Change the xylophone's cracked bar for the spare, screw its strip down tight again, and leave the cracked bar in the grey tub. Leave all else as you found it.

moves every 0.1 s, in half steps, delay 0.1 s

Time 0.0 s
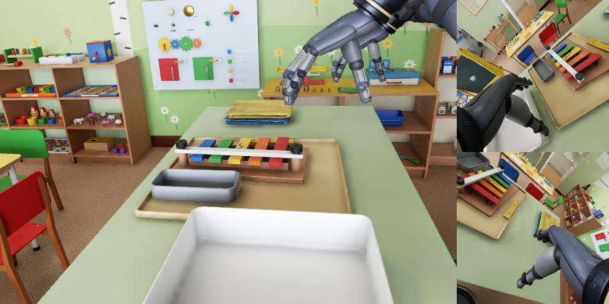C522 R585557503500600500404500528096t515488623i521606624m504606625r487607622l472604602e630516574 L538540400500600500596500472096t515512623i521394624m504394625r488393622l472396602e598538339

hold
B500500503
B500500510
B500500520
L501500498 B500500530
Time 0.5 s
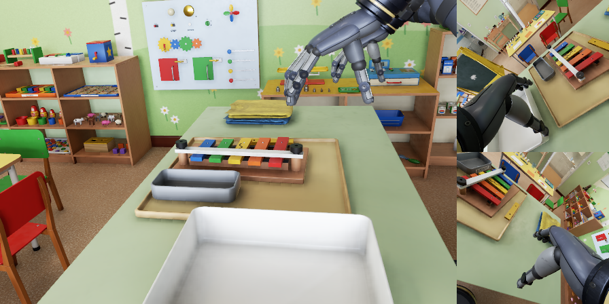C522 R584557502500600500404500527096t515488623i521606624m504606625r487607622l472604602e629516574 L539540398500600500596500473096t515512623i521394624m504394625r488393622l472396602e600538338

L501500496 B500500539
R499500497 B500500548
L501500498 B500500555
L501500498 B500500562
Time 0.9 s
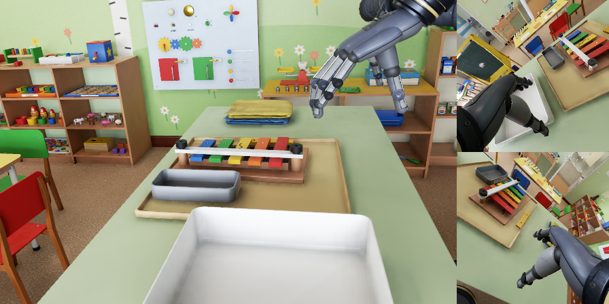C522 R577557486500600500401500512096t515488623i521606624m504606625r487607622l472604602e610516564 L549540377500600500599500488096t515512623i521394624m504394625r488393622l472396602e618538327

B500500568
R501498498 B500500573
L501500498 B500500576
B500500579
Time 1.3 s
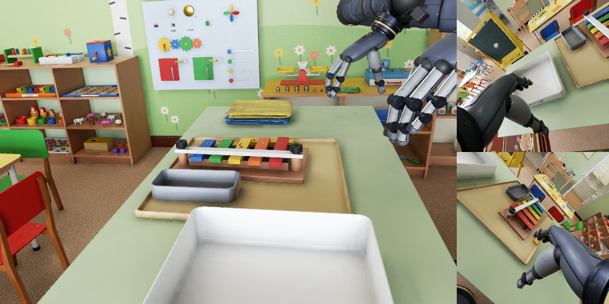C522 R573557466500600500400500493096t515488623i521606624m504606625r487607622l472604602e593516551 L565540353500600500600500507096t515512623i521394624m504394625r488393622l472396602e639538318

B500500581
L502498501 B500501582
B500501581
B500501579
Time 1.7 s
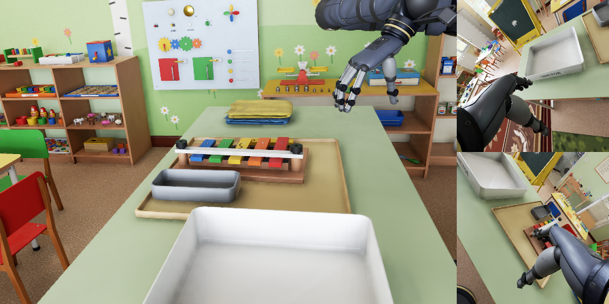C522 R572557439500600500405500469096t515488623i521606624m504606625r487607622l472604602e571516527 L592540328500600500595500531096t515512623i521394624m504394625r488393622l472396602e672538312

R502500501 B500501574
B500501569
B500501564
B500501558
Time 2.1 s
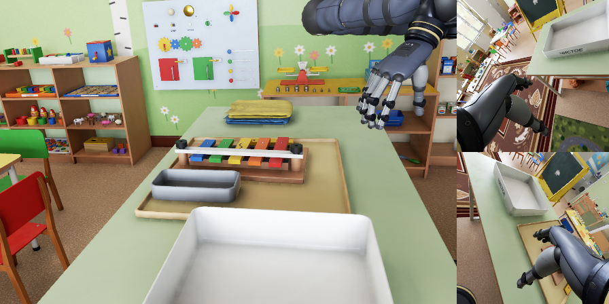C522 R578557413500600500415500447096t515488623i521606624m504606625r487607622l472604602e555516494 L624540310500600500585500553096t515512623i521394624m504394625r488393622l472396602e710538314

B500501550
B500501541
L497500501 B499501533
B499501524
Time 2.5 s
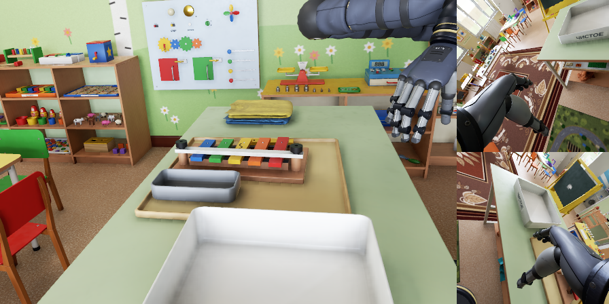C522 R584557400500600500423500437096t515488623i521606624m504606625r487607622l472604602e550516477 L643540303500600500577500563096t515512623i521394624m504394625r488393622l472396602e728538319

R499500504 B500501514
L497500501
hold
hold
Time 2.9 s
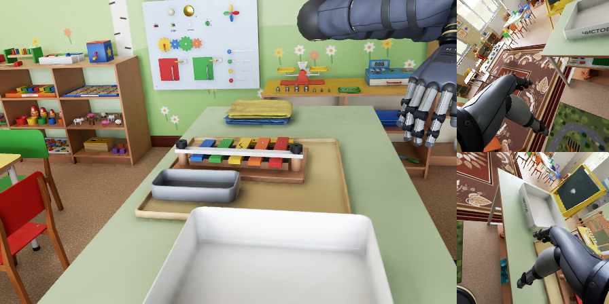C522 R585557397500600500424500435096t515488623i521606624m504606625r487607622l472604602e550516474 L647540303500600500576500565096t515512623i521394624m504394625r488393622l472396602e731538320

hold
hold
hold
hold
B501500498
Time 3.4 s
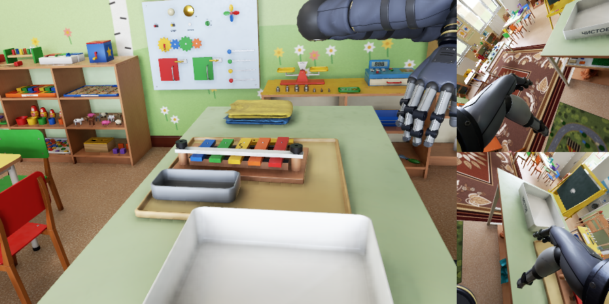C522 R585557398500600500424500435096t515488623i521606624m504606625r487607622l472604602e550516474 L647540303500600500576500565096t515512623i521394624m504394625r488393622l472396602e730538320

B506500491
B513500478
R496502499 L494502498 B522499461
B530498446
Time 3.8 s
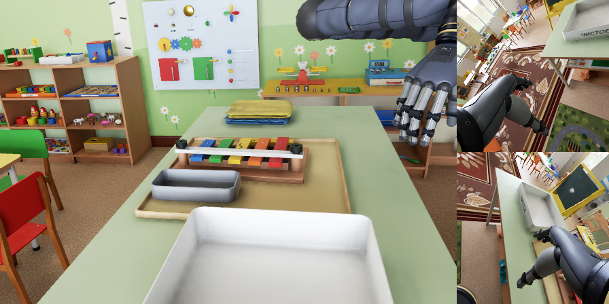C522 R582556399500600500422500437096t515488623i521606624m504606625r487607622l472604602e547516477 L640540302500600500578500563096t515512623i521394624m504394625r488393622l472396602e720538315

R489508496 B537498435
L479516489 B542497428
B545496421
R494504498 B548495415
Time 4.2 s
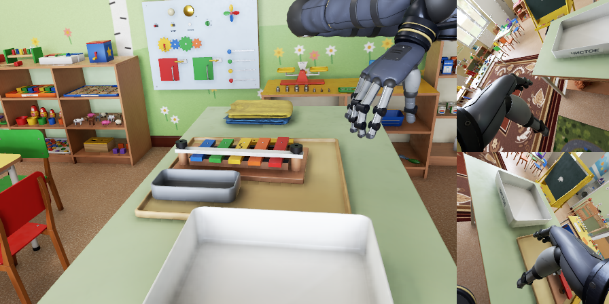C522 R560556408500600500412500452096t515488623i521606624m504606625r487607622l472604602e540517492 L600540302500600500588500548096t515512623i521394624m504394625r488393622l472396602e677539300

B547495419
B545495424
B541496430
B536496439
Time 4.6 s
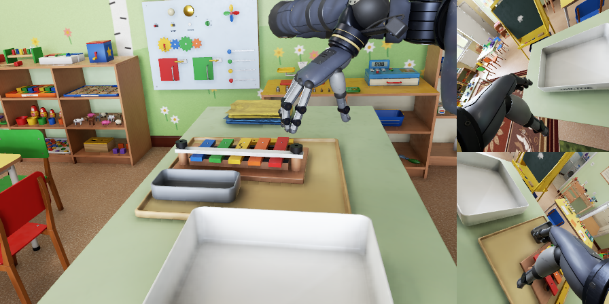C522 R536557425501600500403501474096t515488623i521606624m504606625r487607622l472604602e538516512 L549541313501600500597499526096t515512623i521394624m504394625r488393622l472396602e628539293

B530497450
L499502497 B524497463
B516498478
R505498497 B507498491
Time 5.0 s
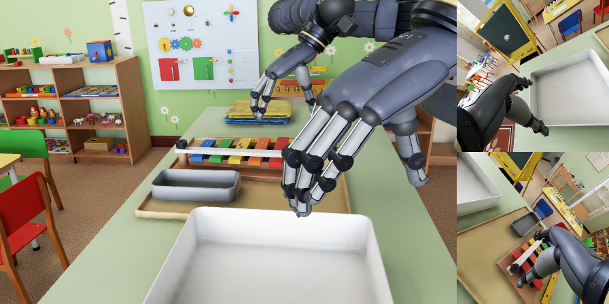C522 R524557439500600500401500488096t515488623i521606624m504606625r487607622l472604602e538516523 L522540326501600500599499512096t515512623i521394624m504394625r488393622l472396602e601538294

R508496496 L509496499
hold
hold
hold
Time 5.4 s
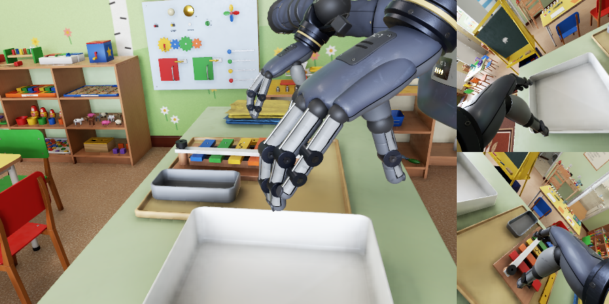C522 R525557439500600500401500488096t515488623i521606624m504606625r487607622l472604602e537516522 L522540326500600500599500512096t515512623i521394624m504394625r488393622l472396602e601538294

hold
hold
hold
hold
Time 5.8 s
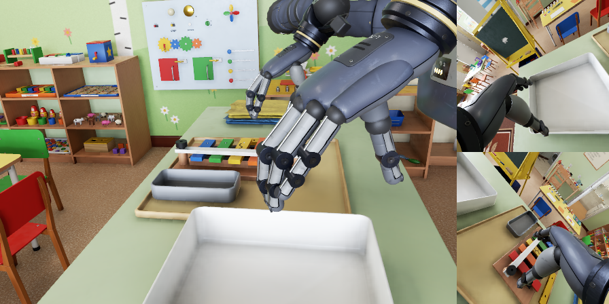C522 R524557439500600500401500489096t515488623i521606624m504606625r487607622l472604602e538516522 L522540327500600500599500511096t515512623i521394624m504394625r488393622l472396602e601538294

hold
B500500500
Li501500500r500505501
Lm501500500r500528499l501515506
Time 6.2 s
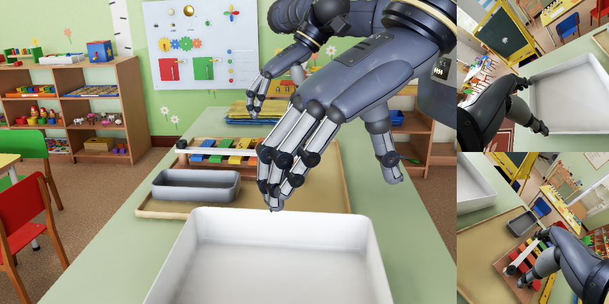C522 R524557440500600500401500489096t515488623i521606624m504606625r487607622l472604602e538516522 L521540327500600500599500511096t515512623i521394624m504394625r488394622l472396602e601538294

Li502500500m502500500r501560478l505546502
Lr502559452l507563478
Lr504534448l506547454
Ll503519457
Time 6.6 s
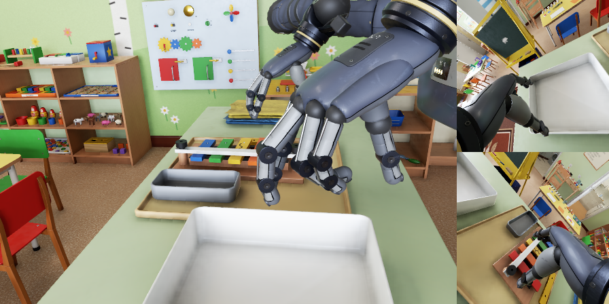C522 R524557440500600500401500489096t515488623i521606624m504606625r487607622l472604602e538516522 L521540327500600500599500511096t515512623i523394624m506394625r490460579l478460583e601538294

Lr500500488l500501478
Lr500500497l501500496
Ll501500498
Ri501500500r500495501 Lr500500499
Rm501500500r500472499l501485506 Ll500499498
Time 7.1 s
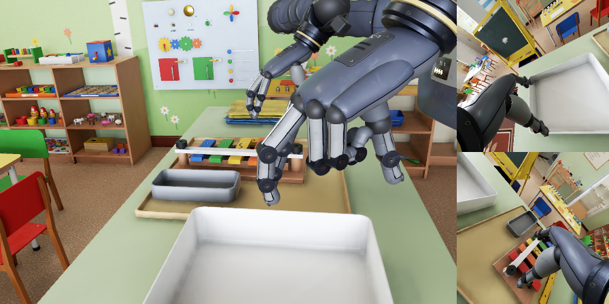C522 R524557439500600500401500489096t515488623i521606624m504606625r487607622l472604602e538516522 L521540327500600500599500511096t515512623i523394624m506394625r490460567l479462561e601538294

Ri502500500m502500500r501440477l505454502
Rr502441452l507437478
Rr505466447l506453454
Rr503492468l504481457
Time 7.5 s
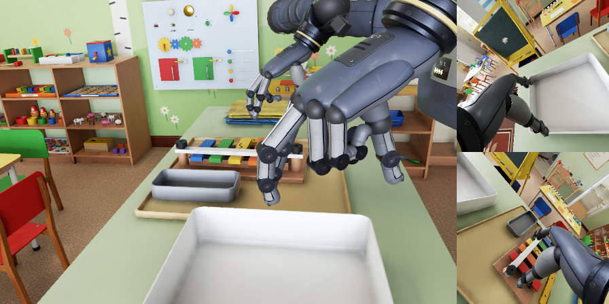C522 R524557439500600500401500489096t515488623i523605624m506606625r490542588l477546594e538516522 L521540327500600500599500511096t515512623i523394624m506394625r490460566l479461560e601538294

Rr500500492l500500479
Rr500500498l501500496
R493500502500508500500t500506501i501490501m500493500r499501498l501500497 L501502509500506500500t500494501i501510501m500507500
R471502509500524500500t500512501i501485501m500488500 L502506530500518500500t500488501i501515501m500512500
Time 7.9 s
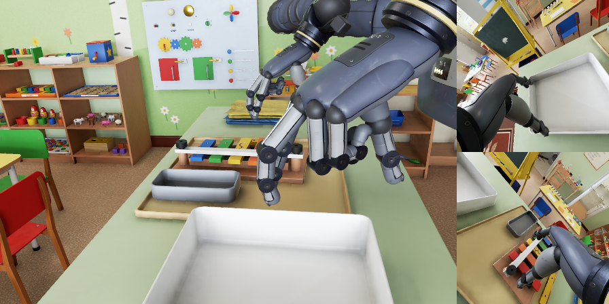C522 R524557440500600500400500491096t515489623i523603625m506605625r490540568l479538562e537516522 L522540327500600500600500510096t515511623i523397625m506395625r490460566l479461560e601538294

R448504516500544500500t500512501i500486500m500488500l500501498 L505510554500530500500t500488501i500514500m500512500
R429508522500562500500t500513500i500489500m500488500e489470471 L507514574500544500500t500487500i500511500m500512500
R415510526500574500500t500512500i500488500m500488500e490434461 L508516587500552500500t500488500i500512500m500512500
R406506527500582500500t500513500i500487500m500488500e490422448 L510518596500556500500t500487500i500513500m500512500
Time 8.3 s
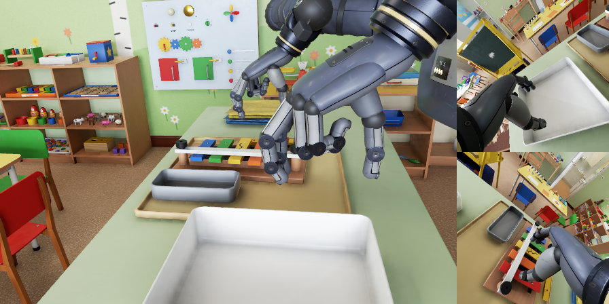C522 R509558444501600500406501534066t515505624i524585625m506588625r490541567l479539560e535509517 L523543343500600500598500479066t515495624i524415625m506412625r490460566l479461560e596542296

R403506531502586501500t500513500i500489500m500488500e491428440 L509518598500558500500t500487500i500511500m500512500
R401508532502588501500t500510500i500495500m501490500e490440429 L508520600502560501500t500490500i500505500m500510500
R401508532499586502500t500503500i500497500m501495500e488460422 L508520600502560501500t500497500i500503500m500505500
R403506531499584502500t500502500i500499500m500497500e484490423 L510518596501556498500t500498500m500503500
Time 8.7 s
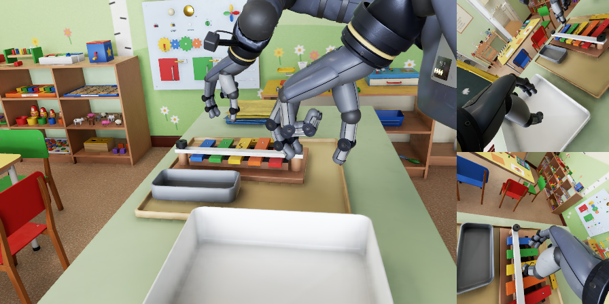C522 R488560451501600500446501584043t515518624i524575625m507576625r490541567l479539560e533497502 L525547364499600500579500439043t515482624i524425625m506424625r490460566l479461560e586548303

R410508529502578501500t500506499i500495499m500496499r500500499l500500499e483510418 L509516592501554498500t500494499i500505499m500504499r500500499l500500499
R422518524502568501500t500502500i500499500m500499500e484524416 L507516587502552501500t500498500i500501500m500501500r500499500l500500499
R432524521501560503500t501510499i499495500m500495499r500500499e485544421 L506516582502548501500t501489498i499505499m500506498r500500499l500500499
R450536517499544502500t500498500i500502500m500501500r500499500e488550437 L509514585500550500500t500502500i500498500m501499500r500500501l500500501
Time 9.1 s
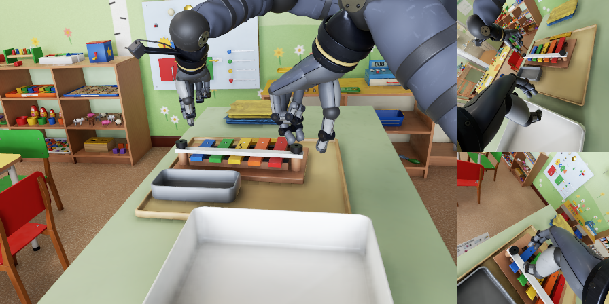C522 R470564456501600500496500600036t515522624i524572625m506573625r490541566l478539559e529502484 L527551383500600500550500413035t515478624i524428625m506427625r490460566l479461559e574552313

R471548511499526502500i500502500l500500501 L510518594500554500500l500500501
R487540506 L510518603500558500500m500497501
R497518503 L510518603500560500500i500498501
L510518601502560501500
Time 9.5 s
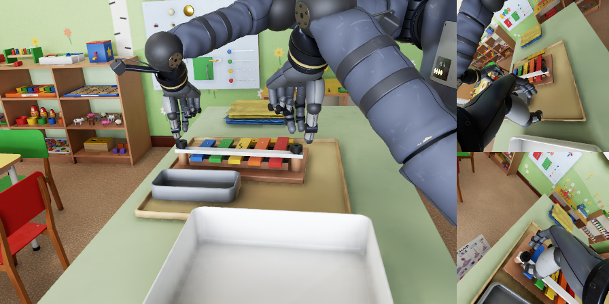C522 R467571457500600500507500600039t515520624i524574625m506574625r490540566l478539560e528509479 L528555405500600499508499400039t515480624i524426625m506426625r490460566l478461560e561554328

Rl501500500 L510518601502558501500
L508518600500558500500
R500500500500502500500 L510518601500560500500e455478588
L510526594502556501500e462462569
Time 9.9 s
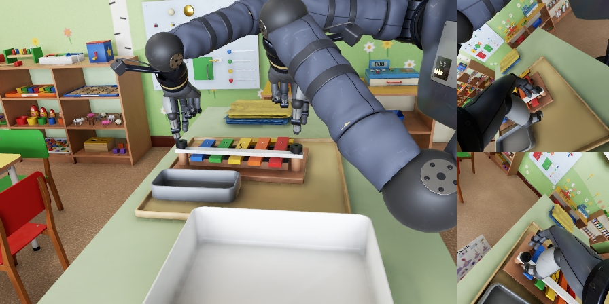C522 R467571458500600500508500600040t515519624i524574625m506574625r490540566l479539560e528509479 L531559427500600499464499407040t515481624i524426626m506426625r490460566l478461560e551552348

R500500500500500500500 L508538583502548501500e471468562
L505548559500534500500e487496551
L502552530500520500500e500516530
L501540511502508501500e506518508
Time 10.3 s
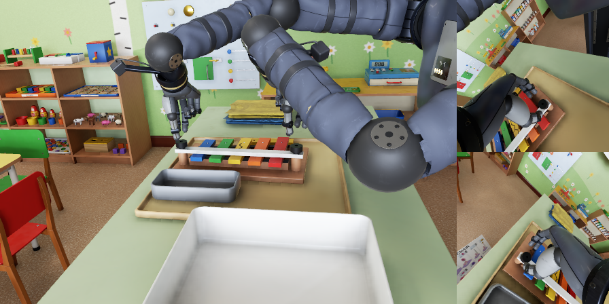C522 R466571458500600500508500600040t515519624i524574625m506574625r490540566l479539560e528509478 L532567440500600499441499419040t515481624i524426626m506426625r490460566l478461560e547549358

L501518503
hold
hold
hold
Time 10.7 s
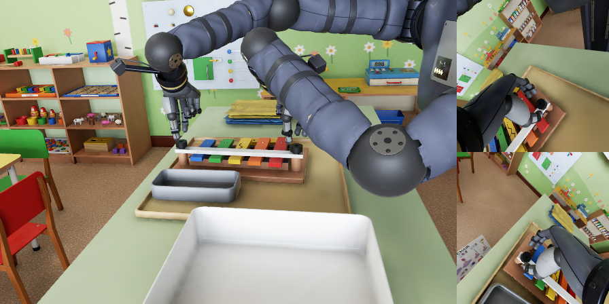C522 R466571457500600500508500600040t515519624i524574625m506574625r490540566l479539560e528509479 L532571441500600500439500421040t515481624i524426626m506426625r490460566l478461560e547551359

hold
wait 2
R504512499 L501514498
R507526498 L503528499
R505532497 L503530499
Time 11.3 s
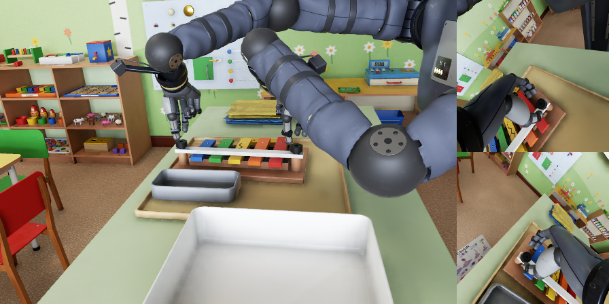C522 R467573458500600500508500600040t515519624i524574625m506574625r490540566l479539560e528510479 L532573441500600500439500420040t515481624i524426626m506426625r490460566l478461560e548553358

R501526498 L501524498
R501514498 L500514500
hold
hold
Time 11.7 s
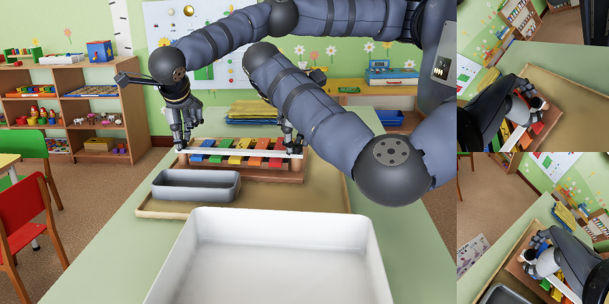C522 R467578457500600500508500600040t515519624i524574625m506574625r490540566l479539560e528512479 L532577440500600500439500420040t515481624i524426626m506426625r490460566l478461560e549554358

hold
Rt500504500i500496500m500496500 Lt500495500i500506499m500504500
hold
Rt500504500i500496500m500496500 Li500505500m500504500
Rt500503500i500496500m500496500 Lt500497500i500504500m500504500
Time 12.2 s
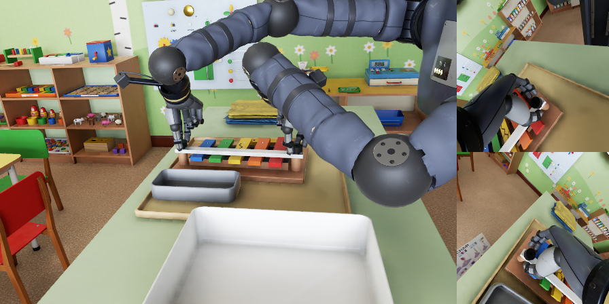C522 R467577457500600500508500600033t515523624i524570625m506571625r490540566l479539560e528512479 L532577441500600500439500420032t515477624i524431625m506429625r490460566l478461560e549554358

Rt500503500i500496500m500496500 Lt500497500i500504500m500504500
Ri500496500m500496500 Li500505500m500504500
Rt500503500i500496500m500496500 Lt500497500i500504500m500504500
Rt500503500i500496500m500496500 Lt500497500i500504500m500504500
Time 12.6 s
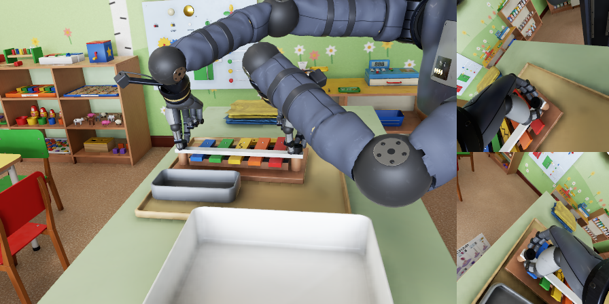C522 R467577457500600500508500600026t515525624i524566625m506566625r490540566l479539560e528512479 L532577441500600500439500420025t515474624i524435625m506434625r490460566l478461560e549554358

R500500500t500503500i500501500m500496500 Lt500501500i500499500m500504500
Rt500499500i500501500m500496500 Lm500505500
Rt500502500i500497500m500499500 Lm500505500
Rt501509498i499494499m500497498r500501498l500500498 Lt500497500i500502500m500501500
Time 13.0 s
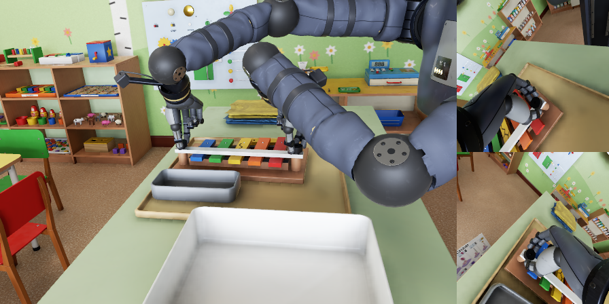C522 R467577457500600500508500600023t515526624i524566625m506563626r490540566l479539560e528512479 L532577441500600500439500420024t515475624i524435625m506438626r490460566l478461560e549554358

Rt501508498r500500497 Lt500492499i500505499m500502498r500500498l501500498
Rt501509498i499495498m500496498r500500497l501500497 Lr500500497
R500500500500478500500t501509498r500500497 L501502498500478500500t500492498i499504499m500503498l501500497
R500500500500438500500r500500497l501501497 L501500498500438500500t501492498i499505499m500504499r500500497l501500497
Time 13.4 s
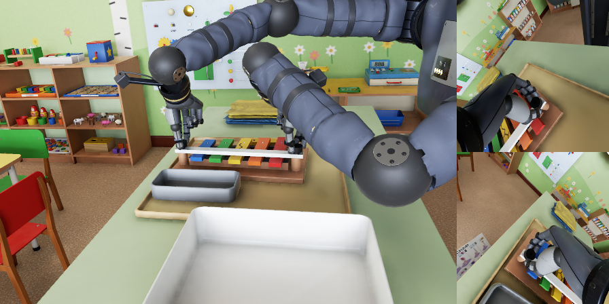C522 R467578457500600500506500600020t515528624i523564625m507563625r490540563l479539557e528511481 L532577441500600500441500419021t515473624i524436625m506439625r490460564l479461558e550555357

R500500500500412500500t500509498i499494499r500500497e510454577 L501500498500412500500t502490498m500505499r500500497
R500498500500404500500t500510498r500500497l500500498 L500500500500404500500t503489497i499506498m500506498r500500497l501500498
R500500500500402500500r500501497l500500498 L502500501500402500500t504488497i499507498r500500497l500500498
R500500500500402500500t500511497i499492498m499495498l500500498e522476585 L502500501500400500500t504486497m500507497l500500498
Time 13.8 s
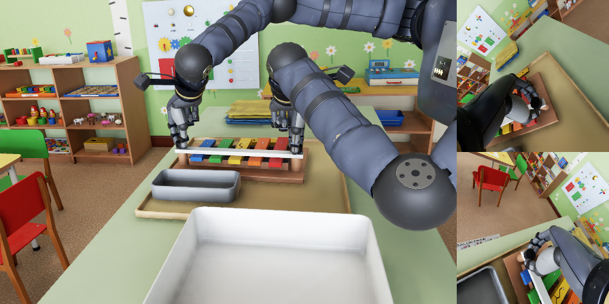C522 R467577457500600500444500583020t515528624i523564626m507563625r490540560l479540554e531503498 L532577440500600499501499400019t514472624i524437625m506439625r490460561l479461555e554559347

R500500500498402499500t501512497m499494498r500501498l500501498 L502500501500400500500t504486496i499507498r500499497l500500498
R500500500498402499500r500501498l500501498e529492584 L502500501500402500500l500499498e506526527
R501500498500402500500t501514496i499491497m500494498 L503500503500402500500r500499498
R503500499500402500500r500501499l500501499 L503500503500400500500e477486549
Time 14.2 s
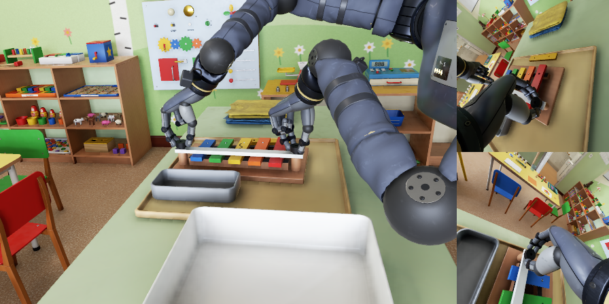C522 R467577457500600500403500524020t515528624i523564626m506562625r490541557l478541552e536501515 L532577440501600500568499427019t514472624i524437625m507439625r490459558l479460553e556564351

R503500499498408499500r499502499 L503500503499408502500t505486496r499499499l500499499e458444543
R503500499498422499500 L503498503499422502500e456432544
R503500499498432499500 L503498505500430500500e462436549
R500500500498434499500 L503500505498434499500t506485496r500499499l500499499e467440554
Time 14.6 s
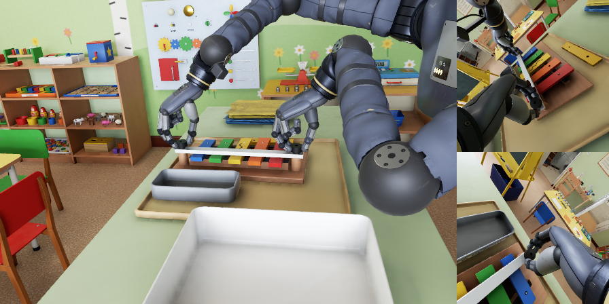C522 R467577457500600501408501461019t515529624i523564625m506563625r490543556l478542551e540504525 L532577440500600501598500483019t513472624i524438625m506439625r490458557l478459552e548552360

R501500498498436499500 L501500504497436501500e472438558
R501500498498436499500e499570515 L501498504498436499500e470414551
R501500498500432500500e494588504 L501500504500432500500e473388556
R502500501500426500500e489588484 L499500504500426500500t507485496m499506498r500499500e482388566
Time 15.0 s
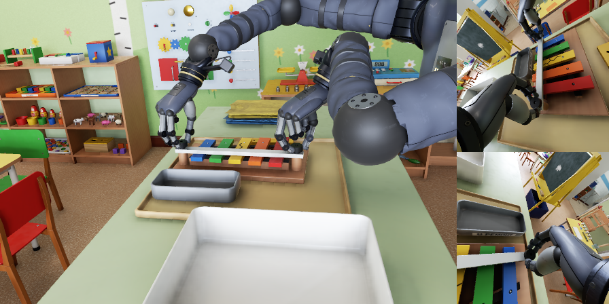C522 R467577457500600500437500423019t514528624i523563625m506562625r490543556l478542551e540518527 L532577440500600500595500531019t513472624i524438625m506439625r490458556l478458551e542534370

R501500503500418500500 L499498504500418500500e493400570
R501500503500410500500 L499500504498410499500
R502500501500410500500 L499498504498410499500e508446564
R502500501500442500500 L497498503500442500500e506464538
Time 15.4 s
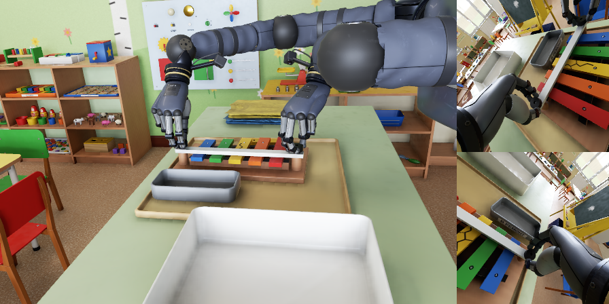C522 R467577457500600500494500400019t514529624i523563625m506562625r490543556l478542551e534527514 L533577440500600500559500580019t513472624i524437625m506439625r490457556l478458551e541518384

R502500501500478500500
L497498501500496500500t508485496
hold
Rt502511497i499494498m500496498 Lt506489497i499506498m500504498
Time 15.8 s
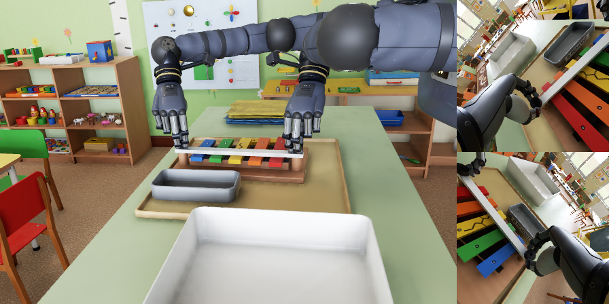C522 R467577457500600499512499401019t514528624i523563625m506562625r490543556l478542551e533527511 L533577440500600500545500590019t514472624i524437625m505439625r490457556l478458551e542516386

R501500503502504501500t501504499i500498499m500498499 L497500503500504500500t501496499i500502499m500501499
R501500503502512501500t500499500i500501500m500501500 L497500503500512500500t499501500i500499500m500499500
R501500503502530501500t500498500i500502500m500502500 L497498503500528500500t499502500i500498500m500498500
R499500502502550501500t500497500i500503500m500503500 L497500501500548500500t500503500i500497500m500497500
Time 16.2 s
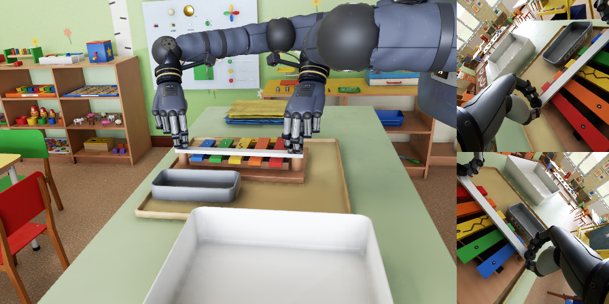C522 R467577457500600500508500400021t513527624i524564625m506563625r490543556l478542551e533527512 L533577440500600500548500588021t514473624i524436625m505439625r490457556l478458551e542516385

R499500502500570500500t501496500i500505500m500504500 L499500502500570500500t501504500i500496500m500496500e496498463
R499500502499582502500t501496500i500505500m500506500r500498504l501498502 L500498500500584500500t501505500i500495500m501491500r500502503l500502504e494516443
R500498500499582502500t501498500i500504500r500499504l500499503 L503498499500584500500t501502500m501491500r500503504l500501503e496520437
R501498496500578500500r500498507l501498506 L501500498499576502500m501495500r500502506l501502506
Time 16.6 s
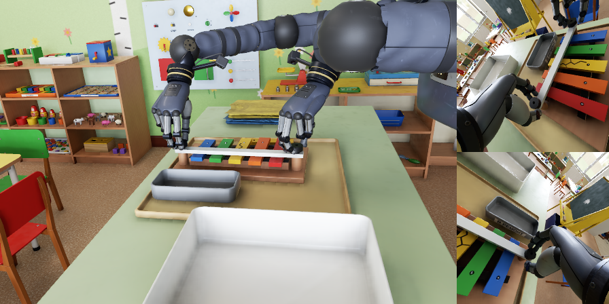C522 R467578458500600500454500411032t514523624i523569625m506569625r490542558l478541552e540523527 L532577441501600500587499549032t514478624i524431625m506431625r490458558l478459553e540517373

R503500497500576500500t501500500 L500500500499574502500i500499500m500499500l501500503
R500498500500574500500r500500504l500500502 L500498500500572500500m500502500l500500503e504502432
R500500500498574499500r500500502l500500502e496488494 L503500499501572498500m500501500r500500502l500500502
R501500498500576500500r500500502 L501502498500576500500r500500502
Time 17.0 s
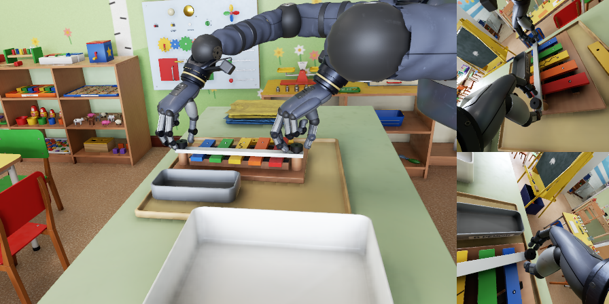C522 R467577458500600501414501449034t515522624i524571625m506571625r490541564l478540557e541518529 L533577441500600500600500495034t514478624i524429625m506429625r490459563l478460557e541516359

R499500497500586500500 L501500498500584500500r500500502
R498500499500594500500r500500501l501500501e475492456 L501500498500592500500r500500502l500500501
R498498499500592500500r500500501 L501500498501592498500
R498498499502590501500 L501500498501588498500
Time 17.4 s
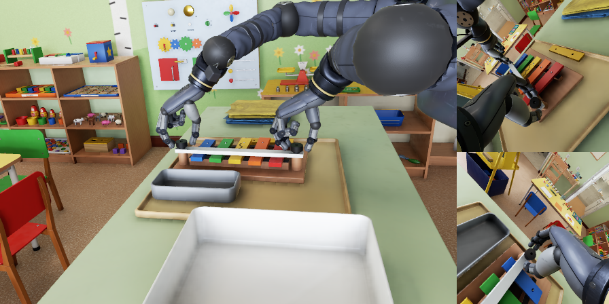C522 R467578457500600499401500511034t515522624i524571625m506571625r490541565l479539559e536517520 L533577441500600499577500436034t515478624i524429625m506429625r490460565l478460559e545515344

R500500500502584501500l500500501e471498431 L500500500501580498500e513480468
R500500500500576500500 L498500499503572499500l501501501
R500500500501570498500 L497498501502568501500
R502502501501568498500 L498500499500570500500e497532501
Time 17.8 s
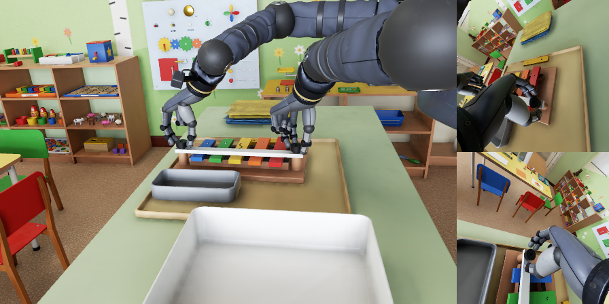C522 R467577457500600500424500566034t515522624i523571625m506571625r490541566l478539560e531518506 L533577440500600500528500404034t515478624i524429625m506429625r490460566l479461559e547513339

R500500500500570500500 L499500502500570500500e494570506
R500500500500570500500e489508433 L502500501500572500500e494590519
R501500498501580498500 L503500499500582500500
R500498500500592500500 L500500500500592500500
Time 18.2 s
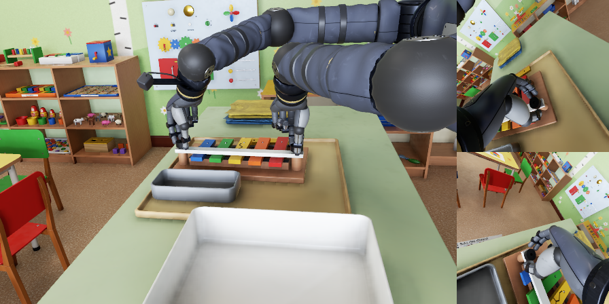C522 R467577457500600500469500595034t515522624i524571625m506571625r490541566l478539560e528520491 L533577440500600500475500403034t515478624i524429625m506429625r490460566l479461560e546528344

R502504501502568501500 L502502501500570500500
R499500502502528501500 L499500502500532500500
R502498501500506500500
R503498499
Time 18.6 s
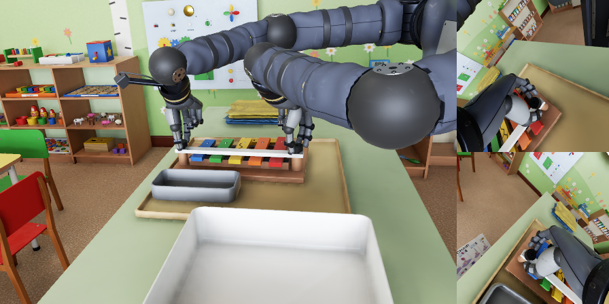C522 R467577457500600500508500600034t515522624i524571625m506571625r490541566l478539560e528523482 L533577441500600500439500421034t515478624i524429625m506429625r490460566l479461560e544531351

Ri500499500m500499500 Li500501500m500501500
Rt500504500i500496500m500496500 Lt500496500i500504500m500504500
hold
Ri500496500m500496500 Li500505500m500504500
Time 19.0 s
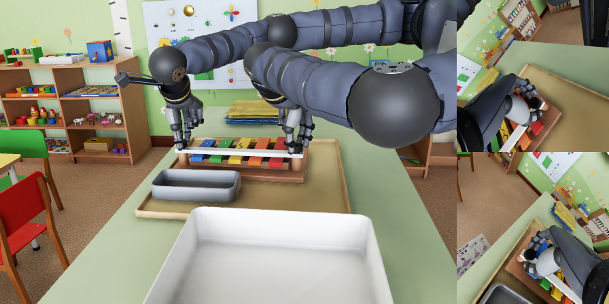C522 R467577457500600500508500600030t515524624i524568625m506569625r490541566l478539560e528523482 L533577441500600500439500421030t515476624i524432625m506431625r490460566l479461560e544530351

Rt500503500i500496500m500496500 Lt500497500i500505500m500504500
Ri500496500m500496500 Lm500504500
Rt500500501 Lt500497500
Rt500504499m500499499r500500499l500500499 Lt501498500m500501500
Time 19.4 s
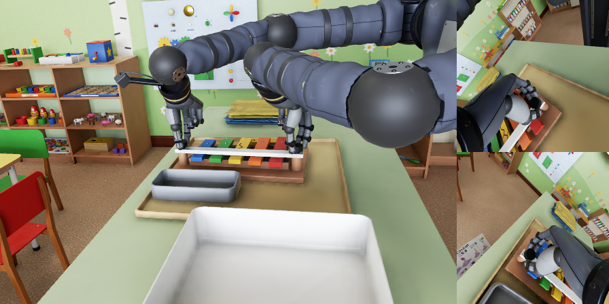C522 R467577457500600500508500600023t515526625i524564625m506564625r490541566l478539560e528523482 L533577441500600500439500420023t515473624i524436625m506435625r490460566l479461560e544530351

Rt501511497i499496498m500497498r500500497l501500497 Lt501491498i499505498m500504498r500500498l500499498
Rt502517495i499494498m500495498 Lt502485496i498507498m500506497r500500497l501500497
Rr500500497l501501497 Lt501484496i498508498m500507497
R499498502500470500500i499492498m500493498r500500497l501500498 L500498500500470500500i498508498m500508498r500500497l501500497
R499498502500432500500l501500498e502480570 L500500500500430500500i499509498r500500497e514478448
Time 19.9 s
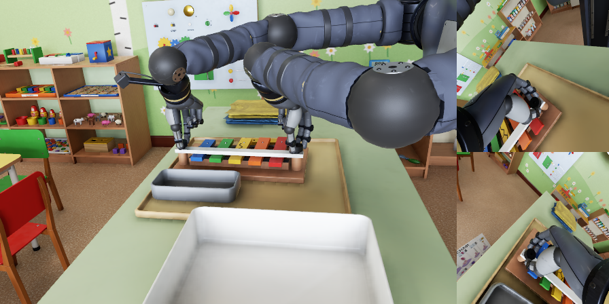C522 R467577457500600500508500600021t515528624i523564625m506564624r490540563l479540557e528523482 L533577441500600500439500420020t515472624i524437625m506436625r490460563l479461557e544530351

R499498502500414500500t501515496i499491498r500500497l500500498 L500500500500414500500m499508497l500500498
R499498502500416500500l500500498 L500500500502416501500r500500497l500500498
R497500501500420500500 L500500500502420501500
R498500499500422500500r500501497l500501498e518486572 L500500500500422500500t503485495r500499497l500499498e508492484
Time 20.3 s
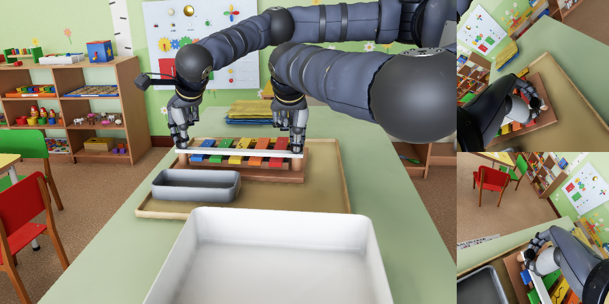C522 R467577457500600500453500589020t516528624i524563625m506562624r490540560l479540554e529519498 L533577441500600500491500400019t514471624i524438626m506436625r490460560l479461555e547525340

R500498500498424499500t501514496i499493498m500496498 L500500500500424500500e504524495
R500500500498422499500t500513497i499494498m500496499l500501498 L498500499500420500500
R500500500500416500500t500514496i499493498r500501498e530494574 L498500499500414500500t503485496i498508497r499499498l500499499
R500500500500412500500t500511497i499495498m500497499l500501499 L498500499500408500500
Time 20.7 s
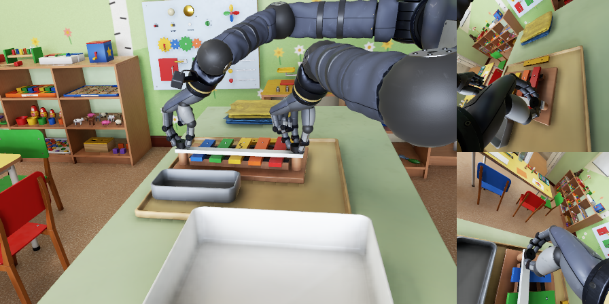C522 R467577457500600500409500540020t515528624i524564625m506563625r490541557l478541552e535517517 L533577441500600500554500416019t515471624i524438626m506437625r490459558l479460553e547526340

R500500500498408499500i499494498r500501499 L498500499500404500500
R501500498498408499500t500513497i499493498m500495498r500501499e529504552 L498500499500406500500r500498499l500499499
R501500498498414499500t500515496i499492498m500494498e522494535 L498498499500414500500
R500500500498422499500i499491498 L501500498500420500500e485506575
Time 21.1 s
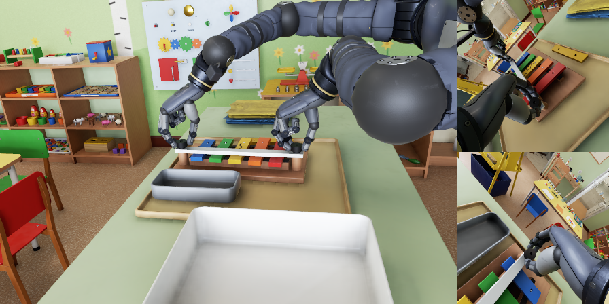C522 R467577457500600501403500474020t515529624i523564625m506563625r490542556l478542551e540517527 L533577441500600500595500470019t515472624i524438625m506437625r490458556l478458551e543529354

R501500498500426500500t501513497i499492498 L501500498500424500500e487484576
R501500498500426500500t500509497i499493498m500496498 L500500500498426499500e488450574
R501500498500426500500t501510497i499494498 L498498499498426499500e493456571
R501500498500422500500t501511497e487558477 L498498499498422499500
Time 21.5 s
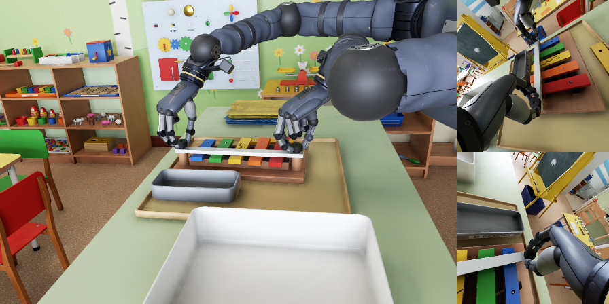C522 R467577457500600500432501427020t515528624i524564625m506563625r490543556l478542551e541520528 L532577441500600500597500526019t515472624i524438625m505437625r490457556l478458551e540523370

R501498498500418500500t501510498m500496499e483570463 L499500497500418500500e504492563
R502500501500412500500 L499500497500412500500
R502500501500408500500t500511497 L499498497500408500500
R503500499500432500500 L500498500500432500500e507458542
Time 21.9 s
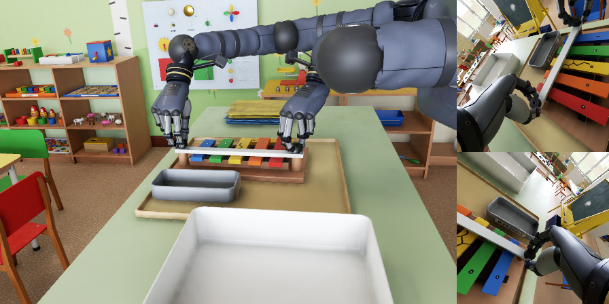C522 R467577457500600500488500401021t515529624i523564625m506564625r490543556l478542551e535530516 L532577441500600500562500578019t514472624i524438625m505437625r490457556l478458551e541519383

R503500499500468500500 L500498500500470500500t501484496m501506498
Rt501513496i499493498m500495498
Rt501515496
Lt502486496i499507498
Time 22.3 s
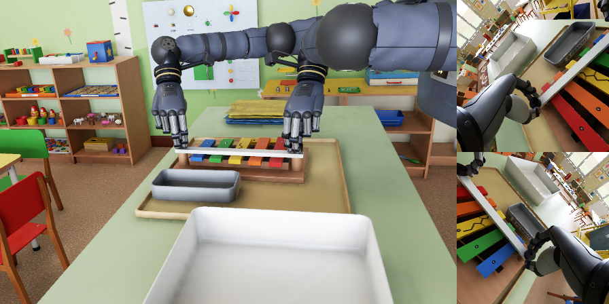C522 R467577457501600499510499401020t514528624i523563625m506563625r490543556l478542551e533530511 L532577441500600500544500590019t514472624i524438625m506437625r490457556l478458551e542516386

R502498501502504501500t501506498i500497499m500498499 L500500500500504500500t501494498i499503499m500503499
R502500501502508501500t500499500i500501500m500501500 L500500500500508500500t500501500i500499500m499500500
R502500501502524501500t500498500i500502500m500502500 L500500500500522500500t500502500i500498500m500498500
R502500501502544501500t500497500i500503500m500503500 L500500500500542500500t500503500i500497500m500497500
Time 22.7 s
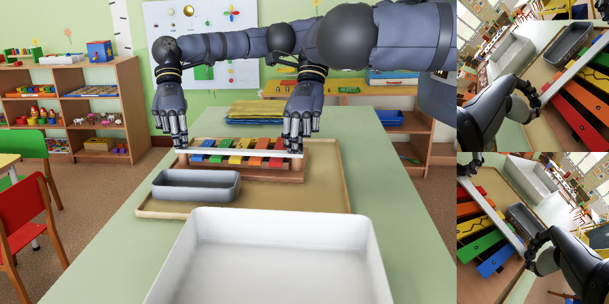C522 R467577457501600500506500400023t514526624i523564625m506564625r490543556l478542551e534530514 L532577441500600500548500588022t514473624i524437625m506436625r490457556l478458551e542515385

R501500503501564503500t501497500i500504500m500504500 L502500501500564500500t500503500i500496500m500496500e496494467
R499498502499578502500i500504500m500504500e533488566 L503500499500580500500t500504500i500494500m500495500r500501502l500501501e496506448
R500498500500584500500 L501498498500584500500t501502500i500495500r500502506l501502505e493520432
R501498498500584500500i500502500m500502500r500500501l500500501 L501498498502582501500r500501504l500501504e497518429
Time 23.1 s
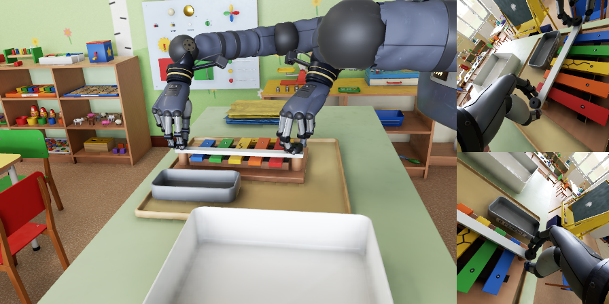C522 R467577458500600501457501410030t515523624i523569625m506568625r490543556l478542551e540528526 L532577441500600499584500554031t514477624i524432625m506431625r490458557l478459552e540516375

R501500498500580500500m500502500r500499503l500498504 L503502499502580501500m500499500r500503504l501501506
R500498500497580501500i500501500r500497505l500499503e504492508 L502500501500580500500r500502504
R500500500497582501500i500501500r500498506l501498505 L500500500500582500500l501501503e509498423
R500500500500586500500l501500503 L501500498500584500500
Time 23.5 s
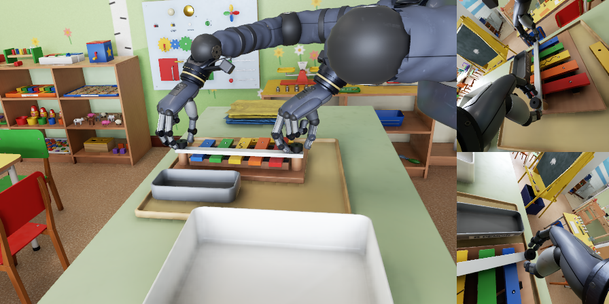C522 R467577457500600500413500450033t515523624i523570625m506571625r490540560l478540554e542525529 L532577441500600500600500495033t515477624i524430625m506429625r490461563l479460558e541516359

R499500497501594498500l500500503 L501500498500592500500r500500502l500501501
R499498497500598500500r500500502l500500502 L501500498500596500500l500500501
R498498499502594501500r500500502e468498439 L501500498501594498500r500499501e522486434
R497500501502588501500r500500502 L501500498501588498500r500499501
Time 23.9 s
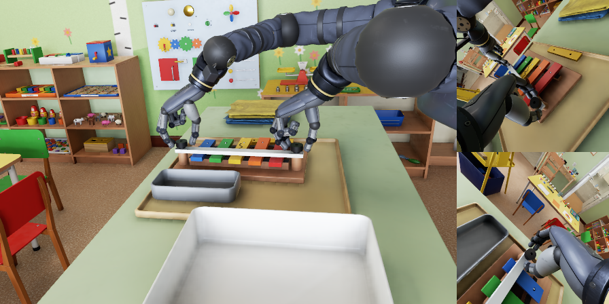C522 R468577457500600499401500517033t515523624i523571625m506571625r490540563l478540558e536525519 L533577440500600499574500433033t515477624i524430625m506429625r490461565l479461559e546515343

R500500500500580500500r500500502l501500501 L500500500501578498500
R502502501501574498500e476502435 L498500499501572498500
R500500500501570498500 L497498501503568499500
R500498500501570498500l500499501 L499498502502568501500
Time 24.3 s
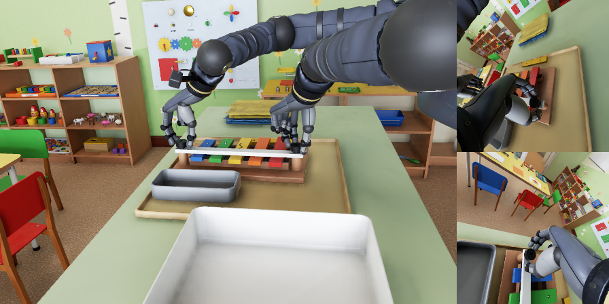C522 R467577457500600500427500569033t515523624i523571625m506571625r490540566l479540559e531525506 L533577440500600499524499403033t515477624i524430625m506429625r490460566l479461560e547513339

R501500498501570498500 L500500500500570500500e494582513
R501502498503572499500 L500502500500574500500e493594521
R501504498503582499500e489482414 L501504498500586500500
R502502501500586500500e492470413 L500500500500590500500
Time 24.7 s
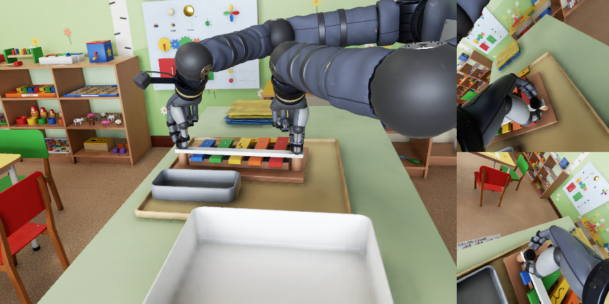C522 R467578457501600500474500596033t515523624i523571625m506571625r490540566l479539560e528525489 L533577440500600500471500404033t515477624i524430625m506429625r490460566l479461560e545528345

R499492502499558502500 L501498503500560500500
hold
L500500500499504502500
R500500500502500501500
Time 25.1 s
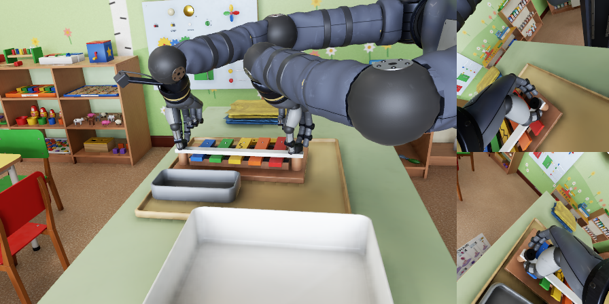C522 R467577457500600500508500600033t515523624i523571625m506571625r490540566l479539560e528523482 L533577441500600500439500420033t515477624i524430625m506429625r490460566l479461560e544530351

hold
hold
Rt500503500i500497500m500497500 Lt500496500i500504500m500504500
Rt500504500i500496500m500496500 Li500505500m500505500
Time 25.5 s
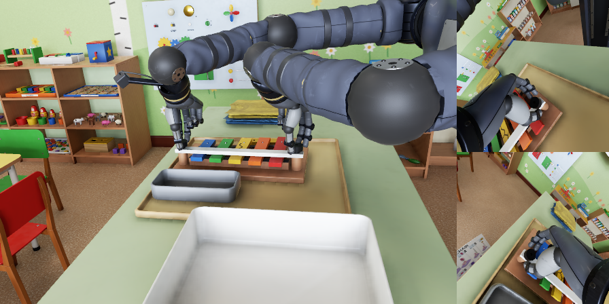C522 R467577457500600500508500600033t515523624i523571625m506571625r490540566l479539560e528523481 L533577441500600500439500421033t515477624i524430625m506429625r490460566l479461560e544529351

Ri500496500m500496500 Lt500496500m500505500
Rt500503500i500496500m500496500 Lt500496500i500505500m500505500
Rt500498500i500496500m500496500
Rt500501500i500501500m500501500 Lt500499500i499500500m500501500
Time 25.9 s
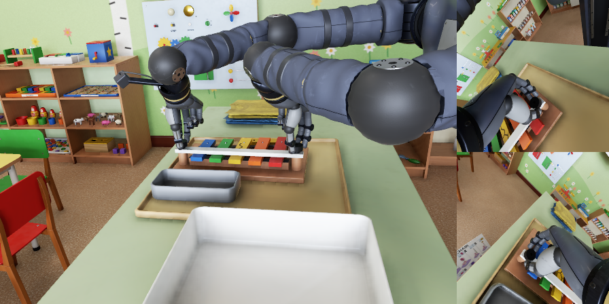C522 R467577457500600500508500600025t515526624i523566625m506566625r490540566l479539560e528523481 L533577441500600500439500421023t515473624i524436625m506435626r490460566l479461560e544529351

Rt501506499i500499499m500499499r500500499l500501499 Lt501492498i499502499m500504498r500500498l500500498
Rt501510498i500497499m500497499r500500497l501500497 Lt501486496i499505498m500506497r500500497
Rt501511498i500495499m500495499l501500497 Lt501484495i499507498m500507497l501500497
Rt501511498r500500497l501500497 L502498501t501484496i499508498m500509497r500500497
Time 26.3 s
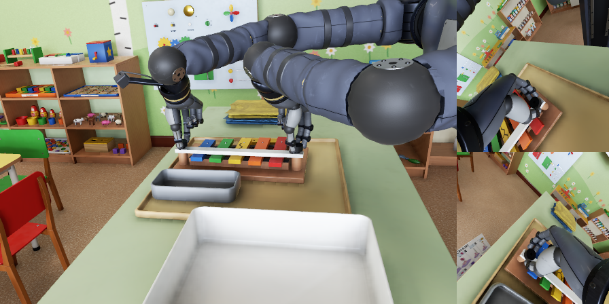C522 R467577457500600500508500600021t515528624i524564625m506564625r490540563l479539557e528523481 L533577441500600500439500421020t515471624i524437625m506436625r490460563l479461558e544529351

R500500500500494500500t501511497i499495499m500495498r500500497l501500497 L502498501500494500500r500500497l501499497
R500500500498460499500t501512497m500495498 L500500500500458500500r500500497
R499498502498424499500t501512497i499494499m500494498r500500497l500500498e502482581 L500500500500422500500r500500497l500500498
R499498502500412500500t501513497r500500497l500500498 L500500500500414500500t502484495r500500497l500500498
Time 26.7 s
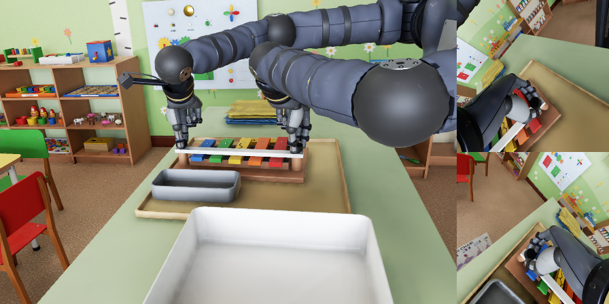C522 R467577457500600500487500599020t516529624i524564625m506564625r491540561l480539555e528523485 L533577441500600499457499410020t515471624i524437625m506436625r490460560l479460555e544529348

R499500502500418500500t501514496m500493498l500500498 L500498500502418501500
R500500500500422500500t500516496i499493498r499501498l500501498 L500500500502420501500r500499498l500499498
R500500500500424500500t500517495e517486569 L500500500500422500500e504480487
R500500500500424500500m499493497 L500500500501424498500
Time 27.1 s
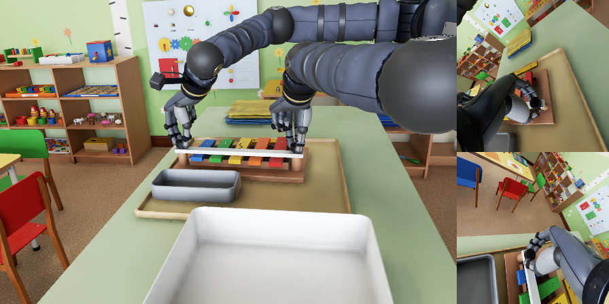C522 R467577457500600501432500573020t516529624i524563625m507564625r490540558l479540552e530519503 L533577441499600500517500402019t515471624i524437625m506436625r491460558l479459552e547522338

R500500500498422499500t500516495r500501499l500501499 L500500500501420498500r499499499l500499499
R499500502498418499500e528496568 L500500500500416500500
R499500502498412499500 L500500500500410500500
R500500500500408500500r500502499l500501499 L500500500500404500500m499509496r500498499
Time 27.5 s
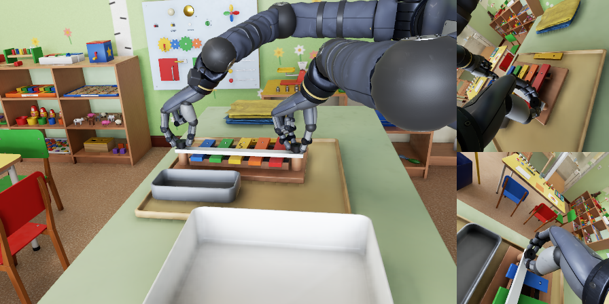C522 R467577457501600500401501513020t516529624i524563625m506563625r490541557l478541551e537518521 L533577441500600500576500435019t515471624i524437625m506436626r490459557l478458551e545523343

R500500500500410500500e530504550 L498500499498406499500e478508579
R502500501498416499500 L498498499498412499500
R500500500498420499500 L498498499498418499500
R500500500498424499500e507504511 L500500500498422499500e489502576
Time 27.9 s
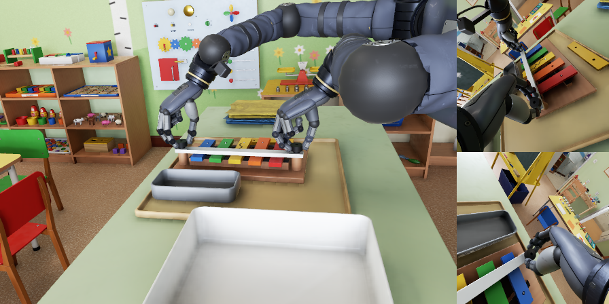C522 R467577457500600501413501451020t516529624i524564625m506564625r490543556l478542550e541519529 L533577441500600501600500495019t515471624i524437625m506436625r490457556l478458551e541526359

R500500500500428500500 L500500500497424501500e491480575
R500500500500428500500 L498498499497426501500e495476570
R500500500500424500500e486552474 L498498499498424499500e499496565
R500500500500420500500 L498500499500420500500e502486562
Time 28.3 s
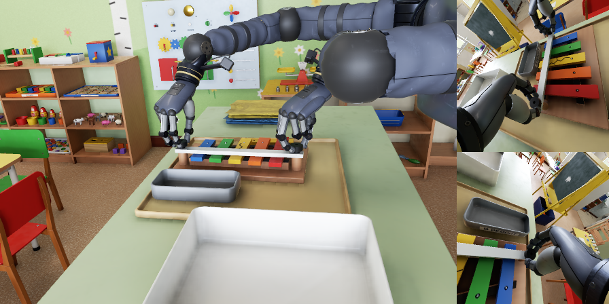C522 R467577457500600500451500413020t515529624i524564625m506564625r490543556l478542550e540525526 L532577441500600500587500549019t515471624i524438625m506436625r490457556l478458551e540524374

R500500500500412500500 L498500499500412500500
R500500500500410500500 L498498499500410500500
R501500498500438500500 L498498499501438498500e507458536
hold
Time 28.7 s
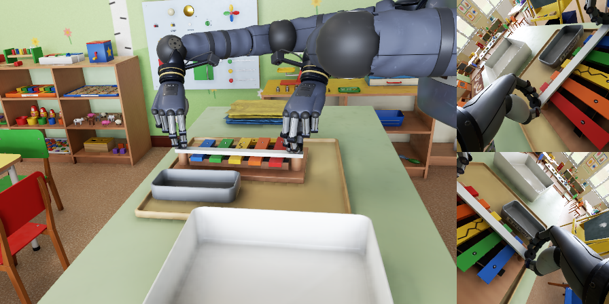C522 R467577457501600500507499400020t515529624i524563625m506564625r490543556l478542550e533529513 L532577441499600500546500589019t513472624i524438625m506436625r490457556l478458551e542516385

L500498500
R502500501500500500500
hold
Rt500512497i499494498m500494498 Lt503487497i499504499m500507498
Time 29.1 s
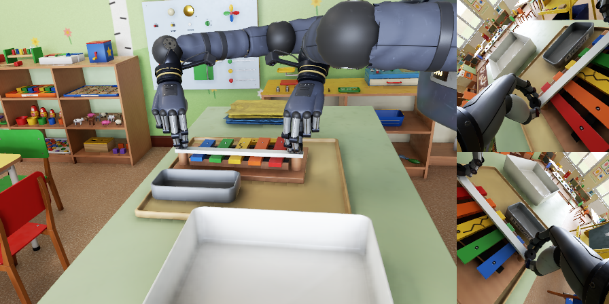C522 R467577457500600499509499400020t515529624i524563625m506564625r490543556l478542550e533529512 L532577441500600500545500590019t513471624i524438625m506436625r490457556l478458551e542515386

R500500500502504501500t500505499i500498499m500498499 L500498500500502500500t501495499i500502499m500503499
R500500500502510501500t500499500i500501500m500501500 L500498500500508500500t500501500i500499500m500499500
R500500500500526500500t500498500i500502500m500502500 L500500500500526500500t500502500i500498500m500498500
R500500500500546500500t500497500i500503500m500503500 L500500500498546499500t500503500i500497500m500497500
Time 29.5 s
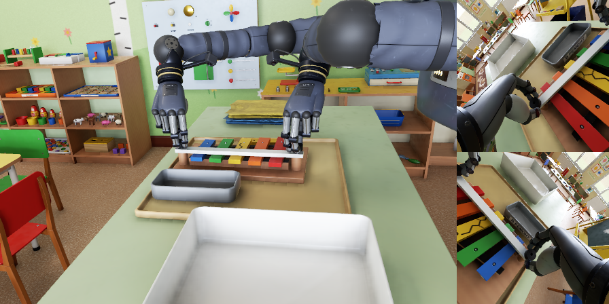C522 R467577457500600500499500400023t515527624i524564625m506565625r490543556l478542550e534529515 L532577441500600500552500585023t513474624i524437625m506435625r490457556l478458551e542514385

R500500500500566500500t501496500i500504500m500504500 L503500499498568499500t500504500i500496500m500496500e494498460
R500498500499580502500i500506500m500504500r500498503l500499501 L503500499500582500500t500504500i500494500m500495500r500501502l500500502e492518442
R500498500499584502500r500498506l501498505 L503500499501584498500t501503500r500502506l500500503e493528432
R501498498500580500500t500499500r500499505l500498504 L501500498500580500500t501501500m501498500r500501504l500501503
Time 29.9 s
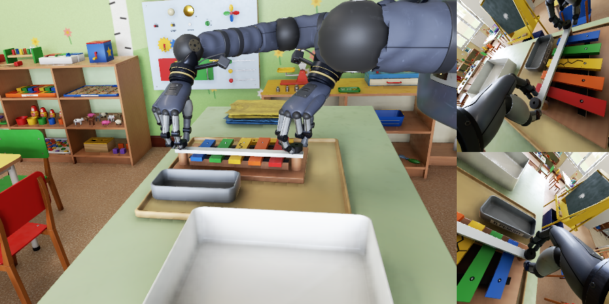C522 R467577458500600500453500412031t515523624i524570625m506569625r490542557l478541551e539527525 L532577441500600500586500551031t513477624i524432625m506430625r490458557l478458552e541515378

R501500498498576499500m501501500r500499503l501499506 L500500500502576501500t501500500r500503504l501502505
R501500498498578499500r500500502 L502500501500578500500i500499500r500502504l501503504e504500425
R500500500500582500500r500500502l501500504e496494492 L501500498500580500500l501501503
R499498497500586500500r500500502l500500502 L501500498500586500500l500500502
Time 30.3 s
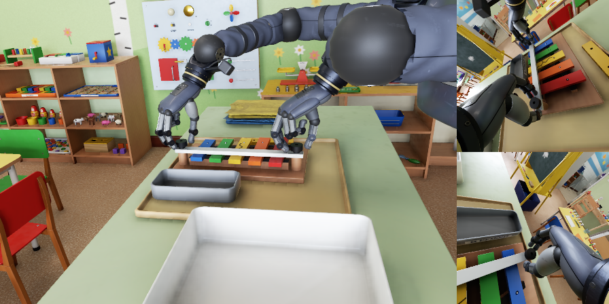C522 R467577457500600500409500459033t515523624i524571625m507571625r490541563l479540558e541522529 L533577441500600500599500486034t514478624i524429625m506429625r490461564l479461558e541516359

R501500498500594500500r500500502 L501500498500594500500r500500502l500500502
R498498499500598500500r500500502e468492445 L501498498500596500500r500499501e522488421
R498500499500594500500r500500502 L501500498501592498500r500499501
R500500500503588499500 L500500500501586498500r500499501
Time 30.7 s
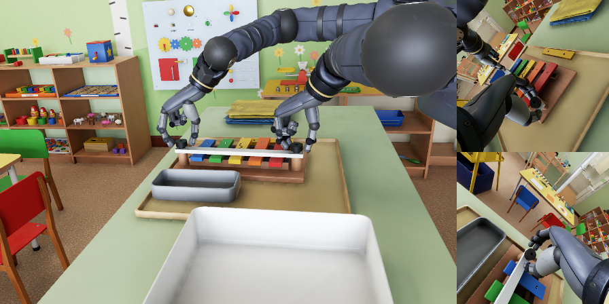C522 R467577457499600499404500527033t515523624i524571625m507571625r490541565l479539559e536521519 L533577440500600499567499425034t514478624i524429625m507429625r490460565l479461560e546514343

R500500500503580499500 L500500500501578498500
R500500500501572498500e474502432 L498498499503572499500
R502502501501570498500 L498498499503568499500
R500500500501570498500 L499500502500568500500e495544503
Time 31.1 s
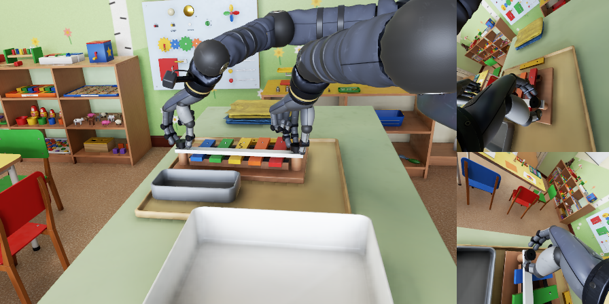C522 R467577457500600500428500570033t515523624i524571625m507571625r490541566l479539559e531522508 L533577440500600500523500403034t514478624i524429625m507429625r490460566l479461560e547513339

R500500500500570500500 L499500502500570500500e492580516
R500502500500572500500 L500502500500576500500
R502504501501584498500e489500414 L501504498500588500500
R500498500501586498500 L500498500500588500500
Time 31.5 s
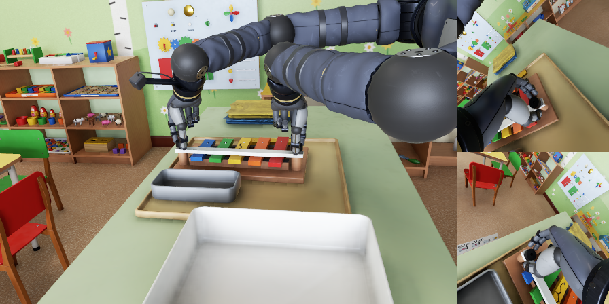C522 R467578457501600500484501599033t515523624i524571625m507571625r490541566l479539559e528523489 L533577440500600500461500408034t514478624i524429625m507429625r490460566l479461560e545528345

R501496498502552501500 L502498501502556501500
R503500499500518500500
L502500501
hold
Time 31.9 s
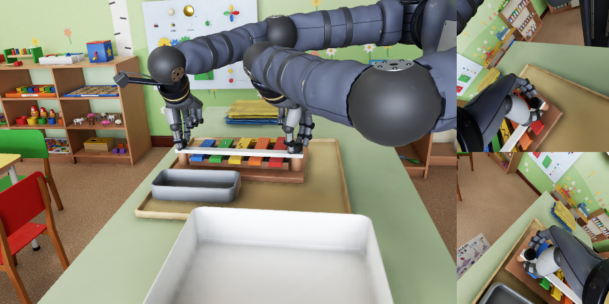C522 R467577457500600500509500600033t515523624i524571625m507571625r490541566l479539559e528523481 L533577441500600501439501421034t515478624i524429625m507429625r490460566l479461560e544530350

Rt500505500i500496500m500496500 Lt500496500i500504500m500505500
hold
Rm500496500 Lt500496500i500504500m500505500
Rt500504500i500496500m500496500 Lt500496500i500504500m500505500
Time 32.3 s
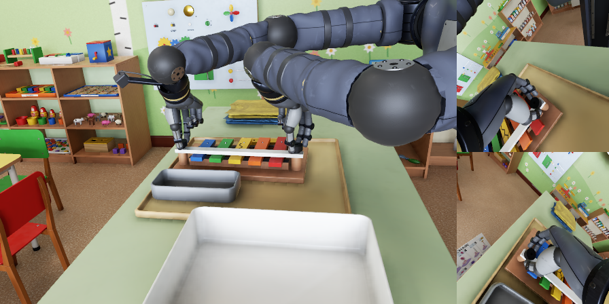C522 R467577457500600500508500600025t515527624i524568625m507567625r490541566l479539559e528523481 L533577441500600501440500420026t515474624i524433625m506434625r490460566l479461560e544530350

Rt500504500i500496500m500496500 Lt500501500i500504500
Rt500499500i500496500m500499500 Lt501500500i500499500m500501500
Rt500503499i499500500m500499499 Lt501493498i499501499m500503498r500500499l500500499
Rt500511497i499497499m499496498r500500498l500500499 Lt501486497i499504499m499506497r500500497l501500497
Rt501516496i499495499m499494498r500500497l501500497 Lt501483495i499507498m499508496
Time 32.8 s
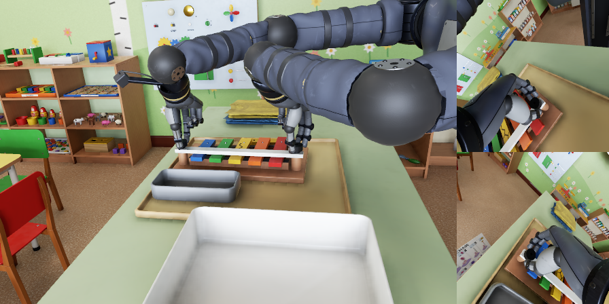C522 R467577457500600500508500600023t515527624i524565625m507565625r490541566l479539559e528523481 L533577441500600500440500420024t515474624i524435625m507436625r490460566l479461560e544530350

Rt501512497i500496499m500495499 Lt501485496r500500497
R499498502502490501500i499495498m500494498r500500497e499488508 L500500500500492500500t501485496m500509497r500500497l501500497
R499498502500456500500r500500497l500500498 L500500500498456499500
R499498502500422500500t501511497i499495499l500500498 L500500500498420499500r500500497
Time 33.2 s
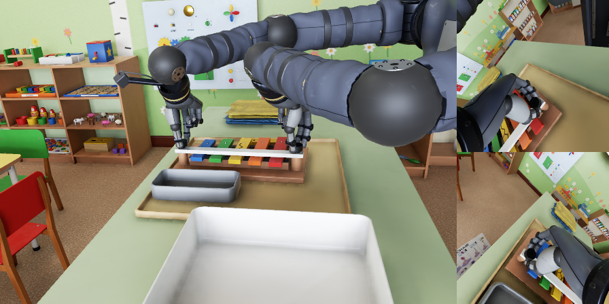C522 R467577457500600500501500600020t515530624i523565625m506565625r490540562l479540556e528522485 L533577441500600500445500417020t515472624i523437624m506437625r490460562l479461556e544529347

R499498502500414500500t501513496m500493498r500500497l500500498 L500500500500412500500i499505499r500500497l500500498
R499498502500418500500t500514496i500495499l500501498 L500500500502418501500
R499500502500422500500t500516495i499494498m500493497r499501497l500501498e515484575 L500500500502422501500
R499500502499424502500l500501498 L500500500500424500500r499499498l500499498
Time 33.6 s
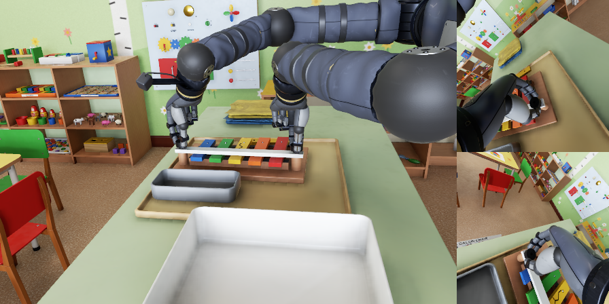C522 R467577457500600501443500582020t516530624i524564625m506564625r491540559l479540553e530519503 L533577440500600500504500400020t515471624i523437625m506436625r491460559l479461553e547522338

R499498502498424499500i499494498l500501498 L500500500500422500500
R499498502498420499500r500501498e526494572 L500500500500416500500e497546509
R497500501500414500500 L498500499500412500500
R498500499500410500500 L498500499501406498500i499506498r500498499l500499499
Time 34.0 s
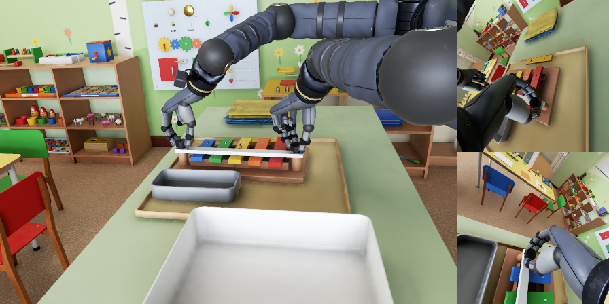C522 R467577457500600500407500536020t516530624i523564625m506564625r490542556l478541551e535518518 L533577441500600500560500420020t515471624i523437625m506436625r490459557l479460552e546526341

R500498500498406499500e531500559 L498500499500402500500
R499498502497410501500 L498500499500408500500
R500500500497416501500t498515495r500501500 L498500499500416500500
R500498500500422500500e513500519 L500500500498420499500e485500582
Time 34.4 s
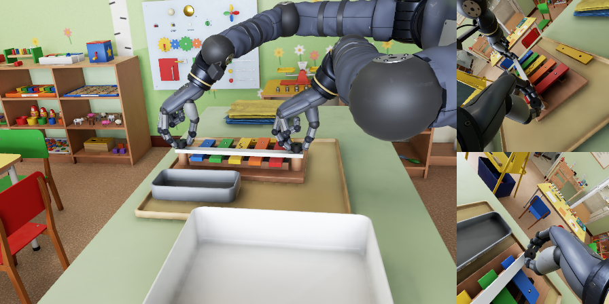C522 R467577457500600500405500469020t516530624i523565625m506565625r490542556l478541551e541519528 L533577441500600501597500476020t515471624i523437624m506437625r490458556l478459551e542530356

R498498499500426500500 L500500500498424499500e486464578
R498498499500428500500 L500500500498426499500e489446570
R498498499497426501500 L498500499500424500500e496474568
R498498499498424499500e487554475 L499500497500422500500e500498561
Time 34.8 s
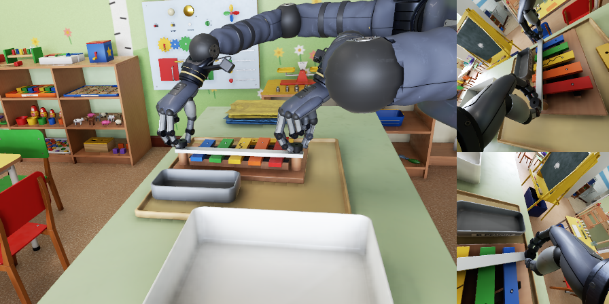C522 R467577457500600501430501428020t515530624i523564625m506565625r490543556l478541551e541520529 L533577441500600500597500526020t515471624i523437624m506437625r490457556l478459551e540524368

R498498499500420500500 L499500497500420500500e502478562
R500500500500412500500 L498500499500412500500
R501498498500414500500 L498500499500414500500e508456558
R501498498500446500500 L500500500500448500500
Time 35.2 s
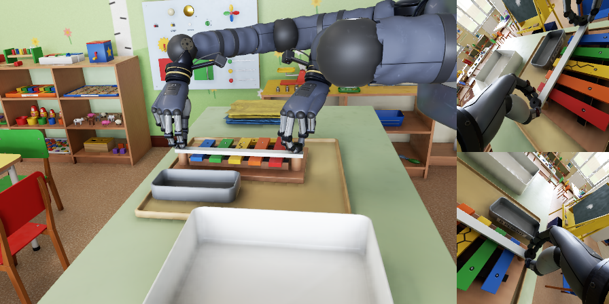C522 R467577457500600500483500401020t515530624i524565625m506565625r490543556l478541551e537528520 L532577441500600500564500577020t515472624i523437624m506437625r490457556l478459551e541519382

L500500500500482500500e502488511
R503498499502496501500
hold
hold
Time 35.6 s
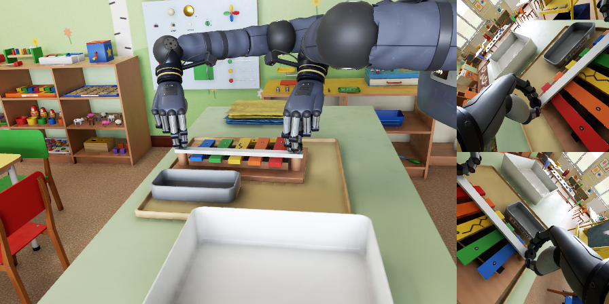C522 R467577457500600500507500400020t515530624i523564625m506565625r490543556l478541551e533529513 L532577441500600500544500590020t514471624i523437624m506436625r490457556l478459551e542515386

hold
hold
R503498499
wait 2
R503498499500504500500t500511497i499496499m500494498 L501500498500504500500t501490497i500504499m500506497
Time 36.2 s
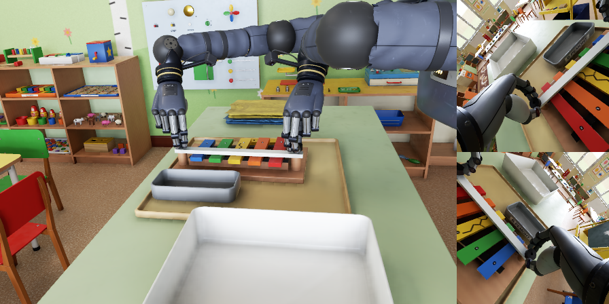C522 R467577457500600500507500400020t514530624i523564625m506565625r490543556l478541551e534529513 L532577441500600500544500590020t514471624i523437624m506436625r490457556l478459551e542515386

R503498499500512500500t500503500i500499500m500498500 L501500498500512500500t500497500i500501500m500502500
R503498499500528500500t500499500i500501500m500501500 L500500500500528500500t500501500i500499500m500499500
R500498500500548500500t501498500i500503500m500502500 L500500500500548500500t500502500i500498500m500497500
R500498500500568500500t501497500i500504500m500504500 L502500501500568500500t500503500i500496500m500496500e494502460
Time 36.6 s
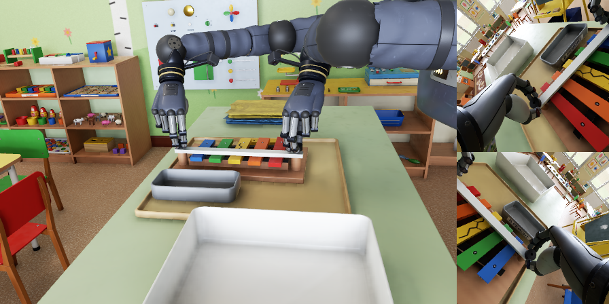C522 R467577457500600500492500400023t513528624i524565625m506566625r490543556l478541551e536529519 L532577441500600500557500582022t515473624i523436625m506436626r490457556l478459551e541513383

R500498500500582500500i500504500 L503500499500582500500t499504500i500495500m500496500e493518441
R500500500500582500500t500497500r500500501l500500501 L503500499502584501500i500498500m500497500e495520433
R501500498498578499500t501497500m500501500r500500503l500500503 L501500498502580501500i500498500m500496500r500502502l500501502e499510434
R501498498498576499500i500501500m500501500r500499503l500499503 L500498500500578500500i500498501r500502506l500502505
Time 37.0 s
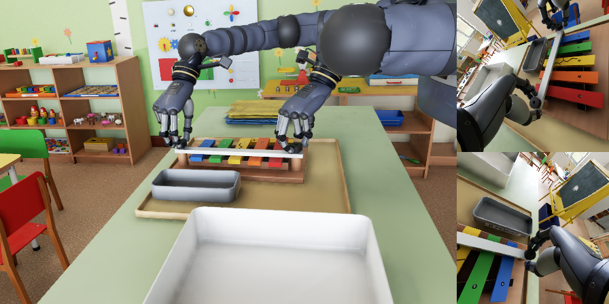C522 R467577457500600501438501421030t514525624i524569625m506570625r490542557l478541552e541524529 L533577441500600500593500536031t515477624i523432625m506431625r490458556l478459551e540517370

R501498498500578500500r500498507l501498505e501484503 L500498500500578500500m500498500r500500505e505498428
R502502501500582500500i500501500m500501500l500499503 L501500498500580500500r500500503
R498500499500588500500r500500504l500500503 L501500498500586500500t501500500i501499500r500500502l501500502
R498498499500594500500r500500502l500500502 L501500498500594500500r500500502
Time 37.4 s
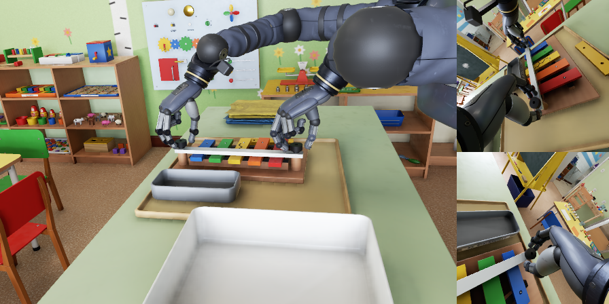C522 R468577457500600500405500469032t515523624i524570625m506571625r490540564l478540557e540522527 L532577441500600500597500476033t514478624i523430626m506429626r490459562l478461556e542516354

R499500497500596500500r500500502e468494445 L501500498500596500500r500500502l501500502e522490421
R498500499502592501500 L499500497501592498500r500500502l500500502
R498498499502586501500l501500501 L498500499501586498500r500500502
R500500500500578500500 L500500500503578499500l500500502
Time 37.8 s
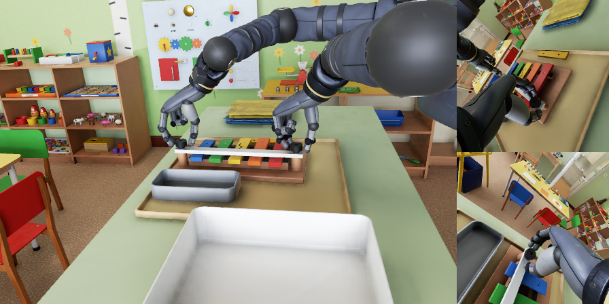C522 R467577457500600500407500537033t515523624i524570625m506571625r490541566l478540558e534522515 L533577440500600499559499419034t515478624i524429625m506429625r490459564l479461558e547514341

R500500500501572498500e478502435 L500500500503570499500r500501501
R500500500501570498500l500499501 L497500501500568500500r500501501
R501500498501568498500 L499500502500570500500e496548505
R501502498501568498500 L500500500500570500500e494582511
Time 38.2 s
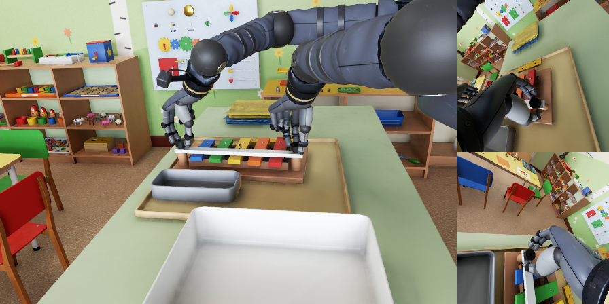C522 R467577457500600500439500580033t515523624i524570625m506571625r490541566l479539559e529523501 L533577441500600499509499400034t515478624i524429625m506429625r490460566l479461560e547517340

R500502500500574500500e489506427 L501500498500574500500e491578527
R500502500500586500500e491488415 L501500498500588500500
R500498500502582501500 L501500503500586500500
R500498500502548501500 L501500503500552500500
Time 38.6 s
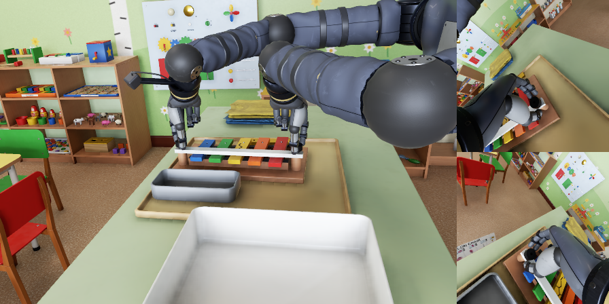C522 R467577457500600499486501599033t515523624i524570625m506571625r490541566l479539560e528523488 L533577440500600500459500409034t515478624i524429625m506429625r490460566l479461560e545528345

R502500501 L500498500500518500500
R502498501500502500500
hold
hold
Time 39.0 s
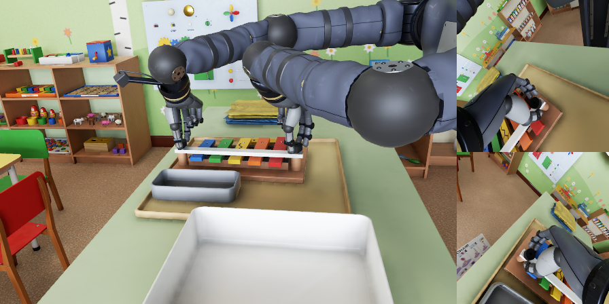C522 R467577457500600500508500600033t515523624i524570625m506571625r490541566l479539560e528523481 L533577441500600500439500421034t515478624i524429625m506429625r490460566l479461560e544530351

hold
hold
R497500501
L500500500
hold
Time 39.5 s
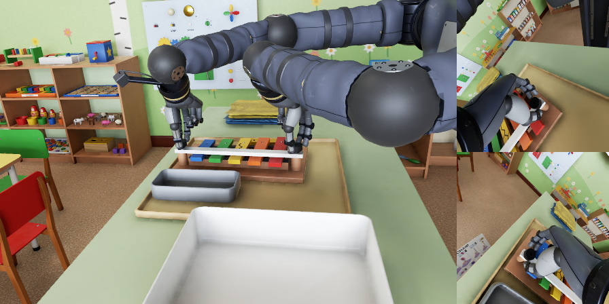C522 R467577457500600500508500600033t515523624i524570625m506571625r490541566l479539560e528523481 L533577441500600500439500421034t515478624i524429625m506429625r490460566l479461560e544530351

hold
Rt500501500m500498500 Lt500499500i500502500m500502500
Rt500504500i500497500m500495500 Lt500495500i500505500m500505500
Lm500505500
Rt500504500m500495500 Lt500496500i500505500m500506500
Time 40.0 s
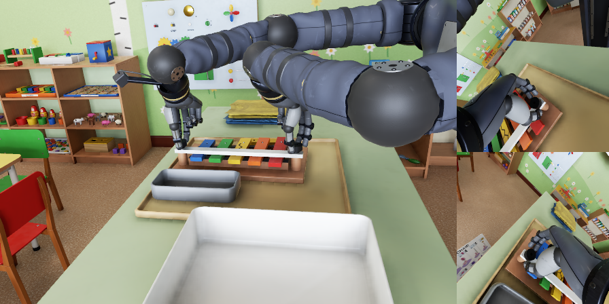C522 R467577457500600500508500600028t515525624i524569625m506568625r490541566l479539560e528523481 L533577441500600500439500421028t515475624i524432625m506432626r490460566l479461560e544530351

Rt500504500i500497500m500496500 Lt499500500i500501500m500501500
Ri500497501 Lt500495499i499502499m500502499r500500499l500500499
Rt500499500i500497501m500500499 Lt501489498i499504499m500503498r500500497l501500497
Rt500501500i500501500m500498499 Lt501487497i499505499m500505498
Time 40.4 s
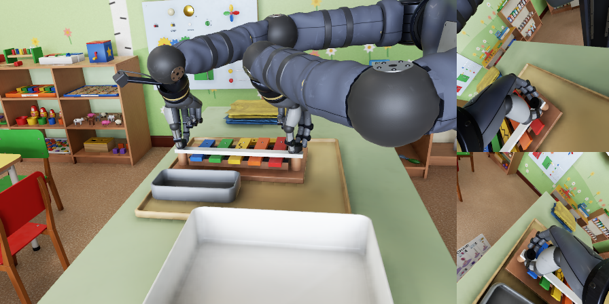C522 R467577457500600500508500600023t515528624i524566626m506565626r490541566l479539560e528523481 L533577440500600500439500421023t515474624i524436625m506435625r490460565l478461559e544530351

Rt500508498i500498499m500495498r500500499l500500499 Lr500500497l501499497
Rt501514497i499495498m500492498r500500497l501500497 Lt501487496i499505498m499505498r500500497l501500497
Rt501515496i499494498m500492497 L502500501500498500500t501486496i499506498
R499500502m500491497r500500497l501501497 L502500501500470500500r500500497l500500498
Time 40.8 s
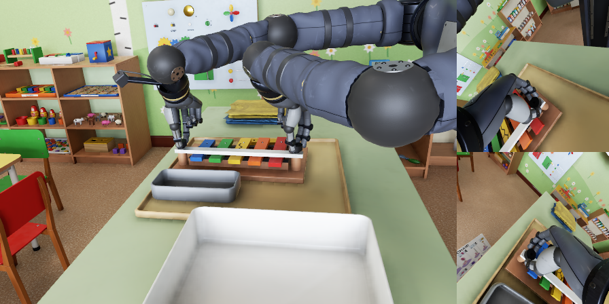C522 R467577457500600500508500600021t515529624i524565625m506564625r490541565l479539559e528523481 L533577440500600500439500421021t516472624i523437625m506436625r490460562l479460556e544530351

R499500502500498500500r500500497l501501497 L499500502499432502500t501484495i499508498m500508497l500500498
R500500500500474500500t501512497m500493498e499488529 L500500500502414501500m500507498r500499497l500500498e517468444
R500500500500440500500r500500497l500500498 L500500500502416501500l500499498
R499500502500420500500t501511497i500496499r500500497l500500498 L499500502500420500500
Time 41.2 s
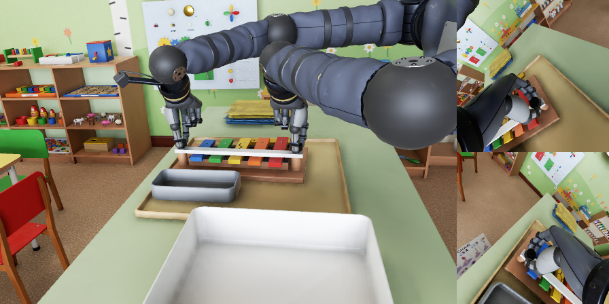C522 R467577457500600500494500600020t515529624i523565625m506564625r490540561l480540555e528521487 L533577440500600500484500401020t515471624i523437625m506436625r490460558l479461553e547524340

R499500502500414500500l500500498 L499500502500422500500t501485496m500508497r499499499
R499500502500416500500t500513496m500493497r499501497l500501498e514482583 L500500500500424500500e501496496
R499500502498414499500t500516496i499495499m500492497 L498500499501422498500i499507498r500499499l500499499
R499500502498410499500t500514496i499496499m500493497 L498500499501416498500
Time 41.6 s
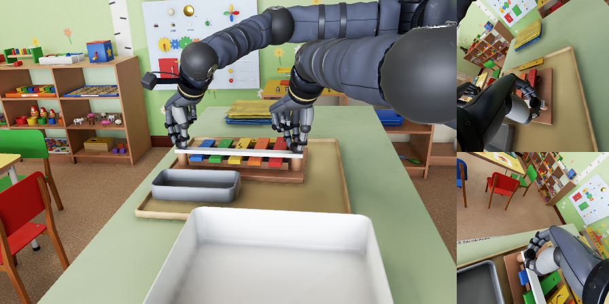C522 R467577457500600500436500577020t516529624i524564625m506563625r490541557l479540552e531518505 L533577441500600500540500408019t514471624i523438625m506436625r490459557l479460552e547522339

R499500502500404500500t500516495i499494499m500492497r500501499l500501499e531490584 L498500499500412500500
R499500502500398500500t500517495m500491497 L498500499499408502500t503485496r499499499
R500500500500398500500r500502499 L498500499500406500500e478504573
R500500500498402499500 L498500499500410500500
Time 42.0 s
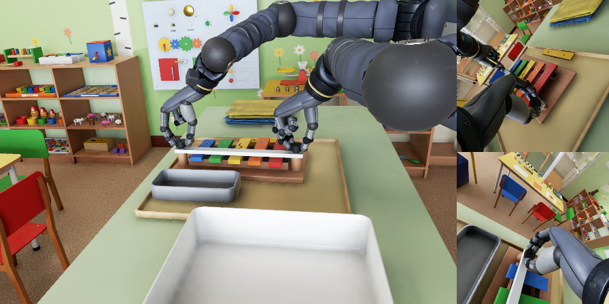C522 R467577457500600501401500513020t516530624i524565625m506564625r490542556l478541551e537517522 L533577441500600500588500452020t515471624i524437625m507436625r490458556l478459551e543524350

R500500500498408499500e526496542 L498500499500416500500
R500500500498416499500 L498500499498422499500e489512576
R500500500498424499500 L501500498498430499500e492484573
R500502500498428499500 L500500500498434499500e495472566
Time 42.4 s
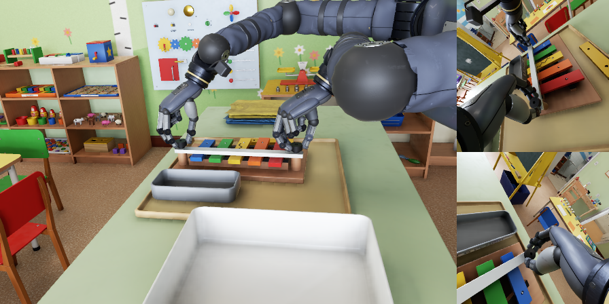C522 R467577457500600501414501449019t516530624i524565625m506564626r490543556l478541551e541517529 L532577441500600500599500511020t515471624i524438625m506436625r489458556l478459551e541524366

R500500500500426500500e496536494 L499500497500434500500e499490559
R501500498500426500500t499515495m499489495e489554482 L499500497500432500500e502500558
R501500498500424500500e481564464 L501500498500430500500e500486555
R500500500500412500500t499513496i499494498m500491496e471562437 L500500500500422500500e507460555
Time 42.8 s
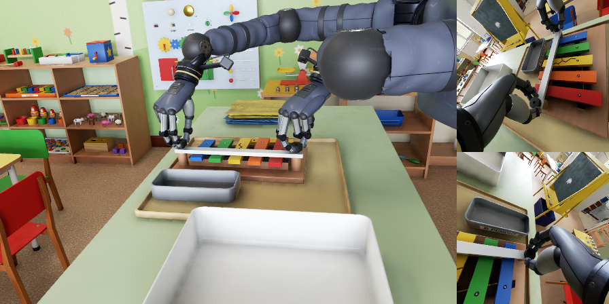C522 R467577457500600500453500412019t516530624i524565625m506564626r490543556l478541551e539527525 L532577441500600500581500558020t515472624i524438625m506436625r489458556l478459551e541522378

R502500501500406500500t499510497i499496498m500493497 L501500498500418500500e507452553
R502500501500436500500t499511497m500492497 L501500498500444500500
R502500501500474500500t499511497i499496499m500492497 L500500500500478500500
hold
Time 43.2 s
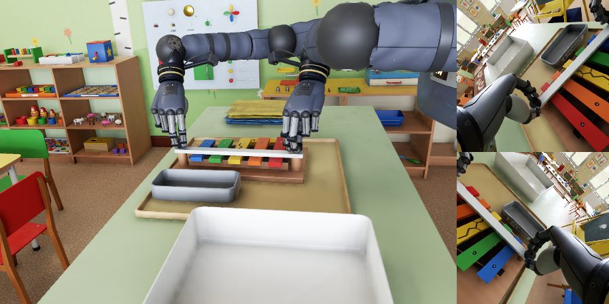C522 R467577457500600499504499400020t515530624i524565625m506564625r490543556l478541551e534532513 L532577441500600500546500589020t515472624i524438625m506436625r489458556l478459551e542516386

hold
R502500501502504501500t500510497m500493497 L501500498500504500500t502487496i499505498m500506498
R500500500502512501500t500504499i500499499m500497499 L501500498500512500500t501495499i500502499m500502499
R500500500502530501500t500499500i500501500m500501500 L500500500500530500500t500501500i500499500m500499500e499482489
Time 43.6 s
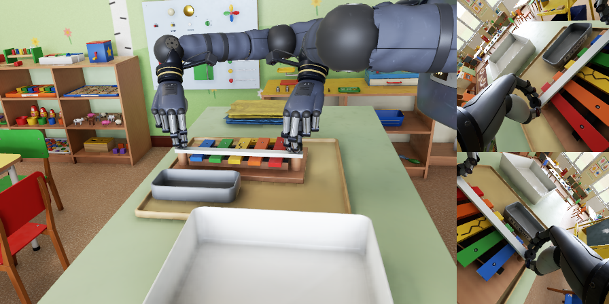C522 R467577457500600500503500400020t514529624i524565625m506564625r490543556l478541551e534532514 L532577440500600500548500588020t515472624i524438625m507437625r489458556l478459551e542516385

R500500500500548500500t500498500i500502500m500502500 L500500500500548500500t500502500i500498500m500498500
R499500502500568500500t501497500i500503500m500503500 L500500500500568500500t499503500i500497500m500497500e496500463
R499500502500582500500t501496500i500504500m500504500 L502500501500582500500t499503500i500496500m500496500e493520441
R501498498500584500500t501496500i500505500m500505500r500499502l501498502 L503500499500586500500t499504500i500495500m500495500r500502503l501502502e494528430
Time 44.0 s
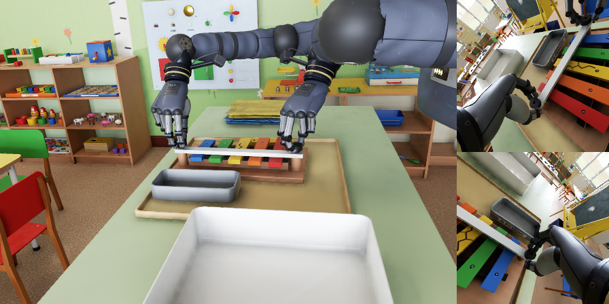C522 R467577458500600501462501407026t515527624i524568625m506567626r490543556l478541551e540531525 L532577441500600500579500561026t515475624i524435625m507434625r489458556l478459551e541515377

R501498496500582500500t500497500i500504500r500498506l500498505e518486529 L501498498500582500500t500502500i500496500r500502506l501502505
R501500496500582500500i500501500m500502500r500499504l501498505 L501500498500582500500r500501505l501502505
R500502500498582499500r500497504l500499503 L500500500500584500500i500498501m500499501r500500503e507502418
R498498499499584502500r500498504l500500502 L500500500500584500500r500500502l500500502
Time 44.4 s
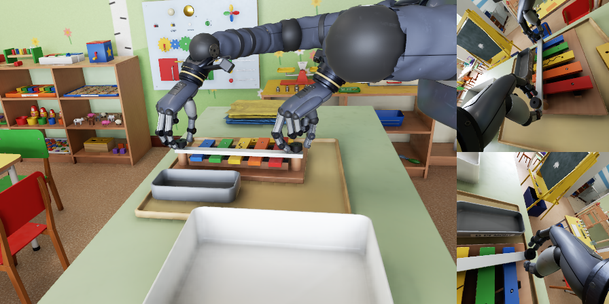C522 R467577457501600501416501446033t515523624i524572625m506571626r490541561l479539556e542528529 L532577441500600499600500502033t515477624i524430625m507430625r490459561l479461556e541516361

R499498497500590500500l500500502 L501500498501590498500r500500502l500500502
R499498497500596500500 L501500498501596498500r500500502e521490412
R500500500500596500500r500501502l501500502 L501500498502594501500r500500502l501500502
R500500500502590501500 L501500498502590501500r500500502
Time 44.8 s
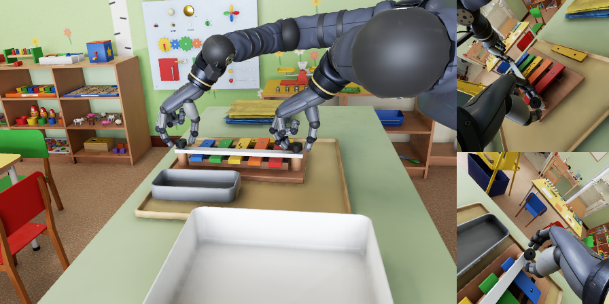C522 R467577457500600500401500511033t515523624i524571625m506571626r490539564l478539558e537528521 L533577441500600499579499438034t515477624i524429626m507429626r490459564l478461558e545515344

R500502500501582498500l500500502 L500500500501582498500r500500502
R500500500501574498500l500500501 L497500501501574498500l500500501
R500500500501570498500 L497500501501570498500
R500500500502570501500 L498498499502568501500
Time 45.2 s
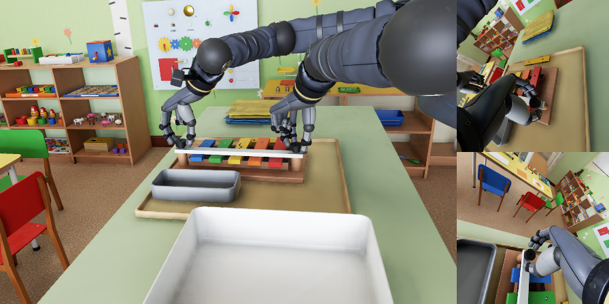C522 R467577457500600499424500565033t515523624i524571625m506571626r490540566l479539559e532530507 L533577441500600499530499405034t515477624i524429626m507429626r490459566l479461559e547513339

R501502498502570501500 L500498500502570501500e496564507
R501502498501570498500e486498430 L500500500500574500500e494590519
R501502498501578498500e486474422 L500502500500582500500
R500500500500590500500e488456410 L500502500500592500500
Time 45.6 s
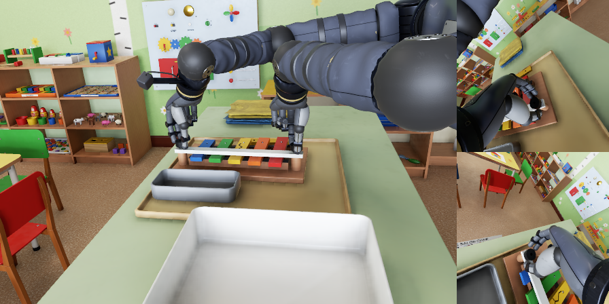C522 R467577457500600500468500595033t515523624i524571625m506571626r490540566l479539559e528528491 L533577440500600500477500403034t515477624i524429626m507429626r490459566l479461560e546527343

R500496500500572500500e496464425 L502500501500574500500
R499496502500532500500 L502498501500536500500
hold
R500498500500500500500
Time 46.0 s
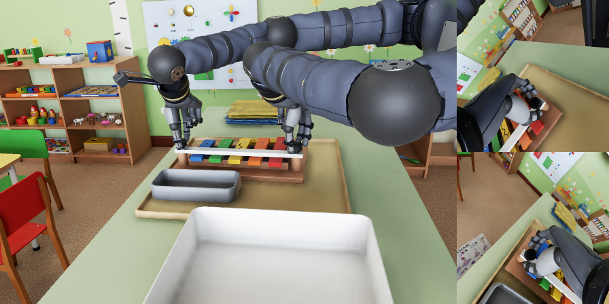C522 R467577457500600500508500600033t515523624i524571625m506571626r490540566l479539559e528524481 L533577441501600500439500421034t515477624i524429626m507429626r490459566l479461560e544530350

R500500500
Rm500499499 Lt500499500i500502500m500502500
Rt500504500i500496500m500495499 Lt500495500i500506500m500506500
Rm500495500 Li500506500
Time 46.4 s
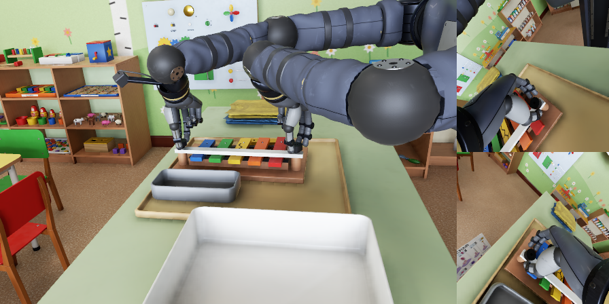C522 R467577457500600500508500600033t515523624i524571625m506571625r490540566l479539559e528524481 L533577441500600500439500421033t515477624i524429626m507429626r490459566l479461560e544530350

Rt500504500 Lt500496500i500506500m500506500
Rt500504500i500496500m500496500 Lt500499499i500502499m500501499
Rt500504500m500496500 Lt501493498i499503498m500502498r500500499l500500499
Rt500499500i500497500 Lt501487497i499505498m499505497r500500497l501500497
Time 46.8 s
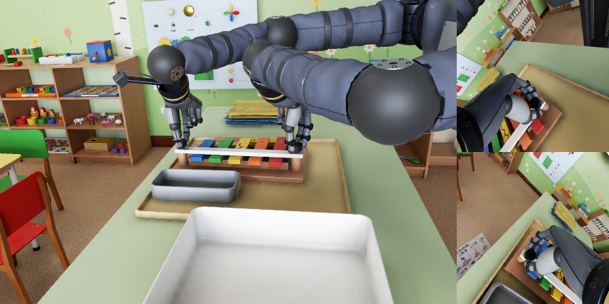C522 R467577457500600500508500600023t515527624i524566625m506565625r490540566l479539559e528524481 L533577440500600500439500420024t515474624i524436625m507435625r490459566l479461560e544530350

Rt500504499i499500500m500499499 Lt501484496i499507498m499507497
Rt501511497i499497499m500497498r500500498l500500498 Lr500500497l501499497
Rt502517495i499495498m500494497r500500497l501500497 Lt501485496i499507498m500507498r500500497l501499497
Rt502517495i499494498m500493497
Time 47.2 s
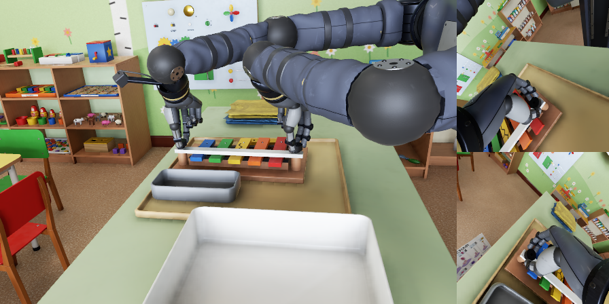C522 R467577457500600500508500600021t515528624i523565625m506564625r490540565l478539558e528524481 L533577440500600500439500420020t515472624i524437625m506437624r490459562l479461556e544530350

Ri499493498r500500497l501501497 L500500500500474500500r500500497l500500498
Rm500493498r500500497 L500500500499434502500t501484496l500500498
R500498500500478500500l500500498 L500500500499414502500r500499497l500500498
R499498502500442500500r500500497l500500498 L500500500502416501500
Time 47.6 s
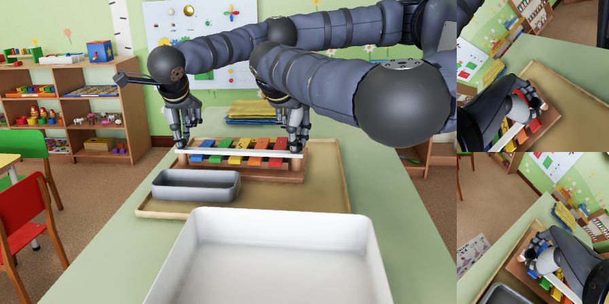C522 R467577457500600500506500600020t515529624i524564625m506564625r490540561l479540555e528524483 L533577440500600499467499406020t515472624i524438625m506436625r490460559l479460553e546527342

R499498502499420502500l500500498 L499500502500420500500t501485496r500499498l500499498
R499498502499416502500e507482585 L499500502501424498500e508490484
R499498502500418500500r500501498l500501498 L500500500501424498500e505522491
R499498502500414500500 L498500499500420500500r500499499l500499499
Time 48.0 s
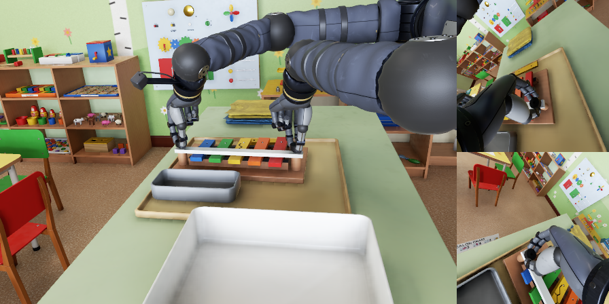C522 R467577457500600500450500587020t516529624i524564625m506563625r490540559l479540553e529521501 L533577441500600500525500403020t514472624i523438625m506436625r490459557l478459551e548525338

R499498502500408500500 L498500499500414500500
R499498502500402500500t500516495r499501499l500501499e530492586 L498500499500408500500
R499498502498396499500 L498500499500404500500
R500498500498394499500e536500580 L498500499499404502500
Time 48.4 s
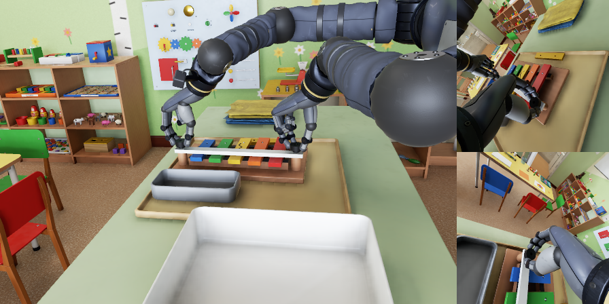C522 R467577457500600501410500543020t517529624i524565625m506563625r490541557l478541551e534520514 L533577441501600500573500431020t514471624i524437625m506436625r490458556l478459551e546527342

R500498500498400499500t498515495r500502499 L498500499499408502500
R500498500499406502500e527492545 L498500499500414500500e484508583
R500498500497414501500 L499500497498420499500t503486496m500508497r499499500e486484578
R500498500498422499500 L499500497498428499500e489454570
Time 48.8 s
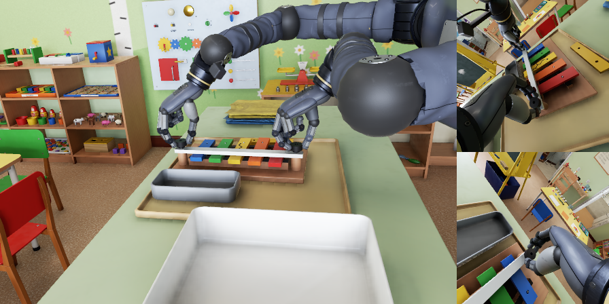C522 R467577457500600501407500462020t515530624i524565625m506564625r490543556l478542551e541519529 L533577441500600501600500500020t514471624i524438625m506436625r490458556l478459551e541528363

R500498500498424499500 L499500497498432499500e493456563
R500498500498424499500 L501500498500432500500
R500498500500426500500e488542479 L501500498500432500500e501500553
R498498499500422500500e483554463 L501500498500428500500e500472555
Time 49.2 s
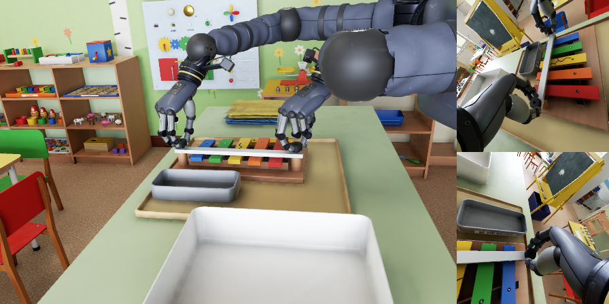C522 R467577457500600501442500418020t515530623i524565625m506564625r490543556l478542551e540525527 L532577441500600500587500550020t515472624i524438625m507436625r489457556l478458550e541523376

R500498500498412499500e467552434 L500500500500420500500e508450558
R500498500498412499500 L500500500500420500500e508452551
R503498499498444499500 L500500500500450500500
R503498499500480500500
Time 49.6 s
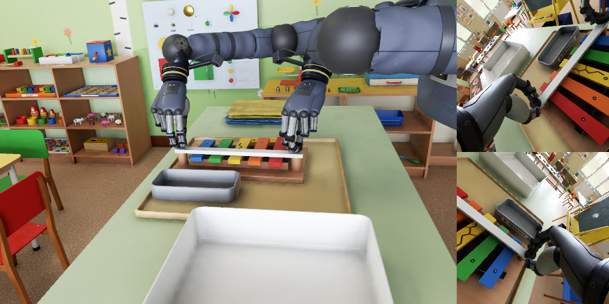C522 R467577457500600499499499400020t515530623i524565625m506564625r490543556l478542551e535532515 L532577441500600500547500588020t514472624i524438625m507436625r489457556l478458550e542515386

L501500498500498500500
hold
Rt500510498i499495499m500494498 Lt502489497i499504499m499505498
R500498500502504501500t500503500i500499500m500498500 L500500500500504500500t501497500i500501500m500502500
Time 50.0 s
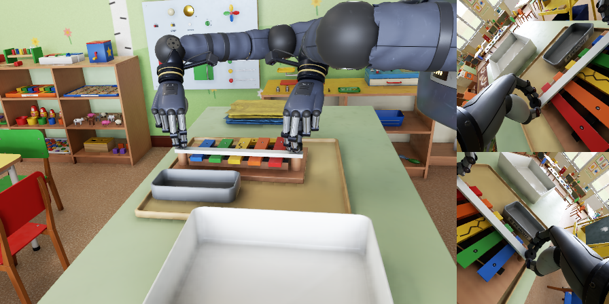C522 R467577457500600499502499400020t514530623i524565625m506564625r490543556l478542551e534532514 L532577441500600500545500589020t514472624i524438624m507437625r489457556l478458550e542515386

R500498500502512501500t500499500i500501500m500501500 L502500501500512500500t500501500i500499500m500499500
R500500500500530500500t500498500i500502500m500502500 L503500499500532500500t500502500i500498500m500498500
R500500500500550500500t500497500i500503500m500503500 L500500500500552500500t500503500i500497500m500496500
R502500501500570500500t500497500i500504500m500504500 L500500500500570500500t500504500i500496500m500495500e495496458
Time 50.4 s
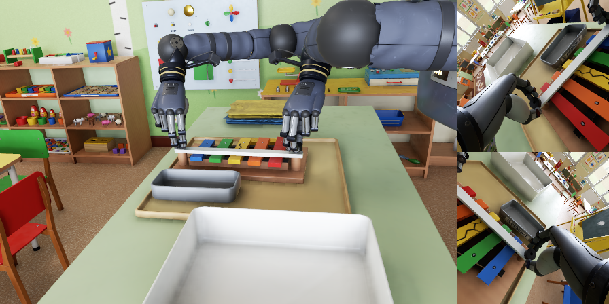C522 R467577457500600500486500401024t514527624i524567625m506566625r490543556l478542551e537532520 L532577440500600500559500581024t515475624i524436625m507435625r489457556l478458550e541513383

R503500499500582500500m500504500r500499501l500499501 L503500499500582500500i500495500m500495500r500500503l500501501e493520441
R501498498500584500500t501497500m500503500r500500503 L503500499500586500500t500502500r500502506l501502505e494528430
R501498498498582499500r500499504l501498505 L501500498500584500500i500497500r500501504l501501504
R501500498498580499500r500497504l501499504e505494510 L500500500500582500500r500502506l501501506
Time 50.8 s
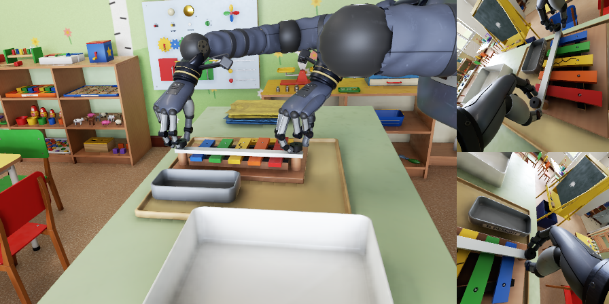C522 R467577457500600501433500426031t514524624i524570625m506570626r490543558l478541552e542527529 L532577441500600500595500532033t515478624i524431625m507429625r490458560l478460553e540516369

R501500498500582500500i500501500r500498506l501498504 L500500500500582500500e507502422
R498498499500584500500r500500504l500500504 L500498500501584498500l500501504
R498498499500590500500r500501503l500500504 L501498498501592498500r500500502l500500502
R499500497500596500500r500500502l500500502 L501500498502598501500e523490415
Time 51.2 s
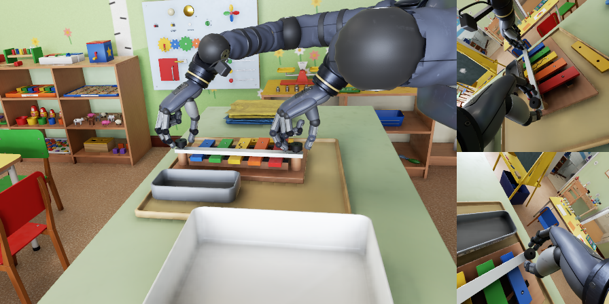C522 R467577457500600500402500478032t515523624i524571625m506571626r490541564l478539558e540527526 L532577441500600499595499470034t514478624i524430625m507429625r490460565l478461559e543516352

R499500497500594500500l501500501 L501500498502594501500
R498500499500588500500r500499501 L501500498501588498500
R499502502503582499500e472502433 L498500499501582498500
R499502502503574499500r500500501 L498500499501574498500
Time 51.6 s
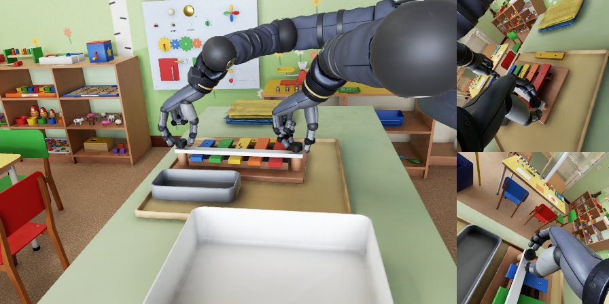C522 R467577457499600499410500544033t515523624i524571625m506571626r490540565l479539559e533528513 L533577440500600499554499416034t514478624i524430625m507429625r490459566l478461559e547513340

R500500500501570498500 L497498501503568499500
R503500499501568498500 L497498501502570501500
R503502499501570498500e483498431 L499500502500572500500e494568506
R501502498500570500500 L500500500500574500500e493594521
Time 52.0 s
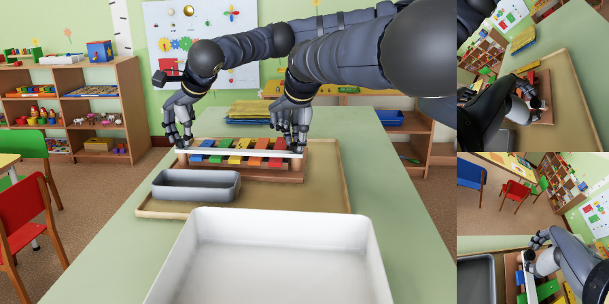C522 R467577457500600500444500583033t515523624i524571625m506571626r490540566l479539559e529529499 L532576441500600500504500400034t514478624i524430625m507429625r490459566l478461559e547519340

R500500500500578500500e488480424 L501502498500582500500
R502502501501590498500e491462408 L501502498500594500500
R500498500502568501500 L502500501500572500500
R498494499502530501500e501486465 L501498503502532501500
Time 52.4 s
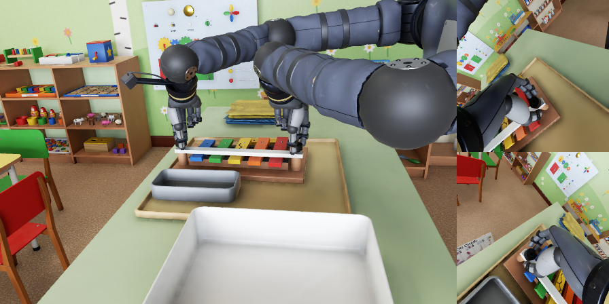C522 R467577457500600500502500600033t515523624i524571625m506571626r490540566l479539559e528524482 L533577440501600500445500417034t514478624i524430625m507429625r490459566l478461559e544530350

R502498501500506500500
hold
R499500502
Rt500501500i500499500m500498499 Lt501498500m500501500
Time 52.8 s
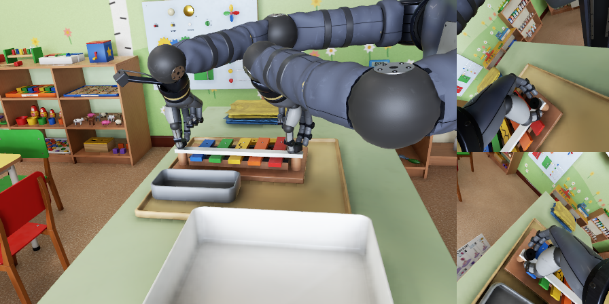C522 R467576457500600500508500600033t515523624i524571625m506571626r490540566l479539559e528523481 L533577441500600501439501421034t514478624i524430625m507429625r490459566l478461559e544530350

Rt500504500i500496500m500494499 Lt501495500i500503500m500504500
Rm500495500 Lt500495500
Rt500504500i500496500m500496500 Lt500495500m500504500
Rt500499500i500496500m500497500 Lt500501500i500503501m500504501
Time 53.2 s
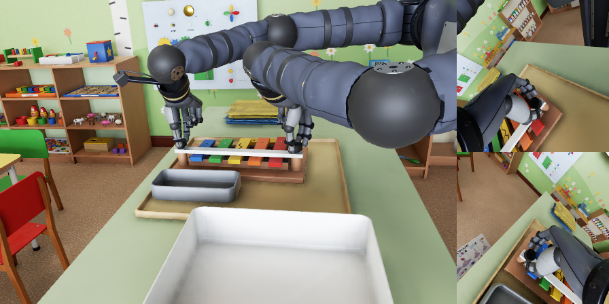C522 R467577457500600500508500600026t515526624i524568625m506566625r490540566l479539559e528523481 L533577441500600501439501421027t515475625i524432625m506433625r490459566l478461559e544530350

Ri500496500 Lt500501500i500503501m500504501
Rt500501500i500501500m500499500 Li500504500m500503500
Rt501507499i499499499m500498499r500500498l500500499 Lt500495499i500501499m500502499
Rt501509498i499498499m500497499r500500497l500500497 Lt501488498i499503499m500504498r500500498l501500499
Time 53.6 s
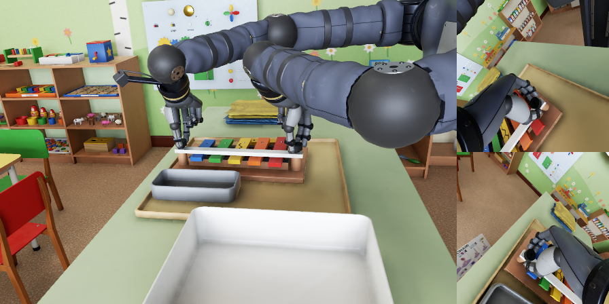C522 R467577457500600500508500600024t515526624i524565625m506564625r490540566l479539559e528523481 L533577441500600501439501421024t515475625i524436625m506436626r490459566l478461559e544530350

Lr500500497l501500497
Rt501508499m500496499r500500497l501500497 Lt501491498
Rt501509498i500496499r500500497l501501498 L500500500498470499500t501491498i500503499m499505498r500500497l501500497
Rt501511497m500495498l501501498 L500500500497430501500t501489497m499506498r500500497
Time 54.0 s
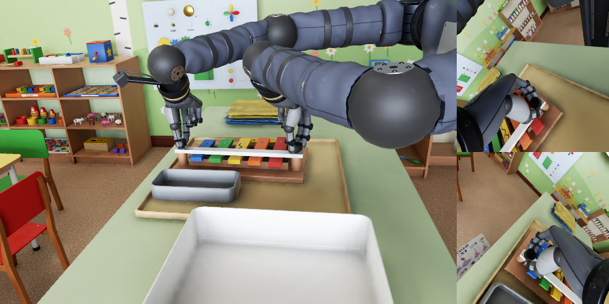C522 R467577457500600500508500600021t515528624i523565625m506563625r490540562l479539556e528523481 L533577441500600500441500419021t515473624i523436625m507437625r490459563l479461557e544530348

R500500500500474500500r500500497l500500498 L500500500499412502500t501488497i500504499l501499498e517470444
R500500500500440500500t501512497i499495499m500494498l500500498 L500500500502416501500r500499497l500500498
R499500502500420500500i499494499r500501497l500500498 L502500501503420499500t501487497i499506499m500508497l500500498
R499500502500416500500t501513497m500493498l500501498 L502500501501422498500t501486496i499507498r500499497l500500498
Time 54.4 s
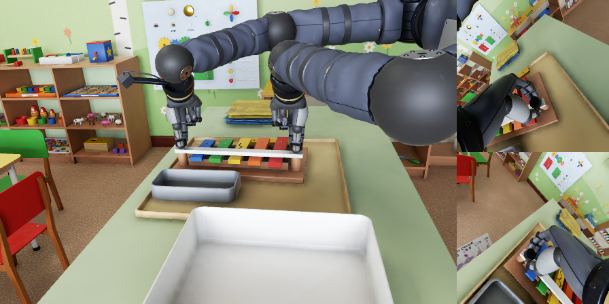C522 R467577457500600500486500599020t515529624i523565625m506563625r490540560l479540554e528521488 L532577440500600499491499400020t515472624i524436625m506437625r490459560l479460554e547525340

R499500502500418500500t501515496i499493498r499501498 L500500500500422500500t502484496m500509497r500499497l500499498
R500500500498416499500t501517495m500493497r499501498l500501499e519486580 L500500500500420500500t503483495i499507498m500509496e499534510
R500500500498408499500l500501499 L500500500500414500500r500499498l500499499
R500500500500402500500r500501499 L500500500500408500500r500499499l500499499
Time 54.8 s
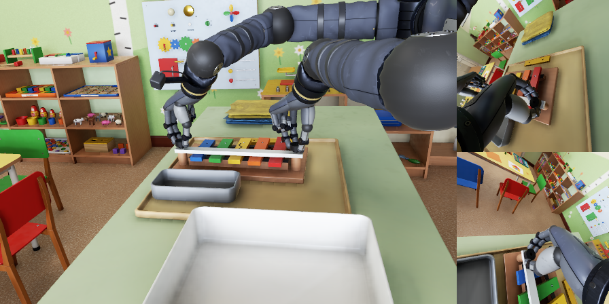C522 R467577457500600500424500565019t515529624i523564625m506562625r490541557l479541552e532518510 L533577440500600500555500416020t514471624i524437625m506437625r490458557l478460552e547526340

R500500500498398499500r500502499 L499500502498402499500m499510496
R500500500498398499500e536496574 L499500502498402499500e475508580
R502500501500402500500 L499500502500408500500
R502500501500408500500e526494542 L500498500498412499500e484508585
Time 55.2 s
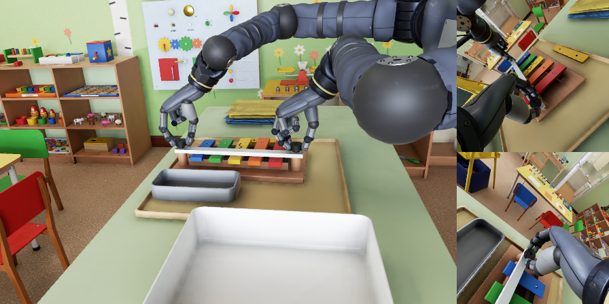C522 R467577457500600501400500495019t515529624i523564625m506563625r490543556l478542551e539518525 L532577441500600501596500472020t514472624i524437625m506437625r490457556l478459551e543529355

R500500500498416499500t500515496i499492498m499492497 L500498500498420499500e487480582
R500500500498422499500 L500500500498426499500e490450575
R501500498498426499500 L500500500498430499500e494460568
R500500500498428499500 L500500500498430499500e499488565
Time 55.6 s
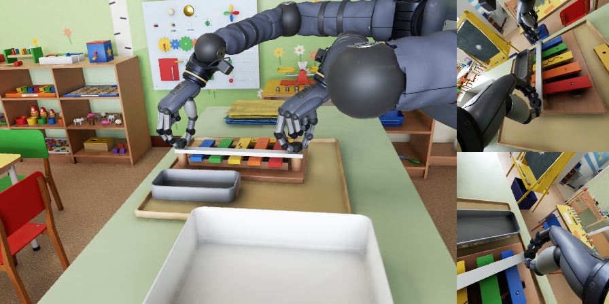C522 R467577457500600500422500438019t515530624i523565625m506563625r490543556l478542551e541519529 L532577440500600501596500529020t514472624i524437625m506437625r490457556l478459551e540523370

R500500500500426500500e489544482 L500498500498430499500e502492558
R501500498502420501500e481562462 L500498500498426499500e504470558
R500500500500410500500 L498500499499416497500e507452559
R502500501500414500500 L498500499499420497500e509456556
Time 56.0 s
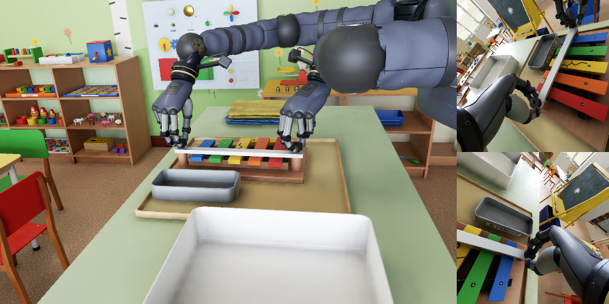C522 R467577457500600500468500405019t515530624i523565625m506563625r490543556l478542551e537530521 L532577441499600501567500574020t514472624i523437625m506437625r490457556l478459551e541517382

R503500499500448500500e479510451 L500498500499452497500
R503500499500482500500
hold
R502500501
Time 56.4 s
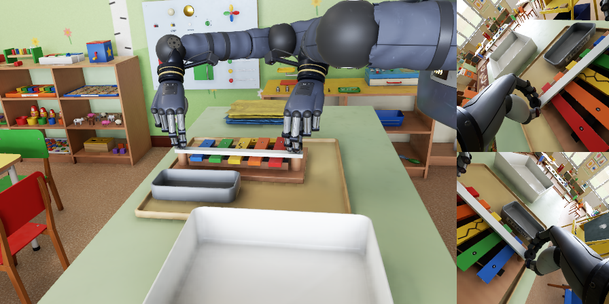C522 R467577457500600499500499400019t514529624i523564625m505563625r490543556l478542551e535531515 L532577441499600501543500590020t514472624i523437625m506437625r490457556l478459551e542515386

R500500500500500500500
Lt504483496m500508497
hold
hold
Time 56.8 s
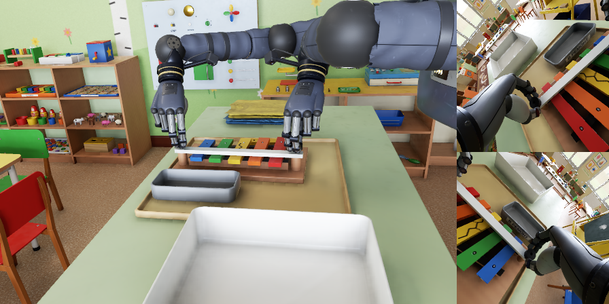C522 R467577457500600499500499400019t514529624i523564625m505563625r490543556l478542551e534531514 L532577441500600500543500590020t514472624i523437625m506437625r490457556l478459551e542515386

R500500500500500500500
hold
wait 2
R502500501502504501500t501513496i500493498m500493497 L500500500498502499500t503485496m500507497
R502500501502512501500t501505499i500497499m500497499 L500500500498510499500t501494499i500503499m500503499
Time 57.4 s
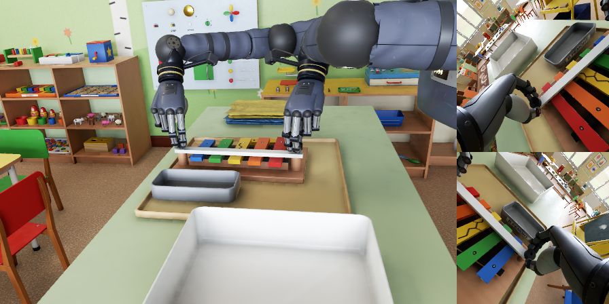C522 R467577457500600499499499400019t514529624i523564625m505563625r490543556l478542551e535531515 L532577441499600500543500590020t514472625i523437625m506437625r490457556l478459551e542515386

R502500501502530501500t500499500i500501500m500501500 L500500500498528499500t500501500i500499500m500499500
R502500501502548501500t500498500i499502500m500502500 L500500500501548498500t500502500i500498500m500498500
R500500500500568500500t501497500i499504500m500503500 L500500500501570498500t500503500i500497500m500497500e494498456
R500500500500580500500t501496500i500504500m500503500 L501500498498586499500t500504500i500496500m500496500e493516441
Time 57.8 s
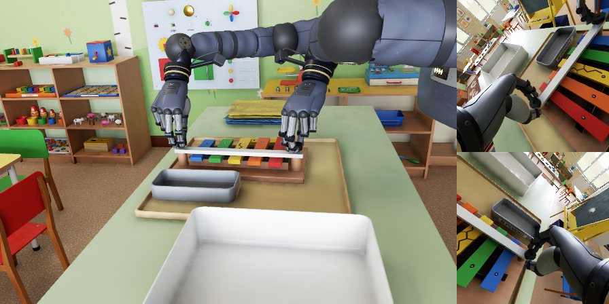C522 R467577457500600500465501406025t513527624i523566625m506566625r490543556l478542551e539530523 L532577441500600500571500570025t514474625i524435625m506435625r490457556l478459551e541513381

R500500500500584500500t501496500i500505500m500505500r500498504l500499503 L503500499500588500500t500504500i500495500m500493500r500501502l500500502e495520433
R501500498500582500500i501503500m500505500r500499503 L503500499500586500500m500495500r500502506l500501503
R501498498498580499500m501503500r500498507l501498506 L500498500500584500500t501501500r500501505l501502506e502494425
R501498498497582501500r500500504l501499504e497490497 L500498500500586500500i500499500r500501503l500501503e506504420
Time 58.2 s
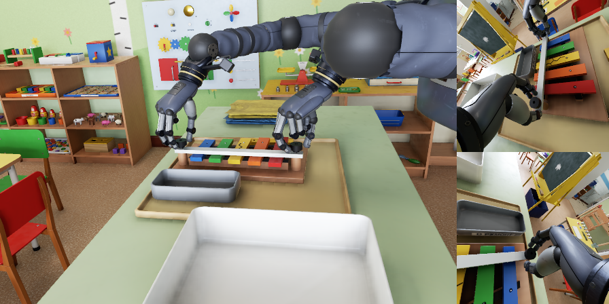C522 R467577457501600500418501443033t514523624i524571625m506571625r490542560l478540554e542526529 L532576441500600500599500512034t514478625i524430625m506429625r490459561l478460554e541515366

R500500500500584500500r500500504l500500503 L503500499500588500500r500500502
R498500499500590500500t501500500r500500502l500500502 L501502498500594500500r500500502l500500502
R496498499500596500500r500500502 L499502497500600500500r500500502
R499500497500594500500 L501500498501596498500r500500502e523486425
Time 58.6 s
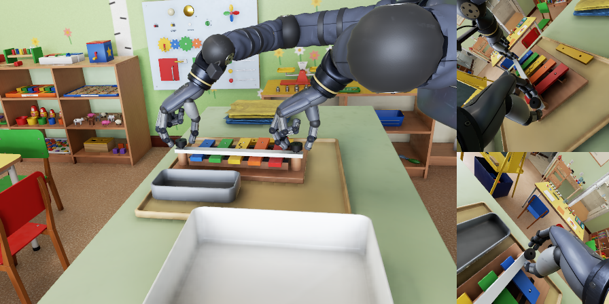C522 R467577457500600499400500506033t515523624i524571625m507571625r490541564l478540558e538526523 L533577441500600499583500444034t515478625i524429625m506429625r490459563l478460557e544515347

R501500498502586501500r500499501l500500501 L501500498501590498500r500500502l501500502
R500500500503580499500r500499501e472498433 L498500499501582498500r500500502
R499500502501572498500 L498500499501574498500
R500500500501566498500r500500501 L497498501503570499500r500501501
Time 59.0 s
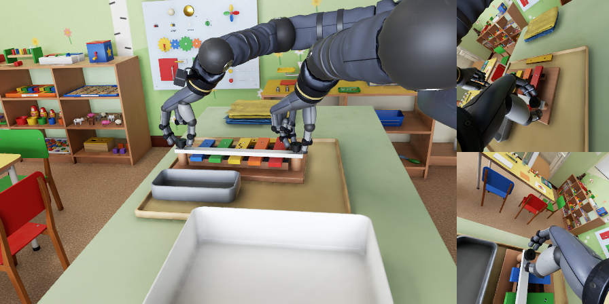C522 R467576457499600500421500561033t515523624i524571625m507571625r490540565l478539559e532527510 L533577440500600499535499406034t515478625i524429625m506429625r490459565l479460559e547512340

R501502498501566498500r500500501 L497500501502570501500e497534501
R501500498501570498500e482502428 L499500502500572500500e496578507
R501500498500572500500 L500500500500576500500e493600521
R500500500500578500500e486480422 L501500498500586500500
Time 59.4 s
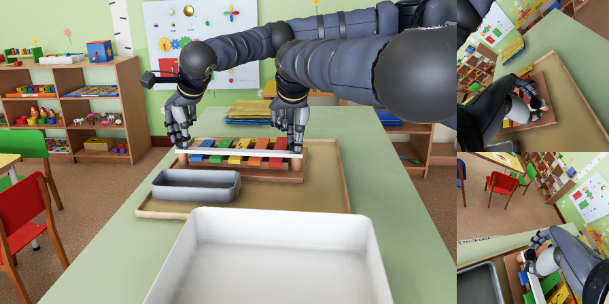C522 R467576457500600499462500592033t515523624i524571625m507571625r490540566l478540559e529528495 L532576441500600500482500402034t515478625i524429625m506429625r490460566l479460559e546526341

R502502501501588498500e491472408 L503502499500596500500
R500496500502574501500 L502500501500580500500e486524561
R500498500502536501500 L499500502500542500500
R501502503500510500500 L500500500
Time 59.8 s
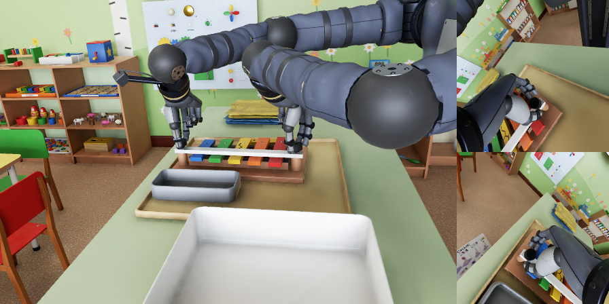C522 R467577457500600500510500600033t515523624i524571625m507571625r490540566l478540559e528524480 L533577441501600500434501425034t515478625i524429625m506429625r490460566l479460559e544532352

R501500503
hold
hold
Rt500504500i500497500m500495500 Lt500494500i500503500m501505500
Rt500505500i500496500 Li500504500
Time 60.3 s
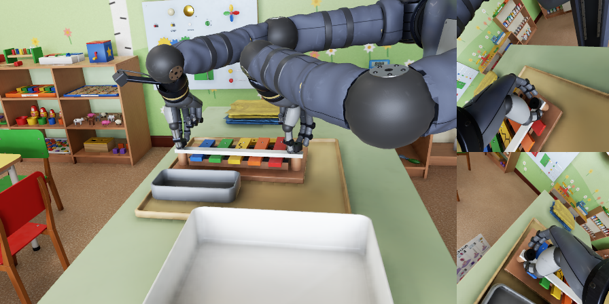C522 R467577457500600500511500599033t515523624i524571625m507571625r490540566l478540559e528524480 L533577441500600500434500425034t515478625i524429625m506429625r490460566l479460559e543532352

Rm500495500 Lt500494500i500504500m500505500
Rt500504500i500496500m500495500 Li500504500m500506500
Rt500499500i500496500m500495500 Lt500500499i500504500m500506499
Ri500496500m500494500 Li500504500m500501499
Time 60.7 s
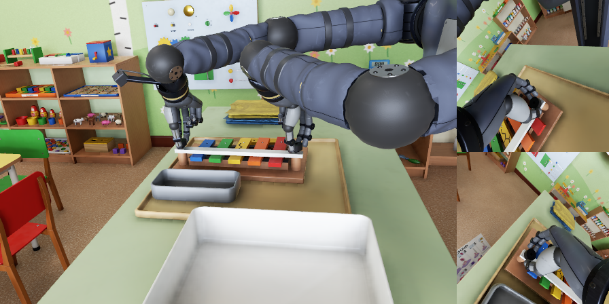C522 R467577457500600500510500599024t515527625i524566625m507565626r490540566l478540559e528524480 L533577440500600500434500425023t515473625i524435625m506435626r490460566l479460559e543531352

Ri500496501m500500499 Li500505500m500500499
R501500498i500496500 Lt500496499i500500499m500502499
Lt501489498i499502499m500505499r500500498l500500499
Rt500506499m500495499r500500499 Lr500500497l500500497
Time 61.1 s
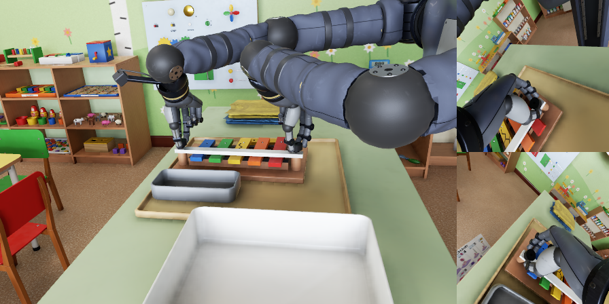C522 R467577457500600500511500599024t515525624i524563626m507564625r490540566l478540559e528524481 L533577441500600500434500425023t515474624i524436625m507436625r490460566l479460559e543532352

Rt501511497i499495498m499492498r500500497l501500498 Lt501489498i499504499m499506498
Rt501515496i498493497m499491497 Lt501489498i499505499r500500497
Rt501511498i499494498m500494498r500500497l501501497 L500500500500492500500r500500497l501499498
Rt501510498m500494498r500500497 L500500500500458500500l501499498
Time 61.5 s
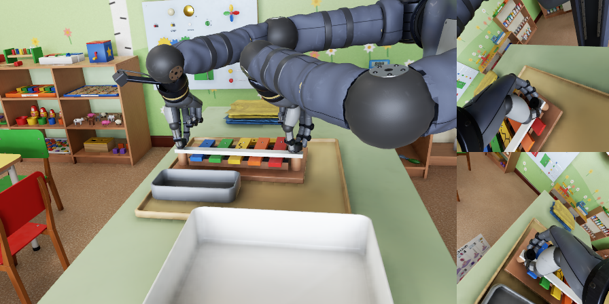C522 R467577457500600500510500599020t515528624i524563625m506562625r490540564l479540557e528524480 L533577441500600500434500425021t515472624i523436625m506437625r490460562l479460556e544531352

R501498498500494500500r500500497l501500498 L500500500500424500500r500500497l501499498e514480439
R499500497500462500500r500500497l500500498e499490540 L501500498502412501500l500500498
R498500499500428500500t501511497i498493498m500493498r500500497l500500498 L500500500502412501500t501488497i500506498r500499497l500500498
R500500500500414500500t501512497i498492498m500492497l500500498 L500500500500416500500t501487496i499507498m500507497l500500498e512466466
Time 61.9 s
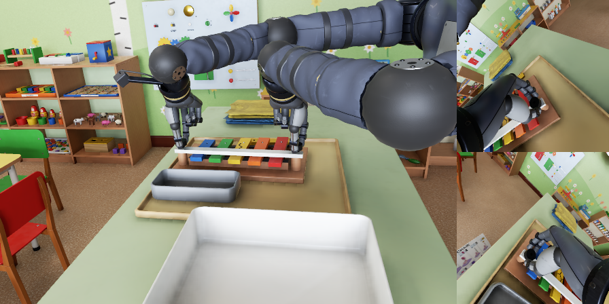C522 R467577457500600500492500600020t515528624i524563625m506562625r490540560l479540555e528523489 L533577440500600500482500402020t515472624i523436625m506437625r490460559l479459553e547525340

R500500500500416500500r500501497l500501498 L500500500500420500500t502485496m500508497e508494484
R500500500500416500500t500509498i499494498m500494498l500501498 L500500500500420500500i499507498r499499499l500499499e504524495
R501500498498414499500l500501498 L500500500500418500500r499499499l500499499
R501500498498412499500r499501499e525492582 L500500500500414500500
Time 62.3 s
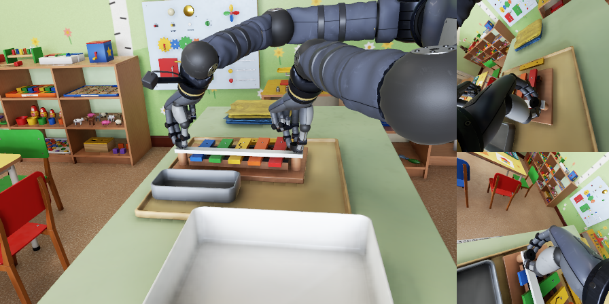C522 R467577457500600501433500574020t516527624i523563625m507562625r490541557l478541552e531520506 L533577441500600500541500409020t514471624i524436625m506437625r490459557l479459552e547527339

R500500500500406500500t499511497i499493498m499493497 L500500500500408500500
R503500499500400500500t499510498i500494499m499494498r500501499 L500500500500404500500r500499499
R503500499498398499500t499511497i499493498m500493497r500502499e534502575 L500500500500402500500
R502500501498398499500t500512497i499492498 L500500500498402499500
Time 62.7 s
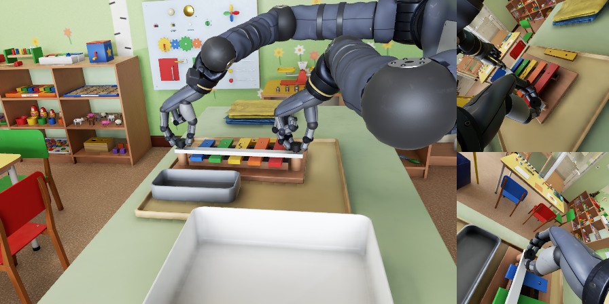C522 R467577457500600501401500512020t515528624i524563626m506562625r490542556l478542551e538520523 L532577441500600501590500456019t514471624i524437625m506437625r490458556l478458551e544530351

R502500501498408499500t500514496i499491497m500491496e526496542 L500500500498410499500e483504587
R502500501498418499500 L500500500498420499500e485466582
R502500501498424499500 L501500498498426499500e490452575
R502500501498426499500 L501500498498428499500e496476568
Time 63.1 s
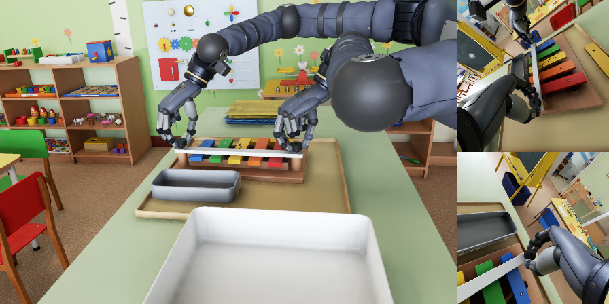C522 R467577457500600500415500447019t515528624i524563625m506562625r490543556l478542551e541520529 L532577441500600501598500518020t514471624i524437625m506437625r490458556l478458551e541525367

R502500501500426500500 L500500500498428499500t503486496r500499500e499482565
R502500501501424498500 L500500500498426499500t502490497i499505498m500505498e502474564
R502500501501418498500e477550456 L500500500498422499500t502488497i498506498m500506498e503456560
R501500503499420497500 L500498500498426499500t501487496i498507498e506454551
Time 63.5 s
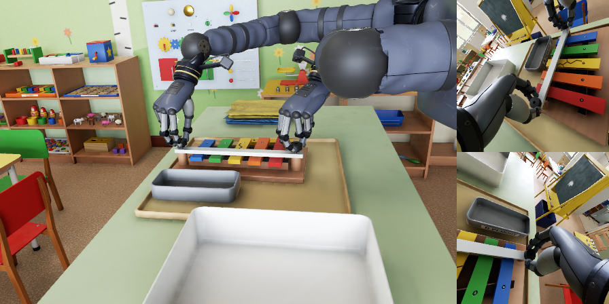C522 R467576457500600501457500410019t514528624i524563625m506562625r490543556l478542551e539527524 L532576440500600500574500567020t515472624i524437625m506437625r490457556l478458551e541519381

R501498503499450497500 L500494500500454500500t501485496m500507497e505470529
R502490501 L500490500500484500500
hold
Rt502511497i498494498m499492497 Lt501488497m500506498
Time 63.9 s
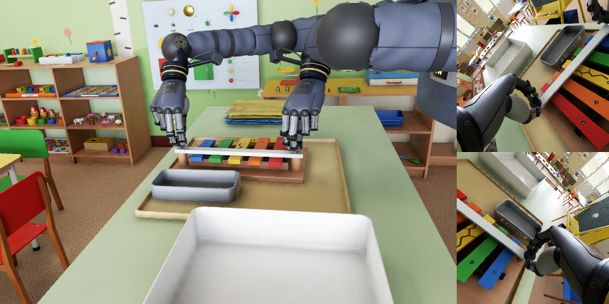C522 R467575457500600500486500401019t514528624i524562625m506562625r490543556l478542551e536529519 L532575440500600500552500585020t515472624i523436625m506438625r490457556l478458551e542515384

R499500502t503513497i498493498m499491497 L500500500t501490497i499505498m500505498
Rt503514496m500491496
hold
hold
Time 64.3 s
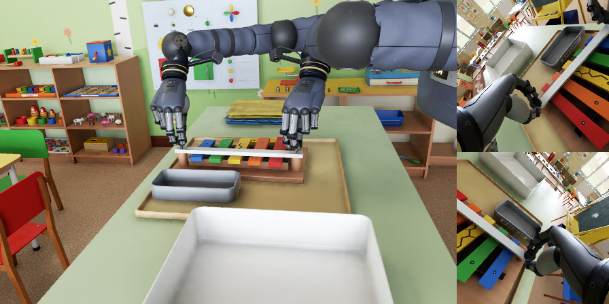C522 R467575457500600500485500401020t515528624i524563625m506561625r490543556l478542551e536529519 L532575440500600500553500585020t515472624i523436625m506438625r490457556l478458551e541515384

R501478503500502500500 L503478499e502476501
R505460510500510500500 L506460494500506500500e502458488
R514460532502540501500t500512497i499493498m499493497 L523464470500522500500e499462460
R523478552502572501500t500509498i499495499m499494498 L542484445500538500500e497476434
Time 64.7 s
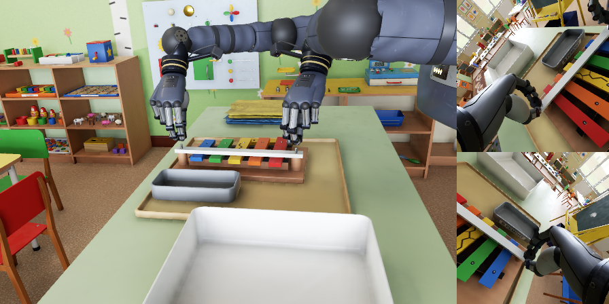C522 R467571458500600500483500402020t516527624i524563625m507561625r490543556l478542551e537527521 L533571440500600500554500584020t515472624i523436625m506438625r490457556l478458551e542511384

R528490562500588500500t500510497i499494498 L546516438500542500500t500489498i500506499
R529498565498590499500t500513497i499493498m500492497 L539544446500538500500t500487497i499507499m500506498e498498442
R529500565498590499500t501515496 L525564464498524499500t500485496i499508498m500507497e498510470
R529500565498590499500 L510572484498510499500t501485496e496540494
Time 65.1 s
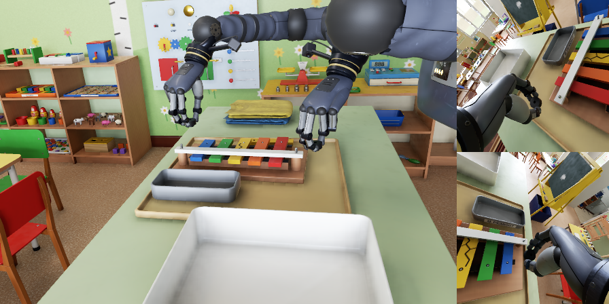C522 R473568473500600500424500435020t515527624i524562625m506561625r490543556l478542551e553521543 L542575427499600500577500563020t514472624i523436625m506438625r490457556l478458551e541509369

R526502566500592500500 L503568497t501487497i499507498m500506498e494554500
R526504568500594500500t501515496 L500554500t501490497i499505498m500505498e497554503
R527522564500590500500 L500538500
R524546559501584498500 L500524500
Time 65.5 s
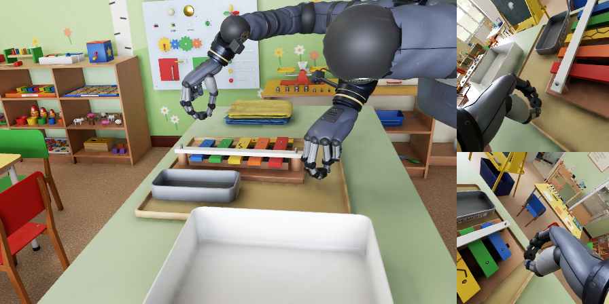C522 R480569487499600500400499497020t515527624i524562625m506561625r490543556l478542551e560520549 L543589426500600499579500562020t514472624i523437625m506438625r490457556l478458551e540519369

R516566541501558498500 L500512500
R506578519501526498500 Li500505499
R501572504t500511498i499495499m500494498
R500554500t500510498i499496499
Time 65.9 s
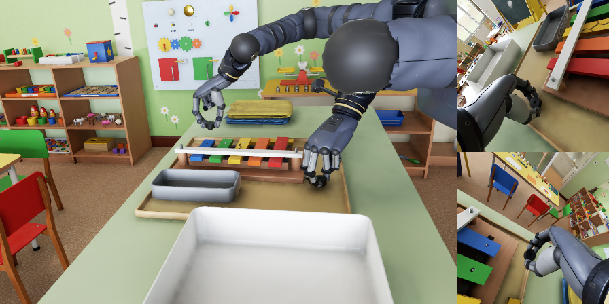C522 R482584495500600500405500531020t515527624i524562625m506561625r490543556l478542551e559525548 L543591426500600499579500562020t514472624i524436625m506438625r490457556l478458551e540520370

R501536498
R501524498m499494497
R501512498 L500500500
hold
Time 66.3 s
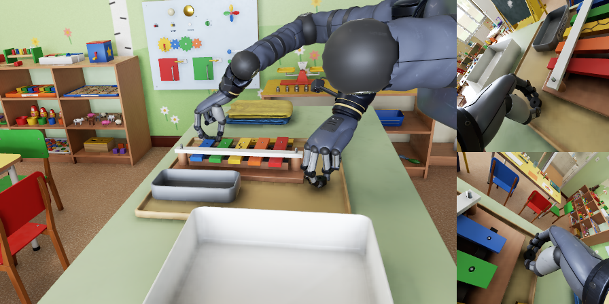C522 R482591494500600500405500531020t515527624i524562626m506561625r490543556l478542551e558527547 L543591426500600499579500562020t514472624i524437625m506438625r490457556l478458551e540520370

R500500500
R500500500
Rt500509498m500495498 Lt502491499m500504499
Rt500504499i500498499m500498499 Lt501496499i499502499m500502499
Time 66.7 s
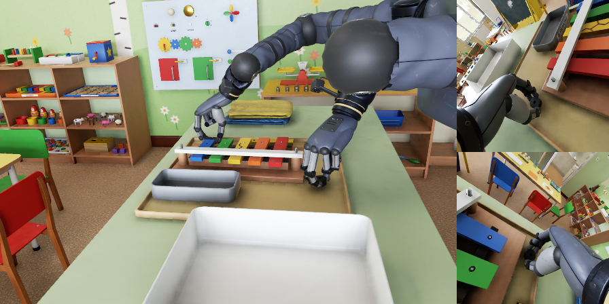C522 R482591494500600500405500531020t515527624i524562625m506561625r490543556l478542551e558528547 L543591426500600499579500562020t514472624i524437625m506438625r490457556l478458551e540520370

R500498500t500499500i500501500m500501500 L500498500t500501500i500499500m500499500
Rt500498500i500502500m500502500 Lt500502500i500498500m500498500
Rt500497500i500503500m500503500 Lt500503500i500497500m500497500
Rt500496500i500504500m500504500 Lt500504500i500496500m500496500
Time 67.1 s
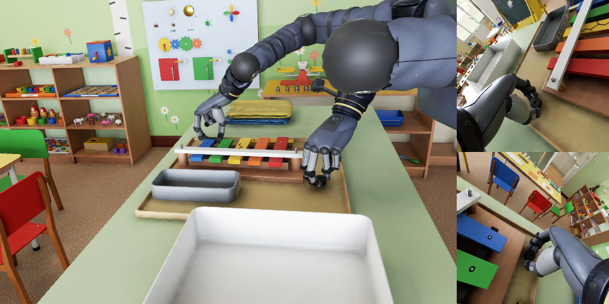C522 R482591494500600500405501531024t515525624i524564625m506563625r490543556l478542551e558528547 L543591426500600499579500562024t514474624i524435625m506436625r490457556l478458551e540520370

Rt500494500i500509500m500509500r500498504l500500502 Lt500505500i500493500m500492500r500502503l500501501
Rt500497500m500508500r500499503l500499503 Lm500493500r500503504l501502505
Rm500506500r500498507l501498506 Lm500495500r500502506l500501504
Rr500500504 Lr500500504l500501503
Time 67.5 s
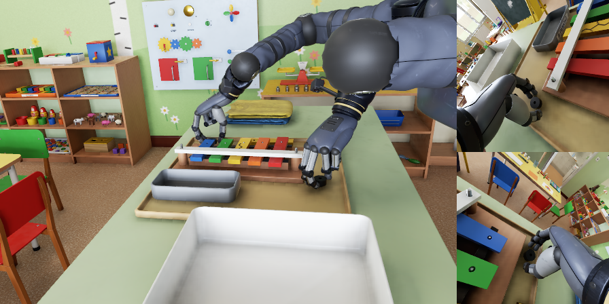C522 R482591494500600500405500531038t515520624i524573625m506572625r490542560l478540554e558527547 L543591426500600499579500562036t514479624i524428625m506428625r490460560l479460555e540520370

Rr500500504l500500503 Lr500500503l500500502
Rr500500502l500500502 Lt501500500r500500502
R500496500r500500502l500500502 L500496500r500500502l500500502
R500478500 L500480500r500500502
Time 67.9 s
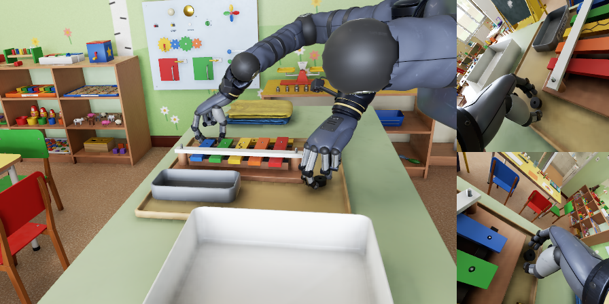C522 R482591494500600500405501531038t515520624i524573625m506573625r490541564l478540558e558527547 L543591426500600499579500562037t515479624i524428625m506427625r490460564l478460557e540520370

R501458498r500499501 L500458500r500500502l500500502e500462494
R503434499r500499501 L500432500502504501500e506418500
R503416499 L495412503500510500500r500500501e514390496
R500418500r500499501 L478416514500538500500e517406474
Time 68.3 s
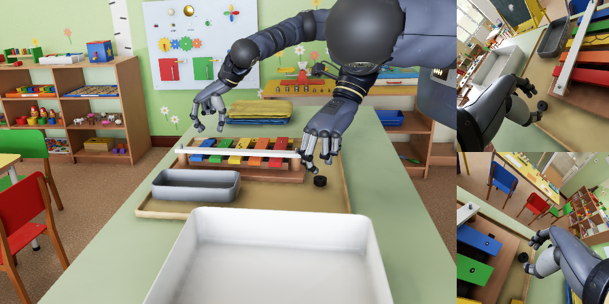C522 R482578494500600500405500531038t515520624i524573625m506573625r490541565l478540559e559523548 L542577426500600500581500559037t515479624i524428625m506427625r490460566l478460559e542505369

R500432500 L458436524501572498500l501501501
R498458499 L442462529501594498500
R499484497 L437486529500602500500
L437498531500606500500
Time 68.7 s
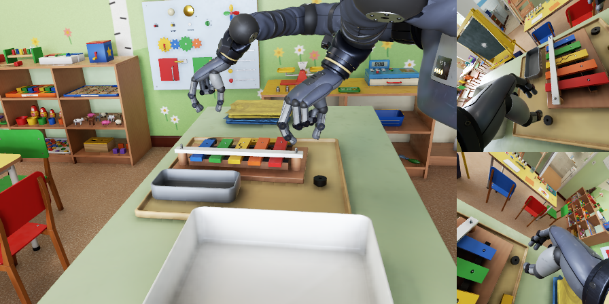C522 R482568494500600500405500531038t515520624i524573625m506573625r490540566l478540559e559520548 L531568432501600500600499499037t515479624i524428625m506427625r490460566l479461560e545498355

L438500534502604501500
L442500529502594501500e510520451
L452502524502582501500e506516470
L456502523502574501500
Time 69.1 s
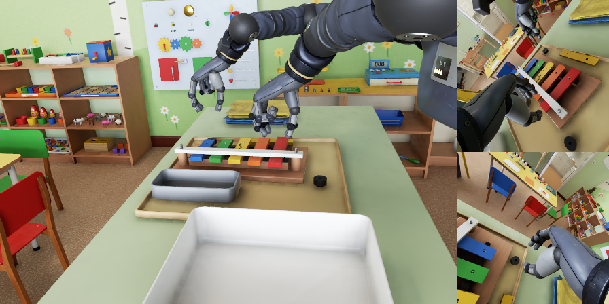C522 R482568494500600500405500531038t515520624i524573625m506573625r490540566l478540559e559520548 L519567439501600499576499434037t515479624i524428625m506427625r490460566l479461560e547502345

L457504521502568501500
L459504520502564501500
L459502520502564501500
L459502522502566501500e480588535
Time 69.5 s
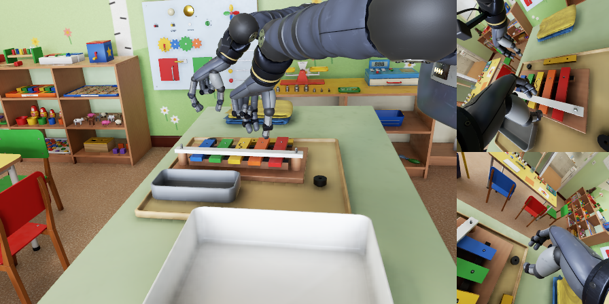C522 R482568494500600500405500531038t515520624i524573625m506573625r490540566l478540559e559520548 L510568444500600499535499407037t515479624i524428625m506427625r490460566l479461560e545510347

L458504524500572500500e481608557
L457510521500574500500e485594582
L465526518502562501500
L477542513501544503500
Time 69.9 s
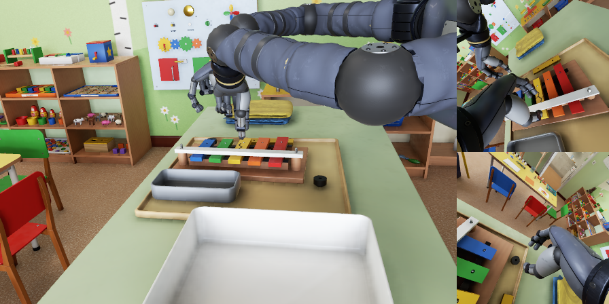C522 R482568494500600500405501531038t515520624i524573625m506573625r490540566l478540559e559520548 L501570448501600500486500401037t515479624i524428625m506427625r490460566l479461560e541528362

L487536506499524502500
hold
L498500499499502502500
hold
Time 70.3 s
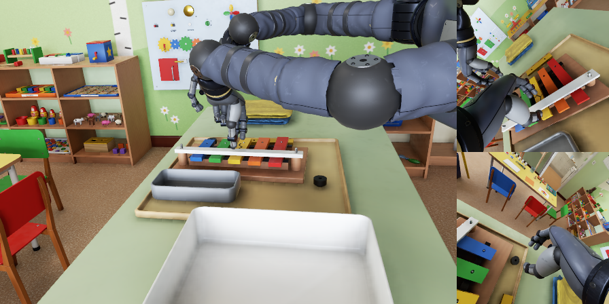C522 R482568494500600500405500531038t515520624i524573625m506573625r490540566l478540559e559520548 L500575449500600500475500403037t515479624i524428625m506427625r490460566l479461560e541531367

hold
L500516500
L499530497
L499532497
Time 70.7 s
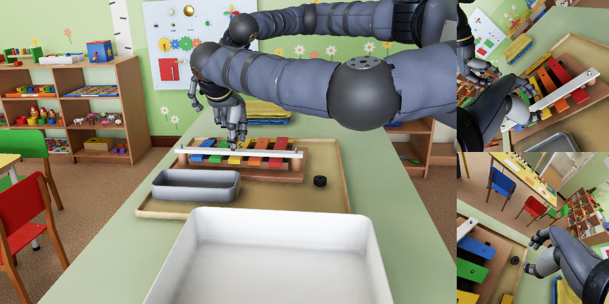C522 R482568494500600500405500531038t515520624i524573625m506573625r490540566l478540559e559520548 L500578449500600500475500403037t515479624i524428625m506427625r490460566l479461560e541533367

L500524500
hold
L500504500
hold
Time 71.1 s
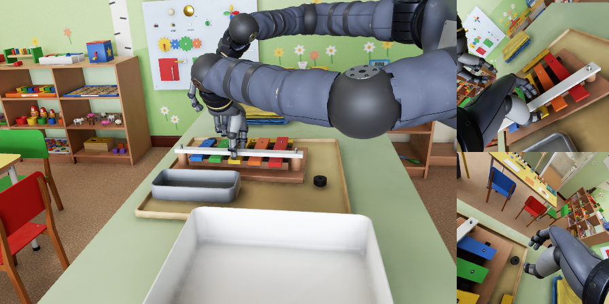C522 R482568494500600500405500531038t515520624i524573625m506573625r490540566l478540559e559520548 L500581449500600500475500403037t515479624i524428625m506428625r490460566l479461560e542534368

hold
Lt500496500i500503500m500503500
Lt500495500m500504500
Li500504500m500504500
Lt500495500i500504500m500504500
Lt500496500m500504500
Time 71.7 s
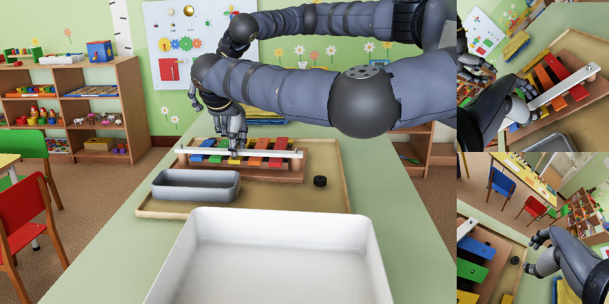C522 R482568494500600500405500531038t515520624i524573625m506573625r490540566l478540559e559520548 L500581449500600500475500403028t515475624i524431625m506432625r490460566l479461560e542534368

Lt500496500i500504500m500504500
Lt500496500i500504500m500504500
Lt500496500m500504500
Lt500496500i500504500m500504500
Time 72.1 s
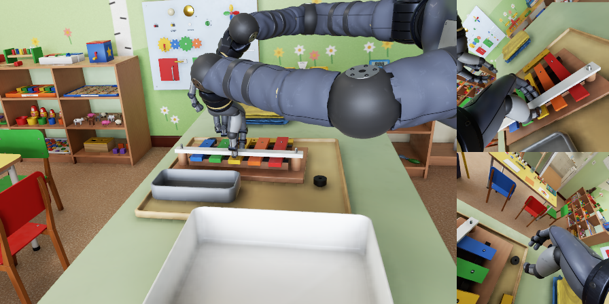C522 R482568494500600500405500531038t515520624i524573625m506573625r490540566l478540559e559520548 L500581449500600500475500403020t516471625i524436625m506437625r490460566l479461560e542534368

Lt499495500i500504500m500504500
Lt499500500i500504500m500499500
Lt500496499i499500500m500501499
Lt501488497i499503499m500505498r500500498l500499498
L501502498t501481494i499507498m500509497r500500497l500500497
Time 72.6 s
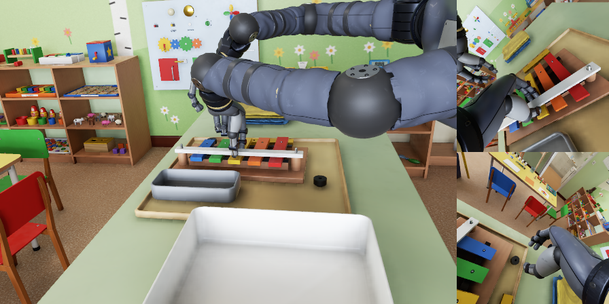C522 R482568494500600500405500531038t515520624i524573625m506573625r490540566l478540559e559520548 L500581449500600500475500403018t515470625i524438625m506438625r490460566l479461560e542534368

Lt502479493i499509497m500510496l501500497
L503498499i498510497m499510496r500500497l501500497
L503496499m499511496r500500497
L500492500l500500498
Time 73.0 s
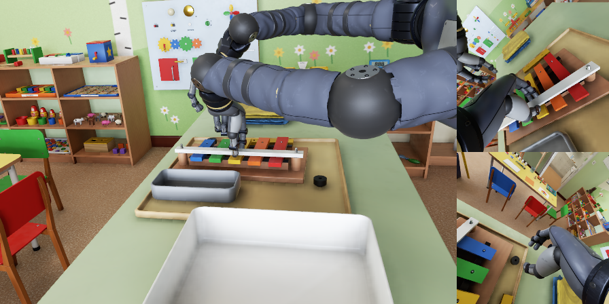C522 R482568494500600500405501531038t515520624i524573625m506573625r490540566l478540559e559520548 L500581449500600500475500403015t515468624i523438625m506438625r490460562l479461556e542534367

L499490502t502480493r500500497l500500498
L497490501
L497490501r500499497l500499498
L500488500
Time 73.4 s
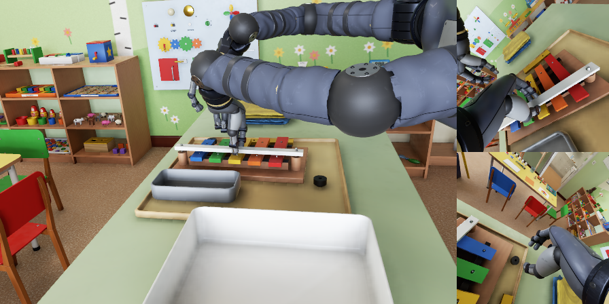C522 R482568494500600500405500531038t515520624i524573625m506573625r490540566l478540559e559520548 L499579449500600500475500403015t515468624i523438625m506439625r490460559l479461554e542533368

L503488499
L503490499r499499498l500499499
L503490499
L500490500
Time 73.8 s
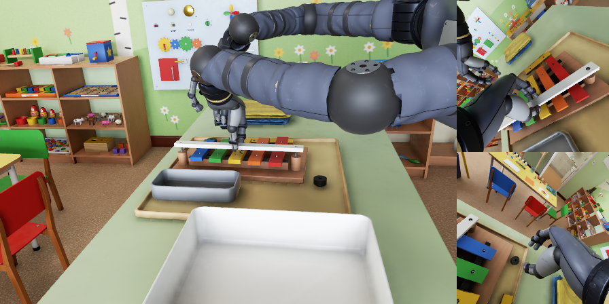C522 R482568494500600500405500531038t515520624i524573625m506573625r490540566l478540559e559520548 L500577449500600500475500403015t515468624i523438625m506439625r490459557l479459552e541533367

L498488499
L497486501r500498499l500499499
L497486501
L500490500
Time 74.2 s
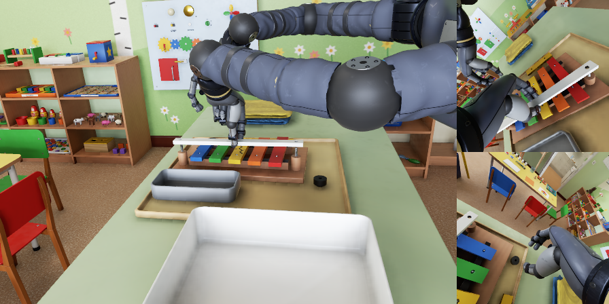C522 R482568494500600500405501531038t515520624i524573625m506573625r490540566l478540559e559520548 L499574449500600500475500403015t515468624i523438625m506439625r490457556l478458551e541531368

hold
hold
hold
Rt501502500i500499500 L501474496500498500500e498482493
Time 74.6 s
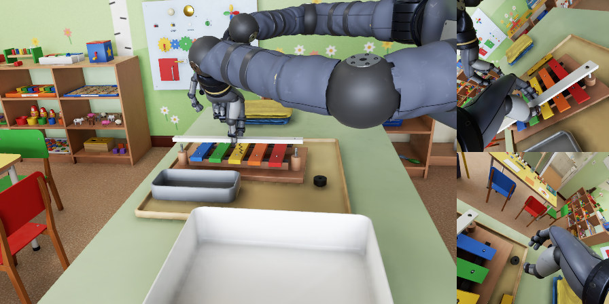C522 R482568494500600500405501531038t515520624i524573625m506573625r490540566l478540559e559520548 L499573449500600500475500403015t515468624i523438625m506439625r490457556l478458551e541531368

R503500497t501507499i500496500m500498500r500501499 L508450490500496500500e499470478
R515500482501500503500t500502500i500499500m501500500r500501500 L525450464500490500500e503474440
R526498460501498504500t500507499i500496500m500497500r500500499 L542468438500482500500
R538498437503496505500t500500501i500499500r500500501e482498485 L551484418500476500500
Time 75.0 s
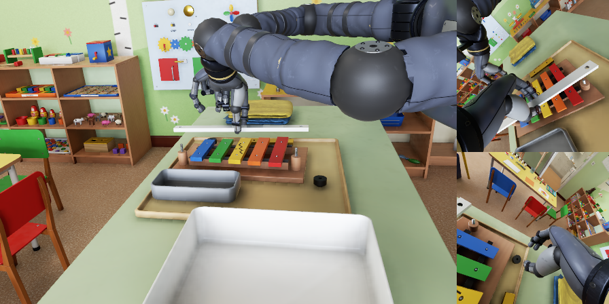C522 R485568491499600500405499530032t515524624i524571625m506572625r490541566l478540559e559520548 L504564442500600500482499402015t515468624i523438625m506439625r490457556l478458551e542526355

R549498424503496505500t500504500i500497500r500499500e475494479 L557494412501474498500
R555498417503494505500t500498500i500500499r500500501e467496472 L559498412501474498500t501480493
R556502416502494507500i500501500e461502466 L559500414500476500500
R554514421503494505500i500501500e457506458 L557500418500476500500
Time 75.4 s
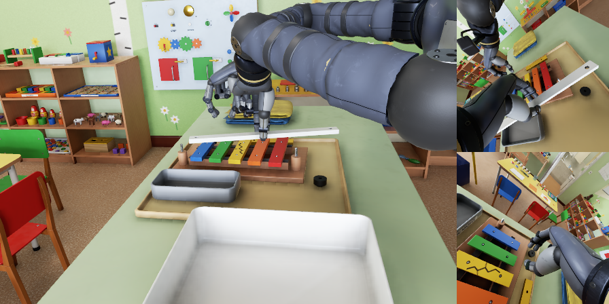C522 R496568473494600502404494527029t515525624i524569625m506569625r490540566l478540559e552520542 L516564423499600500502500400015t515468624i523438625m506439625r490457556l478458551e552525330

R547528429501496504500 L554500421501476498500
R531542453 L544500433501480498500
R513548479500498500500 L534500450498486499500
R504532495 L519500475498492499500
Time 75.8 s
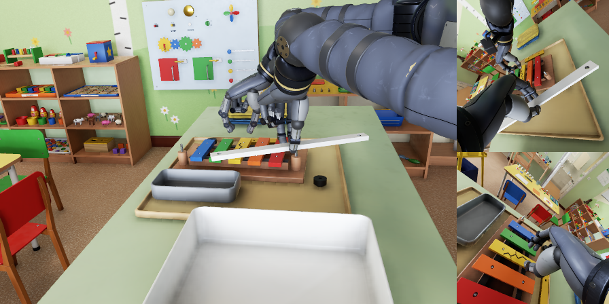C522 R503576462492600502403491524030t515524624i524570625m506569625r490540566l478540559e546524535 L526564408499600500517500402015t515468624i523438625m506439625r490457556l478458551e564525314

hold
R500502500 L500500500
R500500500
hold
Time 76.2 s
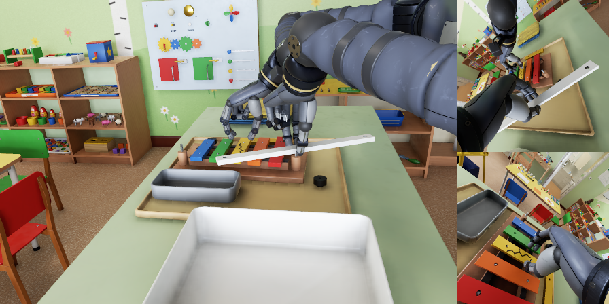C522 R503577462492600502403492524030t515524624i524570625m506569625r490540566l478540559e546525535 L527564407500600500519500402015t515468624i523438625m506439625r490457556l478458551e565525313

hold
R500516500
R500532500
R500532500
R500522500
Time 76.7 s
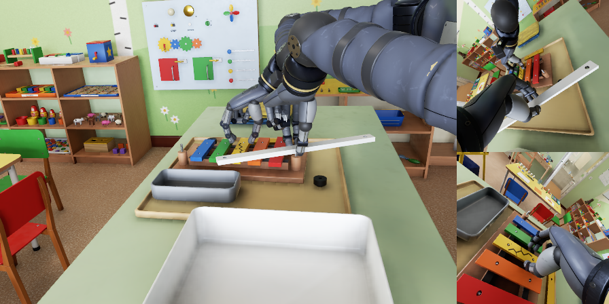C522 R503582462492600502403492524030t515524624i524570625m506569625r490540566l478540559e546527535 L527564407500600500519500402015t515468624i523438625m506439625r490457556l478458551e564525313

R500512500
Lt500481494i500510497m499511495
hold
Rm501501501
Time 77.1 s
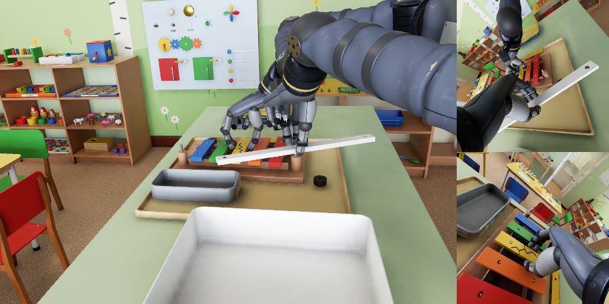C522 R503584462492600502403491524030t515525624i524570625m506569625r490540566l478540559e546528535 L527564407500600500518500402015t515468624i524439625m506439625r490457556l478458551e564525313

Rt500503501i500496500m500497501
Rt500504500 Lt502480493i498508497
Rt500504500i500495500m500495500
Rt500501500i500499500m500499500
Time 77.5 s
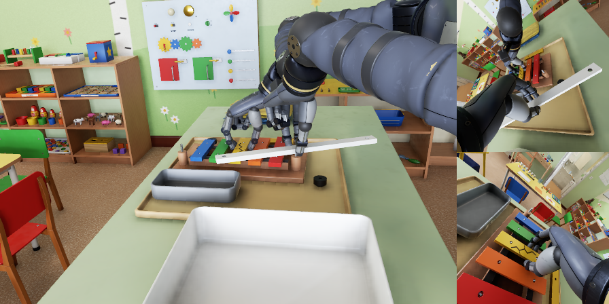C522 R503584462492600502403491524026t515526625i524567625m506567626r490540566l478540559e546528535 L527564407500600500518500402015t514469625i524439625m505439625r490457556l478458551e564525313

Rt500506499i500498500m500497499r500500499
Rt501512497i499496499m500495498r500500497l501500498
R500498500t501516496i499494498m500493497
R500492500r500500497l501500497
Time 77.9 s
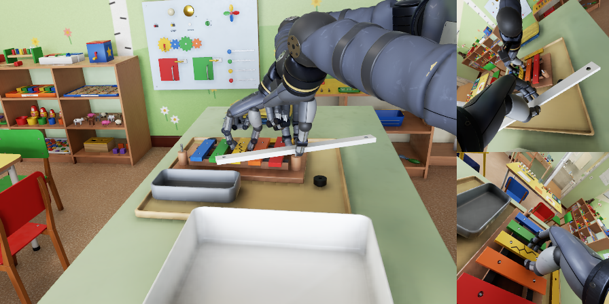C522 R503584462492600502403492524024t515527624i524566625m506566625r490540564l479540558e546528535 L527564407500600500518500402015t515469624i524439625m505439625r490457556l478458551e564525313

R500486500t501515496i499493498m500492497r500500497
R500476500r500500497l500500498
R500468500r500500497l500500498e499478502
R497452495500494500500
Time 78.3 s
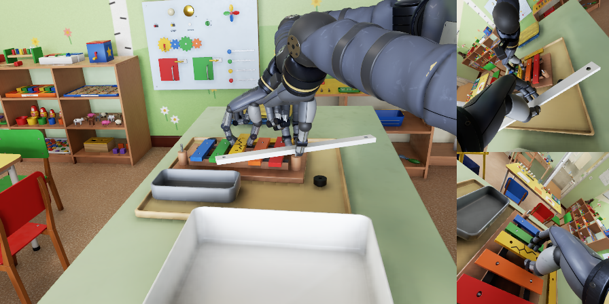C522 R503579463492600502403492524023t515528624i523566625m507566625r490540561l479540555e546526535 L527564407500600500518500402015t515469624i524439625m505439625r490457556l478458551e564525313

R490440486502482501500r500500497l500501498
R472446463506454500500
R452462442508424501500
R440482429510406501500r500501498l500501498e494484492 Le500498500
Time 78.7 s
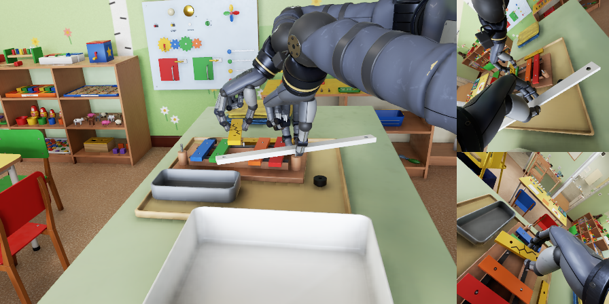C522 R497569455491600503401491491023t515528624i523566625m507566625r490540558l479541553e546520535 L527564407500600500518500402015t515469624i524439625m505439625r490457556l478458551e564525313

R438494426509400503500e487486483 Le500500500
R443498430507406504500e481488475 Le500502500
R448500436504416506500r499502499e477486467 Le500500500
R452502442504422508500
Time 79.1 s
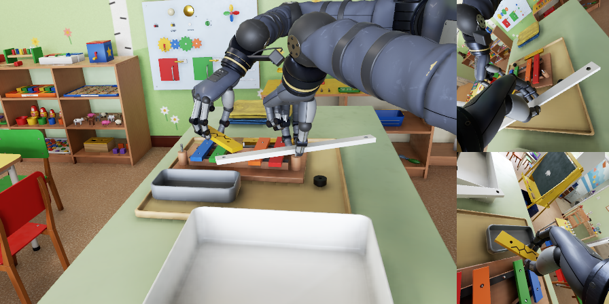C522 R485568440487599502430493429023t515528624i523566625m507566625r490541556l478542551e542517529 L527564407500600500518500402015t515469624i524439625m505439625r490457556l478458551e564525313

R455504447501428509500
R457508447502430507500
R464520458502442507500
R476538471501462504500
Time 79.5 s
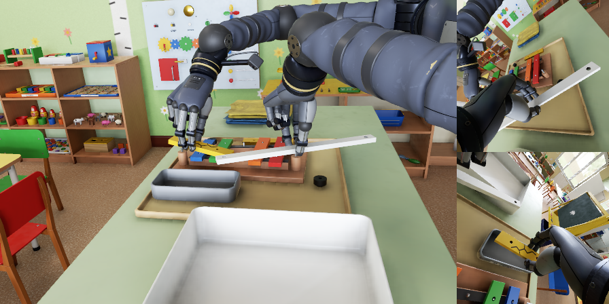C522 R475570429482598497473492404023t515528624i523566625m507566625r490542556l478542551e535521518 L527564407500600500518500402015t515469624i524439625m505439625r490457556l478458551e564525313

R490538486499480502500
R497518495499492502500
hold
hold
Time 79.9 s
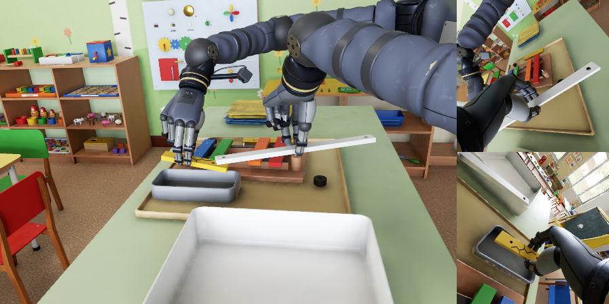C522 R474575427482598495482491402023t515528624i523566625m507566625r490542556l478542551e534526515 L527564408500600500518500402015t515469624i524439625m505439625r490457556l478458551e564525313

hold
R500504500501500503500
R502516501502500511500
R504530499503500516500
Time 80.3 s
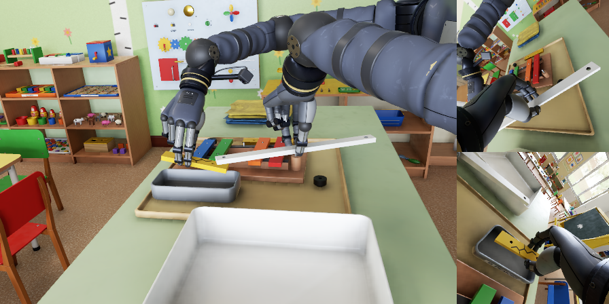C522 R474576427478597496482492402023t515528624i523566625m507566625r490542556l478542551e534526516 L527564407500600500518500402015t515469624i524439625m505439625r490457556l478458551e564525313

R503538499502500511500e501508503 Lt503481494i499509497
R500538500e502510501
R500530500e501512498
R502522501e502510501
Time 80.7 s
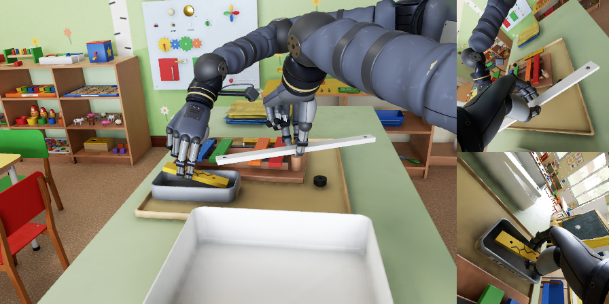C522 R474584427473596497483492402023t515528624i523566625m507566625r490542556l478542551e535528516 L527564407500600500518500402015t516469625i524439625m505439625r490457556l478458551e564525313

hold
R500502500
hold
hold
Rt501511497i500495499m499494498
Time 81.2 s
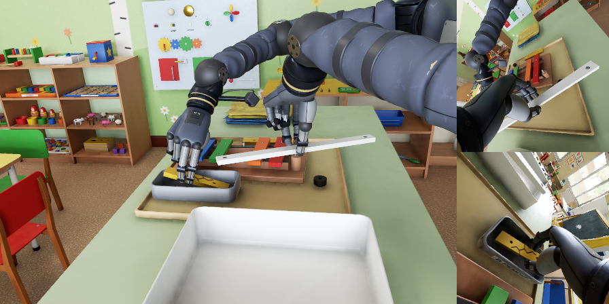C522 R474585427473596497483492402023t515528624i523566625m507566625r490542556l478542551e535529516 L527564407500600500518500402015t516469625i524439625m505439625r490457556l478458551e565525313

Rt500504499i500498499m500498499
Rt500499500i500501500m500501500
Rt500498500i500502500m500502500
Rt500497500i500504500m500503500
Rm500503500
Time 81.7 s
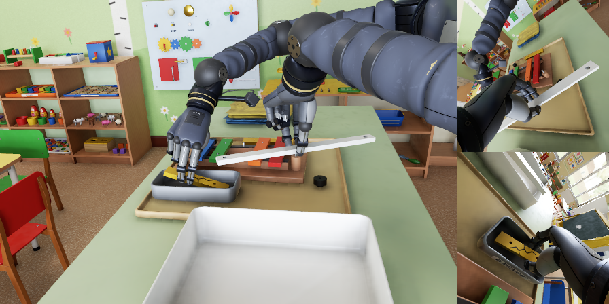C522 R474585427473596497483492402028t515525624i524568625m507568625r490542556l478542551e535529516 L527564407500600500518500402015t516469625i524439625m505439625r490457556l478458551e565525313

Ri500501500r500499501l500499501
Ri500501500r500497503l500498504
Rr500498506l500499503
R501498498l501499505
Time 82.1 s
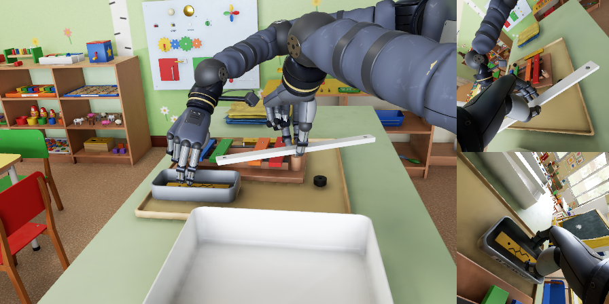C522 R474585427473596497483492402032t515523624i524570625m507570625r490540559l478540554e535529516 L527564407500600500518500402015t516469625i524439625m505439625r490457556l478458551e565525313

R500492500
R502474501r500500502l501499504
R504456506500496500500r500500502
R517446525499482497500r500500502
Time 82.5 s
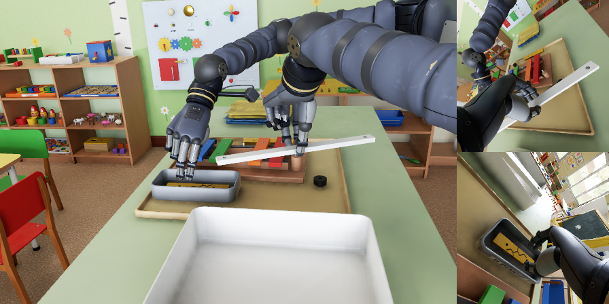C522 R474580427473596496484492402032t515523624i524571625m507570625r490540563l479539558e535527517 L527564407500600500518500402015t516469625i524439625m505439625r490457556l478458551e565525313

R535448548502468494500r500500502l500500501
R550468572503454492500r500500502 Lt501480493
R560488584503444491500
R563500589506438489500e526508541
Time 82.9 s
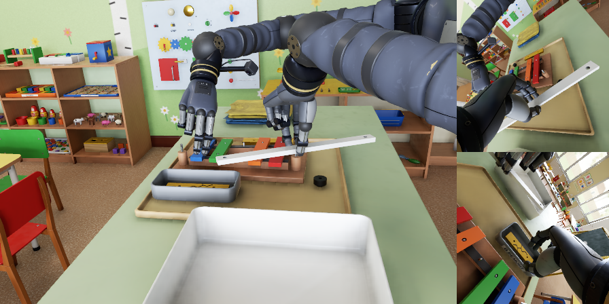C522 R484573441480598491515494401032t515523624i524571625m507570625r490540566l478539559e540527527 L527564407500600500518500402015t515469625i524439625m505439625r490457556l478458551e565525313

R563500589506436489500e523502533
R563500589508438490500e520500528
R565500589510438491500e519496525
R565502589511438491500e518494523
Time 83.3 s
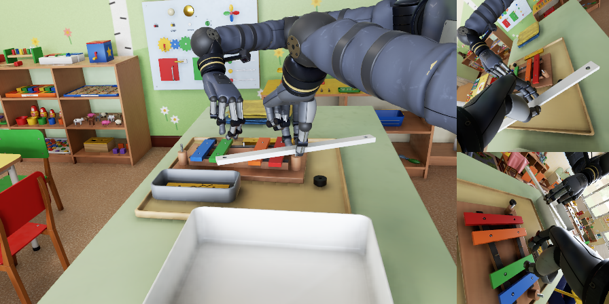C522 R498572460491599489557496418032t515523624i524571625m507570625r490540566l478539559e545527534 L527564407500600500518500402015t515469625i524439625m505439625r490457556l478458551e565525313

R565502589511438491500e514492520
R565500588511438493500
R565502588512438496500
R562510584511440498500 Li498510496
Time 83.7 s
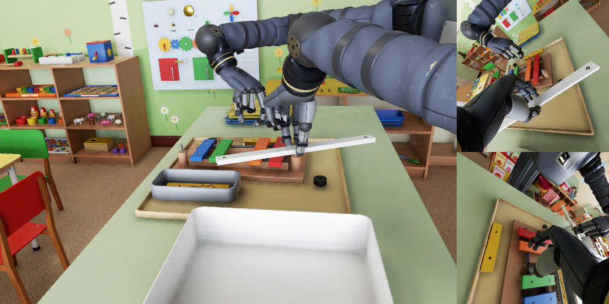C522 R513573479498600494588499452032t515523624i524571625m507570625r490540566l478539559e550526539 L527564407500600500518500402015t515469625i524439625m505439625r490457556l478458551e565525313

R557522574511446498500
R540540551510464497500
R519550525505482497500
R508534509503492499500
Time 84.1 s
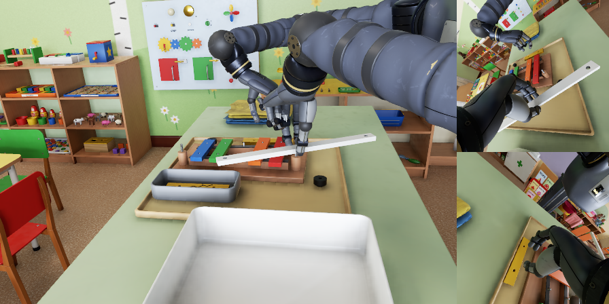C522 R521580491500600499597500478032t515523624i524571625m507570625r490540566l478539559e554528543 L527564407500600500518500402015t515469625i524439625m505439625r490457556l478458551e565525313

R501512503
hold
hold
hold
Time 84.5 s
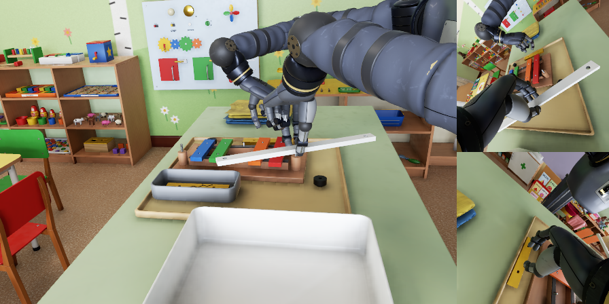C522 R521581491500600500598500479032t515523624i524571625m507570625r490540566l478539559e554528543 L527564407500600500518500402015t515469625i524439625m505439625r490457556l478458551e565525313

Rt500493501i500509500m500504500r500500501
Rt499474500i500530497m499520499r499501514l501499505
Rt498456493i498543491m499537495r497525542l499507529
Rt500451483i497545484m498550485r495566545l494541545
Rt499465483i497531485m498537487r499582524l488578525
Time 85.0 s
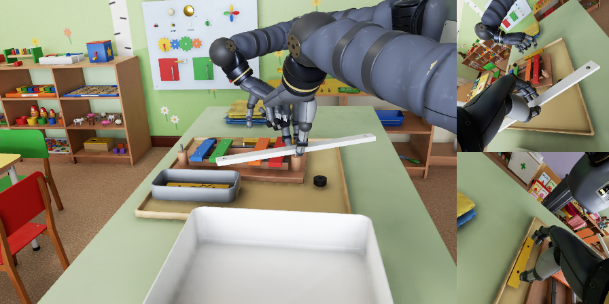C522 R521581491500600500598500479096t514482620i522613617m506607621r487563608l477546590e554528543 L527564407500600500518500402015t515469625i524439625m505439625r490457556l478458551e564525313

Rt501482487i499517490l490575498
Rm499510494l496544482
Rt501498497i500502498r500514493l502513489
R502502501497500501500l502507492
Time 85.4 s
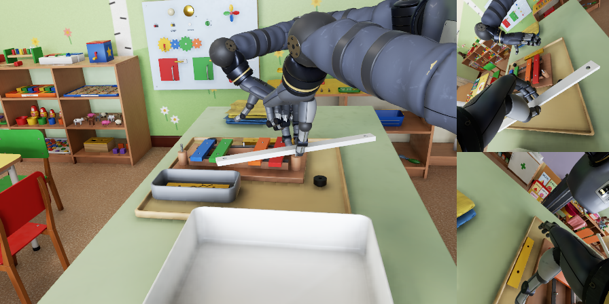C522 R521581491500600500598500479096t515464607i521630607m504630609r488625608l469620589e554528543 L527564407500600500518500402015t515469625i524439625m505439625r490457556l478458551e564525313

R502516501489500501500e511500510
R503532499478500501500e513508511
R500540500483500501500e512514508
R500542500e504512501
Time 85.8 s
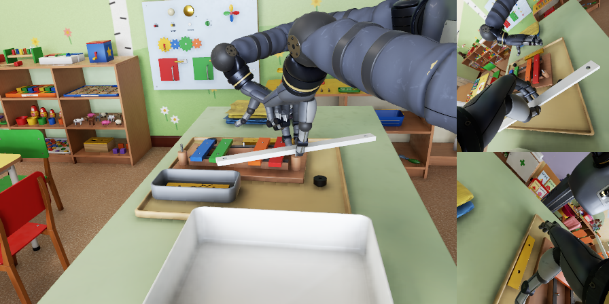C522 R522587491500599489598498479096t515464606i521630607m504631608r487631605l469625583e556530545 L527564408500600500518500402015t515469625i524439625m505439625r490457556l478458551e565525313

R500538500e501514498
R501532498e501512498
R500524500
R500516500
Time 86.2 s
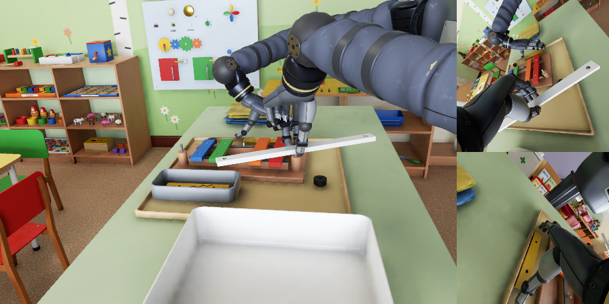C522 R522595491500599489598498479096t515464606i521630607m504631608r487631605l469625583e556532544 L527564407500600500518500402015t515469625i524439625m505439625r490457556l478458551e565525313

R500508500
hold
hold
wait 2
R501500498494500500500t500506506i500492507m500491507r500491507l502493508
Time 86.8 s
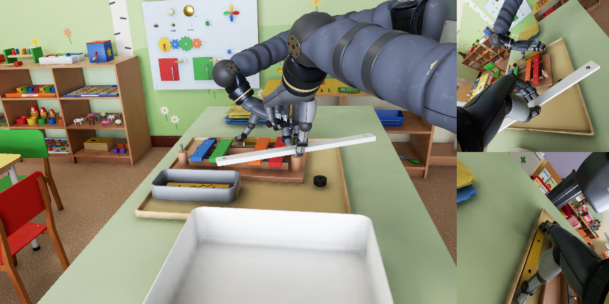C522 R522596491500599489598498479096t515464606i521630607m504631608r487631605l469625583e556533544 L527564407500600500518500402015t515469625i524439625m505439625r490457556l478458551e565525313

R501502498489500502500t500512510i500488510m500487510r500488510l502490511
Ri500488509m500488509r500488510l502490510
R502500501497500501500t501504504i500502498m500502498r500497502l501498502
Rt501502500i500501498m500503496
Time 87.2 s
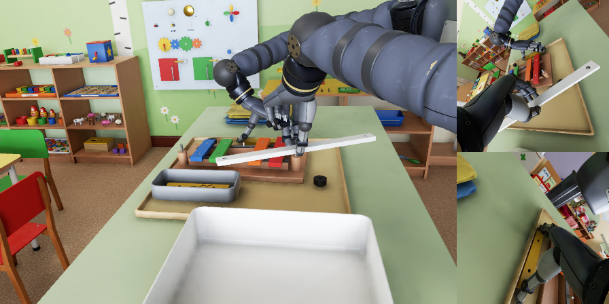C522 R522595490498599484598498479096t514468611i521622614m504622617r487619615l472615594e557533545 L527564407500600500518500402015t515469625i524439625m505439625r490457556l478458551e565525313

hold
R500502500t500505502i500495503m500496502r500498502l500498502
Rt500506504m500496503
hold
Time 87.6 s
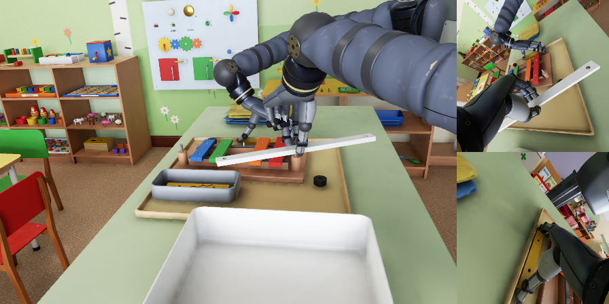C522 R521596490498599484598499479096t515469611i521623612m504624614r487620614l472616593e558533546 L527564407500600500518500402015t515469625i524439625m505439625r490457556l478458551e565525313

Ri500497502
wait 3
R501500498
R501494498
R500486500
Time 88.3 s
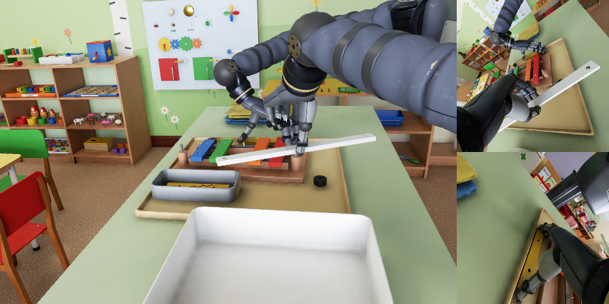C522 R521595490498599484598498479096t515470612i521623613m504623615r487618615l472615595e558533546 L527564407500600500518500402015t515469625i524439625m505439625r490457556l478458551e565525313

R500478500
R500470500i500497502r500499500
R500468500t500503502m500498501l500499501
R500470500t500503502i500498501 Lt500481494m501511495
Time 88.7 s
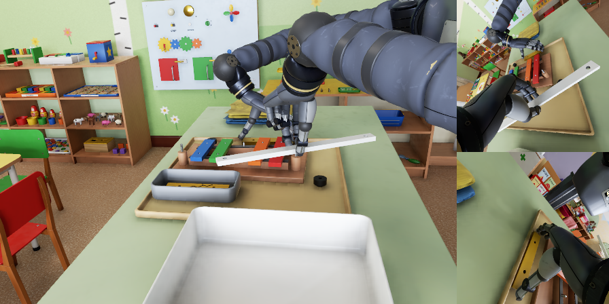C522 R521590490498599484598499479096t515474614i521620615m504621616r487617615l472615595e558531546 L527564407500600500518500402015t515469625i524439625m505439625r490457556l478458551e565525313

R500482500t500498499i500498502m500497502
R500494500t500501501i500497503m500497503
Ri500501499m500501500
Rt500506503i500498501m500499501 Lt502480493i498508497m498510495
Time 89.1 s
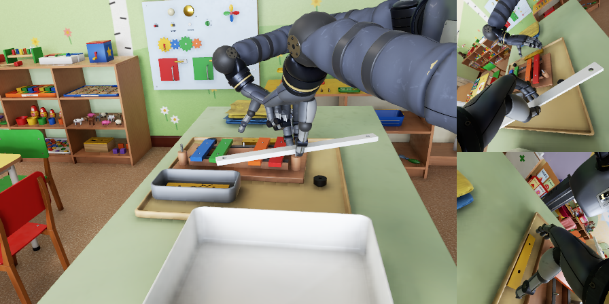C522 R521587490498599484598498479096t515475616i521618617m504618618r487617615l472614595e558530546 L527564407500600500518500402015t514469625i524440624m507439625r490457556l478458551e565525313

Rt500499499i500503498m500503498r500505497l500504496
R500502500t500490493i500511492m500510492r500510493l498510490
R500506500t500486490i500512490m500512490r500509493
R500510500r500509492
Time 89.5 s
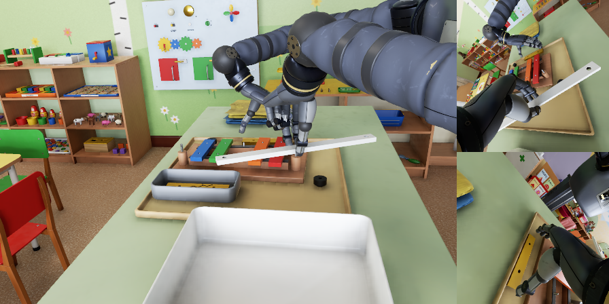C522 R521587490498599484598498479096t515474615i521621614m504622616r487622612l472617593e558530546 L527564407500600500518500402015t515469625i523439625m506439625r490457556l478458551e565525313

R500514500t500495495i500503497m500503497l499504495
R500518500
R500520500
R501520498
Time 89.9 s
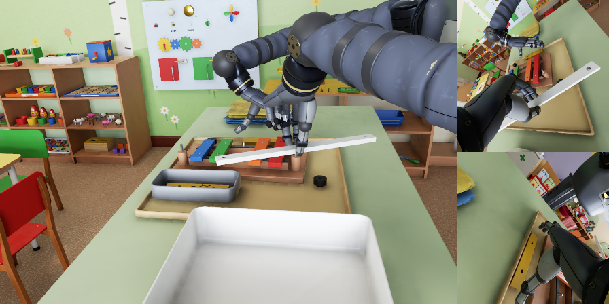C522 R521591490498599484598498479096t515464606i521630607m504630608r487631605l469625584e558532546 L527564407500600500518500402015t515469624i523439625m506439625r490457556l478458551e565525313

R501520498
R500518500
R500514500
R502510501
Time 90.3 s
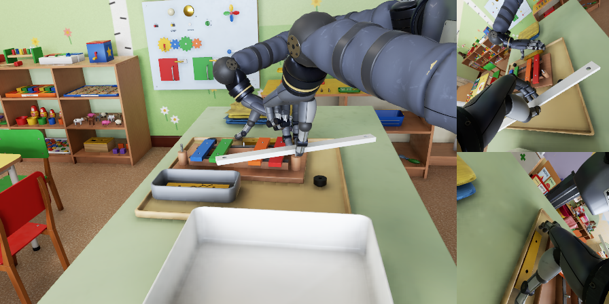C522 R521595490498599484598498479096t515463606i521630607m504630608r487631604l469625584e558534545 L527564407500600500518500402015t515469624i523439625m506439625r490457556l478458551e565525313

R502506501
hold
R500500500
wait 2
Rt500505505i500493506m500493506r500493506l502494507
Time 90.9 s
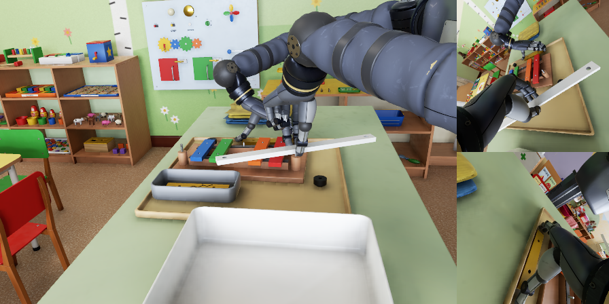C522 R521596490498599484598498479096t515463606i521630607m504630608r487631604l469625584e558534545 L527564407500600500518500402015t515469624i523439625m506439625r490457556l478458551e565525313

Rt500512509i500490508m500490508r500491508l502493508
Rt500505504i500499500m500500499r500495504l501497504
Rt500502500i500502497m500503496
hold
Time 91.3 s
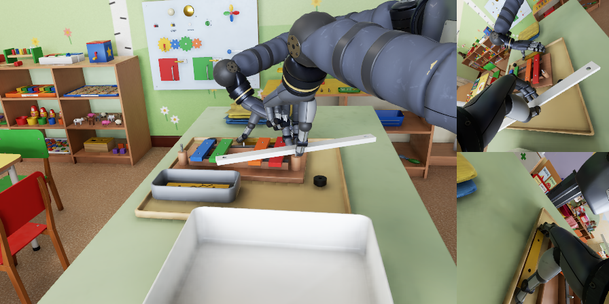C522 R521596490498599484598499479096t515468610i521626610m504627610r487624610l471619590e558534545 L527564407500600500518500402015t515469624i523439625m506439625r490457556l478458551e565525313

Rt500505503i500497502m500498502r500497502l500498502
R503500499r500497503
R510500495
R520502490
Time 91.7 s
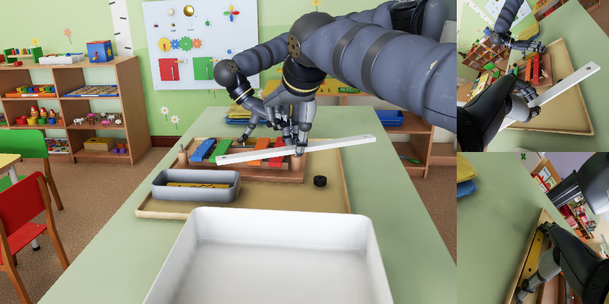C522 R522596490498599484598499479096t515469611i521625610m504626612r487622612l471616593e558534546 L527564407500600500518500402015t515469624i523439625m506439625r490457556l478458551e565525313

R527502488t500503502l500501499
R532502486
R539502484
R542502481
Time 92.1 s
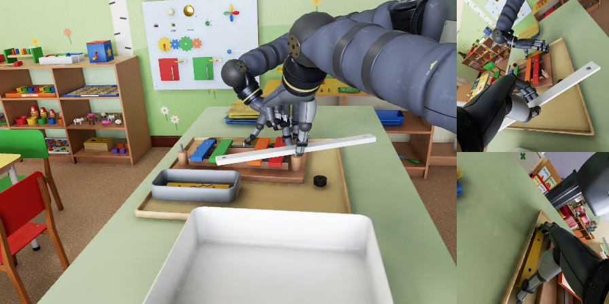C522 R529596487498599484598499479096t515469611i521625611m504625612r487621613l472616593e561534548 L527564407500600500518500402015t515469624i523439625m506439625r490457556l478458551e565525313

R542502481
R542502481
R540502482
R535500482e508496507
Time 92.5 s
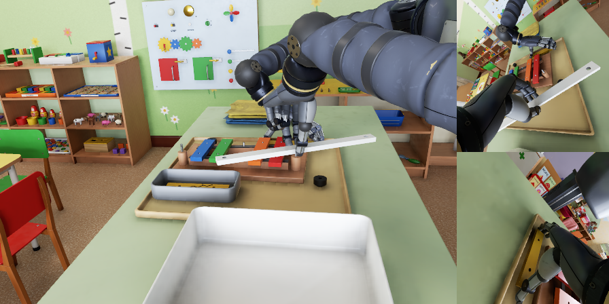C522 R538596483498599484598499479096t515469611i521625611m504625612r487621613l472616593e563534550 L527564407500600500518500402015t515469624i523439625m506439625r490457556l478458551e565525313

R530500487e505496504
R522502491t500503502e503496503
R512502496
hold
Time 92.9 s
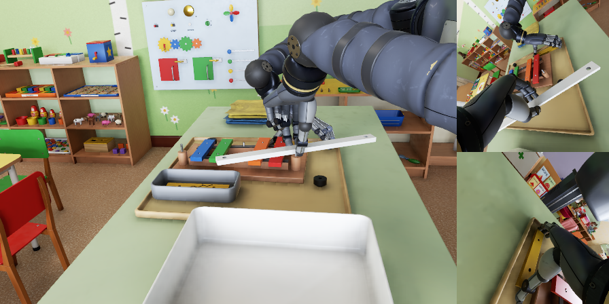C522 R542596481498599484598499479096t515469611i521625611m504625612r487621613l472616593e564533551 L527564407500600500518500402015t515469624i523439625m506439625r490457556l478458551e564525313

hold
Rt500502501i500499501
Rt500501500
R501500498t500500499i500500499m500501500
Rt500499498i500502498m500502498r500502498l500502498
Rt500497498m500504497r500504497l500503497
Rm500503497
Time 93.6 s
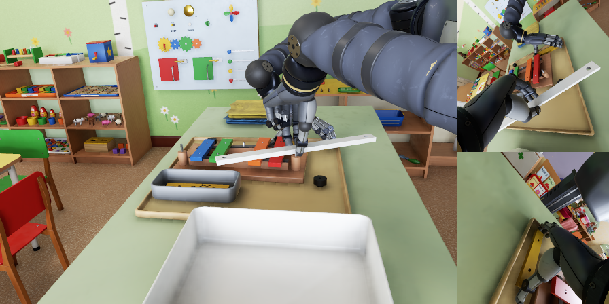C522 R542596481498599484598498479096t514467609i521626609m504627611r487622612l472617593e564533551 L527564407500600500518500402015t515469624i523439625m506439625r490457556l478458551e564525313

Ri500501499 Lt503480493i499508498m500511495
Rt500499499i500502499m500501499r500507494l498506493
R500496500t501499498m500501499
R500484500t501499498i500502499
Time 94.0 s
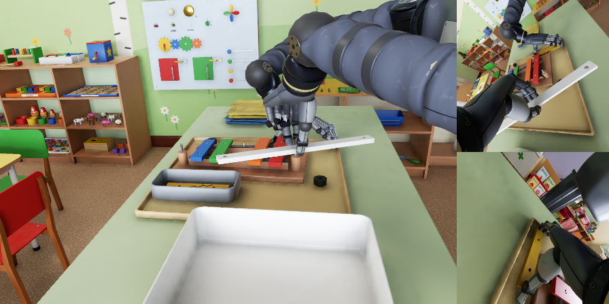C522 R542596481498599484598498479096t514465607i521628608m504629609r487630606l470622587e564533551 L527564407500600500518500402015t516469624i523438625m507440625r490457556l478458551e564525313

R500470500t501499499l499503496
R509456499506500500500
R521446494513500498500
R531450489520500498500r500499500
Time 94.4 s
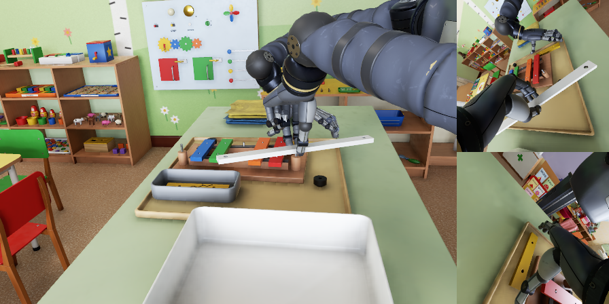C522 R544588481498599487598499479096t515464606i521629607m504630608r487631604l470623586e564531551 L527564408500600500518500402015t516469624i523438625m507440625r490457556l478458551e564525313

R538460488522500497500
R527476490518500498500
R511492498 Lt500480494i499510497
hold
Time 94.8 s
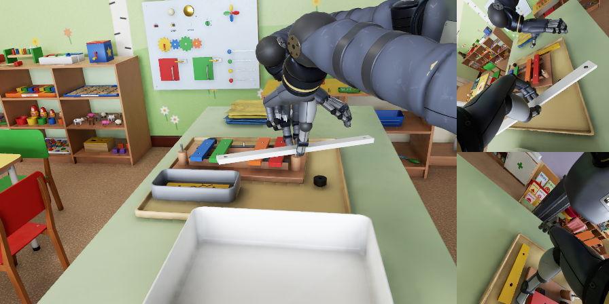C522 R550581479500600500598500479096t515464606i521629607m504630608r487630604l470623586e561529549 L527564407500600500518500402015t516469624i523439625m507440625r490457556l478458551e564525313

R500500500
hold
Rt500501502i500498502m500500501
R500500500t501507507i501492508m501495505r500484508l499499501
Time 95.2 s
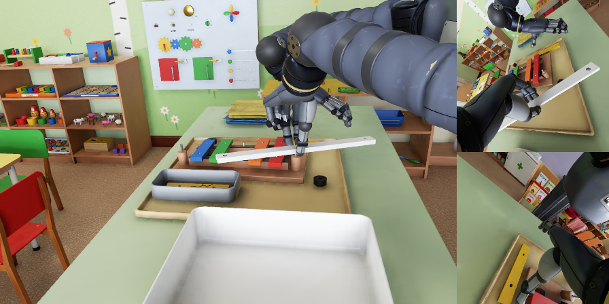C522 R550581479500600500598500479096t515464607i521629608m504630608r487630604l470623586e561529549 L527564407500600500518500402015t515469625i524439625m507440625r490457556l478458551e564525313

Rt500515512i502484513m502487511r500444508l502469519
Rt502519513i502483512m502482513r502416479l507431510
Rt500517510i501484509m501481512r502431459l509422478
Ri501490505r502467457l506449457
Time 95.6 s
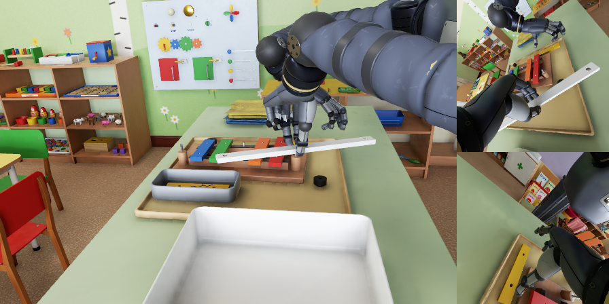C522 R550581479500600500598500479096t516483621i523611622m506613622r489547590l476555597e561529549 L527564407500600500518500402015t515469625i524439625m507440625r490457556l478458551e564525313

Rr501493477l502484465
Rt499502501l501498488
Rr501499497l501500498
Rl501500498
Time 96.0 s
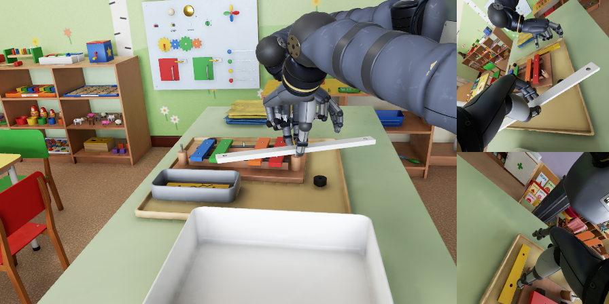C522 R550581479500600500598500479096t515488623i524606624m506606625r490540568l478538563e561529549 L527564407500600500518500402015t515469625i524439625m507440625r490457556l478458551e564525313

R500500500500506500500t500504501i500493501m500496500r500500499l500501496
R500500500500530500500t500512501i500485501m500488500
R500502500500554500500i500486501m500488500
R502502501500566500500t500513500i500489500m500488500
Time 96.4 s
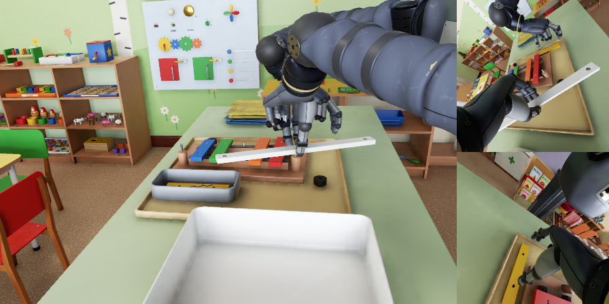C522 R550581479500600500591500459081t515498624i524592626m506596625r490540566l478539559e566529552 L527564407500600500518500402015t515469625i524439625m507440625r490457556l478458551e564525313

R502500501500568500500t500512500i500489500m500488500
R500500500500568500500t500513500i500489500m500488500
R500502500497568501500t500513500i500489500m500488500
R500502500497568501500t500511500i500490500m500488500
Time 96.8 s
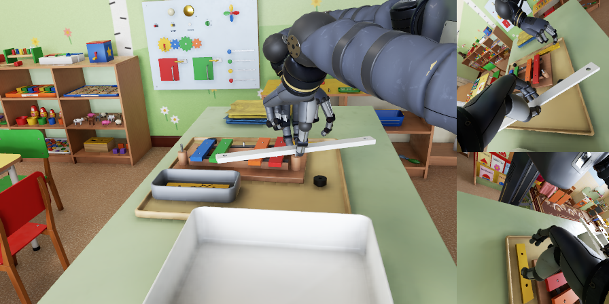C522 R550582479500600500559500419053t515513624i524579626m506582625r490540566l478539559e579526559 L527564407500600500518500402015t515469625i524439625m507440625r490457556l478458551e565525313

R500500500500568500500t500509500i500495500m500495500
R502502501500568500500t500502500i500496500m501495500
R502502501500568500500t500502500m501497500
R502502501500568500500i500497500m500498500r500500499
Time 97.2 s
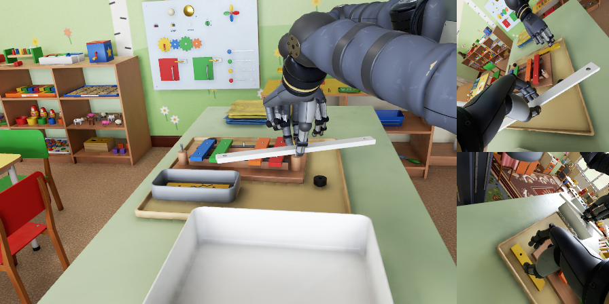C522 R550582479500600500517500401039t515520624i524573626m506575625r490540566l478539559e589523563 L527564407500600500518500402015t515469625i524439625m507440625r490457556l478458551e565525313

R501500498500564500500t500506499i500496499m500497499r500500497l501500498 Lt501479493i499508497m499510496
R501500498497540501500t500501500i500499500m500499500r501500500l501500500
Ri500501500r500500501
R499500502500502500500
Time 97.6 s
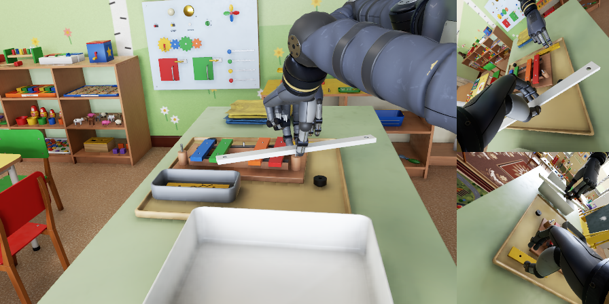C522 R550582479500600499480499402034t515522624i524571625m507572625r490540566l479539559e600520565 L527564407500600500518500402015t515469625i524439625m506439625r490457556l478458551e564525313

Rl500500501
hold
hold
R503516499t500503500i500498500m500498500
R505530497t501507499i499496499m500496499r500500497l500500498
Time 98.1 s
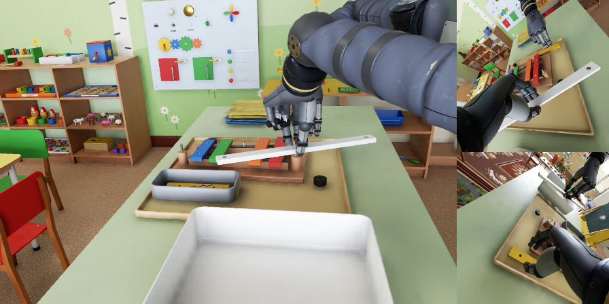C522 R550582479500600499480499402036t515521624i524572625m507572625r490540566l479539560e600520565 L527564407500600500518500402015t515469625i524439625m506439625r490457556l478458551e564525313

R505536497t500503500i500498500m500499500r500500499l500500499
R503536499t500499500i500501500r500500501l500499500
R502530501r500500501l500500501
R502520501i500501500r500500501
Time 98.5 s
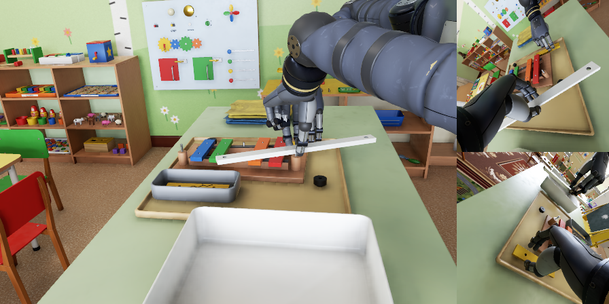C522 R551590479500600499480499402031t515524624i524570625m507570625r490540566l479539559e598521565 L527564407500600500518500402015t515469625i524439625m506439625r490457556l478458551e564525313

R500510500
hold
R500500500
hold
Rt500504500i500496500m500496500
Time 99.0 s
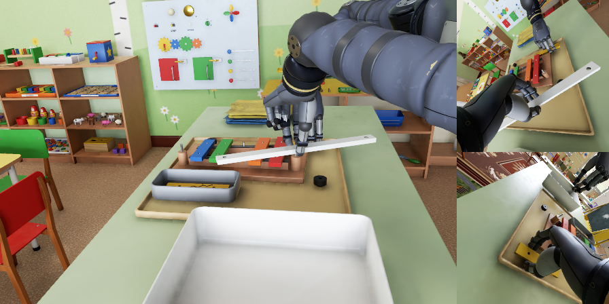C522 R551592479500600500480500402033t515523624i524571625m507570625r490540566l478539559e598521565 L527564407500600500518500402015t515469625i524439625m506439625r490457556l478458551e564525313

Rt500505500m500495500
Ri500495500m500495500
Rt500505500i500495500m500495500
Rt499500500i500495500m499500500 Lt502479492
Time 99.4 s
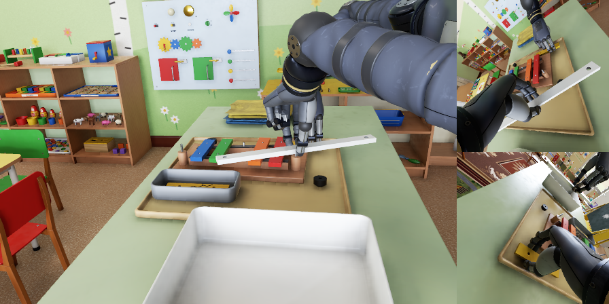C522 R551592479500600500480500402026t515525625i524566625m507566626r490540566l478539559e598521565 L527564407500600500518500402015t515469625i524439625m506439625r490457556l478458551e564525313

Rt500505499i500499500m500498499
Rt501512497i499497499m500495498r500501498l501500498
Rt502518495i499494498m500492497r500500497
R500500500t502518495i499493497l501500497 Lt502480493
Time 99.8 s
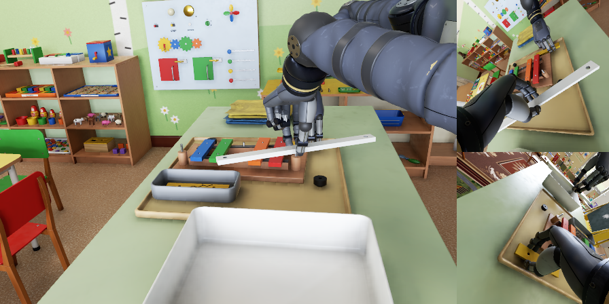C522 R551592479500600500480500402024t515527624i524565626m507565625r490540565l479539558e598521565 L527564407500600500518500402015t516468624i524439625m506439625r490457556l478458551e564525313

R500496500t501518495i499492497m499491497r500500497
R500492500r500500497l501500498
R500482500r500500497l500500498
R501474498r500500497l500500498
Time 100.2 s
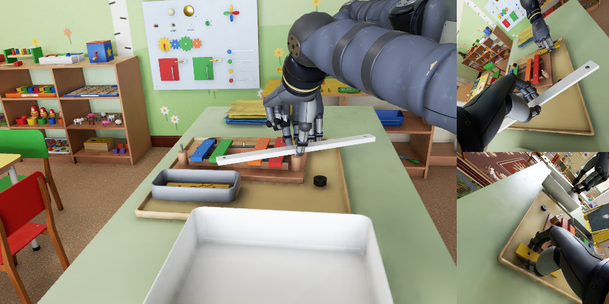C522 R551590479500600500480499402023t515527624i524565625m506565625r490540561l479539555e598521565 L527564407500600500518500402015t516469624i524439625m506439625r490457556l478458551e564525313

R501466498
R500462500r500501497l500501498
R500462500
R500464500
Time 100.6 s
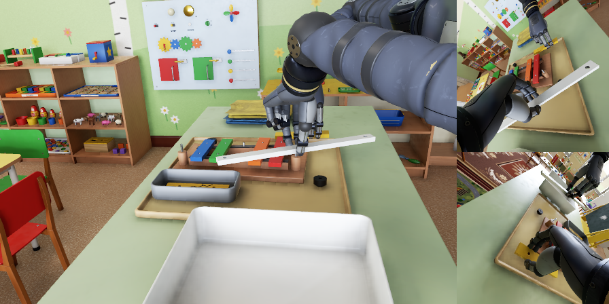C522 R551582479500600500480499402023t515527624i524565625m506565625r490541558l479540553e600519565 L527564407500600500518500402015t516469624i524439625m506439625r490457556l478458551e564525313

R500478500r500501498l500501498
hold
hold
R498478499500498500500r499502499
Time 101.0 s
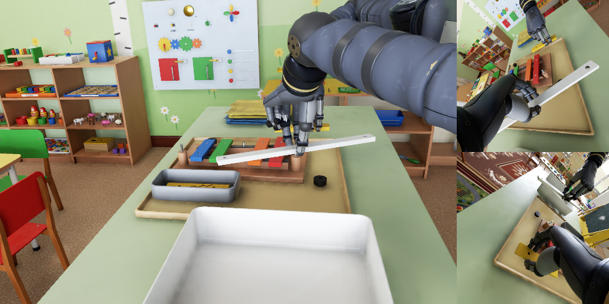C522 R551580479500600500480500402023t515527624i524565625m506565625r490541556l478541551e601519565 L527564407500600500518500402015t516469624i524439625m506439625r490457556l478458551e564525313

R492458497500492500500
R471454492502472501500
R448462485502452501500e406520483
R433478479499438502500e385518472
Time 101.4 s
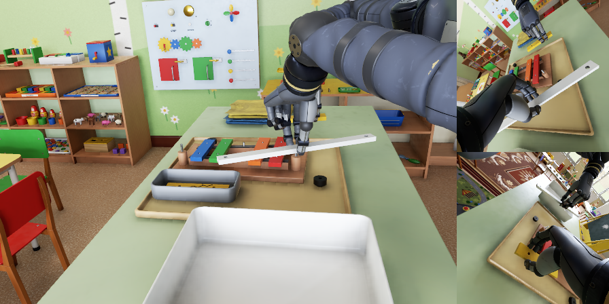C522 R545571478499600500500500400023t515527624i524565625m506565625r490543556l478541551e591521563 L527564408500600500518500402015t516469624i524439625m506439625r490457556l478458551e565524313

R427494479499432502500
R427500479499432504500
R429500478499432504500
R429500480499430504500
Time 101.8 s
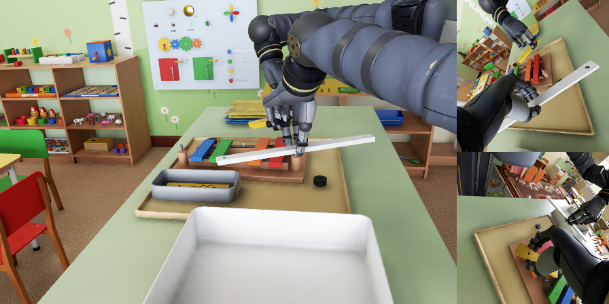C522 R529570473498600498549499413023t515527624i524565625m506565625r490543556l478541551e566526553 L527564407500600500519500402015t516469624i524439625m506439625r490457556l478458551e565525313

R427500479499430502500
R427500479499432502500e407500414
R427502479499432504500
R432512483499436504500
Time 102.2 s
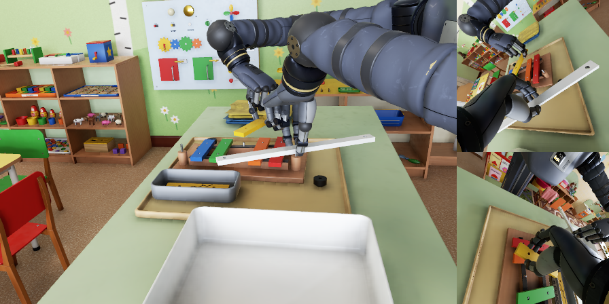C522 R513570468498600495586499449023t515527624i524565625m506565625r490543556l478541551e545527534 L527564407500600500518500402015t516469624i524439625m506439625r490457556l478458551e564525313

R442526485499444502500
R463538492499464502500
R482538496501484503500
R495524503
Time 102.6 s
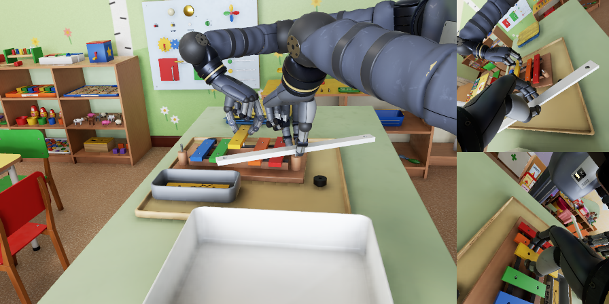C522 R504576466500600494597499475023t515527624i524565625m506565625r490543556l478541551e538529523 L527564407500600500518500402015t516469624i524439625m506439625r490457556l478458551e564525313

hold
R502502501
hold
R500500500
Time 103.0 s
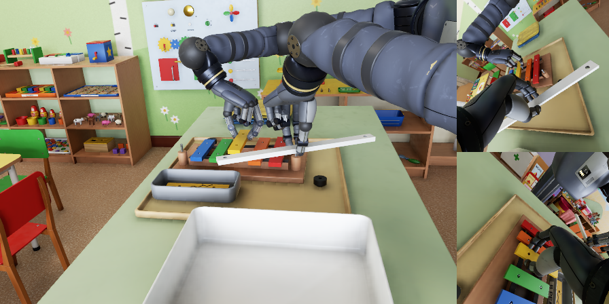C522 R504578466499600495597500476023t515527624i524565625m506565625r490543556l478541551e538530522 L527564407500600500518500402015t516469624i524439625m506439625r490457556l478458551e564525313

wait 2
R501502498
R501508498500502500500
R501516498 Lt501481494i498509497m499511495
R500520500
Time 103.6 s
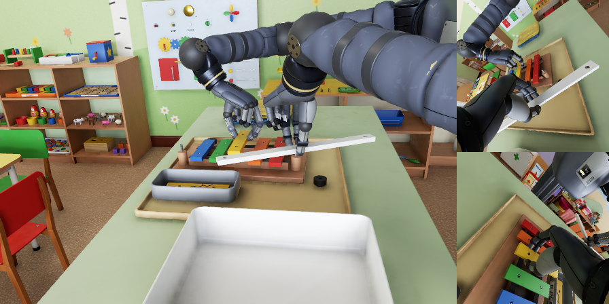C522 R504579466499600495597500475023t515527624i524565625m506565625r490543556l478541551e538531522 L527564407500600500518500402015t516469624i524439625m506439625r490457556l478458551e564525313

R500520500
R500518500e500498500
Re500496500
hold
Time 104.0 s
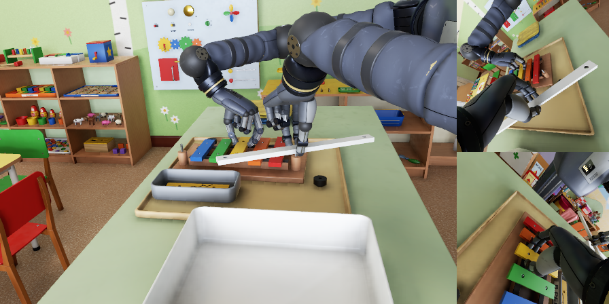C522 R504583466499600495597500475023t515527624i524565625m506565625r490543556l478541551e538532521 L527564407500600500518500402015t516469624i523439625m506440625r490457556l478458551e564525313

hold
hold
Rt501509498i499496499m500495498
Rt500499500i500499500m500499500 L500498500
Rt500498500i500502500m500502500
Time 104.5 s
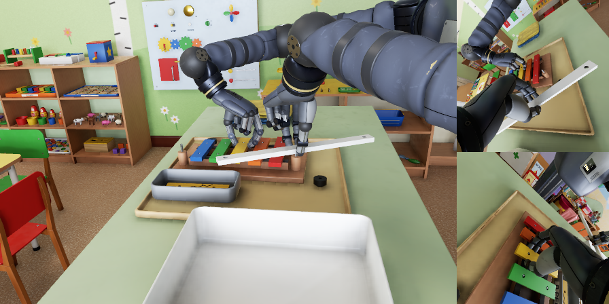C522 R504583466499600495597500475024t515526624i523565625m506565626r490543556l478541551e538532521 L527564407500600500518500402015t516469624i523439625m506440625r490457556l478458551e565525313

Rt500498500i500503500m500503500
hold
Ri500501500
hold
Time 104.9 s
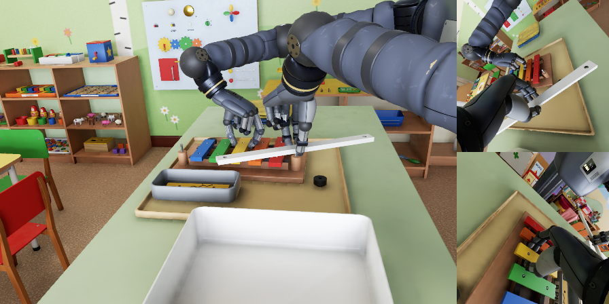C522 R504583466499600495597500475029t515524624i523568625m506568625r490543556l478541551e538532521 L527564407500600500518500402015t516469624i523439625m506440625r490457556l478458551e564524313

R503498499 L500498500
R501486498 L494498511500504500500
R500464500 L482500530500508500500
R492444510m500502500r500499502l500499502 L466502552500514500500
R481430525503502499500i500501500r500498506l501498505e497448503 L455502571500522500500
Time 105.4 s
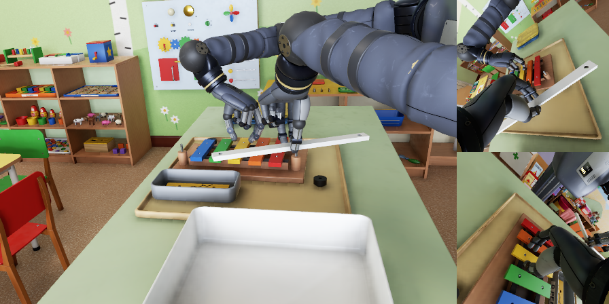C522 R504576466498600495597500475029t515524624i523568625m506569626r490543556l478541551e538529522 L523564413500600500513500401015t516469624i523439625m506440625r490457556l478458551e559525320

R466440545m500501500r500499505l500499504e497432503 L446500583500526500500
R448464567504502499500r500499503 L442500590500526500500t500480494m500510496
R439488581504504499500r500498503l500500502e492464485 L440500591499526502500e446496615
R435500586504504499500r500498504e487472475 L440500591499526502500
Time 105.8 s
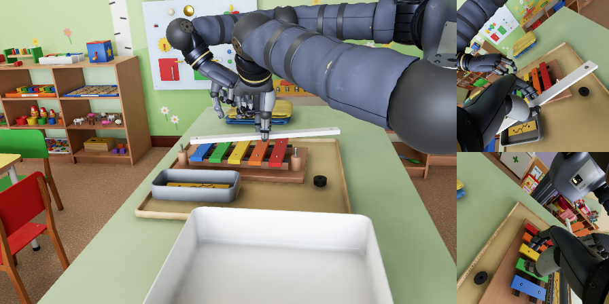C522 R494568480500600497596500473030t515524624i524569625m506570625r490540562l478540556e536518521 L511564433500600499492499400015t515469625i523439625m506439625r490457556l478458551e546526342

R440516579504502499500e485490463 L445510583500524500500
R452546562504502499500l501500502e479514455 L453530571502520501500
R468564540r500501501e483526463 L467544548501514503500
R485566518r500501501e487528475 L482548523499508502500
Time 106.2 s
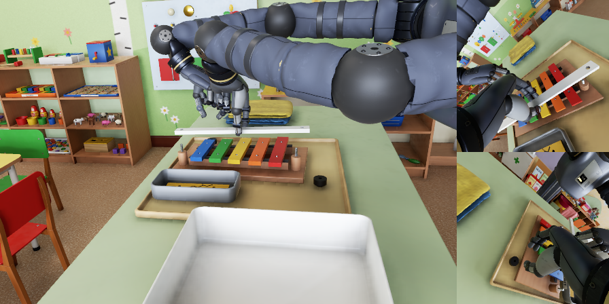C522 R483576494500600499596499471030t515524624i524569625m506570625r490539565l479540558e533519512 L501570448500600500477500403015t515469625i523439625m506439625r490457556l478458551e541528365

R497550503l500500501e498524489 L494536506
L500516500
R501504498
hold
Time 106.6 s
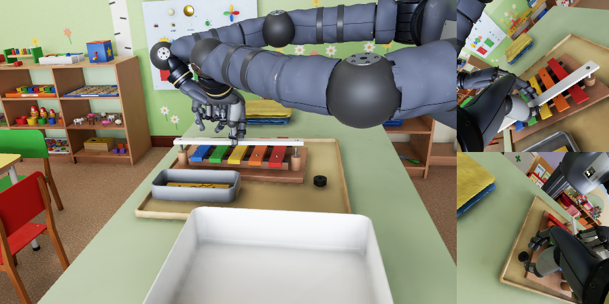C522 R482582494500600500596500471030t515524624i524569625m506570625r490540566l478540559e532522511 L500574449500600499476499403015t515469625i523439625m506439625r490457556l478458551e541530367

hold
hold
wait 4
R503500499
hold
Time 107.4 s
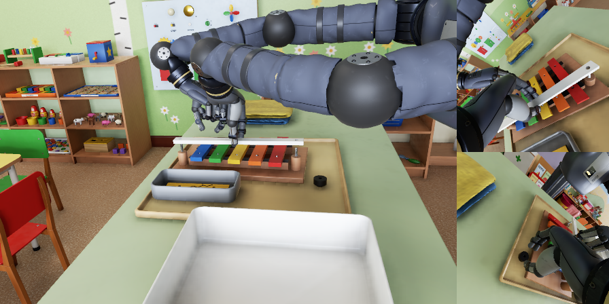C522 R482582494500600500596500471030t515524624i524569625m506570625r490540566l478540559e532522511 L500574449500600499476499403015t515469625i523439625m506439625r490457556l478458551e541530367

hold
hold
L500504500502502501500
L500508500503504503500
L500514500501504503500
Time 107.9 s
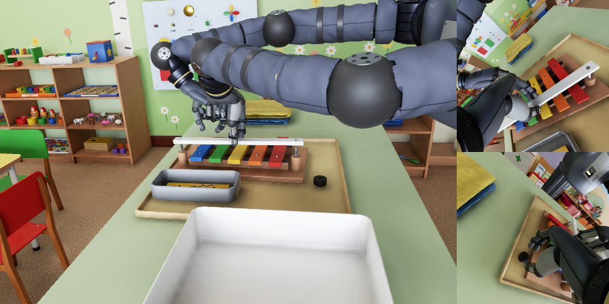C522 R483582494500600500596500471030t515524624i524569625m506570625r490540566l478540559e532522511 L500575449499600500475500403015t515469625i523439625m506439625r490457556l478458551e541531366

L501518498
L501514498
hold
L500500500
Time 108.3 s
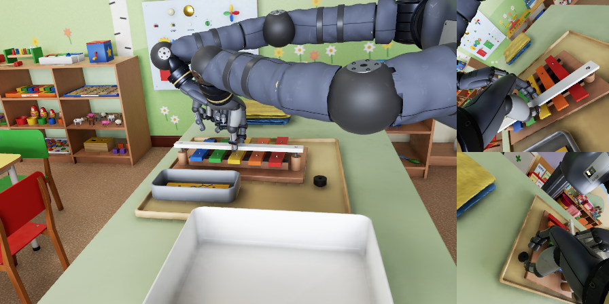C522 R483582494500600500596500471030t515524624i524569625m506570625r490540566l478540559e532522511 L500578449498600500473500404015t515469625i523439625m506439625r490457556l478458551e541532367

hold
hold
L500506500
L500514500
L500514500
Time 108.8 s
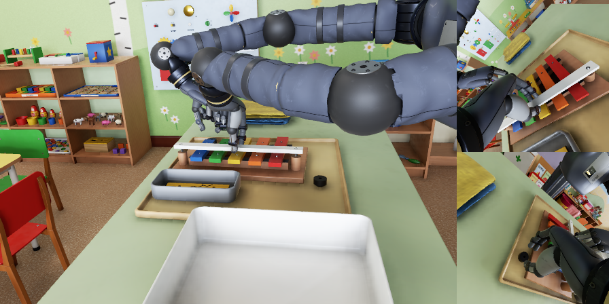C522 R483582494500600500596500471030t515524624i524569625m506570625r490540566l478540559e532522511 L499579449498600500473500404015t515469625i523439625m506439625r490457556l478458551e542533367

L500510500
L502506501
hold
hold
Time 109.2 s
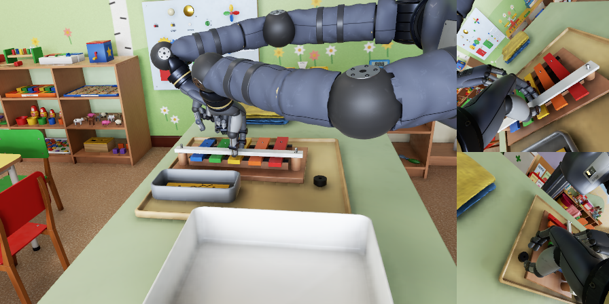C522 R483582494500600500596500471030t515524624i524569625m506570625r490540566l478540559e532522511 L500581449498600500473500404015t515469625i523439625m506439625r490457556l478458551e542534367

hold
Rt500495500i500505500m500504500 Lt500490497i500504498m500506497
R500498500 Lt500501500i500501500m500501500
Rt500496500m500504500 Lt500501500i500498500m500498500
Lt500502500i500497500m500497500
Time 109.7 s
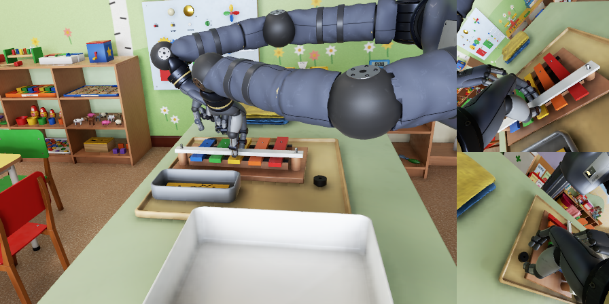C522 R483582494500600500596500471039t515520624i524574625m506573626r490540566l478540559e532522511 L500581449498600500473500404018t515471625i524438625m506438626r490457556l478458551e542534367

Lt500503500i500496500m500496500
Lt500508500i500492501m500492500r500501502l500501501
Lt500510500i500491501m500490500r500504504l501503503
Lt500507500i500493500r500501505l500502504
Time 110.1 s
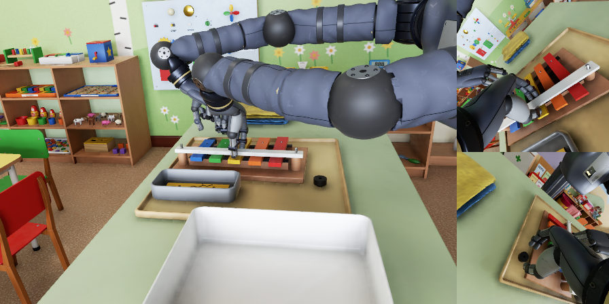C522 R482582494500600500596500471040t515520624i524574625m506574626r490540566l478540559e532522511 L500581449498600500473500404033t515478625i524430626m506430626r490458557l478459552e542534367

Lr500501503l501501506
Lr500499505l501500505
Li500499500
Lt500500499l500500502
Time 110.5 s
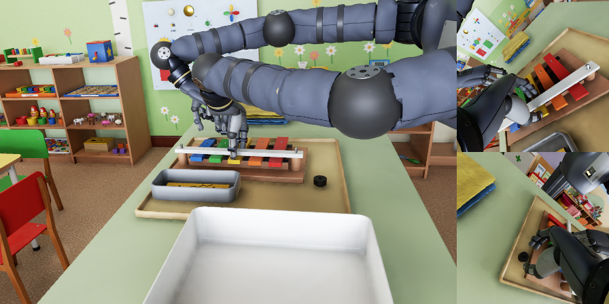C522 R482582494500600500596500471040t515520624i524574625m506574626r490540566l478540559e532522511 L500581449498600500474500404040t515481625i524427625m506426625r490459563l479460558e542534367

R500498500 L500498500r500500502
hold
L501486498
L501466498500498500500r500501501
R502502501 L511448493500480500500
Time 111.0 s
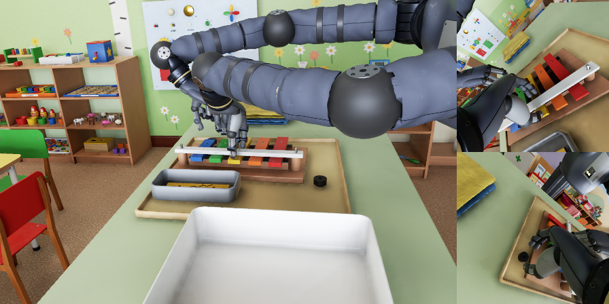C522 R482582494500600500596500471040t515520624i524574625m506574626r490540566l478540559e532522511 L499579449498600500474500404040t515481624i524426625m506426625r490459565l478460559e541533367

L529440484500452500500
L542452476500432500500e511454405
L546474476501428498500
L546492477501428498500
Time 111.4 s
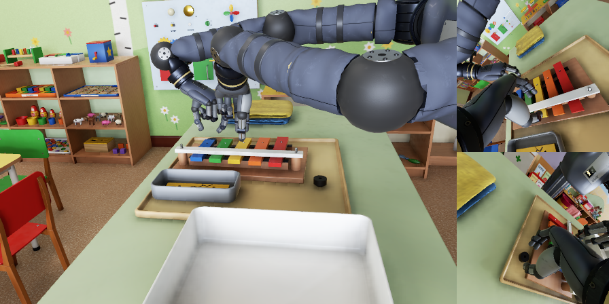C522 R483582494500600500596500471040t515520624i524574625m506574626r490540566l478540559e532522511 L506568445498600499511499401040t515481624i524426625m506426625r490460566l478460559e543524350

Re500498500 L545498479501426498500e514472452
L546498477503424499500e511484468
L546500476503424499500e506486481
R501498498 L549500474501420498500e500482500
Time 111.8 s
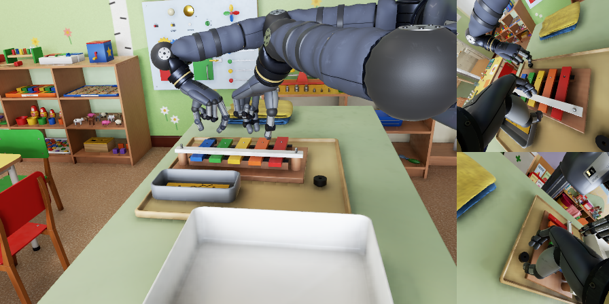C522 R483582495500600500596500471040t515520624i524574625m506574626r490540566l478540559e532522511 L516568440499600499562500421040t515481624i524426625m506426625r490460566l478460559e546519341

L553500476501414498500
L555500474501406498500
L556498471500400500500
L561502470498398499500e480476578
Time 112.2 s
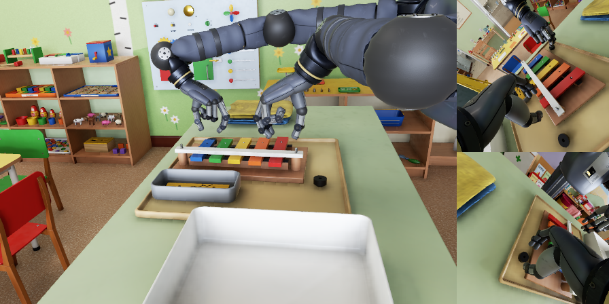C522 R483582494500600500596500471040t515520624i524574625m506574626r490540566l478540559e532522511 L527568434500600500597500476040t515481624i524426625m506426625r490460566l478460559e544517349

L563506471499398497500e486438586
R500500500 L556524472499406497500e495424585
L549550474498416499500e501438585
L532562479498442499500e499478559
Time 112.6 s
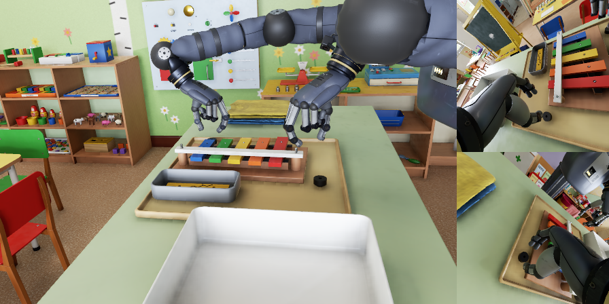C522 R483582494500600500596500471040t515520624i524574625m506574626r490540566l478540559e532522511 L538570429500600501592500538040t515481624i524426625m506426625r490460566l478460559e542507362

L514560490499472497500e494536530
L505542497e493552508
L503520499e496526499
Le499508497
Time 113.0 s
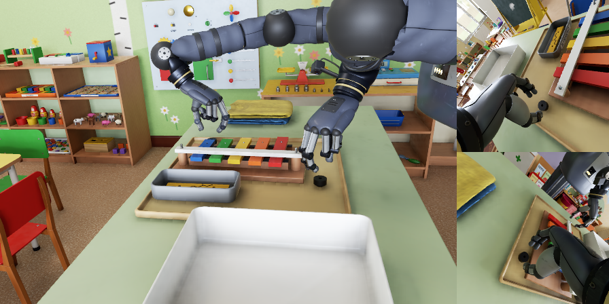C522 R483582494500600500596500471040t515520624i524574625m506574626r490540566l478540559e532522511 L543582426500600501578500562040t515481624i524426625m506426625r490460566l478460559e541510369

hold
hold
hold
hold
hold
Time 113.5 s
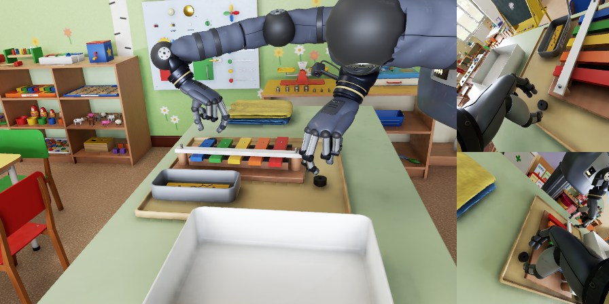C522 R483582494500600500596500471040t515520624i524574625m506574626r490540566l478540559e532522511 L543582426500600501579500562040t515481624i524426625m506426625r490460566l478460559e541511369

hold
R501520498 L501518503e497528501
R499540497 L503538503e497554503
R498544499 L503544503
R500534500 L500534500e501546498
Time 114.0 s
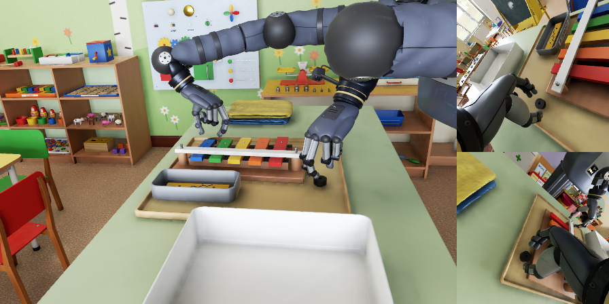C522 R482588494500600500596500471040t515520624i524574625m506574626r490540566l478540559e532525509 L543588427500600500579500562040t515481624i524426625m506426625r490460566l478460559e540519369

R503520499 L500518500e501528498
Le501512498
hold
hold
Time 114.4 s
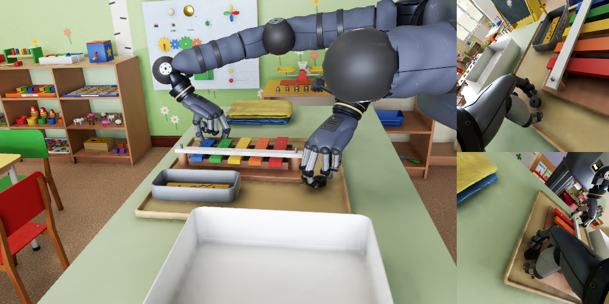C522 R483591494500600500596500471040t515520624i524574625m506574626r490540566l478540559e532527509 L543591427500600500579500562040t515481624i524426625m506426625r490460566l478460559e540523369

Rt500505500i500497500m500495500 L503502499t500496500i500504500m500505500
Rt500506500i500496500 Li500505500
Ri500496500m500494500 Lt500496500i500505500m500505500
Rt500504500i500496500m500494500 Lt500497500i500505500m500505500
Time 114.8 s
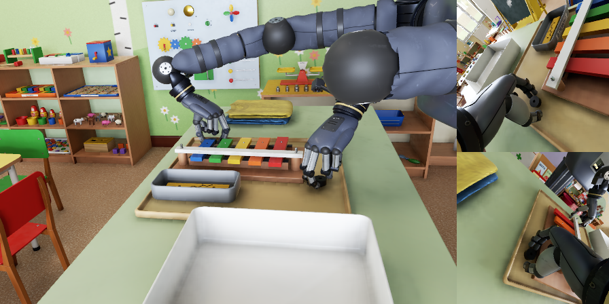C522 R483591494500600500596500471032t515524624i524571625m506570626r490540566l478540559e532527509 L543591427500600500579500562033t515478624i524430625m506430625r490460566l478460559e540523369

Rt500504500i500496500m500494500 Lt500497500i500505500m500505500
Ri500496500m500494500 Lt500497500i500505500m500505500
Rt500504500i500496500m500494500 Lt500497500i500505500m500506500
Rt500499500i500496500m500499499 Lt500496500i500505500m500506500
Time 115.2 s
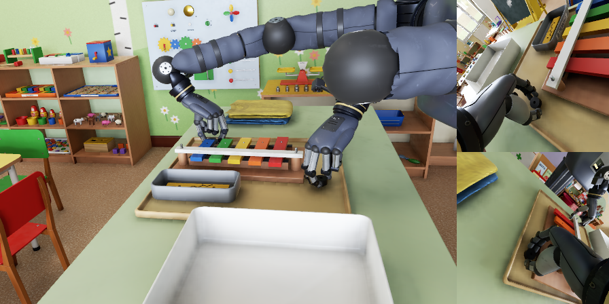C522 R483591494500600500596500471023t515527624i524566625m506564626r490540566l478540559e532527509 L543591427500600500579500562024t515475624i524436626m506436626r490460566l478460559e540523369

Ri500496500m500500499 Lt500501501i500506500m500501500
Rt500503499i500501500m500497499 Lt500495499i499502499m500502498
Rt501510498i500499500m500495499r500500499 Lt501488497i499503498m500504497r500500497l501500498
Rt501513497i499497499m500493498r500500497l501500497 Lt501485496i499503498m500505497
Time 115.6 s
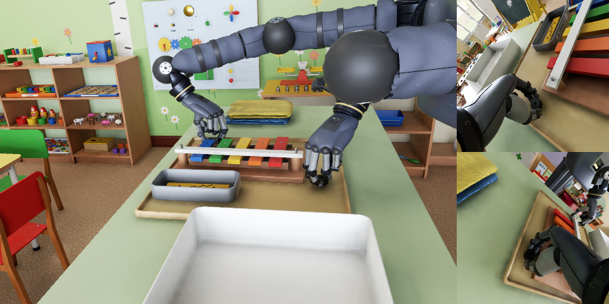C522 R483591494500600500596500471022t515527624i524565625m506562625r490540566l478540559e532527509 L543591427500600500579500562022t515475625i524438626m506439625r490460566l478460559e540523369

R500496500 L500496500t501490498m500504499r500500497l501500497
R500478500i499495499r500500497 L500478500t501490498i499506499m500506499r500500497
R500456500r500500497l501501498 L500456500l500500498
R501432498m500493497l501501498 L500434500m499506498r500500497l500500498e504420508
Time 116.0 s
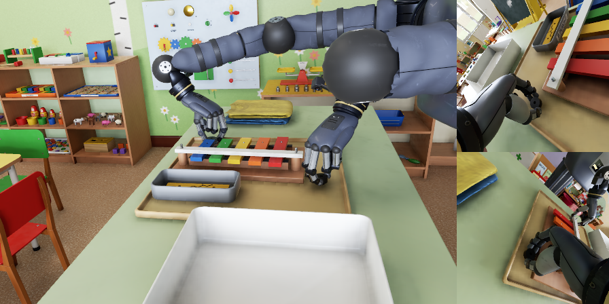C522 R482588494500600500596500471020t515529624i523564625m506562626r490540562l479540556e532524510 L543588427500600500579500562020t515473624i524438626m507439626r490460562l479460556e540521368

R498418493500506500500i500495498r500500497l500500498 L497420503500494500500t500489497i499506498r500500497l500499498e506400508
R490420473500524500500t500511497r500501497l500500498 L484418522500476500500t500488497l500499498e507432523
R479434449500544500500t500512497l500500498 L469432540498458499500i499507498r500499497l500499498
R468462426501560498500r500501498l500501498 L457462553498444499500t501487497m500506497l500499498
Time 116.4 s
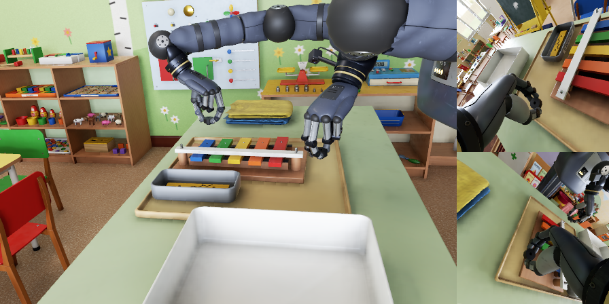C522 R481572490499600500591501459020t515528624i524564625m507562625r490540559l479540553e532517509 L541571430500600501571500571020t515473624i524438625m506439626r490460559l479459553e542506374

R462486413501572498500r500501498l500501498 L455490559500440500500t501485496m500507497l500499498e505512578
R461498409500578500500t501514497i499495499m499492497 L469516542500454500500r500499499e505514559
R463500409499578502500t501515496r500501499l500501499 L482526521500474500500
R466500413499572502500r500501499 L493520508501490503500r499498499
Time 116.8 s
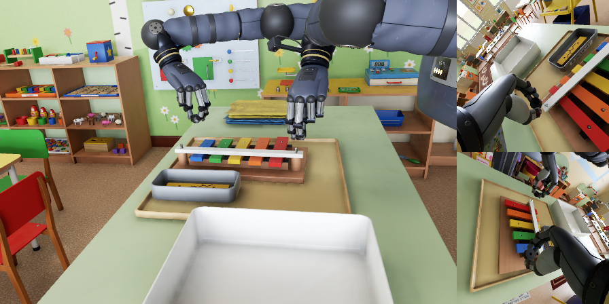C522 R474568474500600501564500423019t515529624i524564625m507562625r490541557l478541551e531518506 L533570440501600499542500591020t515473624i524438626m506439625r490459557l478458551e542508385

R469504424497562501500t501514496i499494498e506498513
R479518449497544501500e502498511
R488528473499524502500e502506507
R495522490499510502500e501508504 L500500500500500500500
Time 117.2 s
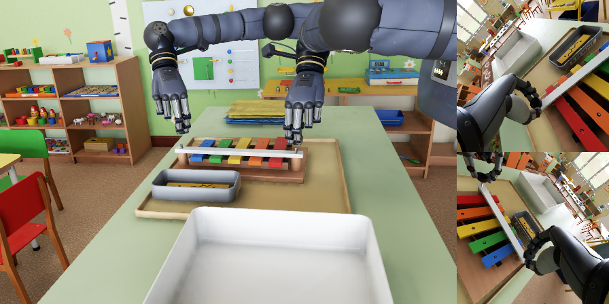C522 R467570458500600500521500402019t515529624i524564625m506562625r490542556l478542551e531518508 L533572441500600500538500593020t515473624i524438626m506439625r490457556l478458551e543510387

Re501508504 L500500500
hold
hold
hold
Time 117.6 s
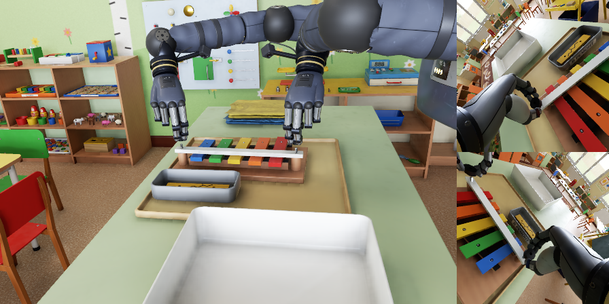C522 R467572457500600500519500402019t515529624i524564625m506562625r490542556l478542551e531519508 L533572441500600500538500593020t515473624i524438626m506439625r490457556l478458551e542510387

R500504500 L499504497
R499510502 L499508496
R499514502 L499512497
R500514500 L501512498
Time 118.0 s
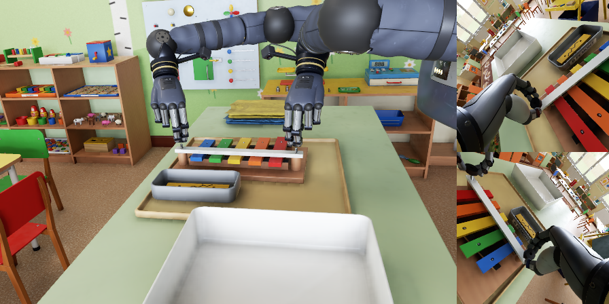C522 R467574457500600500519500402019t515529624i524564625m506562625r490542556l478542551e531520508 L532574440500600500538500593020t515473624i524438626m506439625r490457556l478458551e542510387

R502514501 L500514500
R502512501 L500512500
R500508500 L500508500
hold
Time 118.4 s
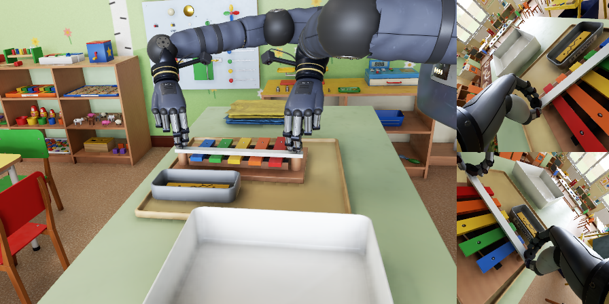C522 R467577457500600500519500402019t515529624i524564625m506562625r490542556l478542551e531521508 L532576440500600500538500593020t515473624i524438626m506439625r490457556l478458551e542512387

hold
R502504501
hold
R502504501
hold
Rm500491496r499501500
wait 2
R500500500500500500500
hold
Li499508497m500506498
hold
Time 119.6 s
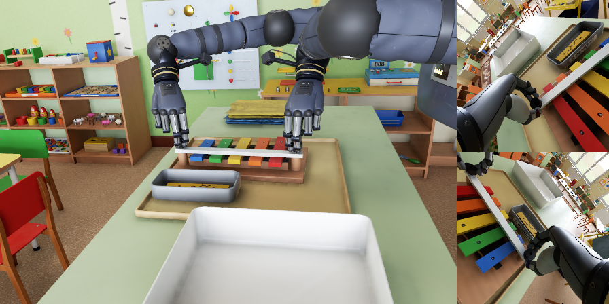C522 R467577457499600499519500402019t515529624i524564625m507562625r490543556l478542551e531522508 L532576440500600500538500593019t515473624i524439625m506439625r490457556l478458551e542512387

R500500500
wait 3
R502502501501520498500t502515496i499493498m499490496 L500500500500520500500e498504493
R502504501501542498500t502516495 L500500500500542500500e495510477
R501504503500568500500t503517495 L500500500500566500500
R501504503500586500500 L500500500500586500500t502486497i499507498m500505498e493508447
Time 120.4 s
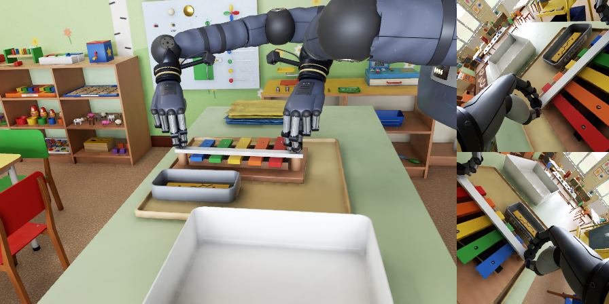C522 R467577457500600500498500400019t515529624i524564625m506561625r490543556l478542551e535520517 L532576440500600500556500583019t515473624i524438625m506439625r490457556l478458551e541512383

R502504501500588500500 L500500500500586500500e493516439
R503504499500580500500e523442533 L500500500500578500500e496518437
R503502499500572500500e516426510 L500500500500572500500t500488497i498507498
R501502498498566499500 L502500501500566500500t500489497i498506498m500504498
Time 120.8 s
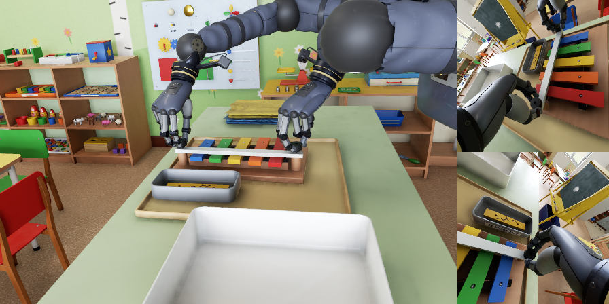C522 R467577457500600500440500420019t515529624i524564625m506561625r490543556l478542551e540508525 L532576440500600500594500534020t516473624i524438626m506439626r490457556l478458551e541515370

R501502498499562502500 L503500499500560500500t500490497i499506498
R503504499500560500500e499450477 L503500499500558500500t500491498m500504499
R503504499501560498500e495484484 L500500500500560500500t500489497i499508498m500506498
R501504498500568500500e489512488 L500500500501568498500t500486496i498510497m500508497
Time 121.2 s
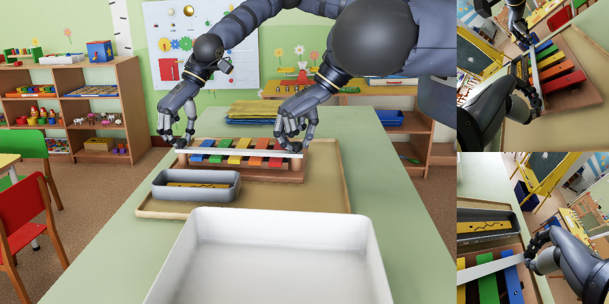C522 R467577458500600500411500455019t515529624i524564625m506561625r490543556l478542551e540498522 L532576440499600500599501489020t516472624i524437626m506438626r490457556l478458551e542513358

R501502498502576501500e485522482 L502500501501574498500t500485496
R501502498502582501500 L503500499500580500500t500486496m500507497
R499502497500588500500 L503500499500588500500i499509497e521490439
R499502497500590500500 L503502499501590498500t500488496
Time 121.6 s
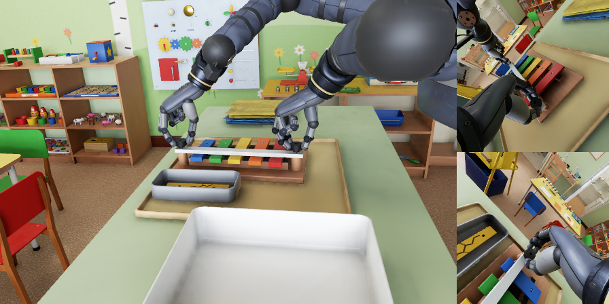C522 R467577458500600500401500511019t516529624i524564625m506561625r490543556l478542551e536501515 L532576441499600499577500436019t515472624i524437626m507438626r490457556l478458551e545511344

R499502497502582501500 L503502499501580498500t500488497
R499502497502574501500e477504431 L501500498501570498500t501488497
R499502497500570500500 L501500498501568498500t501485496i498510497m499509496
R499502497500568500500 L501502498501568498500t502484496
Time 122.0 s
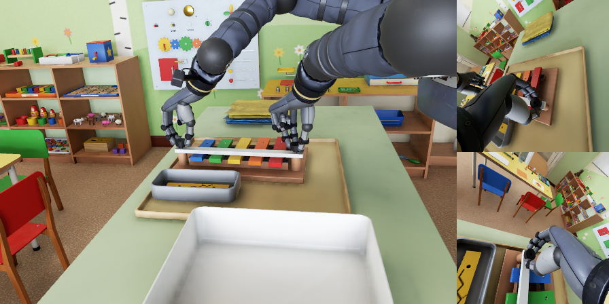C522 R467577458500600499424500564019t515528624i524563625m506561625r490543556l478542551e532502501 L532576441499600500529500404020t515472624i524437625m507438626r490457556l478458551e547510340

R499502497503568499500e484518434 L500500500501568498500e492556506
R497502497503570499500 L500500500499570497500e490586516
R496500499500584500500 L500500500498582499500e488592536
R496500499500596500500 L500500500498594499500t500486496m500507497
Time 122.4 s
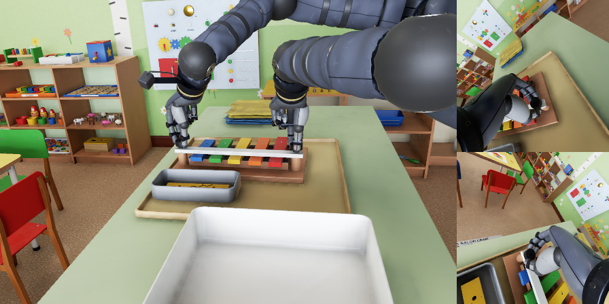C522 R467577457500600500466500594019t514528624i524563625m506561625r490543556l478542551e529507487 L532576441500600500477500403019t516472624i524437626m506439625r490457556l478458551e545525344

R499502497500570500500 L500500500501570498500
Lt500488497i499509498m500506498
R498500499500506500500 L502500501500506500500
Li499508498
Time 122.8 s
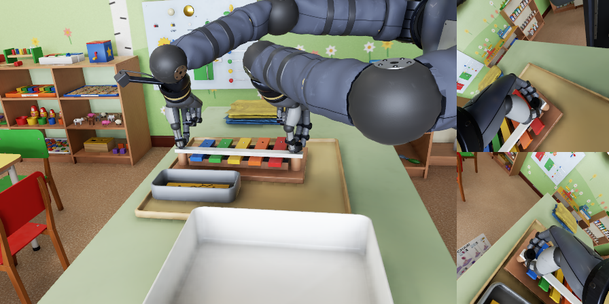C522 R467577457500600500505500600019t514529624i524563625m506561625r490543556l478542551e528512479 L533576441500600500441501419020t515473624i524438626m506439625r490457556l478458551e544529350

Lt500489497i499506498m500504498
R500500500 Lt500491498i499505498m500503499
hold
hold
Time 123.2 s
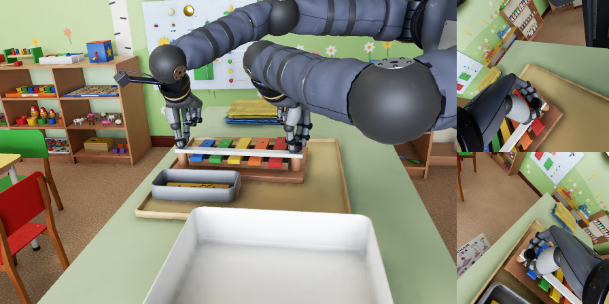C522 R467577457500600500506500600019t515528624i524563625m506561625r490543556l478542551e528511479 L533576441501600500441501419020t515474624i524438626m506439626r490457556l478458551e544529350

hold
R500500500
hold
hold
hold
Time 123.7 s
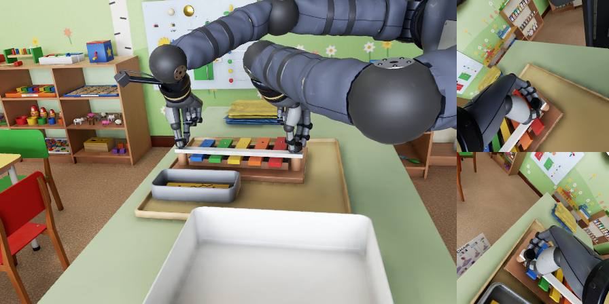C522 R467577457500600500506500600019t515528624i524563625m506561625r490543556l478542551e528511479 L533576441501600500441500419020t515474624i524438625m506439626r490457556l478458551e544529350

hold
R498500499500496500500t502510498i499496499m500494498 L500500500499496502500t500495499i500503499m500502499
R496502499500490500500t500501500i500499500m500499500 L500500500499488502500t500499500i500501500m500501500
R498502499500472500500t500499500i500501500m500501500 L500500500500472500500t500501500i500499500m500499500
R498502499500452500500t500498500i500503500m500503500 L498500499500452500500t500502500i500497500m500497500
R498502499500434500500t500497500i500504500m500504500 L498502499500434500500t501503500i500496500m500496500e513476456
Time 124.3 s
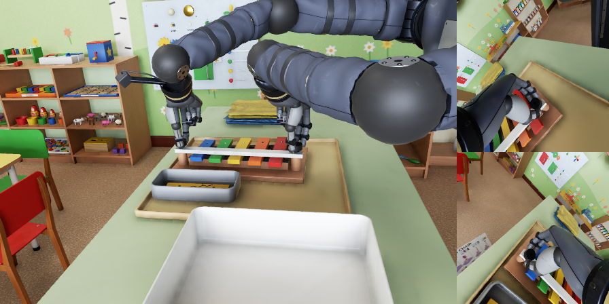C522 R467577457500600500496500600021t515527625i524564625m506562626r490543556l478542551e528510482 L533576441500600500450500414022t514475625i524438626m506438626r490457556l478458551e544529348

R498500499500422500500t500495500i500506500m500509500r500499502l500499501 L501500498500422500500t501506500i500492500m500491500r500501502l500501501e512450458
R500498500499420502500i500504500m500508499r500498503l501498503 L503498499502420501500t501503500r500501504l500502504
R502498501500424500500t500498500r501497504l501498506e517476569 L502498501502424501500t501500500r500501503l501503504
R502498501500426500500m501501500r500499506l500499504 L501500503501428498500t500498500i500499500m500499500r500501506l501501505e503494492
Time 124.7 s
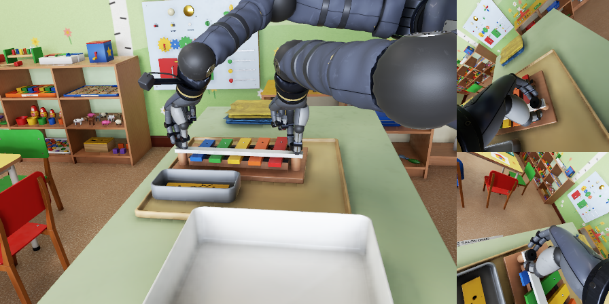C522 R467577457500600500439500579034t515522625i524570625m506571625r490541559l478540553e531503499 L532577441499600500509500400035t515480625i524429626m506429626r490458559l478460553e547518339

R500500500498424499500 L502500501501424498500m500500499
R500502500498420499500r500500504l500500502e523490569 L500500500500416500500r500501505l500500503e492538516
R500498500500414500500 L497498501499410502500
R502500501500404500500r500500502 L499500502500402500500l500500502
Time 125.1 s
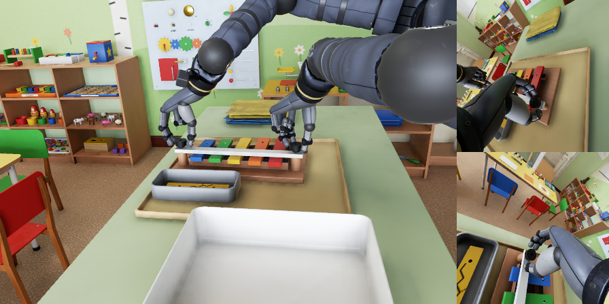C522 R467577457500600500405500531034t515522625i524570625m507571625r490540564l478540557e536501514 L533577441500600500563499422034t515478625i524429626m506429625r490460564l478461558e546524342

R499500502498404499500l501500501e530510567 L499500502500402500500r500500501
R499500502497416501500r500500501 L499500502500414500500l501500501
R497498501497428501500l500500501 L498500499499428502500
R498500499500434500500 L499500497498434499500e490508568
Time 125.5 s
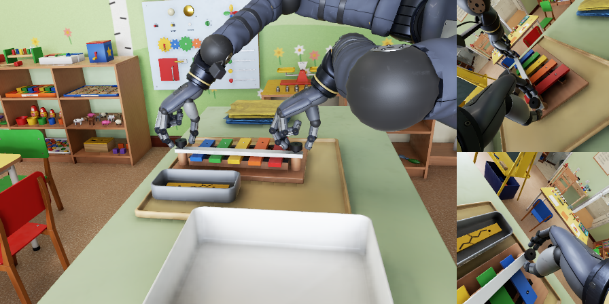C522 R467577457500600500406500465034t515522625i524570625m507571625r490540566l479540558e540504525 L533576441500600501597500477034t515478625i524429626m506429625r490460566l479461559e542527356

R498500499500436500500l500499501 L500500500498434499500e490488568
R500500500500436500500e499556515 L500500500498436499500e490468568
R501500503500436500500e497574508 L500500500498436499500e497478560
R500500500500430500500e490584492 L500500500500430500500e500490561
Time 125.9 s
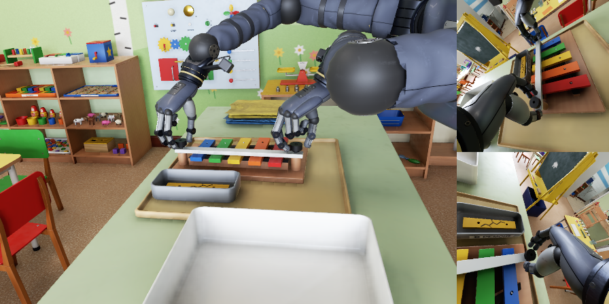C522 R467577457500600500433500426034t515522625i524570625m507571625r490540566l478539559e540515527 L532576441500600500597500526034t515478625i524429626m506429625r490460566l479461559e540523370

R500502500502420501500e481584468 L500500500500420500500e504486565
R500502500499412502500e472564444 L500500500500414500500e505464567
R500500500499408502500 L500500500500410500500e507452559
R501498498500414500500 L500498500500416500500e509458554
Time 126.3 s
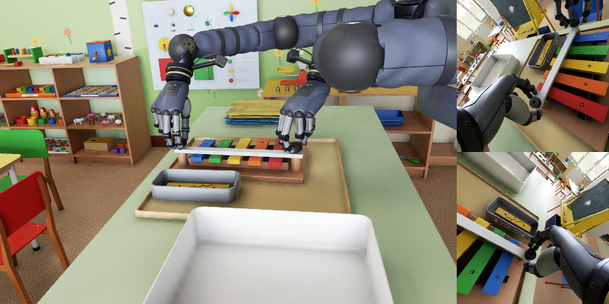C522 R467577457500600500478500402034t515522625i524570625m507571625r490540566l478539559e537528521 L533577441500600500571500571034t515478625i524429626m506429625r490460566l479461559e541520380

R501498498502446501500 L501498498500448500500
L501500498
hold
R500500500500500500500
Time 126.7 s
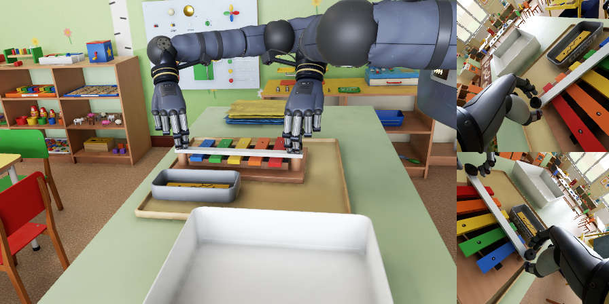C522 R467577457500600500519500402034t515522625i524570625m507571625r490540566l478539559e532528508 L532576441500600500537500593034t515478625i524429626m506429625r490460566l479461559e542515387

R500500500
hold
hold
Rt500502500m500499500 Lt500498500i500501500
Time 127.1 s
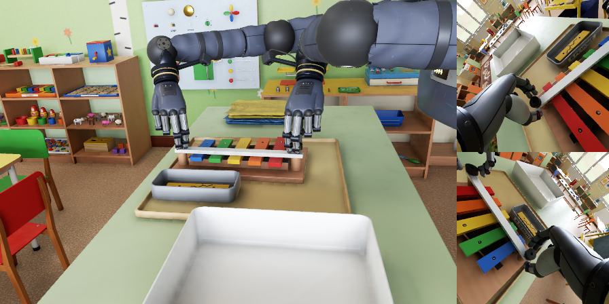C522 R467577457500600500519500402034t515522625i524570625m507571625r490540566l478539559e532528508 L533577441500600500538500593034t515478625i524429626m506429625r490460566l479461559e542515387

Rt500506500i500497501m500495500 Lt500494500i500506500m500504500
hold
Rt500505500i500496500m500495500 Lt500495500i500506500m500504500
Rt500501500i500498500m500499500 Lt500496500i500504500m500504500
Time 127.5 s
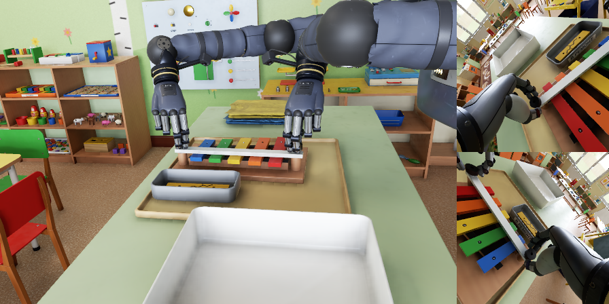C522 R467577457500600500519500402025t515528625i524567626m507566625r490540566l478539559e532528508 L533577441500600500538500593024t515473625i524434626m506432625r490460566l479461559e542515387

Rt501506498i500496499m500497499r500500499 Lt500500499i500501500m500504501
Rt501511497i499494499m499495498r500500497l501500497 Lt500498499i499503499m501500500
Rt501508498i499496499m499497499 Lt501491498i499506499m500502499r500500499l500500499
Rm500497499r500500497 Lt501485496i499508497m500504497r500500497l500500497
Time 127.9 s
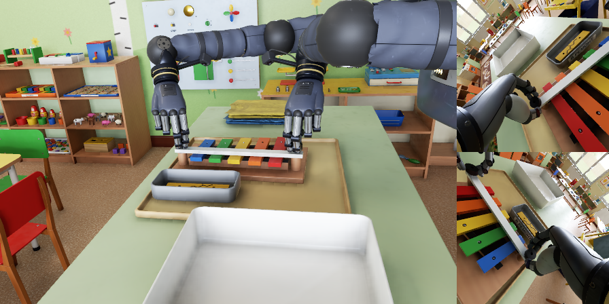C522 R467577457500600500519500402021t515529624i524565625m506565625r490540564l479539557e532528508 L532577441500600500538500593022t515472624i524435626m506434625r490460566l479461559e542515387

R500498500500526500500t501509498i499496499m500497499r500500497l501501497 L500500500500524500500t501487497i499507498l501500497e499484489
R500500500502564501500t501511497i499495498m500496498 L500500500500562500500i499508498m500505498r500500497e496486473
R502500501500586500500m500497499r500500497 L500498500500586500500t501487497r500500497l501499498e493494451
R501498498497590501500t501512497i499493498m500495499r500500497l500500498 L501498498500590500500i499508498l501500498e493512441
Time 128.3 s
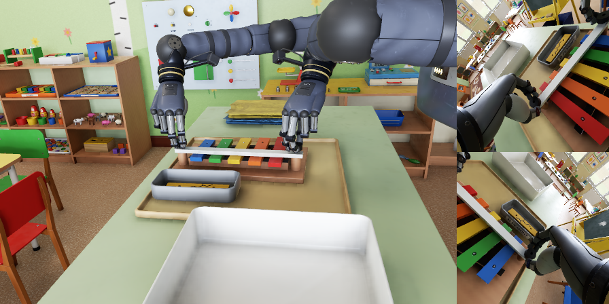C522 R467577458500600501480501402020t514530624i523566625m506564624r490540561l479540554e537528520 L533577441500600500570500571020t515470624i524436626m506435625r490460562l479461556e541513381

R501498498499588502500t503514496i499491498m500494498l500500498 L501498498500586500500r500500497l500500498e493518432
R501498498500582500500t503515496m500494498r500501498l500500498e521478537 L500500500500580500500t501486496m500506498l500500498
R501500498498578499500t503516496m500494498r500501498l500501498 L500500500500578500500r500499497l500500498
R501500498498578499500t503516495 L500500500500578500500l500499498e505502430
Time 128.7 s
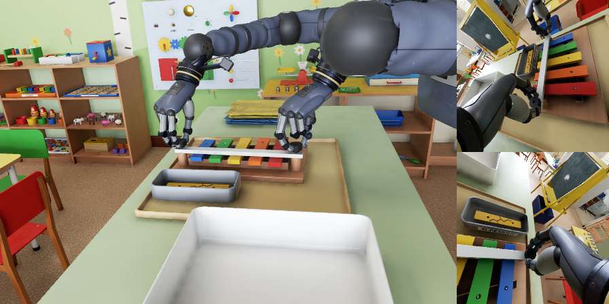C522 R467577457500600501432501427019t514530624i524565625m506564625r490540558l479540552e541524528 L533577441500600500597500524020t515470624i524437626m506435625r490460559l479460554e540515371

R499500497500580500500r499501499 L500500500500578500500t502485495i498508497r500499498
R499500497500584500500 L498498499500582500500r500499498l500499499
R498500499500590500500 L498500499500590500500t503484496l500499499
R498500499500596500500t505516495i499492498r500502499l500501500 L500500500503594499500t503483495i499508498r500499499e522490421
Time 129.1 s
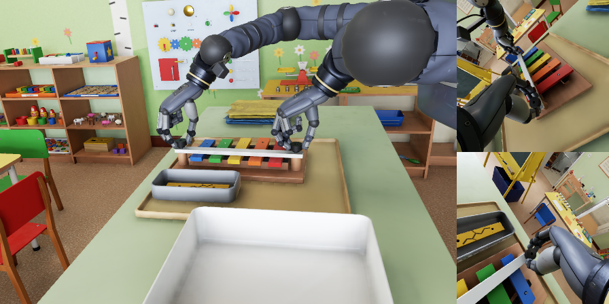C522 R467577457500600500402500479019t513530624i524565625m506564625r490541557l479541551e541521528 L533577441500600499593500464020t514471624i523437625m506435625r490459557l478459552e542514355

R498498499500594500500 L500498500503590499500t503482495m499506498r499499499l500499499
R498498499501588498500 L500500500500586500500i499509498r499498499
R498500499501582498500 L499500502500580500500
R498500499503574499500 L499500502502572501500
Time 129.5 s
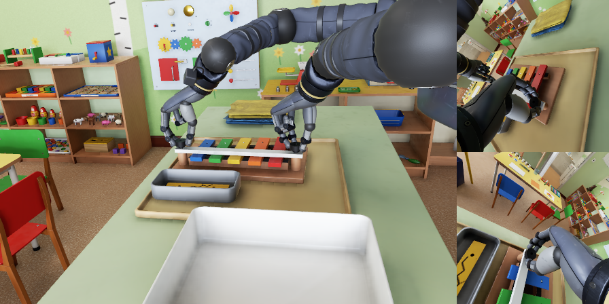C522 R467577457500600499413500550019t513530624i524564625m506563625r490543556l478542551e533522513 L533577440500600499545499411019t515471624i524437626m505436625r490457556l478458551e547511340

R498498499503570499500 L499500502502568501500
R497498501501570498500e479502432 L499500502502568501500e496538499
R497500501501572498500 L499500504500572500500e493576508
R500500500501574498500 L499500502500574500500t501484495i499508497m500505498e492592523
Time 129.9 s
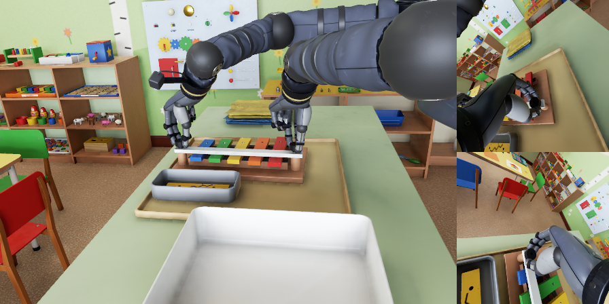C522 R467577457499600500450500586019t513530624i524564625m506563625r490543556l478542551e529523499 L532577441499600500496500400019t516471624i524437626m505436625r490457556l478458551e547519340

R500500500501584498500t506517495 L502500501500584500500
R500500500501590498500 L502500501498590499500
R503500499501562498500 L504500501501562498500
R504500501501526498500 L504500501501526498500t502483495
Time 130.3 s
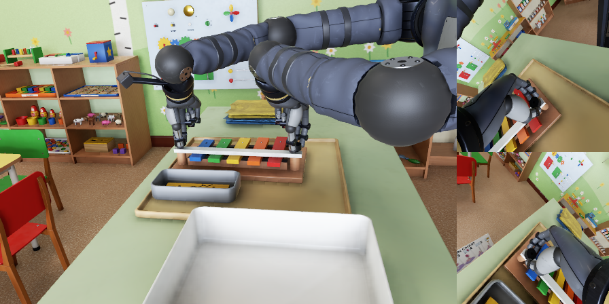C522 R466577457499600500503500600019t513530624i524564625m506564625r490543556l478542551e528525483 L532577441500600501444501417020t515471624i524437625m505436625r490457556l478458551e544530349

R504498501
hold
Rt504514496i499493498m500495498 Lt501485496i499507498m500504498
R502498501498496499500t501505499i499497499m500498499 L504498501497496501500t500494499i500503500m500502500
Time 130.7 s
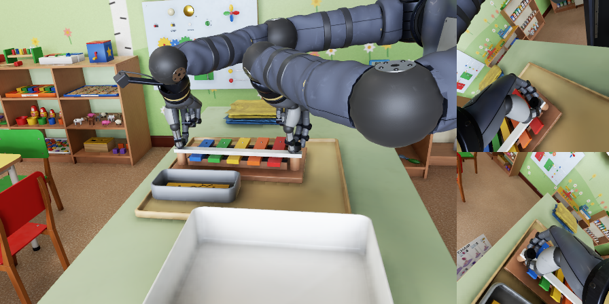C522 R467577457500600500505500600019t515530624i524565625m506563625r490543556l478542551e528525482 L532577441500600501442501419020t515471624i524437625m505436625r490457556l478458551e544530350

R500498500500490500500t500499500i500501500m500501500e501494511 L504498501497490501500t500501500i500499500m500499500
R500498500500474500500t500498500i500502500m500502500e498482525 L504500501498474499500t500502500i500498500m500498500
R502500501500454500500t500497500i500503500m500504500 L502500501500456500500t500502500i500496500m500497500
R502500501500436500500t500496500i500504500m500504500 L501500498500436500500t501503500i500495500m500495500
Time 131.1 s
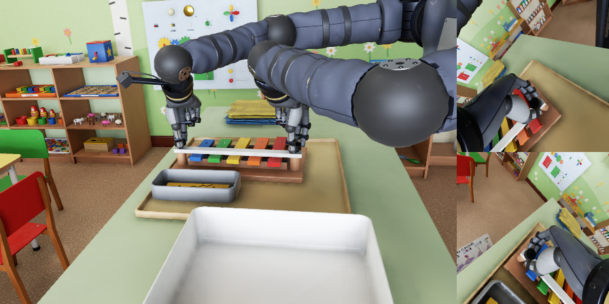C522 R467577457499600500485500599024t514527624i524567626m506566625r490543556l478542551e528523488 L532577441500600500458500409025t515474625i524435626m505434625r490457556l478458551e545529346

R500500500500424500500t500496500i500504500m500505500r500500503l500500502 L500500500500422500500t501504500i500494500r500501502l500501501e513464456
R500500500501420498500r500499504l500499503 L502500501500420500500t500503500r500502506l501502505
R502500501501420498500r500498507l501497504e515484573 L502498501500422500500m501498501r500502504l501502504e508480475
R502500501498422499500r500499504l501498505 L502500501500422500500r500501507l501501506e506522487
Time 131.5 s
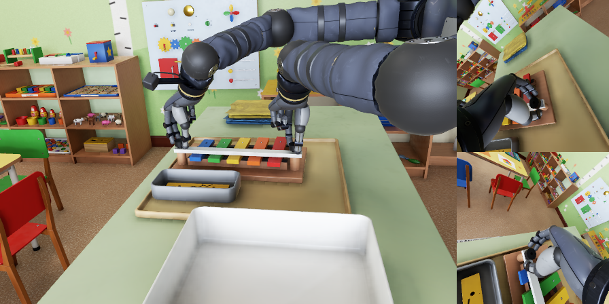C522 R467577457500600501433500574032t514524624i524571626m506571625r490542560l478540554e530520504 L532577441500600500515500401033t515477625i524429626m506430625r490459560l478460554e547522338

R500498500498422499500t501499500r500500503l500500503e524502573 L500500500500418500500r500501505e501524496
R500500500500418500500r500500502l500500503 L498500499500414500500r500501505l500500504
R500500500500412500500r500500502 L499500502500410500500r500500502
R499500502498404499500l501499502e534502568 L499500502500402500500r500500501
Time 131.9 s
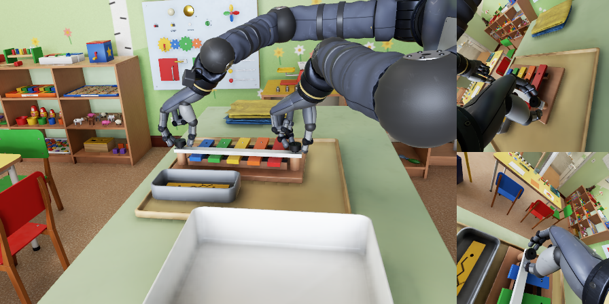C522 R467577457500600501402500521033t515523624i524571626m506571625r490541564l478539558e536520519 L533577441500600500571500429034t515478625i524429626m506429626r490460566l478461559e546527342

R499500502498402499500r500499501 L497500501500400500500
R499500502497410501500r500499501 L497500501499408502500
R500500500497416501500r500499501e516500527 L500500500497416501500
R500500500500422500500 L500500500498420499500e486490580
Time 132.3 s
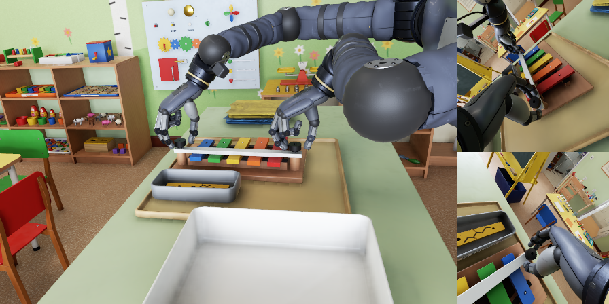C522 R467577457500600500411500454033t515523624i524571626m506571625r490540565l479539559e541521529 L532577441500600501600500490034t515478625i524429626m506429626r490460566l478461559e542531358

R498498499500424500500 L500500500499424497500e487456576
R498500499500424500500 L498500499498424499500e492458573
R499500502500422500500e486536474 L500500500498422499500e498478569
R500500500500418500500e479552457 L500500500498418499500e503474566
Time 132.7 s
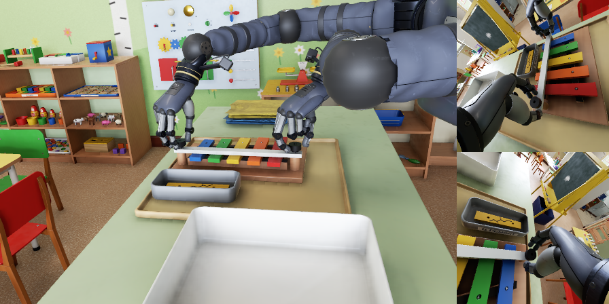C522 R467577457500600501444500417033t515523624i524571626m506571625r490540566l479539559e541523528 L532577441500600500592500540034t515478625i524429626m506429626r490460566l478461559e541525370

R500502500500414500500 L498500499500414500500e503454566
R501500498500408500500 L500498500500410500500
R501498498500416500500 L501498498500420500500e508460551
R501500498500452500500 L501500498500454500500
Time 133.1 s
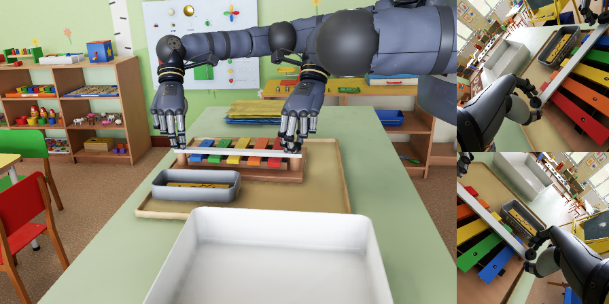C522 R467577457500600500512500401033t515523624i524571626m506571625r490540566l479539559e533529509 L532577441500600500544500590034t515478625i524429626m506429626r490460566l478461559e542516386

hold
R502500501502498501500 L502500501500498500500
hold
R500500500
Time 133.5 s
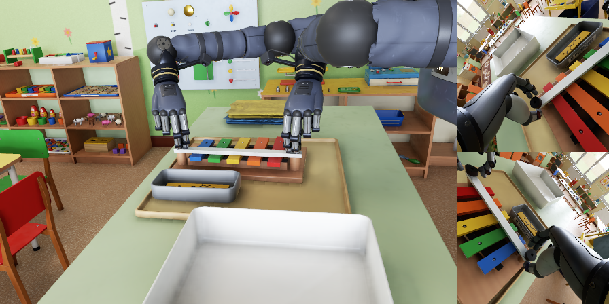C522 R467577457500600500519500402033t515523624i524571626m506571625r490540566l479539559e532529507 L532577441500600500537500593034t515478625i524429626m506429626r490460566l478461559e542515387

Rt500504500i500494500m500496500 Lt500494500i499506500m500506500
hold
Rt500504500i500494500m500496500 Lt500494500i500506500m500506500
Rt500504500i500496500m500496500 Lt500497499i500502499m500502499
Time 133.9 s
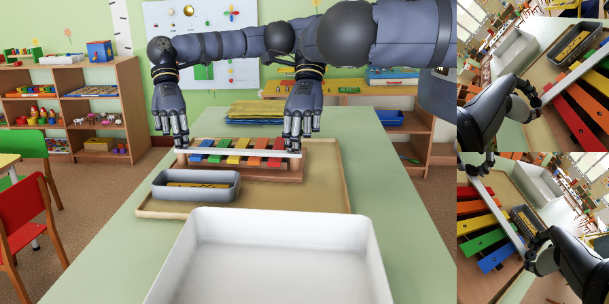C522 R467577457500600500519500402025t515526624i524565626m506567625r490540566l479539559e532529507 L532577441500600500537500593024t515473625i524434626m506434626r490460566l478461559e542515387

Rt500504500m500496500 Lt501492498i500504499m500504498r500500499l501500499
Rt500501500m500501500 Lt501488496i499506498m500506497r500500497l501500497
Rt500507498i499496499m500498499r500500499l500500499 Lt501487497
Rt501513496i498493498m500495498r500500497l500500498 Lt501487497i499506499m499506498r500500497
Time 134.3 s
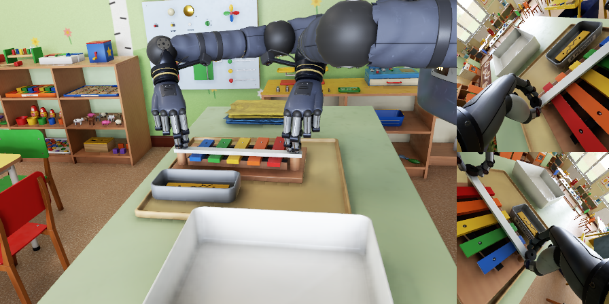C522 R467577457500600500519500402022t515528624i524563626m506566625r490540566l479539559e532528507 L532577441500600500537500593021t515471624i524436625m507435625r490460564l479460557e542515387

R500500500500512500500t501515495i498492497m499493497l501500497 L500498500500512500500r500500497l501500498
R500500500500548500500t501509497i499495498m499495498r500500497 L500500500500548500500i499506498l501499498
R498498499499580502500t501510497i499494498m500494498r500500497l501501497 L501500498500578500500t501487496i499507498m500506498r500500497l500500498e494490456
R500498500499590502500t500512498 L501500498500588500500r500499497l500500498e492512442
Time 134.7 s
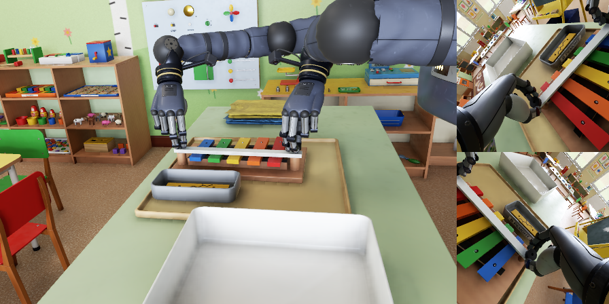C522 R467577457500600501487501401020t516529624i524563625m506565625r490540562l479539556e536530518 L532577441500600500565500576020t516471624i524436625m506436625r490460561l479460555e541513383

R500498500500590500500t501514497i499492498m500493498r500500497l500500498 L500500500500588500500t500485495i499507498m500507497l500500498e493520434
R500498500500586500500t501515496i499491498m499491498r500500497l500500498 L501500498500582500500t500484495i499508497r500499497l500499498e496518435
R500498500499580502500m499491497l500500498 L503500499500578500500l500499498
R500500500497578501500r500501498l500501498e509494516 L500498500500578500500r500499498
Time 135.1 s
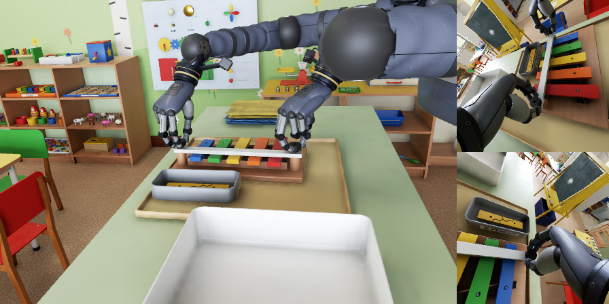C522 R467577457500600501431500428019t515530624i524562626m506565625r490540558l479539553e541526529 L532577441500600500597500524019t516470624i524436625m506436625r490459557l478459552e540516369

R500500500498580499500 L500498500500578500500i498508498l500499499
R499500502500582500500 L502498501500578500500
R500500500501588498500r499501499l500501499 L502498501500584500500r500499499
R502500501501596498500 L502500501500594500500e520488416
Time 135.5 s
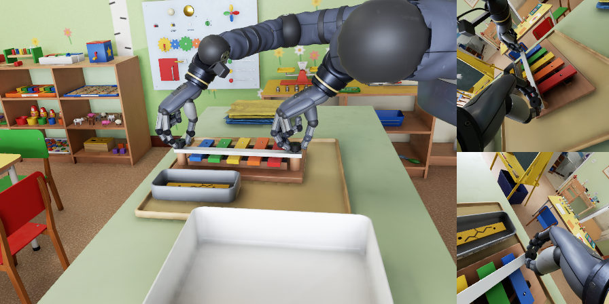C522 R467577457500600500402500481019t515530624i524562626m506565625r490541557l479540552e540526526 L532577441500600499593500464019t515470624i523436625m505436625r490458556l478458551e543514353

R501500503500598500500 L503500499501594498500
R502500501502594501500r500501499l500501499 L503500499501590498500
R502500501503586499500e467498428 L502500501500584500500
R502500501501576498500 L502500501500574500500
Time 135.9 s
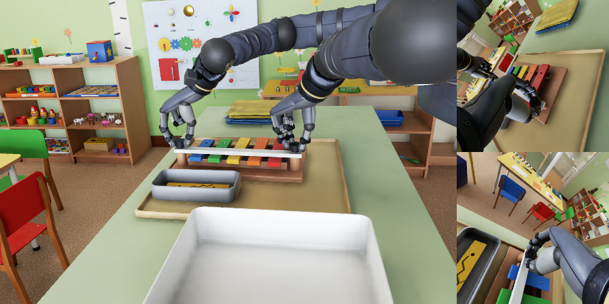C522 R466577457500600500412500548019t515530624i524562626m506565625r490542556l478542551e533526513 L532577441500600499550499413019t515470624i524436625m505435625r490457556l478458551e546511341

R504498501500570500500 L502498501503568499500
R504500501500568500500 L502498501503566499500t500485495m501508497
R504500501501568498500 L504498501500568500500e494558504
R502500501501568498500 L504498501499570502500e494588511
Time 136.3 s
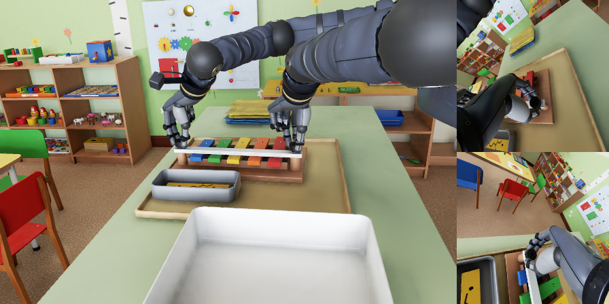C522 R467577457500600500448500585019t515530624i524562626m506565625r490542556l478542550e530528500 L532577441500600500502500400020t515470624i524436625m506435625r490457556l478458551e547516340

R503500499501576498500e488488422 L502500501500576500500
R503500499500588500500e487474407 L503500499500588500500
R503498499500574500500 L503498499500576500500
R503498499500538500500e501492460 L502498501500540500500
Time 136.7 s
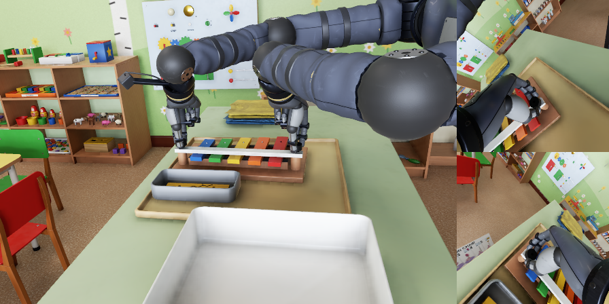C522 R467577457500600500503500600019t515529624i524562626m506565625r490542556l478542550e528524483 L532577441501600500447500415020t515470624i523436625m507435625r490457556l478458551e544528348

hold
hold
hold
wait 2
L503498499
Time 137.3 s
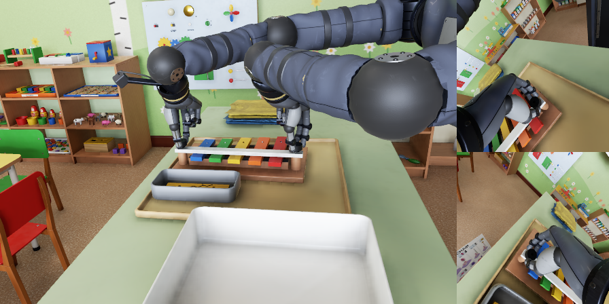C522 R467577457500600501508500600019t515529624i524562626m506565625r490542556l478542550e528524481 L532577441500600500443500418020t515470624i523436625m507435625r490457556l478458551e544528350

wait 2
R503498499498496499500t500508498i499496498m500496498 L503498499500496500500t500492498i499504499m500504499
R503498499498488499500t500501500i500499500m500499500 L503498499500488500500t500501500i500501500m500501500
R501498498500470500500t500498500i500501500m500502500 L503498499500472500500t500501500i500498500m500499500
R501498498500450500500t500497500i500503500m500503500 L501498498500454500500t500502500i500497500m500497500
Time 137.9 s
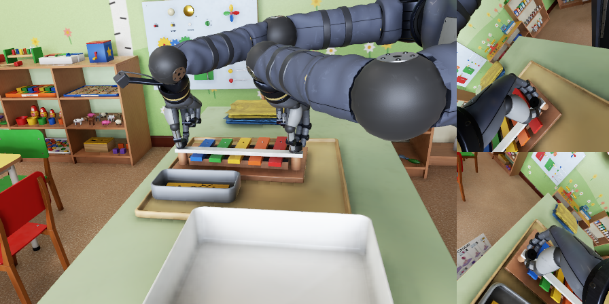C522 R467577457500600500498500600021t516528624i525563626m506566625r490542556l478542550e528524484 L533577441500600500452500412023t514472624i524436625m507434625r490457556l478458551e544527347

R501500498500434500500t499496500i500504500m500504500e504486569 L501498498499436502500t501503500i500496500m500496500e512464458
R500500500500424500500t499495500i500508500m500505500r500499502l500499501 L500498500499424502500t501504500i500495500m500496500r500501502l500501501e511442461
R502500501500422500500t499497500m500503500r500497503l501498505 L500498500502422501500t501504500i500496500r500503503l500501503
R502498501498424499500i499504500r500499506l500499504 L502500501503426499500r500502506l500501503e507462485
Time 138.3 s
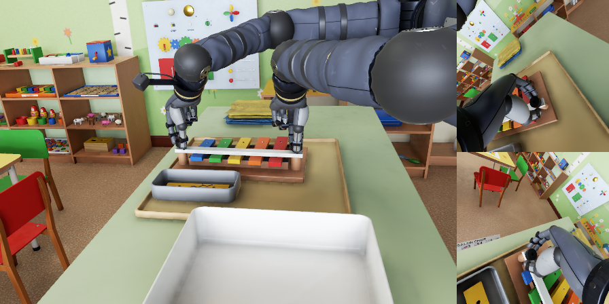C522 R467577457500600501447499585032t515523624i524571626m506571625r490541558l478541552e529521499 L532577441499600500503500400031t515476624i524430625m507429625r490459558l478459552e547517340

R500500500498426499500r500499504l501498504 L502500501501428498500r500501504l501501506e503492491
R500500500500426500500r500500503l500499504 L500500500500426500500r500500503l501501505
R500498500499422502500r500500502l501499504 L500500500500420500500r500500502
R500500500498416499500r500500502e529494569 L499500502500416500500r500500502l500501502
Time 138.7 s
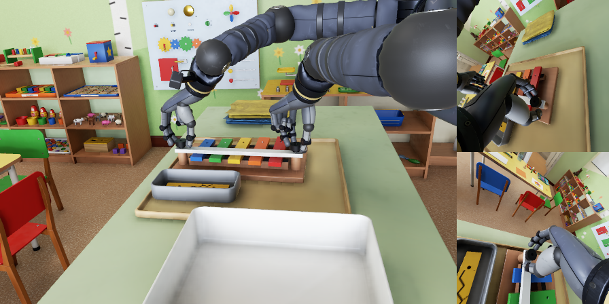C522 R467577457500600501409500542033t515523624i524572626m506571625r490540562l478539558e534520514 L533577440500600500555500417033t515477624i524429625m507429625r490460562l479460558e547517340

R499500502498408499500i500499499r500500502 L499498502500408500500r500500502
R499498502500402500500r500500502l500500501 L499498502500402500500r500500502
R499500502500408500500r500500502e526494547 L499500502500406500500r500500502e478508583
R500500500497418501500 L497500501499416502500
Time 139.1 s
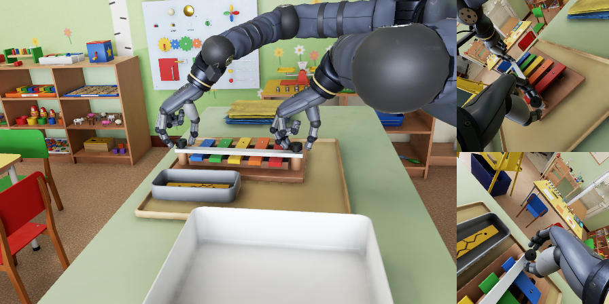C522 R467577457500600501402501481033t515523624i523571625m506571625r490540565l479539559e539519525 L533577441501600501593500463033t515477624i524429625m507429625r490460564l478461559e543520349

R500498500497422501500r500500501 L498500499497422501500
R497500501498426499500 L501500498498424499500e491504575
R497500501500428500500 L501502498499426497500r500500501e495486572
R498500499500426500500 L500500500498426499500e498486569
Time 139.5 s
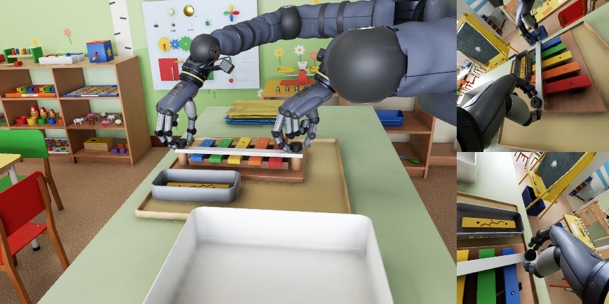C522 R467577457500600500432500426033t515523624i524571625m506571625r490540566l479539559e541522529 L533577441500600501596500527033t515477624i524429625m507429625r490460566l478461559e540520369

R501500498500422500500e482544466 L500500500498424499500e502504564
R501498498500418500500e477556448 L500500500500422500500e500496561
R502504501500412500500 L500502500500416500500
R500502500500408500500 L500498500500410500500
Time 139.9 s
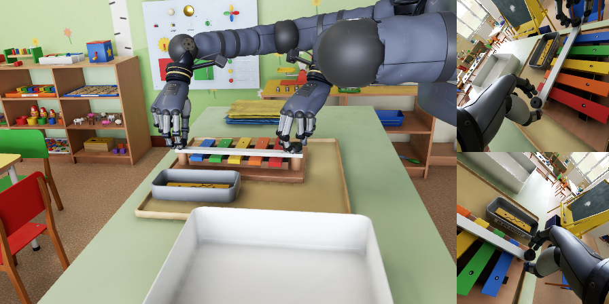C522 R467577457500600500487500401033t515523624i524571625m506571625r490540566l479539559e536531518 L532577441500600500564500577033t515477624i524429625m507429625r490460566l478461559e541519382

R501500498500430500500 L502498501500432500500e507464541
R501498498502466501500 L501498498500470500500
hold
hold
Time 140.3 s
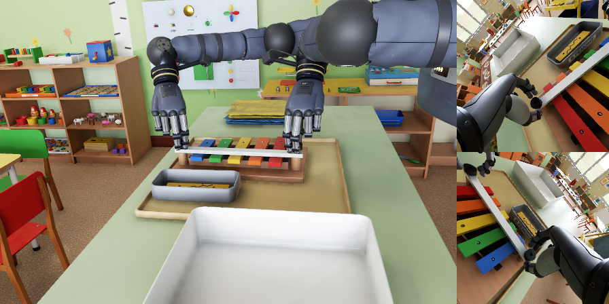C522 R467577457500600500520500402033t515523624i524571625m506571625r490540566l479539559e532530507 L533576441500600500537500593033t515477624i524429625m507429625r490460566l478461559e542514387

hold
hold
hold
L500502500
hold
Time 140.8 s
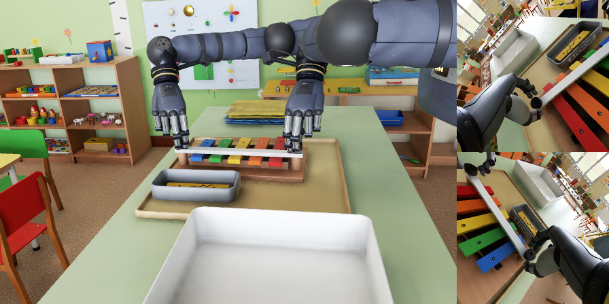C522 R467577457500600500519500402033t515523624i524571625m506571625r490540566l479539559e532530507 L533577441500600500538500593033t515477624i524429625m507429625r490460566l478461559e542515387

hold
Ri500501500 Li500501500m500501500
Rt500505500i500497500m500495500 Lt500496500i500505500m500505500
hold
Li500505500m500505500
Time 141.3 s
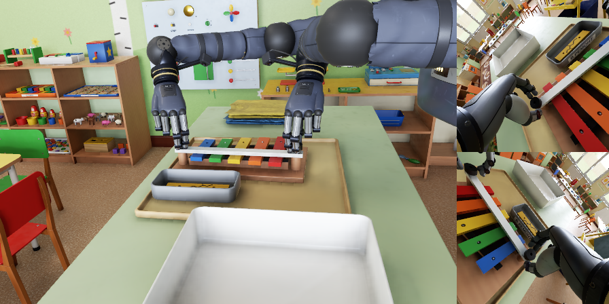C522 R467577457500600500519500402029t515525624i524570625m506569625r490540566l479539559e532530507 L533577441500600500538500593029t515475624i524432625m507432625r490460566l478461559e542515387

Rt500499500i500497500m501495500 Lt500497500i500505500m500505500
Ri500497500 Lt500497500
Ri500497500m500497500 Lt500501500i500501500m500501500
Ri500497501m499500500 Lt500494499i499503499m499503499r500500499
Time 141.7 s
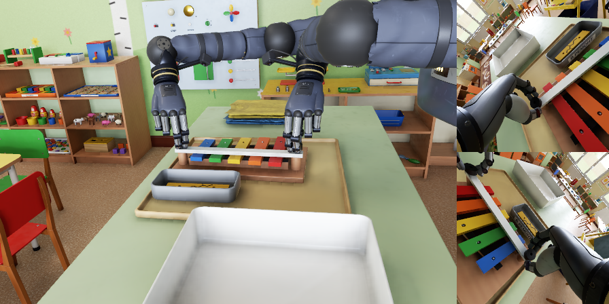C522 R467577457500600500519500402025t515525624i523565625m507563625r490540566l479539559e532530507 L533577441500600500538500593023t515474624i524436626m507436626r490460566l478461559e542515387

Rt501505499i500501500m500498499 Lt501487497i499506498m499506497r500500497l501499498
Rt501510498i500498499m500495498r500501498l500501498 Lt501483495i499508497m499508496
Rt501513497i499497498m500494498r500500497l501500497 Lr500500497l501499497
R500498500500526500500l501501497 L501500498500524500500t502483495i499509497m500508497r500500497
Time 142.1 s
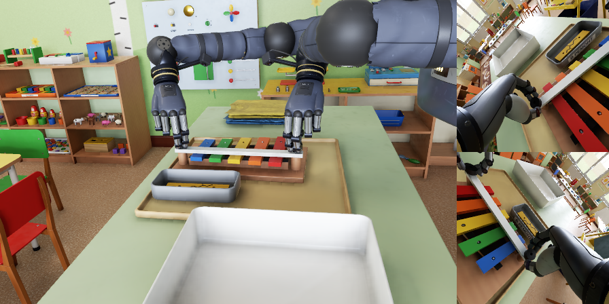C522 R467577457500600500519500402022t515527624i524564625m506563625r490540565l478540558e532530507 L533577441500600500538500593020t515472624i524436625m506438625r490460564l479460557e542515387

R500498500500564500500t501512497i499496499m500493497r500500497l501501498 L501500498500562500500r500500497l500500498e495494471
R502498501499586502500r500500497l500500498 L501498498500584500500m500507498r500500497l500500498e493498451
R503498499499590502500t501512497l500500498 L500500500500588500500r500500497l500500498e493510441
R501498498498588499500t501514496i500494499m499491497r500500497l500500498 L500500500500586500500e495522439
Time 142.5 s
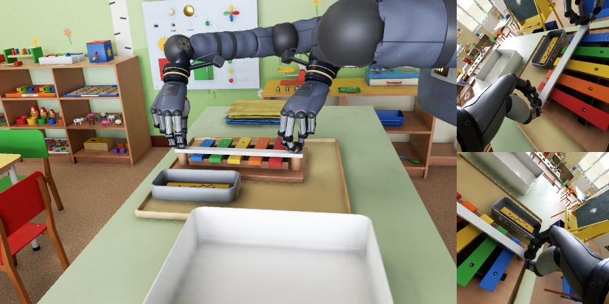C522 R467577458500600501464501407021t515528624i523564625m507563625r490540561l479540555e539530523 L533577441500600500581500559019t516471624i524437625m506438625r491460560l479460554e541515378

R501498498498584499500t501516496l500501498 L501500498500582500500t500484495r500499497l500499498e498514436
R501498498499580502500r500501497l500501498 L501500498500580500500
R501498498500580500500t502516496l500501498e504490508 L501500498500580500500
R501498498500584500500 L501500498500580500500r499499499l500499499
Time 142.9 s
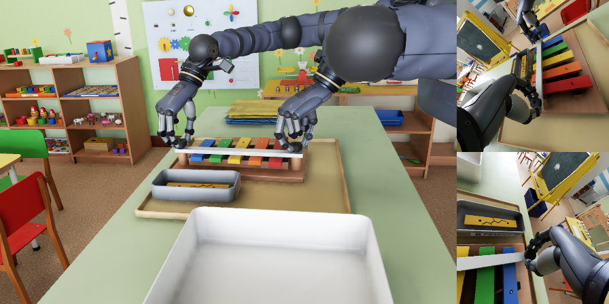C522 R467577458500600500417500444020t514528624i524563625m506563625r490541558l479541552e542527529 L532577441500600500600500502019t516471624i524436625m506438625r491459557l479459552e541515363

R501500498500588500500m500490496r499501499l500501498 L501500498500584500500
R499500497500594500500 L501500498500590500500e518488415
R499500497500596500500 L501500498501594498500r500498499l500500499
R499500497500594500500t503516496r500501499 L501500498501592498500e521484437
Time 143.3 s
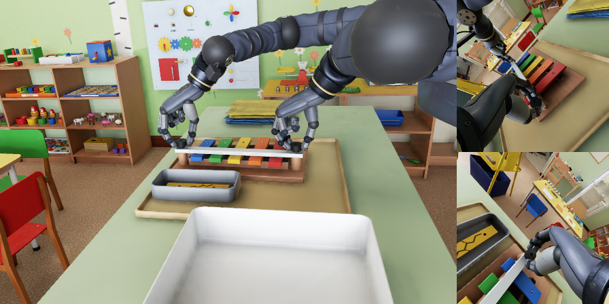C522 R467577458500600499400500509020t514528624i524563625m507563625r490542557l478542551e538527523 L532577441500600499580500439019t516471624i524436625m506438625r490458556l478458551e544513347

R499500497501590498500 L501500498501586498500
R501498498503580499500 L501500496501578498500
R501500498503572499500e474498432 L501500498501570498500
R501500498501570498500 L501500498503566499500
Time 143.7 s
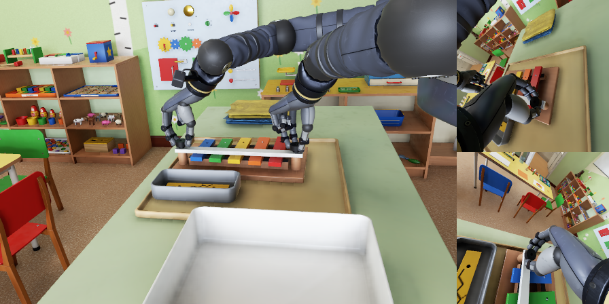C522 R467577458499600500423500563020t514528624i524563625m507563625r490542556l478542550e532528509 L532577441499600499532499405019t516471624i524436625m506437625r490457556l478458551e547509340

R501498498501570498500t505516495r500501500 L501500498501566498500e497544495
R499500497501570498500 L501500498501566498500e494578504
R499500496501572498500 L501500498501570498500t499485496i498510498e494586519
R501500498501584498500e487480413 L501500498498582499500
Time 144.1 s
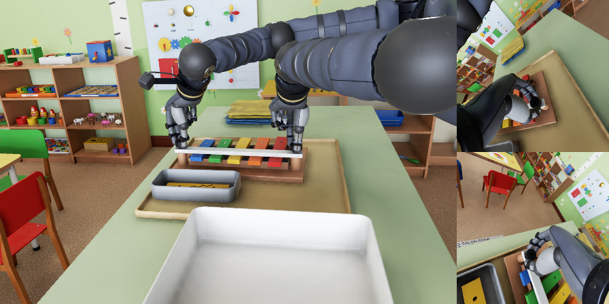C522 R467577457500600499465500594020t515528624i524563625m507563625r490543556l478542550e529528495 L532577441500600500482500402019t515471624i524436625m506437625r490457556l478458551e546523341

R501500498501586498500e492470411 L502500501500586500500
R500498500501556498500 L502500501500554500500
L500500500500518500500
hold
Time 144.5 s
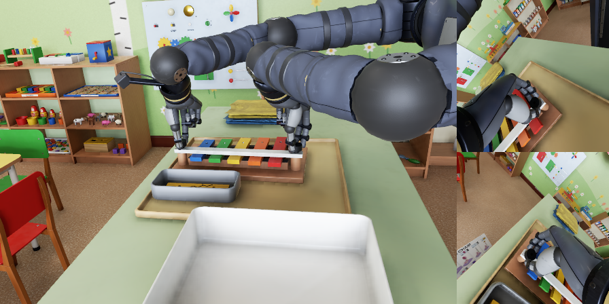C522 R467577457500600500505500600020t515528624i524563625m507563625r490543556l478542550e528525482 L533577441500600500445500417019t514472624i524437626m506438625r490457556l478458551e544528349

L500500500500500500500t502486496i498508497
Lm501506497
R500500500500500500500 Lt502487497i499507498
hold
hold
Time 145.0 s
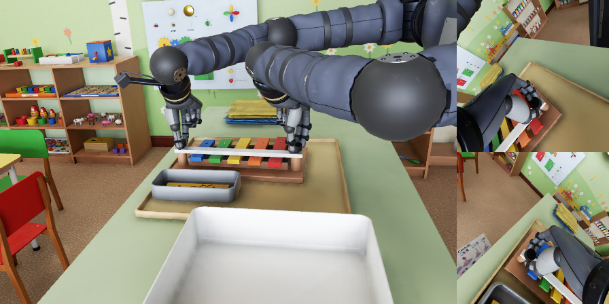C522 R467577457499600500504500600020t515528624i524563625m507563625r490543556l478542550e528525482 L532577441500600500445500417020t514472624i524437625m507437625r490457556l478458551e544528349

hold
R500500500499498497500t503513497i499497499m499492497 L501500498500496500500t502489497i499506498m500505498
R500498500499490497500t501505499i500499500m500497499 L501500498500490500500t501496499i499502499m500502499
R500498500501472498500t500499500i500501500m500501500 L501500498500472500500t500501500i500499500m500499500
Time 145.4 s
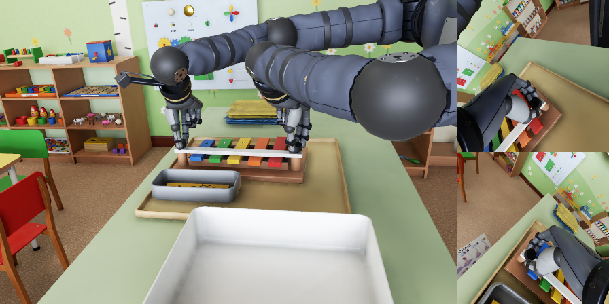C522 R467577457499600500503500600020t515528624i524563625m506563625r490543556l478542550e528525483 L532577441500600500447500415020t514472624i524437625m507437625r490457556l478458551e544528348

R500498500501452498500t500498500i500502500m500502500 L500500500500452500500t500502500i500498500m500498500
R500500500501436498500t500497500i500503500m500503500 L500500500500436500500t501503500i500497500m500497500e510466463
R502500501500426500500t500496500i500504500m500504500 L500500500500426500500t501504500i500496500m500496500e510442463
R502500501498422499500i500505500m500507500r500500503l500499501 L502498501500424500500t501505500i500494500m500494500r500501502l500501501
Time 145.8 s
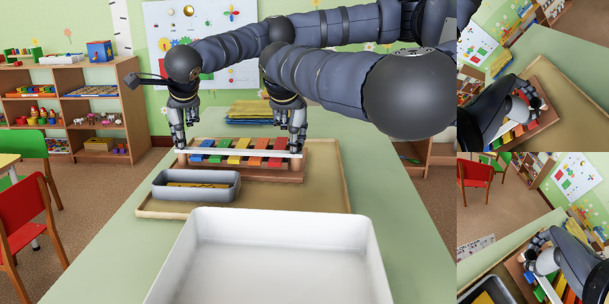C522 R466577457500600501464499593026t515525624i524566625m506566626r490543556l478542550e529523496 L532577441500600500482500402026t514475624i524434625m507434625r490457556l478458551e546520341

R502500501499424497500t500498500m500505500r500500504l501498505 L502498501500426500500t501502500r500502506l501502505e506464481
R502500501500428500500r500499504l500498504 L501500498500428500500r500501505l500501504e504498489
R500500500500426500500i500501500r500498506l501498506 L501502498500426500500r500501503l500501503
R500502500500422500500r500497504e524492567 L500500500500420500500m499500500r500502504l501502503
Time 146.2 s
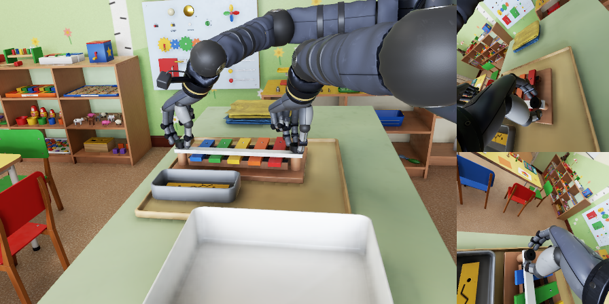C522 R467578457500600500420500559033t515522624i524570625m506571626r490542560l478540555e533522511 L533577440500600499536499407034t514478624i524429625m507429625r490459561l478460555e547517339

R499496502498418499500r500498503l501500504 L499496504502416501500l501502503
R502498501498410499500r500500502l500500502 L499498502502408501500
R500498500498402499500r500500502 L497498501500402500500r500500502l500500501e477504575
R501502503500408500500l500500501 L499500502498406499500l500499501
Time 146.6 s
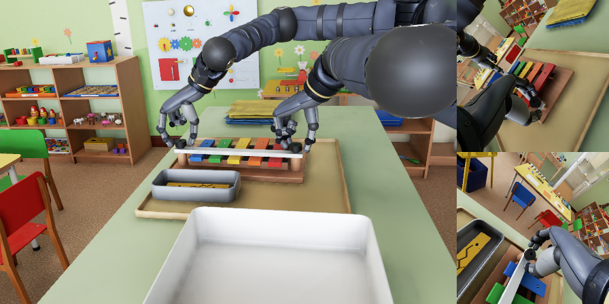C522 R467577457500600500400500498034t515522624i524571625m506571626r490540565l479539559e539521525 L533577440500600501586500448034t515478624i524429625m506429625r490461564l479462558e543520349

R499500502499418502500e518494529 L499500502497416501500r500499501
R500502500498424499500 L500502500498422499500r500499501l500499501
R498498499498426499500 L501500498500424500500e492506573
R498500499500426500500 L501500498498426499500e495486572
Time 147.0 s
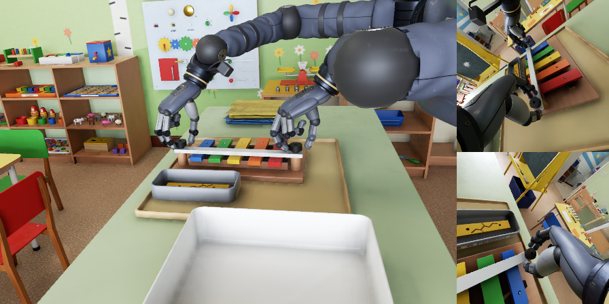C522 R467577457500600500420500440034t515522624i524571625m506571626r490540566l479539560e541521529 L532577441500600501600500508034t515478624i524429625m506429625r490460566l478461559e541522365

R498500499500422500500 L500500500498424499500e498486569
R500498500500418500500e481548462 L499500502498420499500e501502566
R500500500500416500500 L500500500500418500500e503490560
R502504501500412500500 L500502500500414500500
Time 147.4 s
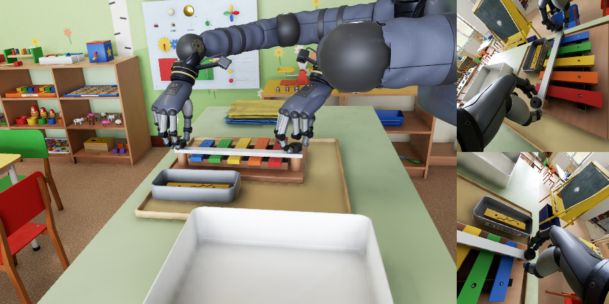C522 R467577457500600500466500406034t515522624i524571625m506571626r490540566l479539560e538529521 L533577441500600500579500562034t515478624i524429625m506429625r490460566l478461559e541520379

R501498498499408502500 L498500499500412500500e509456556
R501498498499436502500 L500498500500440500500
R501498498502474501500 L501498498500476500500
Le501496504
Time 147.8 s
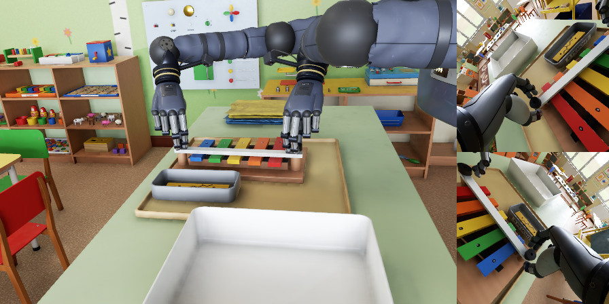C522 R467577457500600499517499401034t515522624i524571625m506571626r490540566l479539560e532529508 L532577441500600500539500592034t515478624i524429625m506429625r490460566l478461559e542515387

L500500500500500500500
R500500500500500500500
hold
Rt500502500i500499500m500497499 Lt500498500i500503500m500503500
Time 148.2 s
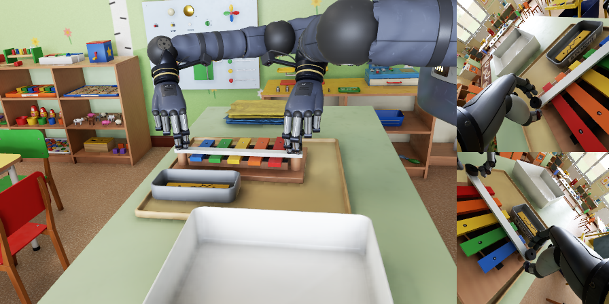C522 R467577457500600500519500402034t515522624i524571625m506571626r490540566l479539560e532529507 L532577441500600500537500593034t515478624i524429625m506429625r490460566l478461559e542514387

R500500500t500505500i500496500m500494499 Lt500495500i500505500m500505500
Rm500495500 Li500505500m500505500
Rt499504500i500496500m500496500 Lt500496500i500505500m500505500
Rt499504500i500496500m500496500 Lt500496500i500504500m500504500
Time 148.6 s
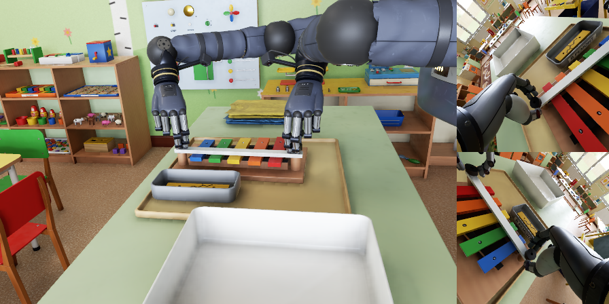C522 R467577457500600500519500402025t515526624i524567625m506566625r490540566l479539560e532529507 L532577441500600500538500593025t515474624i524434625m506434625r490460566l478461559e542514387

Ri500496500m500497500 Lt500499500i500501500m500501500
Rt500502500i499500500m500499500 Lt501493498i499503499m500502498r500500499l501500499
Rt501507498i499498499m500497498r500500498l500500498 Lt502487496i499506498m500505497r500500497l501500497
Rt501513496i499496498m500495497r500500497 Lt502484495i499507497m500507497
Rt502515495i500494498m500493497l501500497 Li499507498m500506498r500500497
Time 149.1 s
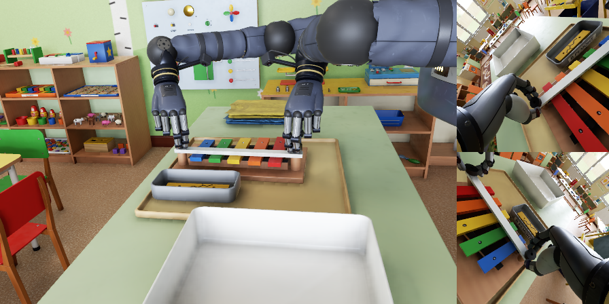C522 R467577457500600500519500402022t515528624i523565625m506565625r490540565l479539559e532529507 L532577441500600500538500593020t515472624i524436625m506436624r490460564l479461557e542514387

R500498500500504500500t501515496i499493499m500492498r500500497 L501498498500502500500t502484496i499508498m500507498r500500497l501500498
R501498498500532500500r500500497l501501497 L501498498500532500500l501499498
R500500500500570500500i499493498m499492497 L500498500500568500500r500500497l500499498e494498462
R502500501500588500500t502516495r500500497l500500498 L500500500500586500500r500500497l500500498e492512449
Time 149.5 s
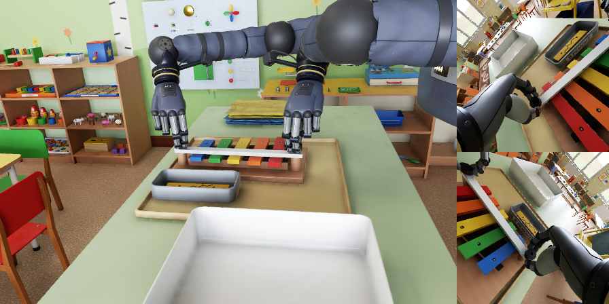C522 R467577457500600500502500400020t515529624i523564625m507564625r490540561l479540555e535530516 L532577441500600500553500585020t515471624i524436625m506437625r490460561l480460555e541514384

R500500500500590500500l500500498 L500500500500586500500e493516441
R500498500499586502500i499493498m500492497r500501497l500500498 L500500500500584500500r500499497l500499498e495522435
R500498500499580502500l500501498 L500500500500580500500
R500500500498578499500e512488521 L500500500502576501500
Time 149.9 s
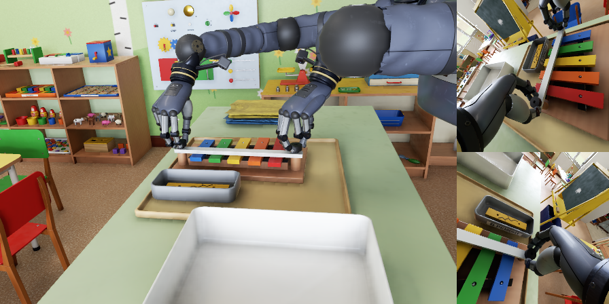C522 R467577457500600501441500419020t515530624i524564625m506564625r490541558l479540553e541526528 L532577441500600500593500536020t515471624i524436625m506437625r491459558l479460552e540517370

R500500500498578499500r499501499l500501499 L500500500500576500500r499499499l500499499
R500500500500580500500 L500500500500576500500
R498500499500584500500 L500500500500580500500e512484426
R498500499500592500500t502515496r500501499l500501499 L500500500500588500500r500499499
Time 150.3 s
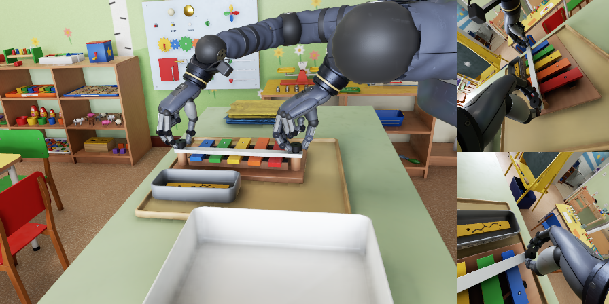C522 R467577457500600500409500458020t515530624i524565625m506564625r490541557l478541552e541524529 L532577441500600500599500487020t515471624i524436625m506437625r490458557l478458551e541515359

R498500499500596500500 L502500501501594498500
R498500499500596500500 L502500501501594498500e521488437
R500500500500592500500 L502500501503588499500
R499498502500582500500 L502500501503578499500
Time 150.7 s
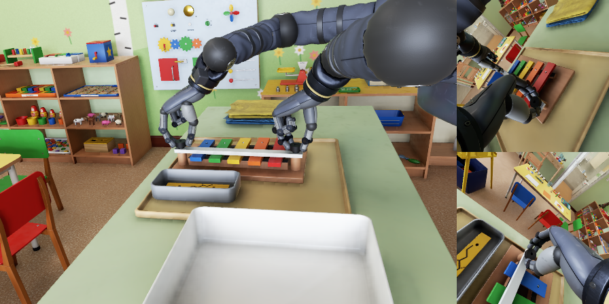C522 R467577457500600500406500534020t515529624i524564625m506563625r490542556l478542551e534525515 L532577440500600499563499422019t515471624i524436625m506437625r490458556l478458551e546511342

R499500502501572498500e476498435 L502500501500570500500
R499500502501568498500 L502500501500566500500
R499498502501568498500 L501500503500566500500
R500500500501568498500 L501500503502566501500e494570500
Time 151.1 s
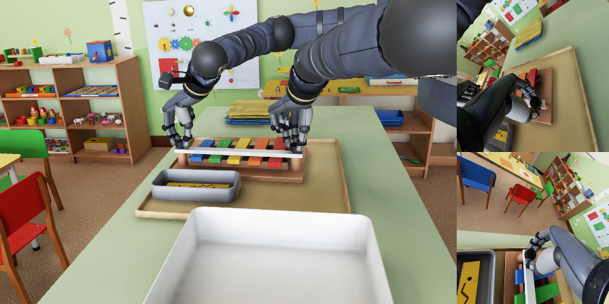C522 R467577457500600500437500577020t515528624i524564625m506563625r490542556l478542551e530526502 L532577440500600499516499401019t515471624i524436625m506437625r490458556l478458551e547512340

R500500500500570500500 L502500501500570500500e493596515
R500500500500580500500e491490421 L502500501500582500500
R501500503500584500500e493484415 L502500501500584500500t500484495m500506498r500499500
R502498501502554501500 L504500501500554500500
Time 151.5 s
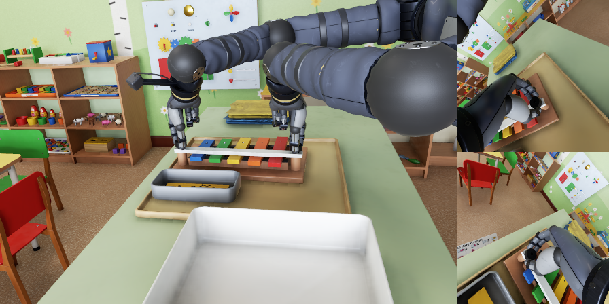C522 R467577457500600499488500599020t515529624i524564625m506563625r490542556l478542551e528525485 L532577441500600500461500408019t515471624i524436625m506437625r490458556l478458551e545527347

L504500501500520500500
hold
hold
R499500502500496500500t501512497i499496499m500495498 L502500501500496500500t501489497i499505499m500504499
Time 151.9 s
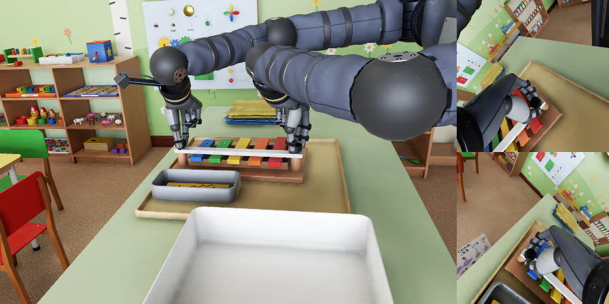C522 R467577457500600500504500600020t515529624i524564625m506563625r490542556l478542551e528525482 L532577441500600500447500416020t515471624i524437625m506437625r490457556l478458551e544527348

R499498502500490500500t500503500i500499500m500499500 L502500501500488500500t500497499i500502499m500501499
R501498503500472500500t500499500i500501500m500501500 L502500501499470502500t500501500i500499500m500499500
R500500500500452500500t500498500i500502500m500502500 L502500501499452502500t500502500i500497500m500498500
R500500500500436500500t500497500i500504500m500504500 L500500500500436500500t501502500i500496500m500497500e511466461
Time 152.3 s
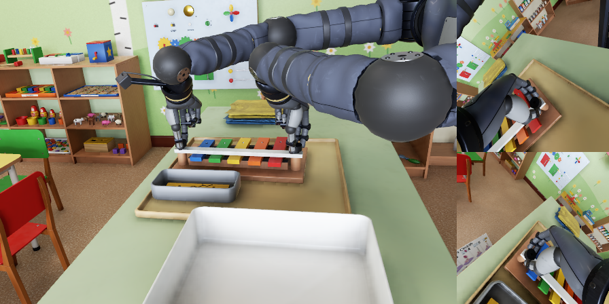C522 R467577457500600500489500599023t515527625i524565625m506564625r490542556l478542551e528524489 L532577441500600500460500408023t513474624i524436625m506436625r490457556l478458551e545526344

R500500500500428500500t500496500i500505500m500506500 L501500498500428500500t501503500i500495500m500495500e510442465
R502498501498424499500m500506500r500498503l500500503 L501498498500426500500t501504500i500495500m500495500r500500503l501502503
R502500501498426499500m500503500r500498506l501498505e514486570 L502498501500428500500t501502500m500496500r500502506l501502505e506462489
R500500500500428500500i500501500m500501500r500499505l501498506 L502500501500430500500r500501504l500501504e503514492
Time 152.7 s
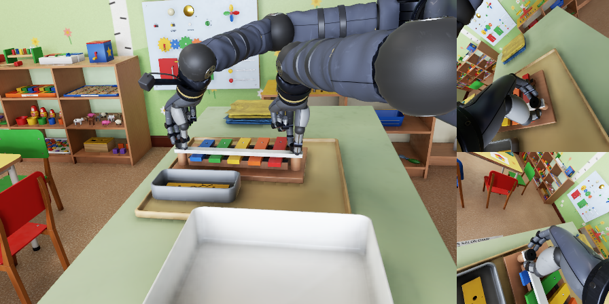C522 R467577457500600500439500579032t515523625i524570625m506570625r490541558l478542552e530522504 L532577440500600500512500401032t514477624i524430625m506431625r490457558l479460553e547515339

R500500500500426500500r500500503l500499503 L502500501500426500500r500502505l500501502
R500500500500420500500r500500502l500500502 L498500499500418500500r500502504l500500502
R502500501500416500500r500500502l500500502 L499498502502414501500e489536532
R502500501498408499500r500500502 L499498504500408500500r500500502l500500502
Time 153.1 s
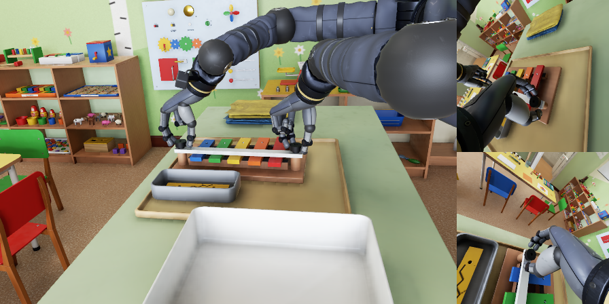C522 R467577457500600501405500532033t515522625i524570625m506571625r490540563l478540557e536521519 L533577440500600500564500423033t515477624i524429625m506429625r490460564l479461557e546522342

R500500500498402499500r500500502 L499500502500402500500l500500502
R499500502498408499500r500500502l500499501e527494545 L500500500499408502500r500500501e479512581
R497500501498418499500r500500502 L500500500499418502500
R498498499497424501500l501499501 L498500499498422499500l501500501e488510578
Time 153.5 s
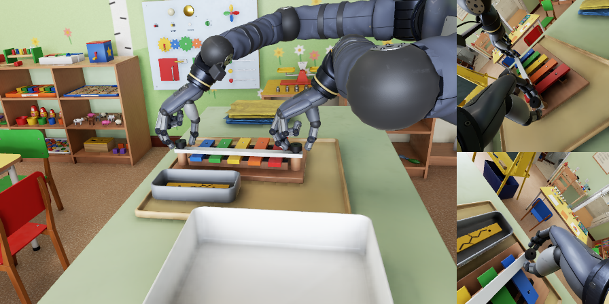C522 R467577457500600500406501465033t515522625i524570625m506571625r490540565l478540559e541520528 L533577441500600501598501480033t515477624i524429625m506429625r490460566l478461559e542526357

R498500499499426502500 L500502500499424497500e490484579
R499500502500426500500 L500502500498426499500e493472576
R499500502500422500500 L500500500498426499500
R499498497500418500500e481546462 L501500498498422499500e504496565
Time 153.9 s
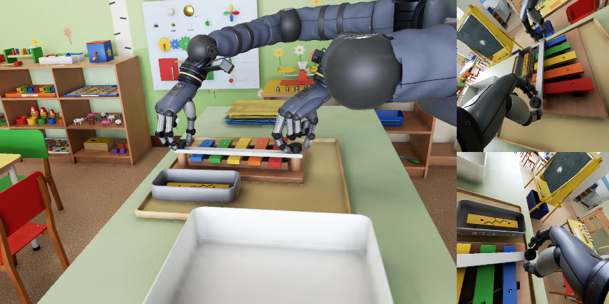C522 R467577457500600500434500425033t515522625i524570625m506571625r490540566l479539560e541523528 L532577441500600501596500529033t515477624i524429625m506429625r490460566l479461559e541524369

R501500498500416500500 L501502498498418499500e502462564
R502502501500410500500 L498498499500412500500
R500500500499408502500 L500498500500410500500e509452556
R501498496500438500500 L502498501500440500500
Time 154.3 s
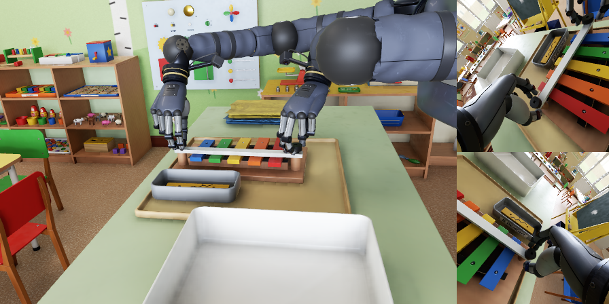C522 R467577458500600499500499400033t515522625i524570625m506571625r490540566l479539560e533530512 L532577441500600500554500584033t515477624i524429625m506429625r490460566l479461559e542516386

R501498496502476501500 Le502490511
hold
L500500500500500500500
R500500500500500500500
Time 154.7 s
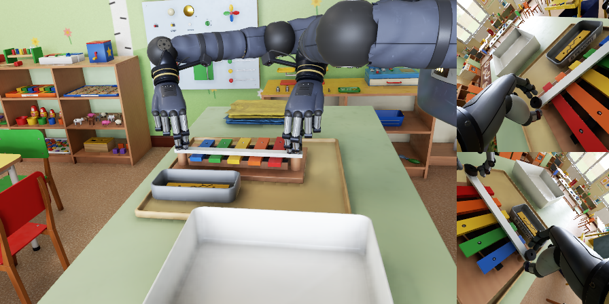C522 R467577457500600500519500402033t515522625i524570625m506571625r490540566l479539560e532529507 L533577441500600500538500593033t515477624i524429625m506429625r490460566l479461559e542515387

hold
Rt500506500i500496500m500496500 Lt500495500i500505500m500505500
hold
Rt500506500i500496500m500496500 Li500505500
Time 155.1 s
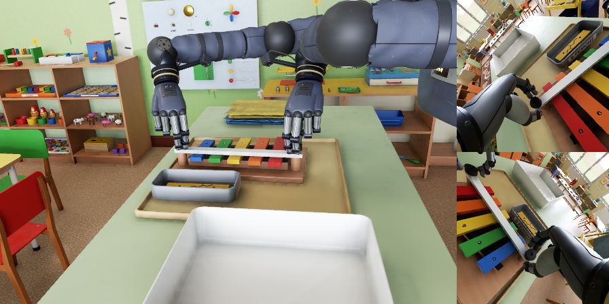C522 R467577457500600500519500402029t515525625i524569625m506569625r490540566l479539560e532529507 L532577441500600500537500593029t515475624i524431625m506432625r490460566l479461559e542515387

Rt500505500i500496500m500495500 Lt500496500i500505500m500505500
Rt500500499i500496500 Lt500497500i499501500m500501500
Rt500506498i500499499m500499499r500500499l500500499 Lt501491498i499503499m500503499r500499498l500500498
Rt501512497i499497499m500497498r500500497l500500497 Lt501485495i499506498m500505497r500500497
Rt501517495i499496498m500495497 Lt501484495m500506497l500500497
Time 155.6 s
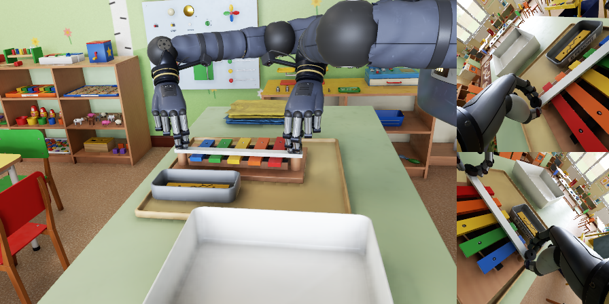C522 R467577457500600500519500402022t515528624i524565625m506565625r490540566l479539559e532529507 L532577441500600500538500593022t515472624i524435625m506435625r490460565l479461558e542515387

R500498500500518500500i499495499r500500497l501500497 L501500498500518500500t501483495i499508498m500508497r500500497
R500498500502558501500i499493499m499493498r500500497l501501497 L501500498500556500500r500500497l501500498e496494475
R500498500500584500500i499493498 L501498498500584500500l501499498e493502453
R500498500499590502500r500500497l500500498 L500500500500588500500m499507498r500500497l500499498e491510438
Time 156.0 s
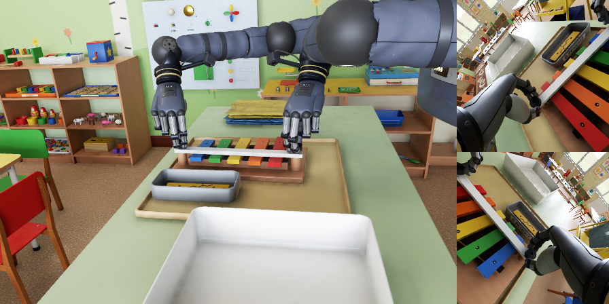C522 R467577458500600501491501400020t515531624i524566625m506565625r490540562l479540555e537529519 L533577441500600500561500579020t515471624i524436625m507436625r491460561l479460556e541515382

R498500499500586500500t502515496i499492498r500500497l500500498 L500500500500586500500e494520437
R498498499498582499500i499492498l500500498 L500500500500580500500r499500497l500500498
R501498498497578501500r500501497l500501498 L501500498500576500500
R501500498500578500500e508494513 L500500500500576500500r500499498l500499498
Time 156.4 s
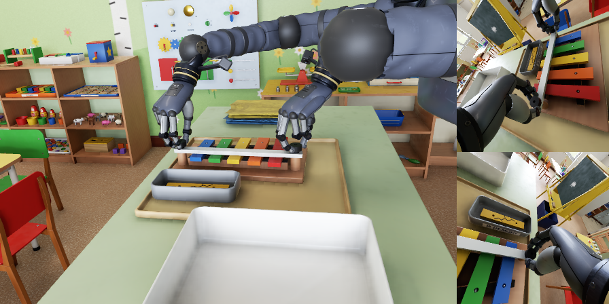C522 R467577457500600500434500425020t515530624i524565625m506564625r490540558l479540553e542525529 L532577441500600500596500528020t515471624i524436625m506436625r490460558l479460553e540515368

R498500499500578500500 L500500500500576500500
R498500499500582500500 L500500500501578498500
R498500499500588500500r499501499l500501499 L500500500501586498500r499499499l500499499
R498500499500596500500 L500500500500592500500e520490416
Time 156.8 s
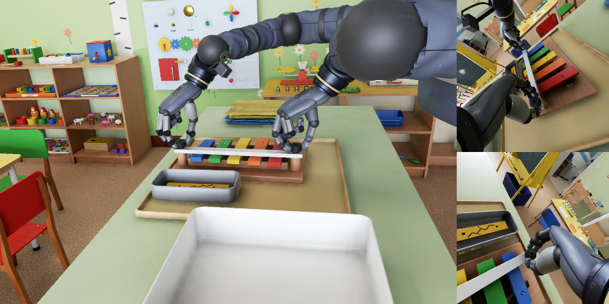C522 R467578457500600500403500475020t515530624i524565625m506564625r490541557l479541552e540525526 L532577441500600499595500470020t515471624i524436625m506436625r490459557l478459552e543514352

R498500499500596500500e469496443 L500500500502592501500
R497500501500592500500r500502499 L502500501501590498500r500498499
R499500502501584498500 L502500501501582498500
R499500502501574498500 L502500501503572499500
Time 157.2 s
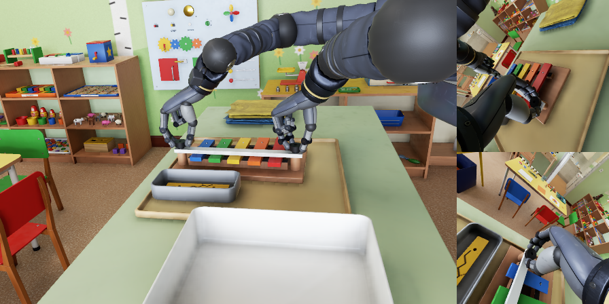C522 R467578457499600499409500542020t515530624i524565625m506564625r490543556l478542551e534525514 L532577440500600499555499417020t515471624i524436625m506436625r490458556l478458551e547510341

R499500502503568499500 L502500501502566501500
R501500503503566499500e481500437 L501500503500566500500
R501500503501568498500 L501500503500566500500e495556503
R499500502501568498500 L501500503500566500500e494588504
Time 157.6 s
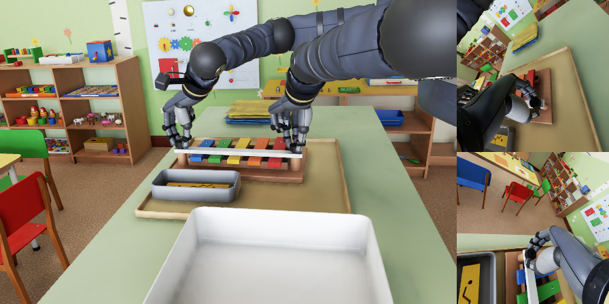C522 R467578457499600500436500577020t515530624i524565625m506564625r490543556l478542551e530526504 L532577440500600500515500401020t515471624i524436625m506436625r490457556l478458551e547510340

R500500500500576500500e490504425 L502500501500576500500
R502500501500586500500e492482413 L502500501500588500500e486558548
R502500501500564500500 L504500501500566500500
L504500501500528500500
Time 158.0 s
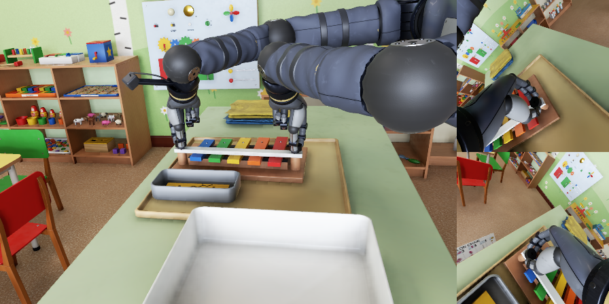C522 R467578457500600500488500599020t515530624i524565625m506564625r490543556l478542551e528525487 L532577441500600500460500408020t515471624i524436625m506436625r490457556l478458551e545525345

R504498501500504500500
hold
L502500501500500500500
hold
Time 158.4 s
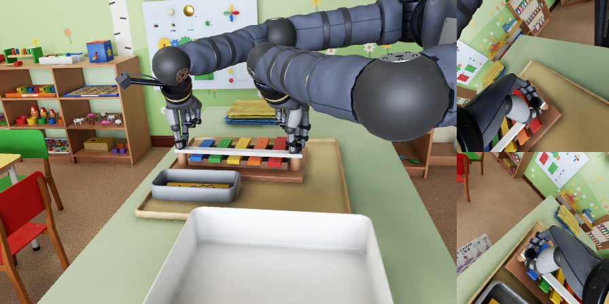C522 R467578457500600500500500600020t515530624i524565625m506564625r490543556l478542551e528525484 L532577441500600501449501414020t515471624i524436625m506437625r490457556l478458551e544527348

hold
hold
hold
Lt500483495
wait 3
R502500501500496500500t501509498i499496499m500497499 L502500501500496500500t500491498i499504499m500504499
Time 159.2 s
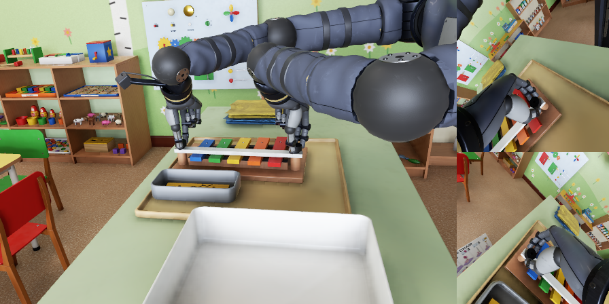C522 R467578457500600500500500600020t515530624i524565625m506564625r490543556l478542551e528525484 L532577441500600500449500414020t515471624i524437625m506437625r490457556l478458551e544527348

R502500501500488500500t500501500i500499500m500499500 L502500501500490500500t500499500i500501500m500501500
R502498501500470500500t500499500i500501500m500501500 L502500501500472500500t500501500i500499500m500499500
R500498500500452500500t500498500i500503500m500503500 L502500501500452500500t501502500i500497500m500497500
R500500500500438500500t499497500i500504500m500504500 L502500501500438500500t501503500i500495500m500496500e510462465
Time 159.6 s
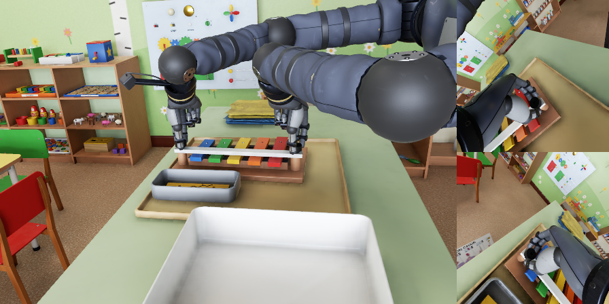C522 R467577457500600500479500598023t516528625i524567625m505565625r490543556l478542551e528525490 L533577441500600500468500405024t514474624i524435625m506435625r490457556l478458551e545526344

R500500500500428500500t499495500i500504500m500505500r500499502l500499501 L500498500500430500500t501504500i500494500m500495500r500501502l500501501
R499500502500426500500m500504500r500498504l500499504 L500498500500426500500m500496500r500502504l500502503e508440477
R499498502500428500500m501503500r500497505l500499503 L502500501500428500500l501502506e505456491
R502500501498430499500r500499506l501499505e519488568 L502500501500430500500r500501506l501501503e503510492
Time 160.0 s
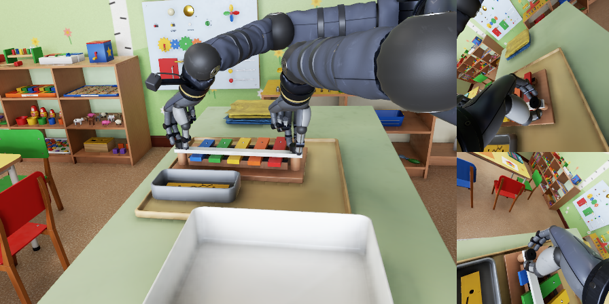C522 R467577457500600500432499573032t515523625i524570625m506571625r490541559l478540554e531523505 L533577441500600500520500402033t515477624i524430625m506430625r490459559l478460554e547515339

R502502501498426499500r500499503 L500500500500426500500r500501505l500500502
R499496497500420500500r500500502l500500503 L496498499500416500500r500500504l500500502
R502502501500412500500r500500502l500500502 L500500500500410500500r500500502e487536540
R499500502498406499500r500500502e533498566 L499498502500406500500r500500502
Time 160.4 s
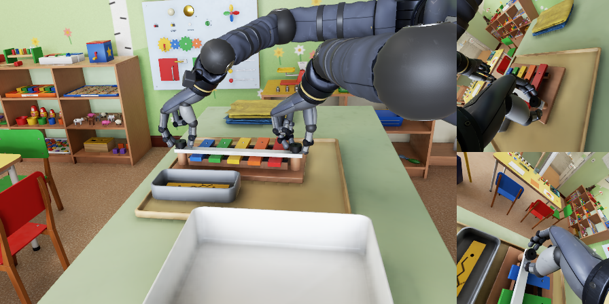C522 R467577457500600500404500529033t515523625i524570625m506571625r490540563l478540557e534521516 L533577440500600500566500425033t515478624i524429625m506429625r490459564l478460557e546519340

R499500502500402500500r500500502 L499500502500402500500l500500502
R500498500500408500500r500500502l501500501e526494542 L497500501499408502500
R499500502498418499500 L500500500497416501500r500500501
R497498501498424499500 L500500500498422499500l501501501e488508578
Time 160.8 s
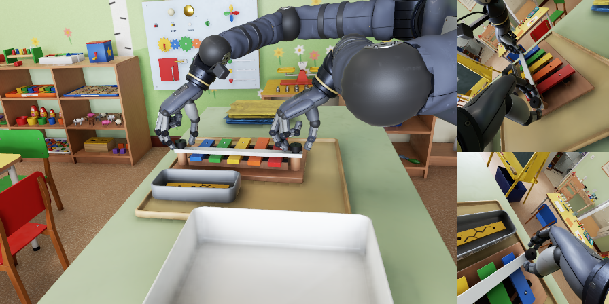C522 R467577457500600501411501454033t515523625i524570625m506571625r490540566l479540559e541521529 L532577441500600501600500491033t515478624i524429625m506429625r490460566l478460559e542526358

R498502499498424499500l500499501e502512501 L500502500498426499500e490480575
R498500499499426502500 L500502500498426499500e494474574
R500498500499424502500 L500500500498424499500
R501500498500420500500e481548458 L501500498500422500500e500492563
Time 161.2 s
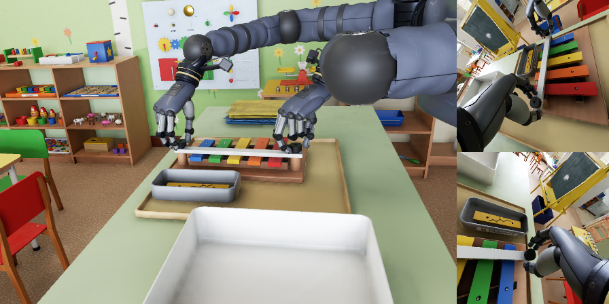C522 R467577457500600500449500414033t515523625i524571625m506571625r490540566l479539560e540524527 L532577441500600500589500546033t515478624i524429625m506429625r490460566l479461560e541525374

R501502498500416500500 L501500498500418500500e502458562
R502504501500408500500 L498500499500412500500
R500498500500412500500 L500500500500416500500e509456556
R501496496500446500500 L500498500500448500500
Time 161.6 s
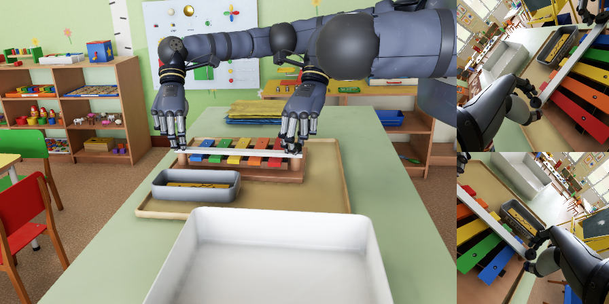C522 R467578457500600499511499401033t515523625i524571625m506571625r490540566l479539560e533530510 L532577441500600500545500589033t515478624i524429625m506429625r490460566l479461560e542516386

L501498498500482500500
hold
R499500502
hold
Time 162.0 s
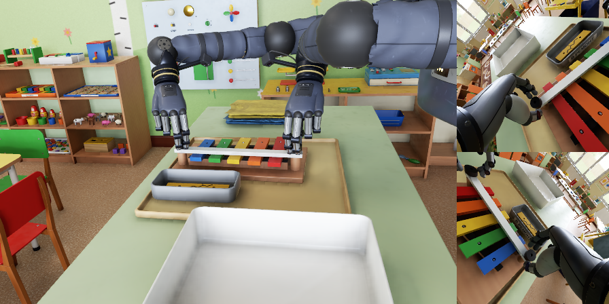C522 R467577457500600499519499402033t515523625i524571625m506571625r490540566l479539560e532529507 L532577441500600500537500593033t515478624i524429625m506429625r490460566l479461560e542515387

Rt500506500i499495500m500496500 Lt500495500i500504500m501505500
hold
Rt500506500i500495500m500496500 Lt500495500i500505500m500505500
Rt500501500i500496500m500496500 Lt500495500i500505500m500504500
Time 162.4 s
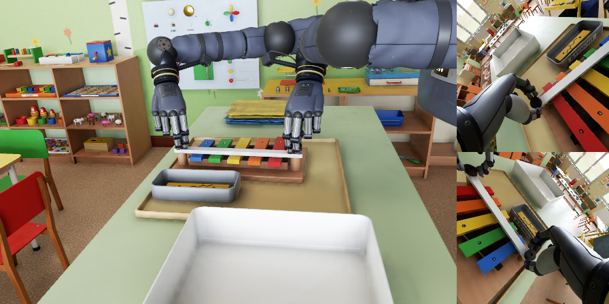C522 R467577457500600500519500402025t515527625i523566625m506567625r490540566l479539560e532529507 L532577441500600500538500593025t515474625i524433625m507434625r490460566l479461560e542515387

Rm500496500 Lt500498500i500501500m500501500
Rt500505499i500499500m500499500 Lt500493498i500502499m500503499r500500498l500500498
Rt501511497i499497499m500498499r500500498l500501498 Lt501487496i499504498m500505497r500500497
Rt501515496i499496498m500497498r500500497l501500497 Lt501485495i499505498m499506497l501500497
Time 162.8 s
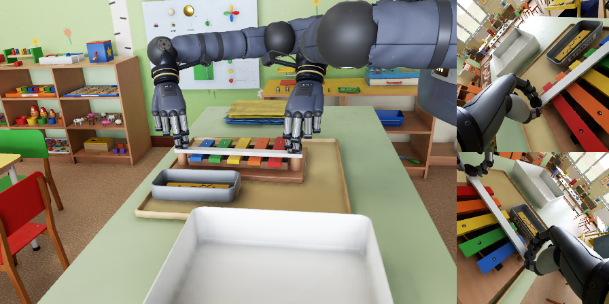C522 R467577457500600500519500402022t515528625i524564625m506565625r490540566l479539560e532529507 L532577441500600500538500593021t515472624i524435625m507436625r490460565l479461558e542515387

R500500500500508500500l501501497 Lt501485496i499506499m499507498r500500497
R501500498502544501500i499494498m499494498r500500497l501501497 Lt501485496i499507499m499508498r500500497l501499497
R501500498502580501500t501513497r500500497 L501498498500508500500t501484495r500500497
R500498500499592502500l500500498 L500498500500544500500t501483495r500500497l500500498
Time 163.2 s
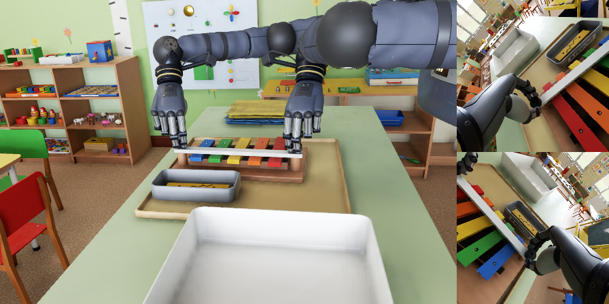C522 R467578457500600501488501401020t515530624i523564625m506565625r490540562l479540556e536530518 L532577441500600500540500592020t516471624i523436625m506437625r490460561l479460555e542515387

R500500500497590501500t502514496i499493499r500500497l500500498e534484568 L500500500501580498500m500507497r500500497l500500498e494494456
R501500498498584499500t502515496m500494498l500500498 L501500498501592498500i499507498l500500498e492514442
R499500497498580499500t502516495i499491498m500493497r500501497l500501498 L501500498500588500500e493518434
R499500497498578499500m500492497l500501498e509486516 L500500500500584500500r500499498l500499498e493526432
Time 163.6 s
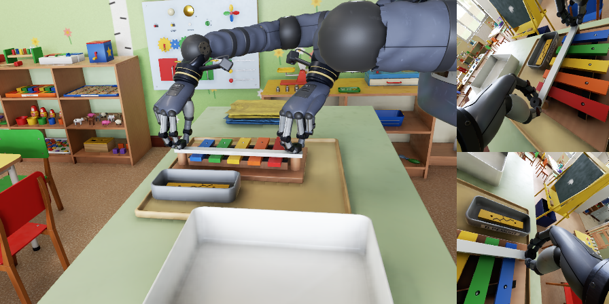C522 R467578457500600500431500427020t515530624i524564625m506565625r490541559l479540553e541525529 L532577441500600500586500551020t516471624i523436625m506437625r490460558l479460553e541516376

R501500498500578500500t502517495r500501498l500501498 L500500500500584500500
R498500499500580500500 L501498498502586501500e502508418
R498500499500586500500 L500500500502594501500t499484496r499499499l500499499
R500500500500594500500r499501499 L500500500501602498500
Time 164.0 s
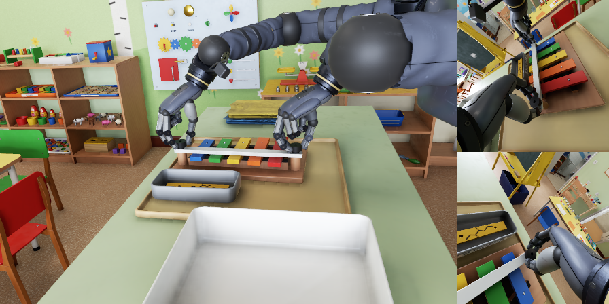C522 R467578457500600500402500479019t514530624i524564625m506565625r490541557l478541551e540524527 L532577441500600500599500487020t516471624i523436625m506436625r490459557l478459551e541518358

R498500499500600500500 L501500498500608500500
R498500499501600498500 L503500499500608500500t500484495m500508497r500498499e525482420
R500500500501588498500 L503500499500596500500
R500500500502576501500 L500500500501582498500
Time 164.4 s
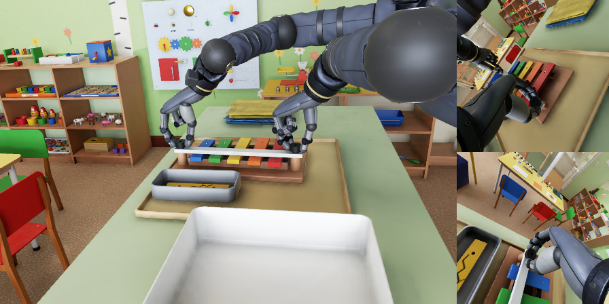C522 R467578457500600499412500547019t514530624i524563625m506565625r490542556l478541551e534526514 L532577441499600499562500421020t515470624i523436625m506435625r490457556l478458551e546515342

R499500502503570499500e479502436 L500500500501574498500
R501500503501566498500 L500500500501572498500
R502500501501564498500 L500500500500570500500
R502500501501564498500 L502500501500570500500
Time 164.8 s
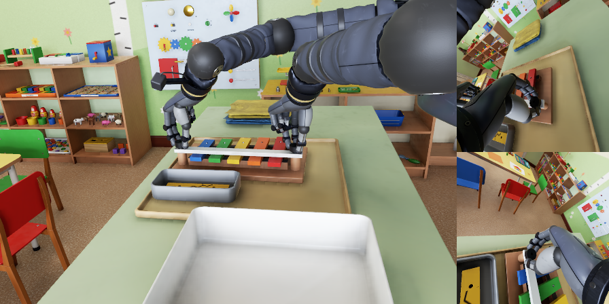C522 R467578457499600500440500580019t514530624i524563625m506565625r490542556l478541551e531527504 L532577440500600500519500402020t515470624i523436625m506436625r490457556l478458551e547513339

R502500501501570498500e490502431 L501500503500578500500e493574521
R502502501501578498500e490480423 L502500501500588500500e491598539
R502500501500566500500e491474432 L502498501500578500500
R502498501500536500500 L502498501500542500500
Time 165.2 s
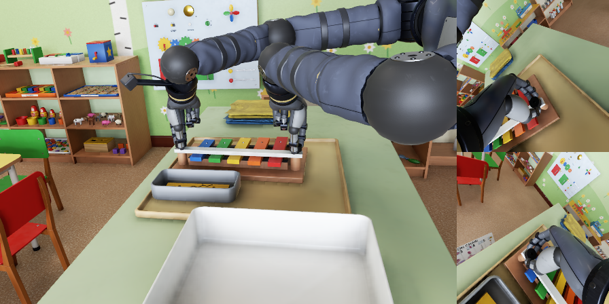C522 R467578457500600500495500600019t515530624i524563625m506564624r490542556l478541551e528524485 L532577441500600500456500410020t515471624i523436625m506436625r490457556l478458551e545529346

R502500501500510500500 L504500501500512500500
hold
L502498501
R502500501500496500500t501509498i499495499m500497499 L502498501500498500500t501491498i500503499m500505498
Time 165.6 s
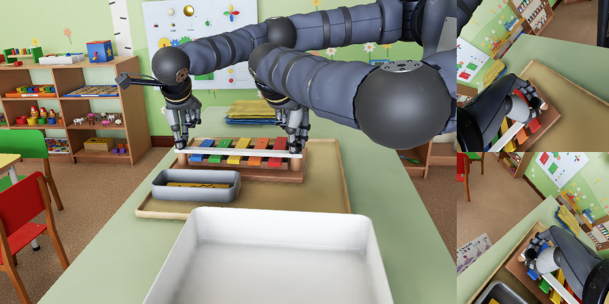C522 R467578457500600500499500600019t515530624i524563625m506564624r490542556l478541551e528524484 L532577441500600500451501413020t514471624i523437625m506436625r490457556l478458551e545529347

R502500501500494500500t500501500i500499500m500499500 L502498501500494500500t500499500i500501500m500501500
R502500501500484500500t500499500i500501500m500501500 L502500501499482502500t500501500i500499500m500499500
R502500501500464500500t500498500i500503500m500503500 L502500501499464502500t500502500i500497500m500497500
R500500500500444500500t499497500i500504500m500504500e502486556 L500500500500446500500t501503500i500496500m500496500
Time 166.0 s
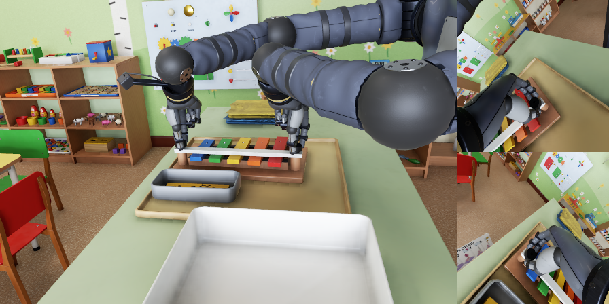C522 R467578457500600500490500599022t515528625i524565626m506565625r490542556l478541551e528524486 L532577441500600500460500408023t514473625i523436625m506435625r490457556l478458551e545529346

R500498500500430500500t499494500i500506500m500506500r500499502l500499502 L501500498500432500500t501504500i500494500m500495500r500501502l500501501
R500498500500422500500m500503500r500500504 L501498498500424500500r500502504l500501503
R500498500500420500500r500499503l501498505 L502498501500424500500r500503505l501502506e506472481
R502500501500422500500t500499500i499501500r500499506l501499503 L501500503500424500500r500501506
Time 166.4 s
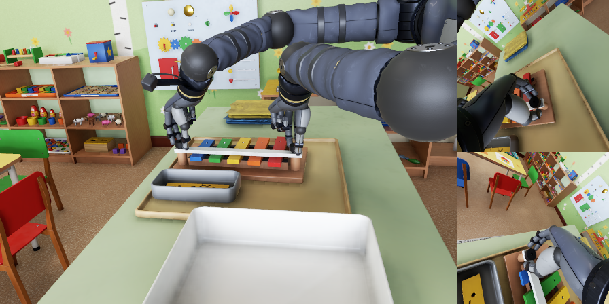C522 R467578457500600501435500576034t514522625i524571626m506571625r490541559l478540554e530521503 L533577441500600500517500401033t515477625i523430625m506430625r490459559l478460554e547523338

R500500500498422499500 L500500500501422498500m501499500l500501502e499502504
R500502500498416499500r500500504l500500502 L500500500500416500500r500500502l500500502
R500500500500410500500t501501500r500500502e531494572 L499500502500410500500r500500502
R501498503500402500500m501501501r500500502l500500502 L499498502500404500500r500500502
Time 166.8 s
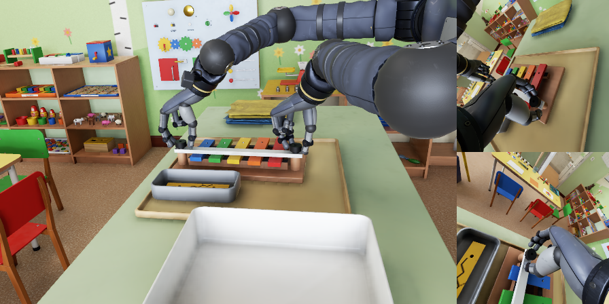C522 R467578457500600501402500522034t515522625i523571626m506570625r490540564l478539557e536520519 L533577440500600500571500430033t515477625i523429625m507429625r490459563l478461557e546525342

R499498502498398499500l500500502e534498562 L499498502500400500500r500500502l500500502
R500498500497408501500e525492544 L499500502499408502500r500500502
R498498499497420501500l501500501 L500500500499420502500
R498498499498426499500l501500501 L499500497498426499500l501500501e490508575
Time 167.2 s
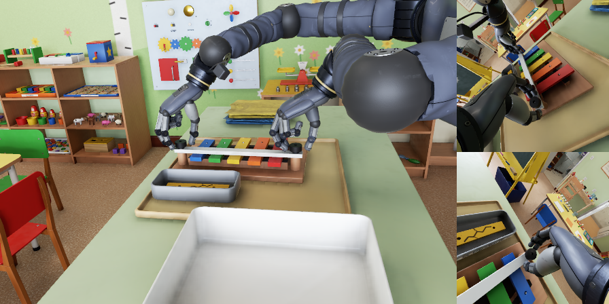C522 R467578457500600501411500455034t515523625i523571626m507572626r490540566l478539559e541519528 L533577441500600501599501489033t515477625i523429625m507429625r490459566l478461559e542528358

R498500499498426499500 L500502500499428497500e490478575
R497500501500426500500 L500502500498428499500e493474571
R499500502500426500500 L500498500498426499500e498494567
R501498498500418500500e480552459 L500500500498420499500e503484566
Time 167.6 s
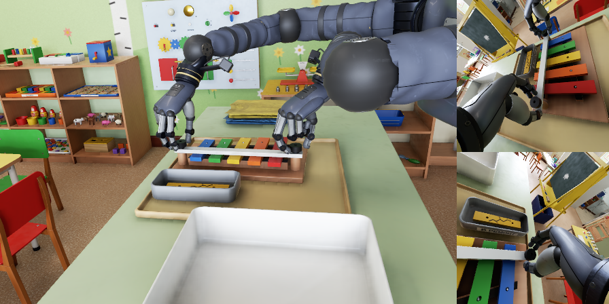C522 R467577457500600500448500415034t515523625i523571626m507572626r490540566l479539559e540523527 L532577441500600500590500543033t515477625i523429625m507429625r490459566l479461560e541526372

R501500498500410500500e473560436 L500502500500416500500e502454568
R502504501500408500500 L500500500500414500500
R500502500499408502500 L500498500500412500500e509454554
R501498498501432503500 L501498498500434500500e507466536
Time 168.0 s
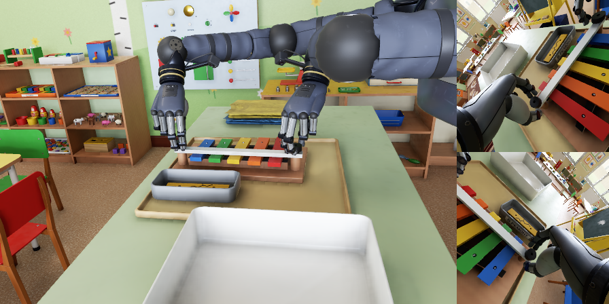C522 R467578457500600499512499401034t515523625i523571626m507572626r490540566l479539559e533531510 L533578441500600500546500589033t515477625i523429625m507429625r490459566l479461560e542517386

R501498498502470501500 L501498498500470500500
hold
hold
hold
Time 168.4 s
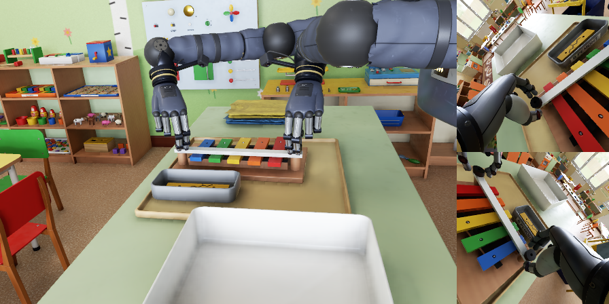C522 R467578457500600500526500403034t515523625i523571626m507572626r490540566l479539559e531530504 L533577441500600500534500594033t515477625i523429625m507429625r490459566l479461560e542515388

hold
Rt500506500i500494500m500494500 Lt500494500i500504500m500505500
hold
Rt500506500i500494500m500494500 Lt500494500i500504500m500506500
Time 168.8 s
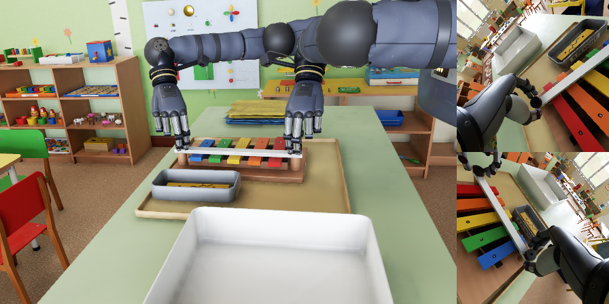C522 R467578457500600500525500403026t515526625i523567626m507567626r490540566l479539559e531529504 L533577441500600500534500594026t515474625i523432625m507432626r490459566l479461560e542515388

Rt500501500i500494500m500494500 Lt500495500i500504500m500506500
R501498498500498500500i500494500m500494500 Lt500500499i500504500m500506500
Rt500503499i500498499m500498499 Lt501496499i500501500m500502499
Rt500511498i500498499m499497498r500500499l500500499 Lt501490497i499503499m499503498r500500498l500500498
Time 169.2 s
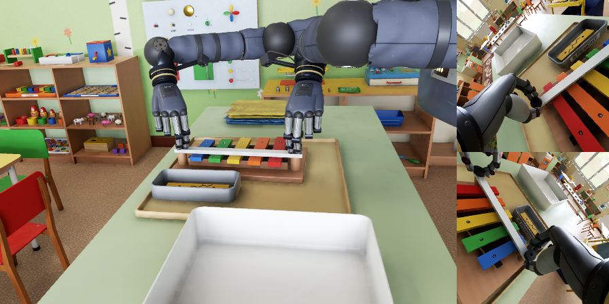C522 R467578457500600500526500403022t515526625i524562626m507563626r490540566l479539559e531529504 L533577440500600500534500594023t515473625i524435626m507436626r490459566l479461560e542515387

Rt501517495i499496498m499495497r500500497l500500497 Lt502483495i499505498m499505497r500500497
R500500500500508500500t501519494i499493498m499493497 Lt501485496l501500497
R500500500500540500500t501517495m500492497r500500497l501501497 Li499506498m500506497r500500497
R501498498500570500500t501517495i499492497m500491496r500500497l501501498 L501498498500504500500i499507498r500500497l501500497
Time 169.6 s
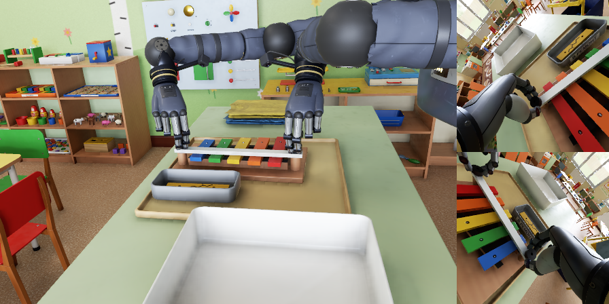C522 R467578457500600501514501401019t516529624i524563625m506564626r490540563l479540556e533530509 L533577441500600500535500594020t515471624i523435625m506436625r490459563l479461557e542515388

R500498500499586502500l501501498 L500498500500540500500t501485496m500506498r500500497
R500500500499592502500r500500497l500500498e538492580 L498498499500580500500r500500497l500500498e495496458
R500498500500588500500 L501498498500594500500t501485496m500507498r500500497l500500498e491514440
R501498498498582499500r500501497l500500498 L501500498500590500500l500500498e493518439
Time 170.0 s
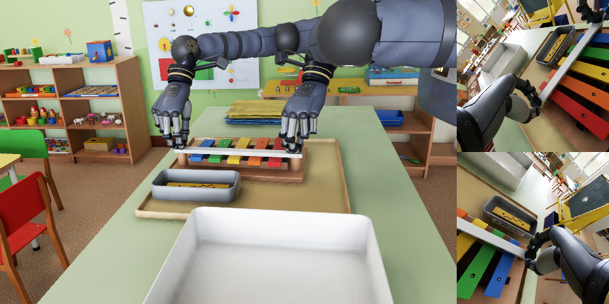C522 R467578457500600501451501413019t515529624i524563625m506564625r490540560l479540554e540530526 L533577441500600500574500567020t515470624i523434625m506436625r490460559l479461554e541515380

R501498498497580501500 L500500500500588500500r500499497l500499498e495520429
R500498500500580500500e507492511 L500498500500588500500
R500498500500580500500i498493498r500501498l500501498 L500500500502590501500e503502417
R501498498500586500500 L500500500502596501500r499499499l500499499
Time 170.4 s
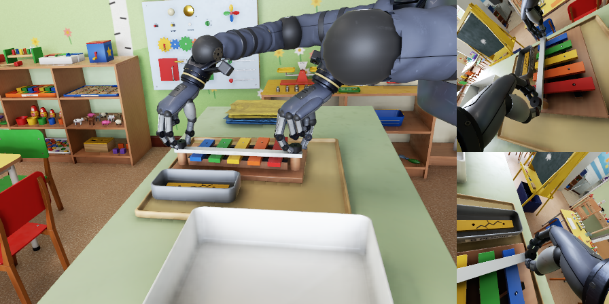C522 R467578457500600500411500455019t514529624i524563625m506564625r490541557l478541552e542527529 L532577441500600500600500507020t515470624i523435625m506436625r491459557l479460552e541517364

R501500498500592500500 L500500500500602500500
R501498498500596500500t503517495i499492498r499501499 L502500501500604500500
R500498500500594500500 L502498501500602500500i499507498r500498499l500499500
R500498500501586498500 L502500501500594500500
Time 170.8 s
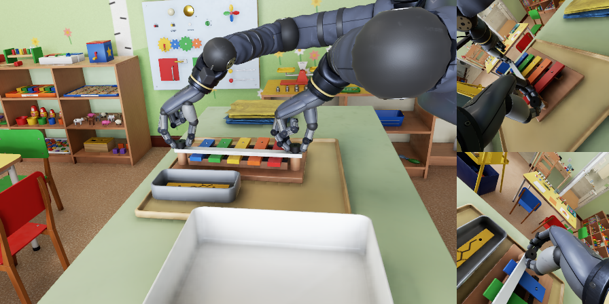C522 R467578457500600499402500522019t514529624i524562625m506564625r490542556l478541551e537528520 L532577440500600499577499436020t515470624i524434625m506436625r490458556l478459551e545516345

R500498500501578498500e471500435 L504500501501586498500
R503498499503572499500 L504500501501580498500
R503498499503570499500 L504500501503574499500
R502498501501570498500 L504498501503570499500
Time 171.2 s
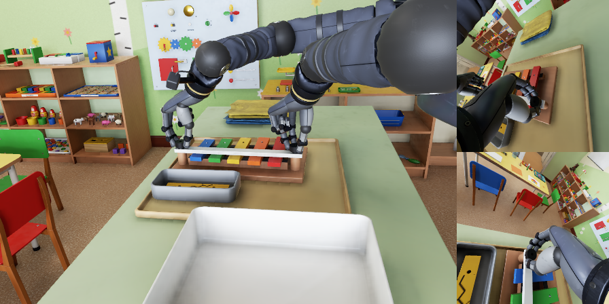C522 R467578457499600500428500570019t514529624i524562625m506564625r489542556l478541551e532529506 L532578440500600499527499404020t515470624i524434625m506436625r490457556l478458551e547513339

R502498501501570498500t505517495r500501500e483500431 L504498501502568501500
R503498499501570498500 L504500501500570500500
R503498499501564498500 L504498501500564500500
R503498499500554500500e493488447 L504498499500556500500t497485495i499508498
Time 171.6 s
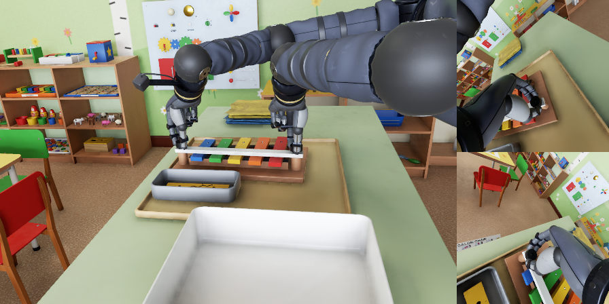C522 R467578457500600500466500594019t513529624i524562625m507565625r490543556l478541551e529530496 L532577441500600500484500401020t518470624i523434625m506437625r490457556l478458551e546518341

R503498499500532500500t508517495m499489496 L504498499500534500500
R502498501500512500500 Lt494485495
L502498501500504500500
Rt510517495
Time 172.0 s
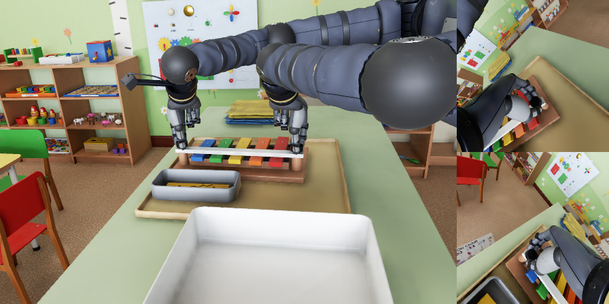C522 R467578457500600500485500599019t512530624i524561625m506565626r490543556l478541551e528528488 L532577441500600500464500407019t518470624i523435625m506437625r490457556l478458551e545523344

Lt493485495i499507498
hold
hold
Lt492485495
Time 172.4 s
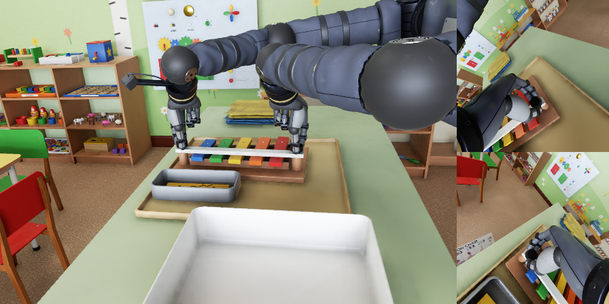C522 R467578457500600500485500599019t513529624i524561625m506565626r490543556l478541551e528528488 L533577441500600500464500407019t518470624i523435625m506437625r490457556l478458551e545523344

hold
hold
hold
Rt505510498i499496499m500493498 Lt495492497i500504499m500504498
R501498498t500501500i500499500m500499500e500488500 L500496500t500499500i500501500m500501500
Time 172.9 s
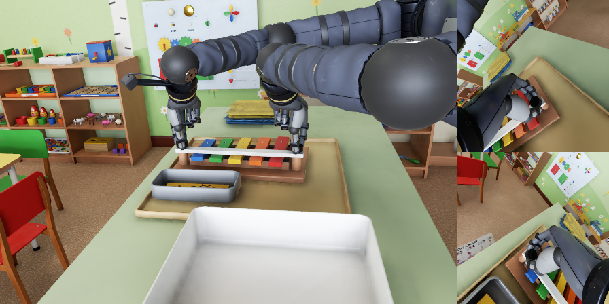C522 R467578457500600500485500599019t514530624i524561625m506565626r490543556l478541551e528528488 L533577441500600500464500407019t517470624i523435625m506437625r490457556l478458551e545523344

Rt500499500i500501500m500501500 Lt500501500i500499500m500499500
Rt500497500i500503500m500502500 Lt500502500i500497500m500497500
Rt501496500i500504500m500503500 L500498500t499503500i500496500m500496500
R500498500t501493500i500508500m500506499r500499502l500499501 Lt499507500i500493500m500492500r500501502l500501501
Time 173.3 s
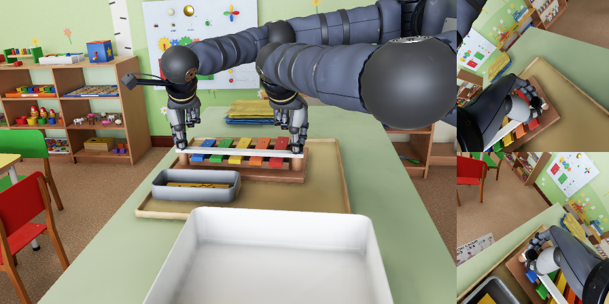C522 R467578457500600500485500599023t513528624i524563625m507567626r490543556l478541551e528527488 L532577441500600500464500407024t518473625i523433625m506435626r490457556l478458551e545523345

Rt501487500i500516500m500514499r500497503l500499503 Lt498515500i500485500m500485500r500502504l500502503
Rt501485500i500518500m500515499r500498506 Lt498516500i500485500m500484500r500504505l501502506
Rr500500505l501499506 Li500490500r500502506l500501504
Rr500500503l501500504 Lm501495500r500500504l500500502
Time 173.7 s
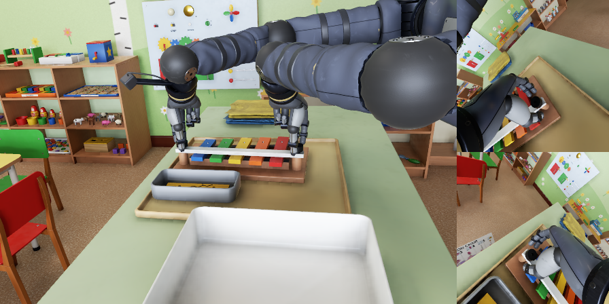C522 R467578457500600500485500599049t514515625i524579626m507580625r490541559l478540553e528527488 L532577441500600500464500407051t516486625i523420625m506421626r490459559l478460554e545523345

Rr500500502 Lt499502500r500499503l500500502
Rr500500502l500500502 Lr500500502
Rr500500502 Lr500500502
R502498501r500500502 L500498500r500500502l501500501
R502488501e497480501 L500488500
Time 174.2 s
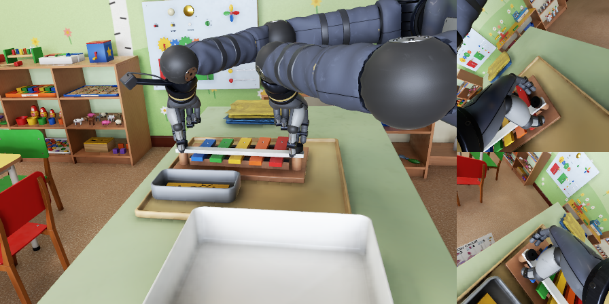C522 R467577457500600500485500599061t515509625i524585625m507585625r490541564l478540558e528527488 L532577441500600500463500407061t515491625i523416625m507416626r490460565l478460558e545523345

R500468500r500500501l501499501e497464501 L500468500l500500501
R499444502 L501446498l500501501
R501424504e497480501 L502424494e503456492
R500412513 L503412486e506448487
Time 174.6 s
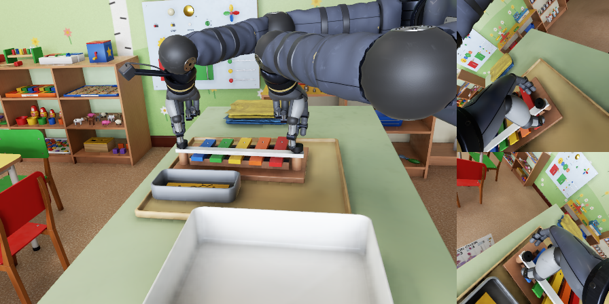C522 R467571457500600500485500599061t515509625i524585625m507585625r490541565l479539559e528521489 L532570441500600500464500407061t515491625i523416625m507416626r490459566l478461559e545519344

R498408525e511370510 L504406476
R498410531e518360510 L506414470
R499418534e517400506 L506426470
R499448523e513448504 L503450480
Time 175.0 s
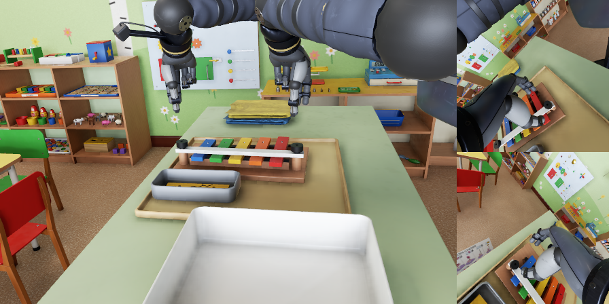C522 R466550463499600500485500599061t515509625i524585625m507585625r490541566l479539560e531497491 L533549435500600500464500407061t515491625i523416625m507416626r490459566l478461559e548507339

R496480511 L499478491
hold
R500502500
hold
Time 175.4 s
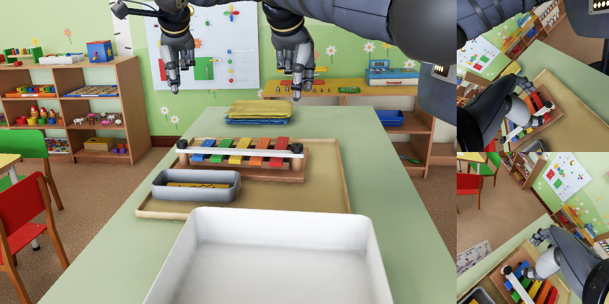C522 R466545465500600499485501599061t515509625i524585625m507585625r490541566l479539560e531495492 L533545433500600500463500407061t515491625i523416625m507416626r490459566l478461559e548506338

hold
hold
hold
hold
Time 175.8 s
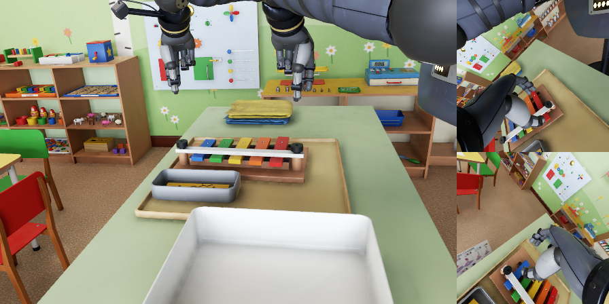C522 R466545465500600500485500599061t515509625i524585625m507585625r490541566l479539560e531495492 L533545433500600500463500407061t515491625i523416625m507416626r490459566l478461559e548506339

hold
hold
hold
hold
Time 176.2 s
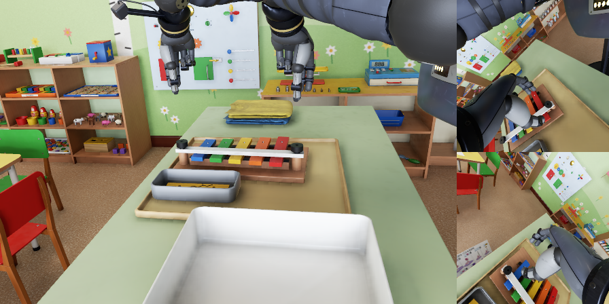C522 R466545465500600500485500599061t515509625i524585625m507585625r490541566l479539560e531495492 L533545433500600500463500407061t515491625i523416625m507416626r490459566l478461559e548506339

hold
hold
hold
hold
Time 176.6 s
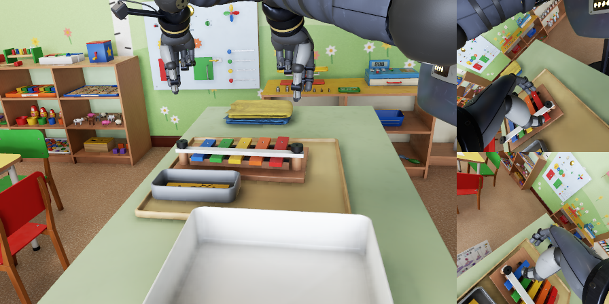C522 R466545465500600500485500599061t515509625i524585625m507585625r490541566l479539560e531495492 L533545433500600500463500407061t515491625i523416625m507416626r490459566l478461559e548506339

done
